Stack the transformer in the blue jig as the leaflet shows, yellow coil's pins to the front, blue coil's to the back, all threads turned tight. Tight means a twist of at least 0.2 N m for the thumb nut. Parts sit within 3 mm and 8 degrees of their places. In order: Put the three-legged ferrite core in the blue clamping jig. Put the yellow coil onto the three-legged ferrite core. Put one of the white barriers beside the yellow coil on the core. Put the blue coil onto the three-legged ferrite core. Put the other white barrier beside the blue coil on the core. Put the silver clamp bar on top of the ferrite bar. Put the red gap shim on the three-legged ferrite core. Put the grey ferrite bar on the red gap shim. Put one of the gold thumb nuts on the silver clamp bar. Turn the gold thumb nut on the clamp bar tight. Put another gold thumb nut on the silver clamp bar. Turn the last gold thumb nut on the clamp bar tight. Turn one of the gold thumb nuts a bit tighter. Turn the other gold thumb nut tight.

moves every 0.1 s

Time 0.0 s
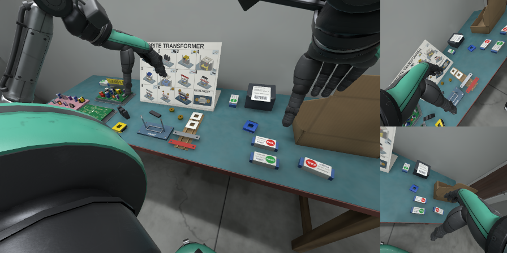C544 R547548310499600500569501573096t515488623i521606624m504606625r487607622l472604602e591508233 L466548348501600500432501427096t515512623i521394624m504394625r487393622l472396602e396558298 E543538

hold
hold
R500501500e500498499 L500501500e499498497
Re500494498 Le497494493
Re499491497 Le496491490
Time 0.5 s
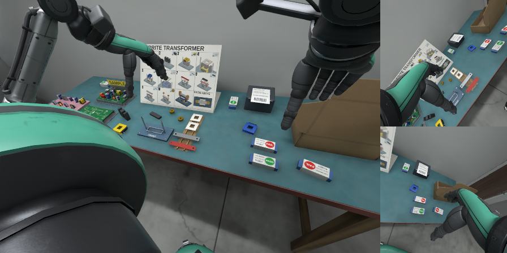C543 R547551310499600500569501573096t515488623i521606624m504606625r487607622l472604602e592509233 L467551349501600500432501427096t515512623i521394624m504394625r487393622l472396602e396560298 E543538

Re499489497 Le496489489
Re499488497 L500501499e495488488
Re499488497 Le495487488
Re499488498 Le496488488
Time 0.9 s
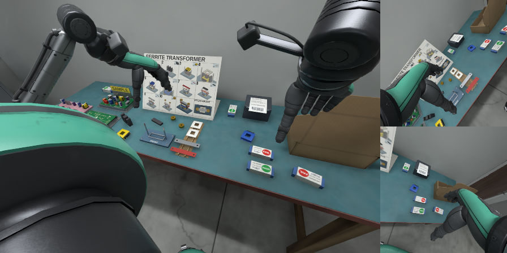C542 R550559313499600500569501572096t515488623i521606624m504606625r487607622l472604602e594513234 L469560351501600500432500427096t515512623i521394624m504394625r487393622l472396602e397563296 E543538

R501500500e498487498 Le496486488
Re498487498 L500499500e496485488
R500500500e498489498 Le496487490
R500499500e499491499 L500499499e498491493
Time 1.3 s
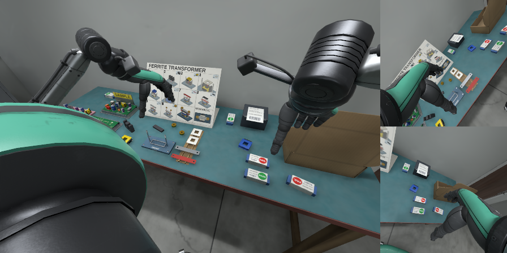C541 R552568315499600500569501572096t515488623i521606624m504606625r487607622l472604602e595516236 L471568354500600500432501427096t515512623i521394624m504394625r487393622l472396602e397565294 E543538

Re499495499 Le499495495
hold
hold
hold
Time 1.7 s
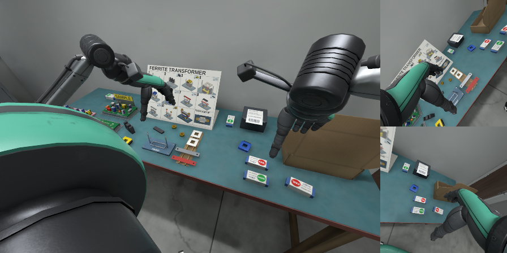C541 R553570315499600499569501572096t515488623i521606624m504606625r487607622l472604602e595516236 L472570354500600500432500427096t515512623i521394624m504394625r487393622l472396602e397566293 E543538

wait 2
E501501
L500499500 E510506
E521513
E525516
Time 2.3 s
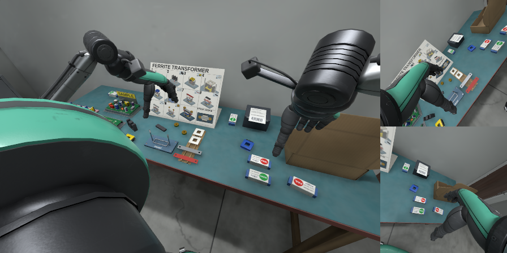C542 R555569314499600500571501570096t515488623i521606624m504606625r487607622l472604602e595516233 L475569355501600500430501429096t515512623i521394624m504394625r487393622l472396602e399565296 E545540

hold
hold
hold
hold
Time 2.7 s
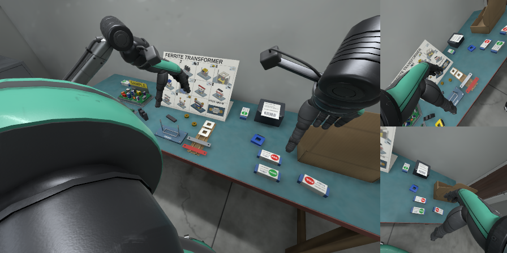C544 R561568311499600500576501565096t515488623i521606624m504606625r487607622l472604602e595515227 L484568357501600500425501434096t515512623i521394624m504394625r487393622l472396602e404565303 E549542

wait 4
Li498500500m500512501r500507501l500501501
Li496500500m500543488r500533498l502518507
Li495500500m501558464r502561474l505549500
Lm502541455r502553453l507561474
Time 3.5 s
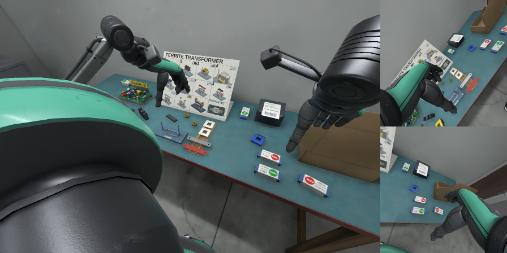C544 R561568311499600500576501565096t515488623i521606624m504606625r487607622l472604602e595515227 L484568357501600500425501434080t515512623i517394624m505439610r486433616l474421609e404565303 E549542

Li498500500m502517467r504527453l505541452
Lm501504487l503514463
Lm500502493r500501492l500500484
Lr500500498l500499496
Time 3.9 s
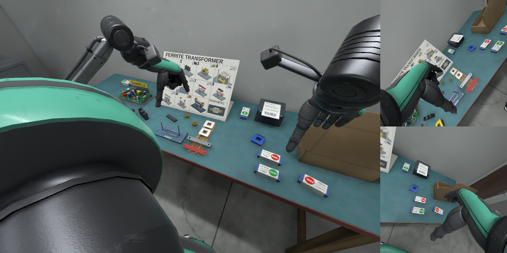C544 R561568311499600500576501565096t515488623i521606624m504606625r487607622l472604602e595515227 L484568357501600500425501434072t515512623i515395624m506456577r490460570l479462563e404565303 E549542

Lm500500497r500500498l500499497e497496499
Lr500500498e493488497
Lr500500498l501500498e490481496
Le489478495
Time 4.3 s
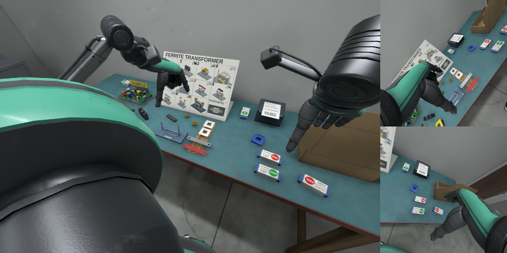C544 R561568311499600500576501565096t515488623i521606624m504606625r487607622l472604602e595515227 L484568357501600500425501434072t515512623i515394624m506457574r490460567l479461560e401560302 E549542

L499500500r500499499e489478494
Le490477494
Le491477494
Le493479495
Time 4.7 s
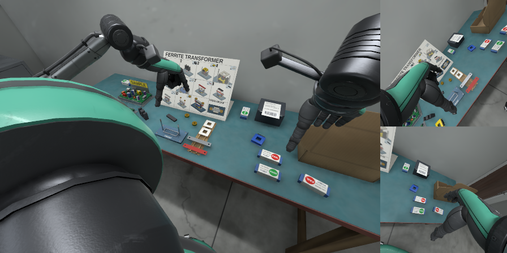C544 R560568310499600500576501565096t515488623i521606624m504606625r487607622l472604602e595515227 L484568357501600500425500434072t515512623i515394624m506457574r490460566l479461559e397550300 E549542

hold
hold
hold
hold
L500500500
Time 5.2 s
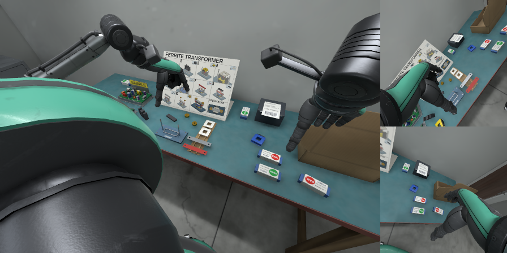C544 R560568310499600500576501565096t515488623i521606624m504606625r487607622l472604602e595515227 L484568357501600500425501434072t515512623i515394624m506457574r490460566l479461559e396548299 E549542

L502501501499500499500
L504503502499501498500
L506505502498502497500e504509504
L508506503498503496500e505513505
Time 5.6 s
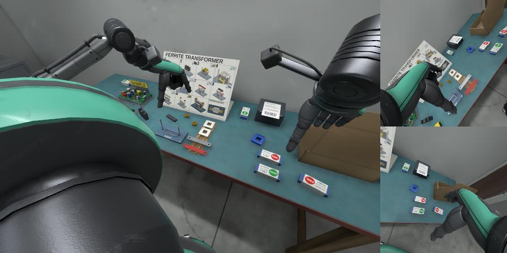C544 R561568311499600500576501565096t515488623i521606624m504606625r487607622l472604602e595515227 L486570357504600498424502435072t515512623i515394624m506457574r490460566l479461559e397549300 E549542

L511507504497503495500e506514507
L513510504496504495500e508515509
L517509504496505495500e509515511
L519510504497506494500e511516511
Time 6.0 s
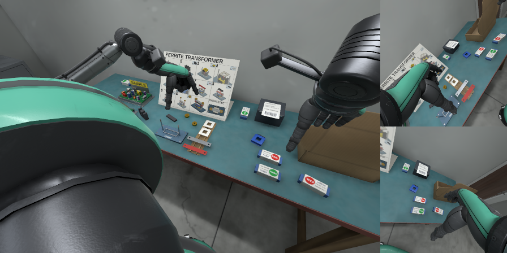C544 R561568311499600500576501565096t515488623i521606624m504606625r487607622l472604602e595515227 L492574359510599492420504440072t515512623i515394624m506457574r490460566l479461559e400555304 E549542

L522512503497507494500e513518512
L525512503497508494500e515518514
L528512503497508494500e517516516
L530512503497509495500e519515518
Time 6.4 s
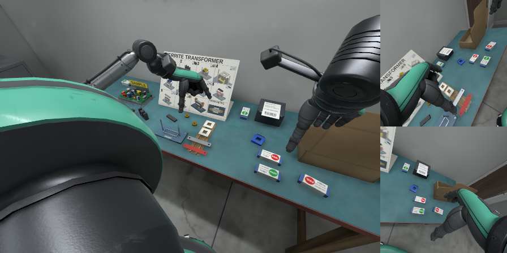C544 R561568311499600500576501565096t515488623i521606624m504606625r487607622l472604602e595515227 L503579360517597486414508449072t515512623i515394624m506457574r490460566l479461559e407562310 E549542

L531512502498510496500e519513518
L532512501499510496500e522511519
L533511500500510497500e521509518
L533510500500510498500e522506519
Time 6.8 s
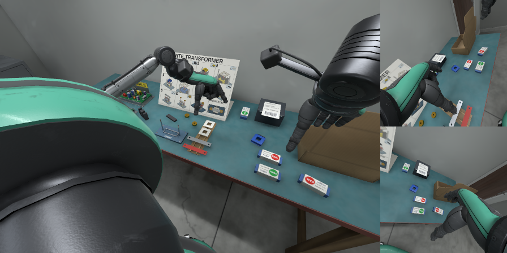C544 R561568311499600500576501565096t515488623i521606624m504606625r487607622l472604602e595515227 L516584361519596482408511462072t515512623i515394624m506457574r490460566l479461559e415566318 E549542

L532510501501510498500e522503519
L530510502502510499500e522501518
L528510502503509500500e521499517
L525509503504509501500e519495516
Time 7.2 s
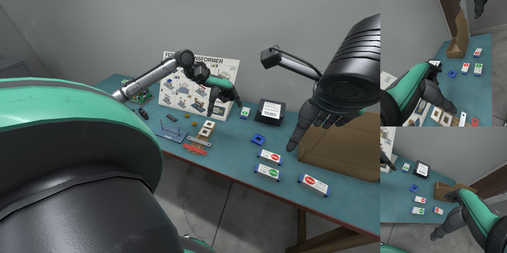C544 R560568311499600500576501565096t515488623i521606624m504606625r487607622l472604602e595515227 L528588362516597482404511476072t515512623i515394624m506457574r490460566l479461559e425566326 E549542

L522509504505508502500e518493515
L518508506505507503500e516491514
L515508508505506503500e515490513
L512507509505506503500e512489512
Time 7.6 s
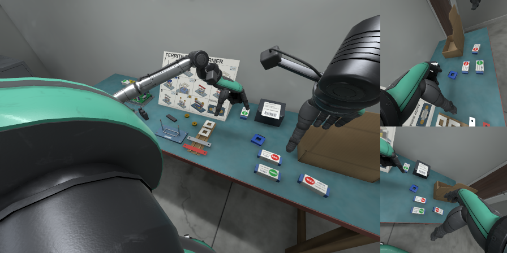C544 R561568311499600500576501565096t515488623i521606624m504606625r487607622l472604602e595515227 L535592365510599487401508486072t515512623i515394624m506457574r490460566l479461559e432563332 E549542

L509506510506505503500e510488510
L506506511506504503500e508489508
L503504512505503503500e507489507
L502503511504502503500e506490506
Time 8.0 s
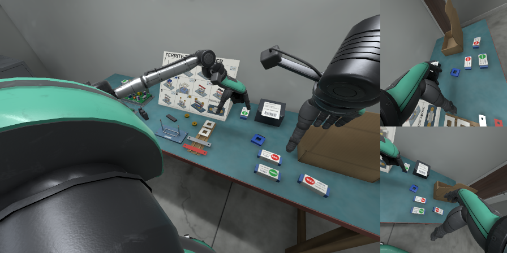C544 R561568311499600500576501565096t515488623i521606624m504606625r487607622l472604602e595515227 L537594370504600494400504492072t515512623i515394624m506457574r490460566l479461559e436558336 E549542

L501502511504502503500e504490505
L500502510504502503500e503491504
L499502508503501502500e502494503
L499501507503500501500e501495502
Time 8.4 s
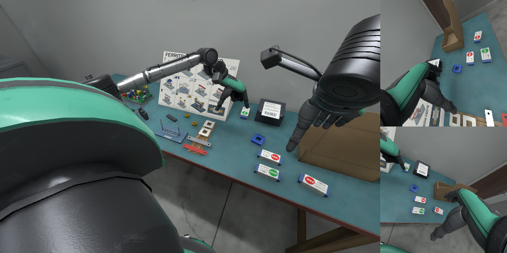C544 R560568311499600500576501565096t515488623i521606624m504606625r487607622l472604602e595515227 L536595374501600498400501494072t515512623i515394624m506457574r490460566l479461559e438554338 E549542

L499501504502500501500e501497501
L499500502e501498501
hold
hold
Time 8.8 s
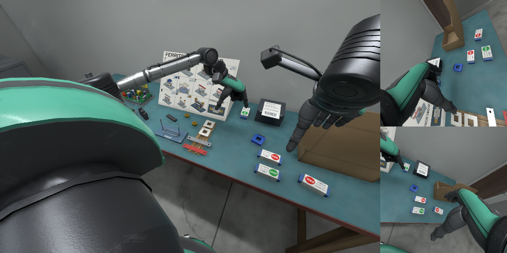C544 R560568311499600500576501565096t515488623i521606624m504606625r487607622l472604602e595515227 L536595375500600500400500494072t515512623i515394624m506457574r490460566l479461559e438553338 E549542

hold
hold
B500501502
B500504510
B501509523
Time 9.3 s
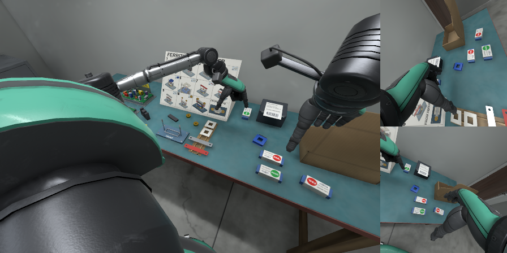C544 R560568311499600500576501565096t515488623i521606624m504606625r487607622l472604602e595515226 L536595375500600500400500494072t515512623i515394624m506457574r490460566l479461559e439553339 E549542

B502514537
B502519549
B502523560
B502526569
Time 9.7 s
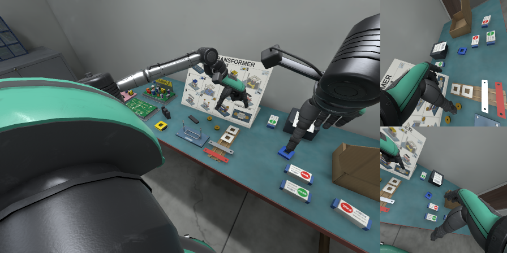C544 R560568311499600500576501565096t515488623i521606624m504606625r487607622l472604602e596515223 L536595375500600500400500494072t515512623i515394624m506457574r490460566l479461559e441553338 E549542

B501528575
B501530578
B501530578
B502529577
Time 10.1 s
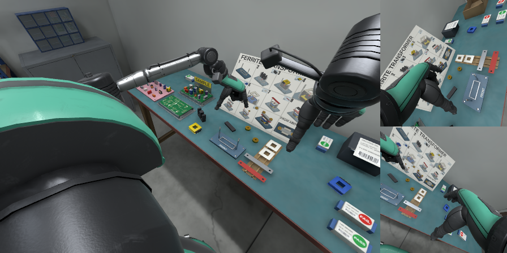C544 R560568310499600500576501565096t515488623i521606624m504606625r487607622l472604602e596515223 L536595375500600500400500494072t515512623i515394624m506457574r490460566l479461559e442553338 E549542

B502527572
B502525565
B501521555
B501516544
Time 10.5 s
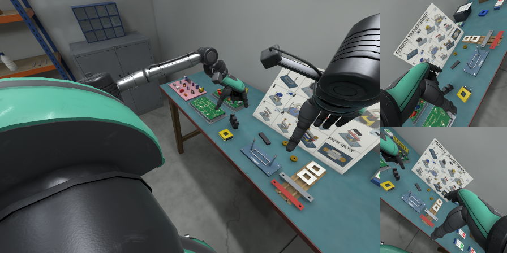C544 R561568310499600499576501565096t515488623i521606624m504606625r487607622l472604602e596515224 L536596375500600499400500494072t515512623i515394624m506457574r490460566l479461559e441553338 E549542

B501511531
B501506517
hold
hold
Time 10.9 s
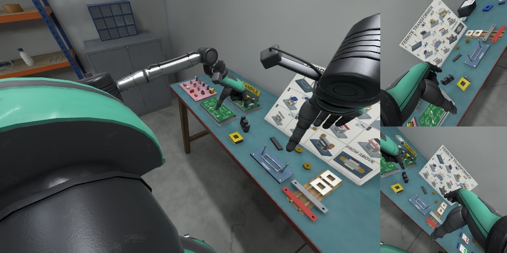C544 R561568310499600499576501565096t515488623i521606624m504606625r487607622l472604602e595515227 L536595375500600500400500494072t515512623i515394624m506457574r490460566l479461559e438553338 E549542

hold
hold
hold
L504503502t500497501i500502501
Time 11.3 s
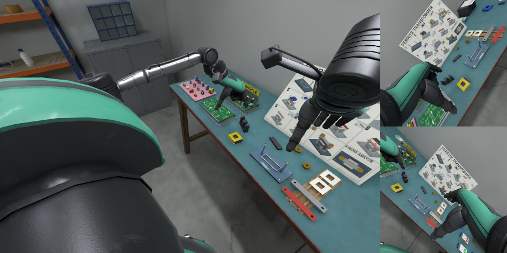C544 R561568311499600500576501565096t515488623i521606624m504606625r487607622l472604602e595515227 L536595375500600500400500494072t515512623i515394624m506457574r490460566l479461559e438553338 E549542

L509506504501500500500t500492502i500508502
L512508505t500489501i500512501
L513509505502500500500t500488500i500511500
L515510506503500500500t500490500i500507499
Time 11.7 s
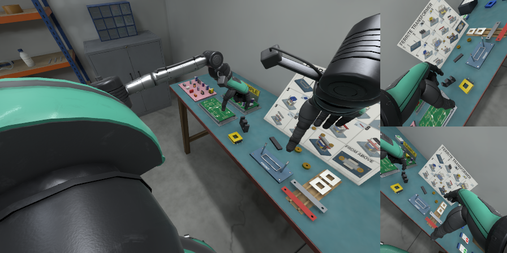C544 R560568311499600500576501565096t515488623i521606624m504606625r487607622l472604602e595515227 L541599377500600502400500494051t515499625i515409626m506457574r490460566l479461559e443556339 E549542

L517512508503500500500t500490500i500508500
L519514509504500500500t500488500i500512500
L520515509504500500500t500489500i500511500
L522516509504500500500t500490500i500510500
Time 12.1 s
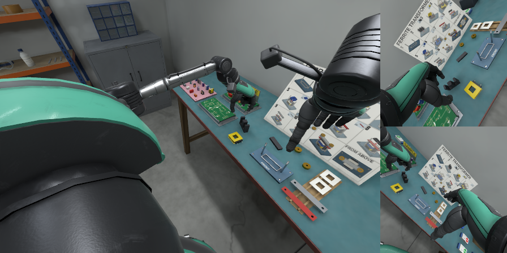C544 R560568311499600500576501565096t515488623i521606624m504606625r487607622l472604602e595515227 L549605381500600506400500494031t515485625i515422626m506457574r490460566l479461559e451561340 E549542

L522517509505500500500t500497500i500505500
L520517509505500500500t500498500i500504500
L518517508504499500500t500497500
L514518506503500500500t500497499i500505499r500500499
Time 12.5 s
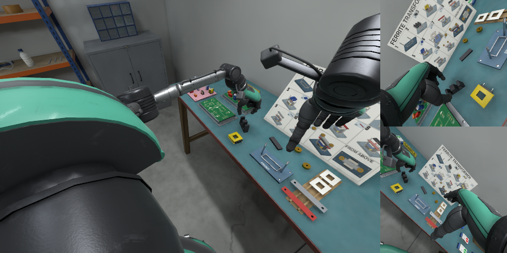C544 R560568311499600500576501565096t515488623i521606624m504606625r487607622l472604602e595515227 L557613385499599511400500494024t515481625i515427626m506457574r490460566l479461559e460564339 E549542

L510517504503500500500t501489498i501512498m500500497r500500497l500499498
L505516502503500500500t500499500i500499500m500499500r500501500l500499500
L501514501m500500501r500500501l500500501
L500512500i499494501
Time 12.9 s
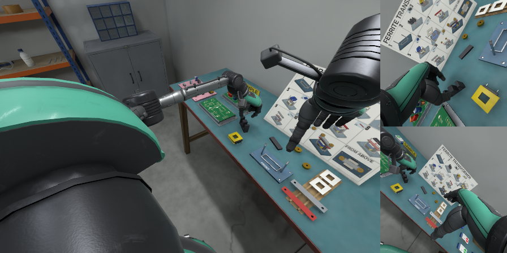C544 R560568311499600500576501565096t515488623i521606624m504606625r487607622l472604602e595515227 L559619386499599514400500494021t515478624i516428625m506456574r490460566l479461559e464567338 E549542

L500510500
L500506499
hold
hold
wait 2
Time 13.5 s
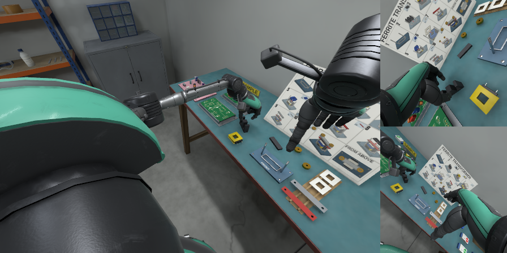C544 R560568311499600500576501565096t515488623i521606624m504606625r487607622l472604602e595515227 L559621386499599515400500494022t515479624i515427626m506457574r490460566l479461560e464568338 E549542

hold
hold
L500499500
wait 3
L500504501500499500500
L500509503501498500500
L500512503501498500500
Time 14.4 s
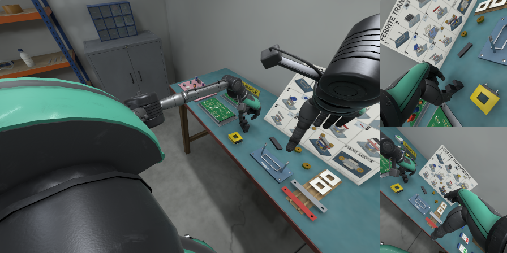C544 R561568311499600500576501565096t515488623i521606624m504606625r487607622l472604602e595515227 L559623387499599515400500493022t515479624i515427626m506457574r490460566l479461560e464568337 E549542

L500511504500498500500
L499512504500498500500
L500511503500498500500
L499511501
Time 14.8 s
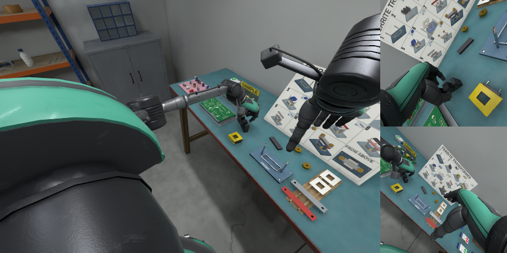C544 R560568311499600500576501565096t515488623i521606624m504606625r487607622l472604602e595515227 L559628388498599515401500490022t515479624i515427626m506457574r490460566l479461560e466570336 E549542

L500509500
L500509500
L500508500
L500507500
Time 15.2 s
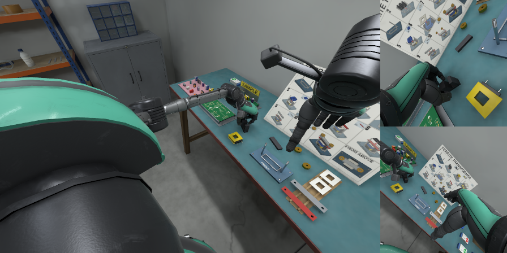C544 R560568311499600500576501565096t515488623i521606624m504606625r487607622l472604602e595515227 L559632388498599515401500490022t515479624i515427626m506457574r490460566l479461560e467571336 E549542

L500505500
L500503500
L500502500
hold
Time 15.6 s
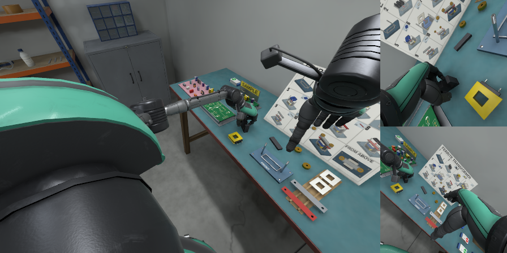C544 R560568311499600500576501565096t515488623i521606624m504606625r487607622l472604602e595515227 L559634388498599515401500490022t515479624i515427626m506457574r490460566l479461560e467572335 E549542

hold
hold
E491501
E467505
E434510
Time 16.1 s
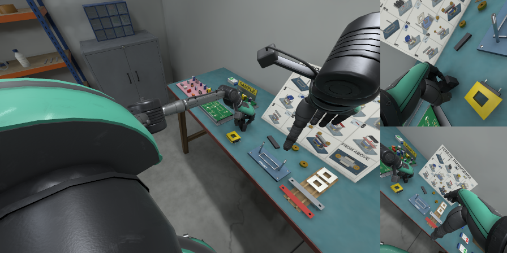C544 R558568313499600500573501568096t515488623i521606624m504606625r487607622l472604602e595515230 L553634390498599515401500486022t515479624i515427626m506457574r490460566l479461560e464572334 E547542

E403515
E385517
E388517
E410514
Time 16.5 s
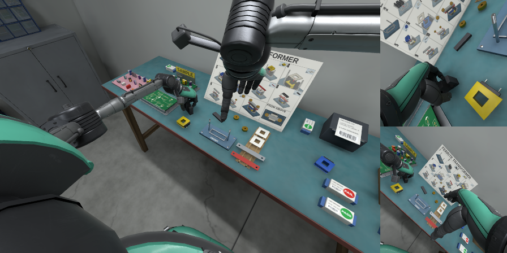C549 R519566330499600499539501592096t515488623i521606624m504606625r487607622l472604602e587513270 L483632399492599513415500447022t515479624i515427626m506457574r490460566l479461560e424570311 E522546

hold
hold
hold
hold
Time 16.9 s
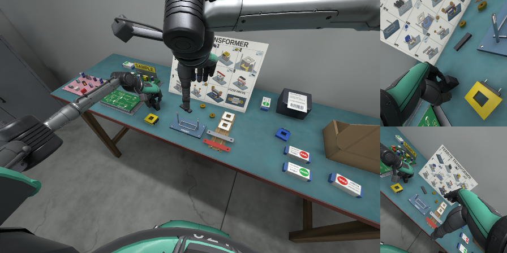C551 R500566332499600499521501598096t515488623i521606624m504606625r487607622l472604602e578513286 L452632393490599511427500432022t515479624i515427626m506457574r490460566l479461560e411570296 E512548

hold
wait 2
Lt500495500i500505500
Lt500494500i500506500
Li500506500
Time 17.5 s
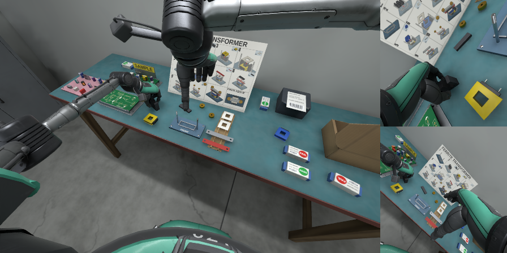C551 R500566332499600499521501598096t515488623i521606624m504606625r487607622l472604602e578513287 L452632393489599511427500432015t515474624i515432626m506457574r490460566l479461560e411570296 E512548

Lt500495500i500506500
Lt500496500i500506500
Lt499496500i500506500
Lt499496500i500507500
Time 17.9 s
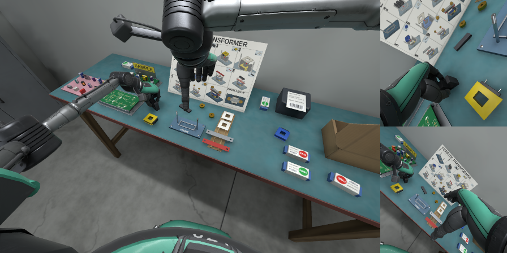C551 R500566332499600499521501598096t515488623i521606624m504606625r487607622l472604602e578513287 L452632393490599511427500432008t515470625i515437626m506457574r490460566l479461560e411570296 E512548

Lt500495500i500502499
Lt501496499i501507498r500500499
Lt501490497i502512496m500500497r500500497l500500498
Lt501486495i503517494l501500497
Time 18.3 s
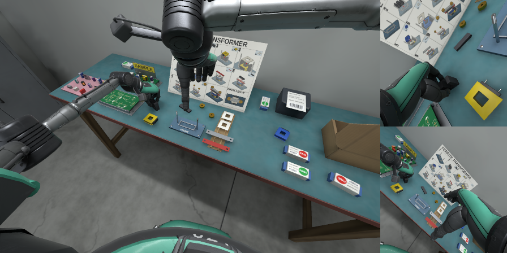C551 R500566332499600499521501598096t515488623i521606624m504606625r487607622l472604602e578513286 L452632393489599511427500432006t515469625i515439626m506456573r490460564l479461558e411570296 E512548

Lm500500497r500500497
R503501499 L500496499t501485495m500500497r500500497l501499497
R511505497500499500500 L500487499500499500500m500500497r500500497
R520510494500497500500 L503477498501498500500m500500497r500500497l500500498
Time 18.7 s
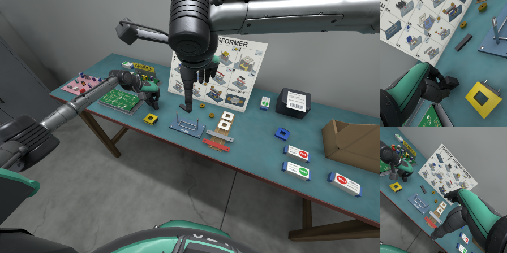C551 R503567331500600499520501598096t515488623i521606624m504606625r487607622l472604602e580513286 L452629393489599511428500431006t515469624i516440626m506456569r490460561l479460555e410569295 E512548

R530515491500496500500 L512468493501496500500m500500497r500500497l500500498e488489498
R538520488500494500500 L522466486500494500500e488490498
R544523487500493500500 L533468479500492500500m500500497r500499498l500499498e491493498
R547525486500492500500 L540473473499490500500
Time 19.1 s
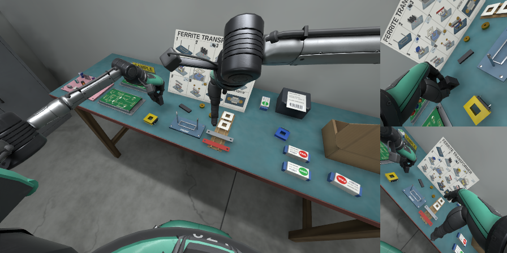C551 R518576327499600499511501599096t515488623i521606624m504606625r487607622l472604602e595518279 L462616387489599511434500425006t515469624i516440626m506456566r490459558l479459553e405566294 E512548

R548525486500491500500 L542473471500489500500m500500497r499499498l500499498
R548526486500490500500e543514458 L541474469500488500500
R548525486500490499500 L541475468500488500500
R548524486500490499500 L540476467499489500500t502485496m500499499r500498499
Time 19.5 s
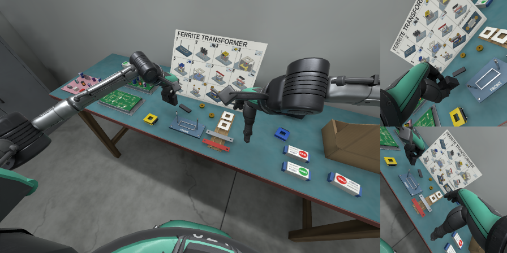C551 R538586321500600500497500600096t515488623i521606624m504606625r487607622l472604602e614524262 L479606374487599509448500415006t515469624i516440626m506456563r490459556l478459551e407566295 E512548

R548526485500490500500 L539477465499490500500
R548526486500490500500 L536482466500491500500
R548525486500491500500 L529496471500494500500
R546524487500492500500 L520510480499496500500
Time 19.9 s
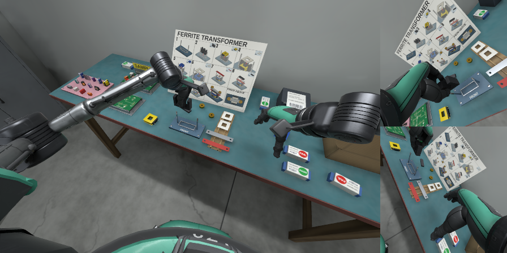C551 R558597315500600500483500599096t515488623i521606624m504606625r487607622l472604602e625531238 L492602361486599507457500410007t516469624i516440626m507455563r490457556l478459551e413569298 E512548

R541522488500493500500 L510517490
R534518491500495499500 L503516497
R525514493500497499500 L499510500
R517509495500498500500
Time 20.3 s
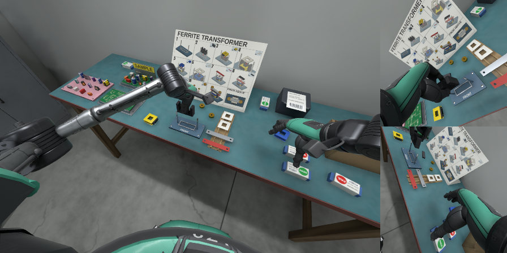C551 R571604311500600500476500597096t515488623i521606624m504606625r487607622l472604602e627534223 L494607359486599506458500409007t516469625i516440626m507455563r490457556l478459551e415572297 E512548

R509504497
L500499500
hold
hold
L502502501501499500500
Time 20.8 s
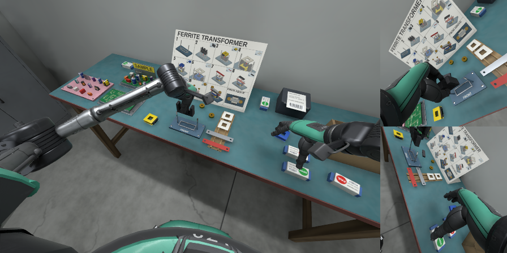C551 R573605311500600500476500597096t515488623i521606624m504606625r487607622l472604602e627535221 L494607360486599506458500409007t516469625i516440625m507455563r490457556l478459551e415572297 E512548

L504506501501498500500
L504514501
L502520501
L500524500
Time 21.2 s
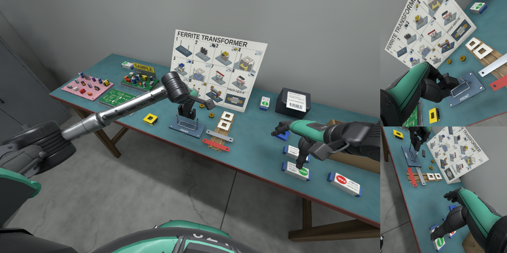C551 R573605311500600500476500597096t515488623i521606624m504606625r487607622l472604602e627535221 L495614360486599506460500408007t516469625i516440626m507455563r490457556l478459551e417574296 E512548

L499524500
L500523499e500504497
L500523499
L500516500
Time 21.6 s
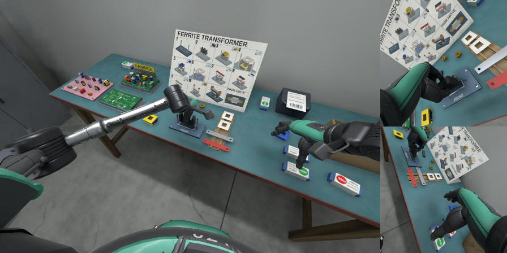C551 R573605311500600500476500597096t515488623i521606624m504606625r487607622l472604602e627535221 L495624360486599506460500408007t516469625i516440626m507455563r490457556l478459551e417576294 E512548

L500510500
L500503500t501484495i502515495l500499500
hold
hold
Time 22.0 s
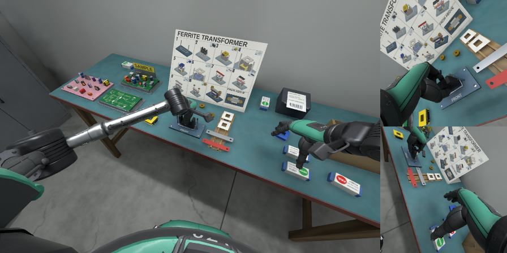C551 R573605311500600500476500597096t515488623i521606624m504606625r487607622l472604602e627535221 L495626360486599506460500408007t515469624i515439626m507455563r490457556l478458551e417577294 E512548

L500499500499500500500
L500499500495500502500
L501499501490500503500
L502499501488500503500
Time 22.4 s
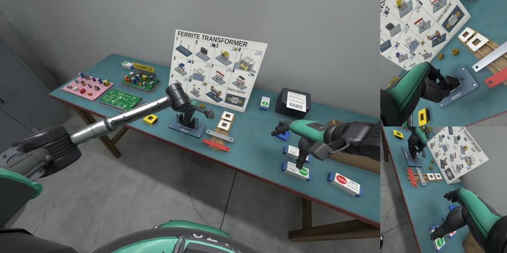C551 R573605311500600500476500597096t515488623i521606624m504606625r487607622l472604602e627535221 L495626360483599497460491409007t515469624i515439626m507455563r490457556l478458551e419577295 E512548

R500500500 L501499501488500503500
L501499501488500503500
L501499501488500503500
L501500500
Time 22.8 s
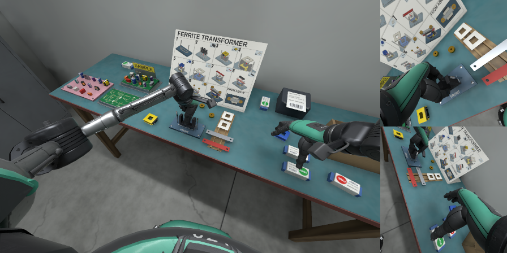C551 R573605311500600500476500597096t515488623i521606624m504606625r487607622l472604602e627535221 L495626360480596481461474412007t515469624i515439626m507455563r490457556l478458551e425575299 E512548

L501502500497501500500
L500502500
L500502500500500500500
L500502499
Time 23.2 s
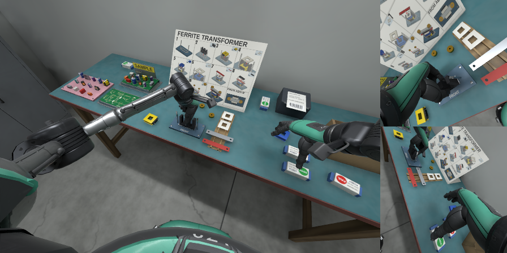C551 R573605311500600500476500597096t515488623i521606624m504606625r487607622l472604602e627535221 L496627360479596480460473412007t515469624i515439626m507455563r490457556l478458551e426575300 E512548

L500503499
L500503500
L500503500
L500499500
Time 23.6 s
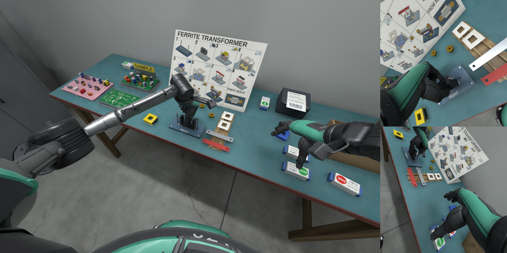C551 R573605311500600500476500597096t515488623i521606624m504606625r487607622l472604602e627535221 L496628360480596480460473412006t515469624i515439626m507455563r490457556l478458551e426575300 E512548

hold
hold
hold
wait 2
L499499501
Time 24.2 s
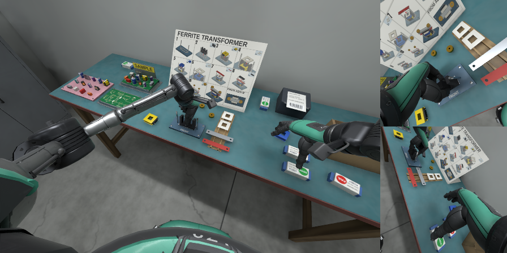C551 R573605311500600500476500597096t515488623i521606624m504606625r487607622l472604602e627535221 L496628360479596480460473412006t515469624i515439626m507455563r490457556l478458551e426575299 E512548

L498499503501500500500
L497499505
L498499505502500500500
L499499505
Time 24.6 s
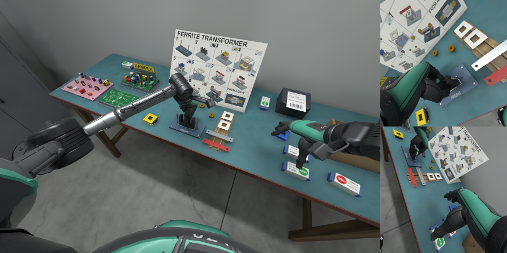C551 R573605311500600500476500597096t515488623i521606624m504606625r487607622l472604602e627535221 L495628361479596481460474412006t515469624i515439626m507455563r490457556l478458551e426575299 E512548

L498499504502500500500
L497499501505500499500
L496500499509499498500
L496501498511499498500
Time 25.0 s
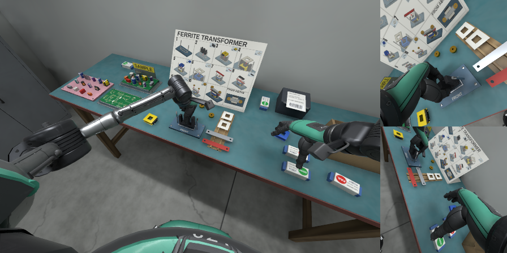C551 R572605311500600500476500597096t515488623i521606624m504606625r487607622l472604602e627535221 L494628362481597488460481410007t516469624i515440626m507455563r490457556l478458551e424576298 E512548

L495502497512499497500
L495503497512500497500
L495503497511500498500
L496503498508500500500
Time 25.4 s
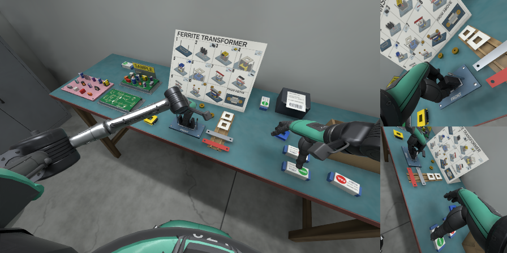C551 R572605311500600500476500597096t515488623i521606624m504606625r487607622l472604602e627535221 L494628361485599504459497409007t516469624i516440626m507455563r490457556l478458551e418578294 E512548

L498503498504499501500
L500503498502499503500
L500504498
L500502498500500500500
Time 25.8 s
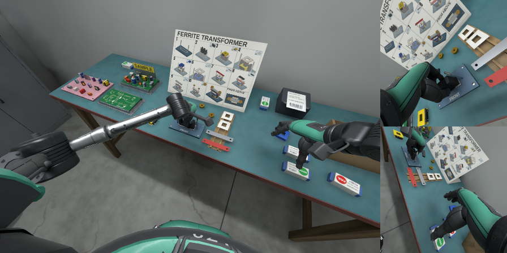C551 R572605311500600500476500597096t515488623i521606624m504606625r487607622l472604602e627535221 L494629360483598508460500408007t516469624i515440626m507455563r490457556l478458551e418579293 E512548

L499500499498500497500
L499500499
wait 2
Lt500492498i501508498
Lt501500500i500501500
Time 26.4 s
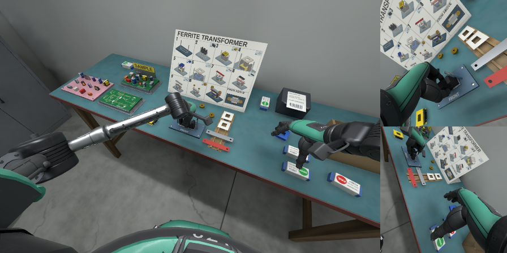C551 R573605311500600500476500597096t515488623i521606624m504606625r487607622l472604602e627535221 L495629360485599506460500408008t516469624i515438626m507455563r490457556l478458551e417579293 E512548

Lt500501500i500499500
Lt500502500i500499500
Lt500502500i500499500
Lt500503500i500498500
Lt500504500i500494499m500501504r500501504l501502502
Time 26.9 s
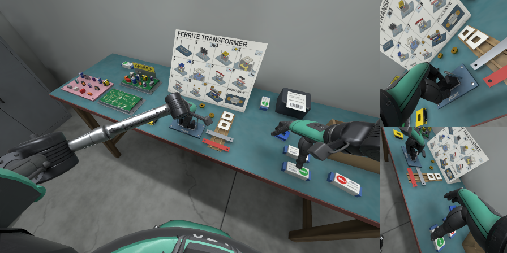C551 R573605311500600500476500597096t515488623i521606624m504606625r487607622l472604602e627535221 L494629360485599506460500408012t516473625i515435626m507455563r490457556l478458551e417579293 E512548

L500500500t500502500i500495499l500501503
Li500497500m500501508r500503504l501502505
Lm500501507r500501505l500501504
L500497500i500501500m500500502r500501505
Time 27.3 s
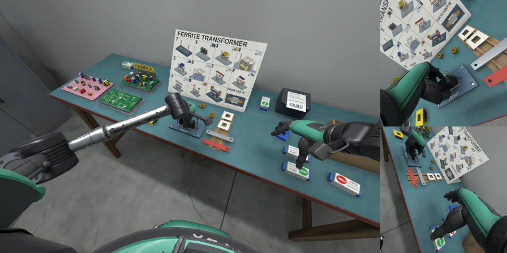C551 R573605311500600500476500597096t515488623i521606624m504606625r487607622l472604602e627535221 L494630360485599506460500408015t516474625i515431626m507457571r490460563l478460556e417579293 E512548

L500493500m500500502r500500504l500500502
L500488500m500500502
L500485500l500500502
L500483500m500499502r500500501
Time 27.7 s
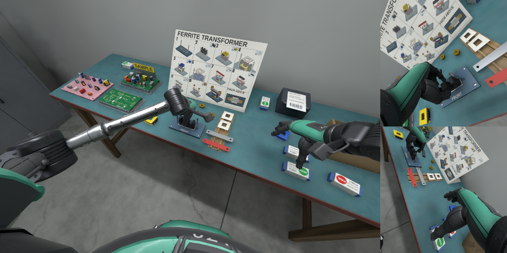C551 R573605311500600500476500597096t515488623i521606624m504606625r487607622l472604602e627535221 L494625360485599506460500408015t516474625i515432626m507457573r490460565l478460558e417578293 E512548

L500482500l501500501
L500486500
L500493500l501501501
hold
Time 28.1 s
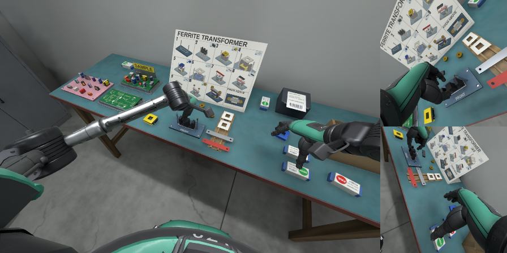C551 R573605311500600500476500597096t515488623i521606624m504606625r487607622l472604602e627535221 L495620360485599506460500408015t516474625i515432626m507456574r490460566l479461560e417577294 E512548

hold
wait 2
L491499502500494500500t500505500i500495500
L481499505500488500500t500511500i500489500
L473499507500481500500t500516500i500485500e493498498
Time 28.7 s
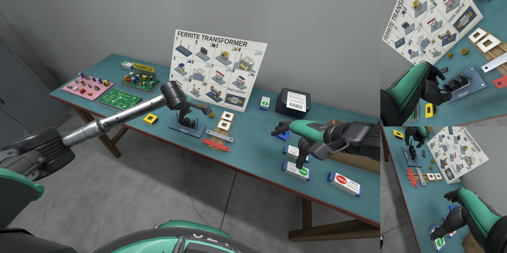C551 R572605311500600500476500597096t515488623i521606624m504606625r487607622l472604602e627535221 L490620361485599504470500404027t516482625i515424626m507456574r490460566l479461560e416577294 E512548

L469499508500476500500t500517500i500484500
L468498510500471500500
L467499510500468500500
L468498509500467500500
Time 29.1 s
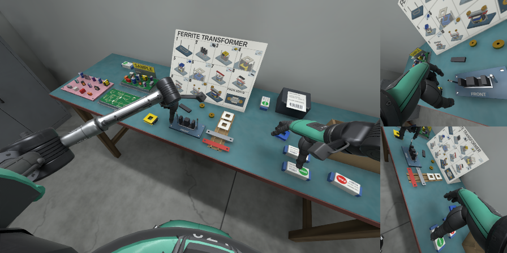C551 R573605311500600500476500597096t515488623i521606624m504606625r487607622l472604602e627535221 L476619364485599498512500401047t516496625i515411626m507456574r490460566l479461560e415577293 E512548

L469499509500467500500
L469499509500467500500
L469500509500467501500e510499505
L467501509500467501500e509498506
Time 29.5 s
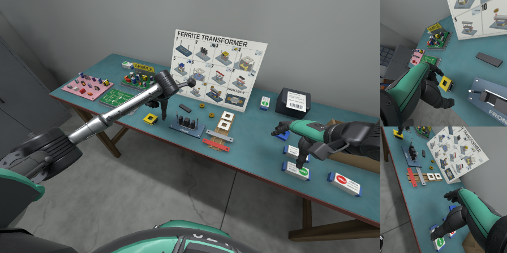C551 R573605311500600500476500597096t515488623i521606624m504606625r487607622l472604602e627535221 L463620368488599491556500417048t516496625i515411626m507456574r490460566l479461560e419578294 E512548

L467504510501468501500
L473512508500472500500
L481517505500476500500
L490520503500483501500
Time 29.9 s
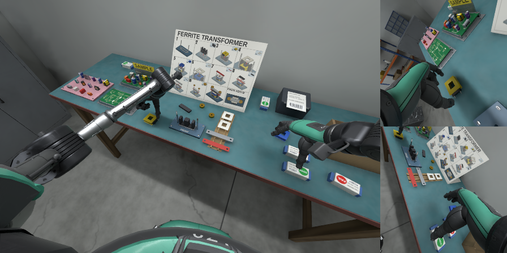C551 R573605311500600500476500597096t515488623i521606624m504606625r487607622l472604602e627535221 L453625371492599487584500445048t516496625i515411626m507456574r490460566l479461560e424579296 E512548

L497518501500490501500
L500511500
L500504499501499500500
hold
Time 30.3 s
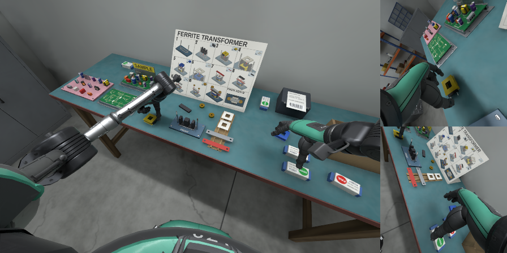C551 R573605311500600500476500597096t515488623i521606624m504606625r487607622l472604602e627535221 L453629371493599487587500450048t516496625i515411626m507456574r490460566l479461560e427580296 E512548

hold
hold
L499502501
L498504502499499500500
L498505502499498500500
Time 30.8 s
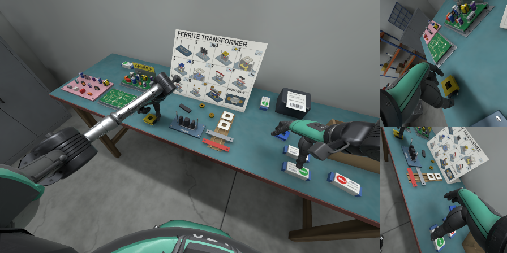C551 R573605311500600500476500597096t515488623i521606624m504606625r487607622l472604602e627535221 L452630371493599487587500451048t516496625i515411626m507456574r490460566l479461560e427580296 E512548

L499504502
L500505501
L500506500
L500506500
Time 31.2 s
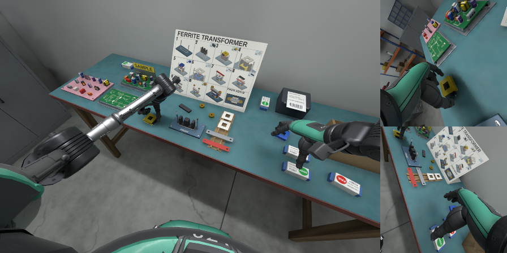C551 R573605311500600500476500597096t515488623i521606624m504606625r487607622l472604602e627535221 L452632372493599487588500452048t516496625i515411626m507456574r490460566l479461560e428580296 E512548

L500506500
L500504500
L500503500
L500502500
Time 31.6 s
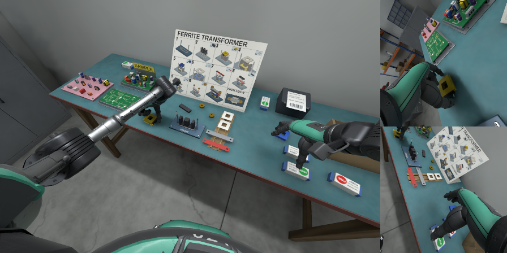C551 R573605311500600500476500597096t515488623i521606624m504606625r487607622l472604602e627535221 L452634372493599487588500452048t516496625i515411626m507456574r490460566l479461560e429581296 E512548

L500502499
L500502499
L500503500
L500503500
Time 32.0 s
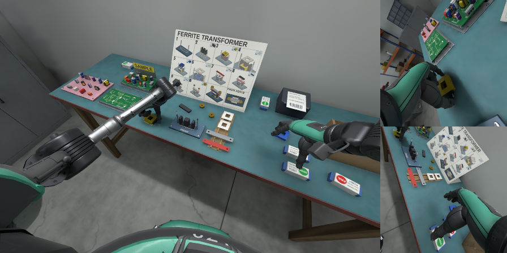C551 R573605311500600500476500597096t515488623i521606624m504606625r487607622l472604602e627535221 L452635371493599487588500452048t516496625i515411626m507456574r490460566l479461560e429581296 E512548

L500500500
hold
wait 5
Lt500496500i500504500
hold
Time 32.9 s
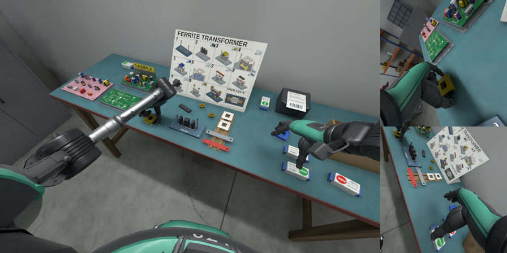C551 R573605311500600500476500597096t515488623i521606624m504606625r487607622l472604602e627535221 L452635372493599487588500452047t516495625i515411626m507456574r490460566l479461560e429581296 E512548

Li500504500
Lt499496500i500504500
Li500505500
Lt500497500
Lt500497500i500505500
Lt500497500i500505500
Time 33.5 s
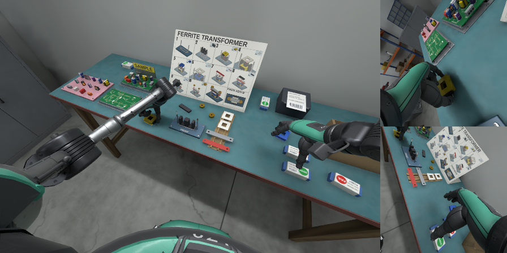C551 R573605311500600500476500597096t515488623i521606624m504606625r487607622l472604602e627535221 L452635372493599487588500452038t515489625i515416625m507456574r490460566l479461560e429581296 E512548

Lt500497500i500505500
Lt500497500i500505500
Lt500501500i500505500
Lt501499500i501502500
Lt501492499i501508499m500500498r500500498l500499498
Lt501484498i502515498m500500497r500500497l500500497
L500500500t501483498i502517498m500500497r500500497
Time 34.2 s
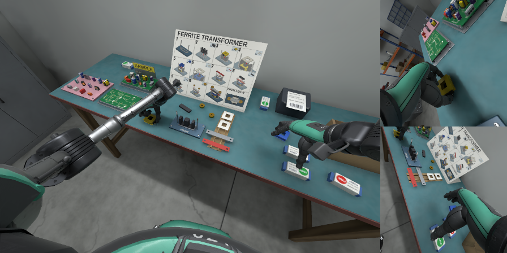C551 R573605311500600500476500597096t515488623i521606624m504606625r487607622l472604602e627535221 L452635372493599487588500452033t515486624i515420625m507456572r490460565l479461558e429581296 E512548

Lt501482497i502519497m500500497r500500497l501500497
L500492500500501500500m500500497r500500497
L500481500500504500500m500500497r500500497l501499498
L506470496500511500500m500500497r500500497l500500498
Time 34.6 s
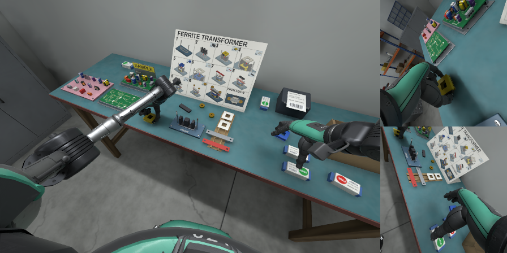C551 R573605311500600500476500597096t515488623i521606624m504606625r487607622l472604602e627535221 L452632371492599487586500450032t515485624i515421625m507456568r490460561l479460555e428580296 E512548

L515465490500519500500
L526464486500527500500m500500497r500499497l500500498
L535466487500532500500
L541471490500535500500t500483497m500500497l500499498
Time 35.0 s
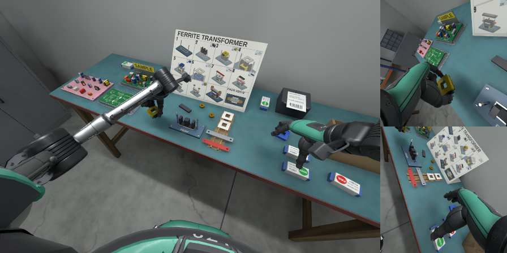C551 R573605311500600500476500597096t515488623i521606624m504606625r487607622l472604602e627535221 L462617367488599491564501423032t515485624i515421625m507456565r490459558l479460553e421579295 E512548

L542475492500536500500e493491504
L542478491499536500500m500499498r499499499l500499499
L542481489499536499500
L545486487500536499500
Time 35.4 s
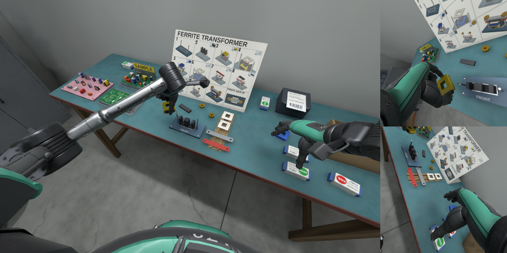C551 R573605311500600500476500597096t515488623i521606624m504606625r487607622l472604602e627535221 L479608364484599497517500401033t515486624i515421625m507455562r490459557l478459551e419576296 E512548

L546492485500536499500r500498499l500499500
L537507487500532499500
L522524492500527499500
L508531497500518499500
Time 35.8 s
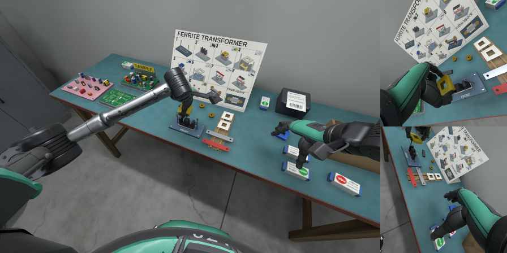C551 R572605311500600500476500597096t515488623i521606624m504606625r487607622l472604602e627535221 L494611359485599505471500404033t515486624i515421625m507455562r490457556l478458551e419576296 E512548

L501528499500511499500e492502494
L499517500500505500500
hold
L500501500
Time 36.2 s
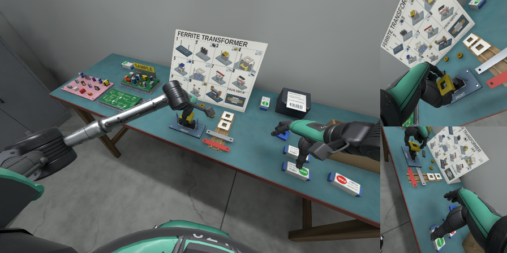C551 R573605311500600500476500597096t515488623i521606624m504606625r487607622l472604602e627535221 L495618359486599506461500408033t515486624i515421625m507455562r490457556l478458551e417577294 E512548

L500500500500500499500
hold
hold
hold
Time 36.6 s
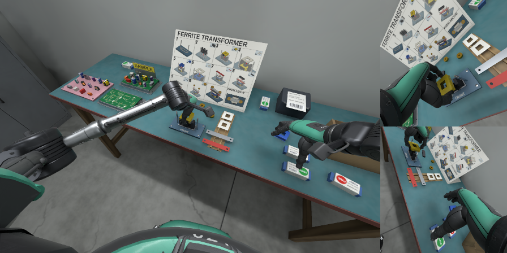C551 R573605311500600500476500597096t515488623i521606624m504606625r487607622l472604602e627535221 L495619359486599506461500408033t515486624i515421625m507455562r490457556l478458551e417577294 E512548

L500500501
L499501501
L499502500
L499503500
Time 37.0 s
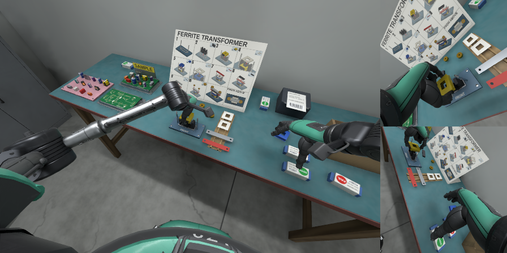C551 R573605311500600500476500597096t515488623i521606624m504606625r487607622l472604602e627535221 L495619359486599506461500408033t515486624i515421625m507455562r490457556l478458551e416577293 E512548

L499503500501499501500
L500503500
L500502500500500500500
L500502500
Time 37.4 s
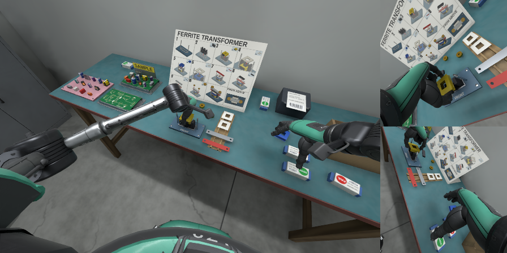C551 R573605311500600500476500597096t515488623i521606624m504606625r487607622l472604602e627535221 L494621359486599507461501408033t515486624i515421625m507455562r490457556l478458551e417578293 E512548

L500502500
L500502500
L500503500t502482498
L500505500
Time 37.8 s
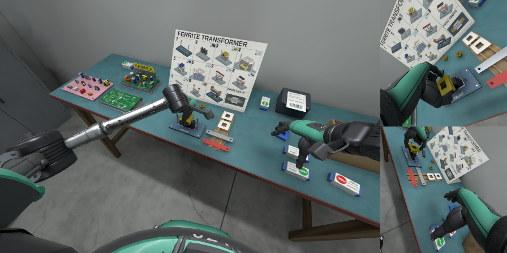C551 R573605311500600500476500597096t515488623i521606624m504606625r487607622l472604602e627535221 L494622359486599507461501408033t515486624i515421625m507455562r490457556l478458551e417578293 E512548

L500507500
L500506500
L500506499
L500505499
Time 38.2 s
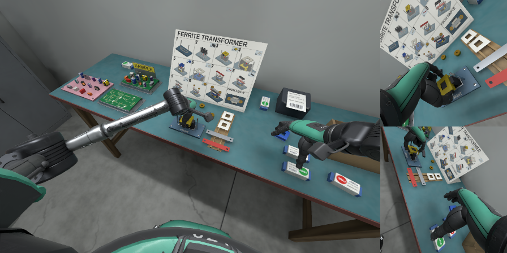C551 R573605311500600500476500597096t515488623i521606624m504606625r487607622l472604602e627535221 L494625359486599507461501408033t516486624i515421625m507455562r490457556l478458551e417579292 E512548

L500505500
L500505500
L500506500
L500506500
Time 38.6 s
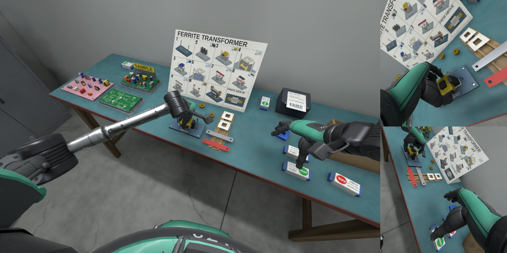C551 R573605311500600500476500597096t515488623i521606624m504606625r487607622l472604602e627535221 L494627359486599506461501408033t516486624i515421625m507455562r490457556l478458551e417579292 E512548

L500505500
L500505500
L500504500
L500503500
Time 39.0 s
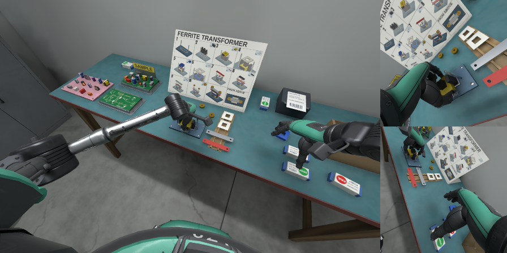C551 R573605311500600500476500597096t515488623i521606624m504606625r487607622l472604602e627535221 L494629359486599507461501408033t516486624i515421625m507455562r490457556l478458551e417580291 E512548

L500502500
L500502500
L500502500
L500502500
hold
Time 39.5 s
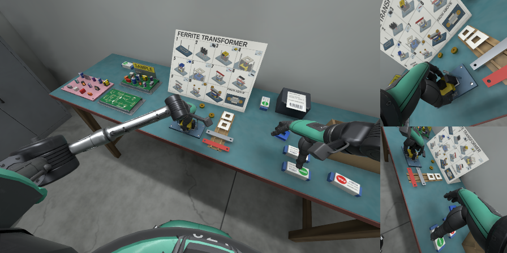C551 R573605311500600500476500597096t515488623i521606624m504606625r487607622l472604602e627535221 L495630359486599507461501408033t515486624i515421625m507455562r490457556l478458551e418580291 E512548

hold
hold
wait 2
Ri499500500m500490500r500497501
Ri497500500m500466493r500476499l501488505
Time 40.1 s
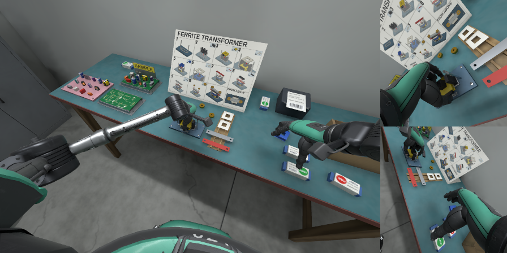C551 R573605311500600500476500597096t515488623i520606624m504599625r487604622l472604603e627535221 L495630359486599507461501408033t515486624i515421625m507455562r490457556l478458551e418580291 E512548

Ri495500500m501446471r501442481l504457504
Ri495500500m502453457r502442455l507438480
Rm501476463r502465452l505453456
Rr501491470l502481458
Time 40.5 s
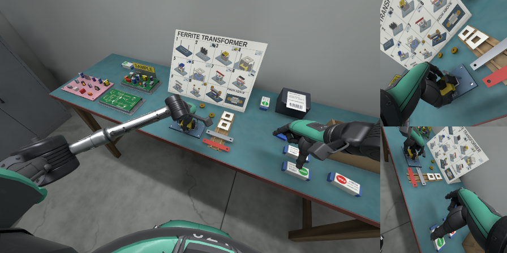C551 R573605311500600500476500597072t515488623i515605624m506544581r489540575l478538573e627535221 L495630359486599507461501408033t515486624i515421625m507455562r490457556l478458551e418580291 E512548

Rm501498493l501499480
Rm501499495l500501493
Rr501500498l500501497
Rm500500498r501500498l501500498
Rr500501496l501500499
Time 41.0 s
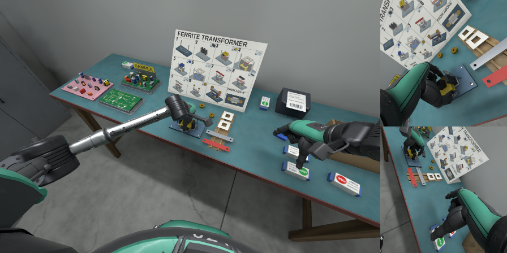C551 R573605311500600500476500597071t515488623i515605624m506543574r490539569l479539560e627535221 L495630359486599507461501408033t515486624i515421625m507455562r490457556l478458551e418580291 E512548

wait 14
L500500500
hold
hold
hold
L500500500
hold
hold
hold
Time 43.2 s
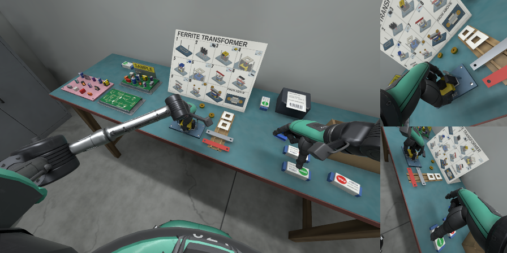C551 R573605311500600500476500597071t515488623i515605624m506543574r490540566l479539560e627535221 L495630359486599507461501408033t515486624i515421625m507455562r490457556l478458551e418580291 E512548

R494502508500498500500t500503501i500492502 Lt500486498i501514498
R487505516500495500500t500508502i500486502 Lt500495500i500505500
R480508525500491500500t500511501i500484497 Lt500501500i500499500
R475510531500487500500t500512500i500489493 Lt500501500i500499500
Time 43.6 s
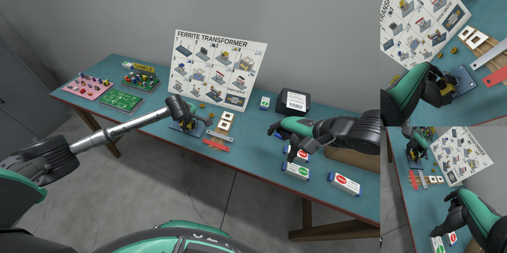C551 R568607317500600500469500595056t515496625i515590625m506543574r490540566l479539560e626535230 L495630359486599507461501408035t515487625i515420625m507455562r490457556l478458551e418580292 E512548

R471512537500484500500t500509497i500494492 Lt500502500i500498500
R468513540500481500500t500509492i500496492 Lt500502500i500498500
R467513542501479500500i500497494e477499556 Lt500504500i500496500m500501502r500501501l500501501
R467513542501477500500t499503494e473502553 L500498500m500501506r500501502l500500503
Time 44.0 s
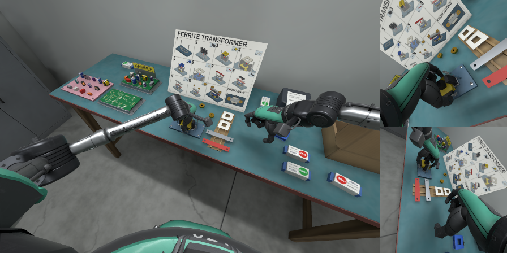C551 R555612333500600499446501584039t516508618i515582614m506543574r490540566l479539560e620535252 L495630359486599507461501408039t515490625i515417625m507455563r490457556l478458551e418580291 E512548

R468514542501477500500t500503497i500499500e468508551 L499491499t500502500r500502506l501502505
R468515542500478500500t500505499i500495499m500500499r500500499l500500499 L499482499m500500506r500501504l500501503
R468516542501479500500t500502498i500499500m500501500r501500500 L499470500m500500506r500503504l501502503
R468518539501480500500t500503500i500497499m500500499r500500499 L496463501500502499500r500502503l501501503
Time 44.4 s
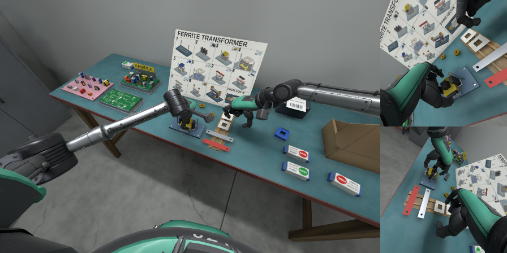C551 R542619350500600499422501563033t515512615i515579613m506543574r490540566l479539559e605541272 L494623359486599507461501408041t515492625i515415625m507456571r490460562l478460556e417579292 E512548

R475523531501483500500t500506499i501495499m500500497r500500497l500500498 L481466505499504498500r500501503l501501503
R483525521501488501500t500499497i500503500m500500501r499500500l500500501 L464475508498505497500t500499500m500500501
R492524510501493500500 L452483510497506497500r500499501l500500501
R497520503501496500500m500500502r500500502 L448489510497507496500r500499501
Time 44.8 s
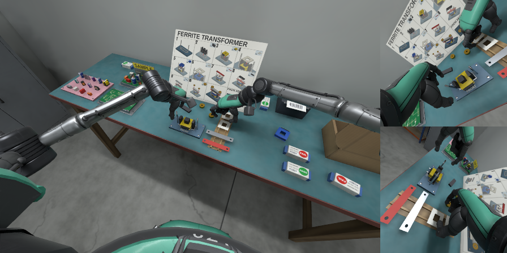C551 R534628360500600500412500547033t515513612i515581613m506544574r490540565l479539559e591552280 L482612362490599506455500411041t515492625i515415625m507456574r490461565l479461559e406572290 E512548

R500512500i500501500 L447493508497508496500r500499501l500500501
L447495507497508496500e464472481
R501499500500500500500 L447495507497508496500r500500501
L448493508497507496500
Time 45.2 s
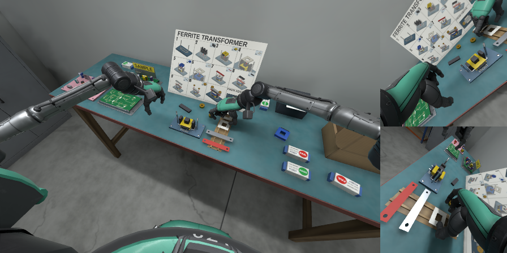C551 R534632360500600500411500545035t515512612i515582613m506544574r490540566l479539560e590554281 L460609365496600503445500416041t515492625i515415625m507456574r490460566l478461560e391561283 E512548

L454492507498506496500
L462492506498505497500
L472493505
L480494504
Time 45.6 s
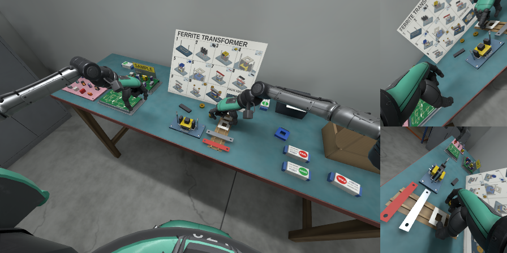C551 R534632360500600500411500545035t515512612i515582613m506544574r490540566l479539560e590554281 L444606368500600500439500420041t515492625i515415625m507456574r490460566l478461560e385555278 E512548

L489497502
hold
hold
hold
L501500500500501500500
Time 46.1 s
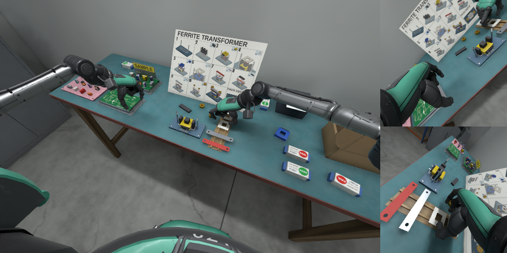C551 R534632360500600500411500545035t515512612i515582613m506544574r490540566l479539560e590554281 L441605368500600500439500420041t515492625i515415625m507456574r490460566l478461560e384554277 E512548

hold
R502501499 L500499500
R503502498
R505502497
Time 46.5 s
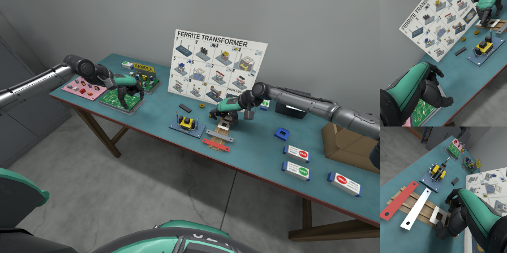C551 R535632359500600500411500545035t515512612i515582613m506544574r490540566l479539560e590554280 L441605368500600500439500421041t515492625i515415625m507456574r490460566l478461560e384554277 E512548

R505502497
R505502497
R504503497
R502504498
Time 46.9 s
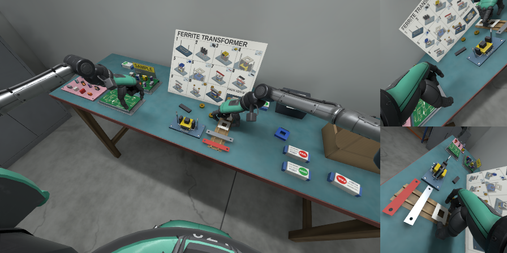C551 R537633358500600500411500545035t515512612i515582613m506544574r490540566l479539560e592555279 L441605368500600500439500421041t515492625i515415625m507456574r490460566l478461560e384554277 E512548

R501505499
R500505499
R500506499
R500506500
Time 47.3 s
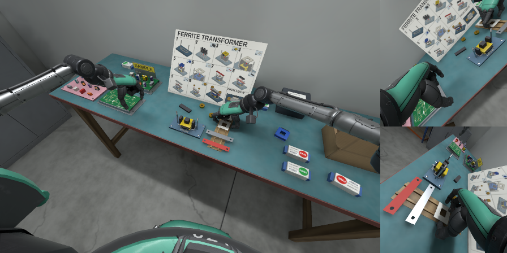C551 R537636358500600500411500545035t515512612i515582613m506544574r490540566l479539560e591556279 L441605368500600500439500421041t515492625i515415625m507456574r490460566l478461560e384554277 E512548

R500506500
R500505500e497500502
R500505500
R500504500
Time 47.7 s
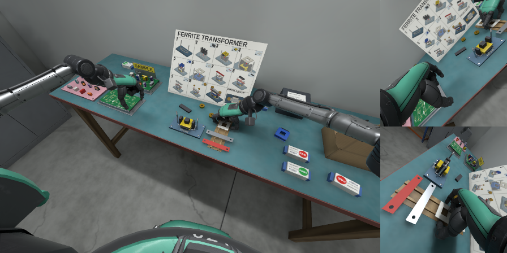C551 R537638358500600500411500545035t515512612i515582613m506544574r490540566l479539560e590557279 L441605369500600500439500421041t515492625i515415625m507456574r490460566l478461560e384554277 E512548

R500504500
R500503500
R500502500
R500502500
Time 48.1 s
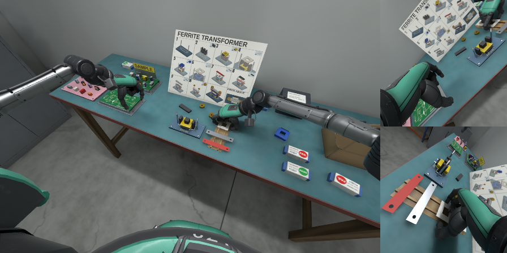C551 R537639358500600500411500545036t515512612i515582613m506544574r490540566l479539560e589558279 L441605369500600500439500421041t515492625i515415625m507456574r490460566l478461560e384554277 E512548

R500503500
R500500500
hold
hold
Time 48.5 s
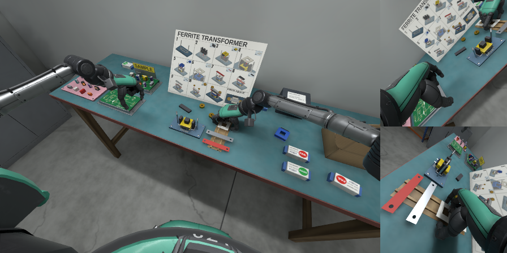C551 R537639358500600500411500545036t515512612i515582613m506544574r490540566l479539560e589558280 L441605369500600500439500421041t515492625i515415625m507456574r490460566l478461560e384554277 E512548

hold
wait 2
R500498500
R500497499
hold
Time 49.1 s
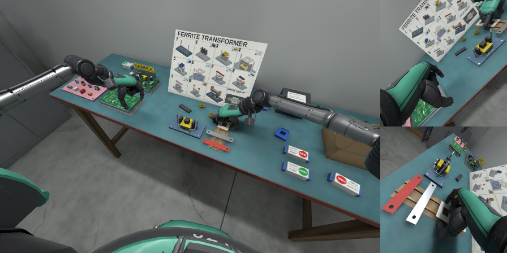C551 R537639358500600500411500545036t515512612i515582613m506544574r490540566l479539560e590557279 L441605369500600500439500421041t515492625i515415625m507456574r490460566l478461560e384554277 E512548

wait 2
Rt501505495i501495495
hold
Rt501504496i501496496
Rt500504499i500497499
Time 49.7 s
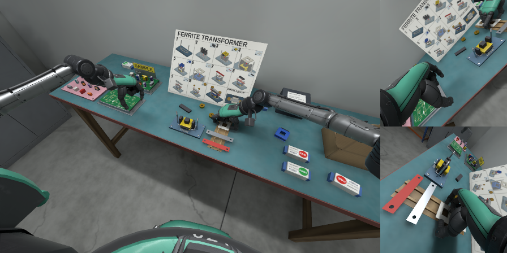C551 R537639358500600500411500545028t516517607i516576607m506544574r490540566l479539560e590557279 L441605369500600500439500421041t515492625i515415625m507456574r490460566l478461560e384554277 E512548

Rt500505500i500495500
Rt500503500i500498500
Rt500502499m500500499r500500499l500500499
Rt500504498i500496498m500500497r500500497l501500497
Rt500504499
Rt500504499i501495499m500500497r500500497l501501497
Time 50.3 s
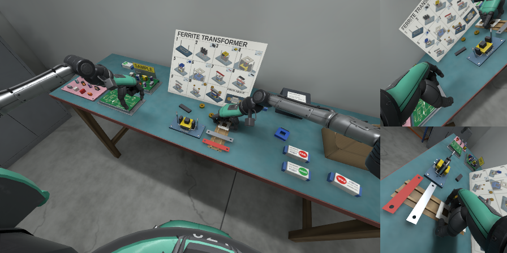C551 R537638358500600500411500545026t516518607i516576608m506544572r490540564l479539557e590557279 L441605369500600500439500421041t515492625i515415625m507456574r490460566l478461560e384554277 E512548

Rm500500497r500500497
Rm500500497r500500497l500500498
Rm500500497r500500497l500500498
R500500500
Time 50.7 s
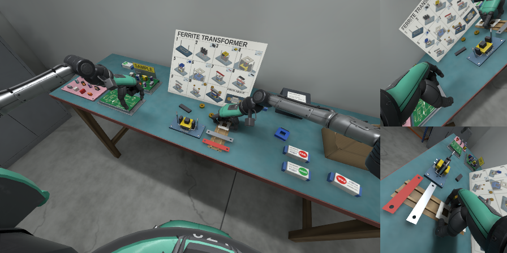C551 R537638358500600500411500545026t516518607i516576608m506544568r490540560l479540554e590557279 L441605369500600500439500421041t515492625i515415625m507456574r490460566l478461560e384554277 E512548

Rm500500497r500501498l500501498
R500494500500501500500
R500484500500503500500
R496473501500510500500m500501499r500501499l500501499
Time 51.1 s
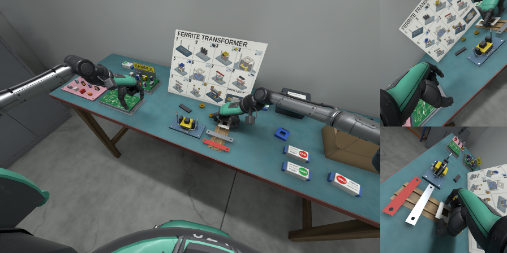C551 R537634358500600500413500548026t516518607i516576608m506544565r490541558l478541553e591556279 L441605368500600500439500421041t515492625i515415625m507456574r490460566l478461560e384554277 E512548

R486467502500520500500
R478469502500526500500e504460508
R473476502500527500500e494460512
R472482502500526500500e489473511
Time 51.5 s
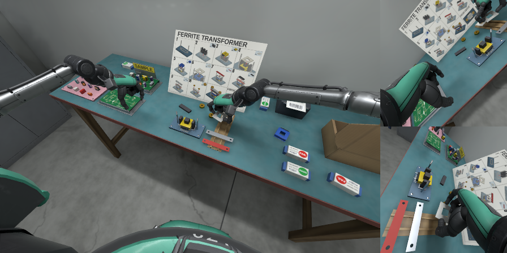C551 R528623359501600500434500575026t516518607i516576608m506545565r490542558l478541552e593541282 L441605369500600500439500421041t515492625i515415625m507456574r490460566l478461560e384554278 E512548

R470484500500528500500e488492508
R469482500500532501500e486502508
R468480500501535501500
R465481499501536501500
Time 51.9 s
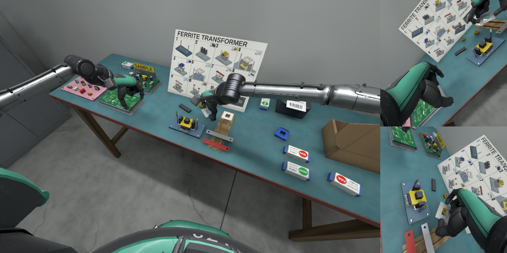C551 R515616359500600500474500596026t516518607i516576608m506545565r490542558l478541552e587540285 L441605368500600500439500421041t515492625i515415625m507456574r490460566l478461560e384554277 E512548

R462480499501537500500
R459482497500537500500
R462489497500535500500e446501514
R468501497500530500500e447508509
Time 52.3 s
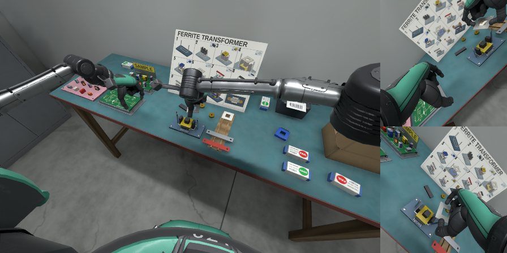C551 R499610359500600501524499597026t516518607i516576608m506545565r490542558l478541552e569540292 L441605368500600500439500421041t515492625i515415625m507456574r490460566l478461560e385554277 E512548

R478512498500523500500e459518503
R490519499500515500500e475525498
R499517500500508500500e488521497
R501508500
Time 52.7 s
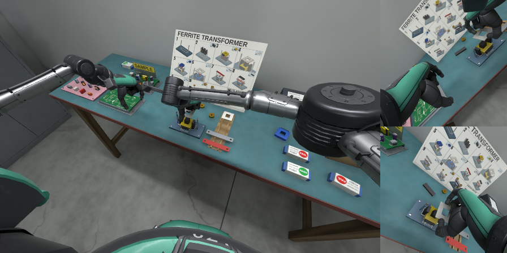C551 R495616358500600500542500591026t516518607i516576608m506545565r490542558l478541552e557548292 L441605369500600500439500421041t515492625i515415625m507456574r490460566l478461560e384554277 E512548

hold
hold
R500500500500500500500
R499502501501502502500
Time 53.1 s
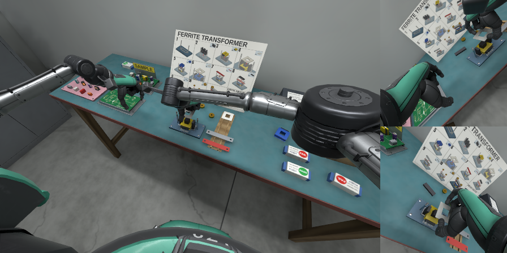C551 R495617358500600500542500591026t516518607i516576608m506545565r490542558l478541552e556549292 L441605369500600500439500421041t515492625i515415625m507456574r490460566l478461560e385554277 E512548

R497505503503504505500e501513497
R497510504504503505500e501521494
R499516502503502503500e499523493
R500517501e497518494
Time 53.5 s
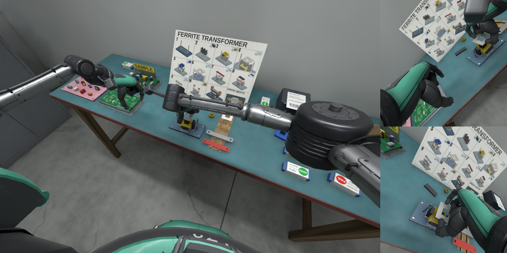C551 R494622360495600505546498589026t516518607i516576608m506545565r490542558l478541552e556556290 L441605369500600500439500421041t515492625i515415625m507456574r490460566l478461560e384554277 E512548

R500513500
R499507500
hold
hold
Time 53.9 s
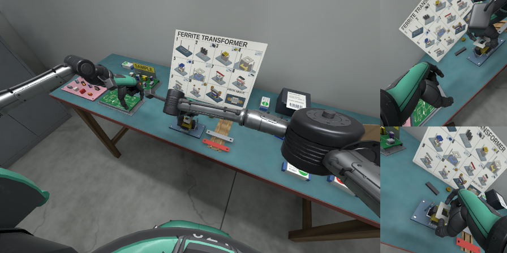C551 R494625360495600505546498589026t516518607i516576608m506545565r490542558l478541552e555559289 L441605369500600500439500421041t515492625i515415625m507456574r490460566l478461560e384554277 E512548

hold
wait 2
R501500500500500501500
R501501500500499502500e505506498
R501502499e506509496
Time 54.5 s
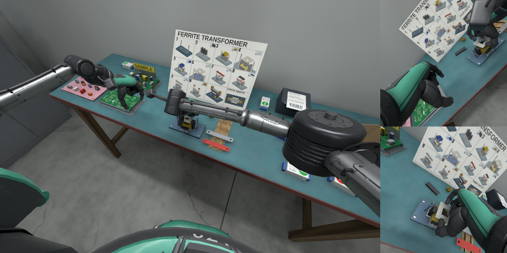C551 R494625360493600505545499589026t516518607i516576608m506545565r490542558l478541552e556559289 L441605368500600500439500421041t515492625i515415625m507456574r490460566l478461560e384554277 E512548

R501502499501499502500e505509496
R501502500e503505497
R501502500e501503498
R500503500
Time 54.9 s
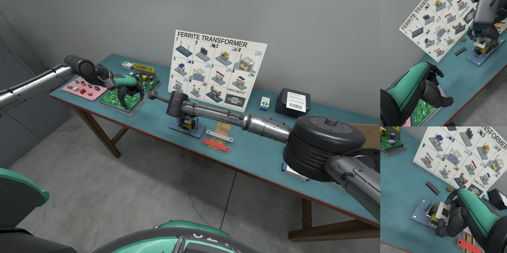C551 R494626360492599506545499589026t516518607i516576608m506545565r490542558l478541552e557562287 L441606369500600500439500421041t515492625i515415625m507456574r490460566l478461560e384554278 E512548

R500503500
R500502500
R500502500
R500503500
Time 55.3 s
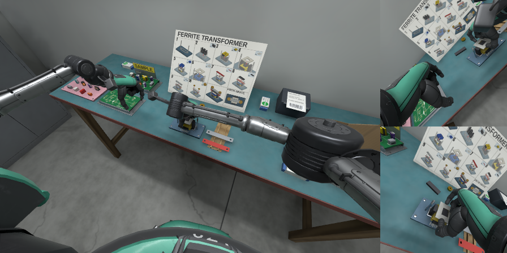C551 R494627360491599506545499589026t516518607i516576608m506545565r490542558l478541552e557563287 L441606369500600500439500421041t515492625i515415625m507456574r490460566l478461560e384554277 E512548

R500505500
R500506500
R500506500
R500506499
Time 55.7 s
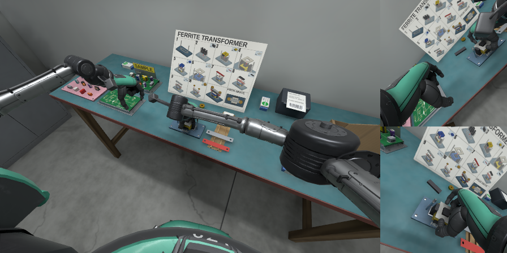C551 R494630360492599506545499589026t516518607i516576608m506545565r490542558l478541552e556564287 L441606369500600500439500421041t515492625i515415625m507456574r490460566l478461560e385554277 E512548

R500505499
R500504500
R500503500
R500503500
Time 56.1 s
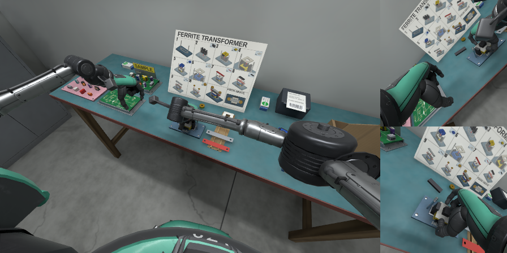C551 R494631360492599506545499589026t516518607i516576608m506545565r490542558l478542552e556565286 L441606369500600500439500421041t515492625i515415625m507456574r490460566l478461560e384554277 E512548

R500502500
R500502500
R501502500
hold
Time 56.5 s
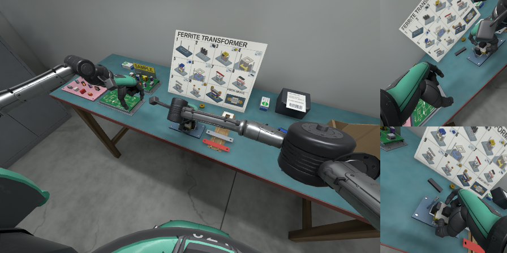C551 R494632360492599506545499589027t516518607i517576608m506545564r490542558l478542552e555565286 L441606369500600500439500421041t515492625i515415625m507456574r490460566l478461560e385554278 E512548

R501502500
R500500500
hold
hold
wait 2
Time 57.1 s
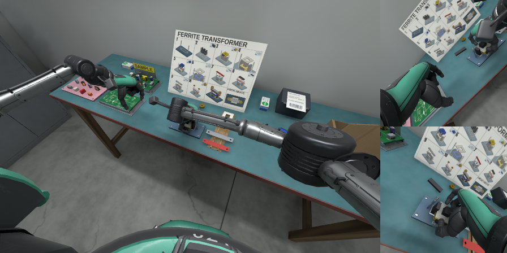C551 R494632360492599506545499589027t516518607i517576608m506545564r490542558l478542552e555565286 L441606369500600500439500421041t515492625i515415625m507456574r490460566l478461560e384554278 E512548

hold
Rt500502500i500497499 Lt500504500i500496500
Rt500501500i500499500
Rt499499500i500501500
Rt499498500i500502500
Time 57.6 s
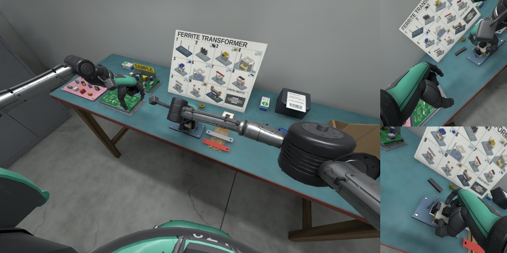C551 R494632360492599506545499589027t516518607i516576608m506545564r490542558l478542552e555565286 L441606369500600500439500421046t515495625i515411625m507456574r490460566l478461560e384554278 E512548

Rt500497501i500503500
Rt500496503i499503502
Rt500495505i499504505m500500502r500500502l500499502
Rt499497503m500500503r500500504l501497503
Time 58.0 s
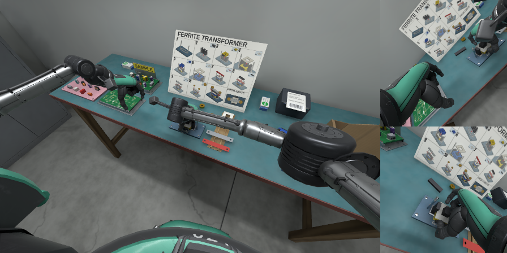C551 R494632360492599506545499589033t516514610i516580611m506545565r490542558l478541553e555565286 L441606369500600500439500421046t515495625i515411625m507456574r490460566l478461560e384554278 E512548

Rt499498502m500498507r500499503l501498503
Rm500499507l501499503
R501496500m500500506r500500502l500500502
R501487500m500501508r500500502l500500502
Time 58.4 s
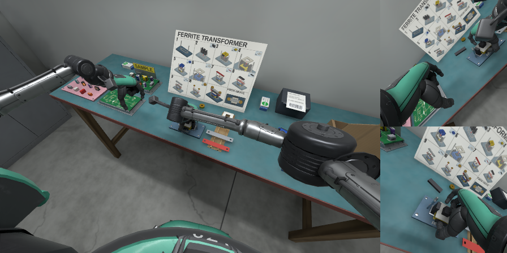C551 R494631360492599506545499589035t515512612i515582613m506543572r491541562l479539556e556565287 L441606369500600500439500421046t515495625i515411625m507456574r490460566l478461560e385554278 E512548

R503475498500499500500m500501507l500500502 L505500497500502500500
R508465495500497500500m500500501r499500502l500500502 L513499491500506499500
R518462489500495499500m500500498l500500502 L523499484499511499500
R529463482499493499500m500500497r500500502e545484498 L531499478498517499500
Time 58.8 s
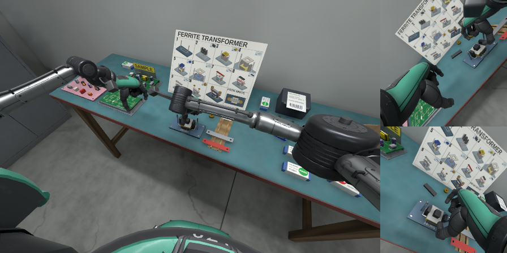C551 R498618358492600506541498591036t515512612i515581613m506544576r490541564l479539559e564561287 L446606365501600500433500426046t515495625i515411625m507456574r490460566l478461560e385554278 E512548

R537466477499491499500e553484493 L538500474497523498500
R540468476499490499500e554484488 L543499472497528497500
R541469475498490498500e552485484 L545499470496532497500
R541468475498489498500e549483480 L545498470496534498500
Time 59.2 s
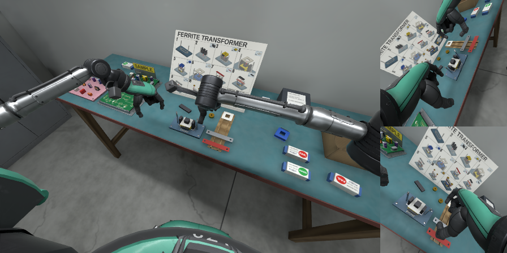C551 R513605348493600504529498596036t515512612i515581613m506544574r490541565l479539560e586554283 L463605354503600495410500456046t515495625i515411625m507456574r490460566l478461560e389559282 E512548

R540469475498488498500e548483475 L546500469495534499500
R540469476499488498500e545482471 L547499469495533499500
R541470475499488498500e543482467 L544499471496529499500
R542469475499488498500e541481463 L538499475497523500500
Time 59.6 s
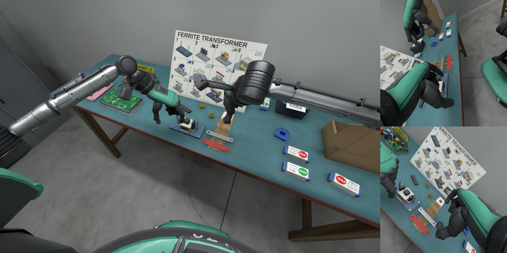C551 R530592338495600502512498599036t515512612i515581613m506544574r490541565l479539560e605547271 L482606341500599488400500502046t515495625i515411625m507456574r490460566l478461560e401566291 E512548

R541470474499488498500e538482459 L531500479497517500500
R540470475499488498500e535481456 L523500484498511500500
R540470475499488499500 L514500490499506500500
R541469475499489499500
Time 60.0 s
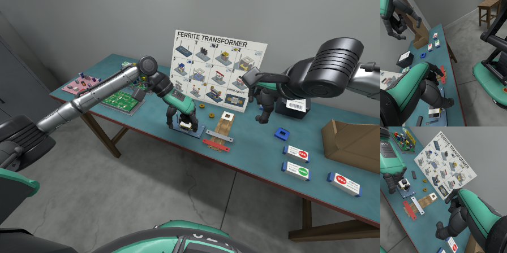C551 R547579327497600501495499600036t515512612i515581613m506544574r490541565l479539560e619540253 L492606334497599485402500520046t515495625i515411625m507456574r490460566l478461560e408568295 E512548

R541469475499489498500 L501499499500501500500
R541469475499490498500 L500499500
R538471476499491499500
R534475479499493499500
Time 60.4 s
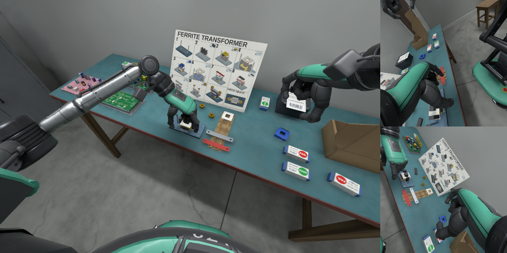C551 R563567317500600501481499598036t515512612i515581613m506544574r490541565l479539560e626534232 L493605334497599485402500521046t515495625i515411625m507456574r490460566l478461560e409568296 E512548

R527480484499495500500
R520485488499497500500
R512490493500498500500
R506495497
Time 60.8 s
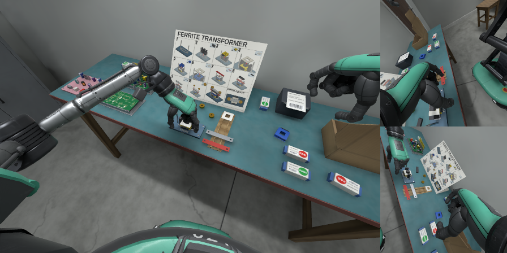C551 R572560311500600500476500597036t515512612i515581613m506544574r490541565l479539560e627532221 L493605334497599485402500521046t515495625i515411625m507456574r490460566l478461560e409568296 E512548

hold
hold
hold
B502500497
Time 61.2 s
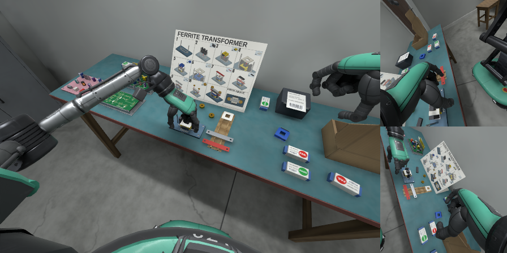C551 R573560311500600500476500597036t515512612i515581613m506544574r490541565l479539560e627531220 L493605334497599485402500521046t515495625i515411625m507456574r490460566l478461560e409568296 E512548

B507498487
B515496474
B523493460
R503502504499500500500 B530491448
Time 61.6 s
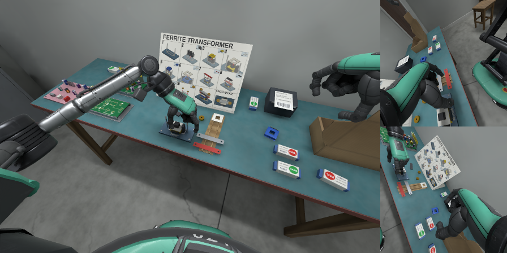C551 R573560311500600501476499597036t515512612i515581613m506544574r490541565l479539560e627532222 L493605334497599486402500521046t515495625i515411625m507456574r490460566l478461560e407568293 E512548

R502502503 B535489438
B538488432
B539487429
B539487429
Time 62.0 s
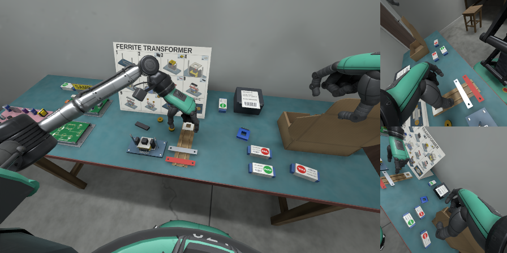C551 R573560311500600500476500597036t515512612i515581613m506544574r490541565l479539560e627531222 L493606334497599485402500521046t515495625i515411625m507456574r490460566l478461560e406568291 E512548

B538487432
B535489437
B530491446
B523493458
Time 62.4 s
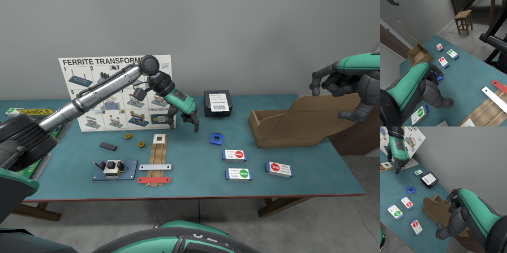C551 R572560311500600500476500597036t515512612i515581613m506544574r490541565l479539560e626531221 L492606333497599485402500521046t515495625i515411625m507456574r490460566l478461560e407568292 E512548

B516495471
B508498485
hold
hold
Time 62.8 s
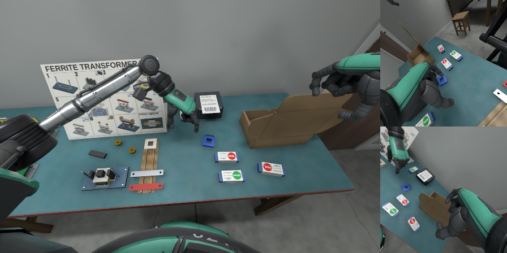C551 R573560311500600500476500597036t515512612i515581613m506544574r490541565l479539560e627531221 L492605334497599485402500521046t515495625i515411625m507456574r490460566l478461560e409568296 E512548

hold
hold
hold
L509505503
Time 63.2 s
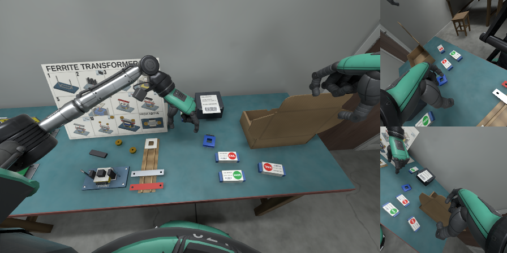C551 R573560311500600500476500597036t515512612i515581613m506544574r490541565l479539560e627532221 L493606334497599485402500521046t515495625i515411625m507456574r490460566l478461560e409568295 E512548

L517510506
L526515510
L533519513
L539524514
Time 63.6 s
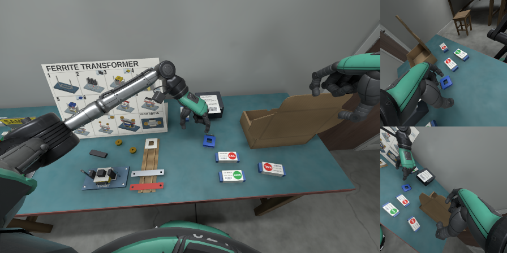C551 R573560311500600500476500597036t515512612i515581613m506544574r490541565l479539560e627532221 L504613338497599485402500521046t515495625i515411625m507456574r490460566l478461560e419571299 E512548

L540528515
L533530512501499500500
L522529508
L511526504
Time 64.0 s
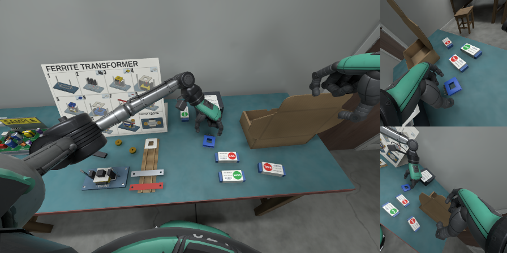C551 R572560311500600500476500597036t515512612i515581613m506544574r490541565l479539560e627532221 L516625343496599485402500520046t515495625i515411625m507456574r490460566l478461560e433574302 E512548

L503520502
L500511500
hold
hold
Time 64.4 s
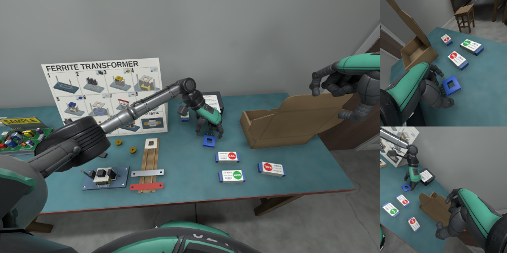C551 R573560311500600500476500597036t515512612i515581613m506544574r490541565l479539560e627532221 L517629343497599485402500520046t515495625i515411625m507456574r490460566l478461560e435576301 E512548

hold
L500501501
L501503502500499500500
L503504502
L503504501500499500500
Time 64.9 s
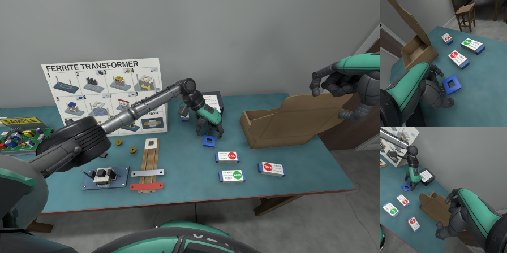C551 R573560311500600500476500597036t515512612i515581613m506544574r490541565l479539560e627532221 L517630343497599485402500519046t515495625i515411625m507456574r490460566l478461560e436576301 E512548

L503504502500499499500
L502505501
L501506500
L500506500
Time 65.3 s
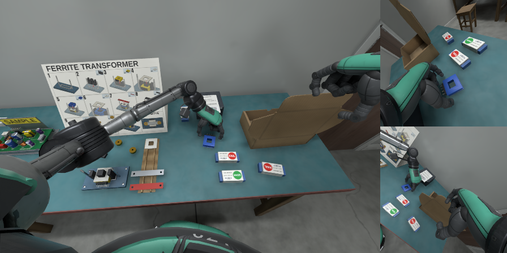C551 R573560311500600500476500597036t515512612i515581613m506544574r490541565l479539560e627532221 L518632344498599485402501518046t515495625i515411625m507456574r490460566l478461560e437577301 E512548

L500505500
L500504500
L500504500
L500503500
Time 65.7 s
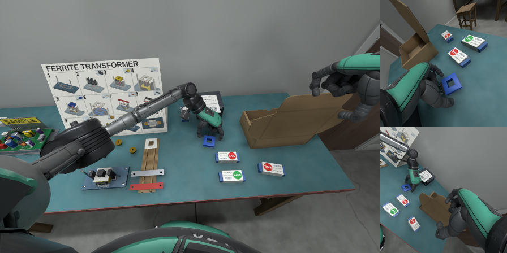C551 R573560311500600500476500597036t515512612i515581613m506544574r490541565l479539560e627532221 L518635344498599485402501518046t515495625i515411625m507456574r490460566l478461560e438577301 E512548

L500502500
L500502500
L500503500
L500503500
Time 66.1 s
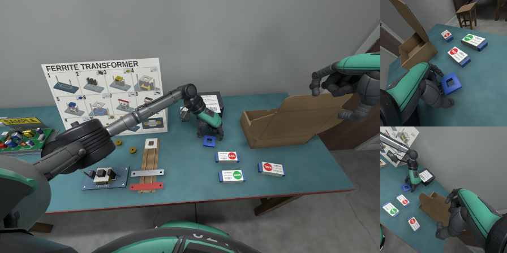C551 R573560311500600500476500597036t515512612i515581613m506544574r490541565l479539560e627532221 L518635344498599485402501518047t515496624i515411625m507456574r490460566l478461560e438578301 E512548

L499500500
hold
hold
hold
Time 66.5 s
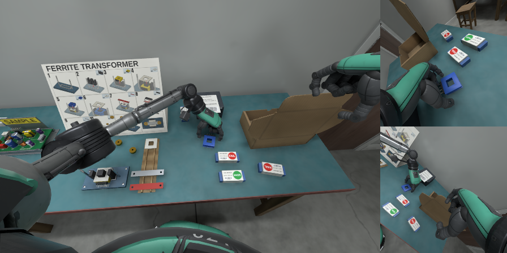C551 R573560311500600500476500597036t515512612i515581613m506544574r490541565l479539560e627532221 L518635344498599485402500518047t515496624i515411625m507456574r490460566l478461560e438578301 E512548

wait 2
Lt500496500i500505500
hold
Lt500495500i500505500
Li500505500
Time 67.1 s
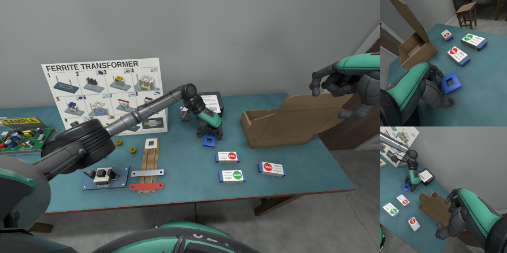C551 R573560311500600500476500597036t515512612i515581613m506544574r490541565l479539560e627532221 L518635344498599485402500518043t515494624i515416625m507456574r490460566l478461560e438578301 E512548

Lt500496500i500505500
Lt500496500i500505500
Lt500496500i500505500
Lt500495500i500505500
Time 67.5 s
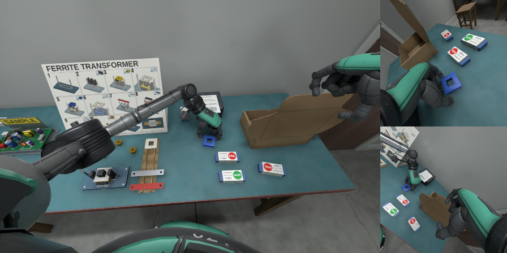C551 R573560311500600500476500597036t515512612i515581613m506544574r490541565l479539560e627532221 L518635344498599485402500518037t515491624i515422625m507456574r490460566l478461560e438578301 E512548

Lt500495500i501500500
Lt500495500
Lt500495500i500498500
Lt500495500
Lt500495500
Lt500495500
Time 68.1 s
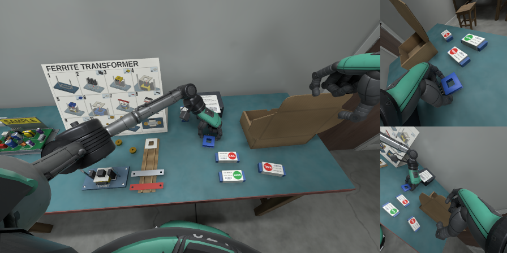C551 R573560311500600500476500597036t515512612i515581613m506544574r490541565l479539560e627532221 L518635344498599485402500518031t515486625i515422625m507456574r490460566l478461560e438578301 E512548

Lt500495500
Lt500495500
Lt500495500
L501500499t500495500
Lt500496500i500504500
Lt501491499i501510499m500500498r500500498l500499498
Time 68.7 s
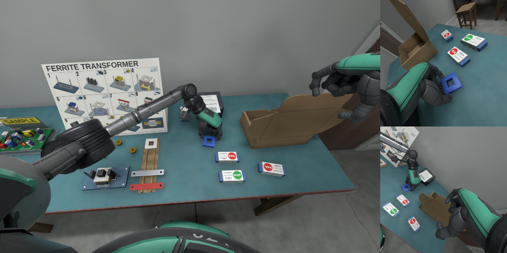C551 R573560311500600500476500597036t515512612i515581613m506544574r490541565l479539560e627532221 L518635344498599485402500518029t515484625i515423625m507456574r490460566l478461560e438578301 E512548

Lt501485497i502515497m500500497r500500497l501500497
Lt501482496i502516497m500500497r500500497l501499497
L500497500500500500500t501480496i501517497m500500497r500500497l501499497
L500489500i501517497m500500497r500500497
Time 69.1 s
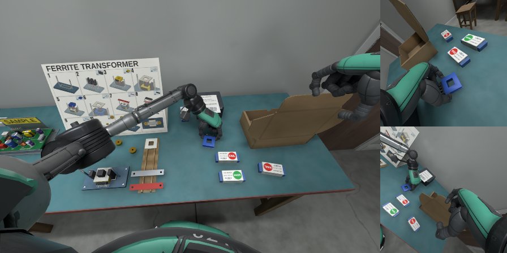C551 R573560311500600500476500597036t515512612i515581613m506544574r490541565l479539560e627532221 L518635344497599485402500518026t515482624i515425625m507456570r490460562l479460556e438578301 E512548

L499478500500502500500t502482497m500500497r500500497l500500498
L497468500500505500500m500500497r500500497l500500498
L495461500500508500500
L494456500500511500500m500500497r500499497l500499498
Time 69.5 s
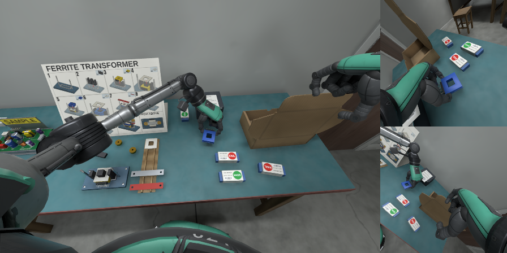C551 R573560311500600500476500597036t515512612i515581613m506544574r490541565l479539560e627532221 L517623344497599486403500524026t515482624i514425625m507456566r490460559l479460553e436574303 E512548

L494455500500512500500
L495459500500511500500
L496466500499508501500t501482496m500499498r499499499l500499499
L497475500499505501500
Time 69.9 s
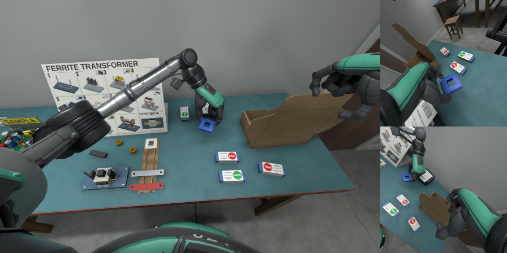C551 R573560311500600500476500597036t515512612i515581613m506544574r490541565l479539560e627532221 L515607344495599487408500539026t515482624i514425625m507456564r490459557l478459552e437568307 E512548

L498483500500503500500
L499492500500502500500i503518496r500498499
hold
hold
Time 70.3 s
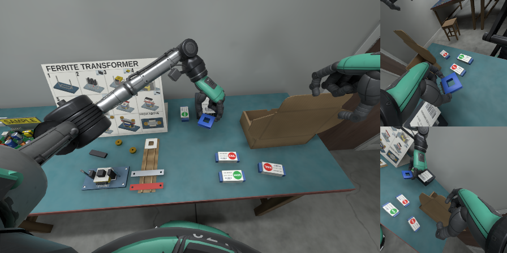C551 R573560311500600500476500597036t515512612i515581613m506544574r490541565l479539560e627532221 L514602344494599487409500541027t515482624i515425625m507455563r490457556l478458551e437566308 E512548

hold
hold
B498502506
B493508518
B486514534
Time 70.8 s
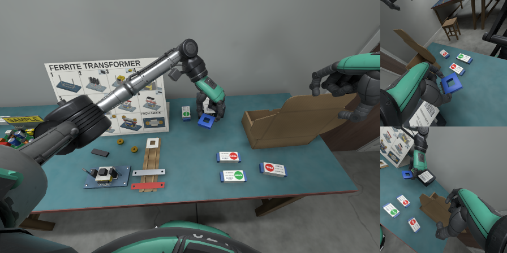C551 R572560311500600500476500597036t515512612i515581613m506544574r490541565l479539560e626531220 L514603344493599487409500541027t515482624i515425625m507455563r490457556l478458551e436566307 E512548

B480520548
B475524560
B472528568
B470529573
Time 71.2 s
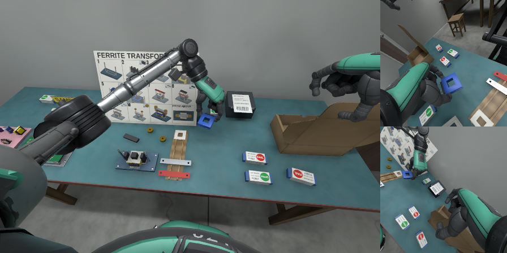C551 R573560311500600500476500597036t515512612i515581613m506544574r490541565l479539560e627531221 L514603344494599487409500541027t515482624i515425625m507455563r490457556l478458551e438566307 E512548

B469530575
B470529573
B472527568
B476523559
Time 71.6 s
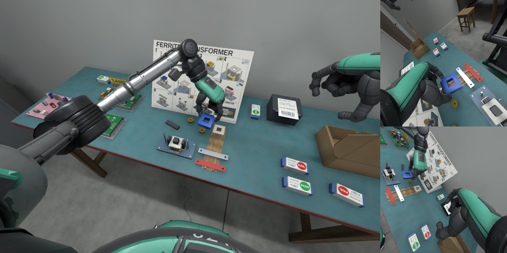C551 R573560311500600500476500597036t515512612i515581613m506544574r490541565l479539560e628532221 L515603344494599487409500541027t515482624i515425625m507455563r490457556l478458551e438566308 E512548

B481519548
B487513533
B493507518
hold
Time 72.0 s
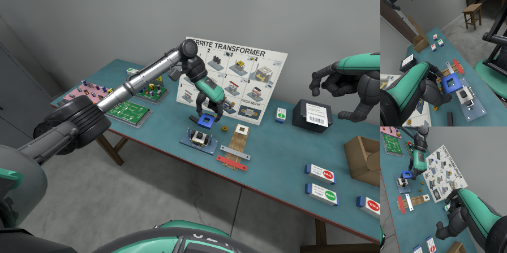C551 R573560311501600500476500597036t515512612i515581613m506544574r490541565l479539560e628532221 L515602344494599487409500541027t515482624i515425625m507455563r490457556l478458551e438566308 E512548

hold
hold
L499499500
hold
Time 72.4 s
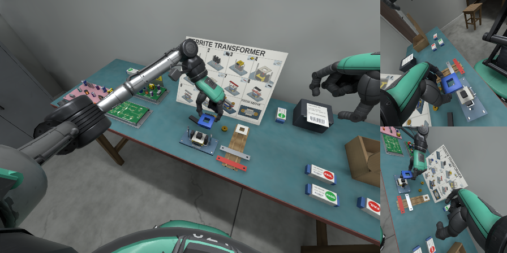C551 R572560311500600500476500597036t515512612i515581613m506544574r490541565l479539560e627531221 L514603344494599487409500541027t515482624i515425625m507455563r490457556l478458551e437566307 E512548

hold
hold
hold
L498509500
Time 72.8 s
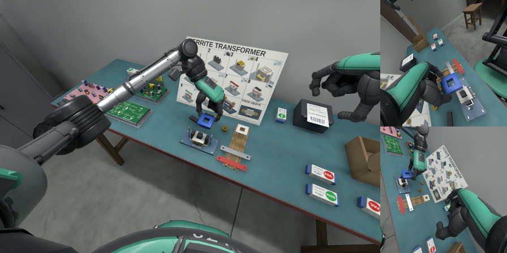C551 R573560311500600500476500597036t515512612i515581613m506544574r490541565l479539560e627532221 L514603344494599487409500541027t515482624i515425625m507455563r490457556l478458551e437566308 E512548

L494519500
L490528499
L490531500
L492528500
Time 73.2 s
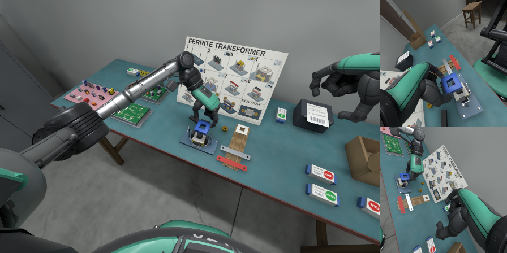C551 R573560311500600500476500597036t515512612i515581613m506544574r490541565l479539560e627532221 L511613344494599486409500541027t515482624i515425625m507455563r490457556l478458551e436570305 E512548

L496521500
L498511500
hold
hold
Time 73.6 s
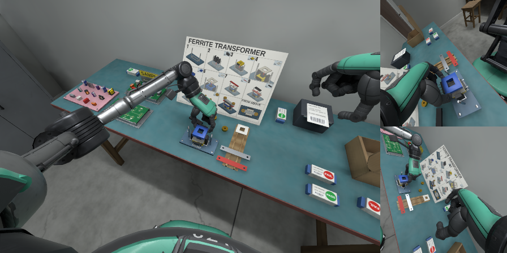C551 R573560311500600500476500597036t515512612i515581613m506544574r490541565l479539560e627531221 L510619344494599487409500541027t515482624i515425625m507455563r490457556l478458551e435572304 E512548

L500499499499499500500
L499501500498499500500
L499502501498499500500
L499503502498499500500
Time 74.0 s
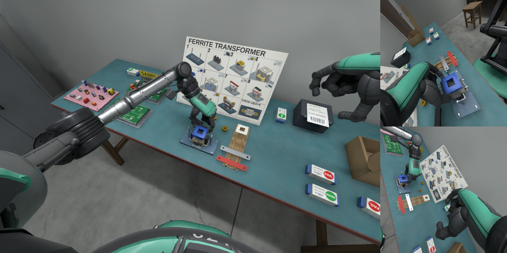C551 R573560311500600500476500597036t515512612i515581613m506544574r490541565l479539560e627532221 L510619344494599484408501540027t515482624i515425625m507455563r490457556l478458551e436572304 E512548

L498503501497499500500t502482497
L499503500
L499502500
L500502500
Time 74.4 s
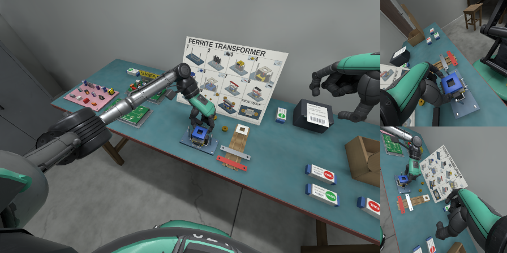C551 R573560311500600500476500597036t515512612i515581613m506544574r490541565l479539560e627532221 L509621344494598482408502540027t515482624i515425625m507455563r490457556l478458551e437572304 E512548

L500502500
L500503500
L500503500
L500503500
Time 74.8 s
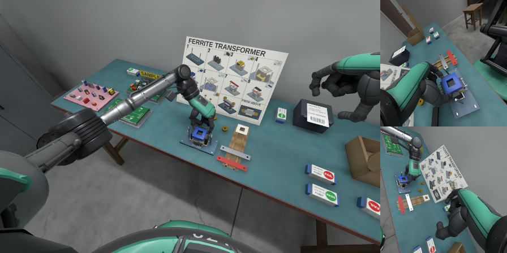C551 R573560311500600500476500597036t515512612i515581613m506544574r490541565l479539560e627532221 L509622344494598482408502540027t515482624i515425625m507455563r490457556l478458551e437573304 E512548

L500503500
L500504500
L500505499
L500505499
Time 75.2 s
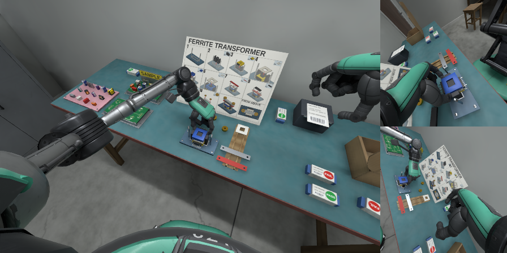C551 R573560311500600500476500597036t515512612i515581613m506544574r490541565l479539560e627532221 L509624344494598482408502540027t515482624i515425625m507455563r490457556l478458551e437573304 E512548

L500504500
L500503500
L500502500
L500502500
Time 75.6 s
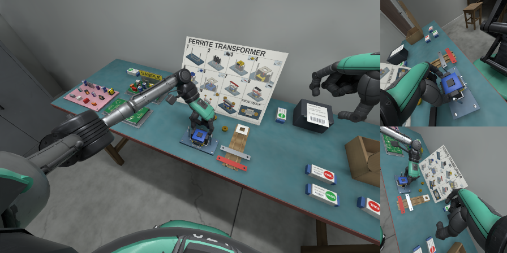C551 R573560311500600500476500597036t515512612i515581613m506544574r490541565l479539560e627532221 L509626344494598482408502540027t515482624i515425625m507455563r490457556l478458551e438573303 E512548

hold
L500501500
L500502500
hold
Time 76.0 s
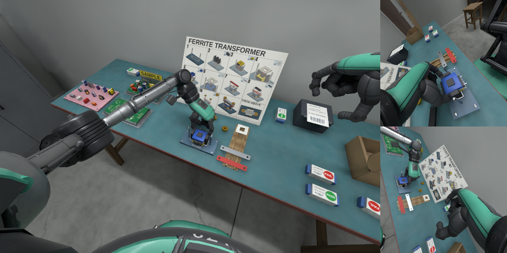C551 R573560311500600500476500597036t515512612i515581613m506544574r490541565l479539560e627532221 L509626345494598482408502540027t515482624i515425625m507455563r490457556l478458551e438574304 E512548

hold
L500500500
hold
L500500500
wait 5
R499501501 Lt502482497i501516497
R497508506500498500500 Lt501491499i500508499
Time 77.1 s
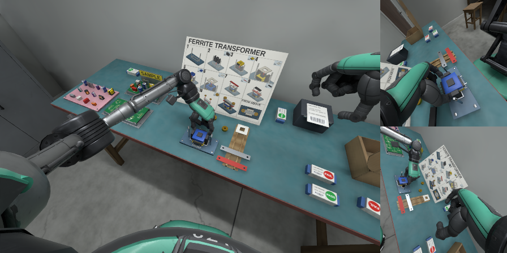C551 R572560311500600500476500597036t515512612i515581613m506544574r490541565l479539560e627532221 L509626345494598482408502540027t516482624i515425625m507455563r490457556l478458551e438574304 E512548

R495517512500495500500 Lt500501500i501500500
R493527518500492500500 Li501499500
R491534523500490500500 Lt500501500i500499500
R489540528500487500500 Lt500502500i500498500
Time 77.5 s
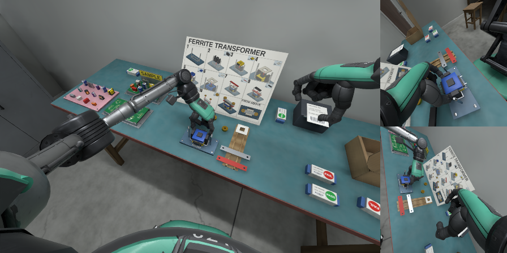C551 R570570318500600499466501594036t515512612i515581613m506544574r490541565l479539560e627535227 L509626345494598482408502540030t516484625i516423625m507455563r490457556l478458551e438574304 E512548

R488543531500484500500 Lt500503500i500497500
R487545532501482500500 Lt500504500i500495500m500501505r500501502l500500502
R487546531501480500500 L500498500i500497500m500502507r500502506l501502505
R487546531501480500500e487518534 L500490499m500502508r500501504l500501503
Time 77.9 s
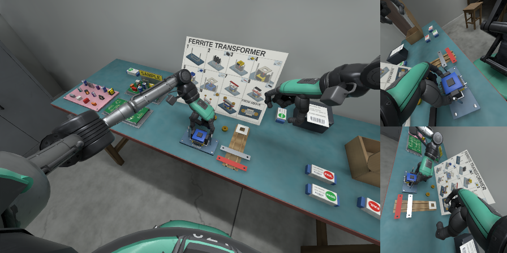C551 R565589331500600499443501582036t515512612i515581613m506544574r490541565l479539560e624542241 L509626344494598482408502540035t516488625i515419625m507456567r490458559l478459554e438574303 E512548

R487546531501480500500 L498480499500498500500m500500506r500503504l500502504
R487546531501480500500 L492471501501492500500t499500500r500502504l500501504
R487547531501481500500 L483467503502484500500m499499502l501501503
R487546531501482500500 L469469506504475499500l501500502
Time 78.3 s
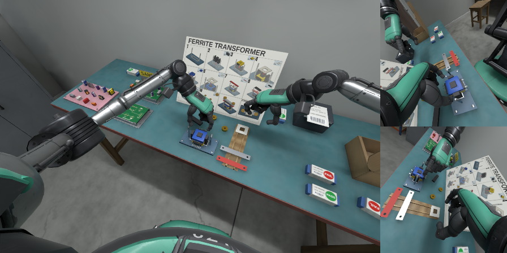C551 R559609343500600499423501563036t515512612i515581613m506544574r490541565l479539560e615551256 L506615345496599483404501529036t515489625i516419625m506456573r490461564l478461558e430572303 E512548

R488546528501483500500 L457476508504469499500m500500501r500499502
R490542522501486500500 L452485507504467500500
R494538515501490500500 L452492504504466501500
R498530508501493500500e483511512 L453497502504466502500
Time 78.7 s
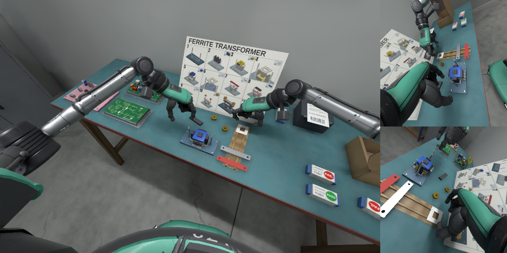C551 R556626353500600499411500546036t515512612i515581613m506544574r490541565l479539560e603560267 L488608348502599490401501483036t515489625i516419625m506456574r490460566l479461559e407571292 E512548

R500522502 L453500501504466502500
R500511500501499500500 L451500501504466502500e455475466
L450498501504467503500e460468468
L454496502503472503500
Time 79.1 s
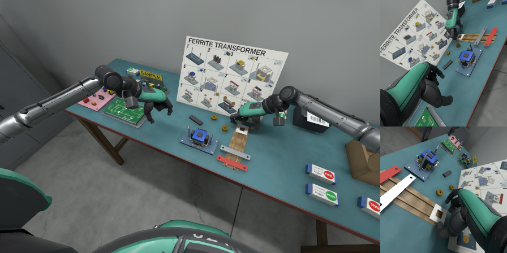C551 R555633353500600500410500543036t515512612i515581613m506544574r490541565l479539560e601562269 L468607349502600497421500439036t515489625i516419625m506456574r490460566l479461559e388561278 E512548

L460495503502477502500
L469496504501484502500
L478496503500490501500
L488498502500495501500
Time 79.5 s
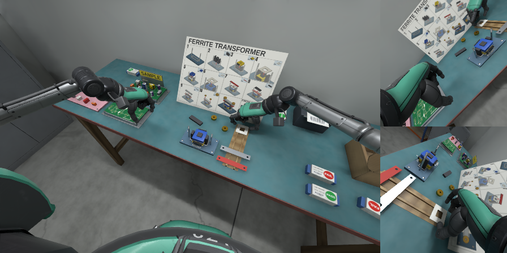C551 R555633353500600500410500544036t515512612i515581613m506544574r490541565l479539560e601562269 L454606351500600500438500422036t515489625i516419625m506456574r490460566l479461559e381552271 E512548

hold
hold
hold
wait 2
R500500499
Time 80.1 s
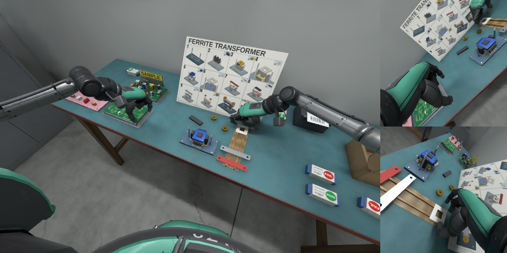C551 R555633353500600500410500544036t515512612i515581613m506544574r490541565l479539560e601562269 L453605351500600500439500421036t515489625i516419625m506456574r490460566l479461559e380551271 E512548

R500500497
R500500494
R500499493
R499499494500499500500
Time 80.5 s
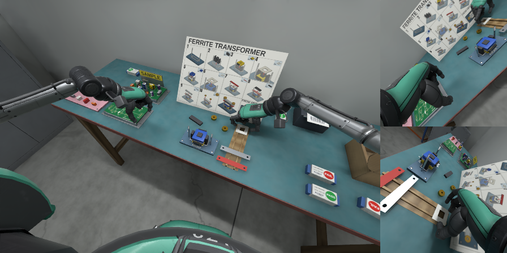C551 R555632351500600500410500543036t515512612i515581613m506544574r490541565l479539560e602562267 L453605351500600500439500421036t515489625i516419625m506456574r490460566l479461559e380551271 E512548

R499500494
R499500494
R499500494
R499499494
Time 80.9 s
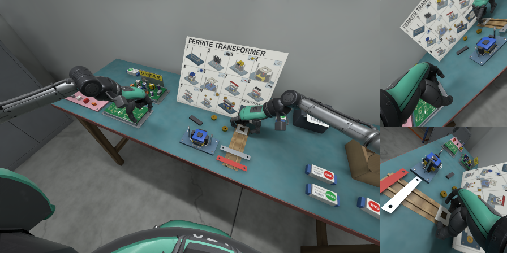C551 R555633349500600500410500543036t515512612i515581613m506544574r490541565l479539560e604562265 L453605351500600500439500421036t515489625i516419625m506456574r490460566l479461559e380551271 E512548

R500500494
R500500494
R499500493
R499500493
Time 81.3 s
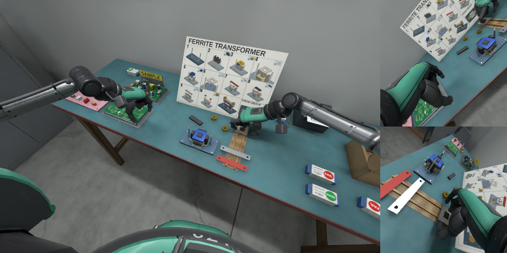C551 R555633346500600500410500543036t515512612i515581613m506544574r490541565l479539560e605562264 L453605351500600500439500421036t515489625i516419625m506456574r490460566l479461559e380551271 E512548

R499500494
R500500494
R499499494
R499500494
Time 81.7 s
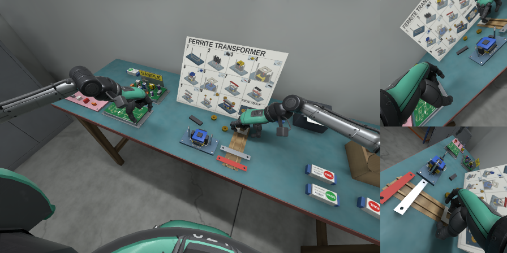C551 R554632344500600500410500543036t515512612i515581613m506544574r490541565l479539560e607562262 L453605351500600500439500421036t515489625i516419625m506456574r490460566l479461559e380551271 E512548

R500502496
R501504499
R501505500
R500505500
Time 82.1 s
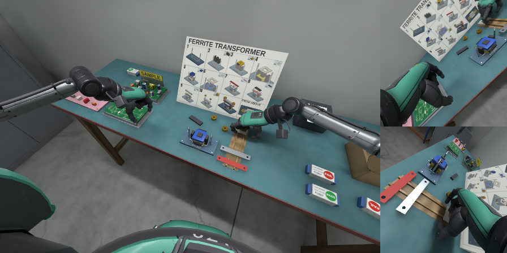C551 R554634343500600500410500543036t515512612i515581613m506544574r490541565l479539560e607563261 L453605351500600500439500421036t515489625i516419625m506456574r490460566l479461559e380551271 E512548

R500504500
R500503500
R500502500
R500502500
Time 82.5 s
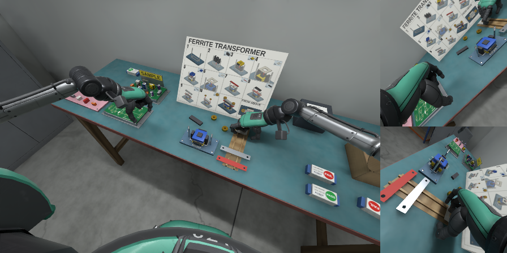C551 R555636343500600500410500543036t515512612i515581613m506544574r490541565l479539560e607563261 L453605351500600500439500421036t515489625i516419625m506456574r490460566l479461559e380551271 E512548

R500503500
R499503500
R499503500
R500503500
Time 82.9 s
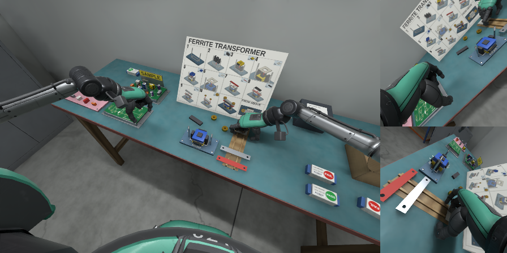C551 R554637343500600500410500543036t515512612i515581613m506544574r490541565l479539560e606564261 L453605351500600500439500421036t515489625i516419625m506456574r490460566l479461559e380551271 E512548

R500503500
R500502500
R500502500
R500502500
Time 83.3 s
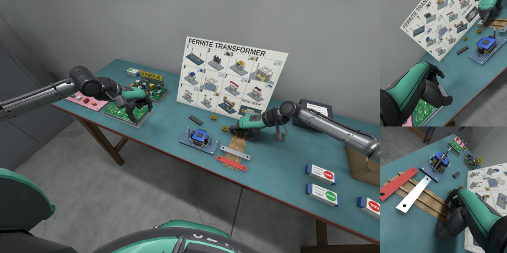C551 R554638343500600500410500543036t515512612i515581613m506544574r490541565l479539560e606564262 L453605351500600500439500421036t515489625i516419625m506456574r490460566l479461559e380551271 E512548

R500503500
R500503500
R501503500
R501499499
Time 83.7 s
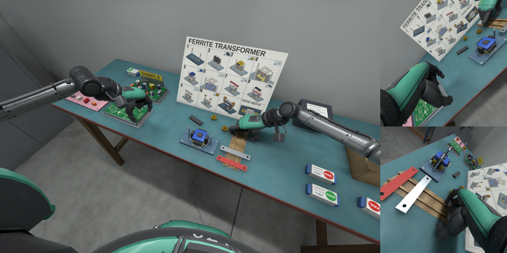C551 R554639343500600501410500543036t515512612i515581612m506544574r490541565l479539560e605565262 L453605351500600500439500421036t515489625i516419625m506456574r490460566l479461559e380551271 E512548

hold
R500500500
hold
hold
hold
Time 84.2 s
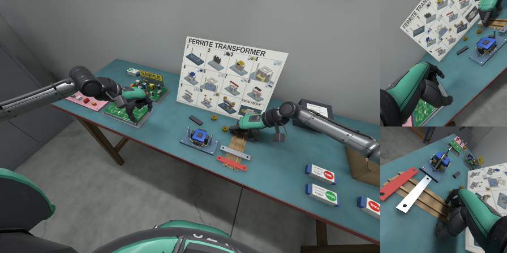C551 R554639343500600500410500543035t515512612i515581613m506544574r490541565l479539560e605565262 L453605351500600500439500421036t515489625i516419625m506456574r490460566l479461559e380551271 E512548

R500498500i499501500
R501497500
hold
R500499500
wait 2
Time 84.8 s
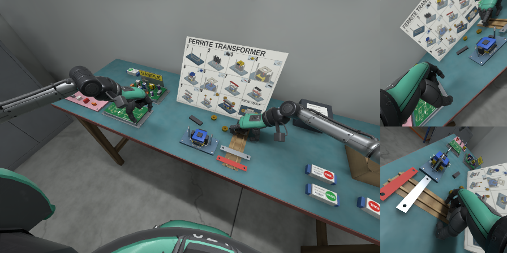C551 R554638343500600500410500543036t515512612i515582613m506544574r490541565l479539560e606565261 L453605351500600500439500421036t515489625i516419625m506456574r490460566l479461559e380551271 E512548

R498499500
R497499501
R496499502499499500500
R497500502
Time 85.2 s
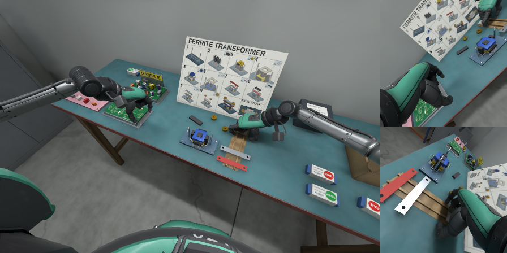C551 R553638343500600500409500542036t515512612i515582613m506544574r490541565l479539560e605565262 L453605351500600500439500421036t515489625i516419625m506456574r490460566l479461559e380551271 E512548

R498500501
hold
hold
hold
R500498500
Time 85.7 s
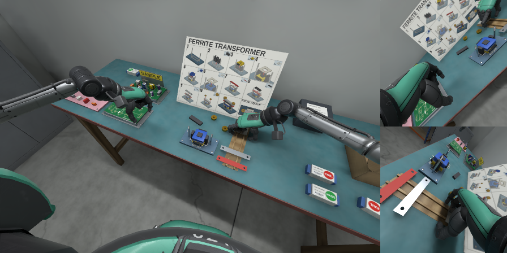C551 R553638344500600499409500542036t515512612i515582613m506544574r490541565l479539560e604565263 L453605351500600500439500421036t515489625i516419625m506456574r490460566l479461559e380551271 E512548

R500496500
R501496502
R502498504
R502500505
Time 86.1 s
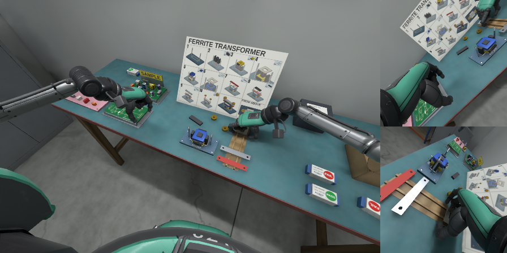C551 R553637345500600499409500542036t515512612i515582613m506544574r490541565l479539560e604564263 L453605351500600500439500421036t515489625i516419625m506456574r490460566l479461559e380551271 E512548

R502500506501501500500
R502500506
R502499505
R502499505
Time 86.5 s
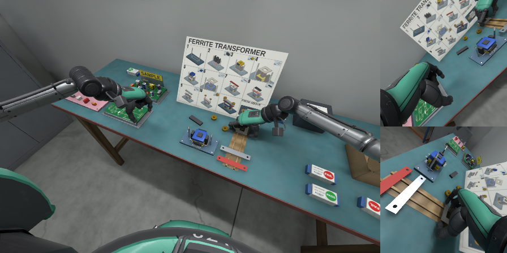C551 R554637347500600500410500543036t515512612i515582613m506544574r490541565l479539560e603565264 L453605351500600500439500421036t515489625i516419625m506456574r490460566l479461559e380551271 E512548

R503499505
R502500505
R502500505
R502500505
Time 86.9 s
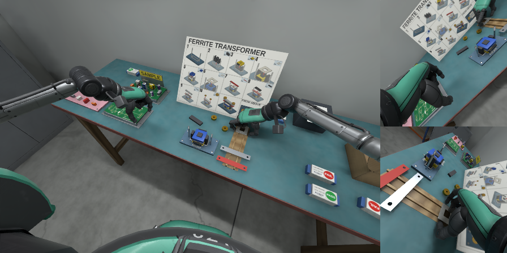C551 R555637349500600500410500543036t515512612i515582613m506544574r490541565l479539560e602565266 L453605351500600500439500421036t515489625i516419625m506456574r490460566l479461559e380551271 E512548

R502499505
R502499506
R502499506
R503499506500501501500
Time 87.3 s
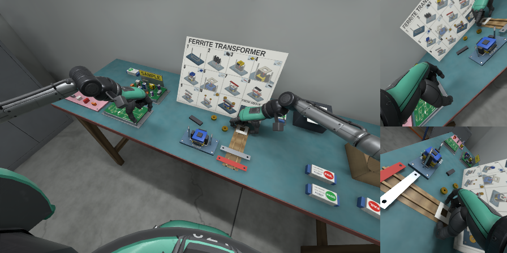C551 R556637352500600500410500543036t515512612i515582613m506544574r490541565l479539560e600565267 L453605351500600500439500421036t515489625i516419625m506456574r490460566l479461559e380551271 E512548

R503500505
hold
R500502500
R500503500
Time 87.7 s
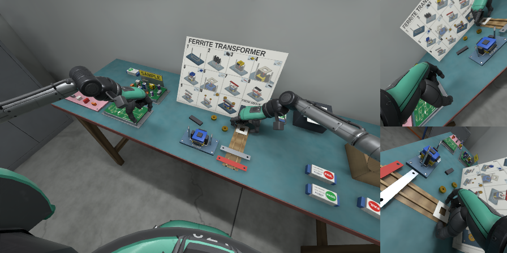C551 R557637353499600500410499543036t515512612i515582613m506544574r490541565l479539560e599565268 L453605351500600500439500421036t515489625i516419625m506456574r490460566l479461559e380551271 E512548

R500504500
R500504500
R500503500
R500503500
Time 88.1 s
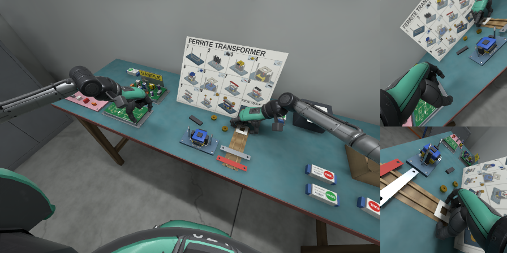C551 R557639353499600500410499544036t515512612i515582613m506544574r490541565l479539560e598566268 L453605351500600500439500421036t515489625i516419625m506456574r490460566l479461559e380551271 E512548

R500503500
R500503499
R500500500
hold
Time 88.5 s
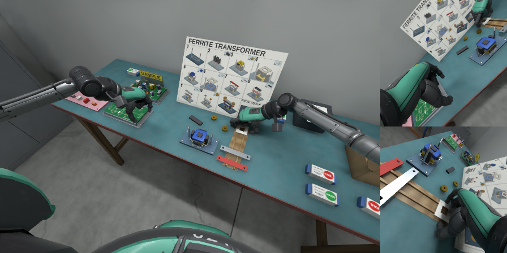C551 R557639353499600500410499544036t515512612i515582613m506544574r490541565l479539560e598566268 L453605351500600500439500421036t515489625i516419625m506456574r490460566l479461559e380551271 E512548

Rt501500500
hold
R500500499
hold
R500499499
R500498500
R500497500
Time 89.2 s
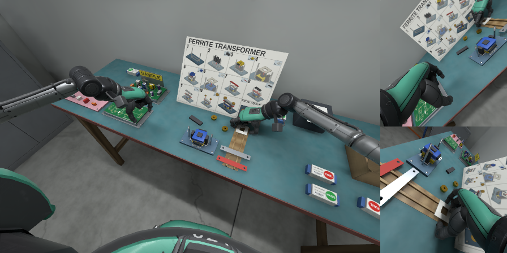C551 R557639353499600500410499544036t515512612i515582613m506544574r490541565l479539560e598566268 L453605351500600500439500421036t515489625i516419625m506456574r490460566l479461559e380551271 E512548

hold
hold
hold
Rt500504496i501496495
Rt501505495i502495495
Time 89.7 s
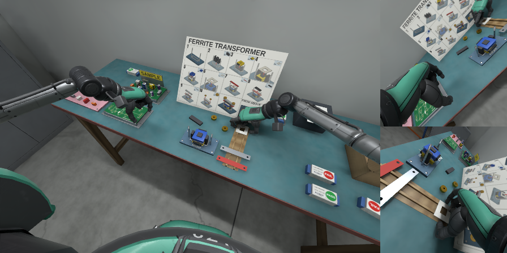C551 R557638353499600500410499544034t515513611i515581611m506544574r490541565l479539560e599566268 L453605351500600500439500421036t515489625i516419625m506456574r490460566l479461559e380551271 E512548

Ri501496496
Rt501504498i501496499
Rt500505499i500495500
Rt500505500i500495500
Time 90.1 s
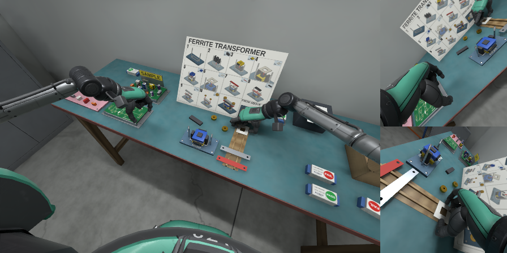C551 R557638353499600500410499544026t516518607i516575608m506544574r490541565l479539560e599566268 L453605351500600500439500421036t515489625i516419625m506456574r490460566l479461559e380551271 E512548

Rt500501500i500498500
Rt500504499i500496498m500500497r500500498l500500498
R500497500i501496498r500500497l501500497
R500488499500502499500t500505499i501495499m500500497
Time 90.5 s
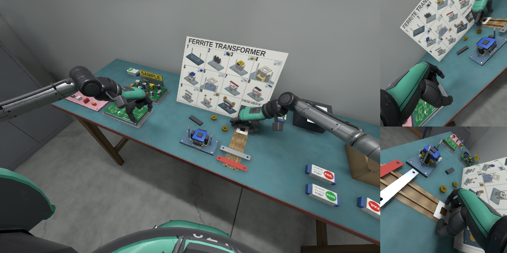C551 R557638353499600500410499544026t516518607i516575608m506544572r490541563l479539557e599566268 L453605351500600500439500421036t515489625i516419625m506456574r490460566l479461559e380551271 E512548

R498478500501506499500i501495499m500500497r500500497l501501497
R489470500501513500500m500500497r500500497
R479467499500520501500
R468469496499526500500m500500497r500500497l500500498
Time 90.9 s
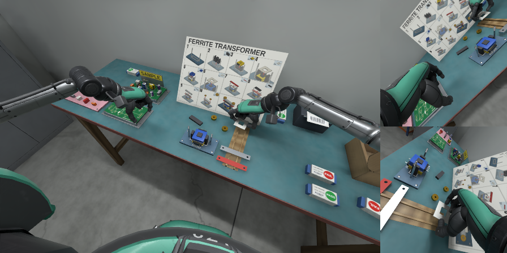C551 R551626353500600501421500562026t516518607i517575608m506544568r490541560l479540555e604561265 L453605351500600500439500421036t515489625i516419625m506456574r490460566l479461559e380551271 E512548

R462474492500530500500e506494497
R461478486500531501500m500500497r499501498l500501498e502502496
R464481481500532501500
R466483479500533501500
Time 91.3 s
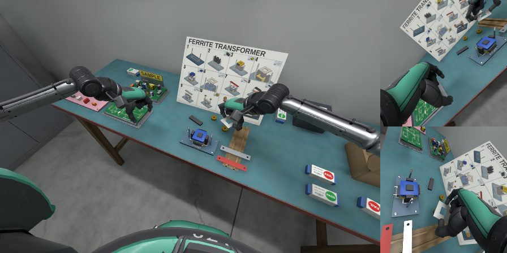C551 R535617346500600500455500589026t516518607i517575608m506544565r490541558l479541553e606561264 L453606351500600500439500421036t515489625i516419625m506456574r490460566l479461559e380551271 E512548

R465486479501534501500
R463486482501534500500
R460487485500534500500
R455493490500534500500
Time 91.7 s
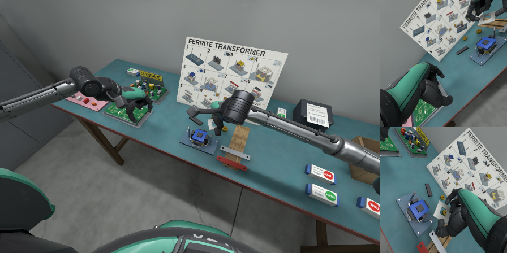C551 R519611339500600501502499600026t516518607i517575608m507544565r490542558l479541552e596567270 L453606351500600500439500421036t515489625i516419625m506456574r490460566l479461559e380551271 E512548

R455503494500533500500e443514529
R469519497500528500500e453509520
R486530499500522500500e469510508
R497530500500514500500e482511500
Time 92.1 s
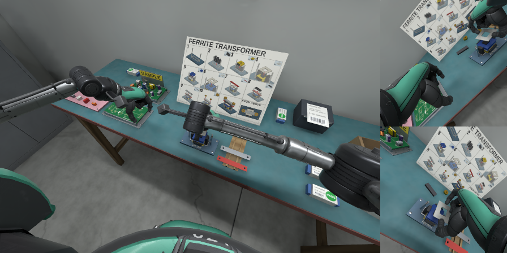C551 R509620338500600502538499592026t516518607i517575608m507544565r490542558l479541552e578572278 L453606351500600500439500421036t515489625i516419625m506456574r490460566l479461559e381551271 E512548

R500523499500508500500e489509498
R500512500500504500500
R500504500
hold
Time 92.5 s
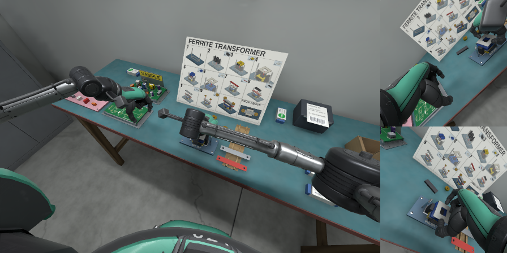C551 R509624338500600502543499590026t516518607i517575608m507544565r490542558l479541552e575574277 L453606351500600500439500421036t515489625i516419625m506456574r490460566l479461559e380551271 E512548

hold
hold
R500500500499501499500
R500500500499502499500
R499500501499502499500
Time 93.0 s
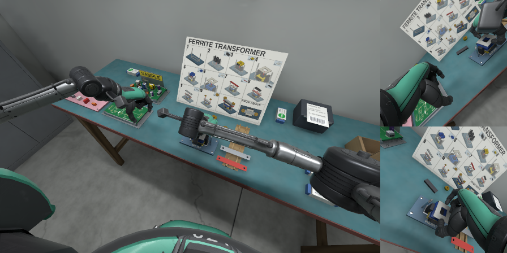C551 R509624338501600501544499590026t516518607i517575608m507544565r490542558l479541552e574574277 L453606351500600500439500421036t515489625i516419625m506456574r490460566l479461559e380551271 E512548

R499501501499503499500
R500501501499503498500
R500501500500503498500
R499500500500502499500
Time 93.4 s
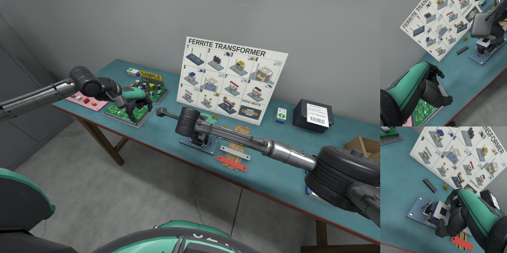C551 R508625339504600500548499588026t516518607i517575608m507544565r490542558l479541552e572574278 L453606351500600500439500421036t515489625i516419625m506456574r490460566l479461559e380551271 E512548

R499501500499502499500
R500501501499502499500
R500502500
R500502500
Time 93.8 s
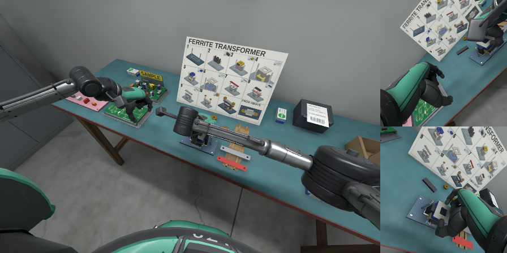C551 R508626339504600498549499587026t516518607i517575608m507544565r490542558l479541552e570575278 L453606351500600500439500421036t515489625i516419625m506456574r490460566l479461559e380551271 E512548

R500503500
R500503500
hold
R500502500
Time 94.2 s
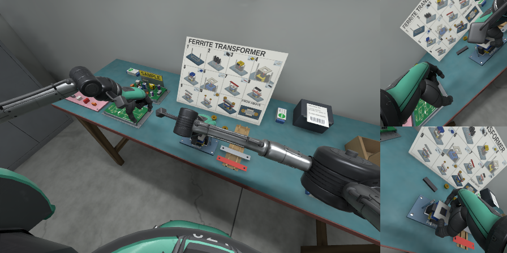C551 R508627339504600499549499587026t516518607i517575608m507544565r490542558l479541552e570575278 L453606351500600500439500421036t515489625i516419625m506456574r490460566l479461559e380551271 E512548

R500502500
R500503500
hold
R500500500
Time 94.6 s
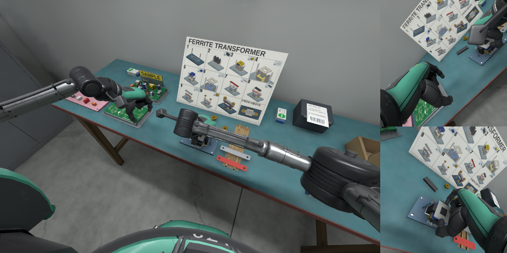C551 R508628339504600499549499587026t516518607i517575608m507544565r490542558l479541552e570575278 L453606351500600500439500421036t515489625i516419625m506456574r490460566l479461559e380551271 E512548

hold
hold
R500499499
hold
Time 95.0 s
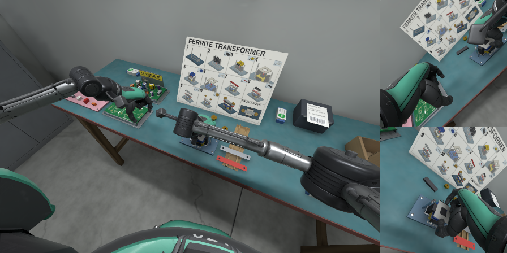C551 R508627339504600499549499587026t516518607i517575608m507544565r490542558l479541552e570575278 L453606351500600500439500421036t515489625i516419625m506456574r490460566l479461559e380551271 E512548

hold
hold
R501500500
R502500501t501505499r500501499
R501500501
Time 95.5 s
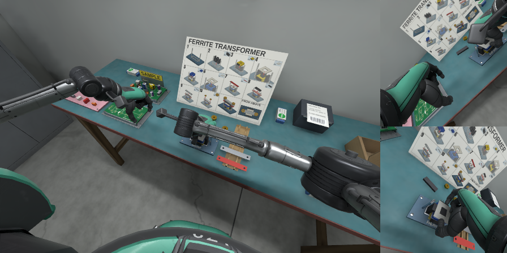C551 R509627339504600498549499587026t516518607i517575608m507544565r490542557l479541552e570575278 L453606351500600500439500421036t515489625i516419625m506456574r490460566l479461559e380551271 E512548

R500500501
R498500500
R498500499
hold
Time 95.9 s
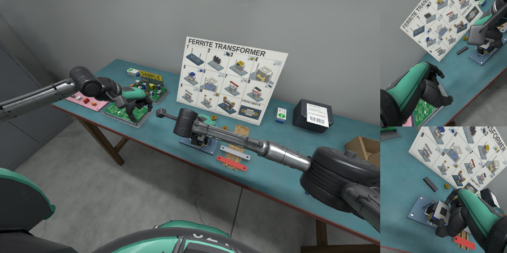C551 R508627339504600499549499587026t516518607i517575608m507544565r490542557l479541552e569575278 L453606351500600500439500421036t515489625i516419625m506456574r490460566l479461559e380551271 E512548

R499500498
R500500498
R501500498
R502501499
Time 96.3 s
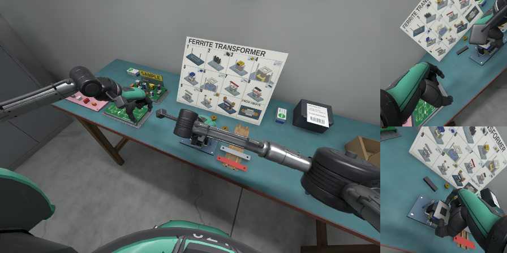C551 R508627339504600499549499587026t517518607i517575608m507544565r490542557l479541552e570575278 L453606351500600500439500421036t515489625i516419625m506456574r490460566l479461559e380551271 E512548

R502501500
R502501501
R501500501
R500500501
R499501499
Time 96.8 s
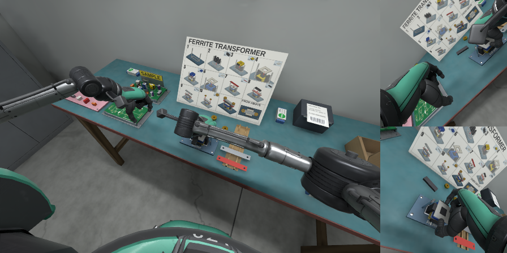C551 R509628339504600498549499587026t517518607i517575608m507544565r490542557l479541552e570575278 L453606351500600500439500421036t515489625i516419625m506456574r490460566l479461559e380551271 E512548

R499501499501500500500
hold
hold
Rt500503499i500497499 Lt500496500i499504500
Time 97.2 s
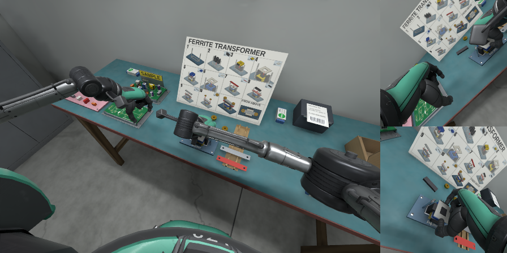C551 R508628339504600499549498587026t517518607i517576608m507544565r490542557l479541552e570576278 L453606351500600500439500421036t515488625i516419625m506456574r490460566l479461559e380551271 E512548

Rt500501500i500499500 Lt500491500i499509500
Rt500499500i500501500 Lt500498500i500502500
Rt499498501i500501500 Lt501493499i501506499m500500499r500500499l500500499
Rt499497501i500502500 Lt500498500i500504500m500500501r500500501l500501500
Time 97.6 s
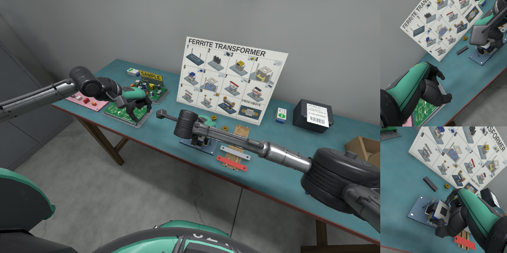C551 R508628339504600499549498587028t516517607i516577608m507544565r490542557l479541552e570576278 L453606351500600500439500421024t515481624i515426625m506456574r490460565l479461559e380551271 E512548

Rt500496502i500503501 Lt500496500i500504500m500500501r500500501
Rt499494505i499505505m500500502r500500502l500500502 Lt500497500i500502500l500500501
Rm500499505l500499502 Lt500494499i500505499m500500499r500500499l500499500
Rm500500506r500498506l501497503 Lt500501500i499500500m499500500r500500499
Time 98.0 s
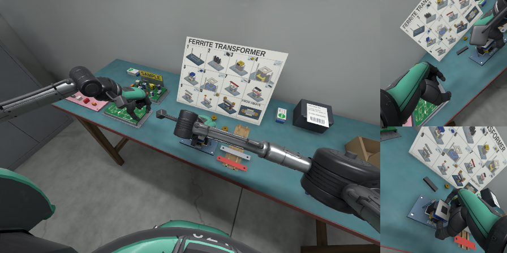C551 R508628339504600499549498587036t515511612i516582612m507543569r490542559l478540554e570576278 L453606351500600500439500421018t515476624i515431625m506457574r490460566l478461559e380551271 E512548

Rt499500500m500500506l501498503 Lt500498500i500501500
R501498499t500501500r500500503l501499503 Lt500492499i501507499m500500498r500500498l501500499
R501488499m500500503r500500502 Lt500501500i500499500m501500500r500500501l501500500
R505477500500499501500i499500500r500500502l500500502 Lt500502501i500498501m500500501r500500501
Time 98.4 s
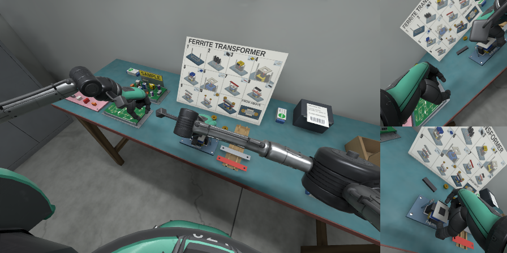C551 R509625339504600499549498587035t515512612i515582613m506543574r490541564l479538558e570575278 L453606351500600500439500421015t515475624i516432625m507457573r490460566l479461559e380551271 E512548

R517471502500495501500r500500502 Lt500504501i499496501
R532471502500490500500r500500502 L503499499
R546475502500485501500l500501501e553482487 L513499497
R556481501500482501500e561480477 L525500495500499500500
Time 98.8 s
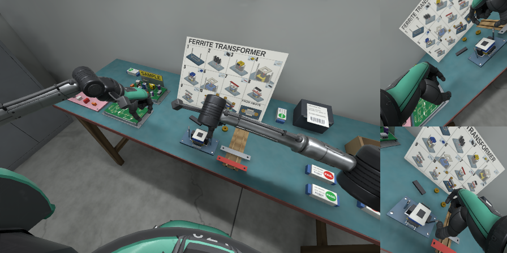C551 R523614339503600500535499594035t515512612i515582613m506544574r490541566l478539559e585570275 L456606350500600500439500421019t515477625i515429626m506457574r490460566l479461559e381553272 E512548

R560485500500481501500e562479468 L536501493500498500500
R560488497499479501500 L545501490500497500500
R560489497499479501500 L552502487501497500500
R561491497500479501500 L555503486501497500500
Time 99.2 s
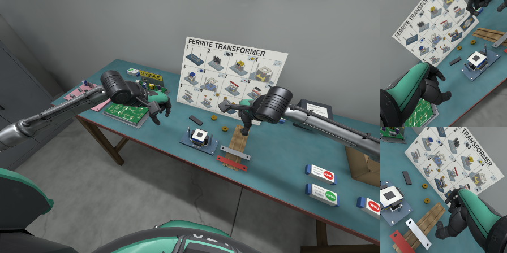C551 R548609338502600500506499600035t515512612i515582613m506544574r490541566l478539559e608561260 L475607346500600500442500418019t515477625i515429626m506457574r490460566l479461559e389565278 E512548

R561492499500480501500 L556503485500496500500
R559493501499482501500 L557503484500496500500
R553494504499485501500 L557504483500496500500
R544496505500489501500 L556505483500496500500
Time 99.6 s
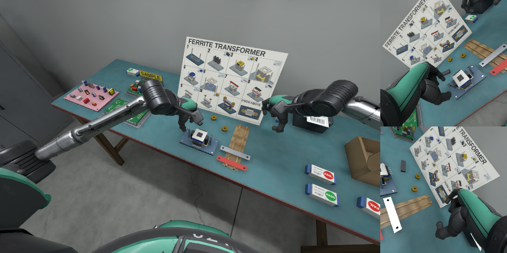C551 R571606339500600500482500598035t515512612i515582613m506544574r490541566l478539559e620553245 L499609339500600500447500415019t515477625i515429626m506457574r490460566l479461559e407578286 E512548

R532498504500493501500e507488489 L555506483501496500500
R522499502500496500500 L555507483501496500500
R511499501500498500500 L555508482500496500500
L555511482500496500500e550511506
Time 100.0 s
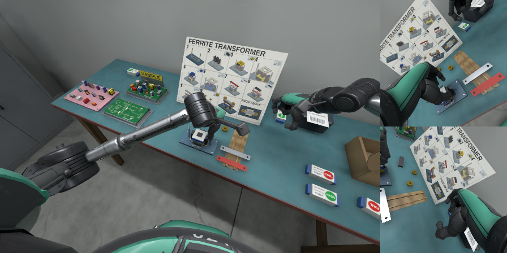C551 R579606340499600500476500597035t515512612i515582613m506544574r490541566l478539559e622549241 L522612332500600500453499412019t515477625i515429626m506457574r490460566l479461559e428586290 E512548

L553515482500497500500e548508503
L548519483501497500500e542508498
L536524487
L523528492500499499500
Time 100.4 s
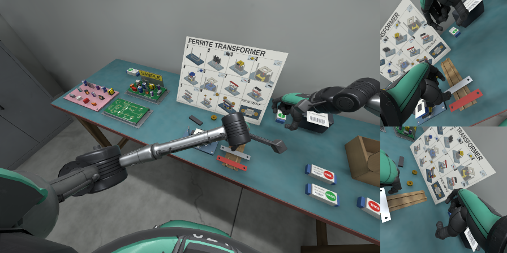C551 R579606340499600500476500597035t515512612i515582613m506544574r490541566l478539559e622549241 L540621326499600500456500410019t515477625i515429626m506457574r490460566l479461559e445589290 E512548

L510526496500499499500
L502520498
L499510500
hold
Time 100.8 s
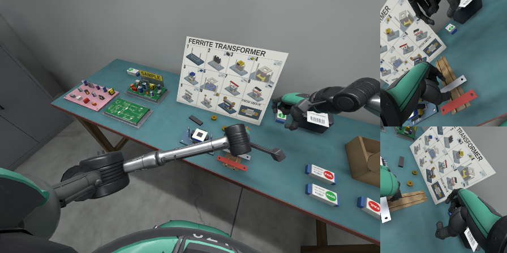C551 R579606340500600500476500597035t515512612i515582613m506544574r490541566l478539559e622549241 L541628325500600500456500410019t515477625i515429626m506457574r490460566l479461559e447591287 E512548

L500500500
hold
hold
L500502499
L500505499500499500500
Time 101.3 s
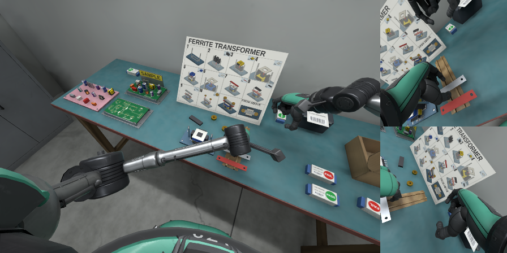C551 R579606340500600500476500597035t515512612i515582613m506544574r490541566l478539559e622549241 L541629325500600500457500410019t515477625i515429626m506457574r490460566l479461559e447591287 E512548

L501506499
L501505499500499500500
L501505499
L500506499
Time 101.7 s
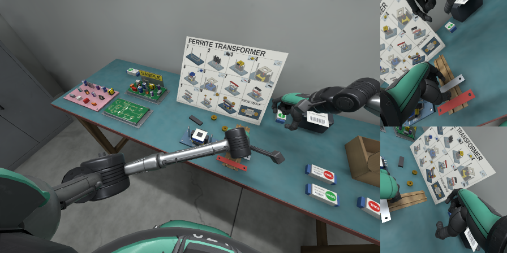C551 R579606340499600500476500597035t515512612i515582613m506544574r490541566l478539559e622549241 L542631325500600500458500409019t515477625i515429626m506457574r490460566l479461559e448592286 E512548

L500506500
L500505501
L500505500
L500504500
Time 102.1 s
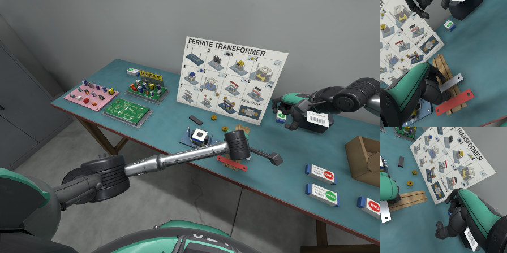C551 R579606340500600500476500597035t515512612i515582613m506544574r490541566l478539559e622549241 L542633325500600500458500409019t515477625i515429626m506457574r490460566l479461559e448592286 E512548

L500504500
L500503500
L500503500
L499502500
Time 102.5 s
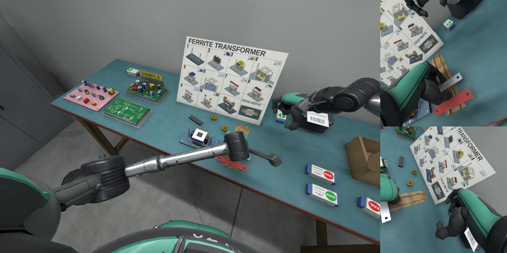C551 R579606340500600500476500597035t515512612i515582613m506544574r490541566l478539559e622549241 L542635325500600500458500409019t515477625i515429626m506457574r490460566l479461559e448593285 E512548

L499502500
L500503500
L500504500
L500500500
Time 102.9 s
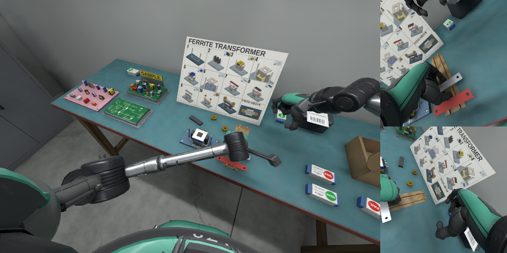C551 R579606340500600500476500597035t515512612i515582613m506544574r490541566l478539559e622549241 L542635325500600500458500409019t515477625i515430625m506457574r490460566l479461559e448593286 E512548

Lt500499500
L500500500
hold
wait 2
Li500501500
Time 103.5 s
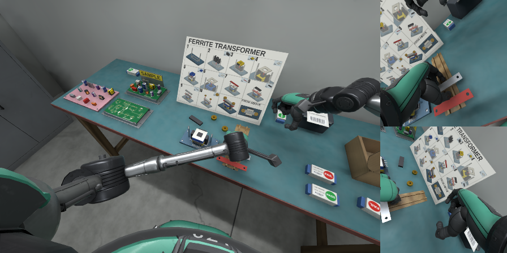C551 R579606340500600500476500597035t515512612i515582613m506544574r490541566l478539559e622549241 L542635325500600500458500409018t515477625i515430626m506457574r490460566l479461559e448593285 E512548

L500499500
Lt500500499
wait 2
Lt500500501
Rt500503496i501497496 Lt500499501i500504500
Rt501508495i502492495 Lt500496501i500506500
Rt502511496i502489496 Lt500494500i500506500
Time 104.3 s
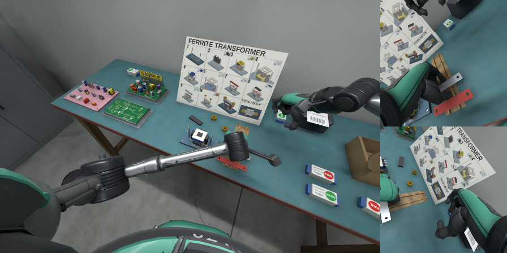C551 R579606340500600500476500597029t516516608i516578609m506544574r490541566l478539559e622549241 L542635325500600500458500409015t515475625i515433626m506457574r490460566l479461559e448593285 E512548

Rt500504500i500500499 Lt500494500i500506500
Rt500502499i500497499m500500499r500500499l501500499 Lt500494500i500506500
Rt500501499i500496500m499500500l501500500 Lt500495500i501507500
Rt501502499 Lt500497499i501504499
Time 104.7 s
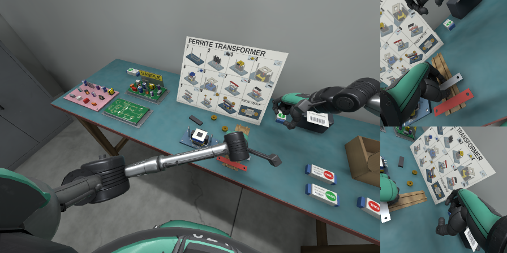C551 R579606340500600500476500597020t516522607i517572608m506544574r490541566l479539559e622549241 L542635325500600500458500409007t515470625i515438626m506457574r490460566l479461559e448593285 E512548

Rt500502500l500500501 Lt501492497i502509497m500500498r500500498l500500499
Rt500501499i500498499 Lt501487496i502513495m500500497r500500497l500500497
Rt501504499i501496498m501500498r500500498l500500498 Lt501486495m500500497r500500497
Rt500499500i500499500m501500500r500500501l500500499 L500498500t501486496m500500497r500500497l501500497
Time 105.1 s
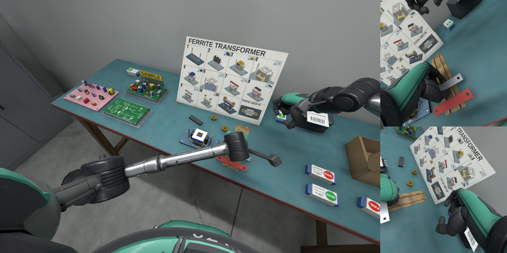C551 R579606340500600500476500597016t517524606i517568607m506543574r490540565l479539559e622549241 L542635325500600500458500409006t515470624i516440626m506456572r490460563l479460557e448593285 E512548

Rt500501500i500498500m501500500r500499500 L499489500m500500497r500500497
Ri500502501m500500501r500500501l500500501 L499477500m500500497r500500497l500500498
Rt500501500 L500464500
L498456500t502487496m500500497r500499497l500500498
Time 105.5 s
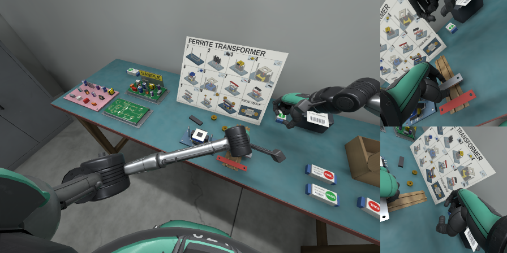C551 R579606340500600500476500597015t517525606i517568608m506543574r490540566l479539559e622549241 L542627325500600500458500409006t515469624i516439626m506456569r490460560l479460554e448591287 E512548

L488452501
L474454503m500500497l500499498e484490512
L460461505m500500497r499499498e470491509
R498500499 L450470506e461493504
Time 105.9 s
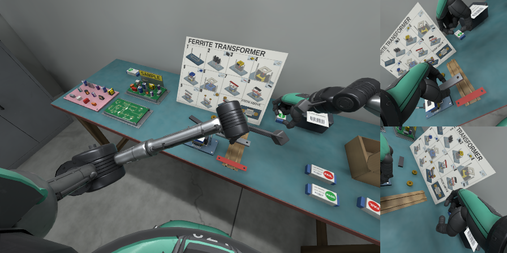C551 R579606340499600500476500597015t517525606i517569608m506543574r490540566l479539559e622549241 L532608326500600501458501409006t515469624i516439626m506456565r490459557l478460552e442588291 E512548

R492503495500502500500 L445477506m500499498r500499499l500499499e455494499
R484507489500505500500 L443481507e452492495
R475511483500509500500 L442484507499500500500r500498499l500499499e449490491
R468514479500513500500 L441485507e448486487
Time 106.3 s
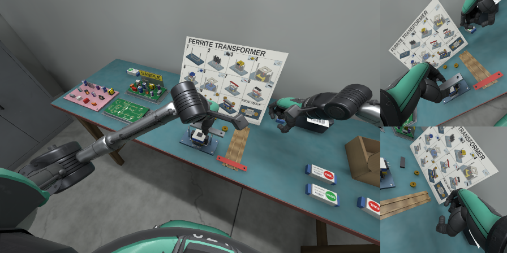C551 R573608336499600500483500599015t517525606i517569608m506543574r490540566l479539559e622550240 L509599329501600501458501409007t515469624i516439626m506455563r490458556l478458551e422585289 E512548

R461518475500517500500 L441487507e447483483
R458519474500519500500 L441488507e447478480
R457520473500521500500 L441490507e447473476
R457520473500522500500 L441491508
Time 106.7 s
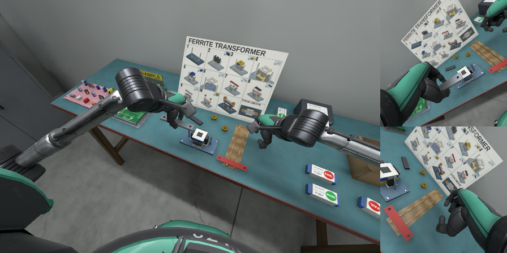C551 R556616325500600500509500600015t517525606i517569608m506543574r490540566l479539559e618559244 L485594331501600500458501409007t515469624i516439626m506455563r490457556l478458551e400576281 E512548

R458521473500522500500 L441492508499499500500
R461522475500520500500 L442495506
R472519483500514500500 L454498505
R485516490499508500500 L467501504
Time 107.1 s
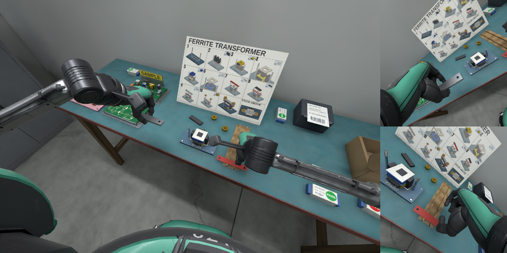C551 R541625316500600501535499593015t517525606i517569608m506543574r490540566l479539559e608572251 L463592334501600500458500409007t515469624i516439626m506455563r490457556l478458551e381557267 E512548

R494514495499505500500 L475503504e484467482
R495513496500504500500 L477503503e491488481
R494513497500504500500 L478508502e497511479
R496516498500504500500 L482521502
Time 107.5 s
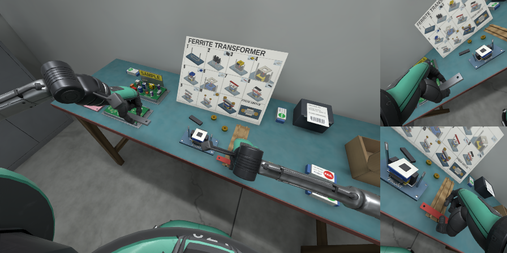C551 R538630314500600500542500591015t517525606i517569608m506543574r490540566l479539559e604576252 L453593335501600500458500409007t515469624i516439626m506455563r490457556l478458551e376551259 E512548

R499515499 L488530501
R501509500500501500500 L495529500
L499521500
L501509500
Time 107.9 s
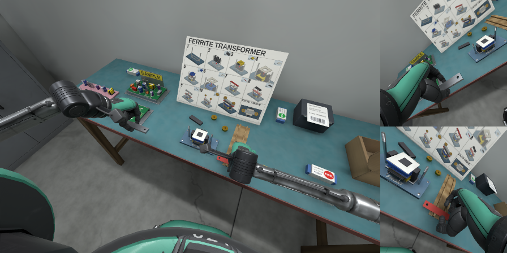C551 R538634313500600500544500590015t517525606i517569608m506543574r490540566l479539559e603578252 L450605336501600499458500409007t515469624i516439626m506455563r490457556l478458551e377556255 E512548

hold
hold
L500500500
R499501500500499500500
R498502500
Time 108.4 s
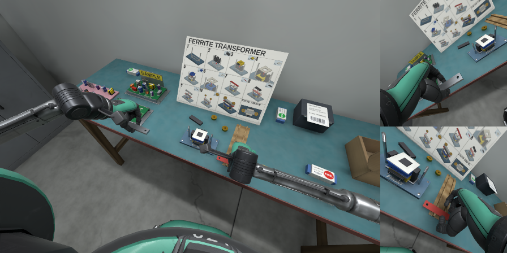C551 R538634314500600500543500590015t517525606i517569608m506543574r490540566l479539559e603578252 L450605336501600500458500409007t515469624i516439626m506455563r490457556l478458551e377556256 E512548

R498503500500499499500
R499504500
R500505500
R500505500e500498501
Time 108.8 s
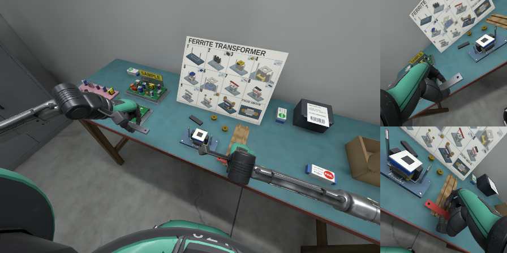C551 R537636313501600500543500590015t517525606i517569608m506543574r490540566l479539559e602578252 L450605336501600500458500409007t515469624i516439626m506455563r490457556l478458551e377556256 E512548

R500505500
R500505500
R500505500
R500503500
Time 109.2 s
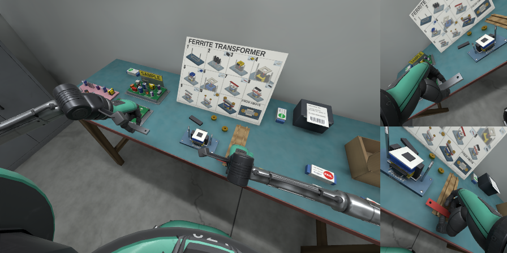C551 R537639314501600500543500590015t517525606i517569608m506543574r490540566l479539559e602578252 L450606336500600500458500409007t515469624i516439626m506455563r490457556l478458551e377556256 E512548

R500503500
R500503500
R500503500
R500502500
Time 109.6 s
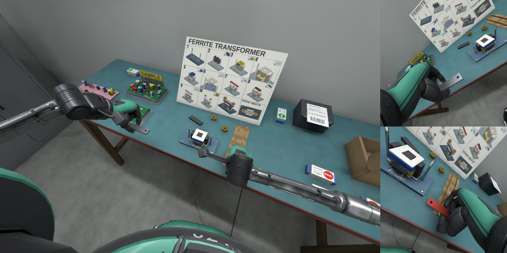C551 R537640314501600500543500590015t517525606i517569608m506543574r490540566l479539559e601579252 L450606336500600500458500409007t515469624i516439626m506455563r490457556l478458551e377556256 E512548

R500502500
R500503500
R500504499
R500499500i499501501
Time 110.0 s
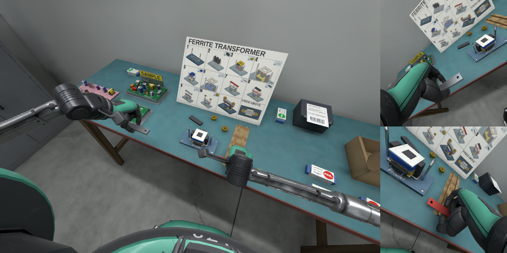C551 R537641314501600501543499590015t517525606i517569607m506543574r490540566l479539559e601579252 L450606336501600500458500409007t515469624i516439626m506455563r490457556l478458551e377556256 E512548

R500499500t500499501
hold
hold
hold
hold
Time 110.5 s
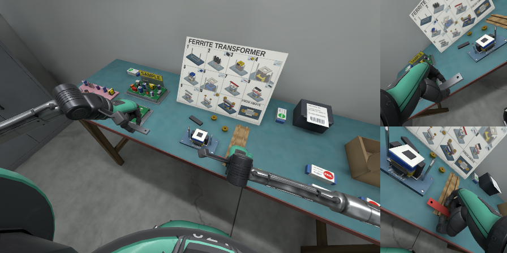C551 R537640314501600500543499590016t517525607i517569608m506543574r490540566l479539559e601579252 L450606336501600500458500409007t515469624i516439626m506455563r490457556l478458551e377556256 E512548

R500498499
R500497499
R501497500
hold
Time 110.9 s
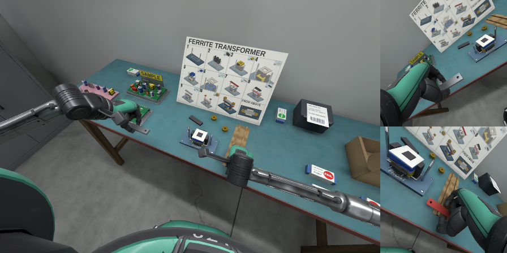C551 R537639314501600500543500590016t517525607i517569608m506543574r490540566l479539559e602579252 L450606336501600500458500409007t515469624i516439626m506455563r490457556l478458551e377556256 E512548

R500499500
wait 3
Rt501505500i501495500
hold
Ri501495500
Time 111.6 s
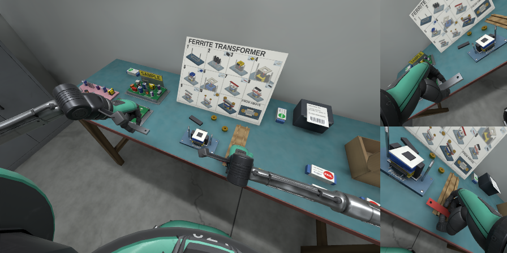C551 R537639314501600500543500590010t518529607i518565608m506543574r490540566l479539559e602579252 L450606336501600500458500409007t515469624i516439626m506455563r490457556l478458551e377556256 E512548

Rt500502500i500495500
Ri500495500
Rt500502500i501495500
Rt500499499i500499499
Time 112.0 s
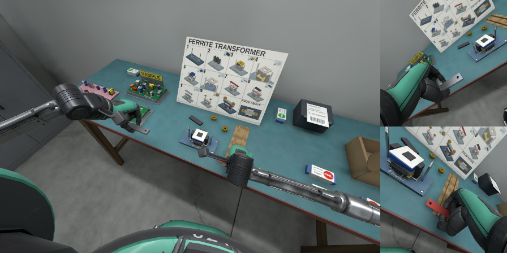C551 R537639314501600500543500590007t517530607i518561609m506543574r490540566l479539559e602579252 L450606336501600500458500409007t515469624i516439626m506455563r490457556l478458551e377556256 E512548

Rt500502498i500497498m500500498r500500498l500500498
R500495500m500500497r500500497l501500497
R500485500t501504499i501496499m500500497r500500497
R496475502m500500497r500500497l501501498
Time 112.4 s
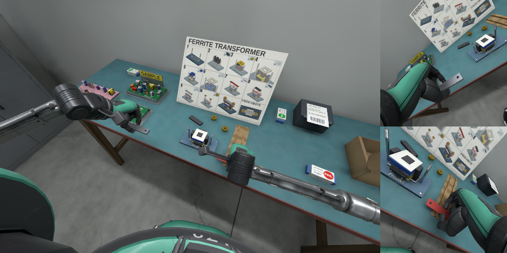C551 R537635314501600500543500590005t518531606i518560608m506543571r490540563l479539556e602578252 L450606336501600500458500409007t515469624i516439626m506455563r490457556l478458551e377556256 E512548

R489467504i501496498m500500497r500500497l500500498 Lt503488497i502513495
R479464510t500503499m500500497r500500497l500500498e486496522
R470464517m500500497r500500497l500500498e476497531
R466468525
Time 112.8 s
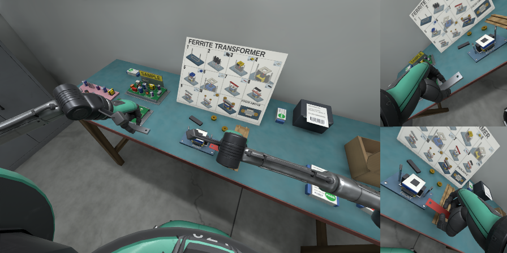C551 R527621319500600500543499590005t518531607i518560608m506544567r490540559l479540554e597577260 L450606336500600500458500409007t517470625i516440625m506455563r490457556l478458551e377556256 E512548

R466473532m500501498r500501498l500501499 Lt500486496
R467476537
R466477536
R469485531m500500499r499501499l500501499e466490525
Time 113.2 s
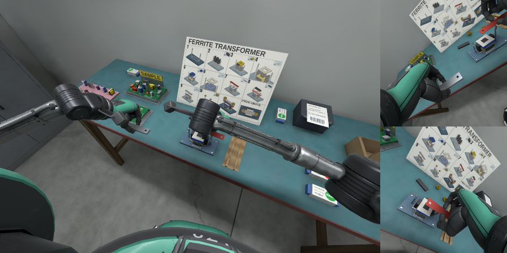C551 R514611334501600500543500590006t518531607i518560608m506545565r490541558l478541553e581575274 L450606336500600500458500409007t516470624i516440625m506455563r490457556l478458551e377556256 E512548

R475499522
R485512513
R494518506
R499516501
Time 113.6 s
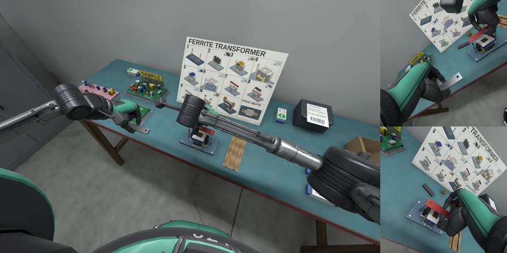C551 R508616339501600500543500590006t518531607i518560608m506544565r490542557l478541552e573574278 L450606336500600500458500409007t516470624i516440625m506455563r490457556l478458551e377556256 E512548

hold
hold
hold
hold
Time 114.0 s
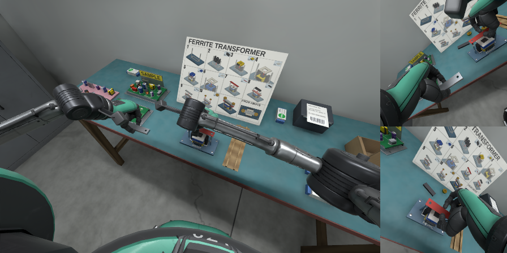C551 R508617339501600500543500590006t518531607i518560608m506544565r490542557l478541552e573575277 L450606336501600500458500409007t516470624i516440625m506455563r490457556l478458551e377556256 E512548

R500500500499499501500
R501501501497499501500
R501501501496499501500
R500501501497499500500
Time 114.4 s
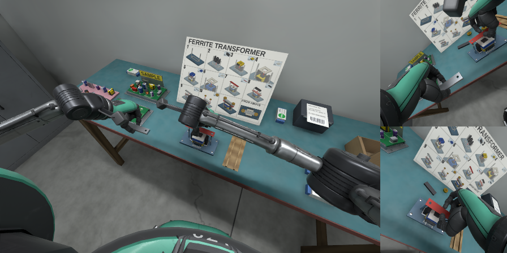C551 R508618339499600496542504591006t518531607i518560608m506544565r490542557l478541552e573575277 L450606336501600500458500409007t516470624i516440625m506455563r490457556l478458551e377556256 E512548

R500501501497499500500
R500502501496499500500
R500501500496499501500
R501501500496499501500
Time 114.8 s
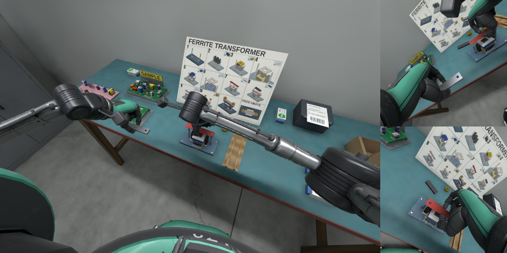C551 R508618339499600491540509591006t518531607i518560608m506544565r490542557l478541552e572575277 L450606336501600500458500409007t516470624i516440625m506455563r490457556l478458551e377556256 E512548

R501502501
R500504501
R500504500 Lt500487496i502512496
R500503499
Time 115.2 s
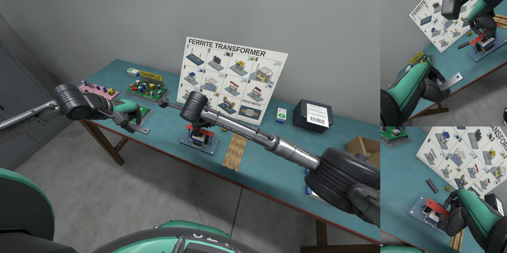C551 R508620339499599489540510591006t518531607i518560608m506544565r490542557l478541552e572575277 L450606336501600500458500409007t516470624i516440625m506455563r490457556l478458551e377556256 E512548

R501502500
R501501501t500503497i500496499r500501500
R500501500
R499501498
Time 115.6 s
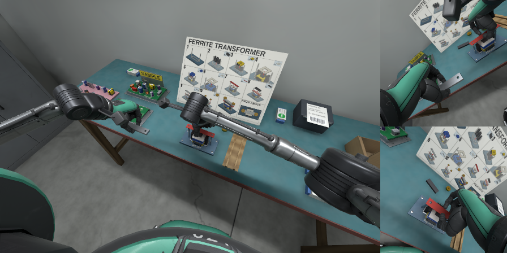C551 R508621339499599490540510591006t518532607i518561608m506544565r490542557l478541552e572575277 L450606336501600500458500409007t516470624i516440625m506455563r490457556l478458551e377556256 E512548

hold
R500501500
R500502500
R500504500
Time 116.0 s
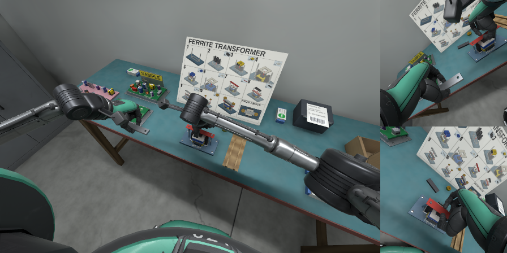C551 R508621339499599490540510591005t518532606i518561609m506544565r490542557l478541552e572576277 L450606336501600500458500409007t516470624i516440625m506455563r490457556l478458551e377556256 E512548

R500505500
R500506500
R500506500
R500506500
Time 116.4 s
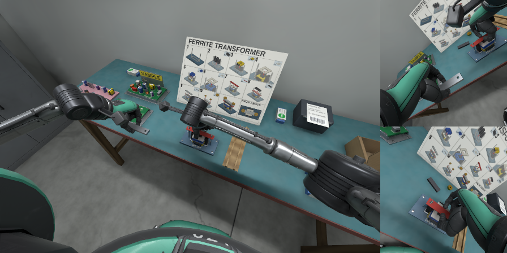C551 R508624339499599489540510591005t518532606i518561609m506544565r490542557l478541552e572576277 L450606336501600500458500409007t516470624i516440625m506455563r490457556l478458551e377556256 E512548

R500505500
R500505500
R500505500
R500504500
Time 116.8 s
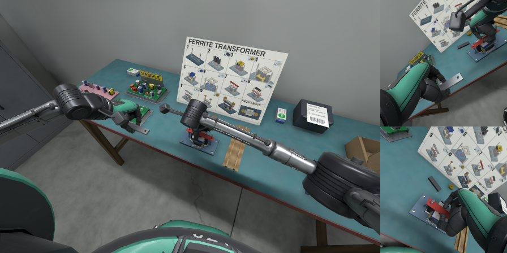C551 R508626339499599489540510591005t518532606i518561609m506544565r490542557l478541552e571577276 L450606336501600500458500409007t516470624i516440625m506455563r490457556l478458551e377556256 E512548

R500502500
R500502499
R500502499
R501503499
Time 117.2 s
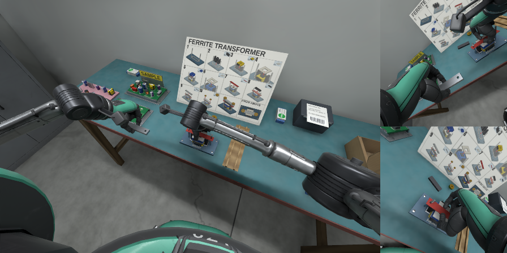C551 R508627339499599490540510591005t518532606i518561608m506544565r490542557l478541552e571577276 L450606336501600500458500409007t516470624i516440625m506455563r490457556l478458551e377556256 E512548

hold
R500500500
hold
hold
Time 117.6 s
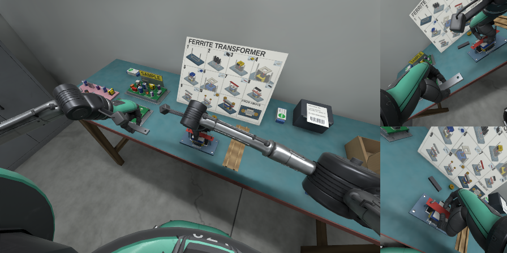C551 R508627339499599490540510591005t518532606i518561608m506544565r490542557l478541552e571577276 L450606336501600500458500409007t516470624i516440625m506455563r490457556l478458551e377556256 E512548

hold
hold
hold
Rt500502499i501496499
R501500499t500501500i500499500
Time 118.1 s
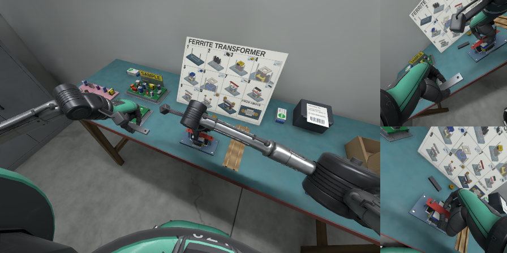C551 R508627339499599490540510591006t518532607i518561608m506544565r490542557l478541552e571577276 L450606336501600500458500409007t516470624i516440625m506455563r490457556l478458551e377556256 E512548

Rt500499500i500501500
Ri500502500
Rt500498500i500502500
Rt500497501i499503500
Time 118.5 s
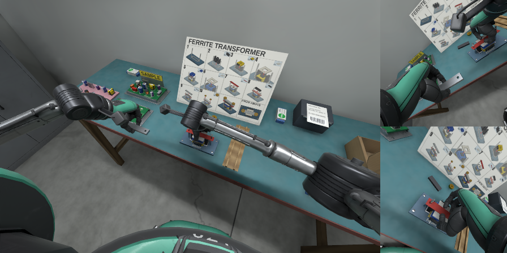C551 R508627339499599490540510591008t518530607i518562608m506544565r490542557l478541552e572578276 L450606336501600500458500409007t516470624i516440625m506455563r490457556l478458551e377556256 E512548

Rt500494500i499507500m500500502r500499501l500499501
Rt499496500i499507500m500499505r500500503l500499504
Rt499498499i499506499m500500506r500500504
Rm500500506r500499504l500500503
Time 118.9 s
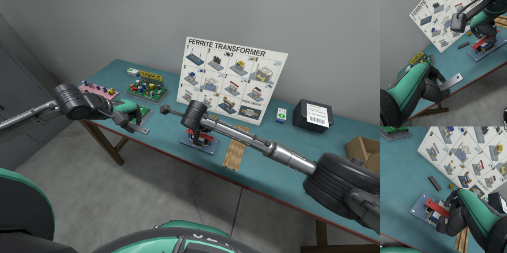C551 R508627339499599490540510591016t517525606i517570607m506544570r490542561l478540556e572578276 L450606336501600500458500409007t516470624i516440625m506455563r490457556l478458551e377556256 E512548

R500499500i500502500m500500504r500500503
R500495500i500499500m500500503r500500502l501500502
R500490500i500498500r500500502
R500481500i500498500
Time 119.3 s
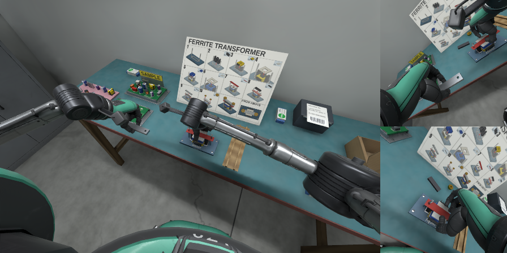C551 R508624339499599489540510591016t517525606i517569607m506544574r490541564l478540558e572577276 L450606336501600500458500409007t516470624i516440625m506455563r490457556l478458551e377556256 E512548

R500476500r500500501l500499501
R500482500r500499501
R500493499499500500500
Rr500499501l501500501
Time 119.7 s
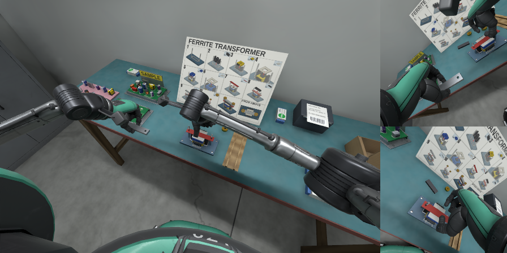C551 R508618339499599489540511591015t517525606i517569607m506544574r490541565l478539559e572575277 L450606336501600500458500409007t516470624i516440625m506455563r490457556l478458551e377556256 E512548

Lt502486496
Ri500500501r500500501
Rt501498504i499503506
Rt501488514i498514515
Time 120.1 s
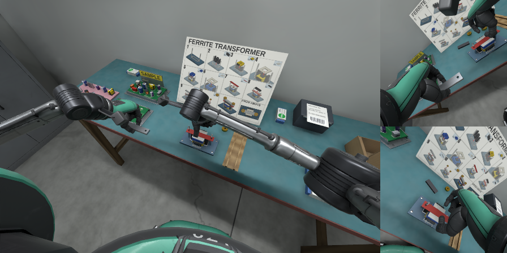C551 R508618339499599489540511591018t517524609i516571612m506544574r490540566l479539560e572575277 L450606336501600500458500409007t516470624i516440625m506455563r490457556l478458551e377556256 E512548

Rt500475517i498528515
Rt498470512i499530508
Rt499477503i501519501
Rt498488499i501507499
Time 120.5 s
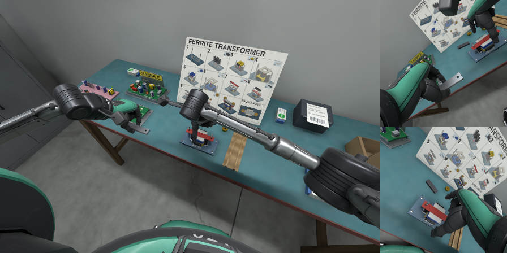C551 R508618339499599489540511591067t517492624i515605624m506544574r490540566l479539560e572575277 L450606336501600500458500409007t516470624i516440625m506455563r490457556l478458551e377556256 E512548

Rt499494499
Ri500501500
R500499501t500506501i500498501
R501498506501502500500t500512501i500492501
R501496512502503501500t500512501i500488501
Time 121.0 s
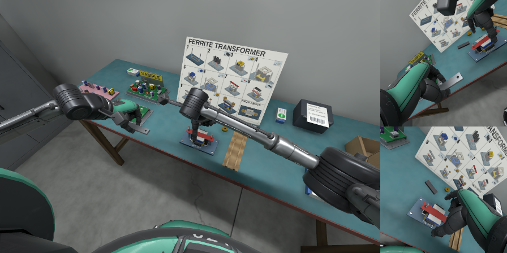C551 R508618341498599490541510590058t516497624i515598625m506544574r490540566l479539560e571575278 L450606336501600500458500409007t516470624i516440625m506455563r490457556l478458551e377556256 E512548

R502496517502504502500t500512500i500488500
R502496520502505502500t500512500i500488500
R502497522503507502500t500512500i500487500
R501499525505509502500t500512500i500487500
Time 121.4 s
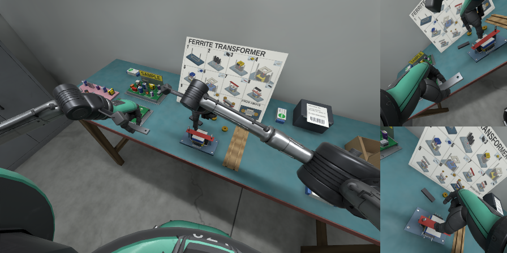C551 R509617349495600493549508587035t515512625i515582625m506544574r490540566l479539560e568574279 L450606336500600500458500409007t516470624i516440625m506455563r490457556l478458551e377556256 E512548

R499503528506510503500t500511500i500488500e486494507
R498507530506511503500t500501500i500498500
R496508531507511503500t500505499i500494499m500500497r500500497l500500498
R494509529507511503500t500501500i500498500m500499500r500499500l500499500e477492507
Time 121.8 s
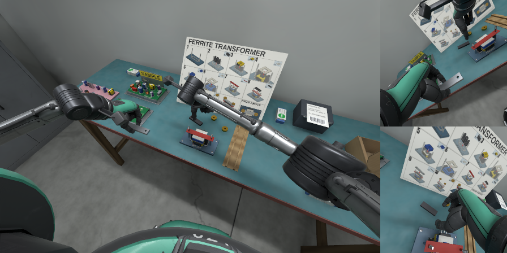C551 R508620362490599503561503579023t515520624i515573625m506544572r490540565l479539559e561572282 L450606336500600500458500409007t516470624i516440625m506455563r490457556l478458551e377556256 E512548

R493512522506509502500t500499500i499500500m500500501r500500501e481489508
R495515514505507501500t500504500i500497500m500500501r500500501l501500500e486491506
R497517506503505501500t500502500i500499500m500500501l500501500e491494504
R499516502502504501500t500504500i501497500m499500500e495496502
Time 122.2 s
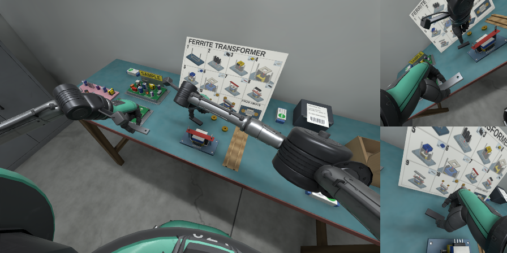C551 R506626368489599510569500573020t516522624i515571625m506543574r490540566l479539559e555568285 L450606336500600500458500409007t516470624i516440625m506455563r490457556l478458551e377556256 E512548

R500515500t499500500i500501500l500500501e497497501
R500512499e498499501
R500506500e499499500
Rt500499500
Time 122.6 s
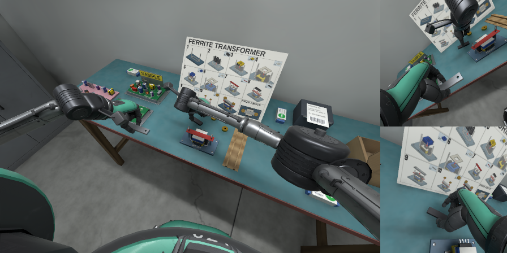C551 R506630368490599510569500572021t515522624i515572625m506543574r490540566l479539560e553567285 L450606336501600500458500409007t516470624i516440625m506455563r490457556l478458551e377556256 E512548

Rm501500501
hold
R500500500
R500502500
R499505500
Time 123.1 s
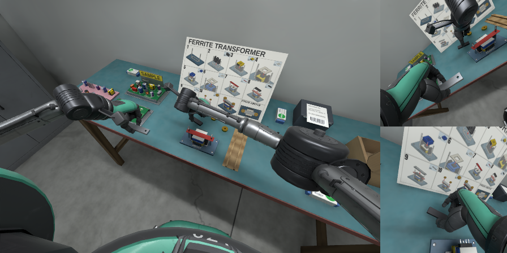C551 R506631368489599510569500572021t515521624i515572625m507543575r490540566l479539560e553567285 L450606336501600500458500409007t516470624i516440625m506455563r490457556l478458551e377556256 E512548

R498506500500499500500e499499501
R498505501e499497501
R500505501e499497501
R500505500e500496500
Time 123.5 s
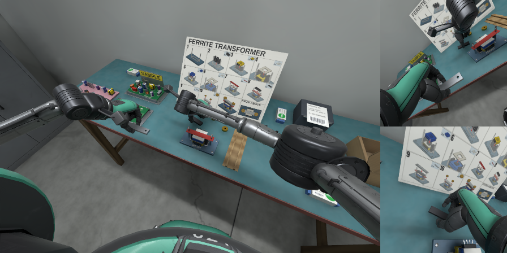C551 R505633368489599510569500573021t515521624i515572625m507543575r490540566l479539560e552566285 L450606336501600500458500409007t516470624i516440625m506455563r490457556l478458551e377556256 E512548

R500506500
R500505500
R500504500
R500503500
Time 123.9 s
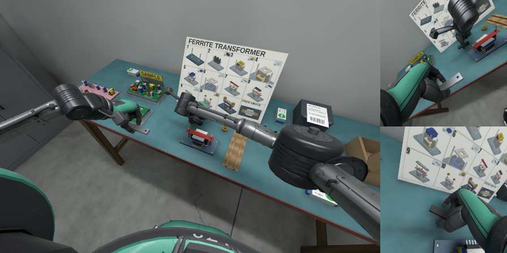C551 R506635368489599510569500573021t515521624i515572625m507543575r490540566l479539560e551566285 L450606336501600500458500409007t516470624i516440625m506455563r490457556l478458551e377556256 E512548

R500502500
R500502500
R500502500
R500503499
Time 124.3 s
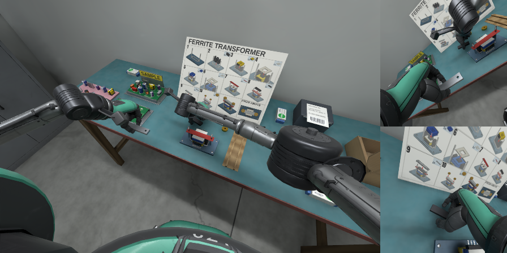C551 R505636368489599510569500573021t515521624i515572625m507543575r490540566l479539560e551567285 L450606336501600500458500409007t516470624i516440625m506455563r490457556l478458551e377556256 E512548

R500503499
R500500500
hold
hold
hold
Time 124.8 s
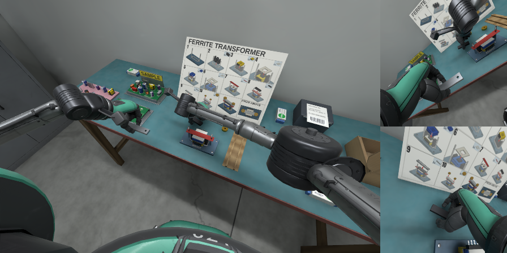C551 R505636368489599510569500573021t515521624i515572625m507543575r490540566l479539560e551567285 L450606336501600500458500409007t516470624i516440625m506455563r490457556l478458551e377556256 E512548

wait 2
Rt501503500i500498500
Rt500505500i500496500
R501500500
Rt500505500i500496500
Rt500504500i500496500
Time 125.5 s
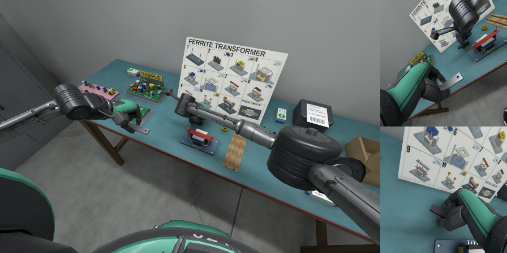C551 R505636368489599510569500573015t515525624i515568625m507543575r490540566l479539560e551567285 L450606336501600500458500409007t516470624i516440625m506455563r490457556l478458551e377556256 E512548

Rt500505500i500496500
Rt500505500i500496500
Rt500505500i500496500
R500500500t500505500i500496500
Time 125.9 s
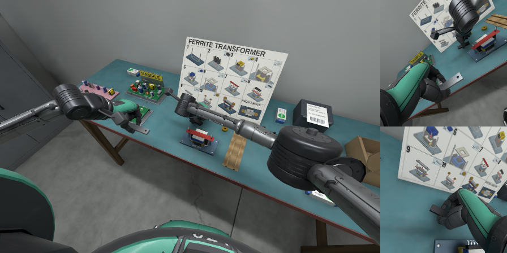C551 R505636368489599510569500573009t515529625i515564625m507543575r490540566l479539560e551567285 L450606336501600500458500409007t516470624i516440625m506455563r490457556l478458551e377556256 E512548

Rt500506499i500501500
Rt500503499i500499500
Rt500506498i501494498m500500499r500500499l500500499
Rt501509497i502488497m500500497r500500497l500500497
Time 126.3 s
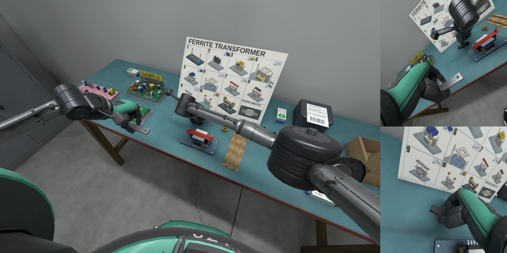C551 R505636368489599510569500573006t515531624i516563625m507544574r490540565l479539559e551567285 L450606336501600500458500409007t516470624i516440625m506455563r490457556l478458551e377556256 E512548

Rt501512496i502487496l501500497
R500497499t501512497i501489497m500500497r500500497l501501497
R500488499501499500500m500500497r500500497l501501498
R501478498501498500500m500500497r500500497l500500498
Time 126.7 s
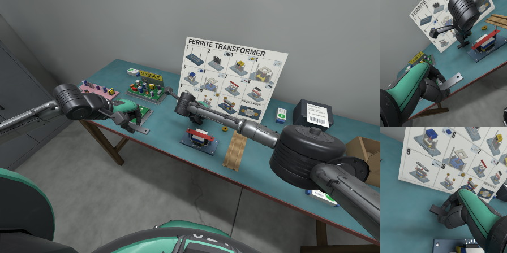C551 R505634368489599511568499573006t515532624i515562625m507544570r490540561l479540555e552567285 L450606336501600500458500409007t516470624i516440625m506455563r490457556l478458551e377556256 E512548

R504469490500495500500m500500497r500500497l500500498
R507465479499492500500
R512467466500490500500m500500497r500501497l500501498e551494496 Lt500486496i501511497
R514470456500488500500e554494491
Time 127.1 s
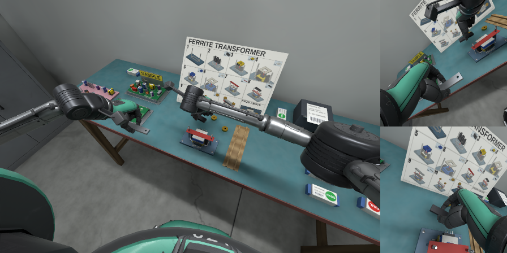C551 R509620358488599510559499580006t515532624i515562625m507544567r490540558l478541553e567564285 L450606336501600500458500409007t516469624i516439626m506455563r490457556l478458551e377556256 E512548

R509472451499487500500m500500497l500501498e547494489
R501475453499487500500e534495490
R496491462499489500500t501511497m500501498r500501499l500501499e521499492 Li502513495
R494508474499492500500
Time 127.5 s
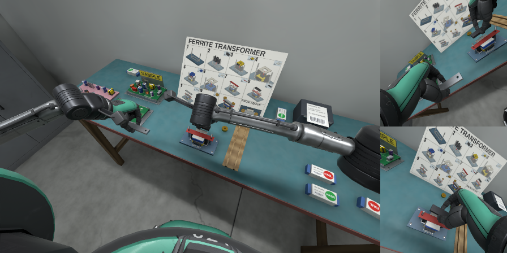C551 R509613341487599508545499589006t515532624i515562625m507545564r490541557l478542551e582562281 L450606336501600500458500409006t515469624i515439625m506455563r490457556l478458551e377556256 E512548

R496518487499495500500
R498518496m500500499r499502499
R501511500499499500500
hold
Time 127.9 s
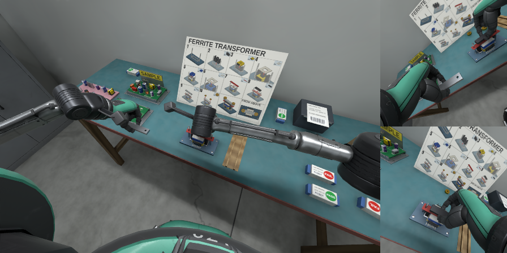C551 R508619339486599506542500591006t515532624i515562625m507545563r490543556l478542551e583565279 L450606336501600500458500409006t515469624i515439625m506455563r490457556l478458551e377556256 E512548

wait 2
R500500500
R499501500501501499500
R499502499
R499503499501502498500
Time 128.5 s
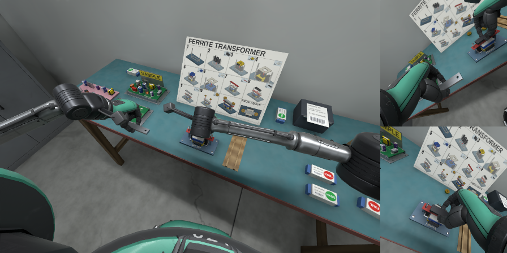C551 R508620339487599507543499590006t515532624i515562625m507545563r490543556l478542551e582565279 L450606336500600500458500409006t515469624i515439625m506455563r490457556l478458551e377556256 E512548

R499503500
R499502500
R501502500
R501502500
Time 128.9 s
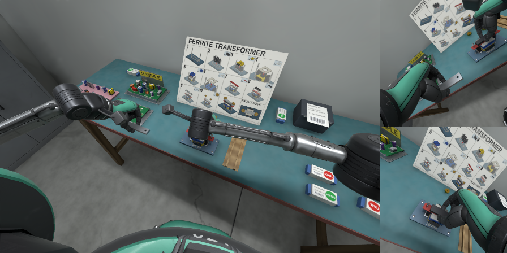C551 R508621339489599508544498590006t515532624i515562625m507545563r490543556l478542551e581566280 L450606336501600500458500409006t515469624i515439625m506455563r490457556l478458551e377556256 E512548

R501502500
R500502500
R500502500
R499503500
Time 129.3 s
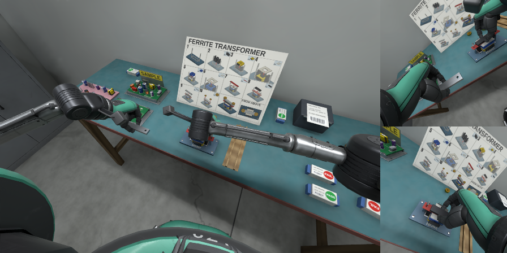C551 R508622339489599508544498590006t515532624i515562625m507545563r490543556l478542551e581566279 L450606336501600500458500409006t515469624i515439625m506455563r490457556l478458551e377556256 E512548

R500499500
hold
hold
R500500500
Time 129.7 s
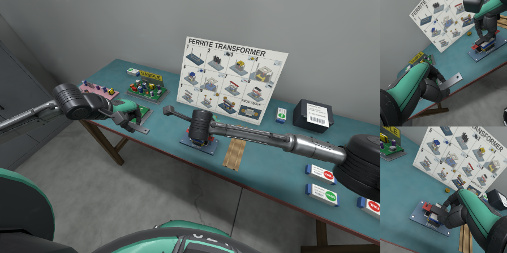C551 R508622339489599508544498590006t515532624i515562625m507545563r490543556l478542551e581567279 L450606336501600500458500409006t515469624i515439625m506455563r490457556l478458551e377556256 E512548

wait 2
Rt500510497i502488496
Rt500509498i501490497
Rt500504499i501496499
Rt501500500i500501500
Rt500499500i500501500
Rt500498500i500502500
Rt500498500i500502500
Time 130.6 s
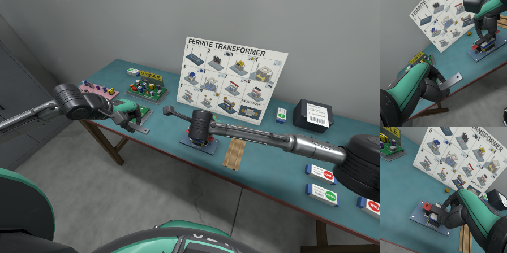C551 R508622339489599508544498590009t515530625i515564626m507545563r490543556l478542551e581567279 L450606336501600500458500409006t515469624i515439625m506455563r490457556l478458551e377556256 E512548

Rt500495500i500504500m500500501
Rm500499505r500499502l500500503
Rm499499506r500498506l501498505
Rm499500506r500499504l501497504
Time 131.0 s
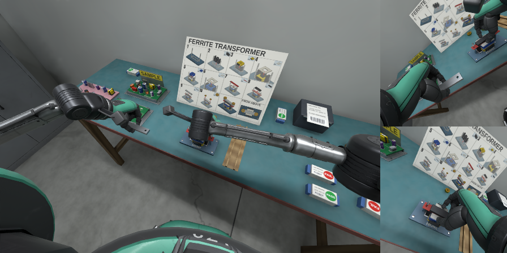C551 R508622339489599508544498590015t515526625i515568626m507544567r490542559l478541554e581567279 L450606336501600500458500409006t515469624i515439625m506455563r490457556l478458551e377556256 E512548

Rm500500503r500499506l501498504
R500491500500499500500m500500502r500499505l500499504
R501481499m500500502r500498503l500500502
R512476497499496499500m500500502r500500502l500500502
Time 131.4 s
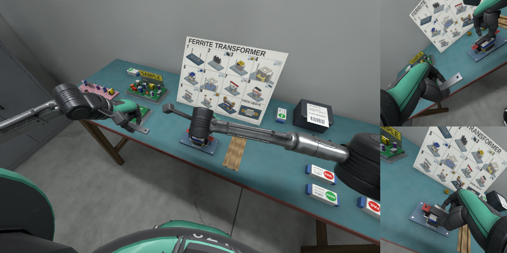C551 R508618339489599508543498590015t515525625i515569626m506544571r490540565l478539559e582565280 L450606336501600500458500409006t515469624i515439625m506455563r490457556l478458551e377556256 E512548

R526479494499492498500m500500502r500500501 L501499500
R542483493499488498500m500500502e545482481 L509499500
R551488491499485498500m500500502e552479472 L520498501
R556491490498483497500 L532498502
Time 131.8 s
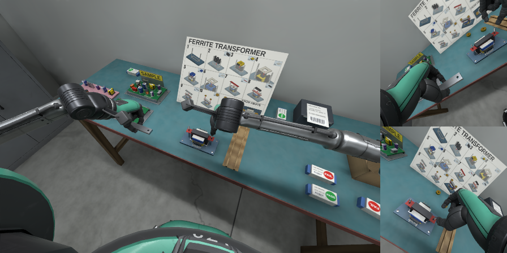C551 R524611336491599505529498596015t515525625i515569626m506543573r490540566l478539560e599559273 L454606336501600499458500409006t515469624i515439625m506455563r490457556l478458551e378556259 E512548

R557493489498481496500 L542498503
R557494490499481496500 L551497504
R557494489499481497500 L556496504
R557494489499482497500 L558497504501499500500
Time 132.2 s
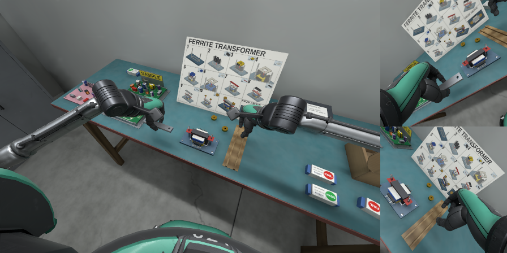C551 R547608331495600501502499600015t515525625i515569626m507543574r490540566l478539560e617551254 L473605338500600499458499409006t515469624i515439625m506455563r490457556l478458551e392574271 E512548

R557494490499483497500e525476454 L559497504
R551495490500485497500 L559498504
R544495492500488497500 L557501503
R533496493500492498500 L548508503501500501500
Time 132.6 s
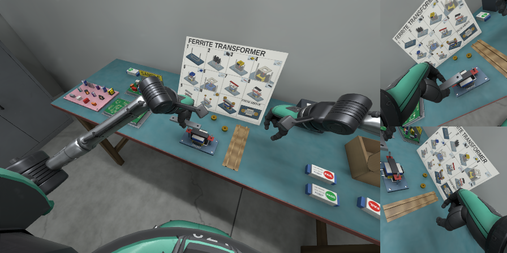C551 R568606327499600500480499598015t515525625i515569626m507543574r490540566l478539560e625542236 L497605339500600500459500409006t515469624i515439625m506455563r490457556l478458551e414585283 E512548

R525497496500495499500 L536515502
R514499497 L520519501
R505499499 L507519501500499499500
L500514500
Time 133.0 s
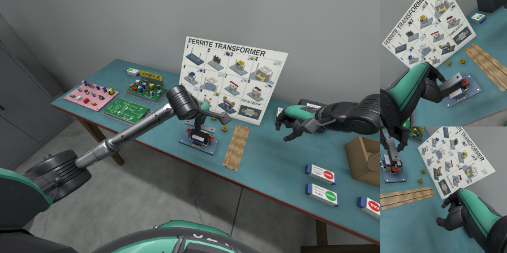C551 R575605325499600501476499597015t515525625i515569626m507543574r490540566l478539560e626541231 L507612340499600500460500408006t515469624i515439625m506455563r490457556l478458551e423589285 E512548

hold
hold
hold
L500500500
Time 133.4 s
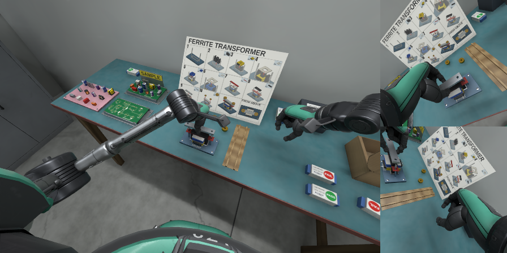C551 R575605326500600500476500597015t515525625i515569626m507543574r490540566l478539560e626541231 L507613340500600500460500408006t515469624i515439625m506455563r490457556l478458551e423589284 E512548

L500501500
L501503500500501500500
L501504500
L501503500
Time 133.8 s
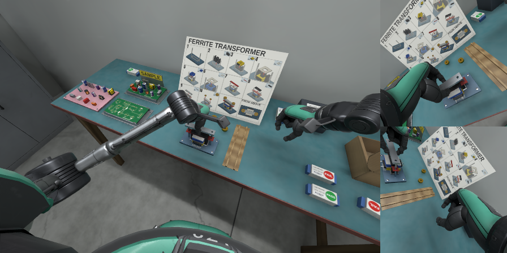C551 R575605326500600500476500597015t515525625i515569626m507543574r490540566l478539560e626541231 L507615340500600500459500409006t515469624i515439625m506455563r490457556l478458551e423589284 E512548

L500503500
L500502500
L500502500
L500502500
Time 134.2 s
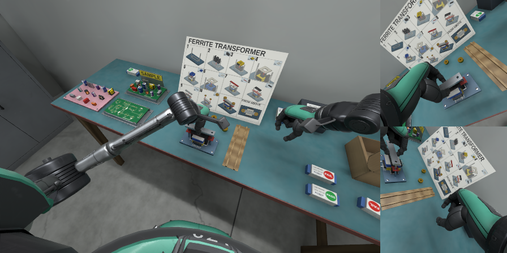C551 R575605326500600500476500597015t515525625i515569626m507543574r490540566l478539560e626541231 L508616340500600500459500409006t515469624i515439625m506455563r490457556l478458551e423589284 E512548

L500503499
L500503499
L500503500
L500503500
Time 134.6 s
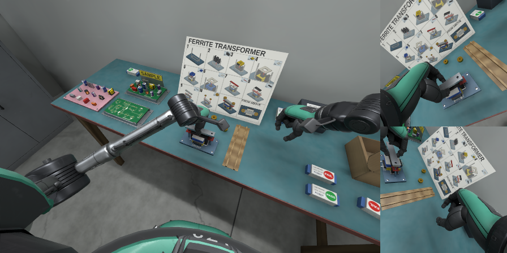C551 R575605326500600500476500597015t515525625i515569626m507543574r490540566l478539560e626541231 L508617340500600500459500409006t515469624i515439625m506455563r490457556l478458551e423590283 E512548

L500504500
L500504500
L500504500
L500503500
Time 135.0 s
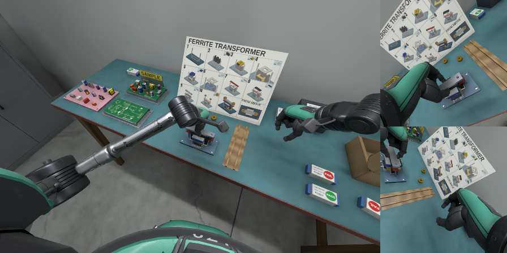C551 R575605326500600500476500597015t515525625i515569626m507543574r490540566l478539560e626541231 L508619340500600500459500409006t515469624i515439625m506455563r490457556l478458551e422590283 E512548

L500503500
L500502500
L500502500
L500502500
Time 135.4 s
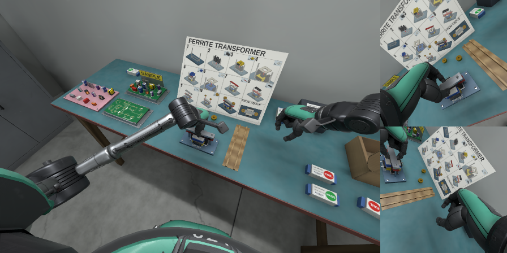C551 R575605326500600500476500597015t515525625i515569626m507543574r490540566l478539560e626541231 L508620340500600500459500409006t515469624i515439625m506455563r490457556l478458551e422590282 E512548

L500502500
L500502500
hold
hold
L500500500
hold
hold
hold
L500500500
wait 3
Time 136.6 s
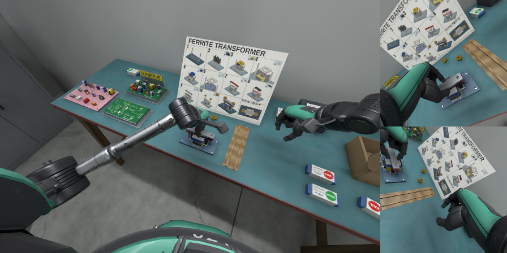C551 R575605326500600500476500597015t515525625i515569626m507543574r490540566l478539560e626541231 L508620340500600500459500409006t515469624i515439625m506455563r490457556l478458551e423590282 E512548

R493502507500498500500t500498500i500501500 Lt502489497i502510497
R484505515500496500500t500493500i500507500 Lt501496499i501504499
R474508523499494500500 Lt500501500i500499500
R469509528500493499500 Lt500501500
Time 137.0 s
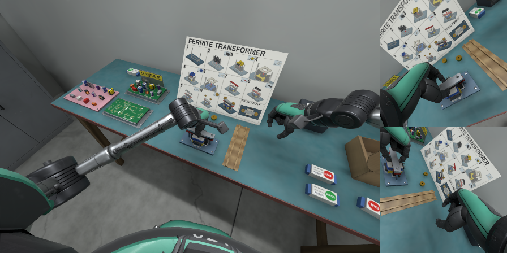C551 R570607331500600500471500596023t515520625i515574626m507543574r490540566l478539560e624543239 L508620340500600500459500409008t515470624i516438625m506455563r490457556l478458551e422590282 E512548

R463510533500491500500 Lt500502500i500499500
R460511536500489500500 Lt500502500i500498500
R458512537500487500500e472510548 Lt500505500i500495500m500500501r500501501l500500501
R457512538501487500500e469508545 L500498500t500504500i499495500m500502504r500502504l500502504
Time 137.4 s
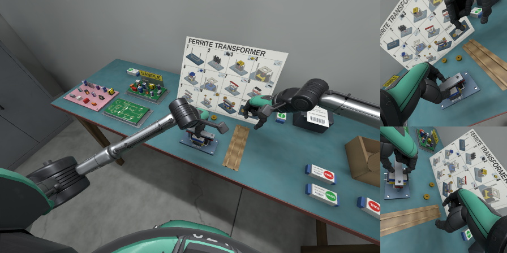C551 R554612345500600499457501590026t515518625i515575626m507543574r490540566l478539560e615548258 L508620340500600500459500409013t515473624i516435625m506455563r490457556l478458551e423590282 E512548

R458512538501487500500 L499490500m500503505l500501503
R458512538501487500500 L497481500500501500500m500501507r500501506l501502505
R459515537501487500500 L487476502500502500500l501500503
R460517536501488500500 L475476504500504500500r500500504l500500503
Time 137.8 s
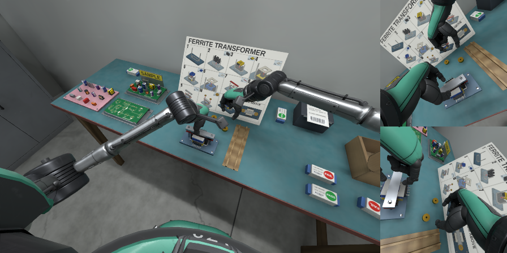C551 R536618361500600499441501581026t515518625i515575626m507543574r490540566l478539560e598553275 L506614340500600500458500409016t515475624i515431625m506457570r490459562l478460556e421589283 E512548

R468521529501491500500 L459482508500505500500m500500502l500500502
R477523520501493500500 L448489510500507500500m500500502r500500502
R489523511501496500500 L443493511500507500500m500500502
R497520504501498500500 L443494511500508500500m500499502r500501501l501500501
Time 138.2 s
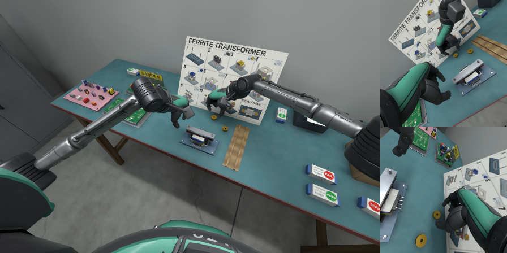C551 R526627370500600499432501574026t515518625i515575626m507543574r490540566l478539560e583558283 L486608344500600501450501413016t515475624i515431625m506457573r490459565l478460558e405581279 E512548

R501512500 L443496511499508500500r500501501
L444496511499507500500
L449496510500506500500l500501501
L457497509500505500500
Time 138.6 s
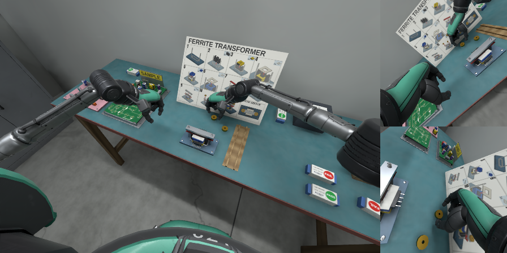C551 R526630370500600499432501573026t515518625i515575626m507543574r490540566l478539560e581560283 L463606349500600501441500419016t515475624i515431625m506457574r490460566l479461559e388568272 E512548

L467498507
L477498505500502500500
L488499502
hold
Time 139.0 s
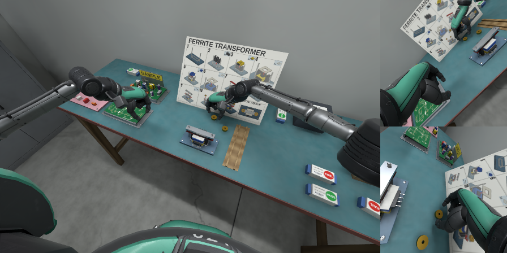C551 R526630370500600499432501573026t515518625i515575626m507543574r490540566l478539560e582560283 L453605351500600501438501421016t515475624i515431625m506457574r490460566l479461560e383561268 E512548

R500500500
hold
hold
R501502500
R501504501
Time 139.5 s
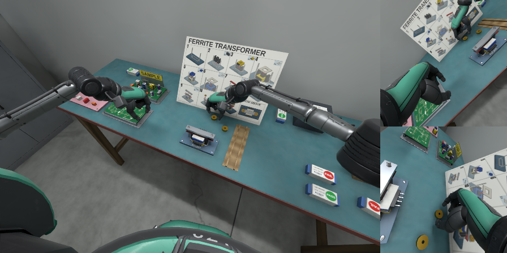C551 R527631370500600499432501573026t515518625i515575626m507543574r490540566l478539560e581560283 L453605351500600501439500421016t515475624i515431625m506457574r490460566l479461560e383561268 E512548

R502505501501500500500
R501505501
R501506500
R500505499
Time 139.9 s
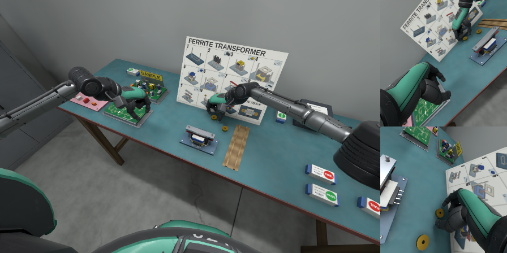C551 R527633371500600500432500573026t515518625i515575626m507543574r490540566l478539560e581561282 L453605351500600501439500421016t515475624i515431625m506457574r490460566l479461560e383561268 E512548

R500505499
R500505500
R499505500
R499504500
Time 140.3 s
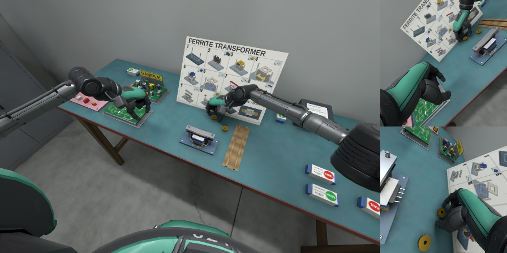C551 R527635371500600500432500573026t515518625i515575626m507543574r490540566l478539560e580562282 L453605351500600501439500421016t515475624i515431625m506457574r490460566l479461560e383561268 E512548

R500503500
R501502500
R501502500
R500503500
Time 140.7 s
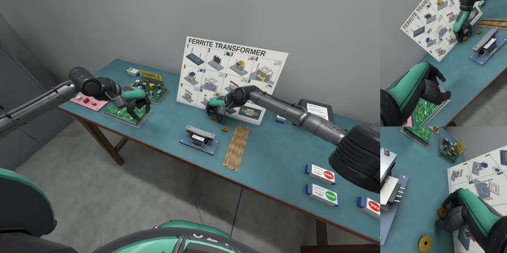C551 R527636371500600500432500573026t515518625i515575626m507543574r490540566l478539560e579563282 L453605351500600501439500421016t515475624i515431625m506457574r490460566l479461560e383561268 E512548

R500503500
R500500500
hold
hold
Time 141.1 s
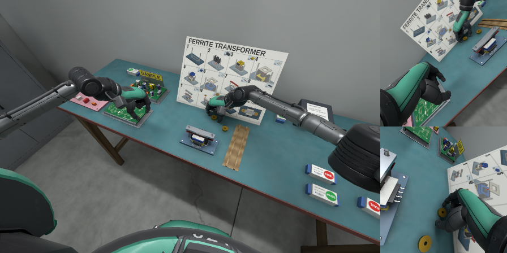C551 R527636371500600500432500573026t515518625i515575625m507543574r490540566l478539560e579563282 L453605351500600501439500421016t515475624i515431625m506457574r490460566l479461560e383561268 E512548

hold
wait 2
R500499499
R500498499
hold
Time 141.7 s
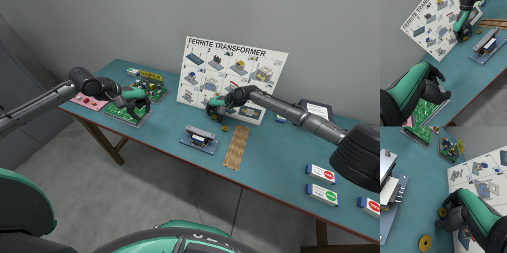C551 R527636370500600500432500573026t515518625i515575626m507543574r490540566l478539560e579563282 L453605351500600501439500421016t515475624i515431625m506457574r490460566l479461560e383561268 E512548

hold
R500499500
hold
Rt500505500i500497500
Rt500507500i500495500
Rt500506500i500495500
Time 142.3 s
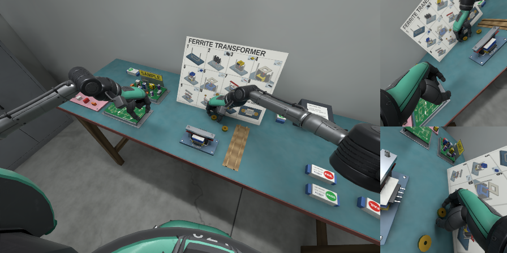C551 R527636371500600500432500573019t515523625i515572626m507543574r490540566l478539560e579563282 L453605351500600501439500421016t515475624i515431625m506457574r490460566l479461560e383561268 E512548

Rt500505500i500495500
Rt500505500i500495500
Rt500505500i500495500
Rt500505500i500494500
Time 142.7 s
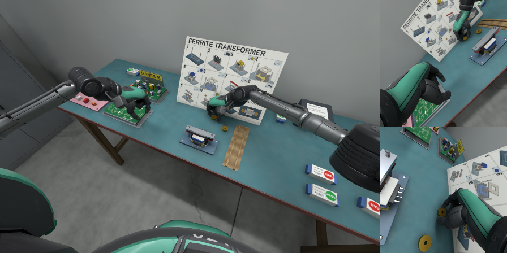C551 R527636371500600500432500573011t515528625i515566626m507543574r490540566l478539560e579563282 L453605351500600501439500421016t515475624i515431625m506457574r490460566l479461560e383561268 E512548

Rt500500499i500497500
Rt500504498i500495498l501500499
Rt501509497i501492497m500500497r500500498l501500497
R500498500t501513497i501489497r500500497
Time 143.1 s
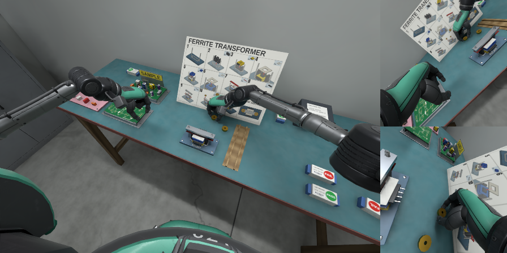C551 R527636371500600500432500573010t515529624i515565625m507544572r490540564l479539558e579563282 L453605351500600501439500421016t515475624i515431625m506457574r490460566l479461560e383561268 E512548

R500490500500499501500m500500497r500500497l501500497
R500480498m500500497r500500497l501501497
R499472490500496500500i502489497m500500497r500500497
R497468480500493500500t500510497m500500497r500500497l500500498
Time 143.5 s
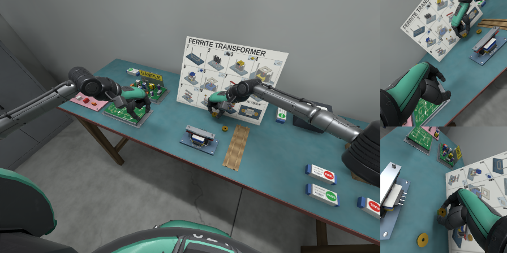C551 R527627368500600500429500571009t516530624i515565625m507544569r490540561l479540555e583560281 L453605351500600501439500421016t515475624i515431625m506457574r490460566l479461560e383561268 E512548

R494468470500491500500m500500497r500501497l500500498
R492468462500489500500e529486488
R491470457499488500500m500500497r500501498l500501498e528486487
R491471456499487500500e525488487
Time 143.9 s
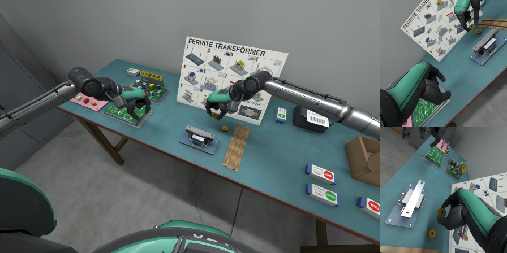C551 R523614353500600501419499559009t515530624i515565625m507544565r490541558l479540552e595555277 L453605351500600501439500421016t515475624i515431625m506457574r490460566l479461560e383561268 E512548

R491473454499487500500e522490486
R492475456499488500500m500501498r500501499l500501499
R493488462499490500500
R494503472499492500500
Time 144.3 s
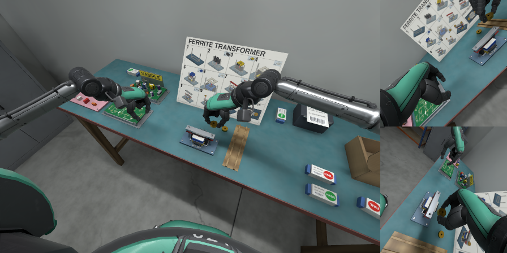C551 R520607336500600501411499546010t515530624i515565625m507545563r490542557l478541551e603552271 L453606351500600501439500421016t515475624i515431625m506457574r490460566l479461560e383561269 E512548

R496512485499495500500r499501499
R498515495499497500500
R500511499
hold
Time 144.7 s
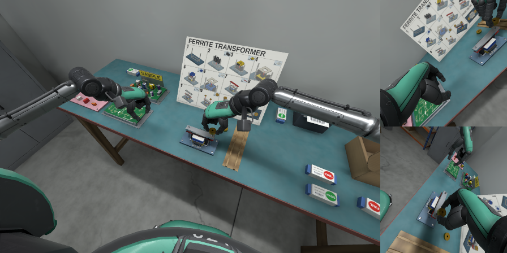C551 R519612334500600500409500542010t515530624i515565625m507545563r490542556l478542551e604554270 L453606351500600501439500421016t515475624i515431625m506457574r490460566l479461560e383561268 E512548

hold
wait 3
R500501500
R500503500501500500500
R500504500
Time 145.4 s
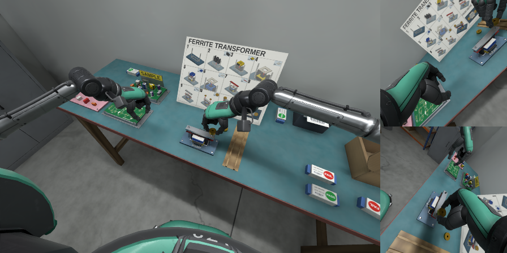C551 R519612334500600501409500542010t515530624i515565625m507545563r490542556l478542551e604554270 L453606351500600501439500421016t515475624i515431625m506457574r490460566l479461560e383561268 E512548

R500503500501500501500
R500502500
R500502500
R500503500
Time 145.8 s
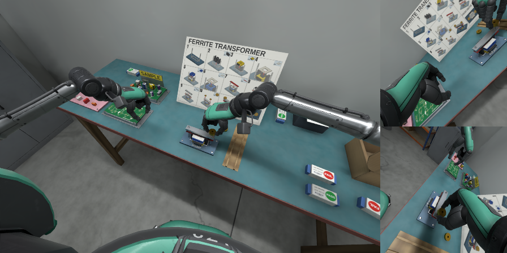C551 R519614334499600501409499542010t515530624i515565625m507545563r490542556l478542551e604555269 L453606351500600501439500421016t515475624i515431625m506457574r490460566l479461560e383561268 E512548

R499503499
R500502499
R500502500
R500503500
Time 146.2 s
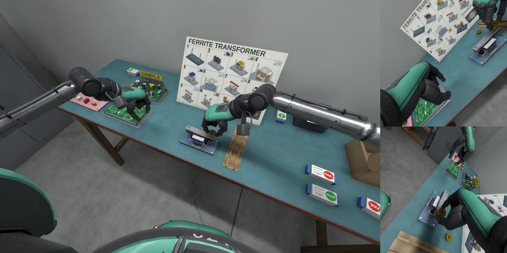C551 R519615334499600501409499542010t515530624i515565625m507545563r490542556l478542551e604556269 L453606351500600501439500421016t515475624i515431625m506457574r490460566l479461560e383561268 E512548

R500503500
R500502500
R500501500
R500502500
R500503500
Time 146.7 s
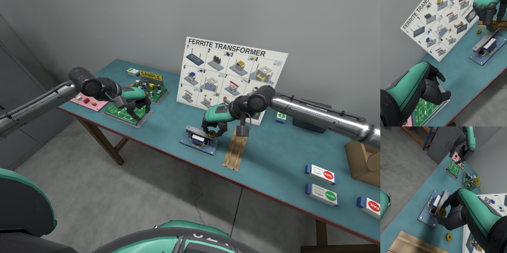C551 R519616334499600501409498542010t515529624i515564625m507545563r490542556l478542551e603556269 L453606351500600501439500421016t515475624i515431625m506457574r490460566l479461560e383561268 E512548

R500500500
hold
hold
R500500500
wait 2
R500500500500501500500
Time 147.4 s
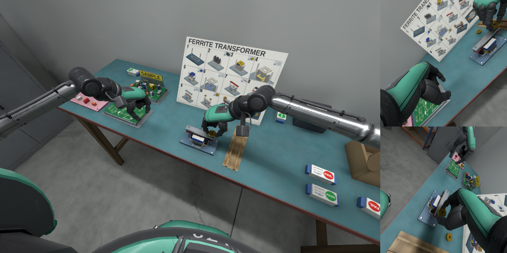C551 R519616334499600501409499542010t515529624i515564625m507545563r490542556l478542551e603556269 L453606351500600501439500421016t515475624i515431625m506457574r490460566l479461560e383561268 E512548

R500500500500508500500
R500500500500518500500
R500500500499530499500
R500500500499540500500
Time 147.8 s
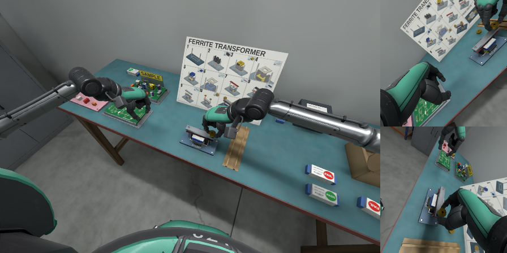C551 R519616334500600500427500568010t514529624i516564625m507545563r490542556l478542551e604556268 L453606351500600501439500421016t515475624i515431625m506457574r490460566l479461560e383561268 E512548

R500500500500547500500
R501500500500551500500t502511498
R501500501500554500500
R501500501500556500500e468521515
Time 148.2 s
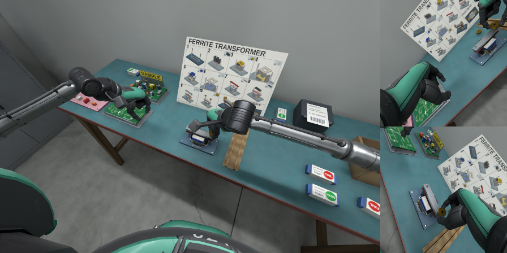C551 R519616334500600500491500600010t515530624i516565625m507545563r490542556l478542551e599564269 L453606351500600501439500421016t515475624i515431625m506457574r490460566l479461560e383561268 E512548

R501500500500557500500
R501500500500556500500
R501500500500556500500e451517517
R501500499500555500500e451510516
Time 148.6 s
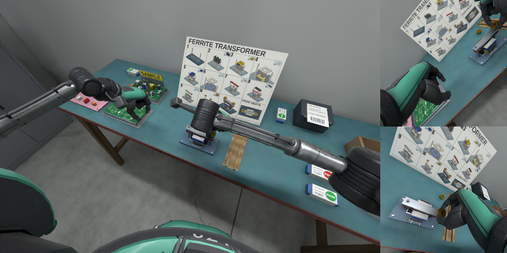C551 R519616334499600500565501576010t515529625i516564625m507545563r490542556l478542551e582572276 L453606351500600501439500421016t515475624i515431625m506457574r490460566l479461560e383561268 E512548

R499500499499550500500e462481527
R500500498499546499500e473453535
R502500499500542499500e476448531
R502499499500538499500e477461520
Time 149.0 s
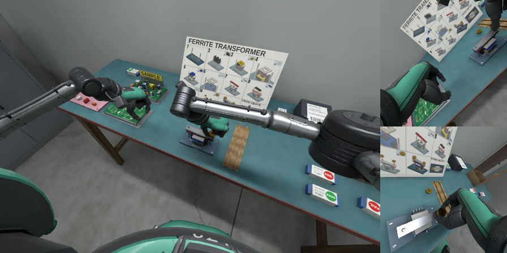C551 R519616334500600500598500522010t516529625i516565625m507545563r490542556l478542551e569559287 L453606351500600501439500421016t515475624i515431625m506457574r490460566l479461560e383561268 E512548

R501498499500530500500e481476511
R501497499499517500500
R501496499
Re501496501
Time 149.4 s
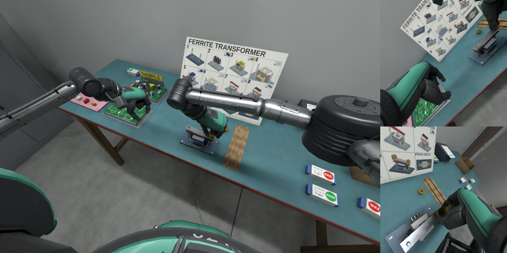C551 R519616334501600499600499500010t516529625i516564625m507545563r490542556l478542551e563553290 L453606351500600501439500421016t515475624i515431625m506457574r490460566l479461560e383561268 E512548

hold
hold
hold
R500499499500500500500
hold
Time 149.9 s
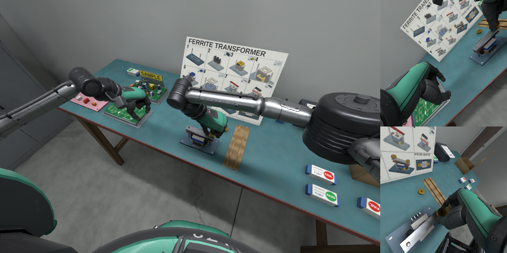C551 R519616334501600499600499499010t516528625i516564625m507545563r490542556l478542551e563552290 L453606351500600501439500421016t515475624i515431625m506457574r490460566l479461560e383561268 E512548

hold
hold
R500498499500497501500t500509497i500493498
R500497499500492501500t500503499i500498499e507492501
R500497499500484501500t500499500i500501500e511483502
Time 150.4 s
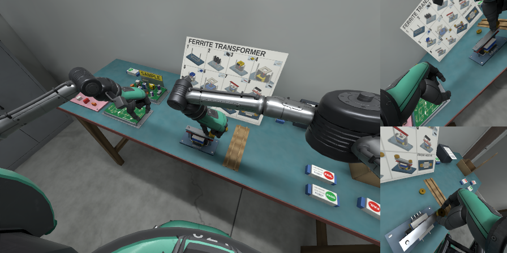C551 R519615334501600499600499506012t516528625i515565625m507545563r490542556l478542551e564551290 L453606351500600501439500421016t515475624i515431625m506457574r490460566l479461560e383561268 E512548

R500498499500474501500t500499500i501501500
R501499499500461500500t500498500i501502500
R500500499500450500500t500498500i500502500e533480496
R500500500500445500500t500495500i500505500m500499502r500499502l500499501
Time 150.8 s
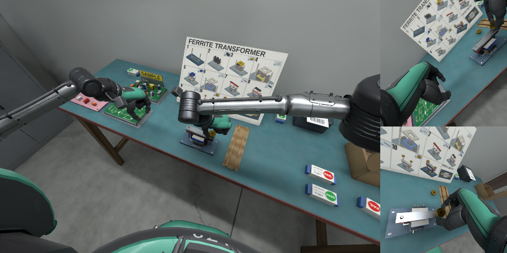C551 R519615334500600500579500561015t516525625i516567625m507545563r490542556l478542551e573543290 L453606351500600501439500421016t515475624i515431625m506457574r490460566l479461560e383561268 E512548

R500500500500444500500t499497500i499504500m500499506r500499504
R500499499500444500500i499502500m500500507l501498505
R500499499499443500500m500500506r500499506l501499504
R500499500499443500500m499500505e541485477
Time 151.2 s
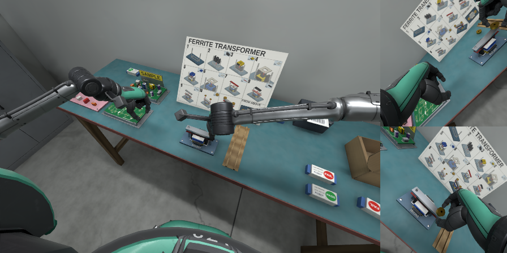C551 R519615334501600499510501599019t515522625i515571625m507544571r490541562l478540556e590536284 L453605351500600501439501421016t515475624i515431625m506457574r490460566l479461560e383561268 E512548

R500499500500444501500t500501500m499500502r500499505l500500502
R500500500500447501500m500500502r500500502e522481484
R501501500499451501500m500500502r500500502l500500502
R501499501499459501500
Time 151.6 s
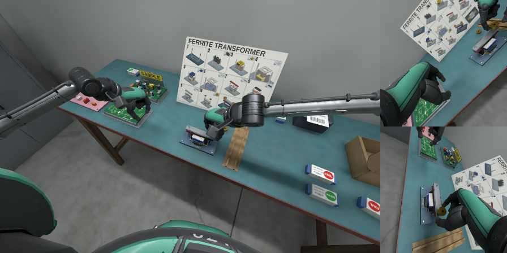C551 R519615333501600499440502580018t516523625i515571625m506543573r490540566l478539558e599528278 L453606351500600501439500421016t515475624i515431625m506457574r490460566l479461560e383561268 E512548

R500498502500468501500l501500502e492476503
R500499502500474501500
R500499502500476500500e501506500
R500499501500476500500e510530496
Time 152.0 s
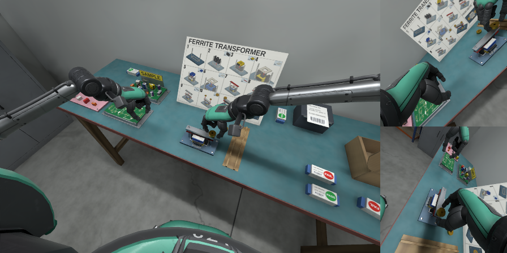C551 R520615334501600500415501553018t516523625i515571625m506543574r490540566l479539559e598523278 L453606351500600501439501421016t515475624i515431625m506457574r490460566l479461560e383561268 E512548

R500500500500471500500e511548494
R500500500500464501500e504554496
R500499500500460501500e493549501
R500500499500453500500
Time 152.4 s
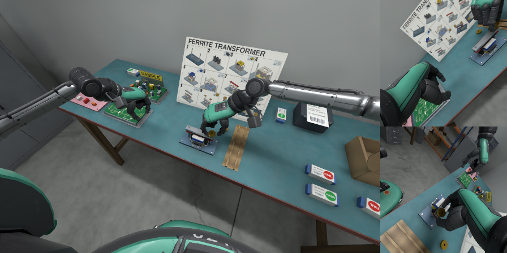C551 R519615334500600500400500505018t516523625i515571625m506543574r490540566l479539559e599543277 L453606351500600501439500421016t515475624i515431625m506457574r490460566l479461560e383561268 E512548

R500500500500447500500
R499501500500443500500
R499503500500444500500e448503526
R499502500500452499500
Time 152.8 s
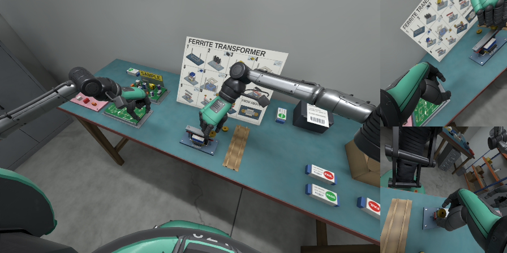C551 R519616333499600499426499433018t516523625i515571625m506543574r490540566l479539559e583549286 L453606351500600501439500421016t515475624i515431625m506457574r490460566l479461560e383561268 E512548

R500500501500463499500
R501500500500478498500
hold
hold
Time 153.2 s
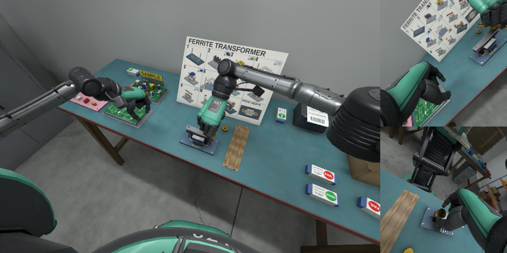C551 R519616333500600499446499416018t516523625i515571625m506543574r490540566l479539559e572549290 L453605351500600501439500421016t515475624i515431625m506457574r490460566l479461560e383561268 E512548

hold
R500499501501500500500
Rt499504500i500497500
R501500501t499506500i500495500
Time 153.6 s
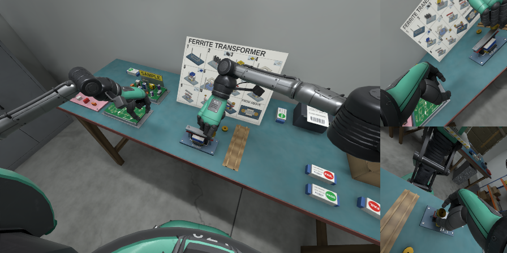C551 R519616334500600500446500416015t515526625i515569625m506543574r490540566l479539559e572548290 L453606351500600501439500421016t515475624i515431625m506457574r490460566l479461560e383561268 E512548

R502501501501500500500t500506500i500495500
Rt500506500i500495500
R501500500500501500500t500506500i500499500
R501500500500502500500t501505499i501495499r500500499
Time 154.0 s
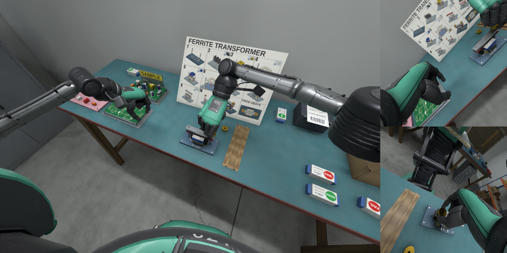C551 R520616334500600500445500416010t515530625i515567626m506543574r490540566l479539559e573548289 L453606351500600501439500421016t515475624i515431625m506457574r490460566l479461560e383561268 E512548

R500500500500502500500t501511496i502488496m500500498r500500497l500500498
R500500499500502500500t502516494i503482494m500500497
R500500499500505500500t502517494m500500497r500500497l501500497
R501499500500514500500i502483495m500500497r500500497
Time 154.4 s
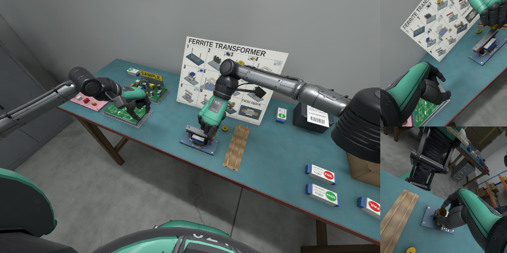C551 R520616334500600500440500420008t515531624i516565625m506544571r490540563l479539556e574549289 L453606351500600501439500421016t515475624i515431625m506457574r490460566l479461560e383561268 E512548

R501499500500525500500m500500497r500500497l501501498e526498491
R501499500501538500500m500500497r500500497l500500498
R501499500501548501500m500500497r500500497l500500498
R501499500501552501500e546496475
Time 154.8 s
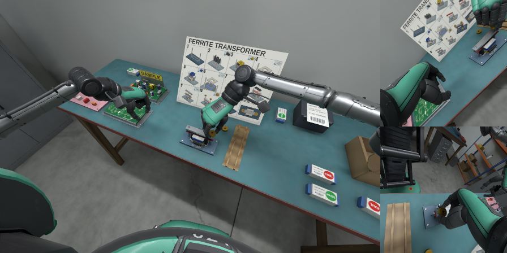C551 R520616334501600501407501465008t514532624i515566625m506544567r490540559l479540554e588549283 L453605351500600501439501421016t515475624i515431625m506457574r490460566l479461560e383561268 E512548

R501500500500553501500m500500497r500501497l500501498
R501499501500549501500e532484480
R501500501501545501500e523476487
R501500501501540501500t503515495m500501498r500501499l500501499
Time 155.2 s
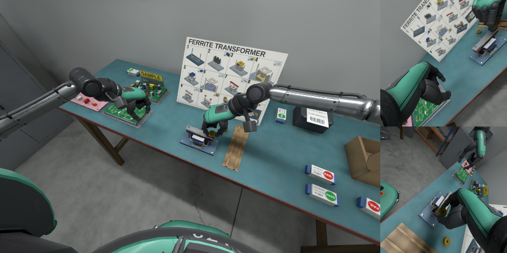C551 R520616334501600500405501531008t515532624i515566625m506544564r490541557l478541552e601543276 L453606351500600501439500421016t515475624i515431625m506457574r490460566l479461560e383561268 E512548

R502500501501536501500e508470497
R502500501501533500500
R502500501500532500500t501515495r500501499
R502500501500535500500
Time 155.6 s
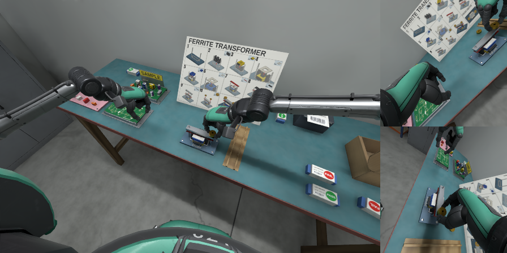C551 R520616334500600500429500571008t516532624i515566625m506545563r490542556l478542551e603534275 L453605351500600501439501421016t515475624i515431625m506457574r490460566l479461560e383561268 E512548

R502500501501538500500
R502499501501542500500
R502499502501547500500e486519509
R502499502501552500500
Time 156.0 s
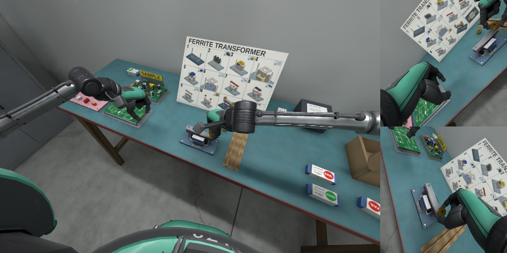C551 R520616334500600500483500599009t517531624i515565625m506545563r490542556l478542551e601542276 L453606351500600501439501421016t515475624i515431625m506457574r490460566l479461560e383561268 E512548

R502499502501554500500e468516520
R502499501500554500500t498517495r499501500
R502499501500554500500
R502499500500554500500e458518516
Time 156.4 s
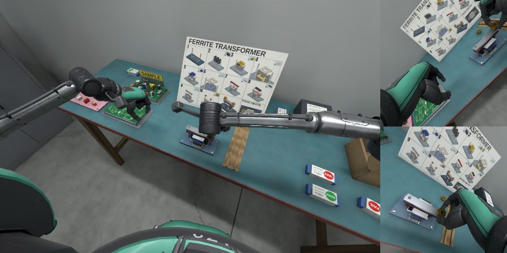C551 R520616334499600501557500583010t516529625i516563625m506545563r490543556l478542551e587550284 L453606351500600501439500421016t515475624i515431625m506457574r490460566l479461560e383561268 E512548

R502499500500554500500
R502499500500550500500e460511511
R502500499499543500500t502520494i502487496e467499510
R502499499499531499500e476490509
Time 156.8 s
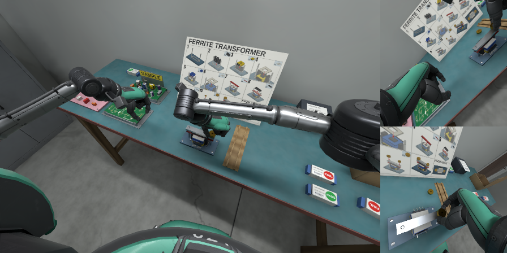C551 R520616334499600501595500530010t514528625i516563625m506545563r489543556l478542551e572554288 L453606351500600501439500421016t515475624i515431625m506457574r490460566l479461560e383561268 E512548

R502499499499516499500
hold
hold
R501500499500500500500
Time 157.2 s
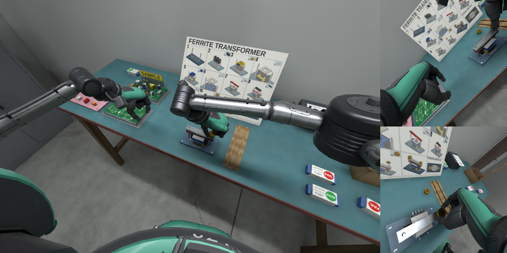C551 R520616334500600501598499522010t514528625i516563625m506545563r489543556l478542551e568552290 L453606351500600501439500421016t515475624i515431625m506457574r490460566l479461560e383561268 E512548

hold
hold
hold
Rt503519494i501488496
R502499500499497500500t501509498i500494498
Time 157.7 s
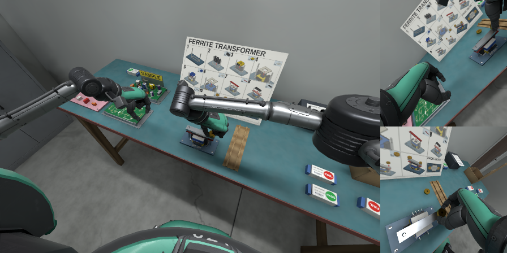C551 R520616334501600501598499522010t515528625i516563625m506545563r489543556l478542551e568552290 L453606351500600501439500421016t515475624i515431625m506457574r490460566l479461560e383561268 E512548

R502499500499493500500t500499500i501500500
R502499499499484500500i501501500
R501500499500473500500t499499500i500502500
R501500500500459500500t499499500i500503500
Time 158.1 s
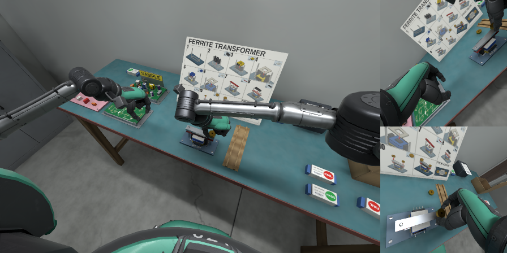C551 R520616334501600501588499548015t515525625i516565625m506545563r489543556l478542551e572550289 L453606351500600501439500421016t515475624i515431625m506457574r490460566l479461560e383561268 E512548

R501500500499447500500t499498499i500504500e539478492
R501500499499441499500t499497499i499504500m500499505r500500503l500499503
R500500499499439499500t500498499m500499506r500500504e545477482
R500501498499439500500t501500500m500500506r501496505l501497504
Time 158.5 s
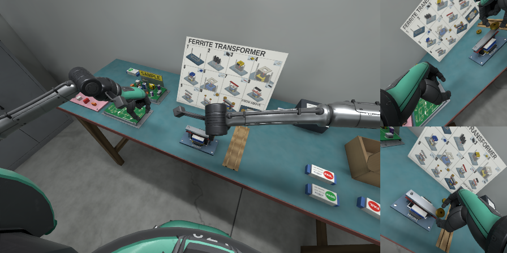C551 R520616334501600501524499597019t514522624i515569625m506544568r490542560l478541554e588542284 L453606351500600501439501421016t515475624i515431625m506457574r490460566l479461560e383561268 E512548

R500500498499439500500i500501500m500500506r500498505l501498503e539479477
R500500498499441500500t500501500m500500505r500500503l501500502
R499499499499444500500r500501503l501500502e517474488
R499499500500454501500m500500502r500500502e503470497
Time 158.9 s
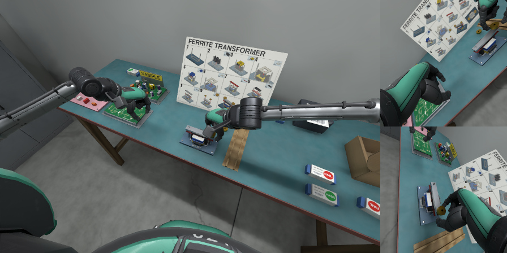C551 R520616334502600500447501585019t515523624i515570625m506543573r490541564l479539557e600533277 L453606351500600501439500421016t515475624i515431625m506457574r490460566l479461560e383561268 E512548

R499499500500466501500l500500502
R500499500500474501500r500499501
R500499500500477501500
R500498501500477500500r500500501l500500501e499503501
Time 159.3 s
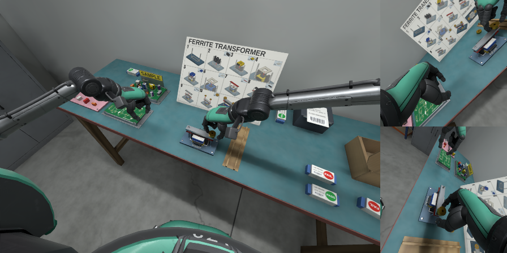C551 R520616334501600501420500559019t515523624i515570625m506543574r490540566l479539559e598524278 L453606351500600501439500421016t515475624i515431625m506457574r490460566l479461560e383561268 E512548

R500499501500474500500e509530496
R500500500500470500500e512548493
R500500499500468501500e505549495
R500498500500466500500e495543499
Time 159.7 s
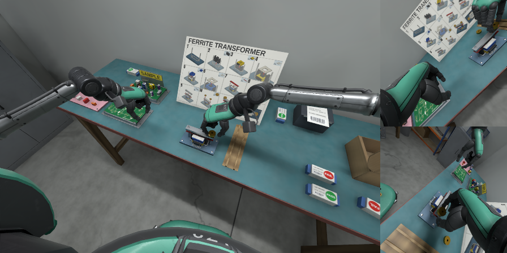C551 R520616334500600500402500522019t515523624i515570625m506543574r490540566l478539560e601539276 L453605351500600501439500421016t515475624i515431625m506457574r490460566l479461560e383561268 E512548

R501499500500457499500
R500501500500446499500
R499500500500441500500
R499500500500441499500e447502527
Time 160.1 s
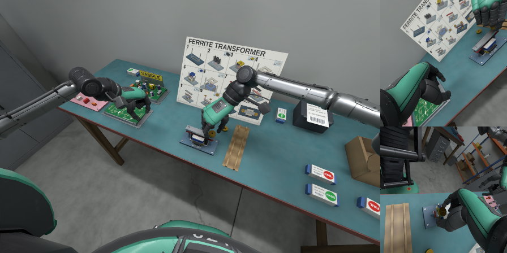C551 R520616334499600501414500449019t515523624i515570625m506543574r490540566l478539560e589549283 L453606351500600501439500421016t515475624i515431625m506457574r490460566l479461560e383561268 E512548

R500500500500449499500
R500499500500460499500
R500500499500477498500
hold
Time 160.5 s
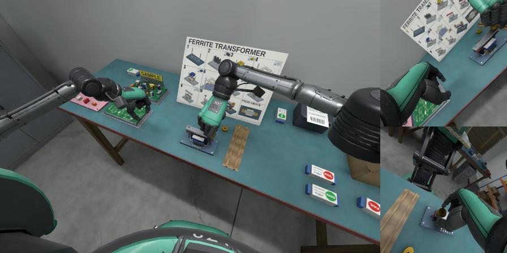C551 R520616334500600500447500415019t515523624i515570625m506543574r490540566l478539560e573549289 L453606351500600501439500421016t515475624i515431625m506457574r490460566l479461560e383561268 E512548

hold
R501499500500500500500
hold
hold
R500500500t500503500i499499500
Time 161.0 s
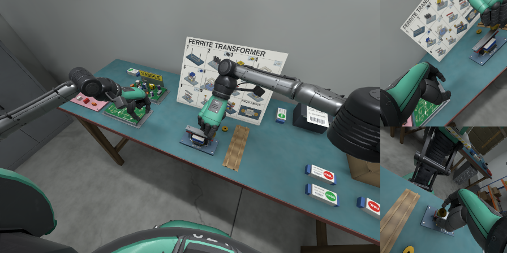C551 R520616334500600500447500415018t515523624i515570625m506543574r490540566l478539560e572549289 L453606351500600501439500421016t515475624i515431625m506457574r490460566l479461560e383561268 E512548

R500501500t500505500i499496500
Rt500505500i500496500
R499500500500501499500t500504500i500496500
Rt500504500i500496500
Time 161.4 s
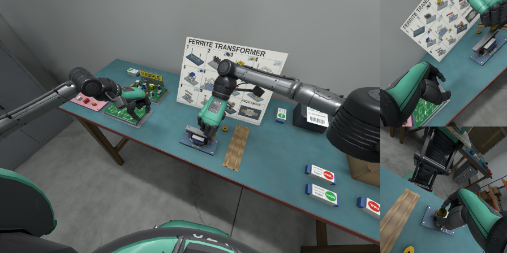C551 R520616334501600500446501416011t515528624i515567625m507543574r490540566l478539560e572549290 L453606351500600501439500421016t515475624i515431625m506457574r490460566l479461560e383561268 E512548

R500499500500502500500t500504500i500498500
R500500500500503501500t500503499i501496499
R500500500500505500500t501509497i502490497m500500497r500500498l501500498
R500500500500514500500t501516495i502484495r500500497e514498496
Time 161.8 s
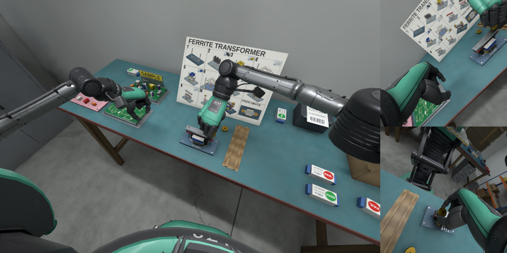C551 R520617334501600500441501419009t515530624i516565625m507543572r490540565l479539559e573549289 L453606351500600501439500421016t515475624i515431625m506457574r490460566l479461560e383561268 E512548

R501499500500525500500m500500497r500500497l501500497
R501499500501538501500t502516495i502484495m500500497r500500497
R501500500501547501500m500500497r500500497l501500497e546499480
R501500501501552501500m500500497r500500497
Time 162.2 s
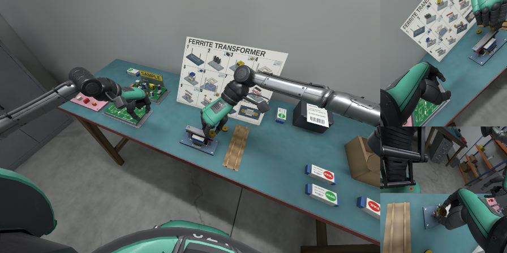C551 R520617334501600500407501463008t515531624i515565625m507544569r490540561l479539555e587549284 L453606351500600501439500421016t515475624i515431625m506457574r490460566l479461560e383561268 E512548

R501499501500553501500m500500497r500500497l500500498
R501499501500550501500m500500497r500501497l500500498e533485480
R501500501501546501500
R502500501501542500500m500500497r500501498l500501498
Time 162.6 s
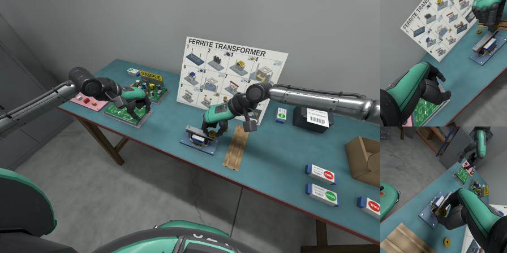C551 R520616334501600500405501531008t516531624i515565625m507544565r490541558l479539553e601543276 L453606351500600501439501421016t515475624i515431625m506457574r490460566l479461560e383561268 E512548

R502500501501538500500e510483494
R502500501501535500500
R502500501501536500500m500501499r499501499l500501499
R502500501501538500500
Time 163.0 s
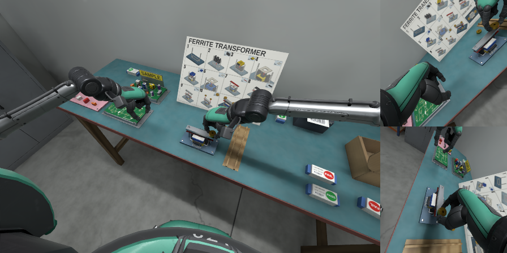C551 R520616334500600500432501573008t516531624i515565625m507544563r490542557l478541551e604538274 L453605351500600501439501421016t515475624i515431625m506457574r490460566l479461560e383561268 E512548

R502500501501541500500
R502500501501546500500t500514496r500501499l500501500
R502499501501550500500
R502499501501553500500e473518517
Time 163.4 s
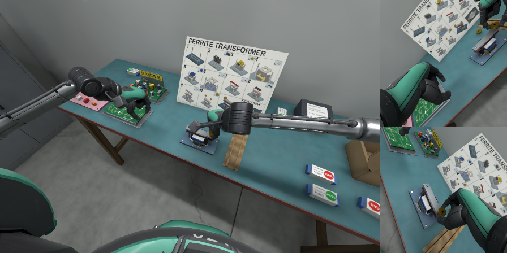C551 R519616334500600500491500600009t517531624i515565625m507545563r490543556l478542551e600547275 L453605351500600501439500421016t515475624i515431625m506457574r490460566l479461560e383561268 E512548

R502499501500554500500
R502499501500554500500
R502499501500554500500t499516495e458517517
R502499500500553499500
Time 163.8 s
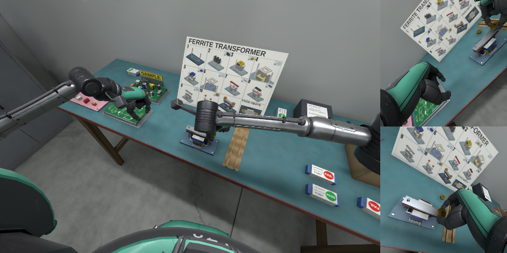C551 R520617334499600500563501578010t516529624i516563625m507545563r490543556l478542551e585555283 L453606351500600501439500421016t515475624i515431625m506457574r490460566l479461560e383561268 E512548

R502499500500553499500e457512512
R502499499500546499500e463501512
R502499499500537499500e472489512
R502499499500523499500e484488508
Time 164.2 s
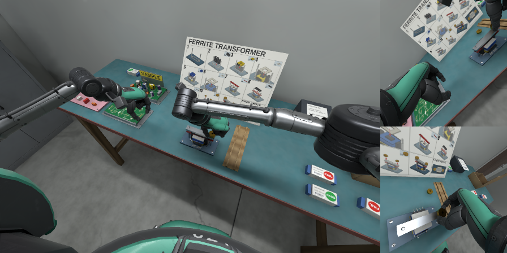C551 R520617334500600500596500528010t515529624i516563625m507545563r490543556l478542551e570556288 L453606351500600501439500421016t515475624i515431625m506457574r490460566l479461560e383561268 E512548

R502499499500510500500
hold
hold
R501499499500500500500
hold
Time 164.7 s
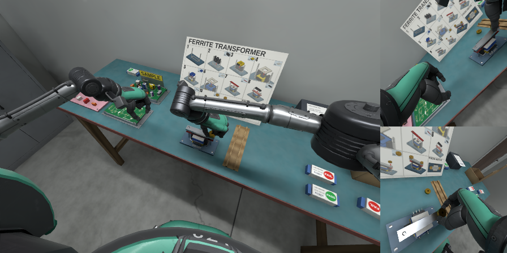C551 R520617334500600501597500523010t515529624i516563625m507545563r490543556l478542551e568555289 L453606351500600501439500421016t515475624i515431625m506457574r490460566l479461560e383561268 E512548

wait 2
Ri502487496
R501499499500496500500t500508498i501494498
R502499499499492500500t500499500i499500500e506490502
R502499499499484500500i500501500e511481503
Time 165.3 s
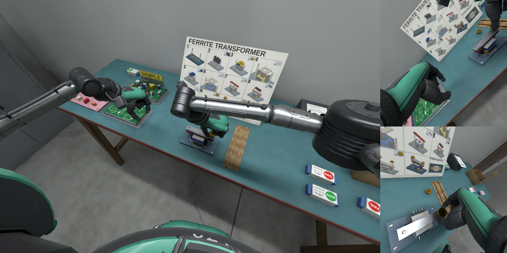C551 R520616334500600501596500527011t516528624i515564625m507545563r490543556l478542551e569553289 L453606351500600501439500421016t515475624i515431625m506457574r490460566l479461560e383561268 E512548

R502499499499473499500t499499500i500501500
R501500500500459499500t499499500i500502500
R501501500499447500500t499498500i500503500
R501500499499441500500t499498499
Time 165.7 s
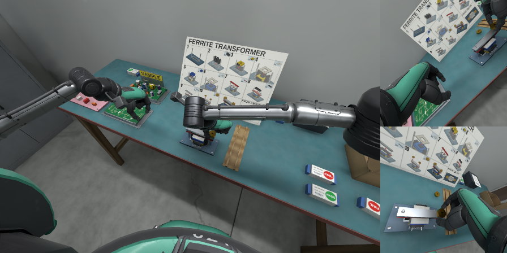C551 R520617334501600500569499572016t515524625i515566625m507545563r490543556l478542551e580546288 L453606351500600501439501421016t515475624i515431625m506457574r490460566l479461560e383561268 E512548

R501500499499440500500
R500500499500439500500t500499500i500501500m500499503r500499502l500499502e544481478
R500500499500439500500i500502500m500499507r500499504l501498503
R500499498500442500500m500499508r500497505l501498506e530479480
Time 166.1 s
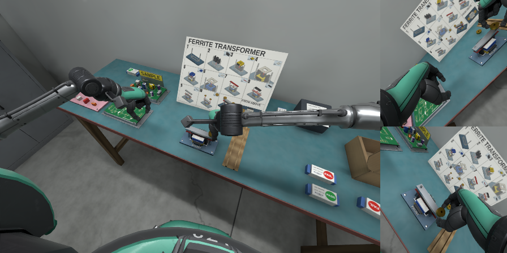C551 R520617334501600500491500600018t515523624i515568625m507543566r490542558l478541553e597539280 L453606351500600501439500421016t515475624i515431625m506457574r490460566l479461560e383561268 E512548

R500500498499446500500m499500506r500499506l500500504
R500499499499454501500i500501500m499500504l500500503
R500499500500464501500r500501503l500500502
R500498501500471501500m500500502r500500502
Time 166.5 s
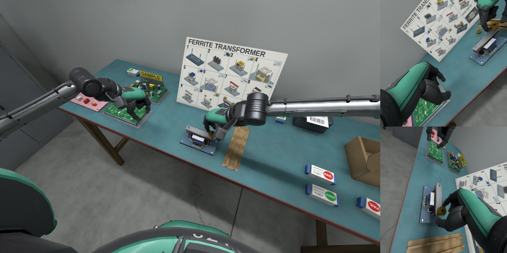C551 R520617334501600500432501573019t515523625i515571625m506543573r490541564l478540558e601530277 L453606351500600501439500421016t515475624i515431625m506457574r490460566l479461560e383561268 E512548

R500499501500473501500
R499498501500473500500e501510500
R499499500500470500500r500500501l501499501e506535496
R500500499500467501500e504547495
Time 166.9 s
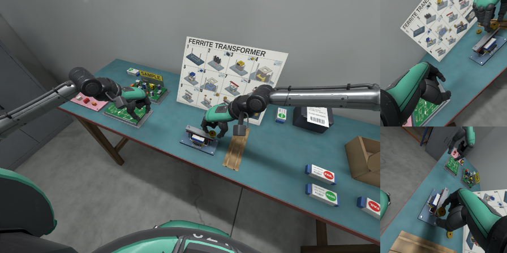C551 R520616334501600500409501542019t515523625i515571625m506543574r490540565l478539559e601534277 L453606351500600501439500421016t515475624i515431625m506457574r490460566l479461560e383561268 E512548

R501499500500465501500e496543498
R501499500500458500500
R499500500500449499500
R499501500500442499500
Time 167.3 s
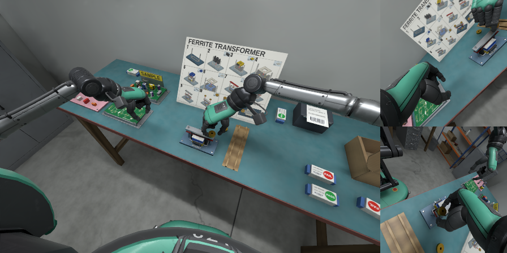C551 R520617334501600500401501484019t515523625i515571625m506543574r490540566l479539559e594548280 L453606351500600501439500421016t515475624i515431625m506457574r490460566l479461560e383561269 E512548

R499500500500440499500e447504528
R499500500499446499500
R500499500500456499500
R501500499500472499500
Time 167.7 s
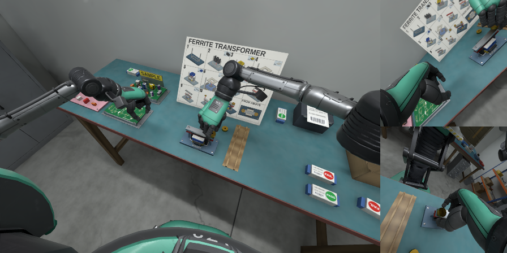C551 R520617334499600500439499421019t515523625i515571625m506543574r490540566l479539559e575549289 L453606351500600501439500421016t515475624i515431625m506457574r490460566l479461560e383561268 E512548

hold
hold
hold
R501499501t500502500i499500500
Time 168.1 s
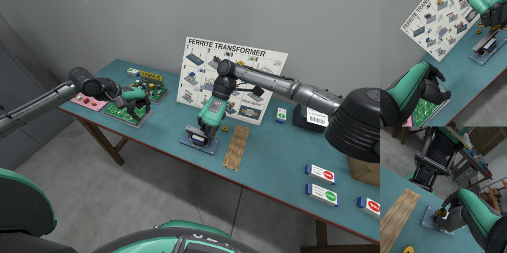C551 R520617334500600500448500415019t515523625i515571625m506543574r490540566l479539559e572549290 L453606351500600501439500421016t515475624i515431625m506457574r490460566l479461560e383561268 E512548

R501499501t500506500i500497500
hold
Rt500505500i500496500
R500500500500501499500t500505500i500496500
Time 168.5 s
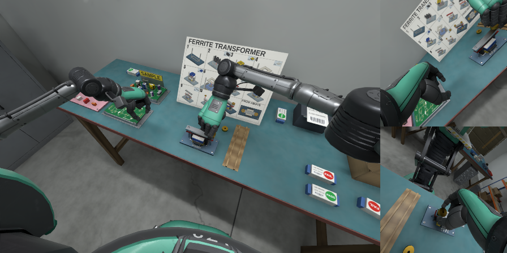C551 R520616334500600500448500415012t515529625i515568625m506543574r490540566l479539559e572549290 L453606351500600501439500421016t515475624i515431625m506457574r490460566l479461560e383561268 E512548

R500500500500502499500t500504500
R500499500501503500500t500502499i500498499
R501499500501505500500t501508497i501492498m500501499r500500498l500500499
R500500500500514500500t501514495i502486496m500500497r500500497l501500497e514498496
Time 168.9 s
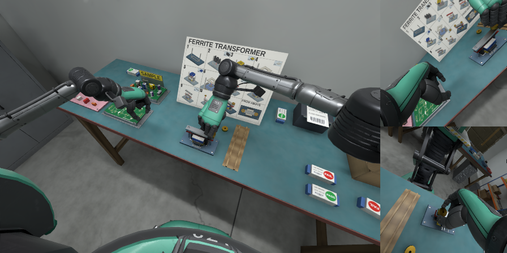C551 R520616334501600501444501417009t515531624i515567625m506543573r490540565l479539559e573549289 L453606351500600501439500421016t515475624i515431625m506457574r490460566l479461560e383561268 E512548

R500500500500525501500t502516495i502484495m500500497r500500497
R500499500501538501500m500500497r500500497l501501497
R501499500501547501500m500500497r500500497e546499480
R501500500501552501500m500500497r500500497l500500498
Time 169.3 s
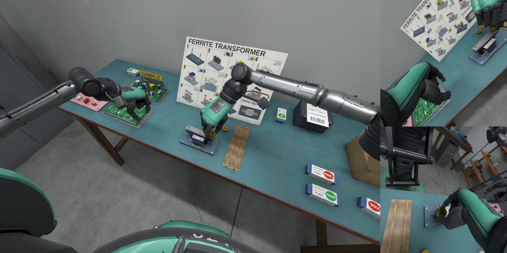C551 R520616334501600501412501453008t515532624i516567625m506544569r490540561l479540555e587549284 L453606351500600501439501421016t515475624i515431625m506457574r490460566l479461560e383561268 E512548

R501500501501553501500m500500497r500500497l500500498e542490476
R501499501501549501500
R501499502501545501500t501514496i502484496m500500497r500501497l500501498
R501500502501542501500
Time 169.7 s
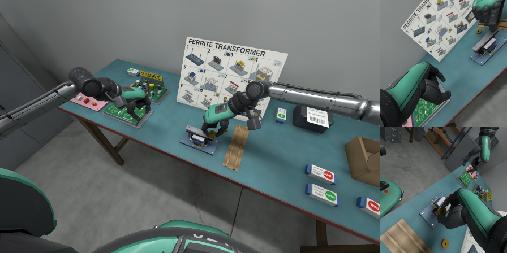C551 R520617334501600500402501521008t516532624i516567625m506544566r490540558l479540553e601544276 L453606351500600501439501421016t515475624i515431625m506457574r490460566l479461560e383561269 E512548

R502500502501539501500
R502500502501536500500m500501498r499501499l500501499
R502500502501536500500
R502500502501538500500
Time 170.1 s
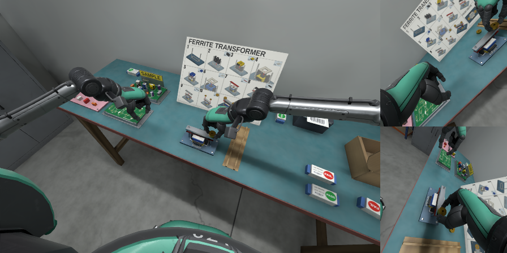C551 R520616334501600500426501568008t517532624i516567625m506544563r490541557l478541551e604539274 L453606351500600501439501421016t515475624i515431625m506457574r490460566l479461560e383561269 E512548

R502500503501540500500t499514495i502483495m500501499r500502499
R503500503501545500500
R503500503501549499500
R503499503502542499500
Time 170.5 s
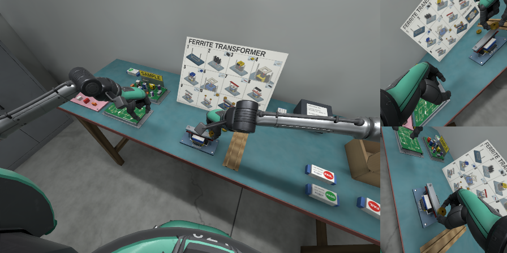C551 R520616334500600499479501598009t517531624i516566625m506545562r490543556l478541551e601547275 L453606351500600501439501421016t515475624i515431625m506457574r490460566l479461560e383561269 E512548

R503499502502529499500e484508510
R504499502501521499500
R504499502500519499500
R504499502500518499500i502486496
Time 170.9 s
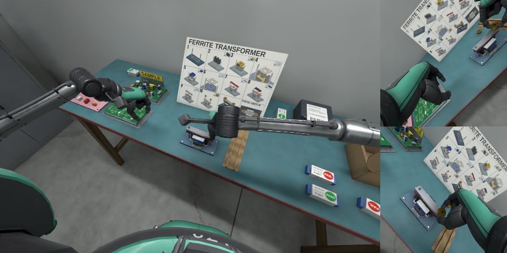C551 R519617334499600500514500599009t517530624i516565625m506545562r490543556l478541551e595551279 L453606351500600501439501421016t515475624i515431625m506457574r490460566l479461560e383561268 E512548

R504499501500519499500
R504500501500529499500e478508511
R504499502500543499500e466513515
R504499502500551499500e458517515
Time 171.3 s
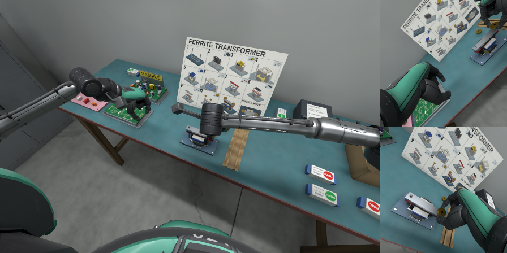C551 R519617334499600500553500585010t517529624i517564625m506545562r490543556l478541551e586554283 L453606351500600501439500421016t515475624i515431625m506457574r490460566l479461560e383561268 E512548

R503499501500553499500e457514513
R503499500500547499500e462501512
R504499499500538499500e470489512
R504499499500524499500e482488509
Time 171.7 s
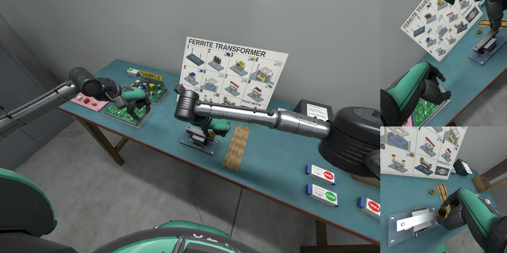C551 R520617334499600501593500535010t515529624i517563625m506545562r490543556l478541551e571556288 L453606351500600501439501421016t515475624i515431625m506457574r490460566l479461560e383561268 E512548

Ri500489496
hold
R503499499499500499500
R501500499500500500500
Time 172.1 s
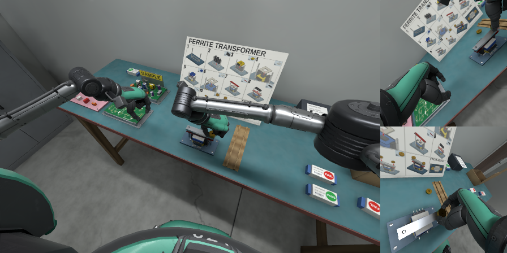C551 R520616334500600501596500527010t515528624i516563625m506545562r490543556l478541551e569554289 L453606351500600501439500421016t515475624i515431625m506457574r490460566l479461560e383561268 E512548

hold
Rt501519494
R502499499
R500500500500500500500
hold
R501499499
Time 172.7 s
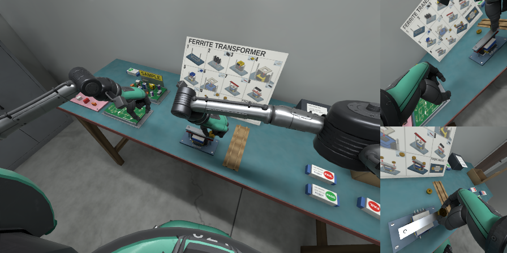C551 R519617335499600502596501527010t515530624i515565625m506545562r490543556l478541551e569555289 L453606351500600501439500421016t515475624i515431625m506457574r490460566l479461560e383561268 E512548

hold
hold
R503499499499498499500t501510498i501493498
R504499499498494498500t500501500i500499500
R504499499498485498500t500499500i500501500
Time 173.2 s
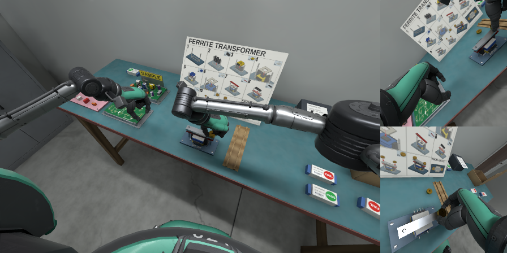C551 R520616334499600501595500530011t516528625i515564625m506545562r490543556l478541551e570554289 L453606351500600501439500421016t515475624i515431625m506457574r490460566l479461560e383561268 E512548

R503499499499475498500t499500499i500502500
R503500499500461499500t499500499i500503500e528484496
R502500500500450499500t499500499i500504500
R502500500499444499500t499500500i500501500
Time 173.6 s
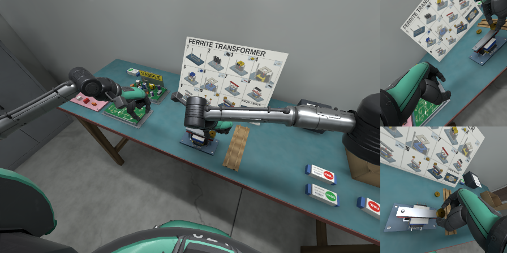C551 R520617334500600501569499572017t516524624i515568625m506545562r490543556l478541551e580549287 L453606351500600501439501421016t515475624i515431625m506457574r490460566l479461560e383561268 E512548

R501499499499443499500t498501500e543479483
R501499499500443499500
R500500499500442499500t500501500e537479479
R500501499499442499500t500499500i500501500m500500501r500499501l500500501
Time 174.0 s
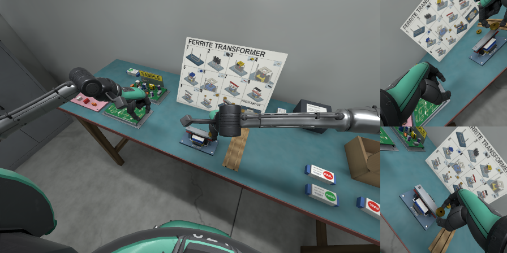C551 R520617334501600500496500600016t515525624i515567625m506545562r490543556l478541551e596541279 L453606351500600501439500421016t515475624i515431625m506457574r490460566l479461560e383561268 E512548

R500500499499444499500m500499505r500499502l500499504e521478486
R501499500500454500500i500501500m500499506e509474494
R501499501500465501500m500499505r500500502l501498503
R500499501500471501500m500500502l501500501e494475504
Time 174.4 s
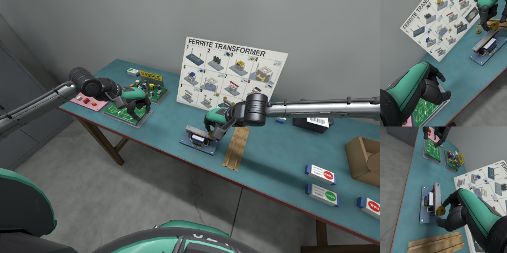C551 R520617334501600500435501576017t514524624i515569625m506544568r490542558l478540555e601531276 L453606351500600501439500421016t515475624i515431625m506457574r490460566l479461560e383561268 E512548

R500500500500473500500m500500501r500500502l501500501
R501499501500474500500e499502501
R500499500500473500500e505526497
R500499499499472500500r500499501e506539495
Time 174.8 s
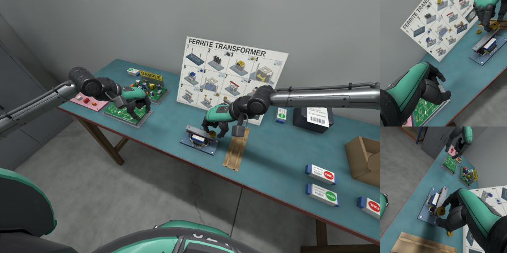C551 R520616334501600501412501547017t514524624i515570625m506544569r490542560l479540556e601531277 L453606351500600501439501421016t515475624i515431625m506457574r490460566l479461560e383561268 E512548

R500499499500471500500m500500501r500499502e501540497
R501500500500464500500i500500501m500500502l500500502e492538502
R500500500500453499500m500500502r500500502
R499500500499445499500i500499500m500500502r500500502
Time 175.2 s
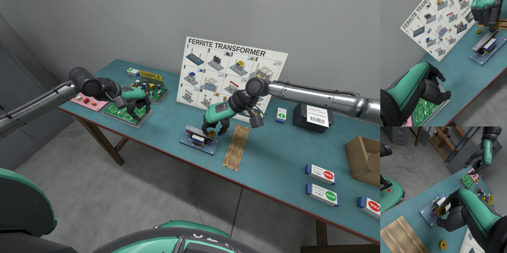C551 R520616334501600501400501497018t514524624i515572626m506544571r490541562l478540558e597546278 L453606351500600501439500421016t515475624i515431625m506457574r490460566l479461560e383561268 E512548

R499500500499443500500l500499501
R500500499500449500500m500500501r500499501e455503523
R500500499500459499500
R501499500500474499500m500500501
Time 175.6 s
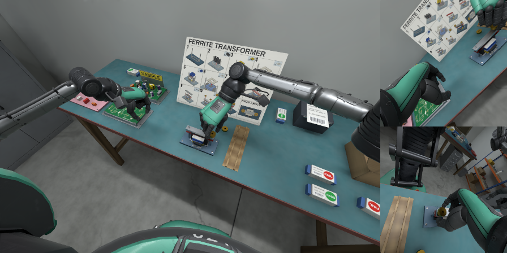C551 R520617334500600500426500432017t514524624i515570625m506544572r490540564l478539559e580549287 L453606351500600501439500421016t515475624i515431625m506457574r490460566l479461560e383561268 E512548

R501500500500488499500m500500502r500500501
Rr500500502l501500501
hold
Rt501501500i500499500m500500501
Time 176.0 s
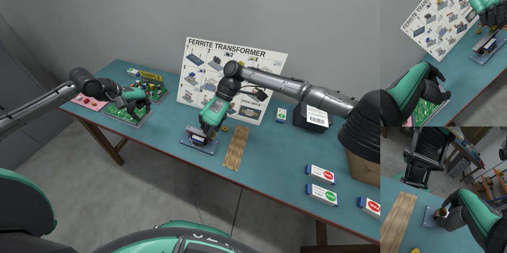C551 R520617334500600500434500425017t514524624i515570625m506544574r490540566l479539559e577549288 L453606351500600501439500421016t515475624i515431625m506457574r490460566l479461560e383561268 E512548

Rt501505500i500495500
R499500499
Rt500504500i500499500
R500501500500501500500t500504500i500501500
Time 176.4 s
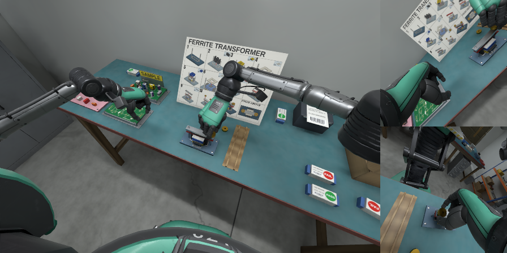C551 R520617334500600500434501425012t515528624i515568626m506543574r490540566l479539560e577549288 L453606351500600501439500421016t515475624i515431625m506457574r490460566l479461560e383561268 E512548

R501500500500502500500t500502499i500496499
Rt500506498i500491498m500500498r500500498l500500498
R500500499500502500500i501490498m500500497r500500497
R500500500500504500500m500500497r500500497l501500497
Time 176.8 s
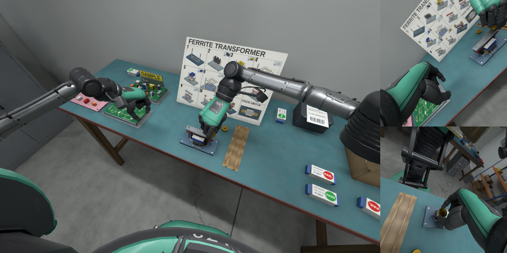C551 R520617334501600500431500427010t515530624i515566625m507544572r490540564l479539558e578549288 L453606351500600501439500421016t515475624i515431625m506457574r490460566l479461560e383561268 E512548

R500499500500511500500t500506499m500500497r500500497
R500500500500521500500m500500497r500500497l501501497e521498492
R501500501501534500500t501507498m500500497r500500497
R501500501501545500500t501508498i501491498m500500497r500500497l500500498
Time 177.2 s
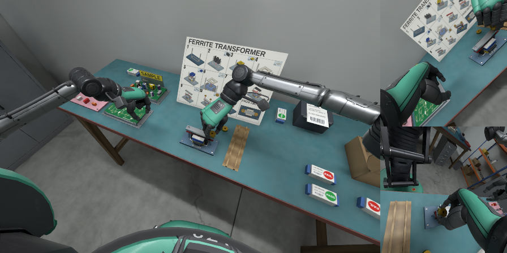C551 R520617334501600500410501456009t515530624i516566626m507544568r490540560l479540554e586549285 L453606351500600501439501421016t515475624i515431625m506457574r490460566l479461560e383561268 E512548

R501500501501551501500t501510498i501489497m500500497r500501497l500500498e542493477
R501500501501553501500t501510497i501486496m500500497l500500498
R501500501501548501500t501512496i502484495m500500497l500501498e528479483
R502500502501541501500t501513496i502482494m500501498r499501498
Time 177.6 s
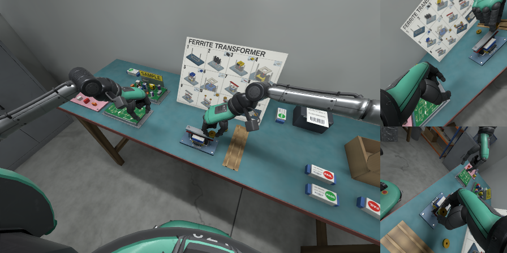C551 R520617334501600500403501524008t516531623i516566625m507544564r490541557l479540552e600544277 L453606351500600501439501421016t515475624i515431625m506457574r490460566l479461560e383561269 E512548

R502500502501537500500m500501498l500501499e509473496
R503500502501534500500r499501499l500501499e502470501
R503500502501532500500r500502499
R504500502501532500500
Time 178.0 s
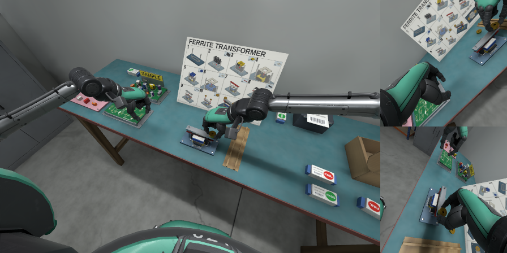C551 R520617333501600500424501565009t517531624i515566625m507545563r490543556l478541551e602534276 L453606351500600501439501421016t515475624i515431625m506457574r490460566l479461560e383561268 E512548

R504500502501534500500
R504500502501541500500
R504500502501548500500e491521506
R504500502501553500500t498513496e481519513
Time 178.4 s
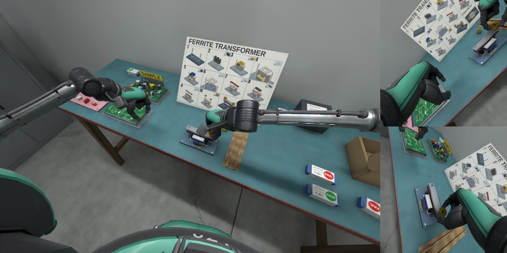C551 R519617333500600499474501597009t518531624i515566625m507545563r490543556l478541551e601540276 L453606351500600501439500421016t515475624i515431625m506457574r490460566l479461560e383561268 E512548

R504500502501554499500e474518517
R505499501501554499500e467518519
R505499501501554499500e462518519
R505499501501554499500t496514496e459518517
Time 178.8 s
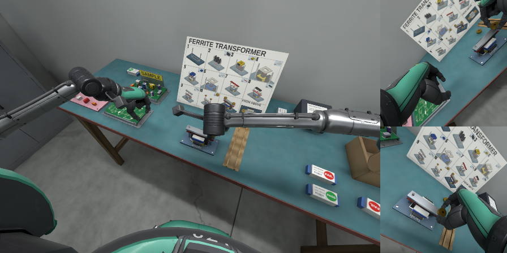C551 R519617334499600500547500588009t518530624i515564625m507545563r490543556l478541551e589547283 L453606351500600501439500421016t515475624i515431625m506457574r490460566l479461560e383561268 E512548

R505499500500554499500e458519514
R504499499500554499500e458519511
R504500498500552499500i502486496e460509510
R504499497500544498500e467497509
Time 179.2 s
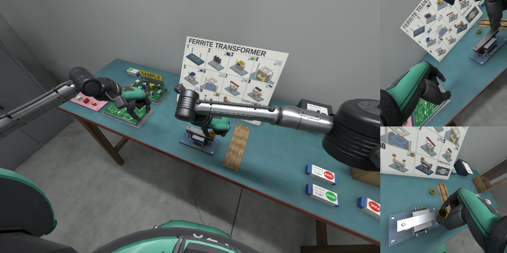C551 R520617334499600501594501534010t516529624i516563625m507545563r490543556l478541551e572554288 L453606351500600501439500421016t515475624i515431625m506457574r490460566l479461560e383561268 E512548

R503499497500534498500e475490508
R503499497499520499500
hold
hold
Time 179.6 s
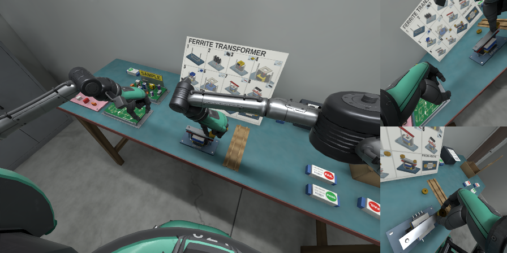C551 R520617334500600500599500510010t516528625i516563625m507545563r490543556l478541551e566551290 L453606351500600501439500421016t515475624i515431625m506457574r490460566l479461560e383561268 E512548

R501499499500500500500
hold
Rt498518494
hold
Rt499516495
R502499497500499499500t499509498i501493498
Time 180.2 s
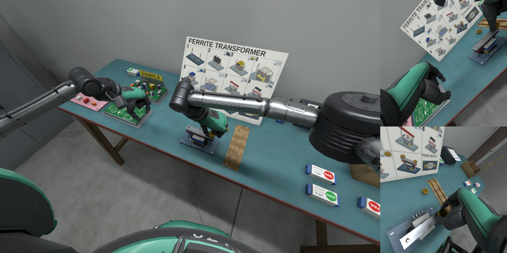C551 R520617335499600501599501510010t515529624i516563625m507545563r490543556l478541551e566551290 L453606351500600501439500421016t515475624i515431625m506457574r490460566l479461560e383561268 E512548

R502499496500496499500t500501500i500499500
R502499496499490498500t500499500i500501500
R502499497499480498500t499499500i500501500
R502500498499467499500t498499500i500502500
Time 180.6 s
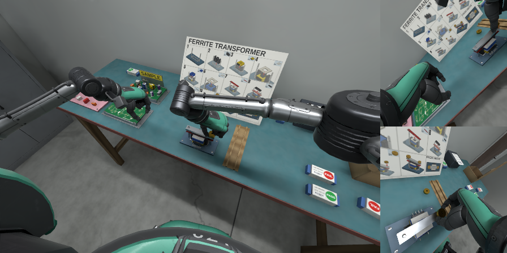C551 R520617334501600500597499524014t517525625i516565625m507545563r490543556l478541551e568550290 L453606351500600501439500421016t515475624i515431625m506457574r490460566l479461560e383561268 E512548

R502500500500453499500t499499500i500503500e532481496
R501500500500444499500t499497499i500504500m500499504r500499502l500499502
R501500499499440499500i500504500m500499506r500498506l500498505e544475487
R500499499499439500500m500500506r500499504l500499504
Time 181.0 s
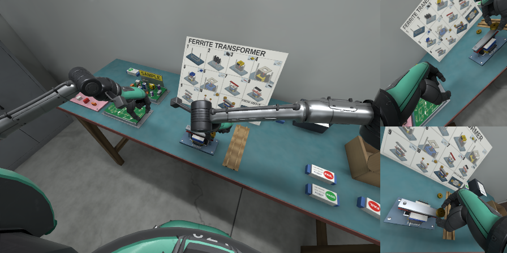C551 R520617334501600500555499584018t515523624i516569625m507544566r490542558l478540553e583542287 L453606351500600501439500421016t515475624i515431625m506457574r490460566l479461560e383561268 E512548

R500499500499439500500t500501500m500500506r500497504e544478479
R500500500499439500500m499500505r500498504l501499503
R500500500499440500500i499500500m499500504e529479481
R501499500500447500500m500500502r500500502l501499503
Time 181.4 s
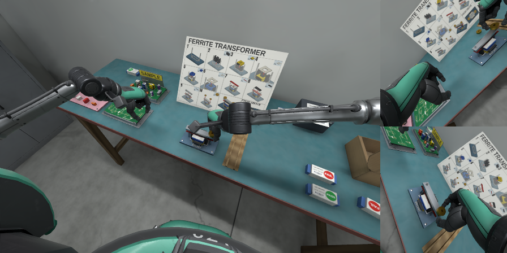C551 R520617333501600499472501596018t515523624i515570625m506544573r490539564l479539557e598533279 L453605351500600501439500421016t515475624i515431625m506457574r490460566l479461560e383561268 E512548

R501498501500461501500r500500502
R500499501500473501500m500500501e496476501
R500499500500478500500r500501501l500501501
R501499500500479500500
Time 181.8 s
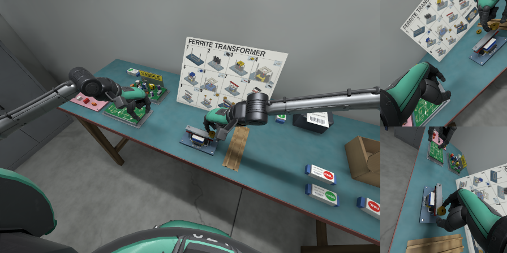C551 R520617334501600500432501573018t515524624i515571625m506543574r490540566l479539559e598524278 L453606351500600501439500421016t515475624i515431625m506457574r490460566l479461560e383561268 E512548

R500500500499480500500
R500500502500479500500e500505501
R500499501500477500500e512532496
R500500499499475500500e517546492
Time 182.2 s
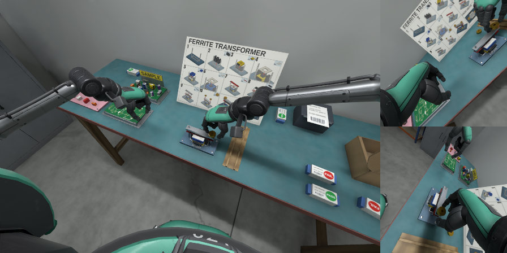C551 R520617334501600500413501549018t515524624i515571625m506543574r490540566l479539560e598525278 L453606351500600501439500421016t515475624i515431625m506457574r490460566l479461560e383561268 E512548

R501499499500475500500e511544493
R500500499500475501500e503540496
R500499500500466500500e492537502
R500500500500452499500
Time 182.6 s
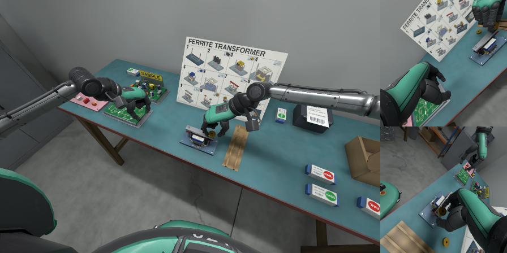C551 R520617334501600500401501512018t515524624i515571625m506543574r490540566l479539560e599542277 L453606351500600501439501421016t515475624i515431625m506457574r490460566l479461560e383561268 E512548

R500501500499442499500
R499500500499439500500e449509528
R499500500499445500500
R500499500500454499500
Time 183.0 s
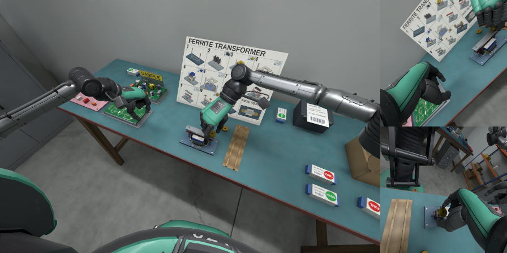C551 R520617334500600500423500436018t515524624i515571625m506543574r490540566l479539560e581548286 L453606351500600501439500421016t515475624i515431625m506457574r490460566l479461560e383561268 E512548

R501499500500470499500
R501499500501486499500
hold
hold
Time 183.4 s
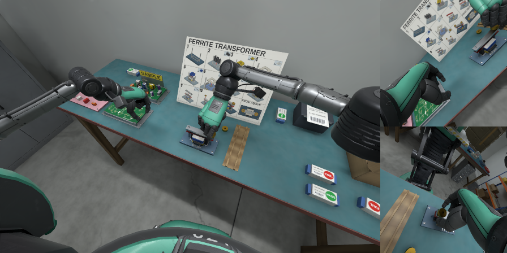C551 R520617334500600500443500418018t515524624i515571625m506543574r490540566l479539560e574548289 L453605351500600501439500421016t515475624i515431625m506457574r490460566l479461560e383561268 E512548

R500500500500500499500
hold
Rt500503500i500496500
R497500500t500504500i500494500
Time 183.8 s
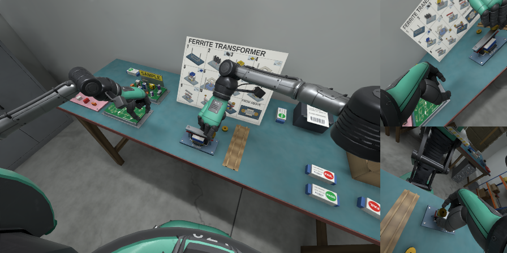C551 R520617334501600500443500418017t515524624i515570626m506543574r490540566l479539560e573548289 L453606351500600501439500421016t515475624i515431625m506457574r490460566l479461560e383561268 E512548

R495500499t500504500i500494500
R496500499500501500500t500504500i501494500
Rt500499500i501494500
R499500500500501500500t500504499i501496499
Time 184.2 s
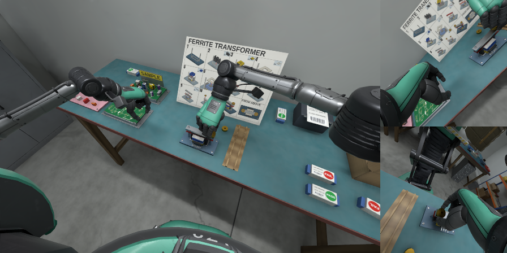C551 R519617334501600500442500418013t515525625i516564626m506543574r490540566l479539560e573548289 L453606351500600501439500421016t515475624i515431625m506457574r490460566l479461560e383561268 E512548

R499500500500502500500t500512497i501490497m500500498r500500498l500500498
R500500500500503500500t501519495i502485494m500500497r500500497
R500499500500506500500t501519495i502484495m500500497r500500497l501500497
R500499500500515500500t502519495i502484495m500500497r500500497e515497496
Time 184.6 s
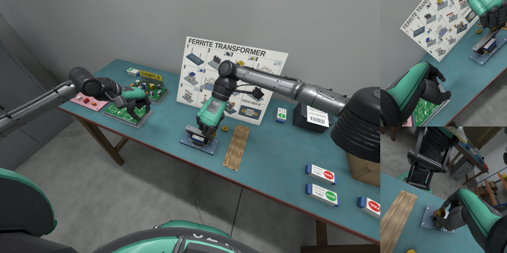C551 R519617334501600500438501421011t515526624i516562625m506544572r490540563l479539557e574549289 L453606351500600501439500421016t515475624i515431625m506457574r490460566l479461560e383561268 E512548

R500499500500526500500m500500497r500500497l501501498
R500500499500538500500t503519495m500500497r500500497l500500498
R500500499501547501500t503517495i503486495m500500497r500500497l500500498e545497480
R501500499501551501500t503518495i502484495m500500497l500500498
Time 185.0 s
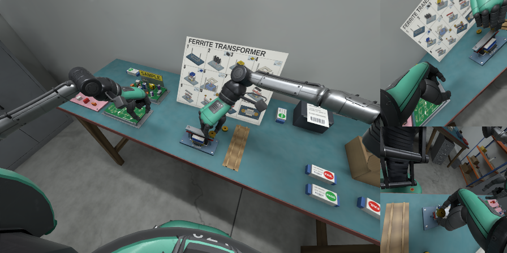C551 R518617334501600500408501460011t514526624i515562625m506544568r490540560l479540554e588548284 L453606351500600501439500421016t515475624i515431625m506457574r490460566l479461560e383561268 E512548

R501500499501551501500t503519495m500500497r500501497l500501498
R500500499500547501500m500500497l500501498e529483483
R500500499501542500500i503484494m500500497l500501498e518472491
R500500498501538500500t504518495m500501498r499501499
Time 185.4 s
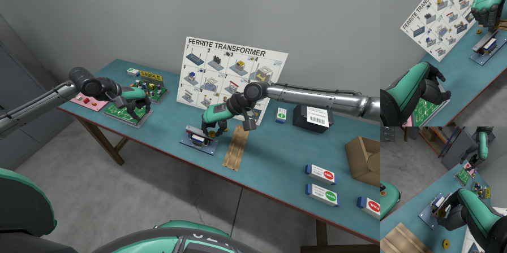C551 R519617334501600500404501526011t514527624i515563626m506544564r490541557l478541552e600540277 L453606351500600501439500421016t515475624i515431625m506457574r490460566l479461560e383561268 E512548

R500500498500535500500
R499500498500532500500e503489498
R499500497500532500500r500502499
R499500497501536500500
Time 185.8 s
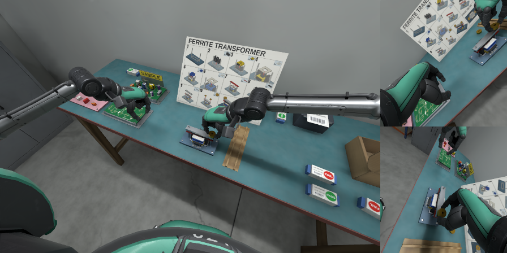C551 R519617334501600499426501568011t513528624i516563625m506545563r490542556l478541551e602535276 L453606351500600501439500421016t515475624i515431625m506457574r490460566l479461560e383561268 E512548

R499500498501540500500
R499500499501545500500
R499500499501549500500t506515496i503481494l500501500e482521511
R498499499501552499500
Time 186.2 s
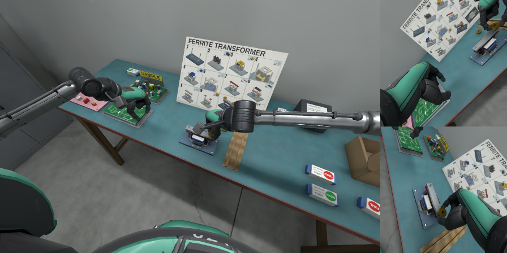C551 R519617334500600499480501598010t514529624i516564626m506545563r490543556l478542551e599543277 L453606351500600501439500421016t515475624i515431625m506457574r490460566l479461560e383561268 E512548

R498499499501553499500
R498499499501553499500e461518520
R498499499501553499500
R497499499500553499500e455518516
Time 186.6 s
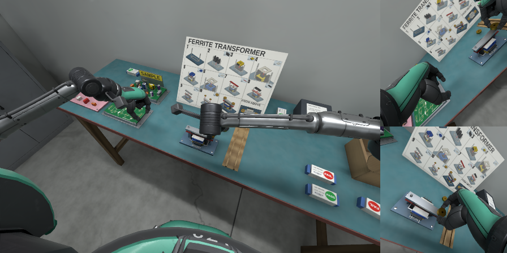C551 R519617334499600500552500585010t516529624i516564626m506545563r490543556l478542551e585551284 L453606351500600501439500421016t515475624i515431625m506457574r490460566l479461560e383561268 E512548

R497499499500552499500
R497499499500547499500e460509510
R498499499500539499500e467495510
R498499499500526499500e478489508
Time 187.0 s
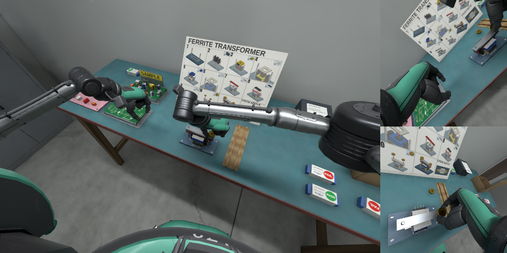C551 R519617334500600500594500535010t517530624i516565626m506545563r490543556l478542551e570554289 L453605351500600501439500421016t515475624i515431625m506457574r490460566l479461560e383561268 E512548

hold
R498499499499503500500
hold
R500500500500500500500
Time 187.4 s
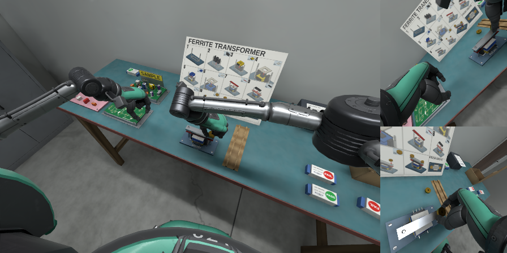C551 R519617334500600500597500525010t518530624i516565626m506545563r490543556l478542551e567553290 L453606351500600501439500421016t515475624i515431625m506457574r490460566l479461560e383561268 E512548

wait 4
R500500500t500514496
hold
hold
hold
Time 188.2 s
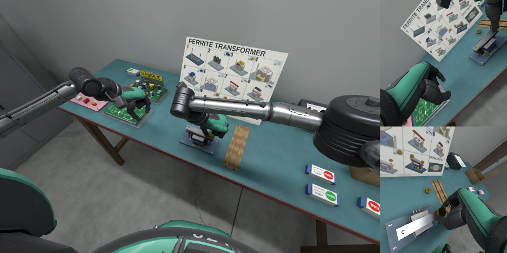C551 R519617334501600500597499525010t517529624i516564626m506545563r490543556l478542551e568553290 L453606351500600501439500421016t515475624i515431625m506457574r490460566l479461560e383561268 E512548

R499499500500498500500t500510497i501487496
R497499500500494500500t500502499i500497499
R497499500499485500500t500499500i500501500
R498499499499475500500t500498500i501501500
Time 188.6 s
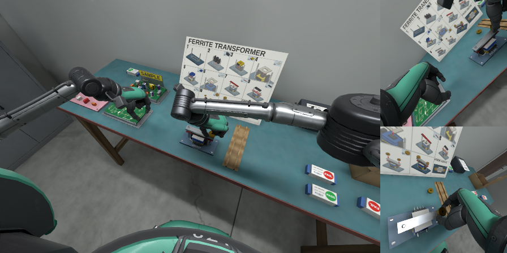C551 R519617334501600499592500539012t517529624i515567626m506545563r490543556l478542551e569552289 L453606351500600501439500421016t515475624i515431625m506457574r490460566l479461560e383561268 E512548

R499499500500461500500t500497501i501500500e527483497
R500499500500450500500t500497500i501500499
R501500500500444500500t499496500i500503499m500499503r500499502l500499501
R501500499499443500500m500499506r500496504l501498505e544479484
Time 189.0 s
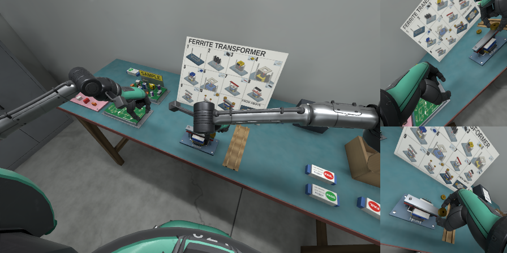C551 R519617334501600500544500590017t517525624i516570625m506544565r490543557l478541552e583545287 L453606351500600501439501421016t515475624i515431625m506457574r490460566l479461560e383561268 E512548

R501500499500443500500i499502500m500500506r500499505l500499503
R500499499500443500500t499499500m500500506r500499503l501499505e538480479
R501500500499442500500i500499500m500500505r500501504l501499504
R501500500499444500500m500499503e519476487
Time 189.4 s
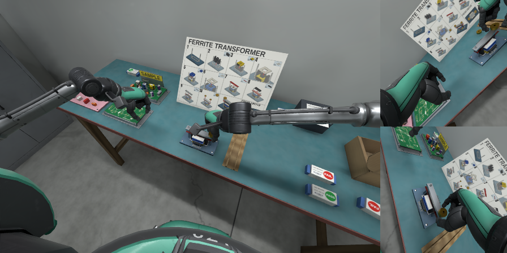C551 R518617333502600499464501593018t516524624i515571625m506544572r490541563l479540558e598537279 L453606351500600501439501421016t515475624i515431625m506457574r490460566l479461560e383561268 E512548

R501500501499456501500t499500500m500500502r500500503l500499502
R501498502500468501500e499474500
R499499500499474501500r500500502l500500501
R499499499499476501500i501497500r500499501
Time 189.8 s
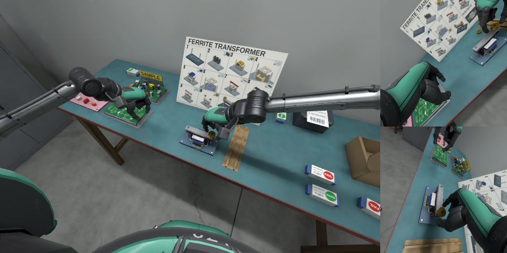C551 R519617334501600500426501567020t515523624i514573626m507544574r490541565l478539559e598526278 L453606351500600501439500421016t515475624i515431625m506457574r490460566l479461560e383561268 E512548

R497499498500476500500r500499501e497499502
R496499496500474500500i502495499e507524497
R495499494499472501500i502495499e509540495
R494499492498471501500i502495499e505543496
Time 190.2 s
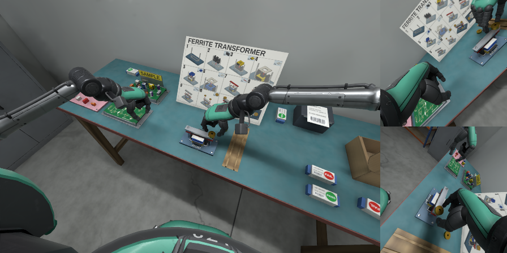C551 R520617336501600501407501538019t515523624i514572626m507544574r490540566l478539560e599533276 L453606351500600500439500421016t515475624i515431625m506457574r490460566l479461560e382561267 E512548

R493499490498468500500i502494499e497543499
R493499489498457500500i502496499e484542506
R500499497499448500500i500501500
R501501500498442500500i499503501
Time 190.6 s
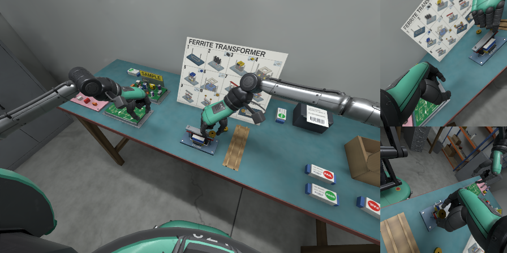C551 R519617334501600501403501476018t515523624i516568625m507544574r490540566l478539560e594548280 L453605351500600501439501421016t515475624i515431625m506457574r490460566l479461560e383561269 E512548

R500502502498444500500
R499500501499452500500e453500522
R499499499499463500500
R500498498500479499500
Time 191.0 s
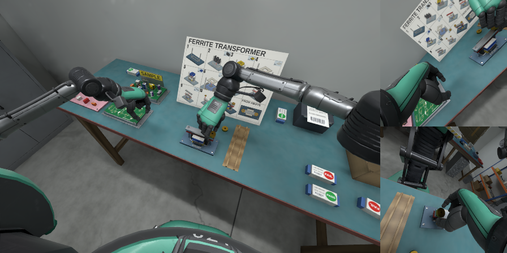C551 R518617334500600500435499424018t515523624i515570626m507544574r490540566l478539560e577549288 L453606351500600501439500421016t515475624i515431625m506457574r490460566l479461560e383561268 E512548

hold
hold
hold
Ri500496500
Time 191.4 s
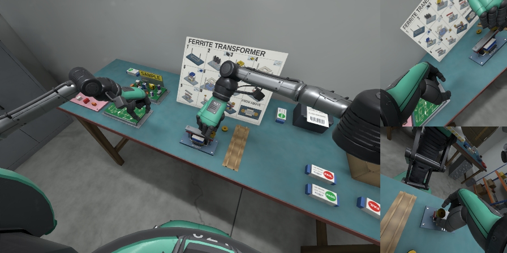C551 R518617334500600500437500422018t515523624i515570626m507544574r490540566l478539560e575549289 L453606351500600501439500421016t515475624i515431625m506457574r490460566l479461560e383561268 E512548

R500500500i500494500
Ri500494500
R501500500500501500500i500494500
R501500500500502500500i500494500
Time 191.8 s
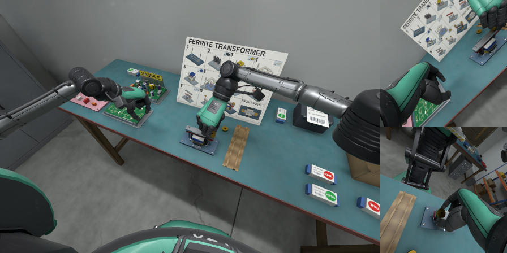C551 R519617334500600500436500423015t515523624i515564626m507544574r490540566l478539560e575549289 L453606351500600501439500421016t515475624i515431625m506457574r490460566l479461560e383561268 E512548

Ri500497499
R500500500500502500500t500506499i501493498l500500499
R500500500500505500500t501512498i502487496m500500497r500500497l501500497
R501500500500515500500t502517496i503483494
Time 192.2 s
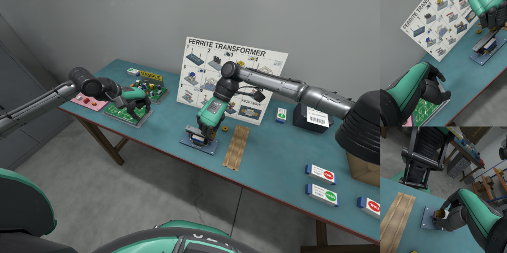C551 R519617334501600500432500427012t515525624i515561625m507544572r490540564l479539558e576549288 L453606351500600501439500421016t515475624i515431625m506457574r490460566l479461560e383561268 E512548

R501500500500527500500t502513497i503486495m500500497r500500497l501501497
R501500500501541500500t502511497i502488496m500500497r500500497l501500498e540498483
R501500500501552500500t502513497i502487496m500500497r500500497l500500498
R502500499501556501500t503515497i502485495m500500497r500500497l500500498e546490475
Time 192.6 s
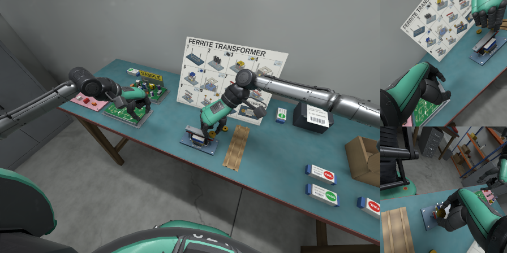C551 R519617334502600500402502479012t514526624i516562626m507544568r490540560l479540555e590549282 L453606351500600501439500421016t515475624i515431625m506457574r490460566l479461560e383561268 E512548

R502500499501555501500t503515496i502483494m500500497r500500497l500500498e537481479
R501500499500547501500m500500497l500501498
R501500498500538501500m500500497r500501498l500501498e515476492
R501500498500533501500
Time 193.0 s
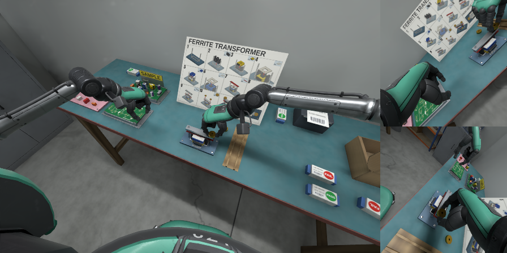C551 R519617334501600500409501541011t514527624i515562626m507544565r490540558l479541552e601541276 L453606351500600501439500421016t515475624i515431625m506457574r490460566l479461560e383561268 E512548

R501500498500531500500i503483494m500501498l500501499e503475500
R501501497500531500500r499501499l500501499
R500501497500532500500
R500500497501533500500
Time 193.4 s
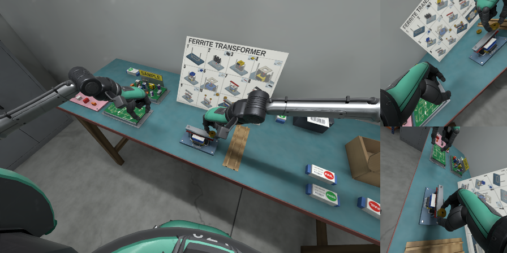C551 R519617334500600499435501576011t513527623i515563626m507545563r490541557l478542551e602535275 L453605351500600501439500421016t515475624i515431625m506457574r490460566l479461560e383561268 E512548

R500500497501539500500t505513497r500502499
R500500498500548500500e488521507
R499500498500555500500
R499500498501558500500e467519520
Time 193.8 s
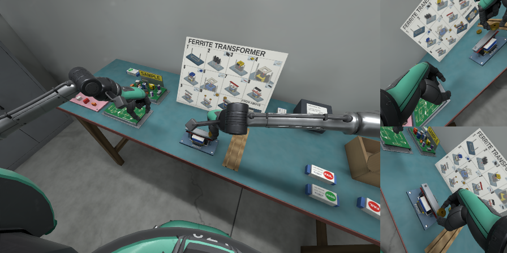C551 R519617334500600499498501600011t515528624i515563626m507545563r490543556l478542551e598544278 L453606351500600501439500421016t515475624i515431625m506457574r490460566l479461560e383561268 E512548

R498500497501559500500
R498499498500558499500e454520521
R498499498500558499500
R497499498500558500500t502512497i503481493e452520513
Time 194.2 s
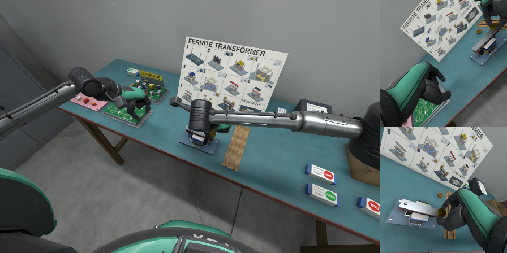C551 R519617334500600500572500569011t516528624i515563626m507545563r490543556l478542551e581552285 L453606351500600501439500421016t515475624i515431625m506457574r490460566l479461560e383561268 E512548

R497499498500552500500e457510511
R497499498500543499500e464496511
R497499498500528499500e476491508
R497499498500513500500
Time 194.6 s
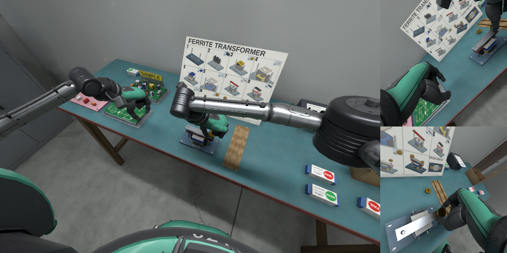C551 R519617334501600500597499523011t516528624i515563626m507545563r490543556l478542551e568553289 L453606351500600501439500421016t515475624i515431625m506457574r490460566l479461560e383561268 E512548

hold
hold
R500499500500500500500
Rt500512497i503482494
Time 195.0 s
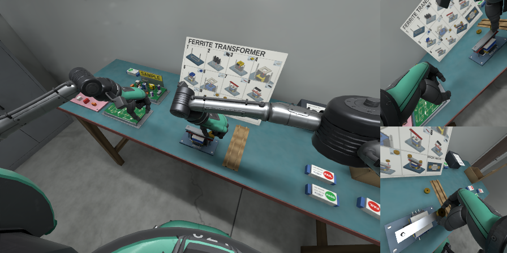C551 R520617334500600500598499522011t516527624i515562625m507545563r490543556l478542551e567553290 L453606351500600501439500421016t515475624i515431625m506457574r490460566l479461560e383561268 E512548

hold
hold
hold
R500500500
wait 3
Rt500509498i502488497 Lt500504500i500496500
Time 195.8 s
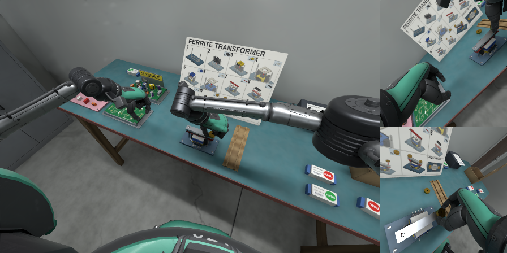C551 R520617334500600500598500522011t516527624i516562625m507545563r490543556l478542551e568553290 L453606351500600501439500421017t515476624i515431625m506457574r490460566l479461560e383561268 E512548

Rt500502499i500497499 Lt500506500i500494500
Rt500499500i500501500
Rt500499500i500501500 Li500497500
Rt500498500i500502500
Rt500498500i500502500
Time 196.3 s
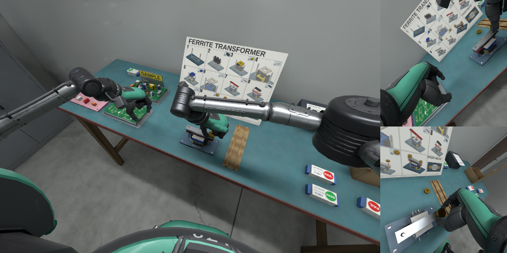C551 R520617334500600500598499522015t516524624i515565626m507545563r490543556l478542551e568553290 L453606351500600501439500421025t515481624i515425625m506456574r490460566l479461560e383561268 E512548

Rt500494500i500509499m500500502r500499502l500499501
Rm500501504r500497503l501497503
Rt499497500i500506500m500500506r500498506l501498505
Rm499500506r500499504l500499503
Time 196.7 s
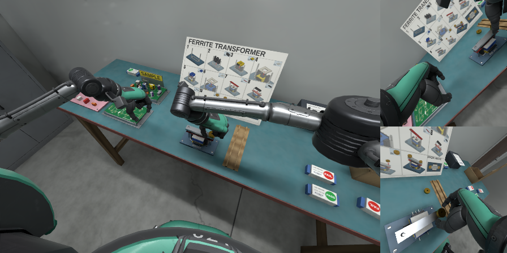C551 R520617334500600500598499522024t516519624i515573625m507545568r490540561l479539555e568553290 L453606351500600501439500421025t515481624i515425625m506456574r490460566l479461560e383561268 E512548

R499496499m499499505l500500502
R498487499m500499504r500500502l500500502e500490503
R500478499500497500500m500499503e505484503
R510475501499488500500r500500502l501500502e519480500
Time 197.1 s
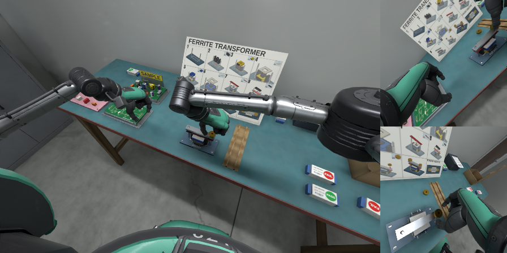C551 R520611334500600500597500525024t515519624i515574625m506544573r490540563l478539557e568549290 L453606351500600501439500421025t515481624i515425625m506456574r490460566l479461560e383561268 E512548

R523477502499479500500r500500502 L503500501
R536485504500472500500r500500502l500500502 L514501503500499500500
R542493505500469500500r500500502 L526502506500498500500
R543497505500467500500l500500501 L538504509500497500500
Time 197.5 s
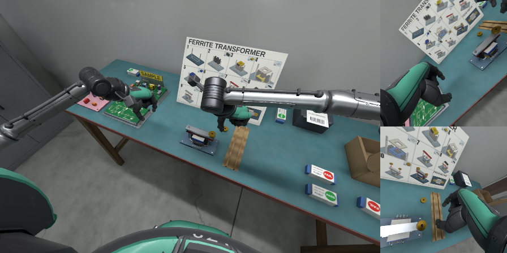C551 R534606336500600500579500562024t515519624i515574625m506544574r490540566l478539559e587542285 L460607353500600500440500420025t515481624i515425625m506456574r490460566l479461560e387566271 E512548

R541498504500467500500e553483468 L547505511500495500500
R539498504500467500500e547484465 L554506511500494500500
R538498504499468500500 L558507511500493501500
R538499504499467500500 L560508510501492501500
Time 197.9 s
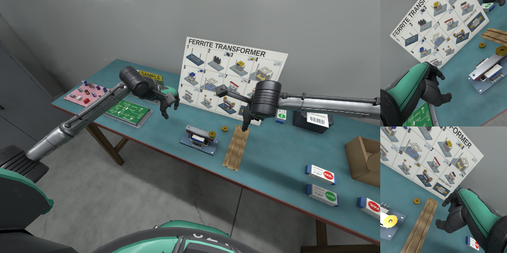C551 R550605337500600499542501591024t515519624i515574625m506544574r490540566l478539559e607536271 L482610358500600500448499415025t515481624i515425625m506456574r490460566l479461560e404578282 E512548

R539499504500467500500 L561508509501492500500
R541499504500467500500 L561509507501492500500
R542499505500468500500e522493462 L561509504501492500500
R540499505500472500500 L561510500501491500500
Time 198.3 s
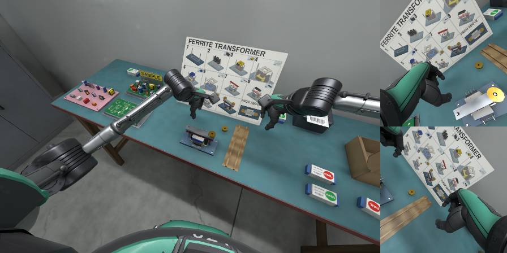C551 R567605339500600499497501600024t515519624i515574625m506544574r490540566l478539559e619533253 L508614360499600500458500409025t515481624i515425625m506456574r490460566l479461560e426585291 E512548

R535499505500477500500 L560511495500491499500
R528499504501484500500 L559511491500492499500
R520499503501489500500 L554514489501494500500
R510499501 L542521490501495500500
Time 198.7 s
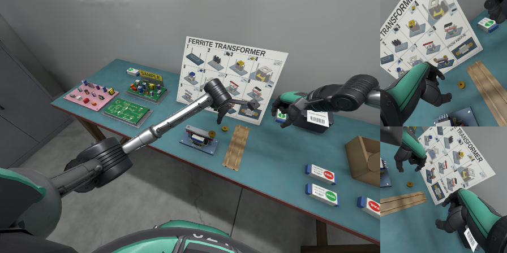C551 R578605340500600500476500597024t515519624i515574625m506544574r490540566l478539559e622532246 L531619357500600500467500405025t515481624i515425625m506456574r490460566l479461560e448586293 E512548

L528525494
L512526497500498499500
L503520499
L499511499
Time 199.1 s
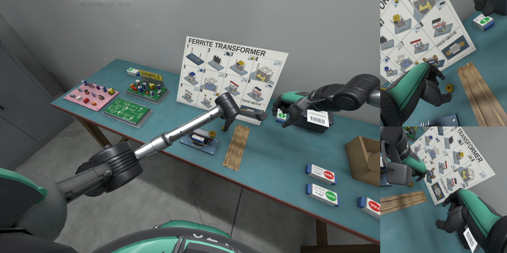C551 R578605340500600500476500597024t515519624i515574625m506544574r490540566l478539559e623532245 L536629355500600500470500405025t515481624i515425625m506456574r490460566l479461560e455588290 E512548

L499503500
hold
L500500500
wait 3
L499500500
hold
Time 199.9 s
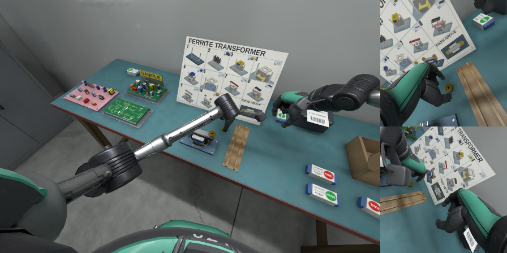C551 R578605340500600500476500597024t515519624i515574625m506544574r490540566l478539559e623532245 L536629355500600500470500405025t515481624i515425625m506456574r490460566l479461560e454588290 E512548

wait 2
L500500500
L500503500
L500505500500500501500
L500506500e500498501
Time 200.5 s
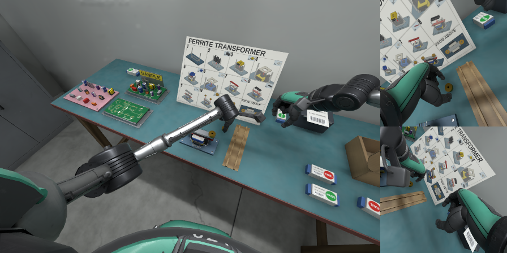C551 R578605340500600500476500597024t515519624i515574625m506544574r490540566l478539559e623532245 L536630355500600500470500405025t515481624i515425625m506456574r490460566l479461560e455588290 E512548

L500505500e499498501
L499505500500499500500
L500505499
L500505499
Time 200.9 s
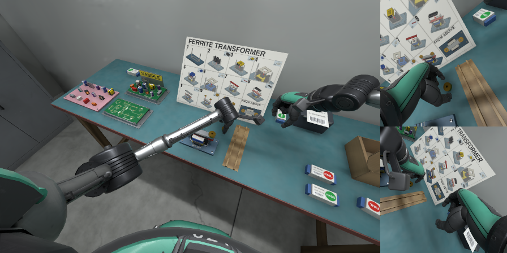C551 R578605340500600500476500597024t515519624i515574625m506544574r490540566l478539559e623532245 L536633356500600500471500404025t515481624i515425625m506456574r490460566l479461560e455588290 E512548

L500505500
L500505500
L500503500
L500503500
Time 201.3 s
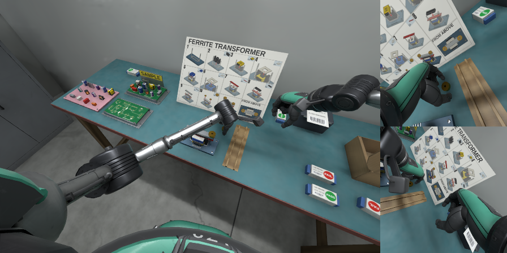C551 R578605340500600500476500597024t515519624i515574625m506544574r490540566l478539559e623532245 L536635355500600500471500404025t515481624i515425625m506456574r490460566l479461560e455589290 E512548

L500502500
L500502500
L500502500
L500503500
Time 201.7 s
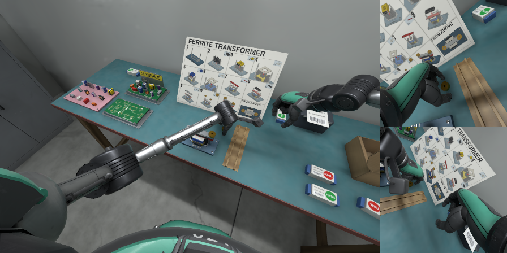C551 R578605340500600500476500597024t515519624i515574625m506544574r490540566l478539559e623532245 L536636356500600500471500404025t515481624i515425625m506456574r490460566l479461560e455589290 E512548

L500503500
L500500500
hold
L500500500
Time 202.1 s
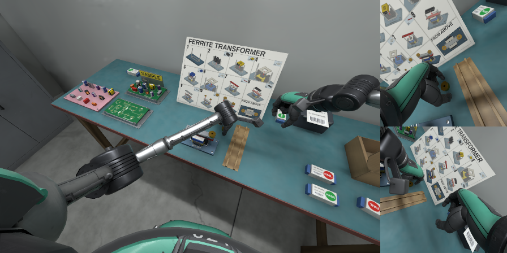C551 R578605340500600500476500597024t515519624i515574625m506544574r490540566l478539559e623532246 L536636356500600500471500404025t515481624i515425625m506456574r490460566l479461560e455589290 E512548

hold
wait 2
L499499500
L499498500
hold
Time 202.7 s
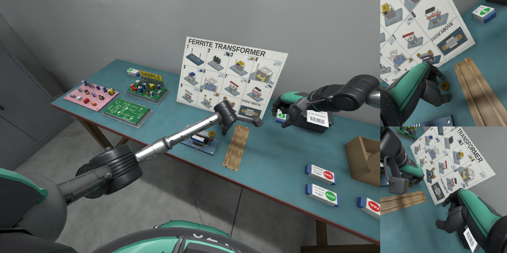C551 R578605340500600500476500597024t515519624i515574625m506544574r490540566l478539559e623532245 L536635356500600500471500404026t515481624i515425625m506456574r490460566l479461560e455589289 E512548

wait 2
Lt500494500i500505500
hold
Lt500495500i500505500
Lt500496500i500505500
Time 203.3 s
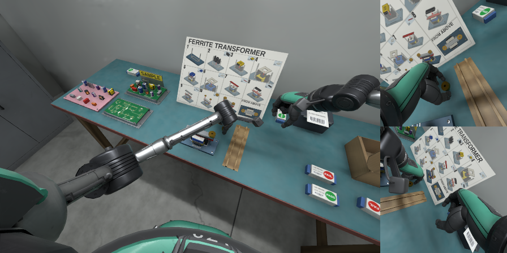C551 R578605340500600500476500597024t515519624i515574625m506544574r490540566l478539559e623532245 L536635356500600500471500404018t515476624i515429625m506456574r490460566l479461560e455589290 E512548

Lt500496500i500505500
Lt500496500i500505500
Lt500496500i500505500
Lt500499500i500502500
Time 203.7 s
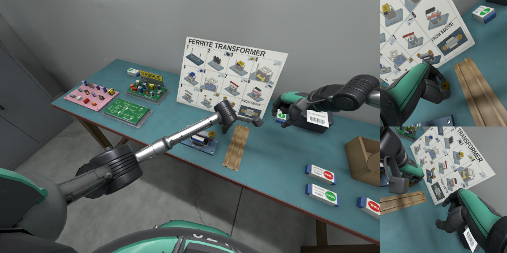C551 R578605340500600500476500597024t515519624i515574625m506544574r490540566l478539559e623532245 L536635356500600500471500404012t515473625i515434626m506456574r490460566l479461560e455589290 E512548

Lt500495498i501506498m500500499r500500499l500500499
Lt500491497i501510497m500500497r500500497l501500497
Lt501488497i502511497
Lm500500497r500500497l501499497
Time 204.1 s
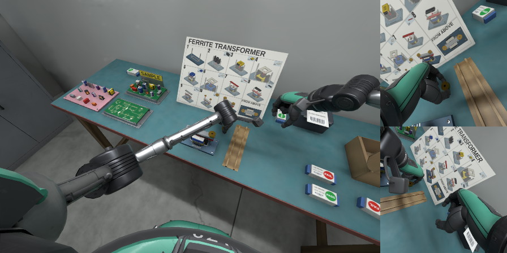C551 R578605340500600500476500597024t515519624i515574625m506544574r490540566l478539559e623532245 L536635356500600500471500404011t515472624i515436625m506456572r490460564l479461557e455589290 E512548

R505500499 L500493499m500500497r500500497l501499497
R513500497 L500483499500499500500i501511497m500500497r500500497
R523500495 L494474500500497500500m500500497r500500497l500500498
R529500494 L484468499500494500500
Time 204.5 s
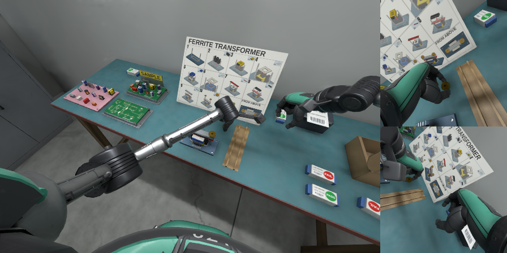C551 R583605339500600500476500597024t515519624i515574625m506544574r490540566l478539559e624532242 L535630355500600500472500404010t515471624i516435625m507456568r491460560l479460554e454588290 E512548

R529500494 L471466498500491500500m500500497r500499497l500500498
R523500495 L460466497500488500500
R515500497 L454468492500485500500m500500497l500499498
L454469484499484500500m500499498r499499499
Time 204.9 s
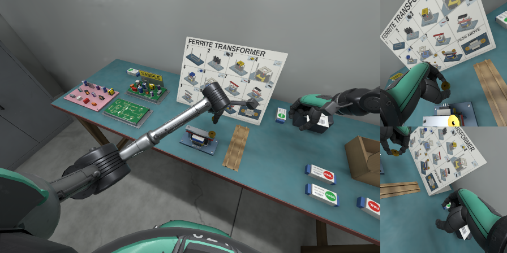C551 R593605337500600500476500597024t515519624i515574625m506544574r490540566l478539559e625533237 L521616354500600501488501401010t516471624i515435625m507456565r491459557l479460552e445589290 E512548

R501499499 L455471479499485500500e473503494
L454472479499487501500
L457482484499489501500m500499499r500499499l500499499
L465499490499493501500
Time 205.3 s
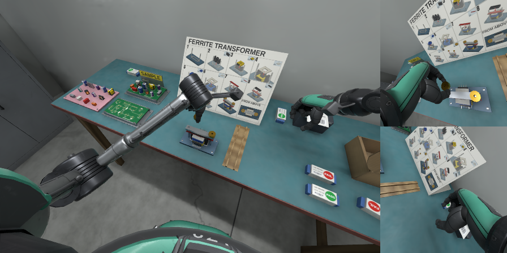C551 R593605337500600500476500597024t515519624i515574625m506544574r490540566l478539559e625533237 L503605346501600500507500400011t516471624i515435625m507455563r490458557l478459551e434591287 E512548

L478514495
L490519498500499501500
L497516499
hold
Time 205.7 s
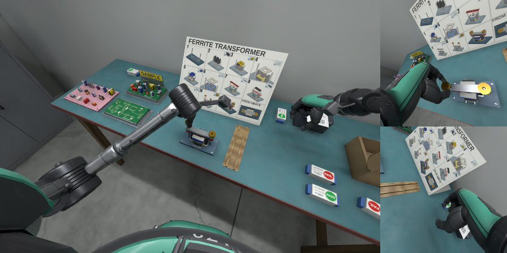C551 R593605337500600500476500597024t515519624i515574625m506544574r490540566l478539559e625533237 L497611345500600500510500400011t516471624i515435625m507454562r490458556l478458551e429592282 E512548

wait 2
R500500500
L500500500
L500502501
L500503501
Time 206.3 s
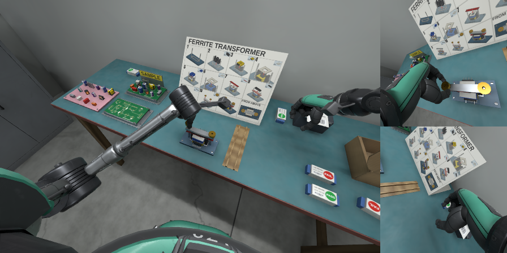C551 R593605337500600500476500597024t515519624i515574625m506544574r490540566l478539559e625533237 L496612345499600500510500400011t516471624i515435625m507454562r490458556l478458551e428592282 E512548

L500503501
L500503501
L500504501
L500503500
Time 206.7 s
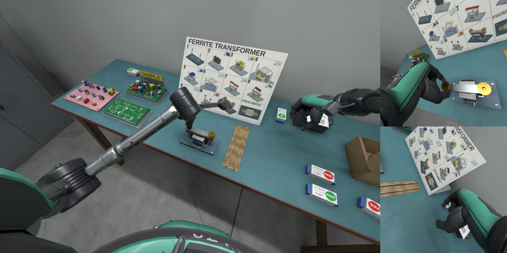C551 R593605337500600500476500597024t515519624i515574625m506544574r490540566l478539559e625533237 L497613345499600500510500400011t516471624i515435625m507454562r490458556l478458551e428593282 E512548

L499503500
L499502500
L500502500
L500502500
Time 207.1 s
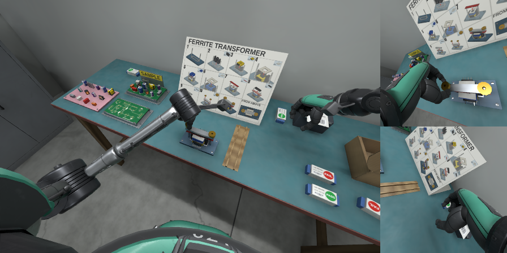C551 R593605337500600500476500597024t515519624i515574625m506544574r490540566l478539559e625533237 L496614345499600500510500400011t516471624i515435625m507454562r490458556l478458551e428593281 E512548

L500503500
L500503500
L500503500t500489497r500499500
L500503500t500489497
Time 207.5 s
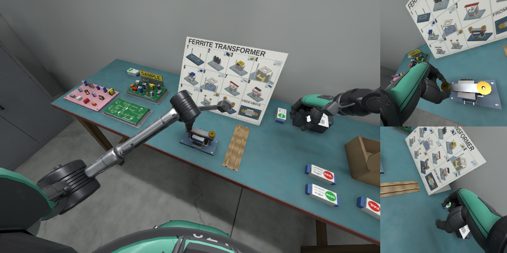C551 R593605337500600500476500597024t515519624i515574625m506544574r490540566l478539559e625533237 L496616345499600500510500400011t515472624i515436625m507454562r490458556l478458551e428593281 E512548

L500500500
hold
hold
hold
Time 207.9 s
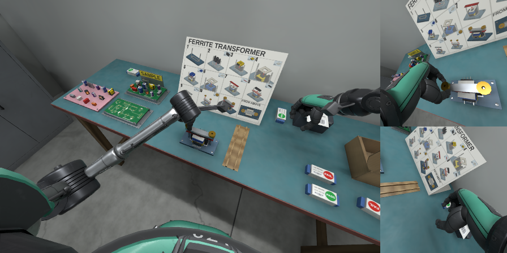C551 R593605337500600500476500597024t515519624i515574625m506544574r490540566l478539559e625533237 L496615345499600500510500400011t515472624i515436625m507454562r490457556l478458551e428593281 E512548

hold
hold
L500500500500509500500
L500500500500520500500
L500500500500532499500
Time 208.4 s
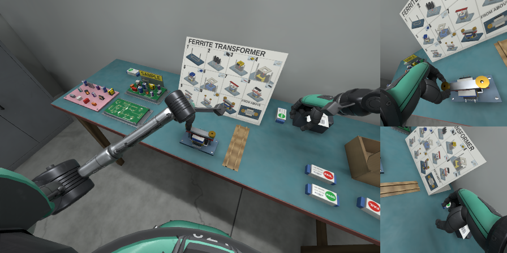C551 R593605337500600500476500597024t515519624i515574625m506544574r490540566l478539559e625533237 L497615345499600500491500400011t515472624i515436625m507454562r490457556l478458551e425592281 E512548

L500500500500542499500
L500501500499551500500
L500501500499557500500
L501500500499559499500
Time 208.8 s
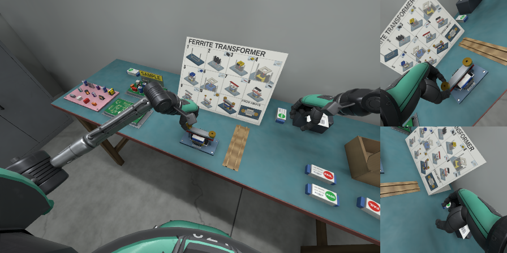C551 R593605337500600500476500597024t515519624i515574625m506544574r490540566l478539559e625533237 L497615345499600500427499432011t516472624i515436625m507454562r490457556l478458551e412584283 E512548

L500500500500559498500
L501500501500559498500
L501500501500559499500
L501500500499560499500
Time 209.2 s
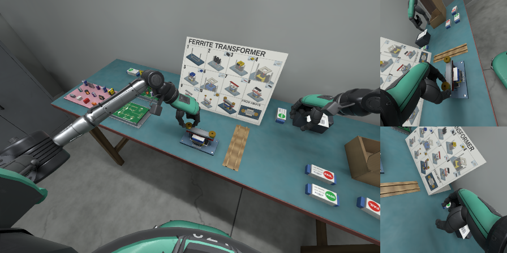C551 R593605337501600500476500597024t515519624i515574625m506544574r490540566l478539559e625533237 L497615345499600501400499508011t517472624i515437625m507454562r490457556l478458551e413577292 E512548

L501500500499560499500
L501500500500560500500
L502499500500560500500
L502499499499560500500
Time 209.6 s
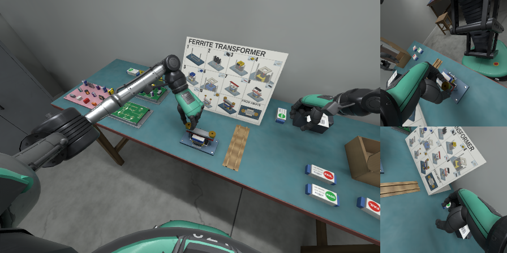C551 R593605337501600500476500597024t515519624i515574625m506544574r490540566l478539559e625533237 L497615345501600500440500580011t518472624i516437625m507454562r490457556l478458551e430571303 E512548

L502499499499560500500t497489497e544465526
L501499499500560501500e538454525
L500499500500558501500e534453520
L500499500500550501500e529465512
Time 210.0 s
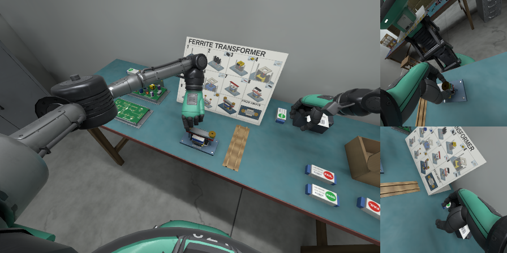C551 R593605337500600500476500597024t515519624i515574625m506544574r490540566l478539559e625533237 L497616345501600500518500598011t517472624i516437625m507454562r490457556l478458551e445556312 E512548

L500498500500539501500e521475506
L500496500500523501500
L500495500
hold
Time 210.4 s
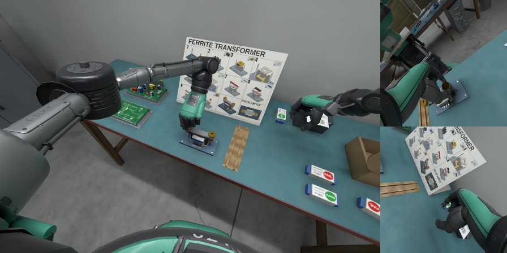C551 R593605337500600500476500597024t515519624i515574625m506544574r490540566l478539559e625533237 L496615345501600500544500590011t516472624i515436625m507454562r490457556l478458551e450549314 E512548

hold
hold
L500499499
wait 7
L500498499500498500500t499492498i501507498
L500497499500494500500t499498500i500502500e498496501
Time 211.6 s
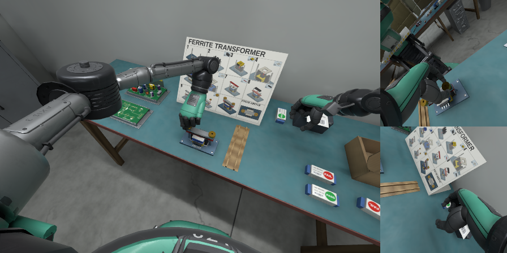C551 R593605337500600500476500597024t515519624i515574625m506544574r490540566l478539559e625533237 L496615345500600500543500590011t515472624i515436625m507454562r490457556l478458551e450550314 E512548

L500497500500485500500t500501500i500499500
L500498500500475500500t500501500i500499500e488497501
L500500499500460500500t501502500i500498500
L500500499500449500500t501502500i500498500
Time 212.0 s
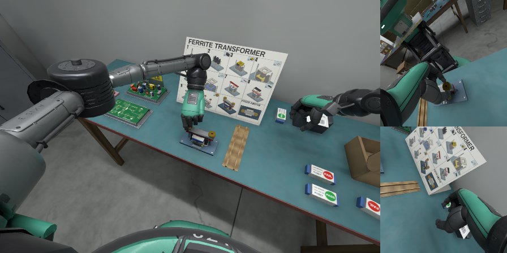C551 R593605337500600500476500597024t515519624i515574625m506544574r490540566l478539559e625533237 L497615345500600500509500600015t515474624i515434626m507454562r490457556l478458551e445549315 E512548

L499500500500443499500t501503500i500497500
L499500500500442499500
L499500499500442499500t500501500i500498500m500501504r500501504l500501503
L500500499500442500500m500501506e445500481
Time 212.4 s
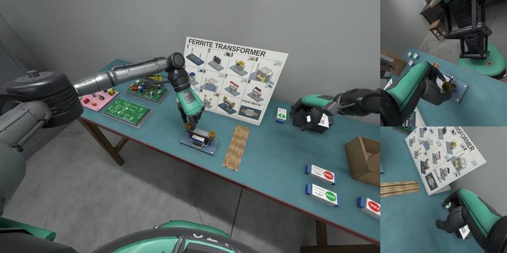C551 R593605337500600500476500597024t515519624i515574625m506544574r490540566l478539559e625533237 L497615345500600500434500575019t515477624i515431626m507455563r490458557l478459551e425553310 E512548

L500500499500441500500i500499500m500500506r500503504l501502506
L500500499501442499500m500500506r500501505l500501503
L499500499501447499500m500500502r500501505l500500502
L499500499501453500500m500500502r500499503l500500502
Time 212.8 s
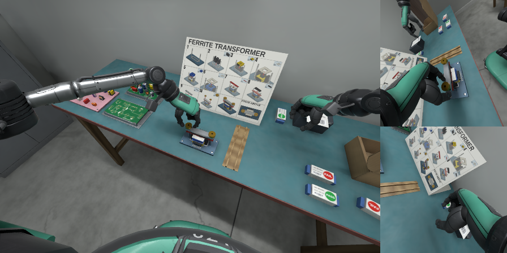C551 R593605337500600500476500597024t515519624i515574625m506544574r490540566l478539559e625533237 L496615345499600500400499504019t515477624i515430626m507456571r490460564l478460556e406551302 E512548

L500500499500457500500m500500502r500500502e483488491
L501500499500459499500
L501499500501460499500l501500502e494495497
L500500499500459500500m499500501r500500501
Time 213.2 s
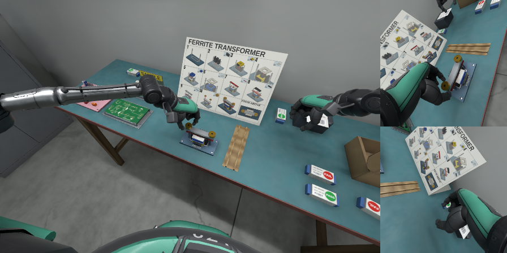C551 R593605337500600500476500597024t515519624i515574625m506544574r490540566l478539559e625533237 L497615345500600499415500448019t515477624i515430626m507456573r490460565l478461558e401547299 E512548

L500499500500455500500
L501498501501450500500m500501501
L501499501501446500500m500501501
L500499501501443501500e536518516
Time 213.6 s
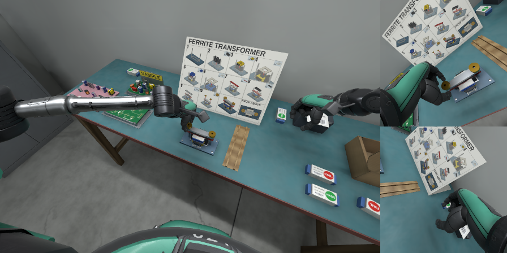C551 R593605337500600500476500597024t515519624i515574625m506544574r490540566l478539559e625533237 L497614345501600499467500406019t515477624i515430626m506456574r490460566l479461560e406553301 E512548

L500501501500441501500
L501503501500443501500e549519516
L501503499500451501500
L500501499500461502500
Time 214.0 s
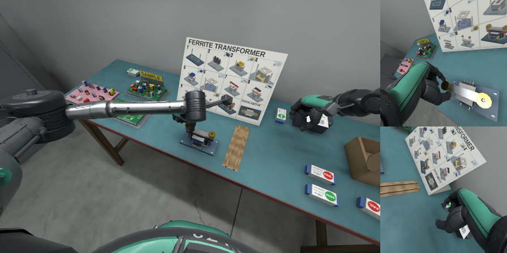C551 R593606337500600500476500597024t515519624i515574625m506544574r490540566l478539559e625533237 L497616345502600500543499410018t515477624i515430626m506457574r490460566l479461560e423561307 E512548

L499500499500477501500
hold
hold
hold
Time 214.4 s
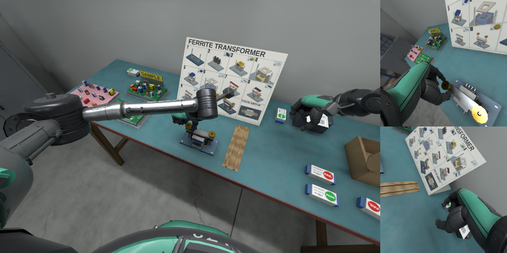C551 R593605337500600500476500597024t515519624i515574625m506544574r490540566l478539559e625533237 L497616345501600500560500420018t515477624i515430626m506457574r490460566l479461560e428563307 E512548

L500500501499500501500t500497500i500504500
L500501502t500495500i500506500
Li500506500
L500500500500501501500t500496500i500506500
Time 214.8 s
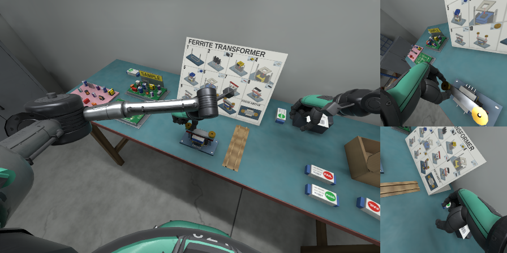C551 R593606337500600500476500597024t515519624i515574625m506544574r490540566l478539559e625533237 L496616345500600499560500420013t515473624i515434626m506457574r490460566l479461560e429563308 E512548

L500500500500502500500t500497499i500505498
L500500500500502500500t500490497i501511496m500500498r500500497l500500498
L500500500500502500500t501484495i502517494m500500497
L500500499500505500500t501483495m500500497r500500497l500500497
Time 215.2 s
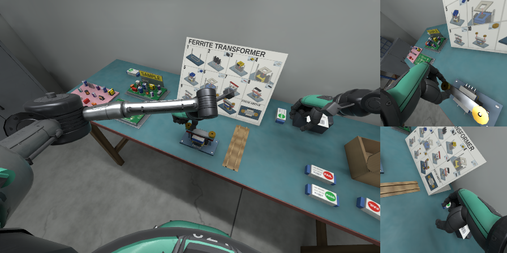C551 R593605337500600500476500597024t515519624i515574625m506544574r490540566l478539559e625533237 L497616345500600499558500419011t515472624i515436625m506457572r490460564l479460558e429563308 E512548

L500500499500514500500i503517495m500500497r500500497
L500500500500525500500m500500497r500500497l501499498e478489498
L499500500499538500500m500500497r500500497l501499498
L499500500499548499500m500500497r500500497l500499498
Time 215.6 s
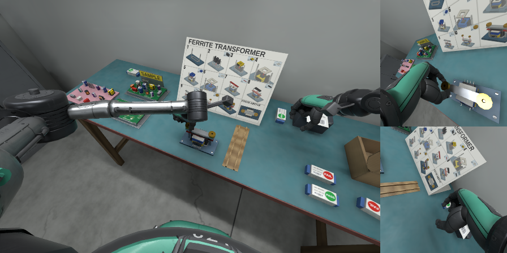C551 R593605337500600500476500597024t515519624i515574625m506544574r490540566l478539559e625533237 L497616345499600499528500404010t516472624i516436625m506456569r490460561l479460555e420559307 E512548

L500500500499552499500e457481486
L500500499499553499500m500500497r500499497l500500498
L500501499499554499500
L500501499499553499500m500500497l500499498
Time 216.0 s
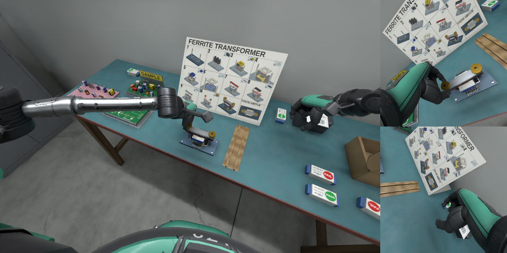C551 R593605337500600500476500597024t515519624i515574625m506544574r490540566l478539559e625533237 L497616345499600499454499411010t516471624i515436625m506456565r491459557l479459553e405552301 E512548

L499501499499549499500m500499498r499499499e487479496
L499501499499543499500
L499501500499540499500
L499501500499540499500r500499499l500500499
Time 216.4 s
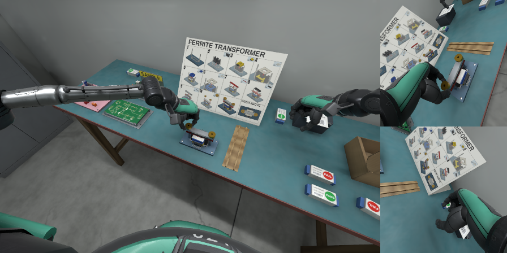C551 R593606337500600500476500597024t515519624i515574625m506544574r490540566l478539559e625533237 L497616345499600500410499456010t516471624i515436625m506455563r490458556l478458552e402546301 E512548

L499500500499540499500
L499500500499543499500
L500500500498547500500
L500500500498551500500e535509518
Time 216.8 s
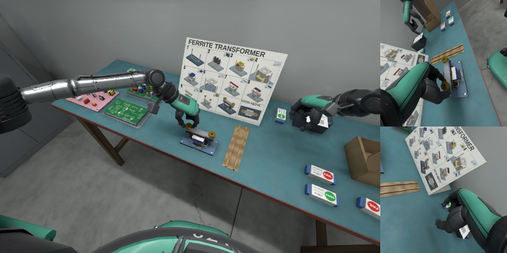C551 R593606337500600500476500597024t515519624i515574625m506544574r490540566l478539559e625533237 L496616346499600500401499515010t516471624i515436625m506455563r490457556l478458551e409549304 E512548

L500500500499553500500
L500499500499546499500
L500499500499533499500
L500499500500523500500
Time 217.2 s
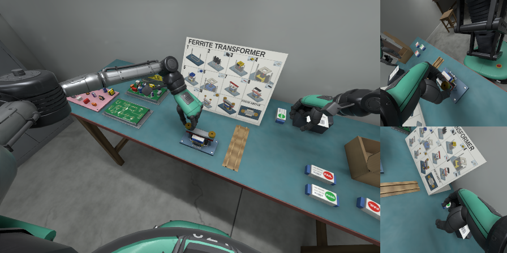C551 R593606337500600500476500597024t515519624i515574625m506544574r490540566l478539559e625533237 L496616345500600499429501571010t516471624i515436625m506455563r490457556l478458551e423551310 E512548

L500499500500518501500
L500499500500517501500t499486496e518496506
L500499500500518500500
L500499500500526500500e525494506
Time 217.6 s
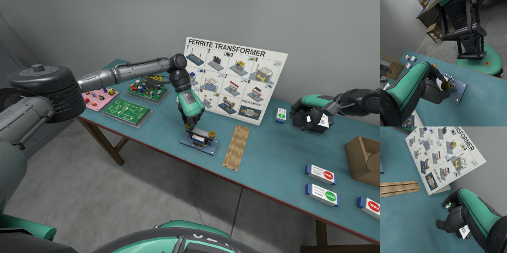C551 R593605337500600500476500597024t515519624i515574625m506544574r490540566l478539559e625533237 L496616345500600499450501587010t516471624i515436625m506455563r490457556l478458551e431550313 E512548

L500499500500539500500
L500499500500544500500e540493505
L500499501500540500500
L500499501500528501500
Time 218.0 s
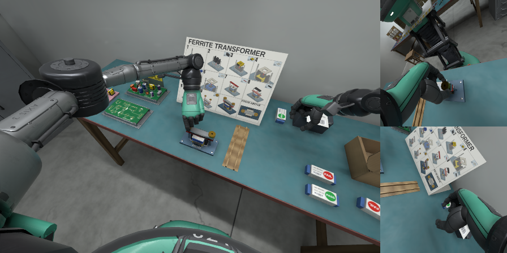C551 R593605337500600500476500597024t515519624i515574625m506544574r490540566l478539559e625533237 L496616345500600499504501600010t516471624i515436626m506455563r490457556l478458551e445548315 E512548

L500499500500513501500
hold
hold
hold
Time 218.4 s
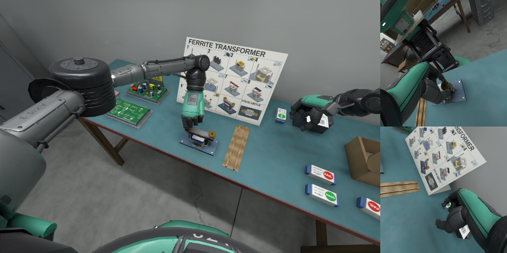C551 R593605337500600500476500597024t515519624i515574625m506544574r490540566l478539559e625533237 L497616345499600499515501599010t516471624i516436626m506455563r490457556l478458551e448548315 E512548

hold
hold
L500498500
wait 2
L500498500500498500500t499489497i502513496
L500498500500494500500t500496499i501505499
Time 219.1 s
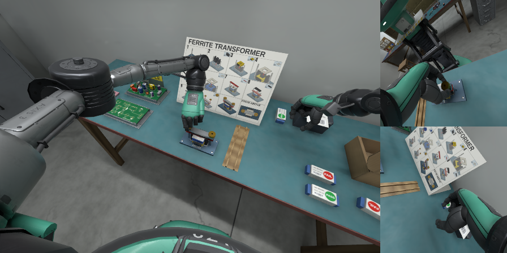C551 R593605337500600500476500597024t515519624i515574625m506544574r490540566l478539559e625533237 L496616345499600499513501599010t516471624i516435626m506455563r490457556l478458551e448548315 E512548

L500499500500486500500t500501500i500499500
L500499500501476500500t500501500i500499500
L500499500501462500500t501502500i500499500e467501498
L500500500501450500500t501502500i500499500
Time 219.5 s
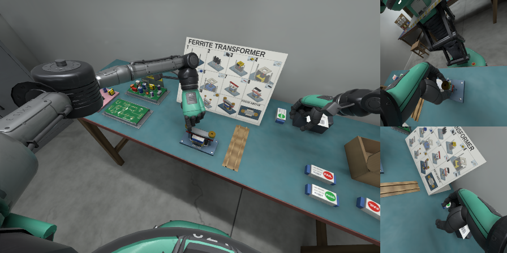C551 R593605337500600500476500597024t515519624i515574625m506544574r490540566l478539559e625533237 L497616345499600500471500596014t516473624i516432626m506455563r490457556l478458551e440549314 E512548

L499501499500444500500t500503500i500498500e446501490
L499501499500443499500t500502500
L500500499501443499500i500498499m500501505r500500503l500502504
L500500499501443500500t499501500m500500506r500501503l500501503e450494480
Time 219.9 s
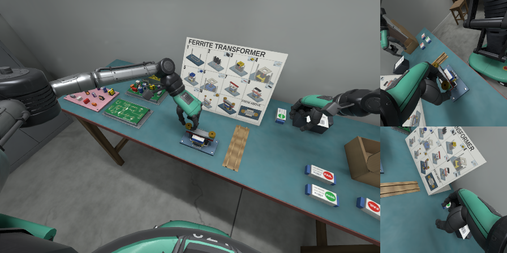C551 R593606337500600500476500597024t515519624i515574625m506544574r490540566l478539559e625533237 L497616346499600500411499545017t516475624i516431625m506456566r490458557l478460553e418549309 E512548

L500500499500447500500m500500506r500502507l501502506
L500500499501450500500m500500506r500501503l501500503
L500501499501454500500m500501504r500500502l500500503e476483488
L500500499501459499500m500500503r500500502l500500502
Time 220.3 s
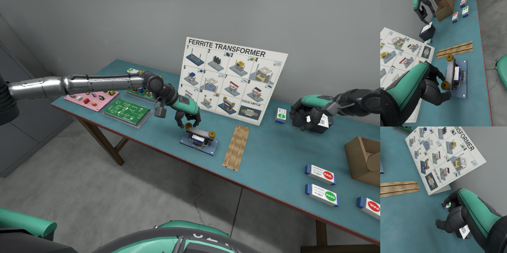C551 R593605337500600500476500597024t515519624i515574625m506544574r490540566l478539559e625533237 L496616346499600499403498478018t515476624i516430625m506457573r490459562l478460557e405544303 E512548

L500500499500462499500m500500502e489496493
L500500499500461500500r500500502
L500500500501459501500r500500502l501500501
L500499501501458501500
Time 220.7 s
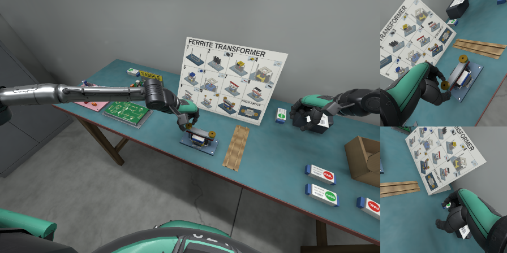C551 R593605337500600500476500597024t515519624i515574625m506544574r490540566l478539559e625533237 L497616345499600499429498430018t515476624i516430625m506457574r490459565l479461559e402544301 E512548

L501499501501454500500
L500499501501448500500r500501501
L500499501502444501500e533516516
L500499500501442501500
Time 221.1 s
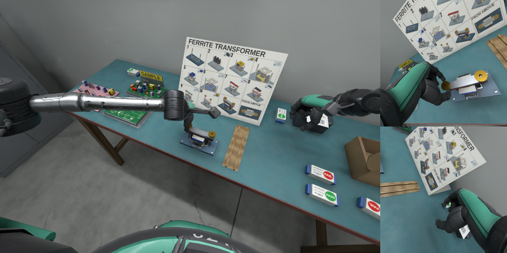C551 R593605337500600500476500597024t515519624i515574625m506544574r490540566l478539559e625533237 L497616345500600499494499400018t515476624i516430625m506457574r490460566l479461559e410551305 E512548

L501500500501442501500e548517517
L500501500500443502500
L500500500500450502500
L500500499500460502500e536510506
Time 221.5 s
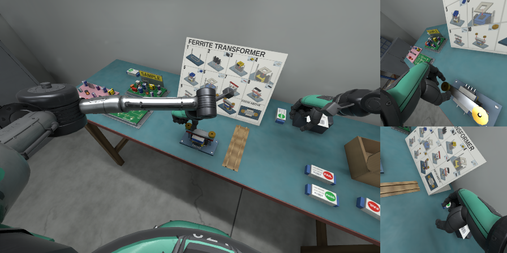C551 R593606337500600500476500597024t515519624i515574625m506544574r490540566l478539559e625533237 L497616346500600500564500423018t515476624i516430625m506457574r490460566l479461559e428558309 E512548

L500500499500475501500
hold
hold
L499500499
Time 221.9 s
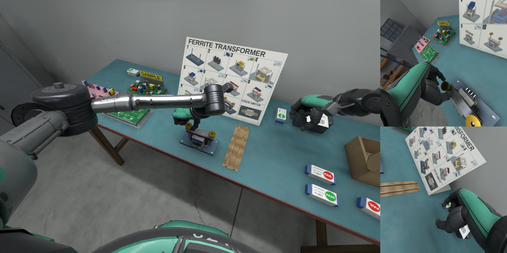C551 R593605337500600500476500597024t515519624i515574625m506544574r490540566l478539559e625533237 L497616345500600500575500434018t515476624i516430625m506457574r490460566l479461559e434559310 E512548

hold
Lt500496500i500503500e501495502
L499500500
Li500503500e500492503
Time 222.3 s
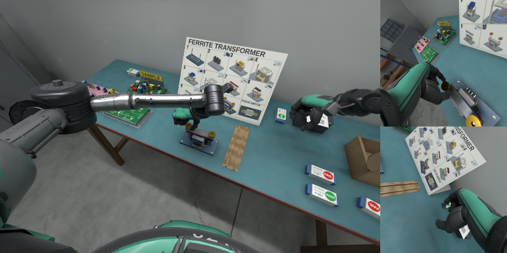C551 R593605337500600500476500597024t515519624i515574625m506544574r490540566l478539559e625533237 L496616345500600500575500434014t515474624i516432625m506457574r490460566l479461559e434558311 E512548

Lt499502500i499503500
L499500500500501500500i499503500e500493502
L499500500500502500500t500501500i500504500
L500500500500503500500i500504500
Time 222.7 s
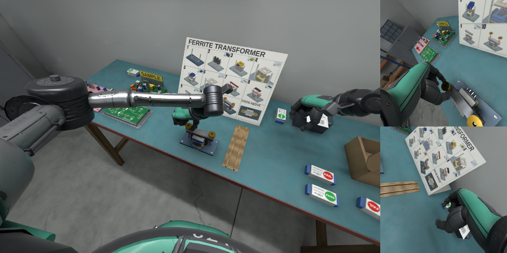C551 R593606337500600500476500597024t515519624i515574625m506544574r490540566l478539559e625533237 L496616345500600500573500432014t515475624i515435625m506457574r490460566l479461559e433555312 E512548

L500500499500504500500t500499500i500501500
L501500499500512500500t501492499i501507498m500500499r500500499l500500499
L500500500500522500500t501486497i502513496m500500497r500500497l500500497
L500500500499535500500t501484496i502516495
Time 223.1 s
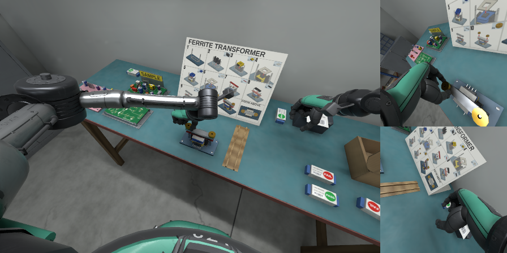C551 R593606337500600500476500597024t515519624i515574625m506544574r490540566l478539559e625533237 L496616345499600500556500417011t516472624i515437625m506456572r490460564l479460557e429554311 E512548

L500500500499546500500m500500497r500500497l501500498
L500500499499552500500t501484496i503516495m500500497r500500497l501499498
L499500499499553499500m500500497r500500497l501499498
L499500499499554499500t500485496m500500497r500500497l500500498
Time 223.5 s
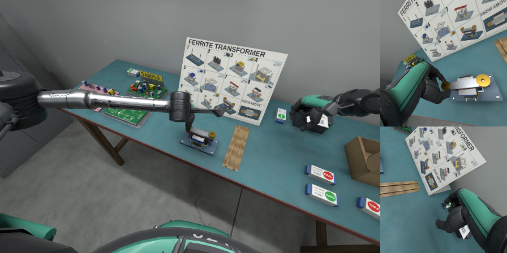C551 R593606337500600500476500597024t515519624i515574625m506544574r490540566l478539559e625533237 L496616345499600499486499401010t517471624i516436625m507456569r490460560l479460554e414549307 E512548

L500500499499553499500m500500497r500500497l500500498e466483484
L500501499499550499500
L499501499499546499500t499486496i502517494m500500497r500499498l500499498
L499501498499543499500
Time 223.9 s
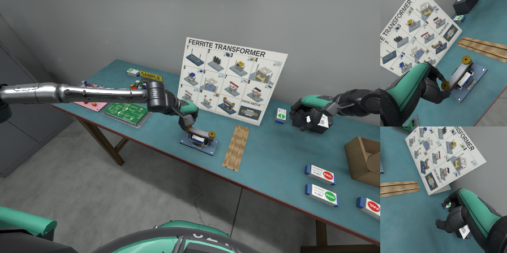C551 R593606337500600500476500597024t515519624i515574625m506544574r490540566l478539559e625533237 L496616345499600500426499433009t516470624i515436625m507456565r491460558l479459552e403543302 E512548

L499501499499539499500
L499501499498536500500t500487496m500499498r499499499l500499499
L499501499498536500500
L499500500499538500500
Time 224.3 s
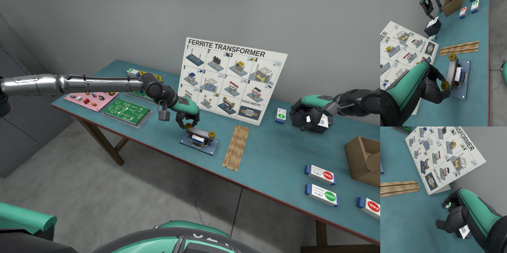C551 R593606337500600500476500597024t515519624i515574625m506544574r490540566l478539559e625533237 L496616345499600500402499480010t516470624i515436625m507455563r490459557l478458551e404540303 E512548

L499500499499540499500r500498499e513522505
L499500499498543499500
L499500499498548500500
L499499499498553500500
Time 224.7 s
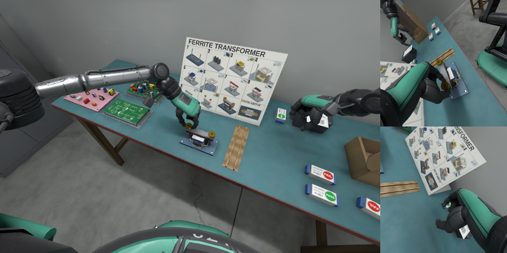C551 R593606337500600500476500597024t515519624i515574625m506544574r490540566l478539559e625533237 L496616345499600500409499542010t516470624i515435625m507455563r490457556l478458551e412548306 E512548

L500499499499554500500
L500499500499554500500e551500517
L499499500499554500500
L499499500499548500500e548492511
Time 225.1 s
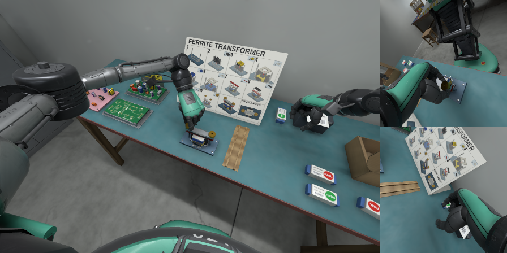C551 R593605337500600500476500597024t515519624i515574625m506544574r490540566l478539559e625533237 L496616345500600499464501593010t515471624i515436625m507455563r490457556l478458551e432549313 E512548

L499498500500540501500
L499498500500526501500
L499499500500512500500
hold
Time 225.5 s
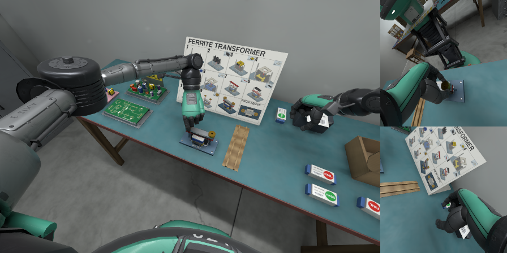C551 R593605337500600500476500597024t515519624i515574625m506544574r490540566l478539559e625533237 L496616345500600499495501600010t515471624i515436625m507455563r490457556l478458551e443547315 E512548

hold
Lt500487496i503517495
L499499500500497501500t500494498i501508498
L499499500500493500500t500501500i500500499
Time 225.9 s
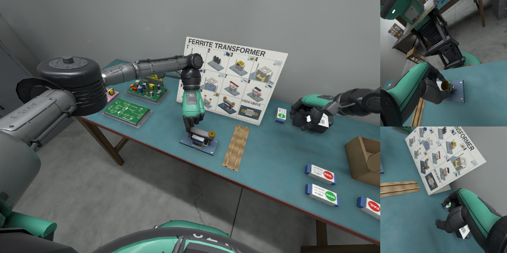C551 R593605337500600500476500597024t515519624i515574625m506544574r490540566l478539559e625533237 L496616345499600499493501600011t515472624i515435625m507455563r490457556l478458551e443547315 E512548

L499499500501484500500i500499500
L499499500501474500500t500501500i500499500
L500500500501459500500t501502500i500499500e462500494
L500500499500447500500t501503500i500498500
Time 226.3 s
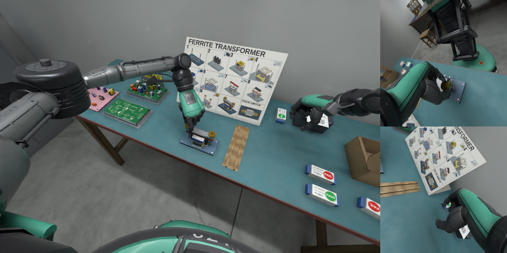C551 R593605337500600500476500597024t515519624i515574625m506544574r490540566l478539559e625533237 L496616345499600500450499586015t515474624i515432625m507455563r490457556l478458551e434548314 E512548

L500500499500441500500e443497484
L500500499501440499500m500500501
L500500499501443499500t500501500i500499500m500501505r500501502l500501501
L500500499501446499500m500501505e461488482
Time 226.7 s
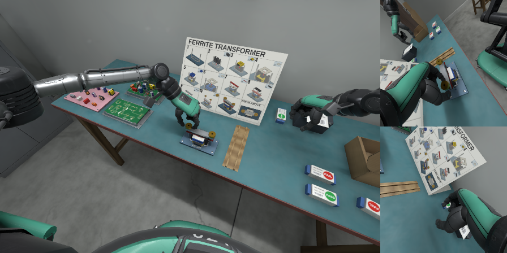C551 R593605337500600500476500597024t515519624i515574625m506544574r490540566l478539559e625533237 L496616345498600500402499522017t515476624i515431625m507456566r490458557l478459551e412547307 E512548

L500500499501452499500i500499500m500501504l500501501
L500500500501458500500r500500502l500500501
L500500499500462500500l500500502
L500501499500463500500r500500502
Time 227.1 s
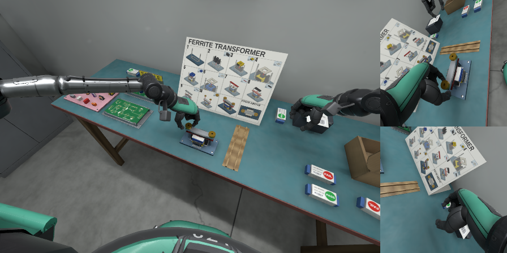C551 R593605337500600500476500597024t515519624i515574625m506544574r490540566l478539559e625533237 L496616345499600499407499464017t515476624i515430625m507457568r490458559l478459553e403541302 E512548

L500500500501463500500m500500502r500502503
L501499500501462500500r500502503l500500502
L501499501501459500500m500500502r500502503l501502503
L500499501501453500500m500500502r500500502l501502503
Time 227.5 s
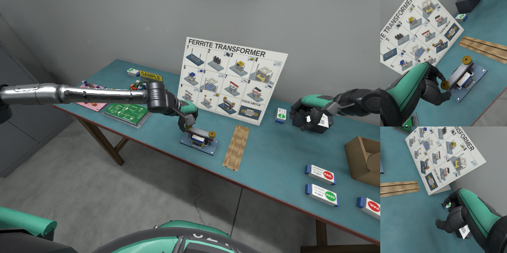C551 R593605337500600500476500597024t515519624i515574625m506544574r490540566l478539559e625533237 L496616345499600499440499420017t515476624i515430625m507457570r490461563l478460556e403543302 E512548

L500499501501446500500m500500502r500500502l501501503
L500499501501442500500m499500502r500500502
L501499501501440501500m499500502r500500502l500500502e544518519
L501500501501439502500
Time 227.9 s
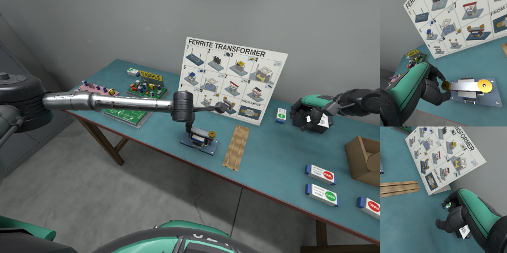C551 R593605337500600500476500597024t515519624i515574625m506544574r490540566l478539559e625533237 L496616345501600499518499402017t515476624i515430625m506457573r490460565l479461559e415551307 E512548

L501500500501441502500m500499502
L500500498500450501500e543516508
L500500498500462501500e533506506
L499500499500479501500
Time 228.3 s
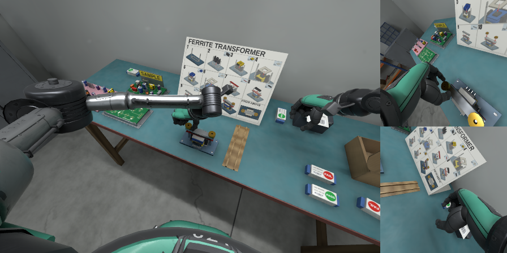C551 R593605337500600500476500597024t515519624i515574625m506544574r490540566l478539559e625533237 L496616345500600500573500432018t515476624i515430625m506456574r490460566l478461559e432557311 E512548

hold
L499500499499499501500
L500499500
hold
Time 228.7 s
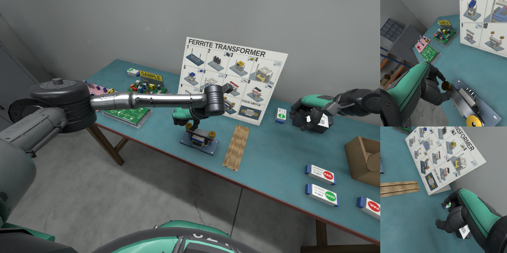C551 R593605337500600500476500597024t515519624i515574625m506544574r490540566l478539559e625533237 L496616345499600499575500434018t515476624i515430625m506456574r490460566l478461559e434557311 E512548

hold
L501500501t500498501i500503500
L501500501501500499500t500496500i500505500
L501499501t500496500i500505500
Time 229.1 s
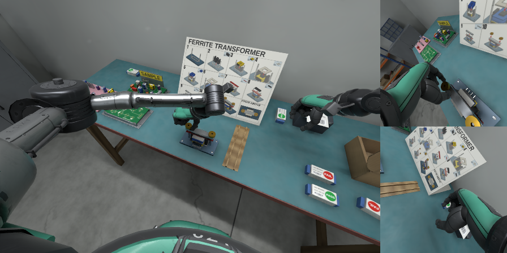C551 R593605337500600500476500597024t515519624i515574625m506544574r490540566l478539559e625533237 L497616346500600500575500434014t515474624i515433625m506456574r490460566l478461559e434557311 E512548

L500499500500501500500t500495500i500505500
Lt500501500i500505500
L500500500500502500500t500499500i500501500
L500500500500503500500t500493498i501507498m500500499
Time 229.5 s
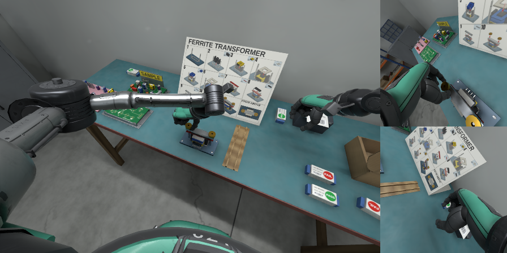C551 R593605337500600500476500597024t515519624i515574625m506544574r490540566l478539559e625533237 L497616346500600500574500432013t515474625i515435626m506456574r490460566l478461559e434557311 E512548

L500500500500505500500t501485496i502513496m500500497r500500497l501500497
L500500500500514500500t502482495i503517494
L500500500500525500500m500500497r500500497e479489499
L499500500500538500500t501482495m500500497r500500497l501499498
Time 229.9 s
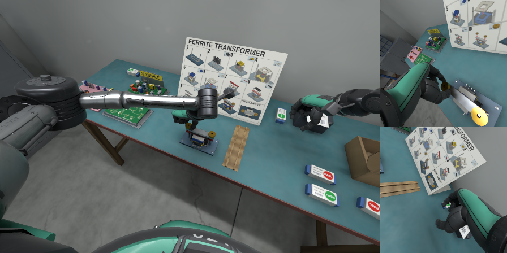C551 R593605337500600500476500597024t515519624i515574625m506544574r490540566l478539559e625533237 L497616346500600500554500416010t515472624i516437625m506456571r490460562l479461556e429555311 E512548

L499500500500547499500m500500497l501499498
L499500500499552499500t501482495m500500497r500500497l500500498e457482488
L499500500499553500500m500500497r500500497l500500498
L499501500500553500500
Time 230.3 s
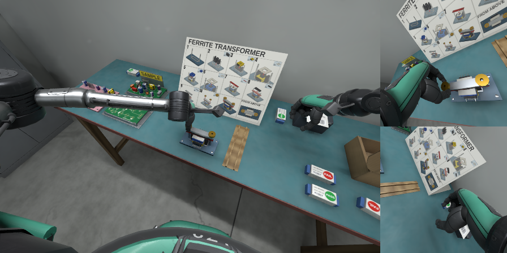C551 R593605337500600500476500597024t515519624i515574625m506544574r490540566l478539559e625533237 L497616346499600500483499401010t516472624i516437625m506456567r490460559l479460553e413548307 E512548

L499501500500553500500m500500497r500499498l500499498
L499501500499550499500e476483488
L499501501499546499500m500500497e488479495
L498501501499541499500m500499498r499499499l500499499
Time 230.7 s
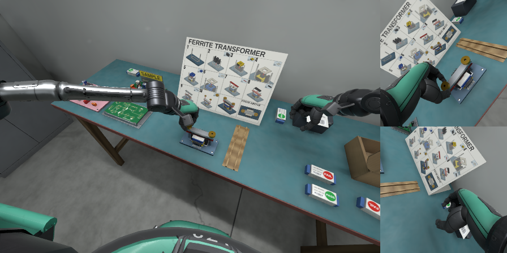C551 R593605337500600500476500597024t515519624i515574625m506544574r490540566l478539559e625533237 L497616345499600500424499435010t516471624i516437625m506456564r491460557l479459552e404541303 E512548

L498501501499537500500
L499501501499535500500
L499501502500535500500r500498499
L500500502499537499500e507516503
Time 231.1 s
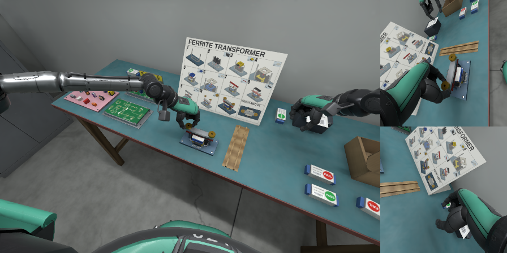C551 R593606337500600500476500597024t515519624i515574625m506544574r490540566l478539559e625533237 L497616346499600501402499480010t517471624i516436625m506455563r490458556l478458551e405539304 E512548

L500500501499538499500
L500500501499542499500
L500500501499548500500
L500500501499553500500
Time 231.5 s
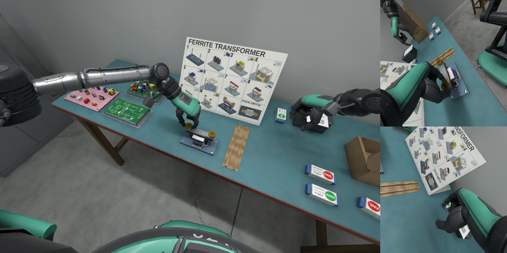C551 R593605337500600500476500597024t515519624i515574625m506544574r490540566l478539559e625533237 L497616346499600501409499541010t518470624i516436625m506455563r490457556l478458551e412546307 E512548

L500500501499554500500
L501499502499554500500t498485495
L501499502499553500500e554499514
L501499501499548501500e551493511
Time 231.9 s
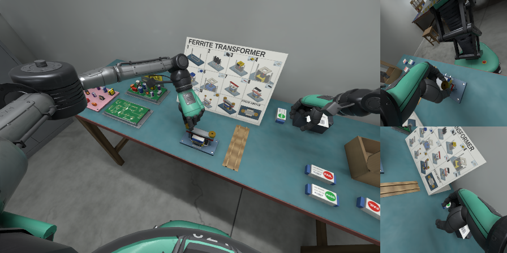C551 R593605337501600500476500597024t515519624i515574625m506544574r490540566l478539559e625533237 L497616346501600501462500592009t518469624i516435625m506455563r490457556l478458551e432548313 E512548

L501499501499540501500
L501498501499527501500
hold
Lt497486496i502519494
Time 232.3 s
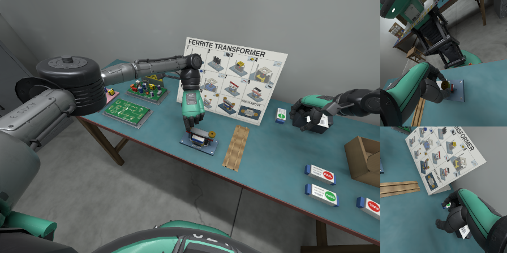C551 R593606337500600500476500597024t515519624i515574625m506544574r490540566l478539559e625533237 L497616346500600500493500600009t517469624i516435625m506455563r490457556l478458551e443547315 E512548

hold
L500500500500500500500
hold
hold
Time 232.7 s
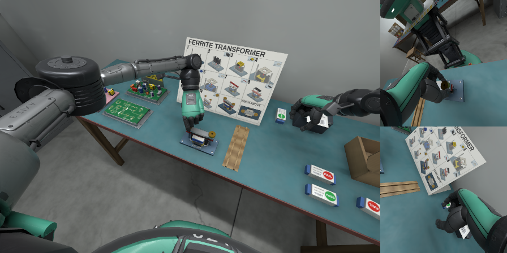C551 R593605337500600500476500597024t515519624i515574625m506544574r490540566l478539559e625533237 L496617346500600500493500600009t516469624i515435625m506455563r490457556l478458551e443547315 E512548

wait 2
L502499501500498500500t499492498i502511497
L502499501500494500500t500499500i500501500
L502499501500484500500t500501500i500499500
L502499500500473500500t500502500i500499500
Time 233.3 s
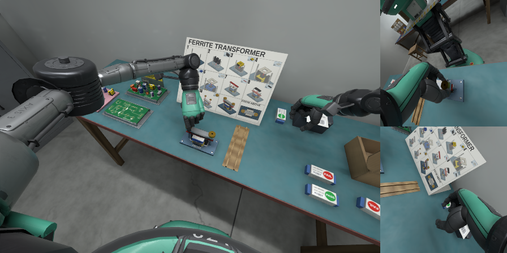C551 R593605337500600500476500597024t515519624i515574625m506544574r490540566l478539559e625533237 L497616346500600500483500599011t516470624i515432626m506455563r490457556l478458551e441548315 E512548

L501500500500459500500t500502500i500499500e462501494
L500500499500448500500t500503500i500499500
L499500499500441500500t500504500i500497500e443498485
L499500498500440499500i500498500m500501503r500501502l500501501
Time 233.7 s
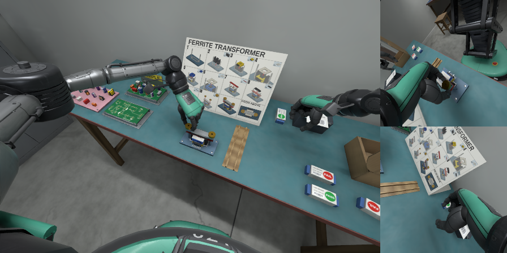C551 R593606337500600500476500597024t515519624i515574625m506544574r490540566l478539559e625533237 L497616346499600501424499566016t516474624i515431626m506455563r490457556l478458551e422548311 E512548

L499500499500443499500m500501504r500502502l500501502e452491480
L500500499500446499500i500500499r500501502
L500500499500452499500m500500502r500500502
L500501499500459500500m500500504r500500503l501501504
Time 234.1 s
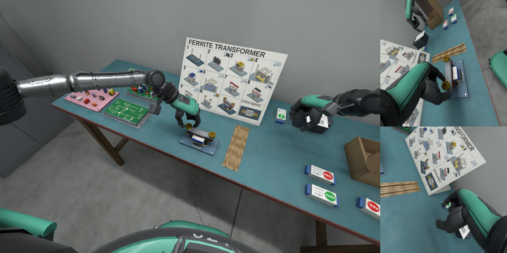C551 R593606337500600500476500597024t515519624i515574625m506544574r490540566l478539559e625533237 L497616346499600500400499495017t516475624i515430625m506456567r490459559l478459553e406543304 E512548

L500501499500463500500t499501500m500500505r500500504
L500500499500464500500m500500505r500500504l500500503
L500499499500464500500m500501503r500500503l500500502
L500499500501464500500m500500502l500500502
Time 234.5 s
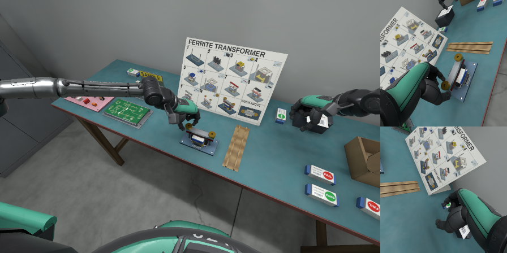C551 R593606337500600500476500597024t515519624i515574625m506544574r490540566l478539559e625533237 L497617345499600499416499446018t515476624i515429625m506457573r490459563l478460557e403541302 E512548

L501499501501462500500m500500502r500500502
L500500502501455500500
L501499502501447500500r500501501l501500501
L501499501501442500500r500501501e533518516
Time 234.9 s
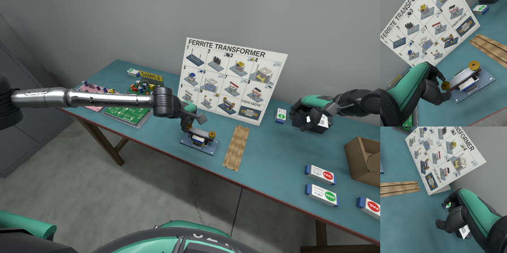C551 R593606337500600500476500597024t515519624i515574625m506544574r490540566l478539559e625533237 L497617346500600499463499407018t515476624i515429625m506457574r490459565l479460559e407547304 E512548

L501499500501441500500
L500500500501440501500e547518517
L500500500500441501500
L500500499500448501500
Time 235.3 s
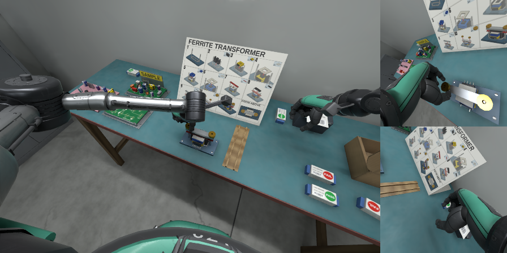C551 R593606337500600500476500597024t515519624i515574625m506544574r490540566l478539559e625533237 L497616346501600500545500410018t515476624i515429625m506457574r490460566l479460559e424554310 E512548

L500500499500459501500e536512505
L500500499499475501500
L500499499499490501500
hold
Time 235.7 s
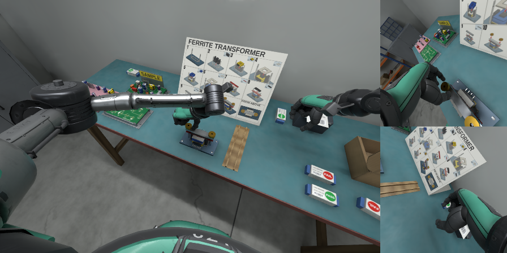C551 R593606337500600500476500597024t515519624i515574625m506544574r490540566l478539559e625533237 L497616346500600500576500435018t515476624i515429625m506457574r490460566l479460559e434558311 E512548

hold
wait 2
L500500500t500495500i500503500
L500501500
Li500503500
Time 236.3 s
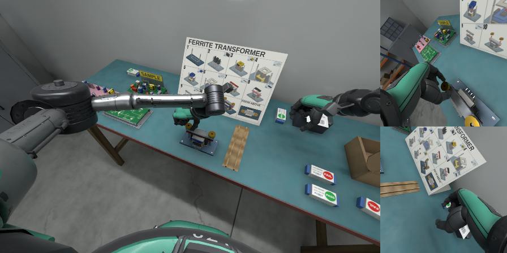C551 R593606337500600500476500597024t515519624i515574625m506544574r490540566l478539559e625533237 L497616346500600500576500435014t515473624i515431625m506457574r490460566l479460559e434558311 E512548

L500500499500501500500t500501500i500503500
L500500499500502500500i500503500
L499500500i500503500
L499500500500502500500i500504500
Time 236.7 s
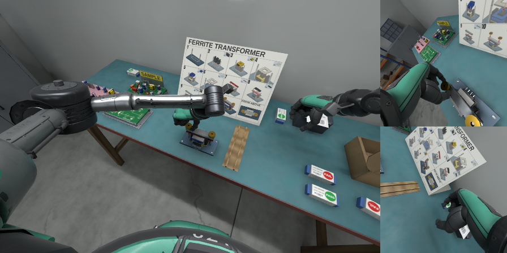C551 R593606337500600500476500597024t515519624i515574625m506544574r490540566l478539559e625533237 L497617345500600500575500433013t515474624i515434625m506457574r490460566l479460559e434558311 E512548

L500499500500505500500t500497500i500501500
L500499500500514500500t501491498i501506498m500500498r500500498l500500499
L500500500500525500500t501485496i502512496m500500497r500500497l500500497
L500500500500538500500t501484495i502515495m500500497r500500497
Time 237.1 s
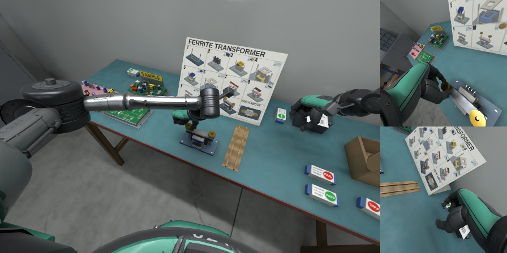C551 R593606337500600500476500597024t515519624i515574625m506544574r490540566l478539559e625533237 L497617346500600500560500420010t516471624i516436625m507457573r490460564l479460558e429556310 E512548

L499500500500547500500t501484495i502515495m500500497r500500497l501500498e461482493
L499500500500552500500m500500497r500500497l501499498
L499500500499553500500m500500497r500500497l500500498
L499500500499553500500m500500497r500500497l500500498e461483484
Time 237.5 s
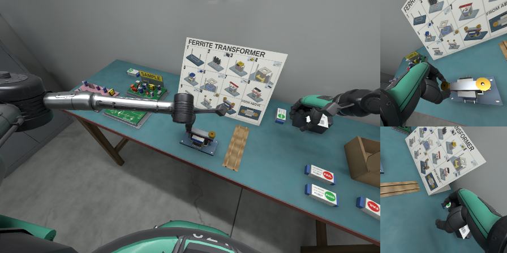C551 R593606337500600500476500597024t515519624i515574625m506544574r490540566l478539559e625533237 L497617345499600500494500400009t516471624i515436625m507456569r490460561l479460555e413550307 E512548

L499500500499553499500
L499500500499550499500t499485496m500500497r500499497l500499498
L499501500499547499500e486480494
L499501500499543499500m500500497l500499498
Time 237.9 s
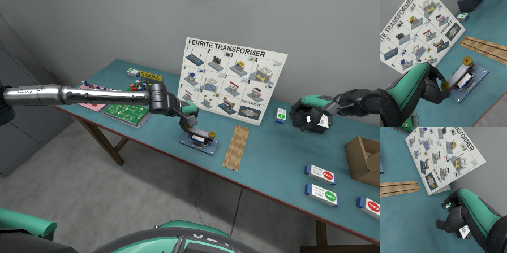C551 R593606337500600500476500597024t515519624i515574625m506544574r490540566l478539559e625533237 L497617345499600500430499429009t516471624i515436625m507456565r491459557l479459552e403542302 E512548

L498500501499538499500m500499498r499499499
L498501501499535500500
L499501501499535500500
L500500501499536499500m500499499r500498499
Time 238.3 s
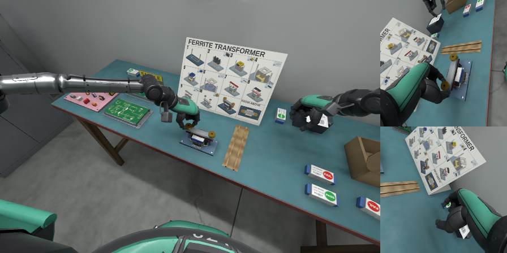C551 R593606337500600500476500597024t515519624i515574625m506544574r490540566l478539559e625533237 L497617346499600500404499474010t516470624i515436625m507455563r490459556l478459551e404539304 E512548

L500500500499538499500e511522504
L501500499499543499500
L501500497499550500500t495486496
L501500494499554500500
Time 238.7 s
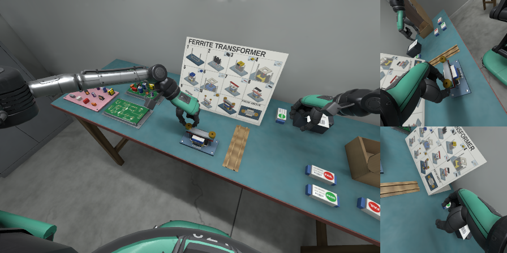C551 R593606337500600500476500597024t515519624i515574625m506544574r490540566l478539559e625533236 L497616347500600502405500532006t515466623i515435625m507455562r490457556l478459551e413547306 E512548

L500500491498555501500t499491497i503517495
L497499489498555502500t504492497e551502517
L495499494499554502500e553497514
L494499497499542502500e541495509
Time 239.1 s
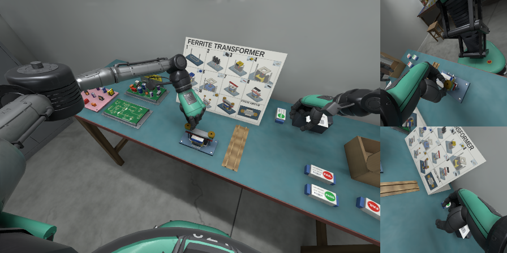C551 R593606337500600500476500597024t515519624i515574625m506544574r490540566l478539559e625533237 L498617346501600501454500589000t508463622i516440624m507455562r490457556l478459551e432549313 E512548

L493499499499526502500t508491498e524495504
L492499500500514502500t507490498i502514496e512495502
L492499500500511502500
L492499500500510502500
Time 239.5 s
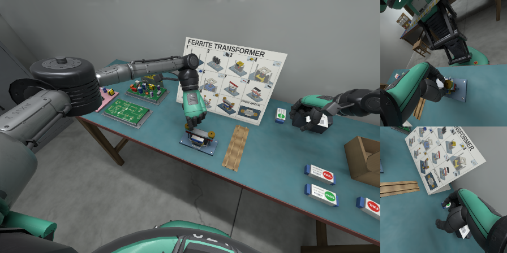C551 R593606337500600500476500597024t515519624i515574625m506544574r490540566l478539559e625533237 L498617345501600500481500598000t508462622i515439625m507455562r490457556l478459551e440547315 E512548

L492500501500510502500
L492500501500507502500
hold
L492499502500501501500
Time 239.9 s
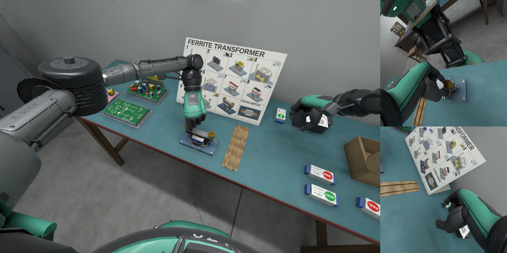C551 R593606337500600500476500597024t515519624i515574625m506544574r490540566l478539559e624533237 L498617345501600500491501600000t508462622i516440625m507455562r490457556l478459551e443548315 E512548

hold
L492500502
L498500500500500500500
hold
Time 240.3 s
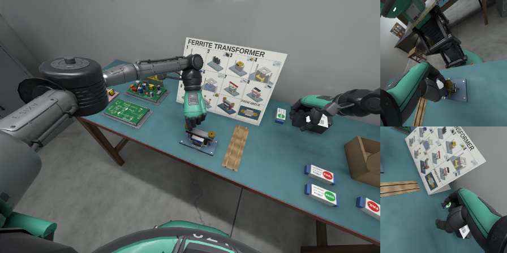C551 R593606337500600500476500597024t515519624i515574625m506544574r490540566l478539559e625533237 L498617345502600499492501600000t509462622i516440625m507455562r490457556l478459551e443548315 E512548

Lt508488496i503516494
hold
hold
L499500500500500500500
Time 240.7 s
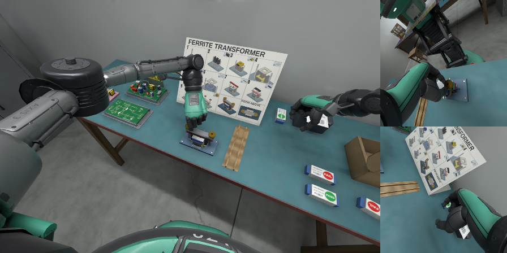C551 R593606337500600500476500597024t515519624i515574625m506544574r490540566l478539559e625533237 L499617345502600499492501600000t509462622i516441625m507455562r490457556l478459551e444548315 E512548

hold
hold
hold
L500500500500500500500
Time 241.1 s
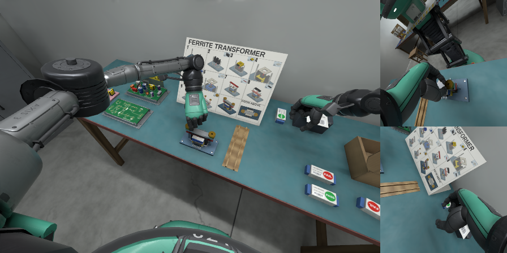C551 R593606337500600500476500597024t515519624i515574625m506544574r490540566l478539559e625533237 L500617345503600499493502600000t510461622i517443624m507455562r490457556l478459551e444548315 E512548

hold
hold
hold
hold
L490499502501497503500t504495499i501507498m500500501r500500501
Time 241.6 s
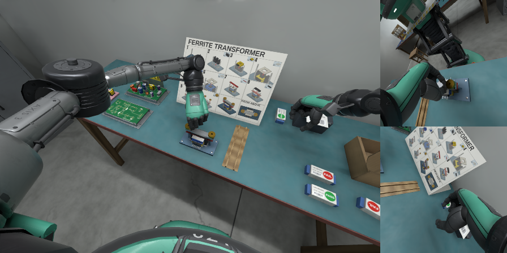C551 R593606337500600500476500597024t515519624i515574625m506544574r490540566l478539559e625533237 L500617344504600498493502600000t512457621i517447623m507455562r490457556l478459551e445548315 E512548

L486499504501492505500t504505501i500498500m500501505r500501502l500501501
L486499504501483504500t504516503i499488502m499501509r500502505l501502506
L488500504501474503500t505520503i499486501m499501509r500502508l501502507
L490501502501461501500t507518503i499488501e460500495
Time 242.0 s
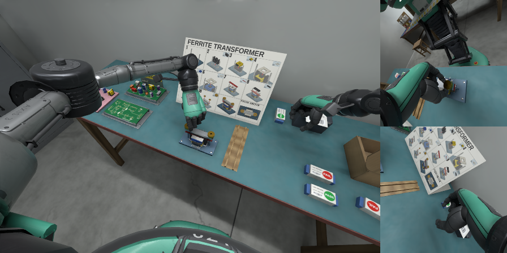C551 R593606337500600500476500597024t515519624i515574625m506544574r490540566l478539559e624533237 L497617346500600500472500596011t511471623i516434625m506456571r490459561l479461556e437548314 E512548

L496501500500450500500t506510501i499492500m500500503r500501505l500500503e450499490
L499499499500444500500t501502501i499498500r500500502e446499486
L501500499500442500500i500501500r500500501
L501500499501442500500t499497500i500502500e452492481
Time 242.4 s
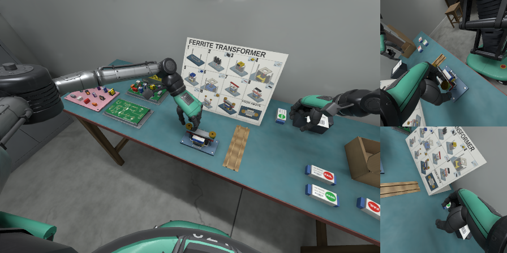C551 R593606337500600500476500597024t515519624i515574625m506544574r490540566l478539559e625533237 L497617346499600500414499551021t516478625i515429625m506456574r490460566l479461559e418548309 E512548

L500501500500444500500
L499501500500451500500
L499501500501459500500
L499501500501463500500
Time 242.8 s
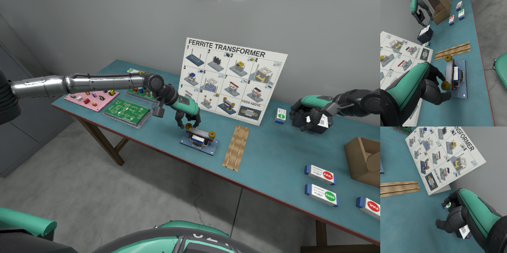C551 R593606337500600500476500597024t515519624i515574625m506544574r490540566l478539559e625533237 L497617346499600500401499484018t515477625i515430625m506456574r490460566l479461559e405543303 E512548

L500501500501464500500
L501500500500464500500
L501499500500464500500
L500499500501459500500
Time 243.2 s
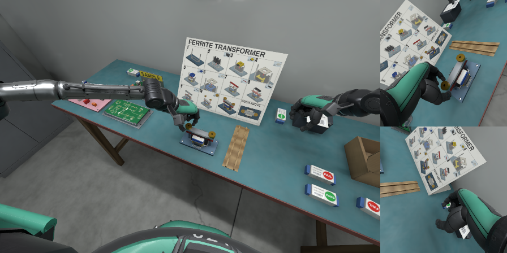C551 R593606337500600500476500597024t515519624i515574625m506544574r490540566l478539559e625533237 L497617345499600499421499438019t515477625i515430625m506456574r490460566l479461559e403542302 E512548

L500499501502453500500
L501499501502448500500
L501499501501445500500e531516515
L501499500501443500500
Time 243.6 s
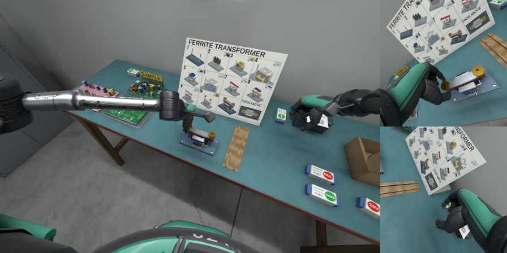C551 R593606337500600500476500597024t515519624i515574625m506544574r490540566l478539559e625533237 L497617345500600499481499402019t515477625i515430625m506456574r490460566l479461559e410549305 E512548

L500499501501443501500e546516517
L500500500500448501500
L500500499500457501500
L500500499500470501500
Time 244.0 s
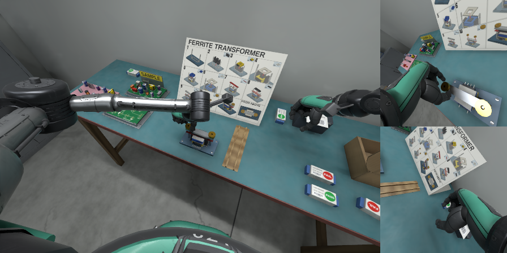C551 R593606337500600500476500597024t515519624i515574625m506544574r490540566l478539559e625533237 L497617346501600500551500414019t515477625i515430625m506456574r490460566l479461559e426556310 E512548

L500500499
L500500499500496501500
hold
hold
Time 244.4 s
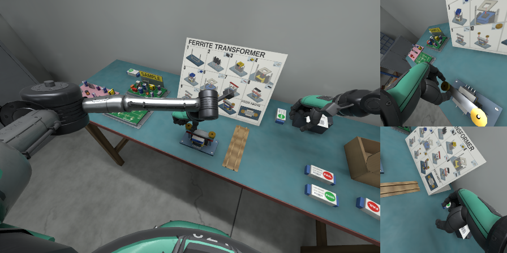C551 R593606337500600500476500597024t515519624i515574625m506544574r490540566l478539559e625533237 L497617346500600501562501421019t515477625i515430625m506456574r490460566l479461559e430557310 E512548

L500500500499500500500t500495500i500505500
L500500499
L499500499499501500500t500495500i500505500
Lt500495500i500505500
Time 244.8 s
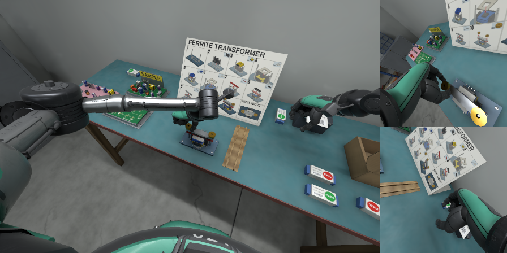C551 R593606337500600500476500597024t515519624i515574625m506544574r490540566l478539559e625533237 L497617345500600499561500421012t515472625i515434626m506456574r490460566l479461559e430557310 E512548

L500500500500502500500t500500499i500501500
Lt500494498i501507498r500500499e499496502
L500500500500503500500t501487496i502513496m500500497r500500497l500500497
L500500500500505500500t501483495i502517494l501500497
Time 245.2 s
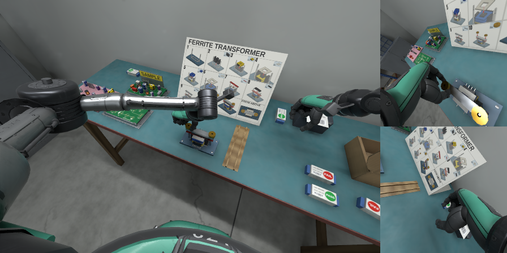C551 R593606337500600500476500597024t515519624i515574625m506544574r490540566l478539559e625533237 L497617345500600499559500419010t516471624i516435625m506456573r490460565l479461558e429556311 E512548

L500500500500514500500m500500497r500500497
L500500500500524500500m500500497r500500497l501499498
L499500500500537500500m500500497l500500498
L499500500500547499500m500500497r500500497l500500498e461484489
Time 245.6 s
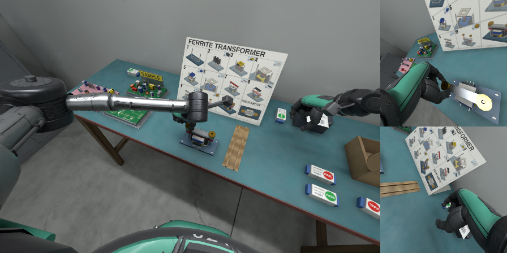C551 R593605337500600500476500597024t515519624i515574625m506544574r490540566l478539559e625533237 L497617345499600499530500405010t516471624i515436625m506456569r490460561l479460555e421553309 E512548

L499500500499551499500m500500497l500500498
L499500500499552499500t501483495m500500497r500499497l500499498
L500501500499552499500e468483485
L499501499500552499500m500500497l500499498
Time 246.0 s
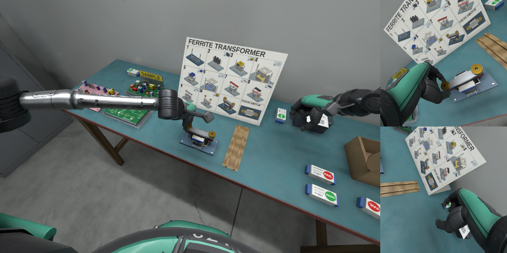C551 R593605337500600500476500597024t515519624i515574625m506544574r490540566l478539559e625533237 L497617345499600499458499409010t516471624i515436625m506456565r490459558l479460553e406547303 E512548

L499501499500546499500r499499498e487480494
L499501500499540499500
L499501500499537500500
L499501500499536500500t500485496m500499499r500498499l500499500
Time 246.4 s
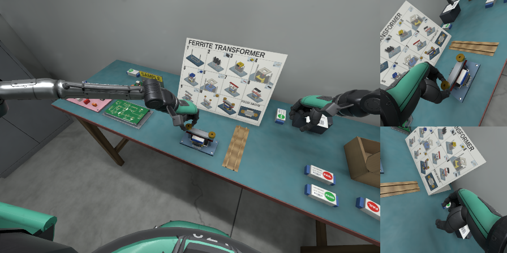C551 R593606337500600500476500597024t515519624i515574625m506544574r490540566l478539559e625533237 L497617345499600500414499450009t516470624i515435625m506456563r490458556l478459551e403540302 E512548

L500501500499535500500
L500500500499536499500e508514504
L500500500499542499500e513524505
L501500498498548499500
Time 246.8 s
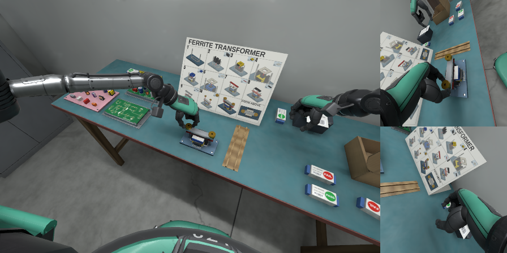C551 R593606337500600500476500597024t515519624i515574625m506544574r490540566l478539559e625533237 L496617346499600501400499500009t517469624i515434625m506455562r490457556l478458551e407544304 E512548

L501500496498552500500
L501500493498554500500t495487496
L499500490498554501500t501488496i503518495
L497499488498553501500i503517495e548501515
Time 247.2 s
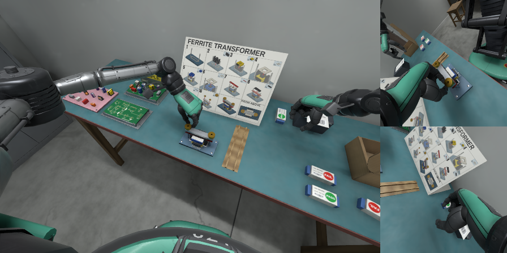C551 R593606337500600500476500597024t515519624i515574625m506544574r490540566l478539559e624533236 L497617346501600500425501566000t511460622i516439624m506455562r490457556l478458551e422550309 E512548

L494499491499546501500e543497512
L493499495499536502500
L492500498499521502500t508490497i502514495
hold
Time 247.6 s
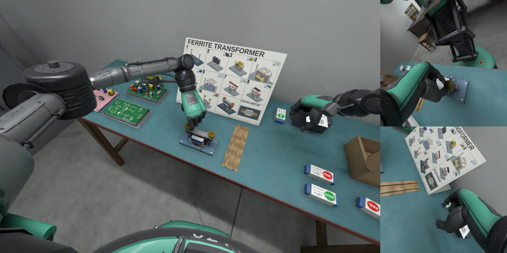C551 R593606337500600500476500597024t515519624i515574625m506544574r490540566l478539559e624533237 L498617345502600499467501594000t507462622i516441624m506455562r490457556l478458551e436549314 E512548

hold
hold
L498499499500500500500
hold
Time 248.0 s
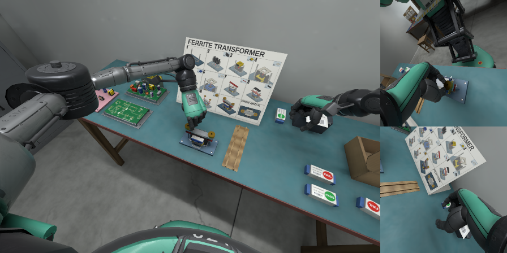C551 R593606337500600500476500597024t515519624i515574625m506544574r490540566l478539559e625533237 L498617345502600499468502595000t508461622i516441624m506455562r490457556l478458551e437549314 E512548

hold
hold
L499499499500500500500
hold
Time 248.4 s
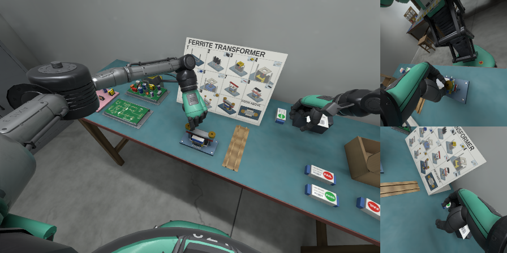C551 R593606337500600500476500597024t515519624i515574625m506544574r490540566l478539559e625533237 L499617345503600499468502595000t509462622i516443624m506455562r490457556l478458551e437550314 E512548

hold
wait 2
L499499500500500500500
hold
Lt506490497i502511496
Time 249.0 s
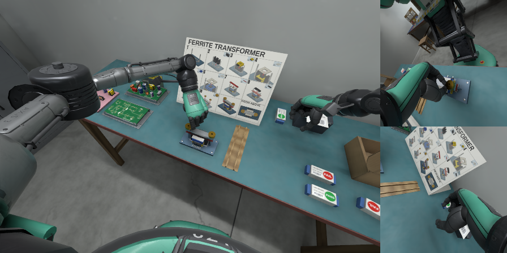C551 R593606337500600500476500597024t515519624i515574625m506544574r490540566l478539559e625533237 L500617345504600499469503595000t511459621i517446623m506455562r490457556l478458551e438550314 E512548

L497500499
hold
L496500500t505493498m500500501
L490500501500497503500t504500500i500501499m500501503r500502502l500500501
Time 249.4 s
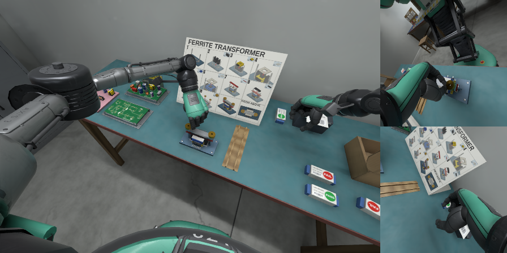C551 R593606337500600500476500597024t515519624i515574625m506544574r490540566l478539559e625533237 L500617345505600499469503595000t511458621i517447623m506455562r490457556l478458551e438550314 E512548

L486500501501493505500t504511503i499490502m500501507r500501505l501502505
L487500501501484505500t505518503i499485502m500502508r500502509
L489501500500474503500t507519504i499486502m500500508l501502506
L493501499500461501500t509514502i499490501e460500491
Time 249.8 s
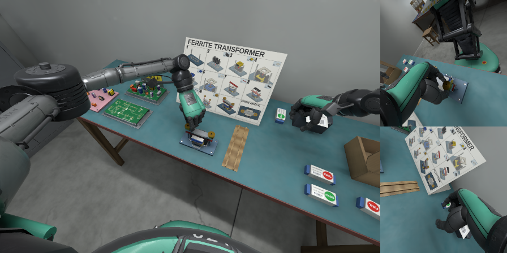C551 R593606337500600500476500597024t515519624i515574625m506544574r490540566l478539559e625533237 L497617345500600500450500586015t513474624i516432625m507457571r490459564l479460557e431550313 E512548

L497500499500450501500t503505500i499496500m500500502r500500502e452497486
L500500500500445501500t500500499m500500501l500500501
L501501500500446500500t498497500l500500501
L501501500501450500500e463489483
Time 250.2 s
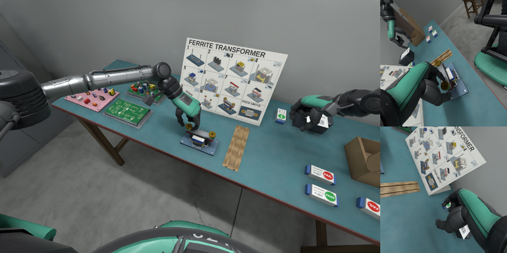C551 R593606337500600500476500597024t515519624i515574625m506544574r490540566l478539559e625533238 L497617346499600499405499530020t516478624i515429625m507457574r490459566l479461559e412549307 E512548

L500501500501453500500i500500501
L499502500501457500500
L499502500501461500500
L500501500500463500500
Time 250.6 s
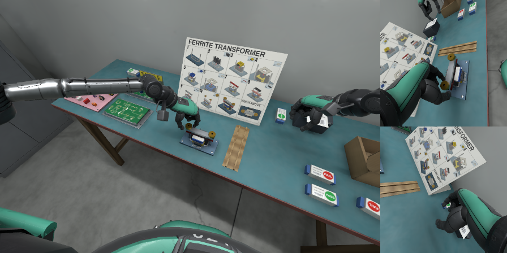C551 R593606337500600500476500597024t515519624i515574625m506544574r490540566l478539559e625533237 L496617345499600500405499469019t515477625i515428626m507456574r490459566l479461560e403543302 E512548

L501499500500462500500
L500499500501460501500i500501499
L500499501501458501500
L501499501501453500500
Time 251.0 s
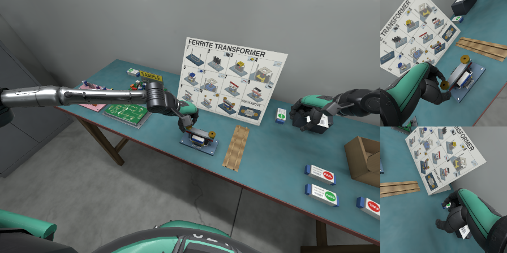C551 R593606337500600500476500597024t515519624i515574625m506544574r490540566l478539559e625533237 L496617345499600499435499424018t515477625i515430625m507456574r490459566l479461560e403545301 E512548

L501499501501448500500
L501499501501445501500
L500500501501445501500e540517517
L500500500501452501500
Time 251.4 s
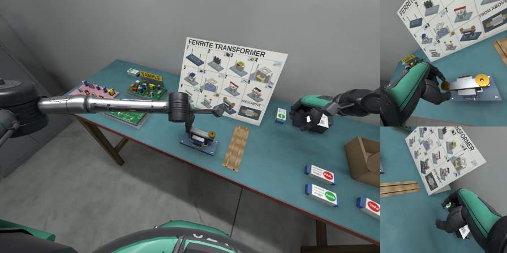C551 R593606337500600500476500597024t515519624i515574625m506544574r490540566l478539559e625533237 L497617345501600499505499400018t515477625i515430625m507456574r490459566l479461560e414553306 E512548

L500500500501462501500
L500500499500477501500
hold
hold
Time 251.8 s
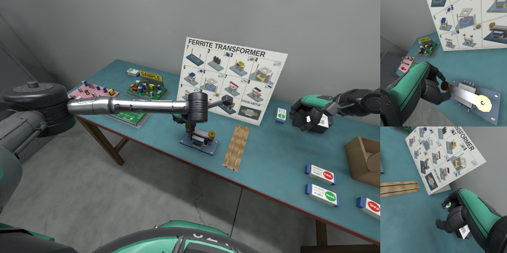C551 R593606337500600500476500597024t515519624i515574625m506544574r490540566l478539559e625533237 L497617345501600500540500408018t515477625i515430625m507456574r490459566l479461560e423557308 E512548

hold
hold
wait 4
Lt500494499i500504500
L500499501
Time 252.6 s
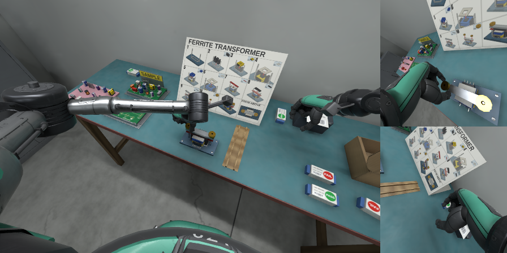C551 R593605337500600500476500597024t515519624i515574625m506544574r490540566l478539559e625533237 L497617345500600500540500408014t515474624i515432625m507456574r490459566l479461560e423557309 E512548

Lt500495500i500504500
L500500500500501500500t500501500i500504500
L499500500i500504500
L499500500500502500500i500502500
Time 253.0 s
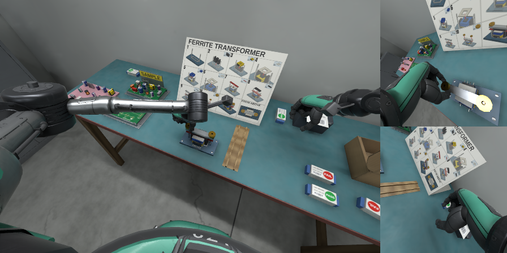C551 R593605337500600500476500597024t515519624i515574625m506544574r490540566l478539559e625533237 L497617345500600500539500408013t515474624i515435625m507456574r490459566l479461560e423557308 E512548

L500500500500503500500t501493499i501505499l500500499
L500500500500505501500t501486497i501511497m500500497r500500497l501500497
L500500500500513500500t502482495i502515495
L499500500500524500500i502515495m500500497r500500497l501499497e479489495
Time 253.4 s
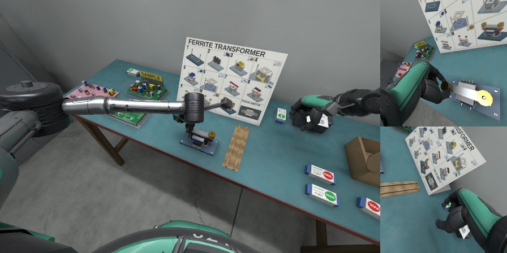C551 R593606337500600500476500597024t515519624i515574625m506544574r490540566l478539559e625533237 L497617345500600500525500403010t515471624i515436625m507456571r490459563l479461557e421556308 E512548

L499500500499537500500t501482495i503516495m500500497r500500497l501500497
L500500500499547500500m500500497l500500498
L499500500499552499500m500500497r500500497l500500498e464484484
L499500500499552499500t500483495m500500497l500500498
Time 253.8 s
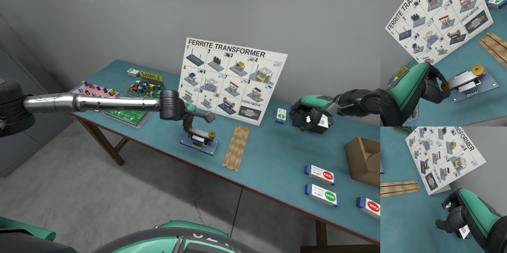C551 R593606337500600500476500597024t515519624i515574625m506544574r490540566l478539559e625533237 L497617345499600499460499408009t516471624i516436625m507456567r490459560l479460554e408550304 E512548

L500501500499548499500m500500497r500499497l500499498e480482491
L500501500499545499500
L499501500499542499500m500500497r500499498l500499499e496481501
L499501500499539499500
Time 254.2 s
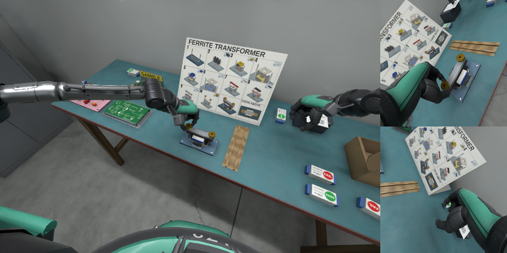C551 R593606337500600500476500597024t515519624i515574625m506544574r490540566l478539559e625533237 L497617345499600499414499449009t516470624i516436625m507456564r490458557l478459552e403543302 E512548

L499501500500536499500
L499501500500537500500m500499499r499499499l500499499
L500500500499539500500
L500500499498542499500
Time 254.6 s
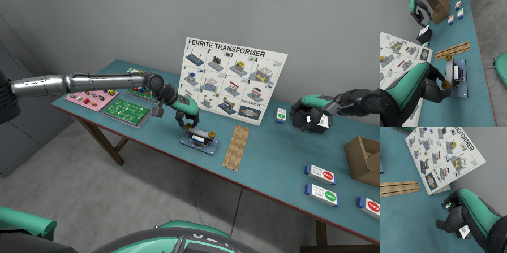C551 R593606337500600500476500597024t515519624i515574625m506544574r490540566l478539559e625533237 L496617346499600501400499499009t519470624i515435626m507455562r490458556l478458551e406543304 E512548

L501500498498546499500t496485495r500499499
L501500495499551500500
L500500492499554500500
L499499490498553501500t502488496i503518494e546504516
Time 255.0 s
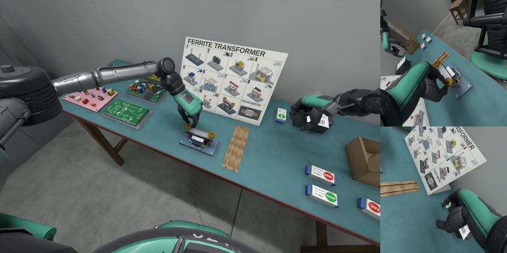C551 R593606337500600500476500597024t515519624i515574625m506544574r490540566l478539559e624533236 L497617347502600502422500563000t513459621i516440625m507455562r490457556l478458551e418549308 E512548

L495499488498546502500e543501514
L493499492499536502500e534499509
L492500496499521502500
Lt509491498i503514495
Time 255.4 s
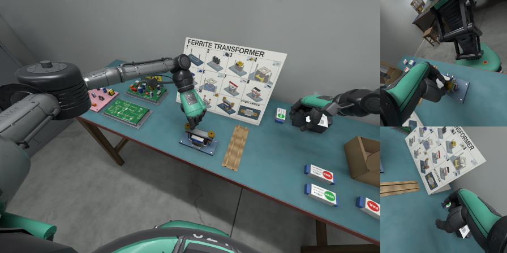C551 R593606337500600500476500597024t515519624i515574625m506544574r490540566l478539559e624533237 L498617346501600500456501590000t507460621i516441624m507455562r490457556l478458551e433549313 E512548

Li502514495
L491500499
L498499499500500500500
hold
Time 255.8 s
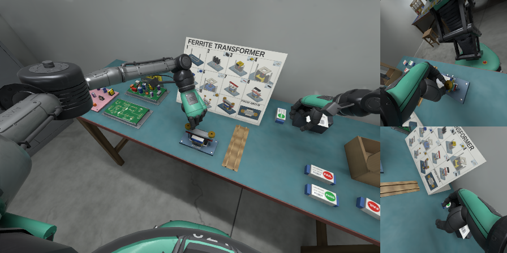C551 R593606337500600500476500597024t515519624i515574625m506544574r490540566l478539559e625533237 L499617345502600500456501590000t508459621i516442624m507455562r490457556l478458551e434549313 E512548

hold
hold
hold
L499499499500500500500
hold
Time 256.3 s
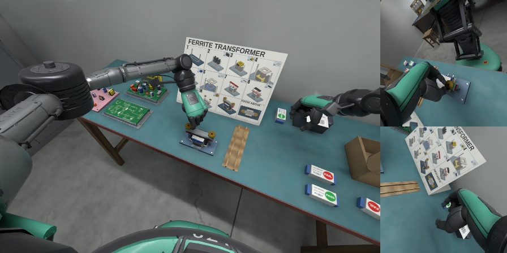C551 R593606337500600500476500597024t515519624i515574625m506544574r490540566l478539559e625533237 L500617345503600500457501590000t510460622i516443624m507455562r490457556l478458551e434549313 E512548

hold
Lt507490497i502512496
L499499499500500500500
hold
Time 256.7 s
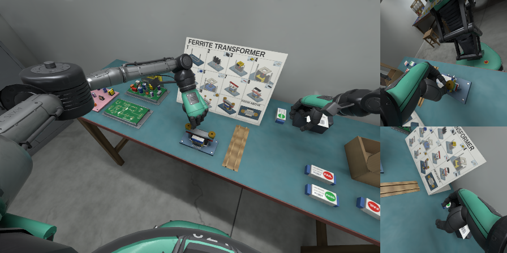C551 R593606337500600500476500597024t515519624i515574625m506544574r490540566l478539559e625533237 L500617345503600499457502590000t511458622i517447623m507455562r490457556l478458551e435549313 E512548

hold
Lt505490497i502510496
L497500500
L492500500500499502500t505495499i501505498m500500502r500501501l500500501
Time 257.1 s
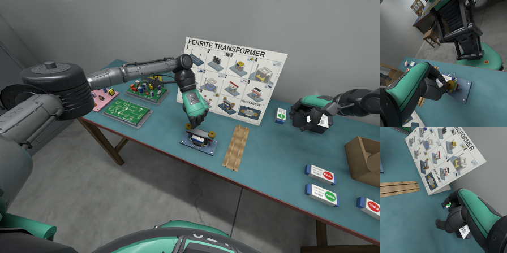C551 R593606337500600500476500597024t515519624i515574625m506544574r490540566l478539559e625533237 L500617345503600499457502590000t511457622i517447623m507455562r490457556l478458551e435549313 E512548

L487501499500498504500t504508502i499494501m499500504r500502504l501503503
L486501499t504518503i498486502m499501509r500501506l501502505
L488501500500498503500t506520503i499485501m500501506r500502508l501502507
Lt509517502m500500503
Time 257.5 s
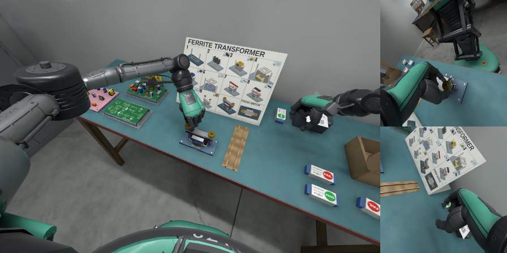C551 R593606337500600500476500597024t515519624i515574625m506544574r490540566l478539559e625533237 L497617345500600499455501589016t513475624i515431625m506456570r490460564l479461558e433549313 E512548

L497500500500498501500t506508500i500494500m500500502l500500503
L500500500t501501500i500499500r500500501
L501500500500498500500t499498500m500500502
Lm500500502
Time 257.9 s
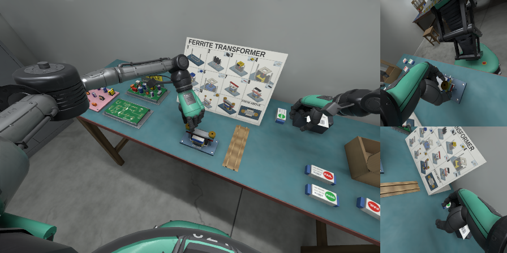C551 R593606337500600500476500597024t515519624i515574625m506544574r490540566l478539559e625533237 L496617346500600499453500588020t516478624i515429625m506456572r490460566l479461559e432549313 E512548

L500500499500498500500m500500502
L499500499500497500500
L499500500500495500500
L500499500500487500500
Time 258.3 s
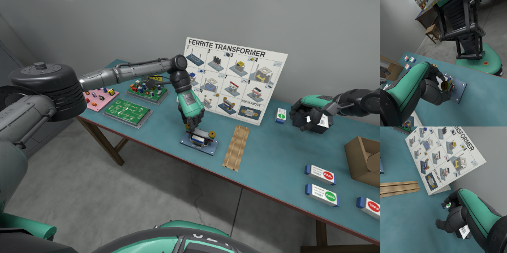C551 R593606337500600500476500597024t515519624i515574625m506544574r490540566l478539559e625533237 L496617345500600499448500585019t515477624i515429625m506456574r490460566l479461559e431549313 E512548

L501500500501478500500
L500500499501464500500e464497490
L499501499500452500500
L499501500500452500500i499500500
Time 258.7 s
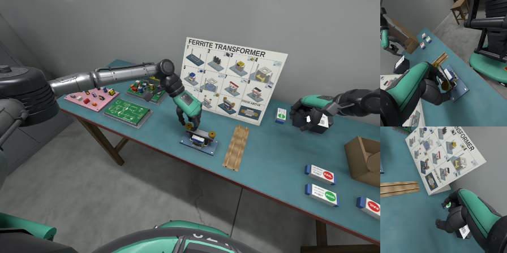C551 R593605337500600500476500597024t515519624i515574625m506544574r490540566l478539559e625533237 L497617345499600499411500545019t515477624i516430625m506456574r490460566l479461559e418549309 E512548

L499501500500460500500e468493486
L500501500501475500500
Li499500501
L501501500500498500500
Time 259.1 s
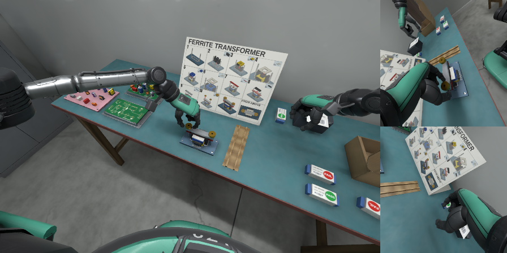C551 R593605337500600500476500597024t515519624i515574625m506544574r490540566l478539559e625533237 L497616345500600500401500517018t515477624i515431625m506456574r490460566l479461559e409546305 E512548

hold
Lt500498500i500502500
L500502501t500495500i500506500
L500502502
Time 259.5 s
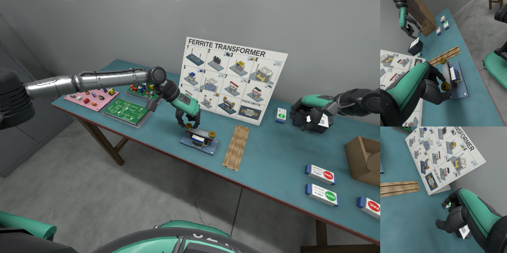C551 R593605337500600500476500597024t515519624i515574625m506544574r490540566l478539559e625533237 L497616345500600499401500516014t515475625i515434626m506456574r490460566l479461559e409546305 E512548

L500502502501501500500t500495500i501506500
Lt499500500
Lt500489497i501511497m500500499
L499503501500501501500t501477492i503522491m500500497r500500497l501499498
Lt504467487i506532485
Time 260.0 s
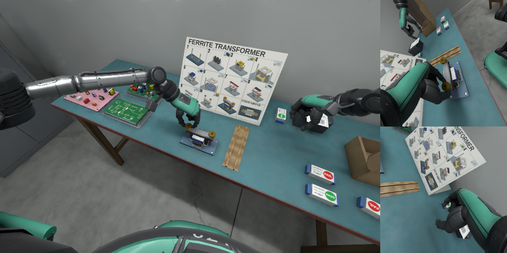C551 R593605337500600500476500597024t515519624i515574625m506544574r490540566l478539559e625533237 L497616346501600500401501517011t515473624i515437625m506456573r490460565l479461559e409547305 E512548

Lm500500497r500500497l501500497
L499502500500502501500m500500497r500500497l500500498
L499502499500503501500m500500497l500500498
L499502499500517500500m500500497r500500497l500500498
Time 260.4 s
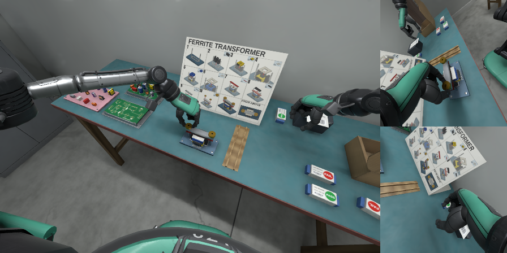C551 R593605337500600500476500597024t515519624i515574625m506544574r490540566l478539559e625533237 L497616346500600500402500519009t515471624i515438625m507456569r490460561l479460556e410547305 E512548

L499502499500533500500
L499501498500530500500m500500497r500499497l500499498
L499501498499515501500
Lm500500497r500499498l500499498
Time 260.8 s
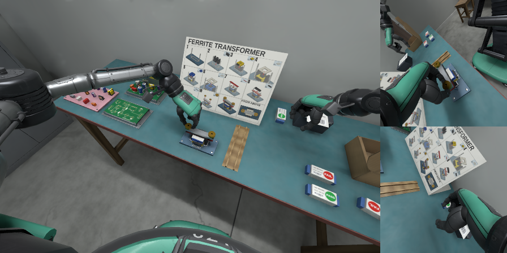C551 R593606337500600500476500597024t515519624i515574625m506544574r490540566l478539559e625533237 L497616346501600500413501549008t515471624i515438625m507456566r490459558l478459553e416549308 E512548

L498501498500502501500
hold
L498501498500502501500m500499499r499499499l500499499
L498501498500519501500e517498507
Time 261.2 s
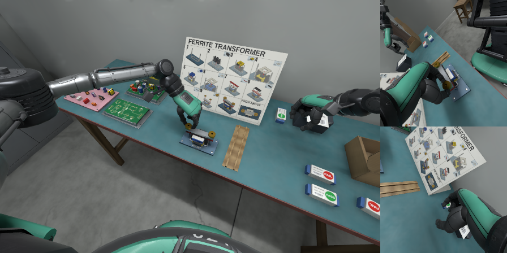C551 R593605337500600500476500597024t515519624i515574625m506544574r490540566l478539559e625533237 L497616346500600500414500550009t515471624i515438625m507456563r490459557l478459552e417549308 E512548

L498501498500539501500
L498501499500536500500r500498499
hold
L497501499499505501500
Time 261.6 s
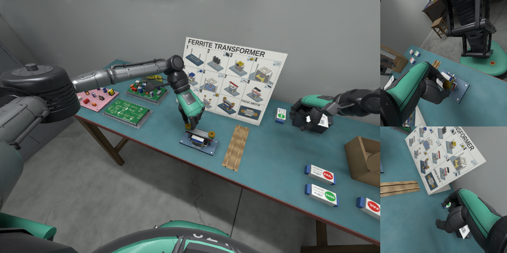C551 R593606337500600500476500597024t515519624i515574625m506544574r490540566l478539559e625533237 L497617346501600500439500579008t515470623i515438625m507455563r490457556l478458551e427550312 E512548

L496501499
hold
L500500500500500500500
hold
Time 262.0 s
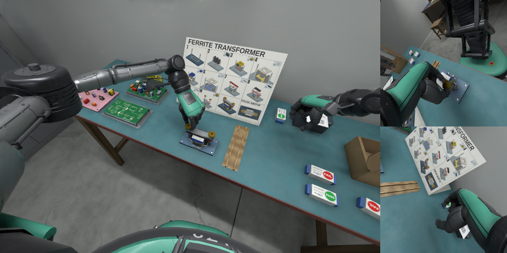C551 R593606337500600500476500597024t515519624i515574625m506544574r490540566l478539559e625533237 L497617346500600499439501579008t515470623i515438625m507455563r490457555l478458551e428550312 E512548

hold
hold
L500500500500500500500
hold
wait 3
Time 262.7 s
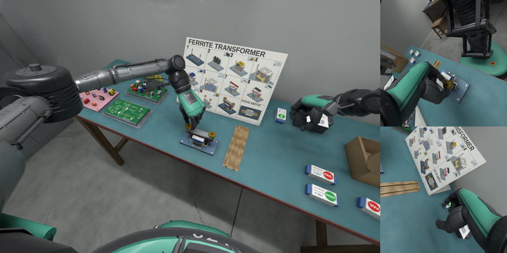C551 R593606337500600500476500597024t515519624i515574625m506544574r490540566l478539559e625533237 L498617346501600499439501579007t515470623i515439625m507455563r490457555l478458551e429550312 E512548

L500500500500500500500
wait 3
L496500499t503481494i503519493
L494501498501500501500t501495499i501505499
L494501498501498501500t500501500i500499500
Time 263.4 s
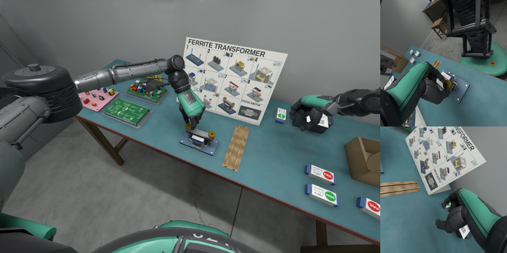C551 R593606337500600500476500597024t515519624i515574625m506544574r490540566l478539559e625533237 L498617346501600500439501579008t514470623i515438625m507455563r490457555l478458551e428550312 E512548

L496501498500494501500t501501500
L497502499500488500500t501502500i500500499
L497502499500481500500t501502500i500499500
L498502499500471500500t501505500i500495500m500500502r500501502l500501501
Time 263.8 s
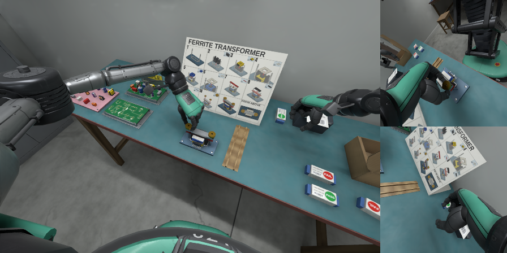C551 R593606337500600500476500597024t515519624i515574625m506544574r490540566l478539559e625533237 L497617346500600500427500568013t514473624i515436625m507455563r490457555l478458551e423550311 E512548

L499502500500463501500t502505500i500494500m500500504r500504504l501502505e468496488
L499502500500465500500i500493500m500501504r500501505l500501503
L500501500500472500500t500500501i499493501m499500506r500501503l501502503
L501501500500483500500i499494501m499500506r500499504l501502503
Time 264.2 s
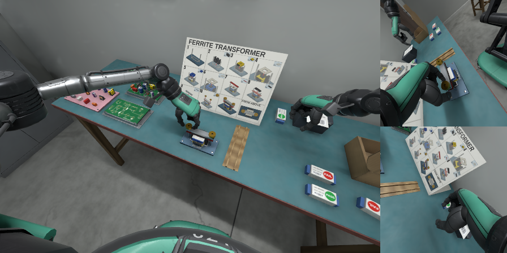C551 R593605337500600500476500597024t515519624i515574625m506544574r490540566l478539559e625533237 L497617346500600499404500529019t515478624i516431625m506456568r490459560l478460555e412549306 E512548

L501501500i499494501m500500502
Lm500500502r500499503
Lm500500502r500500502l500500502
Lt500496500i500500501m500501503r500501503l500499502
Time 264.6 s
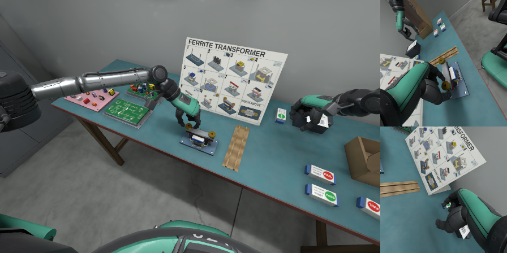C551 R593606337500600500476500597024t515519624i515574625m506544574r490540566l478539559e625533237 L497617346500600499403500523019t515476625i515428625m506456573r490459565l479462558e411548306 E512548

L500502499501500500500t500494500i500504501
L500502498t500494500i500505500r500501501
Lt500499500i500507500
Li500508499
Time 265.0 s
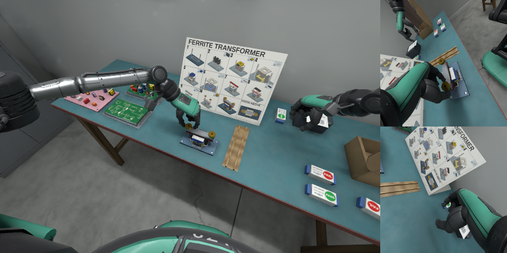C551 R593606337500600500476500597024t515519624i515574625m506544574r490540566l478539559e625533237 L497616346500600500403500523014t514474625i515432626m506457574r490460566l479461559e410548305 E512548

Li501508499
L499503500500501500500i501508499
Lt501497499i500502499
L499502499500501501500t502485496i502512496m500500499r500500499l500500499
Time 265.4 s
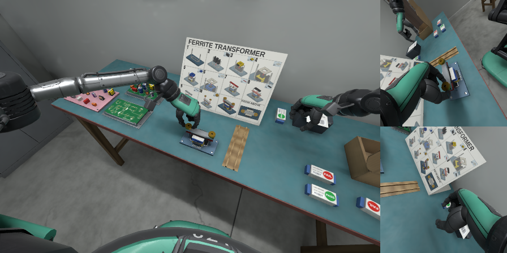C551 R593606337500600500476500597024t515519624i515574625m506544574r490540566l478539559e625533237 L497617346501600500403501524012t515474625i515436625m506457574r490460566l478461559e410548305 E512548

L499502499500501501500t503473491i504523491m500500497r500500497l501500497
L499502500500504500500t504466486i506531486
L499502500500519500500m500500497r500500497l501499497
L500501500500533501500t505468487m500500497r500500497e527503513
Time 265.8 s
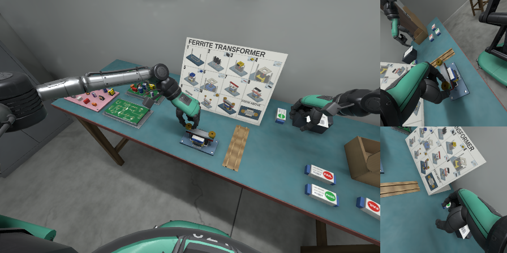C551 R593605337500600500476500597024t515519624i515574625m506544574r490540566l478539559e625533238 L497617346501600501408501540009t515471624i515437625m506457570r490460562l479460556e412549306 E512548

L500501499500527501500t504469488m500500497r500500497l500500498
L500501499m500500497r500500497l500500498
L499501499500503500500
L499501499500501500500t502469487m500500497r500499497l500499498
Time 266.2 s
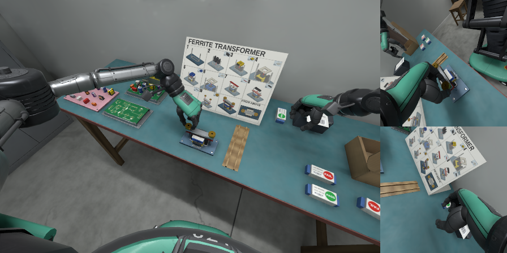C551 R593605337500600500476500597024t515519624i515574625m506544574r490540566l478539559e625533237 L497616345501600501417500556009t516471624i515437625m507457567r490460559l479460553e418549309 E512548

hold
L500501499500504501500t501469487m500500497l500499498
L500501499500522501500m500499498r499499499
L499501500500539501500
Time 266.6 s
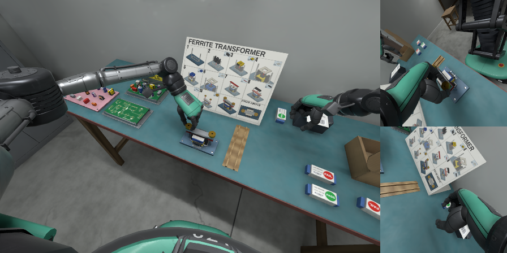C551 R593605337500600500476500597024t515519624i515574625m506544574r490540566l478539559e625533237 L497617345500600501429500571009t516471624i515437625m507456564r490459557l478459551e421550310 E512548

L500501500500532500500e531499509
Lm500499499r500499499
hold
hold
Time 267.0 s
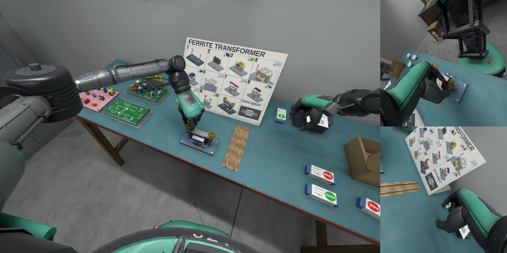C551 R593606337500600500476500597024t515519624i515574625m506544574r490540566l478539559e625533237 L497617345501600500445500583010t516471624i515437625m507455563r490458556l478459551e429550312 E512548

L499501500500523501500
L499501500500541501500
L501500501500533501500
hold
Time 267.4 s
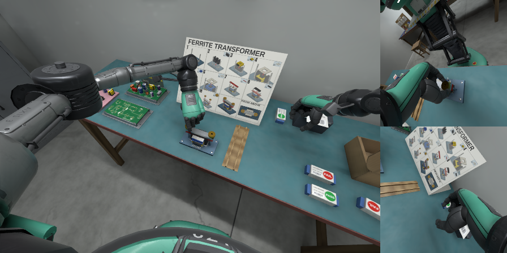C551 R593606337500600500476500597024t515519624i515574625m506544574r490540566l478539559e625533237 L496617345500600500481500598009t516470624i515437625m507455563r490458556l478459551e439550314 E512548

L499500500500503500500
hold
hold
L500500501501522501500e519495502
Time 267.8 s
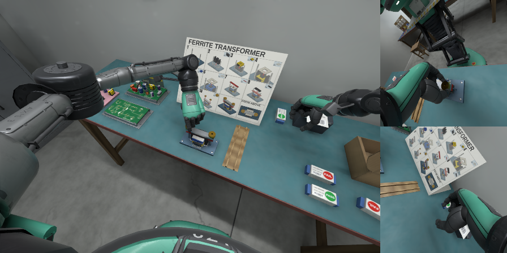C551 R593606337500600500476500597024t515519624i515574625m506544574r490540566l478539559e625533237 L497617345500600500484500599009t515470624i515437625m507455563r490458556l478459551e440550314 E512548

L500500501501541500500
L500500501500533500500
L500500501t501470488i506531486r500499499l500499500
hold
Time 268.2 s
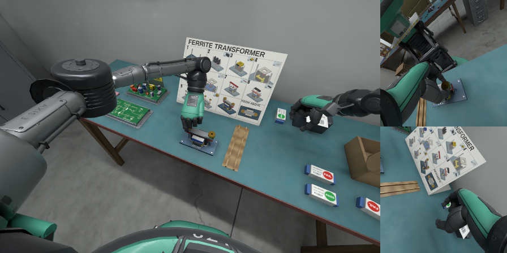C551 R593606337500600500476500597024t515519624i515574625m506544574r490540566l478539559e625533237 L497617345500600500521500598009t516470624i515436625m507455562r490457556l478458551e448548315 E512548

hold
L500500501500523501500
L500500501500541501500e518491500
L501499500500533500500
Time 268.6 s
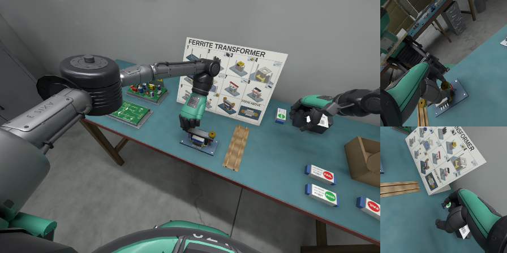C551 R593606337500600500476500597024t515519624i515574625m506544574r490540566l478539559e625533237 L497617345500600500554500584009t514470624i515436625m507455562r490457556l478458551e453547315 E512548

L501500500500513500500
hold
hold
L500500500501520500500
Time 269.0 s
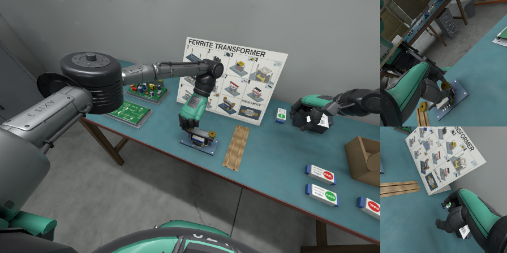C551 R593605337500600500476500597024t515519624i515574625m506544574r490540566l478539559e625533237 L497617345500600500559500580009t515470624i515436625m507455562r490457556l478458551e454546315 E512548

L500500500500537500500
L500500500500530500500
hold
Lt501471488i506532485
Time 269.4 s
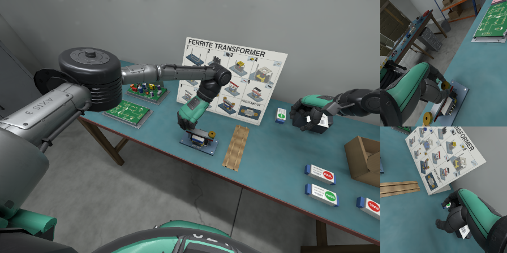C551 R593605337500600500476500597024t515519624i515574625m506544574r490540566l478539559e625533237 L497617345500600500583500556009t515470624i515437625m507455562r490457556l478458551e454544315 E512548

L500500501
hold
Lt500477492i504525490
L500500501500499500500t500492498i501509498
L500500500500498500500t500501500i500499500
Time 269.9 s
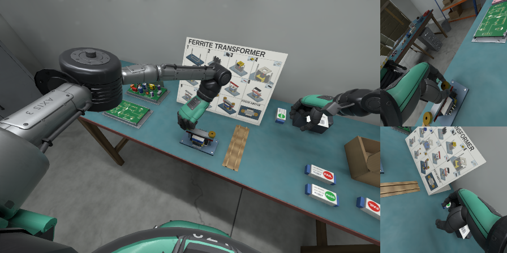C551 R593605337500600500476500597024t515519624i515574625m506544574r490540566l478539559e625533237 L497617345500600500583500556010t515470624i515436625m507455562r490457556l478458551e454544315 E512548

L500500500500495500500t500501500i500499500
L500500500500491500500t500502500i500499500
L500500500500482500500t500502500i500499500
L500500500500473500500t500505500i500496500m500500502r500501501l500501501
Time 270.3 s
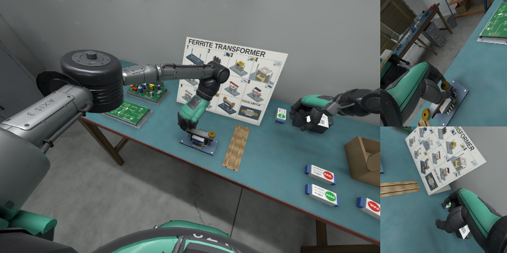C551 R593605337500600500476500597024t515519624i515574625m506544574r490540566l478539559e625533237 L497617345500600500574500568014t515473624i515433626m507455562r490457556l478458551e454545315 E512548

L500500500500459499500i500495499m500501506r500501502l500500503e492505500
L500500500501447499500r500502506l500501504
L500500500501441499500t500501500i500499500m500500506r500501504l501502506
L499500499500440499500m500500505r500503504e458507498
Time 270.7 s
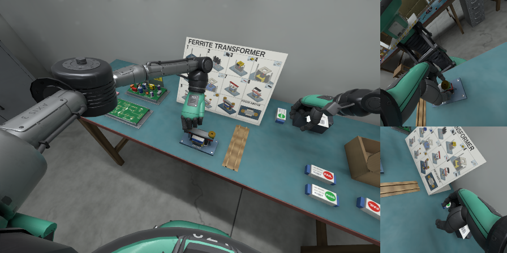C551 R593605337500600500476500597024t515519624i515574625m506544574r490540566l478539559e625533237 L497617345500600501514499599020t515477624i515428625m507456569r490459561l478459556e447549314 E512548

L499500500500439499500m500501505r500502503l500500502
L499499499500439499500i500501500r500501503l500500502
L499500499500439499500e440502486
L500500499500441499500
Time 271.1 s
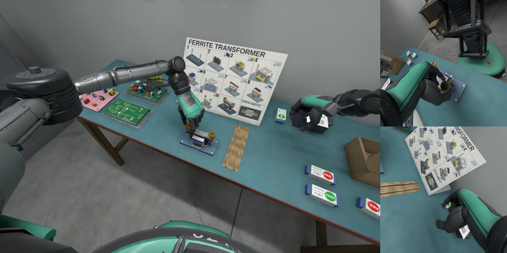C551 R593606337500600500476500597024t515519624i515574625m506544574r490540566l478539559e625533237 L496618345499600500434499575020t515477624i516428626m507457574r490461564l478460559e425551311 E512548

L502500501501448498500r500499501l501501501
L503500504501459498500i497502499r500499501e465493485
L504499508502475498500i496501500r500499501e481493492
L504499510502489499500i495500500e493497497
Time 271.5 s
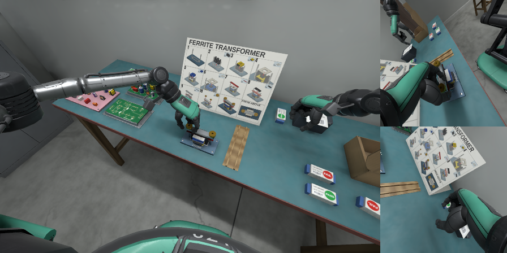C551 R593605338501600500476500597024t515519624i515574625m506544574r490540566l478539559e626533238 L496617344499600499404500528018t515477624i519432625m507457574r490460565l479461560e411549307 E512548

hold
Li494496500
L501501503500500500500i493495500
hold
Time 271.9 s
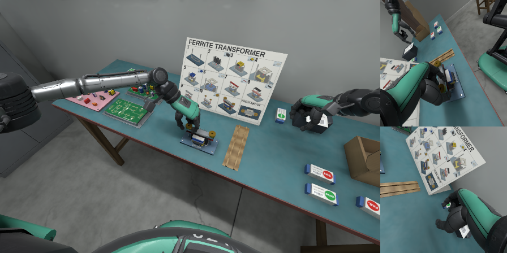C551 R593605337501600500476500597024t515519624i515574625m506544574r490540566l478539559e626533238 L496617343499600498404500527017t515477624i517433625m507457574r490460566l479461560e411549306 E512548

Li493495500
Li494494500
Li494492501
hold
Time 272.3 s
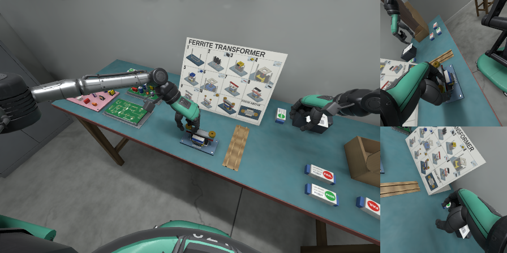C551 R593605337500600500476500597024t515519624i515574625m506544574r490540566l478539559e626533238 L496618342499600497404500528017t515477624i515434625m507457574r490460566l479461560e410549306 E512548

Li495491501
L501501502500500500500i495490500
hold
Li495490500
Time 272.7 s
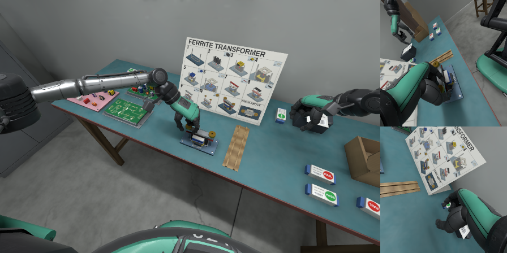C551 R593605337500600500476500597024t515519624i515574625m506544574r490540566l478539559e625533237 L496618341499600495404500528018t515477624i514431625m507457574r490460566l479461560e410549305 E512548

Li495491501
hold
L501500500500500500500i496491501
hold
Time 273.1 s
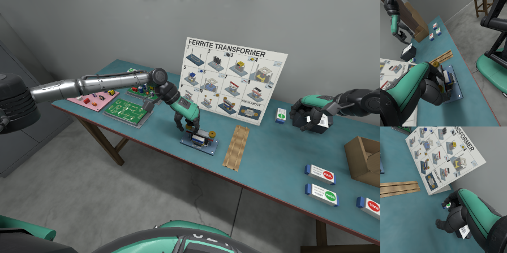C551 R593605337500600500476500597024t515519624i515574625m506544574r490540566l478539559e625533238 L496618341499600495404500528020t515477624i514426626m507457574r490460566l479461560e410549305 E512548

L501500501
Li497496500
Li497497499
Lt500504500i498493499
Li498492499
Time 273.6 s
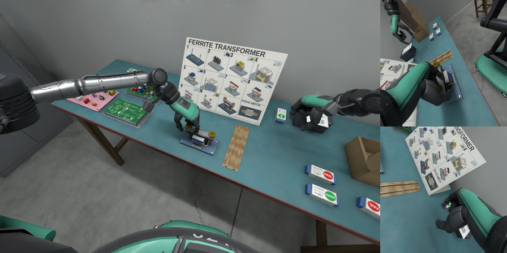C551 R593605337500600500476500597024t515519624i515574625m506544574r490540566l478539559e625533237 L496618341499600495404500528023t515479624i514425625m507457574r490460566l479461560e410549305 E512548

Lt500504500
hold
Li499495500
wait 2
Li499496500
Li499497500
L502499505t500496500i500502500
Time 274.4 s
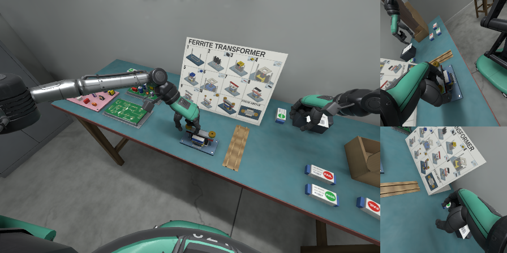C551 R593605337500600500476500597024t515519624i515574625m506544574r490540566l478539559e625533237 L496618341499600495404500528027t515482624i514423625m507457574r490460566l479461560e410549305 E512548

L504495515502500500500i500504500
L505492523503500499500t500497500i500504500
L505489525504499499500i498504500
L505488524505497498500
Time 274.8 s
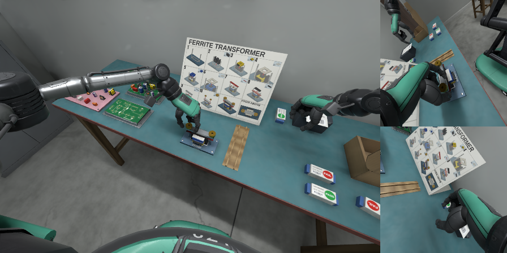C551 R593605338501600500476500597024t515519624i515574625m506544574r490540566l478539559e626533238 L497615347499600497404500529022t515478624i519426626m507457574r490460566l479461560e413550308 E512548

L506487524506496498500i493503499
L503497509t500496500i498503499
L501500504t500501500i499501500
L499505499t500501500
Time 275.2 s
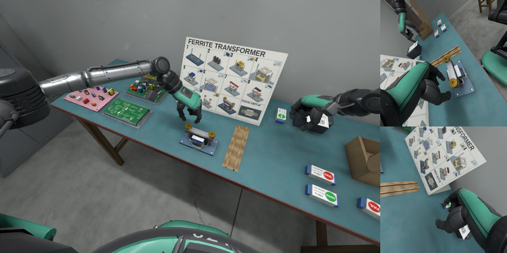C551 R593606337500600500476500597024t515519624i515574625m506544574r490540566l478539559e625533237 L498614350500600500404500527020t515477624i515428625m507457574r490460566l479461560e414548307 E512548

L499508498
L500507500
L500504501
hold
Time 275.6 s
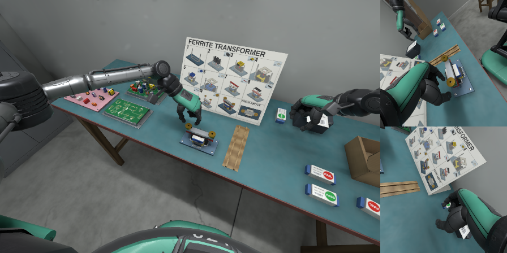C551 R593606337500600500476500597024t515519624i515574625m506544574r490540566l478539559e625533237 L498616350500600500404500527021t515478624i515428626m507457574r490460566l479461560e415550307 E512548

hold
hold
L498501489t500497500i500505500
L496502481500500499500t500496500i500506500
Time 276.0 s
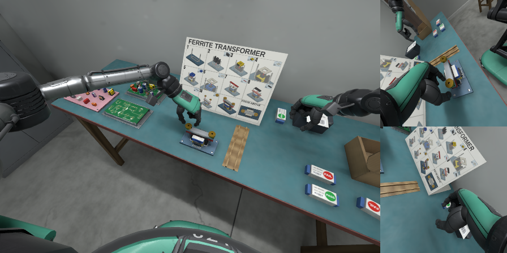C551 R593605337500600500476500597024t515519624i515574625m506544574r490540566l478539559e625533237 L497617348500600500404500527018t515477624i515430626m507457574r490460566l479461560e413550307 E512548

L497501484t500496500i500506500e489497495
L499500491t500496500i501507499
Lt500496500i501509499
L499500492499502501500t500496500i501509499
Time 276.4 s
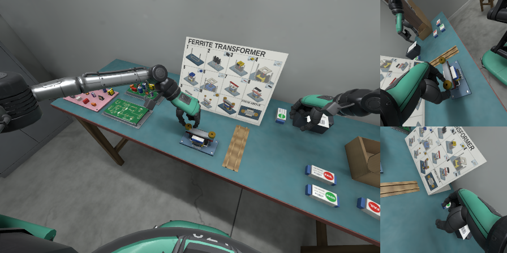C551 R593606337500600500476500597024t515519624i515574625m506544574r490540566l478539559e625533236 L497617346501600502403500526013t515473624i514432626m507457574r490460566l479461560e410549305 E512548

Lt500501500
L498501492498503500500i501510499
L498501492498503500500i502511499
L498501492498506501500i502512499
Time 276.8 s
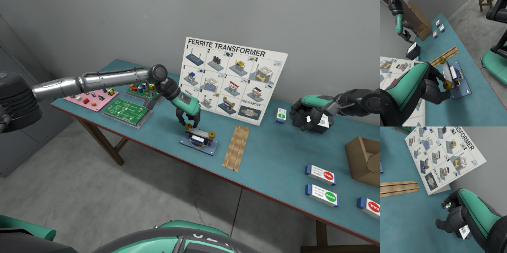C551 R593606337500600500476500597024t515519624i515574625m506544574r490540566l478539559e625533236 L497616346501600502404501527014t515474624i514433627m507457574r490460566l479461560e410549305 E512548

L498501492499521501500i502514498
L498501492499535501500i502516498
L498501491498529501500t500496500i502515497
L496501488497515502500t501485496i504524492m500500498r500500499l500500498
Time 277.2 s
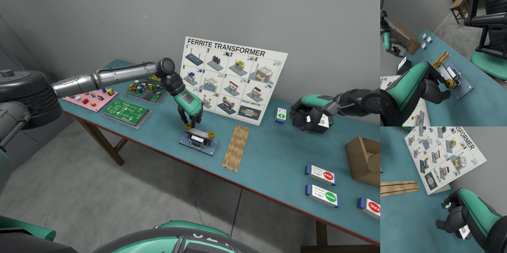C551 R593606337500600500476500597024t515519624i515574625m506544574r490540566l478539559e624533236 L498616347502600502417500556008t515471624i515441627m507457574r490460566l479461560e417550307 E512548

L493501488t502474492i506533486m500500497r500500497
Lt506467487i508537480m500500497l501500497
L498498498500500500500t509468487m500500497r500500497
L498498499t511470488m500500497r500500497l501499497
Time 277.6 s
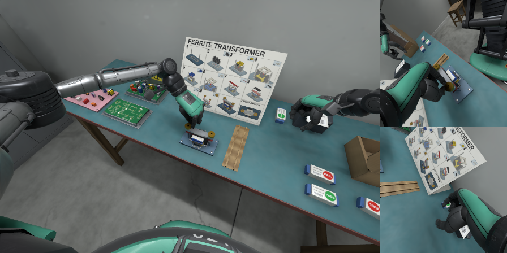C551 R593606337500600500476500597024t515519624i515574625m506544574r490540566l478539559e624533237 L499616345502600501419501558000t510451618i517449625m507457570r490460562l479461557e419551309 E512548

Lt511480491m500500497r500500497
Lt507489495i506532482m500500497r500500497l500500498
Li507532482m500500497r500499497l500500498
Lt508489495m500500497l500500498
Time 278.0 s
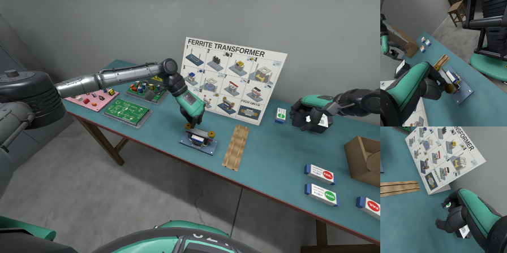C551 R593606337500600500476500597024t515519624i515574625m506544574r490540566l478539559e625533237 L499616345502600501419501558000t510449617i517449625m507457566r490459558l479460553e419551309 E512548

Lm500500497r500499498l500499498
Lt508490494i508531482
L490501501t507497497i506523488m500500501r499500500l500500501
L487503500499499502500t505513503i502501499m500502503r500501502l501501504
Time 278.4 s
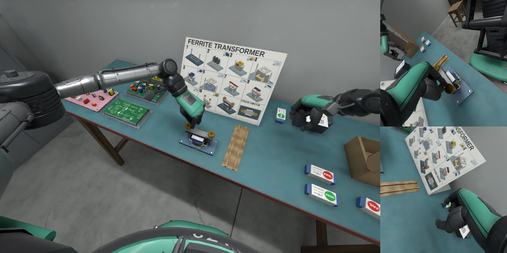C551 R593606337500600500476500597024t515519624i515574625m506544574r490540566l478539559e624533237 L499616345502600501419501558000t509450616i517449625m507457565r490459558l479460553e419551309 E512548

L487503500499498502500t503526505i500482502m500500506r500501506l500501503
L489503500499496501500t502529506i500478502m500500506l500501506
L491503500500492501500t504533508i499481500m500499506
L491504501500487501500t509534509i499493499m499499505r500500502l500500503
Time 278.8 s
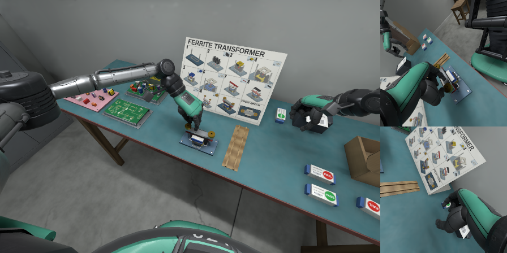C551 R593606337500600500476500597024t515519624i515574625m506544574r490540566l478539559e625533237 L497615345501600501414500551010t506466619i516426627m507457572r490460563l478461559e417551309 E512548

L493505500499483501500t514530507i499501499r500500502
L497505499499481500500t513517504m500500501r500500502
L500502500500487500500t502496501i500503500r500500502
L500502500500494500500t497489500i499503499
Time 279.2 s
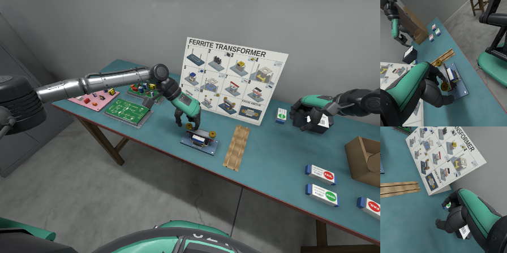C551 R593605337500600500476500597024t515519624i515574625m506544574r490540566l478539559e625533238 L497616345501600501406501533028t518486625i516428626m506457574r490460566l478461560e412550306 E512548

Lt496489499i499503499
Lt498494500i498503499
Lt499500500i499503499
L499501502500500501500t500497500i500505500
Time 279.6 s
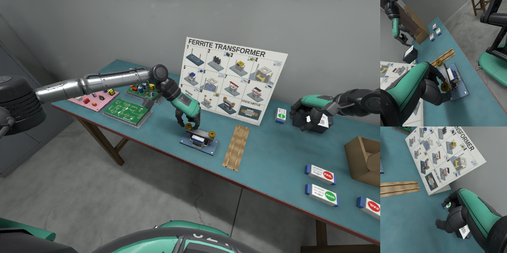C551 R593605337500600500476500597024t515519624i515574625m506544574r490540566l478539559e625533237 L497617345501600500405501532019t515479624i514431625m506457574r490460566l478461560e411551305 E512548

L500501502500500502500t500495500
L500501502i500504500
Lt500496500i501506500
Lt500501500
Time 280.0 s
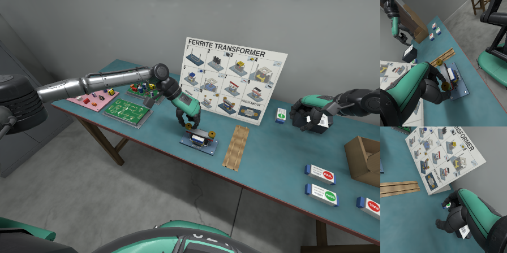C551 R593605337500600500476500597024t515519624i515574625m506544574r490540566l478539559e625533237 L497616345500600500405500532013t515474625i515435626m506457574r490460566l478461560e412550306 E512548

L499502501500501500500t500501500i501506500
Lt500490498i501510497m500500499r500500499
L499502500500501501500t501477494i503521492m500500497r500500497l501500497
L498502500500501501500t503467487i506531485
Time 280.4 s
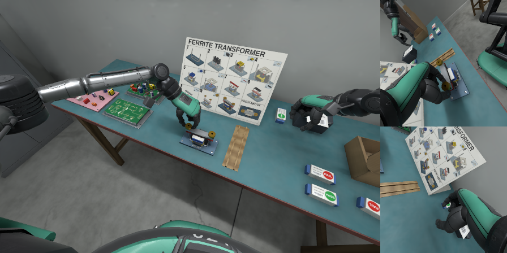C551 R593605337500600500476500597024t515519624i515574625m506544574r490540566l478539559e625533237 L497617345500600500406500533010t515473624i515437625m507457572r490460564l479461558e412550306 E512548

L499502500500502501500m500500497r500500497
L499502500500516501500t503468487i506531485m500500497r500500497l501499497e514499507
L499501500500533500500i506531486m500500497r500500497
L499501500499530500500m500500497r500500497l500500498
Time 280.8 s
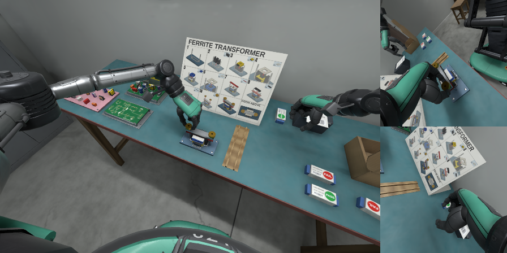C551 R593606337500600500476500597024t515519624i515574625m506544574r490540566l478539559e625533237 L497617346500600500419500558009t516471624i515437625m507456569r491460560l479460555e418551308 E512548

L499501500499515500500m500500497r500500497l500500498
L499501500
Lm500500497r499499498l500499498
L499501500500502501500
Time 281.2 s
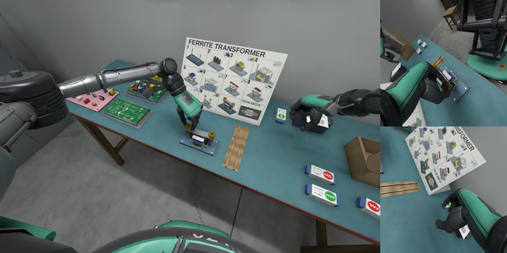C551 R593606337500600500476500597024t515519624i515574625m506544574r490540566l478539559e625533237 L497617345500600500423500563009t516471624i515437625m507456565r490460558l479460552e421551310 E512548

L499501501500518501500
L499501501500538501500m500499498r500499499l500499499
L499501501500535501500e534497510
L499501501500517501500
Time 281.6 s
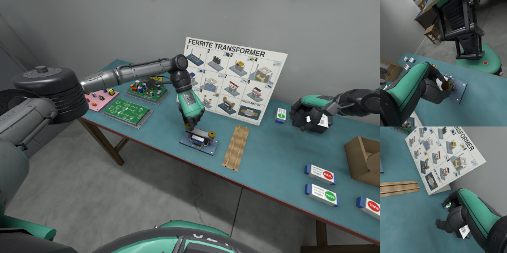C551 R593605337500600500476500597024t515519624i515574625m506544574r490540566l478539559e625533237 L496617345500600500452500588010t516471624i515437625m507455563r490459557l478459551e431551313 E512548

Lt502470488r500498499
hold
L499500501500502500500
L499501501500518500500
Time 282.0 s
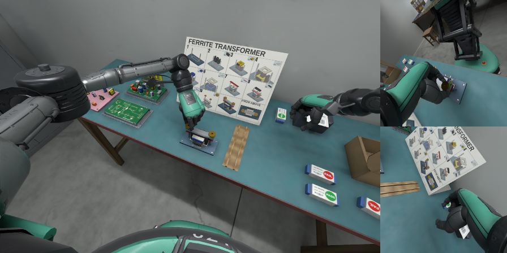C551 R593605337500600500476500597024t515519624i515574625m506544574r490540566l478539559e625533237 L497617345500600499456500590010t515471624i515437626m507455563r490457556l478458551e432550313 E512548

L499501501500538500500
L500500501500535500500
L500500501500517501500
hold
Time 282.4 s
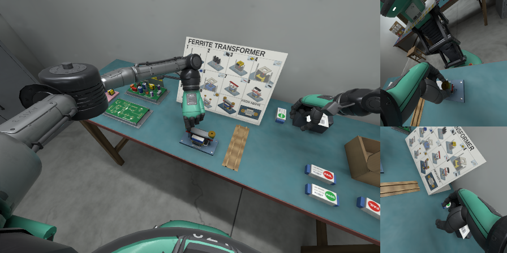C551 R593605337500600500476500597024t515519624i515574625m506544574r490540566l478539559e625533237 L496617345499600500491500600010t517471624i515437626m507455563r490457556l478458551e442550314 E512548

hold
L499500501500516500500e513495501
L499500502500529500500
L499500502500523500500
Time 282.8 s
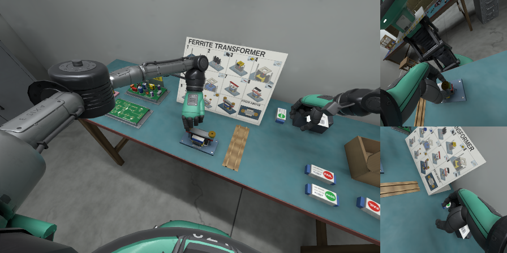C551 R593605337500600500476500597024t515519624i515574625m506544574r490540566l478539559e625533237 L497617345500600500515500599010t517471624i515436626m507455563r490457556l478458551e447549315 E512548

hold
L499500501500502500500
Lt499470488i506533485
L499500502501502501500
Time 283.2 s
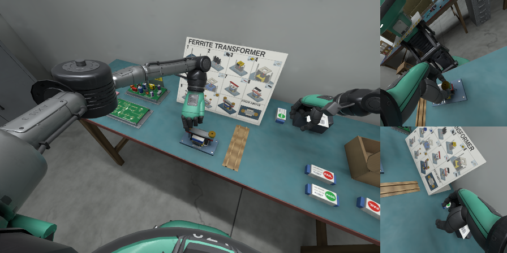C551 R593605337500600500476500597024t515519624i515574625m506544574r490540566l478539559e625533237 L497617345500600499519501598010t517471624i515436626m507455563r490457556l478458551e449549314 E512548

L499500502501510501500
L499500501500517500500
L499500501500514500500
hold
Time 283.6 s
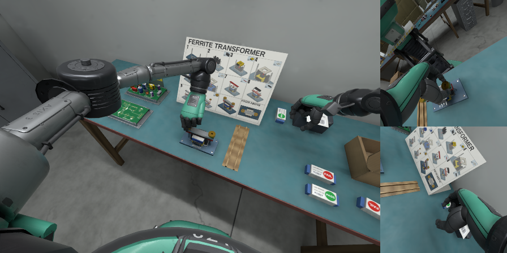C551 R593605337500600500476500597024t515519624i515574625m506544574r490540566l478539559e625533237 L497617345499600500535500594010t517470624i515436626m507455563r490457556l478458551e451548314 E512548

L499500502500502500500
hold
hold
L499500501501511500500
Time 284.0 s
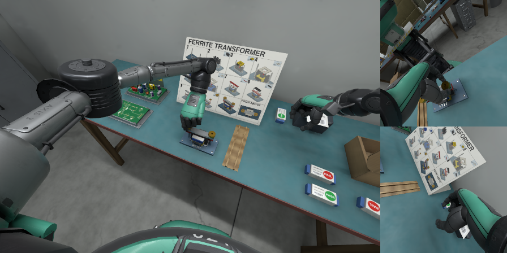C551 R593605337500600500476500597024t515519624i515574625m506544574r490540566l478539559e625533237 L497617345500600499537501593010t517470624i515436626m507455563r490457556l478458551e451548315 E512548

L499500501501521500500
L499500502500517500500
hold
L499500502500502501500t498471488i506533484
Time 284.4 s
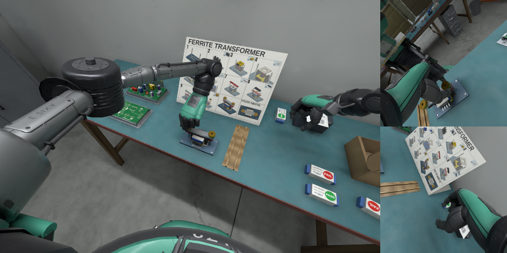C551 R593605337500600500476500597024t515519624i515574625m506544574r490540566l478539559e625533237 L497617345500600500553501585010t517470624i515436626m507455563r490457556l478458551e453548315 E512548

hold
hold
L499500502501508500500e501494501
L499500501501515500500
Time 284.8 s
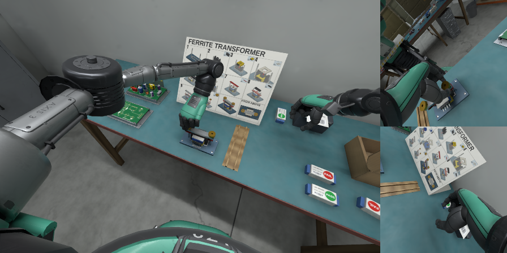C551 R593605337500600500476500597024t515519624i515574625m506544574r490540566l478539559e625533237 L497617345499600500559501581010t517470624i515436626m507455563r490457556l478458551e454547315 E512548

L499500501500512500500
hold
hold
L499500501500500500500
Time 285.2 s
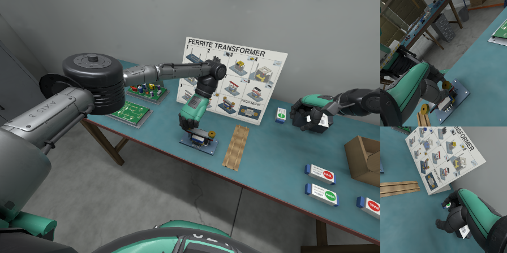C551 R593605337500600500476500597024t515519624i515574625m506544574r490540566l478539559e625533237 L497617345499600499564501576008t511469623i515437625m507455563r490457556l478458551e454546315 E512548

hold
L499500502t504472489i506533484
hold
Lt504476492i505528488
L498499503t502490497i502512496
L498499504501501500500t500501500i500499500
Li500499500
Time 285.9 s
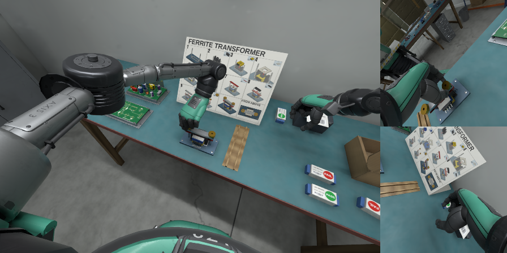C551 R593605337500600500476500597024t515519624i515574625m506544574r490540566l478539559e625533237 L497617345499600499565501576010t511470623i515435626m507455563r490457556l478458551e454546315 E512548

Lt500502500i501500500
Lt501502500i501500500
Lt501504500i501498499m500500501
Lt503506500i500495499m500501505r500501502l501502503
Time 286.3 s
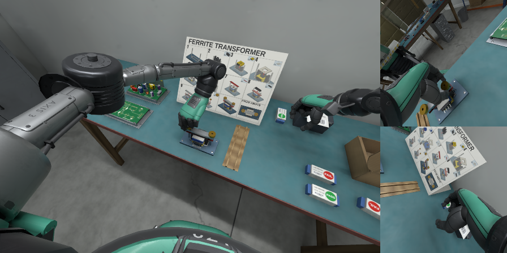C551 R593605337500600500476500597024t515519624i515574625m506544574r490540566l478539559e625533237 L497617345499600500565501576014t511473623i516432626m507455563r490457556l478458551e454546314 E512548

L500500500t503505501i500495500m500501506r500502506l501502506
Li499497500m499500506r500501504
Lt502501501m499500506l500500502
Lm500500505r500502503l500500502
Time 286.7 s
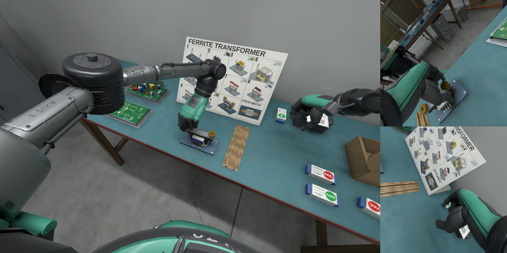C551 R593605337500600500476500597024t515519624i515574625m506544574r490540566l478539559e625533237 L497617345499600500565500576021t514478624i515428625m506456571r490459561l479461556e454546314 E512548

Lm500500502r500502504
Li500501500m500500502
L500499500r500500502l500500502
L500491499
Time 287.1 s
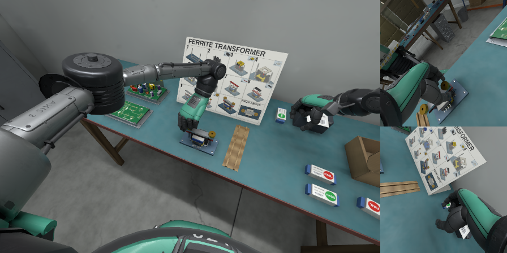C551 R593605337500600500476500597024t515519624i515574625m506544574r490540566l478539559e625533237 L497617345499600500565501576021t515478625i515428625m506457574r490461565l479461559e454546314 E512548

L500482499500498500500r500499501
L500480499500489500500
L501485499500479500500
L502489499500471500500
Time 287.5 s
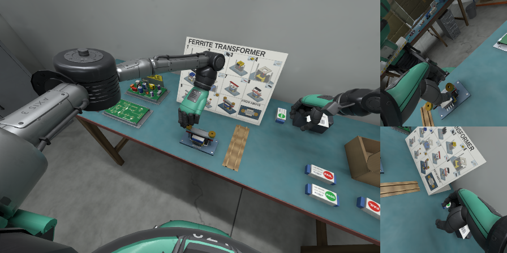C551 R593605337500600500476500597024t515519624i515574625m506544574r490540566l478539559e625533237 L497610345499600500553500585020t515478625i515428625m506457574r490460566l478461560e452544315 E512548

L505492498500467499500e488500501
L508494496500465499500
L509495495500465500500
L508497495500465500500
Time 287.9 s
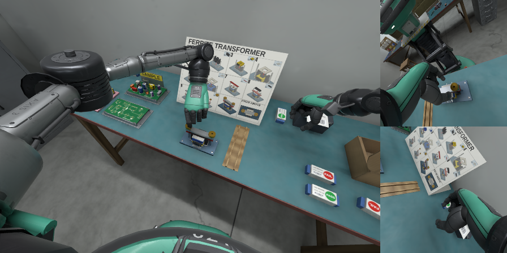C551 R593605337500600500476500597024t515519624i515574625m506544574r490540566l478539559e625533237 L500607344499600500507500600020t515478625i515428625m506457574r490460566l478461560e446545315 E512548

L508497496501465499500e473501499
L508498496501464499500
L508498496500464499500
L508499496500465499500
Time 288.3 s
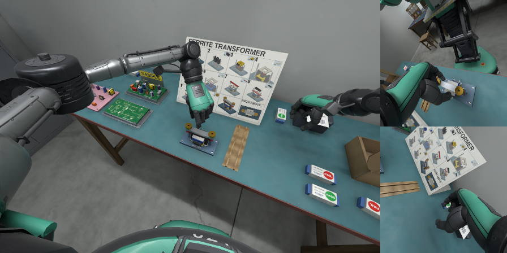C551 R593605337500600500476500597024t515519624i515574625m506544574r490540566l478539559e625533237 L503606342500600500457500590020t515478625i515428625m506457574r490460566l478461560e434546314 E512548

L508498496500465499500
L508499495500465499500e469499492
L508499495500464500500e470496491
L507499496500464500500e472495491
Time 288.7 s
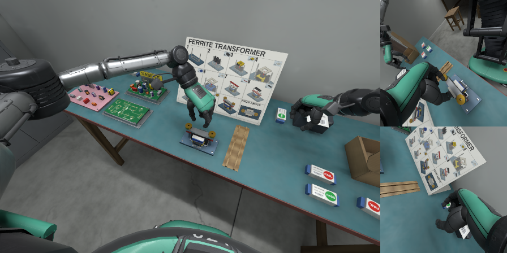C551 R593605337500600500476500597024t515519624i515574625m506544574r490540566l478539559e625533237 L507606341500600500418500558020t515478625i515428625m506457574r490460566l478461560e422546311 E512548

L507499496501465499500e474495491
L507499496501465499500e478493492
L508499496500464500500
L508499496500464500500
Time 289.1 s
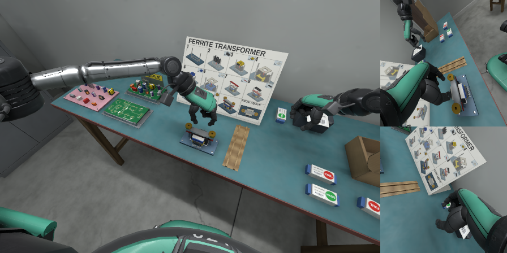C551 R593605337500600500476500597024t515519624i515574625m506544574r490540566l478539559e625533237 L510605339500600501401500511020t515478625i515428625m506457574r490460566l478461560e413543308 E512548

L508500496500464500500
L508500496500464500500
L509500496500464500500
L509500496501464500500
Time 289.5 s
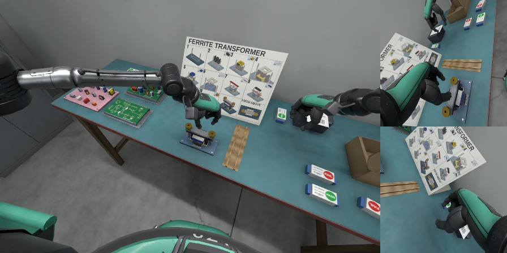C551 R593605337500600500476500597024t515519624i515574625m506544574r490540566l478539559e625533237 L513605338500600500408500461020t515478625i515428625m506457574r490460566l478461560e411540307 E512548

L509500497501464499500
L509501497501464499500
L509503497501464499500e524509509
L507506498501464500500
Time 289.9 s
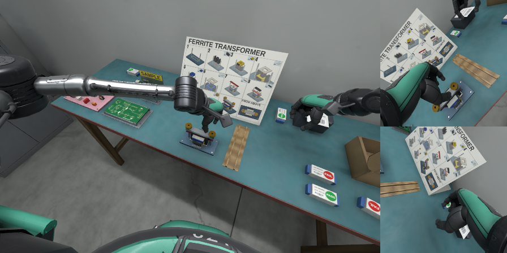C551 R593605337500600500476500597024t515519624i515574625m506544574r490540566l478539559e625533237 L517606336501600500438501421020t515478625i515428625m506457574r490460566l478461560e418543310 E512548

L504509499500464500500
L502511499500468500500
L501513499500473500500
L500515500500483500500
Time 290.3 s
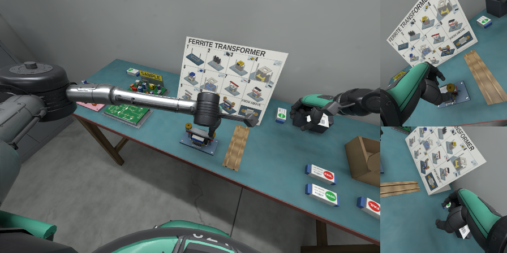C551 R593605337500600500476500597024t515519624i515574625m506544574r490540566l478539559e625533237 L518610336501600500479501402020t515478625i515428625m506457574r490460566l478461560e428549312 E512548

L500518500
L499514500
hold
hold
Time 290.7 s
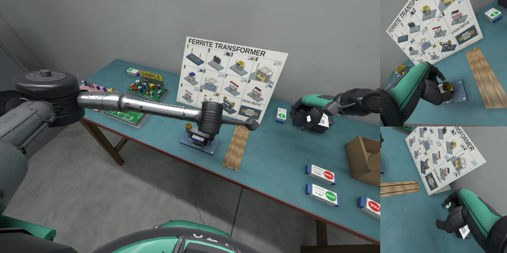C551 R593605337500600500476500597024t515519624i515574625m506544574r490540566l478539559e625533237 L518616336500600500485500401020t515478625i515428625m506457574r490460566l478461560e430552312 E512548

hold
L501499499500500501500t500495500i500504500
L502499498t500494500
Lt500494500i500504500
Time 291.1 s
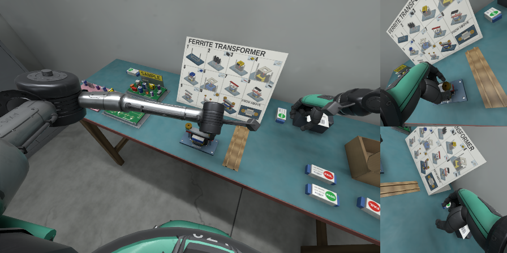C551 R593605337500600500476500597024t515519624i515574625m506544574r490540566l478539559e625533237 L518616335500600500485500401015t515474625i515431625m506457574r490460566l478461560e430552312 E512548

Lt500495500i500504500
L500500500500501500500t500500499i500504500
Lt500501499i500505500
Li500505500e500496501
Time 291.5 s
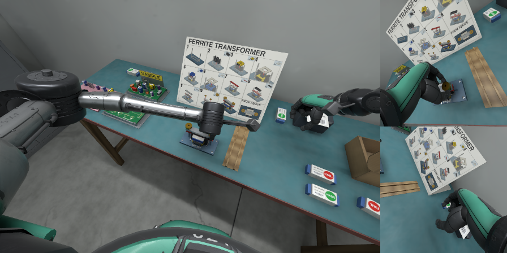C551 R593605337500600500476500597024t515519624i515574625m506544574r490540566l478539559e625533237 L519616335500600500484500401013t515474624i515435626m506457574r490460566l478461560e430552312 E512548

Lt501495499i501505499
L500500500500501500500t502482496i502515495m500500498r500500498l500500498
L500500499500504500500t503471490i504525489m500500497r500500497l501500497
L500499500500519500500t504468488i505529487m500500497
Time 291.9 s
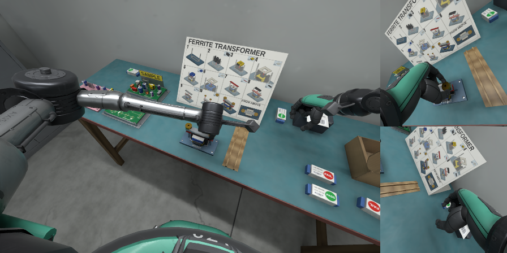C551 R593605337500600500476500597024t515519624i515574625m506544574r490540566l478539559e625533237 L519616335499600500479500402009t515471624i515437625m506456572r490460563l479461557e430551312 E512548

L500500500499533500500t504468487i506530486m500500497r500500497l501499497
L499499500500527500500m500500497r500500497
Lt501469487m500500497r500500497l500500498
Lt499469487m500500497r500500497l500500498
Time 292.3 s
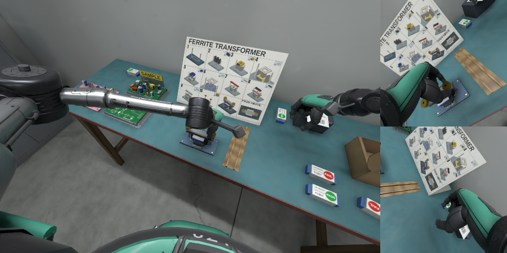C551 R593605337500600500476500597024t515519624i515574625m506544574r490540566l478539559e625533237 L518616335499600501452500412008t519470624i515437625m506456568r491460560l479460554e423549311 E512548

hold
L501500499499504500500t498469487m500500497r499499498l500499498
L501500499499523500500e490488499
L500500499499539500500t497469487m500500497r500499498l500499498
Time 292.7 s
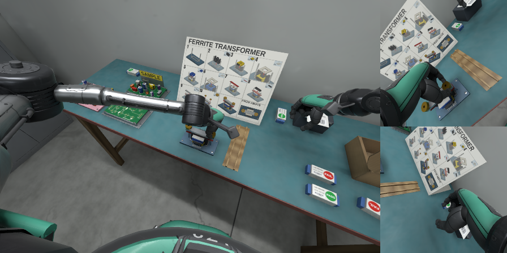C551 R593605337500600500476500597024t515519624i515574625m506544574r490540566l478539559e625533237 L519616335499600500435500424008t518470624i515437625m506456565r490459558l478459552e421547311 E512548

L500500500500531500500
L500500500500513500500
Lm500499499r499498499
hold
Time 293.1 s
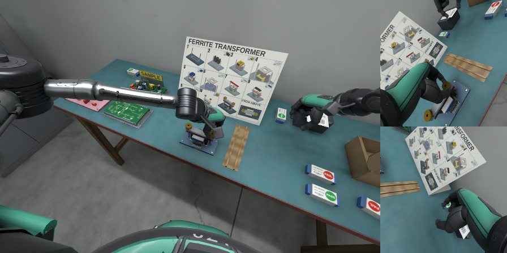C551 R593605337500600500476500597024t515519624i515574625m506544574r490540566l478539559e625533237 L518616335499600501422500438009t518470624i515437625m507456563r490458556l478458551e418544310 E512548

L500500499499503500500
L500501499499515500500t497470488e499488501
L500501499499528500500
L499500499499534500500
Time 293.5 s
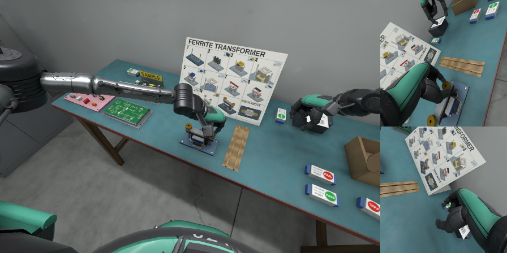C551 R593605337500600500476500597024t515519624i515574625m506544574r490540566l478539559e625533237 L519616335499600500408499460009t518470624i515437625m507455563r490457556l478458551e418540311 E512548

L499500499500524500500t496470488
hold
hold
Lt494471488
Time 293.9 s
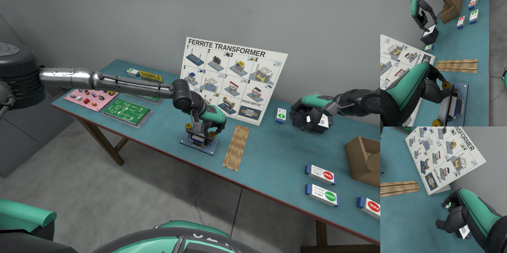C551 R593606337500600500476500597024t515519624i515574625m506544574r490540566l478539559e625533237 L518616335499600501404500473008t519469624i515436625m507455563r490457556l478458551e419538311 E512548

L500500499499502500500
L500500499499512500500
L500500499499523500500
L500500499500520500500t493471487i506531485
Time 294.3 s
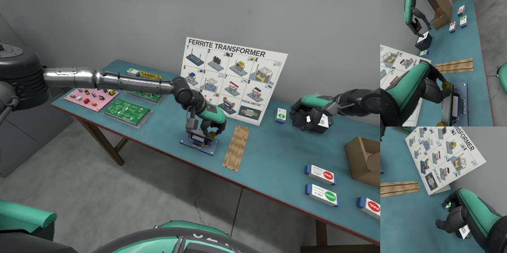C551 R593606337500600500476500597024t515519624i515574625m506544574r490540566l478539559e625533237 L519616336499600500400499492009t519470624i515436625m507455563r490457556l478458551e419539311 E512548

hold
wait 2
Lt495483495i504519494
Lt499499500i500502500
Lt500501500i500499500
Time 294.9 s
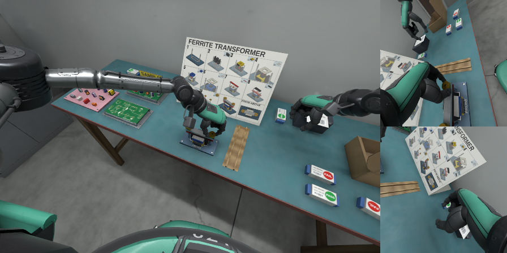C551 R593605337500600500476500597024t515519624i515574625m506544574r490540566l478539559e625533237 L519616335499600501400500496010t519470624i515435626m507455563r490457556l478458551e420540311 E512548

Lt500501500i500499500
Lt499502499i500499499
Lt499502500i500499500
Lt498507500i500494500m500501504r500501502l500501502
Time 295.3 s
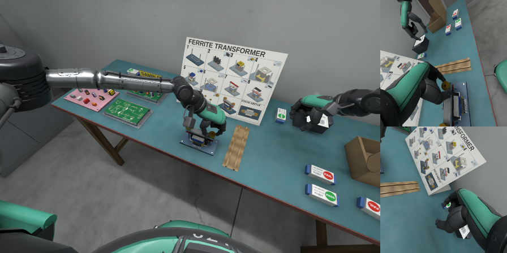C551 R593605337500600500476500597024t515519624i515574625m506544574r490540566l478539559e625533237 L519616335499600500400499496014t519473624i515432625m507455563r490457556l478458551e420540311 E512548

Lt497506500m500501506r500502506l501503503
Lt497504500i500497500m500500506r500500505l501502505
Lm500500506r500501503l500501503
Lm500500505r500500502l500500502
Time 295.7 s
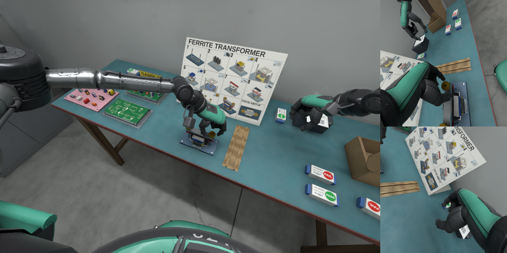C551 R593605337500600500476500597024t515519624i515574625m506544574r490540566l478539559e625533237 L519616335499600500400499496021t516479624i515428626m507456571r490459561l478461556e420540311 E512548

Lm500501503r500500502l500500502
Lm500500502r500500502
Lr500500502l501500502
L500495500r500500502l501500502
L500485500500499500500e497490500
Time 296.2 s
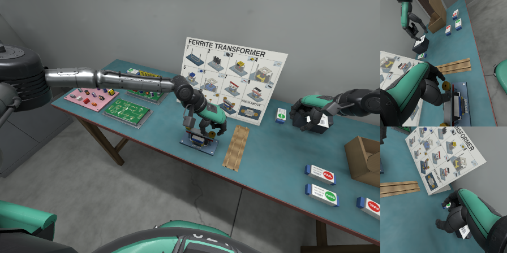C551 R593605337500600500476500597024t515519624i515574625m506544574r490540566l478539559e625533237 L519615335499600500400499496021t516479624i515428626m507457574r490459565l479461559e420540311 E512548

L493478503500495500500r500501501e491485498
L480478509500489500500r500501501e481484493
L466483515500483500500e470487486
L455489520499477499500e465490481
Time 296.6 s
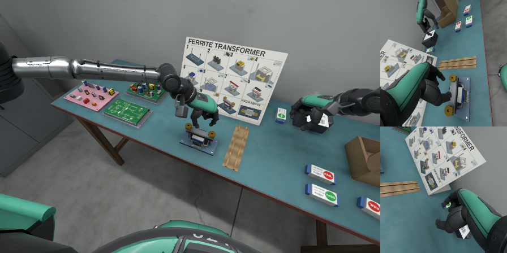C551 R593605337500600500476500597024t515519624i515574625m506544574r490540566l478539559e625533237 L509607340500600500402500478021t516479624i515428626m507457574r490460566l479461559e412534308 E512548

L455501520499476499500
L466515515500481500500
L481522509500487501500
L493523504
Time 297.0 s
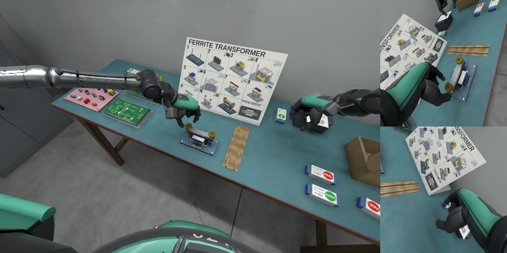C551 R593606337500600500476500597024t515519624i515574625m506544574r490540566l478539559e625533237 L497613345500600499411500455021t516479624i515428626m507457574r490460566l479461559e403534303 E512548

L499518501500498500500
hold
hold
hold
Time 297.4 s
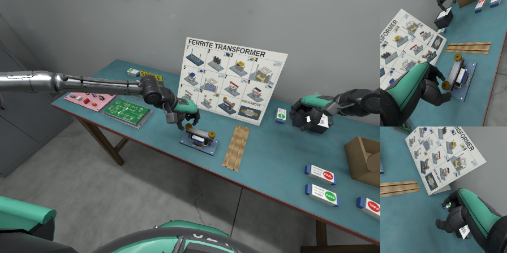C551 R593605337500600500476500597024t515519624i515574625m506544574r490540566l478539559e625533237 L497616345500600500411500454021t516479624i515428626m507457574r490460566l479461559e404536303 E512548

hold
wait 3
L501499500t499496500i500506500
L502499501501500500500
Lt500496501i500506500
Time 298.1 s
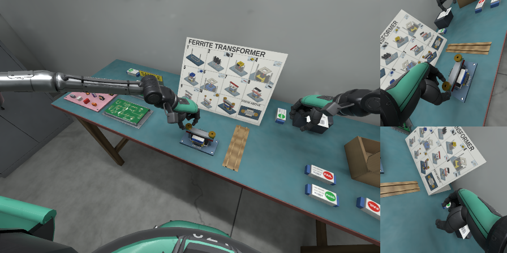C551 R593606337500600500476500597024t515519624i515574625m506544574r490540566l478539559e625533237 L497616346500600500411500454015t515475624i515433626m507457574r490460566l479461559e404536303 E512548

Lt500497501i500506500
Lt500496500i500506500
L500500499500501500500t500499500i501506500
Lt500492498i501507498
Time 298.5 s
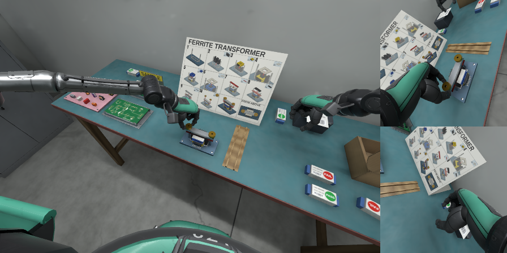C551 R593606337500600500476500597024t515519624i515574625m506544574r490540566l478539559e625533237 L497616346500600501411500455012t515474625i515437626m507456574r490460566l479461559e404536303 E512548

Lt502480494i503519493m500500498r500500498l500500498
L499500500500501501500t503469488i505529486m500500497r500500497
L499500500500503501500t504467487i506531485m500500497r500500497l501500497
L500500499499514500500m500500497r500500497
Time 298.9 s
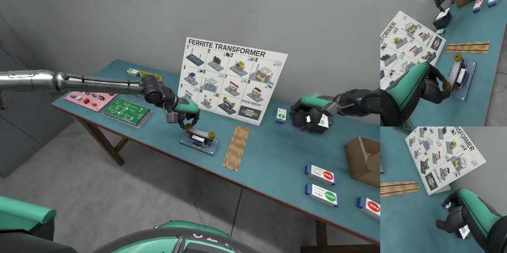C551 R593606337500600500476500597024t515519624i515574625m506544574r490540566l478539559e625533237 L497616346499600500409500458009t516471624i516438626m507456571r490460563l479461557e404536303 E512548

L500500499499526500500m500500497r500500497l501499497
L501500499500529500500t502468487m500500497r500500497
L501500498500519499500
Lt496468487m500500497r500499497l500500498
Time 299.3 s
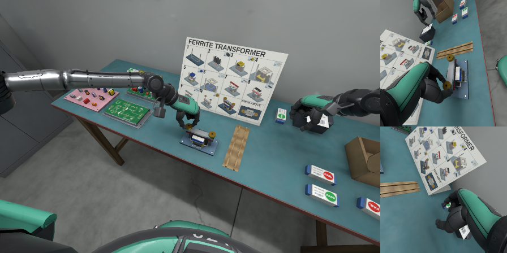C551 R593606337500600500476500597024t515519624i515574625m506544574r490540566l478539559e625533237 L497616346500600500401500487009t522471624i515438626m507456568r490460560l479460554e406539304 E512548

hold
Lt494469487m500500497r500499498l500499498
L500500497500503501500
L500500497500510501500t493469487m500499498r500499499
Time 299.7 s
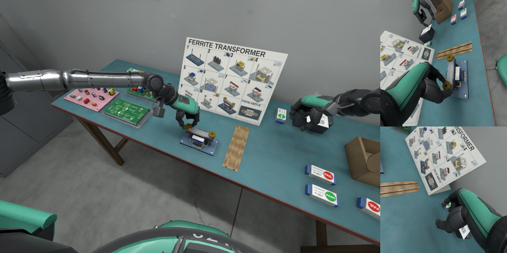C551 R593606337500600500476500597024t515519624i515574625m506544574r490540566l478539559e625533237 L497616346500600501401500490009t522471624i515438626m507456564r490459557l479459552e406539304 E512548

L501499497500515500500
L501499497499511500500t492469487i506532484m500499499r499499499l500499499
hold
hold
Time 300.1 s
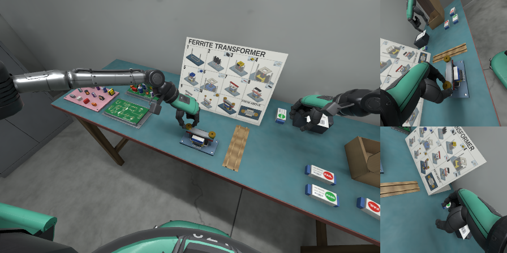C551 R593606337500600500476500597024t515519624i515574625m506544574r490540566l478539559e625533237 L497616346500600500400500501010t522471624i515438626m507455563r490458556l478458551e408541305 E512548

L500500497500488500500
L500500497500477501500t490469487r500499499
L500499497501482500500
L501500498501493500500
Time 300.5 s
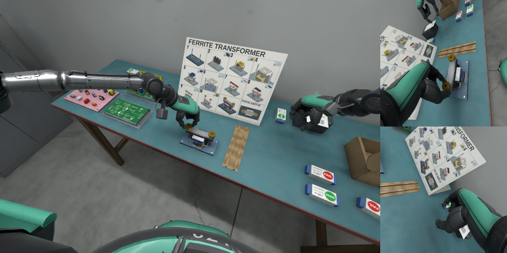C551 R593605337500600500476500597024t515519624i515574625m506544574r490540566l478539559e625533237 L497616346500600501402500479010t516471624i515438626m507455563r490457556l478458551e405538304 E512548

L501500499500499500500
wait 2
Lt497476492i505526489
Lt499492498i502509497
Lt500501500i500499500
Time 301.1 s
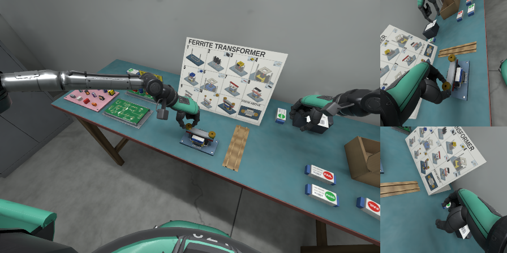C551 R593606337500600500476500597024t515519624i515574625m506544574r490540566l478539559e625533237 L497616346500600500402500478012t516473625i515437626m507455563r490457556l478458551e405538304 E512548

hold
Lt499501500i500498500
Lt499501500i500498500
Lt499504500i500494500m500500502r500501501l500501501
Lt499509500i500491500m500499504r500501502
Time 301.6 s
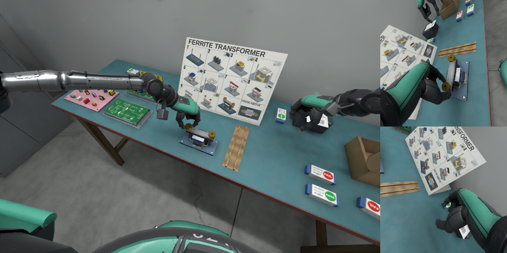C551 R593606337500600500476500597024t515519624i515574625m506544574r490540566l478539559e625533237 L497616345500600500402500479016t516476625i515433626m507455563r490457556l478458551e405538304 E512548

Lt499506500m500502507r500500505l501502505
Lt500502500m499502508r500501504l501501504
Li500499500r500501506l501501506
Lm500500503
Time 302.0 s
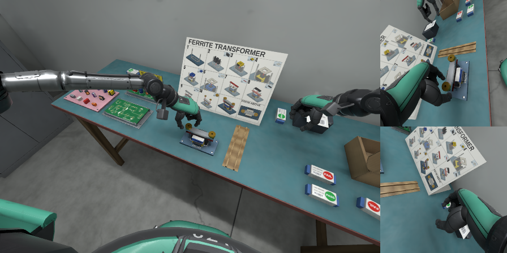C551 R593606337500600500476500597024t515519624i515574625m506544574r490540566l478539559e625533237 L497616346500600500402500479024t515481625i515426626m506457572r490459562l479460556e405538304 E512548

L500498500m500500502r500501504l500501503
L499489500500499500500r500500502
L497479501500497500500r500500502
L486476502500492500500r500500501e486486491
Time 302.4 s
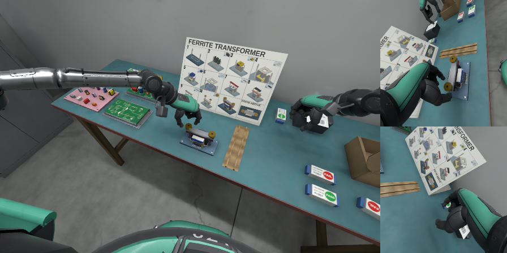C551 R593606337500600500476500597024t515519624i515574625m506544574r490540566l478539559e625533237 L497612346500600500403500477024t515481625i515426626m506457574r490459566l478461559e404537303 E512548

L472479504500486500500
L457486505500479500500
L447493506500475500500
L442498507500473500500
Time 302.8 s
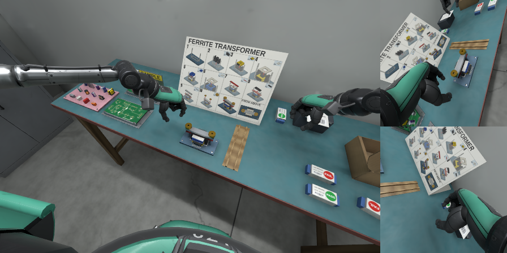C551 R593605337500600500476500597024t515519624i515574625m506544574r490540566l478539559e625533237 L481605348500600500412500452024t515480625i515426626m506457574r490460566l478461559e392533293 E512548

L443499507500473500500
L450499507500477501500
L458499506500482501500
L468499505500488500500
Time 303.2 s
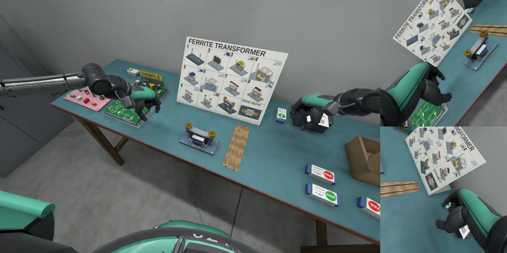C551 R593605337500600500476500597024t515519624i515574625m506544574r490540566l478539559e625533237 L460605350500600500433500426024t515480625i515426626m506457574r490460566l478461559e382534279 E512548

L477500503500492500500
L487500501
hold
hold
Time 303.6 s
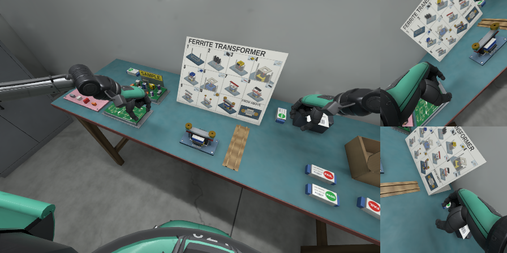C551 R593605337500600500476500597024t515519624i515574625m506544574r490540566l478539559e625533237 L453605351500600500439500421024t515480625i515426626m506457574r490460566l478461559e380534275 E512548

hold
hold
hold
hold
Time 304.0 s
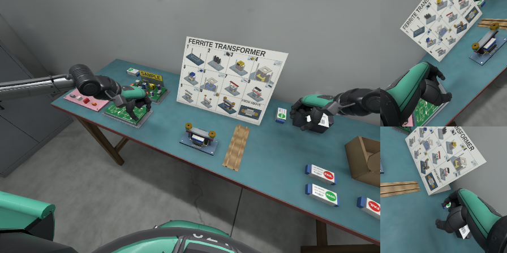C551 R593605337500600500476500597024t515519624i515574625m506544574r490540566l478539559e625533237 L453605351500600500438500421024t515480625i515426626m506457574r490460566l478461559e380534275 E512548

hold
hold
hold
hold
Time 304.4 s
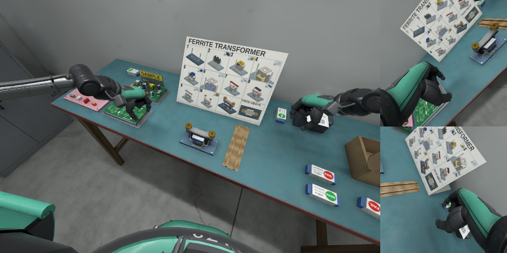C551 R593605337500600500476500597024t515519624i515574625m506544574r490540566l478539559e625533237 L453605351500600500438500421024t515480625i515426626m506457574r490460566l478461559e380534275 E512548

L500500500
done
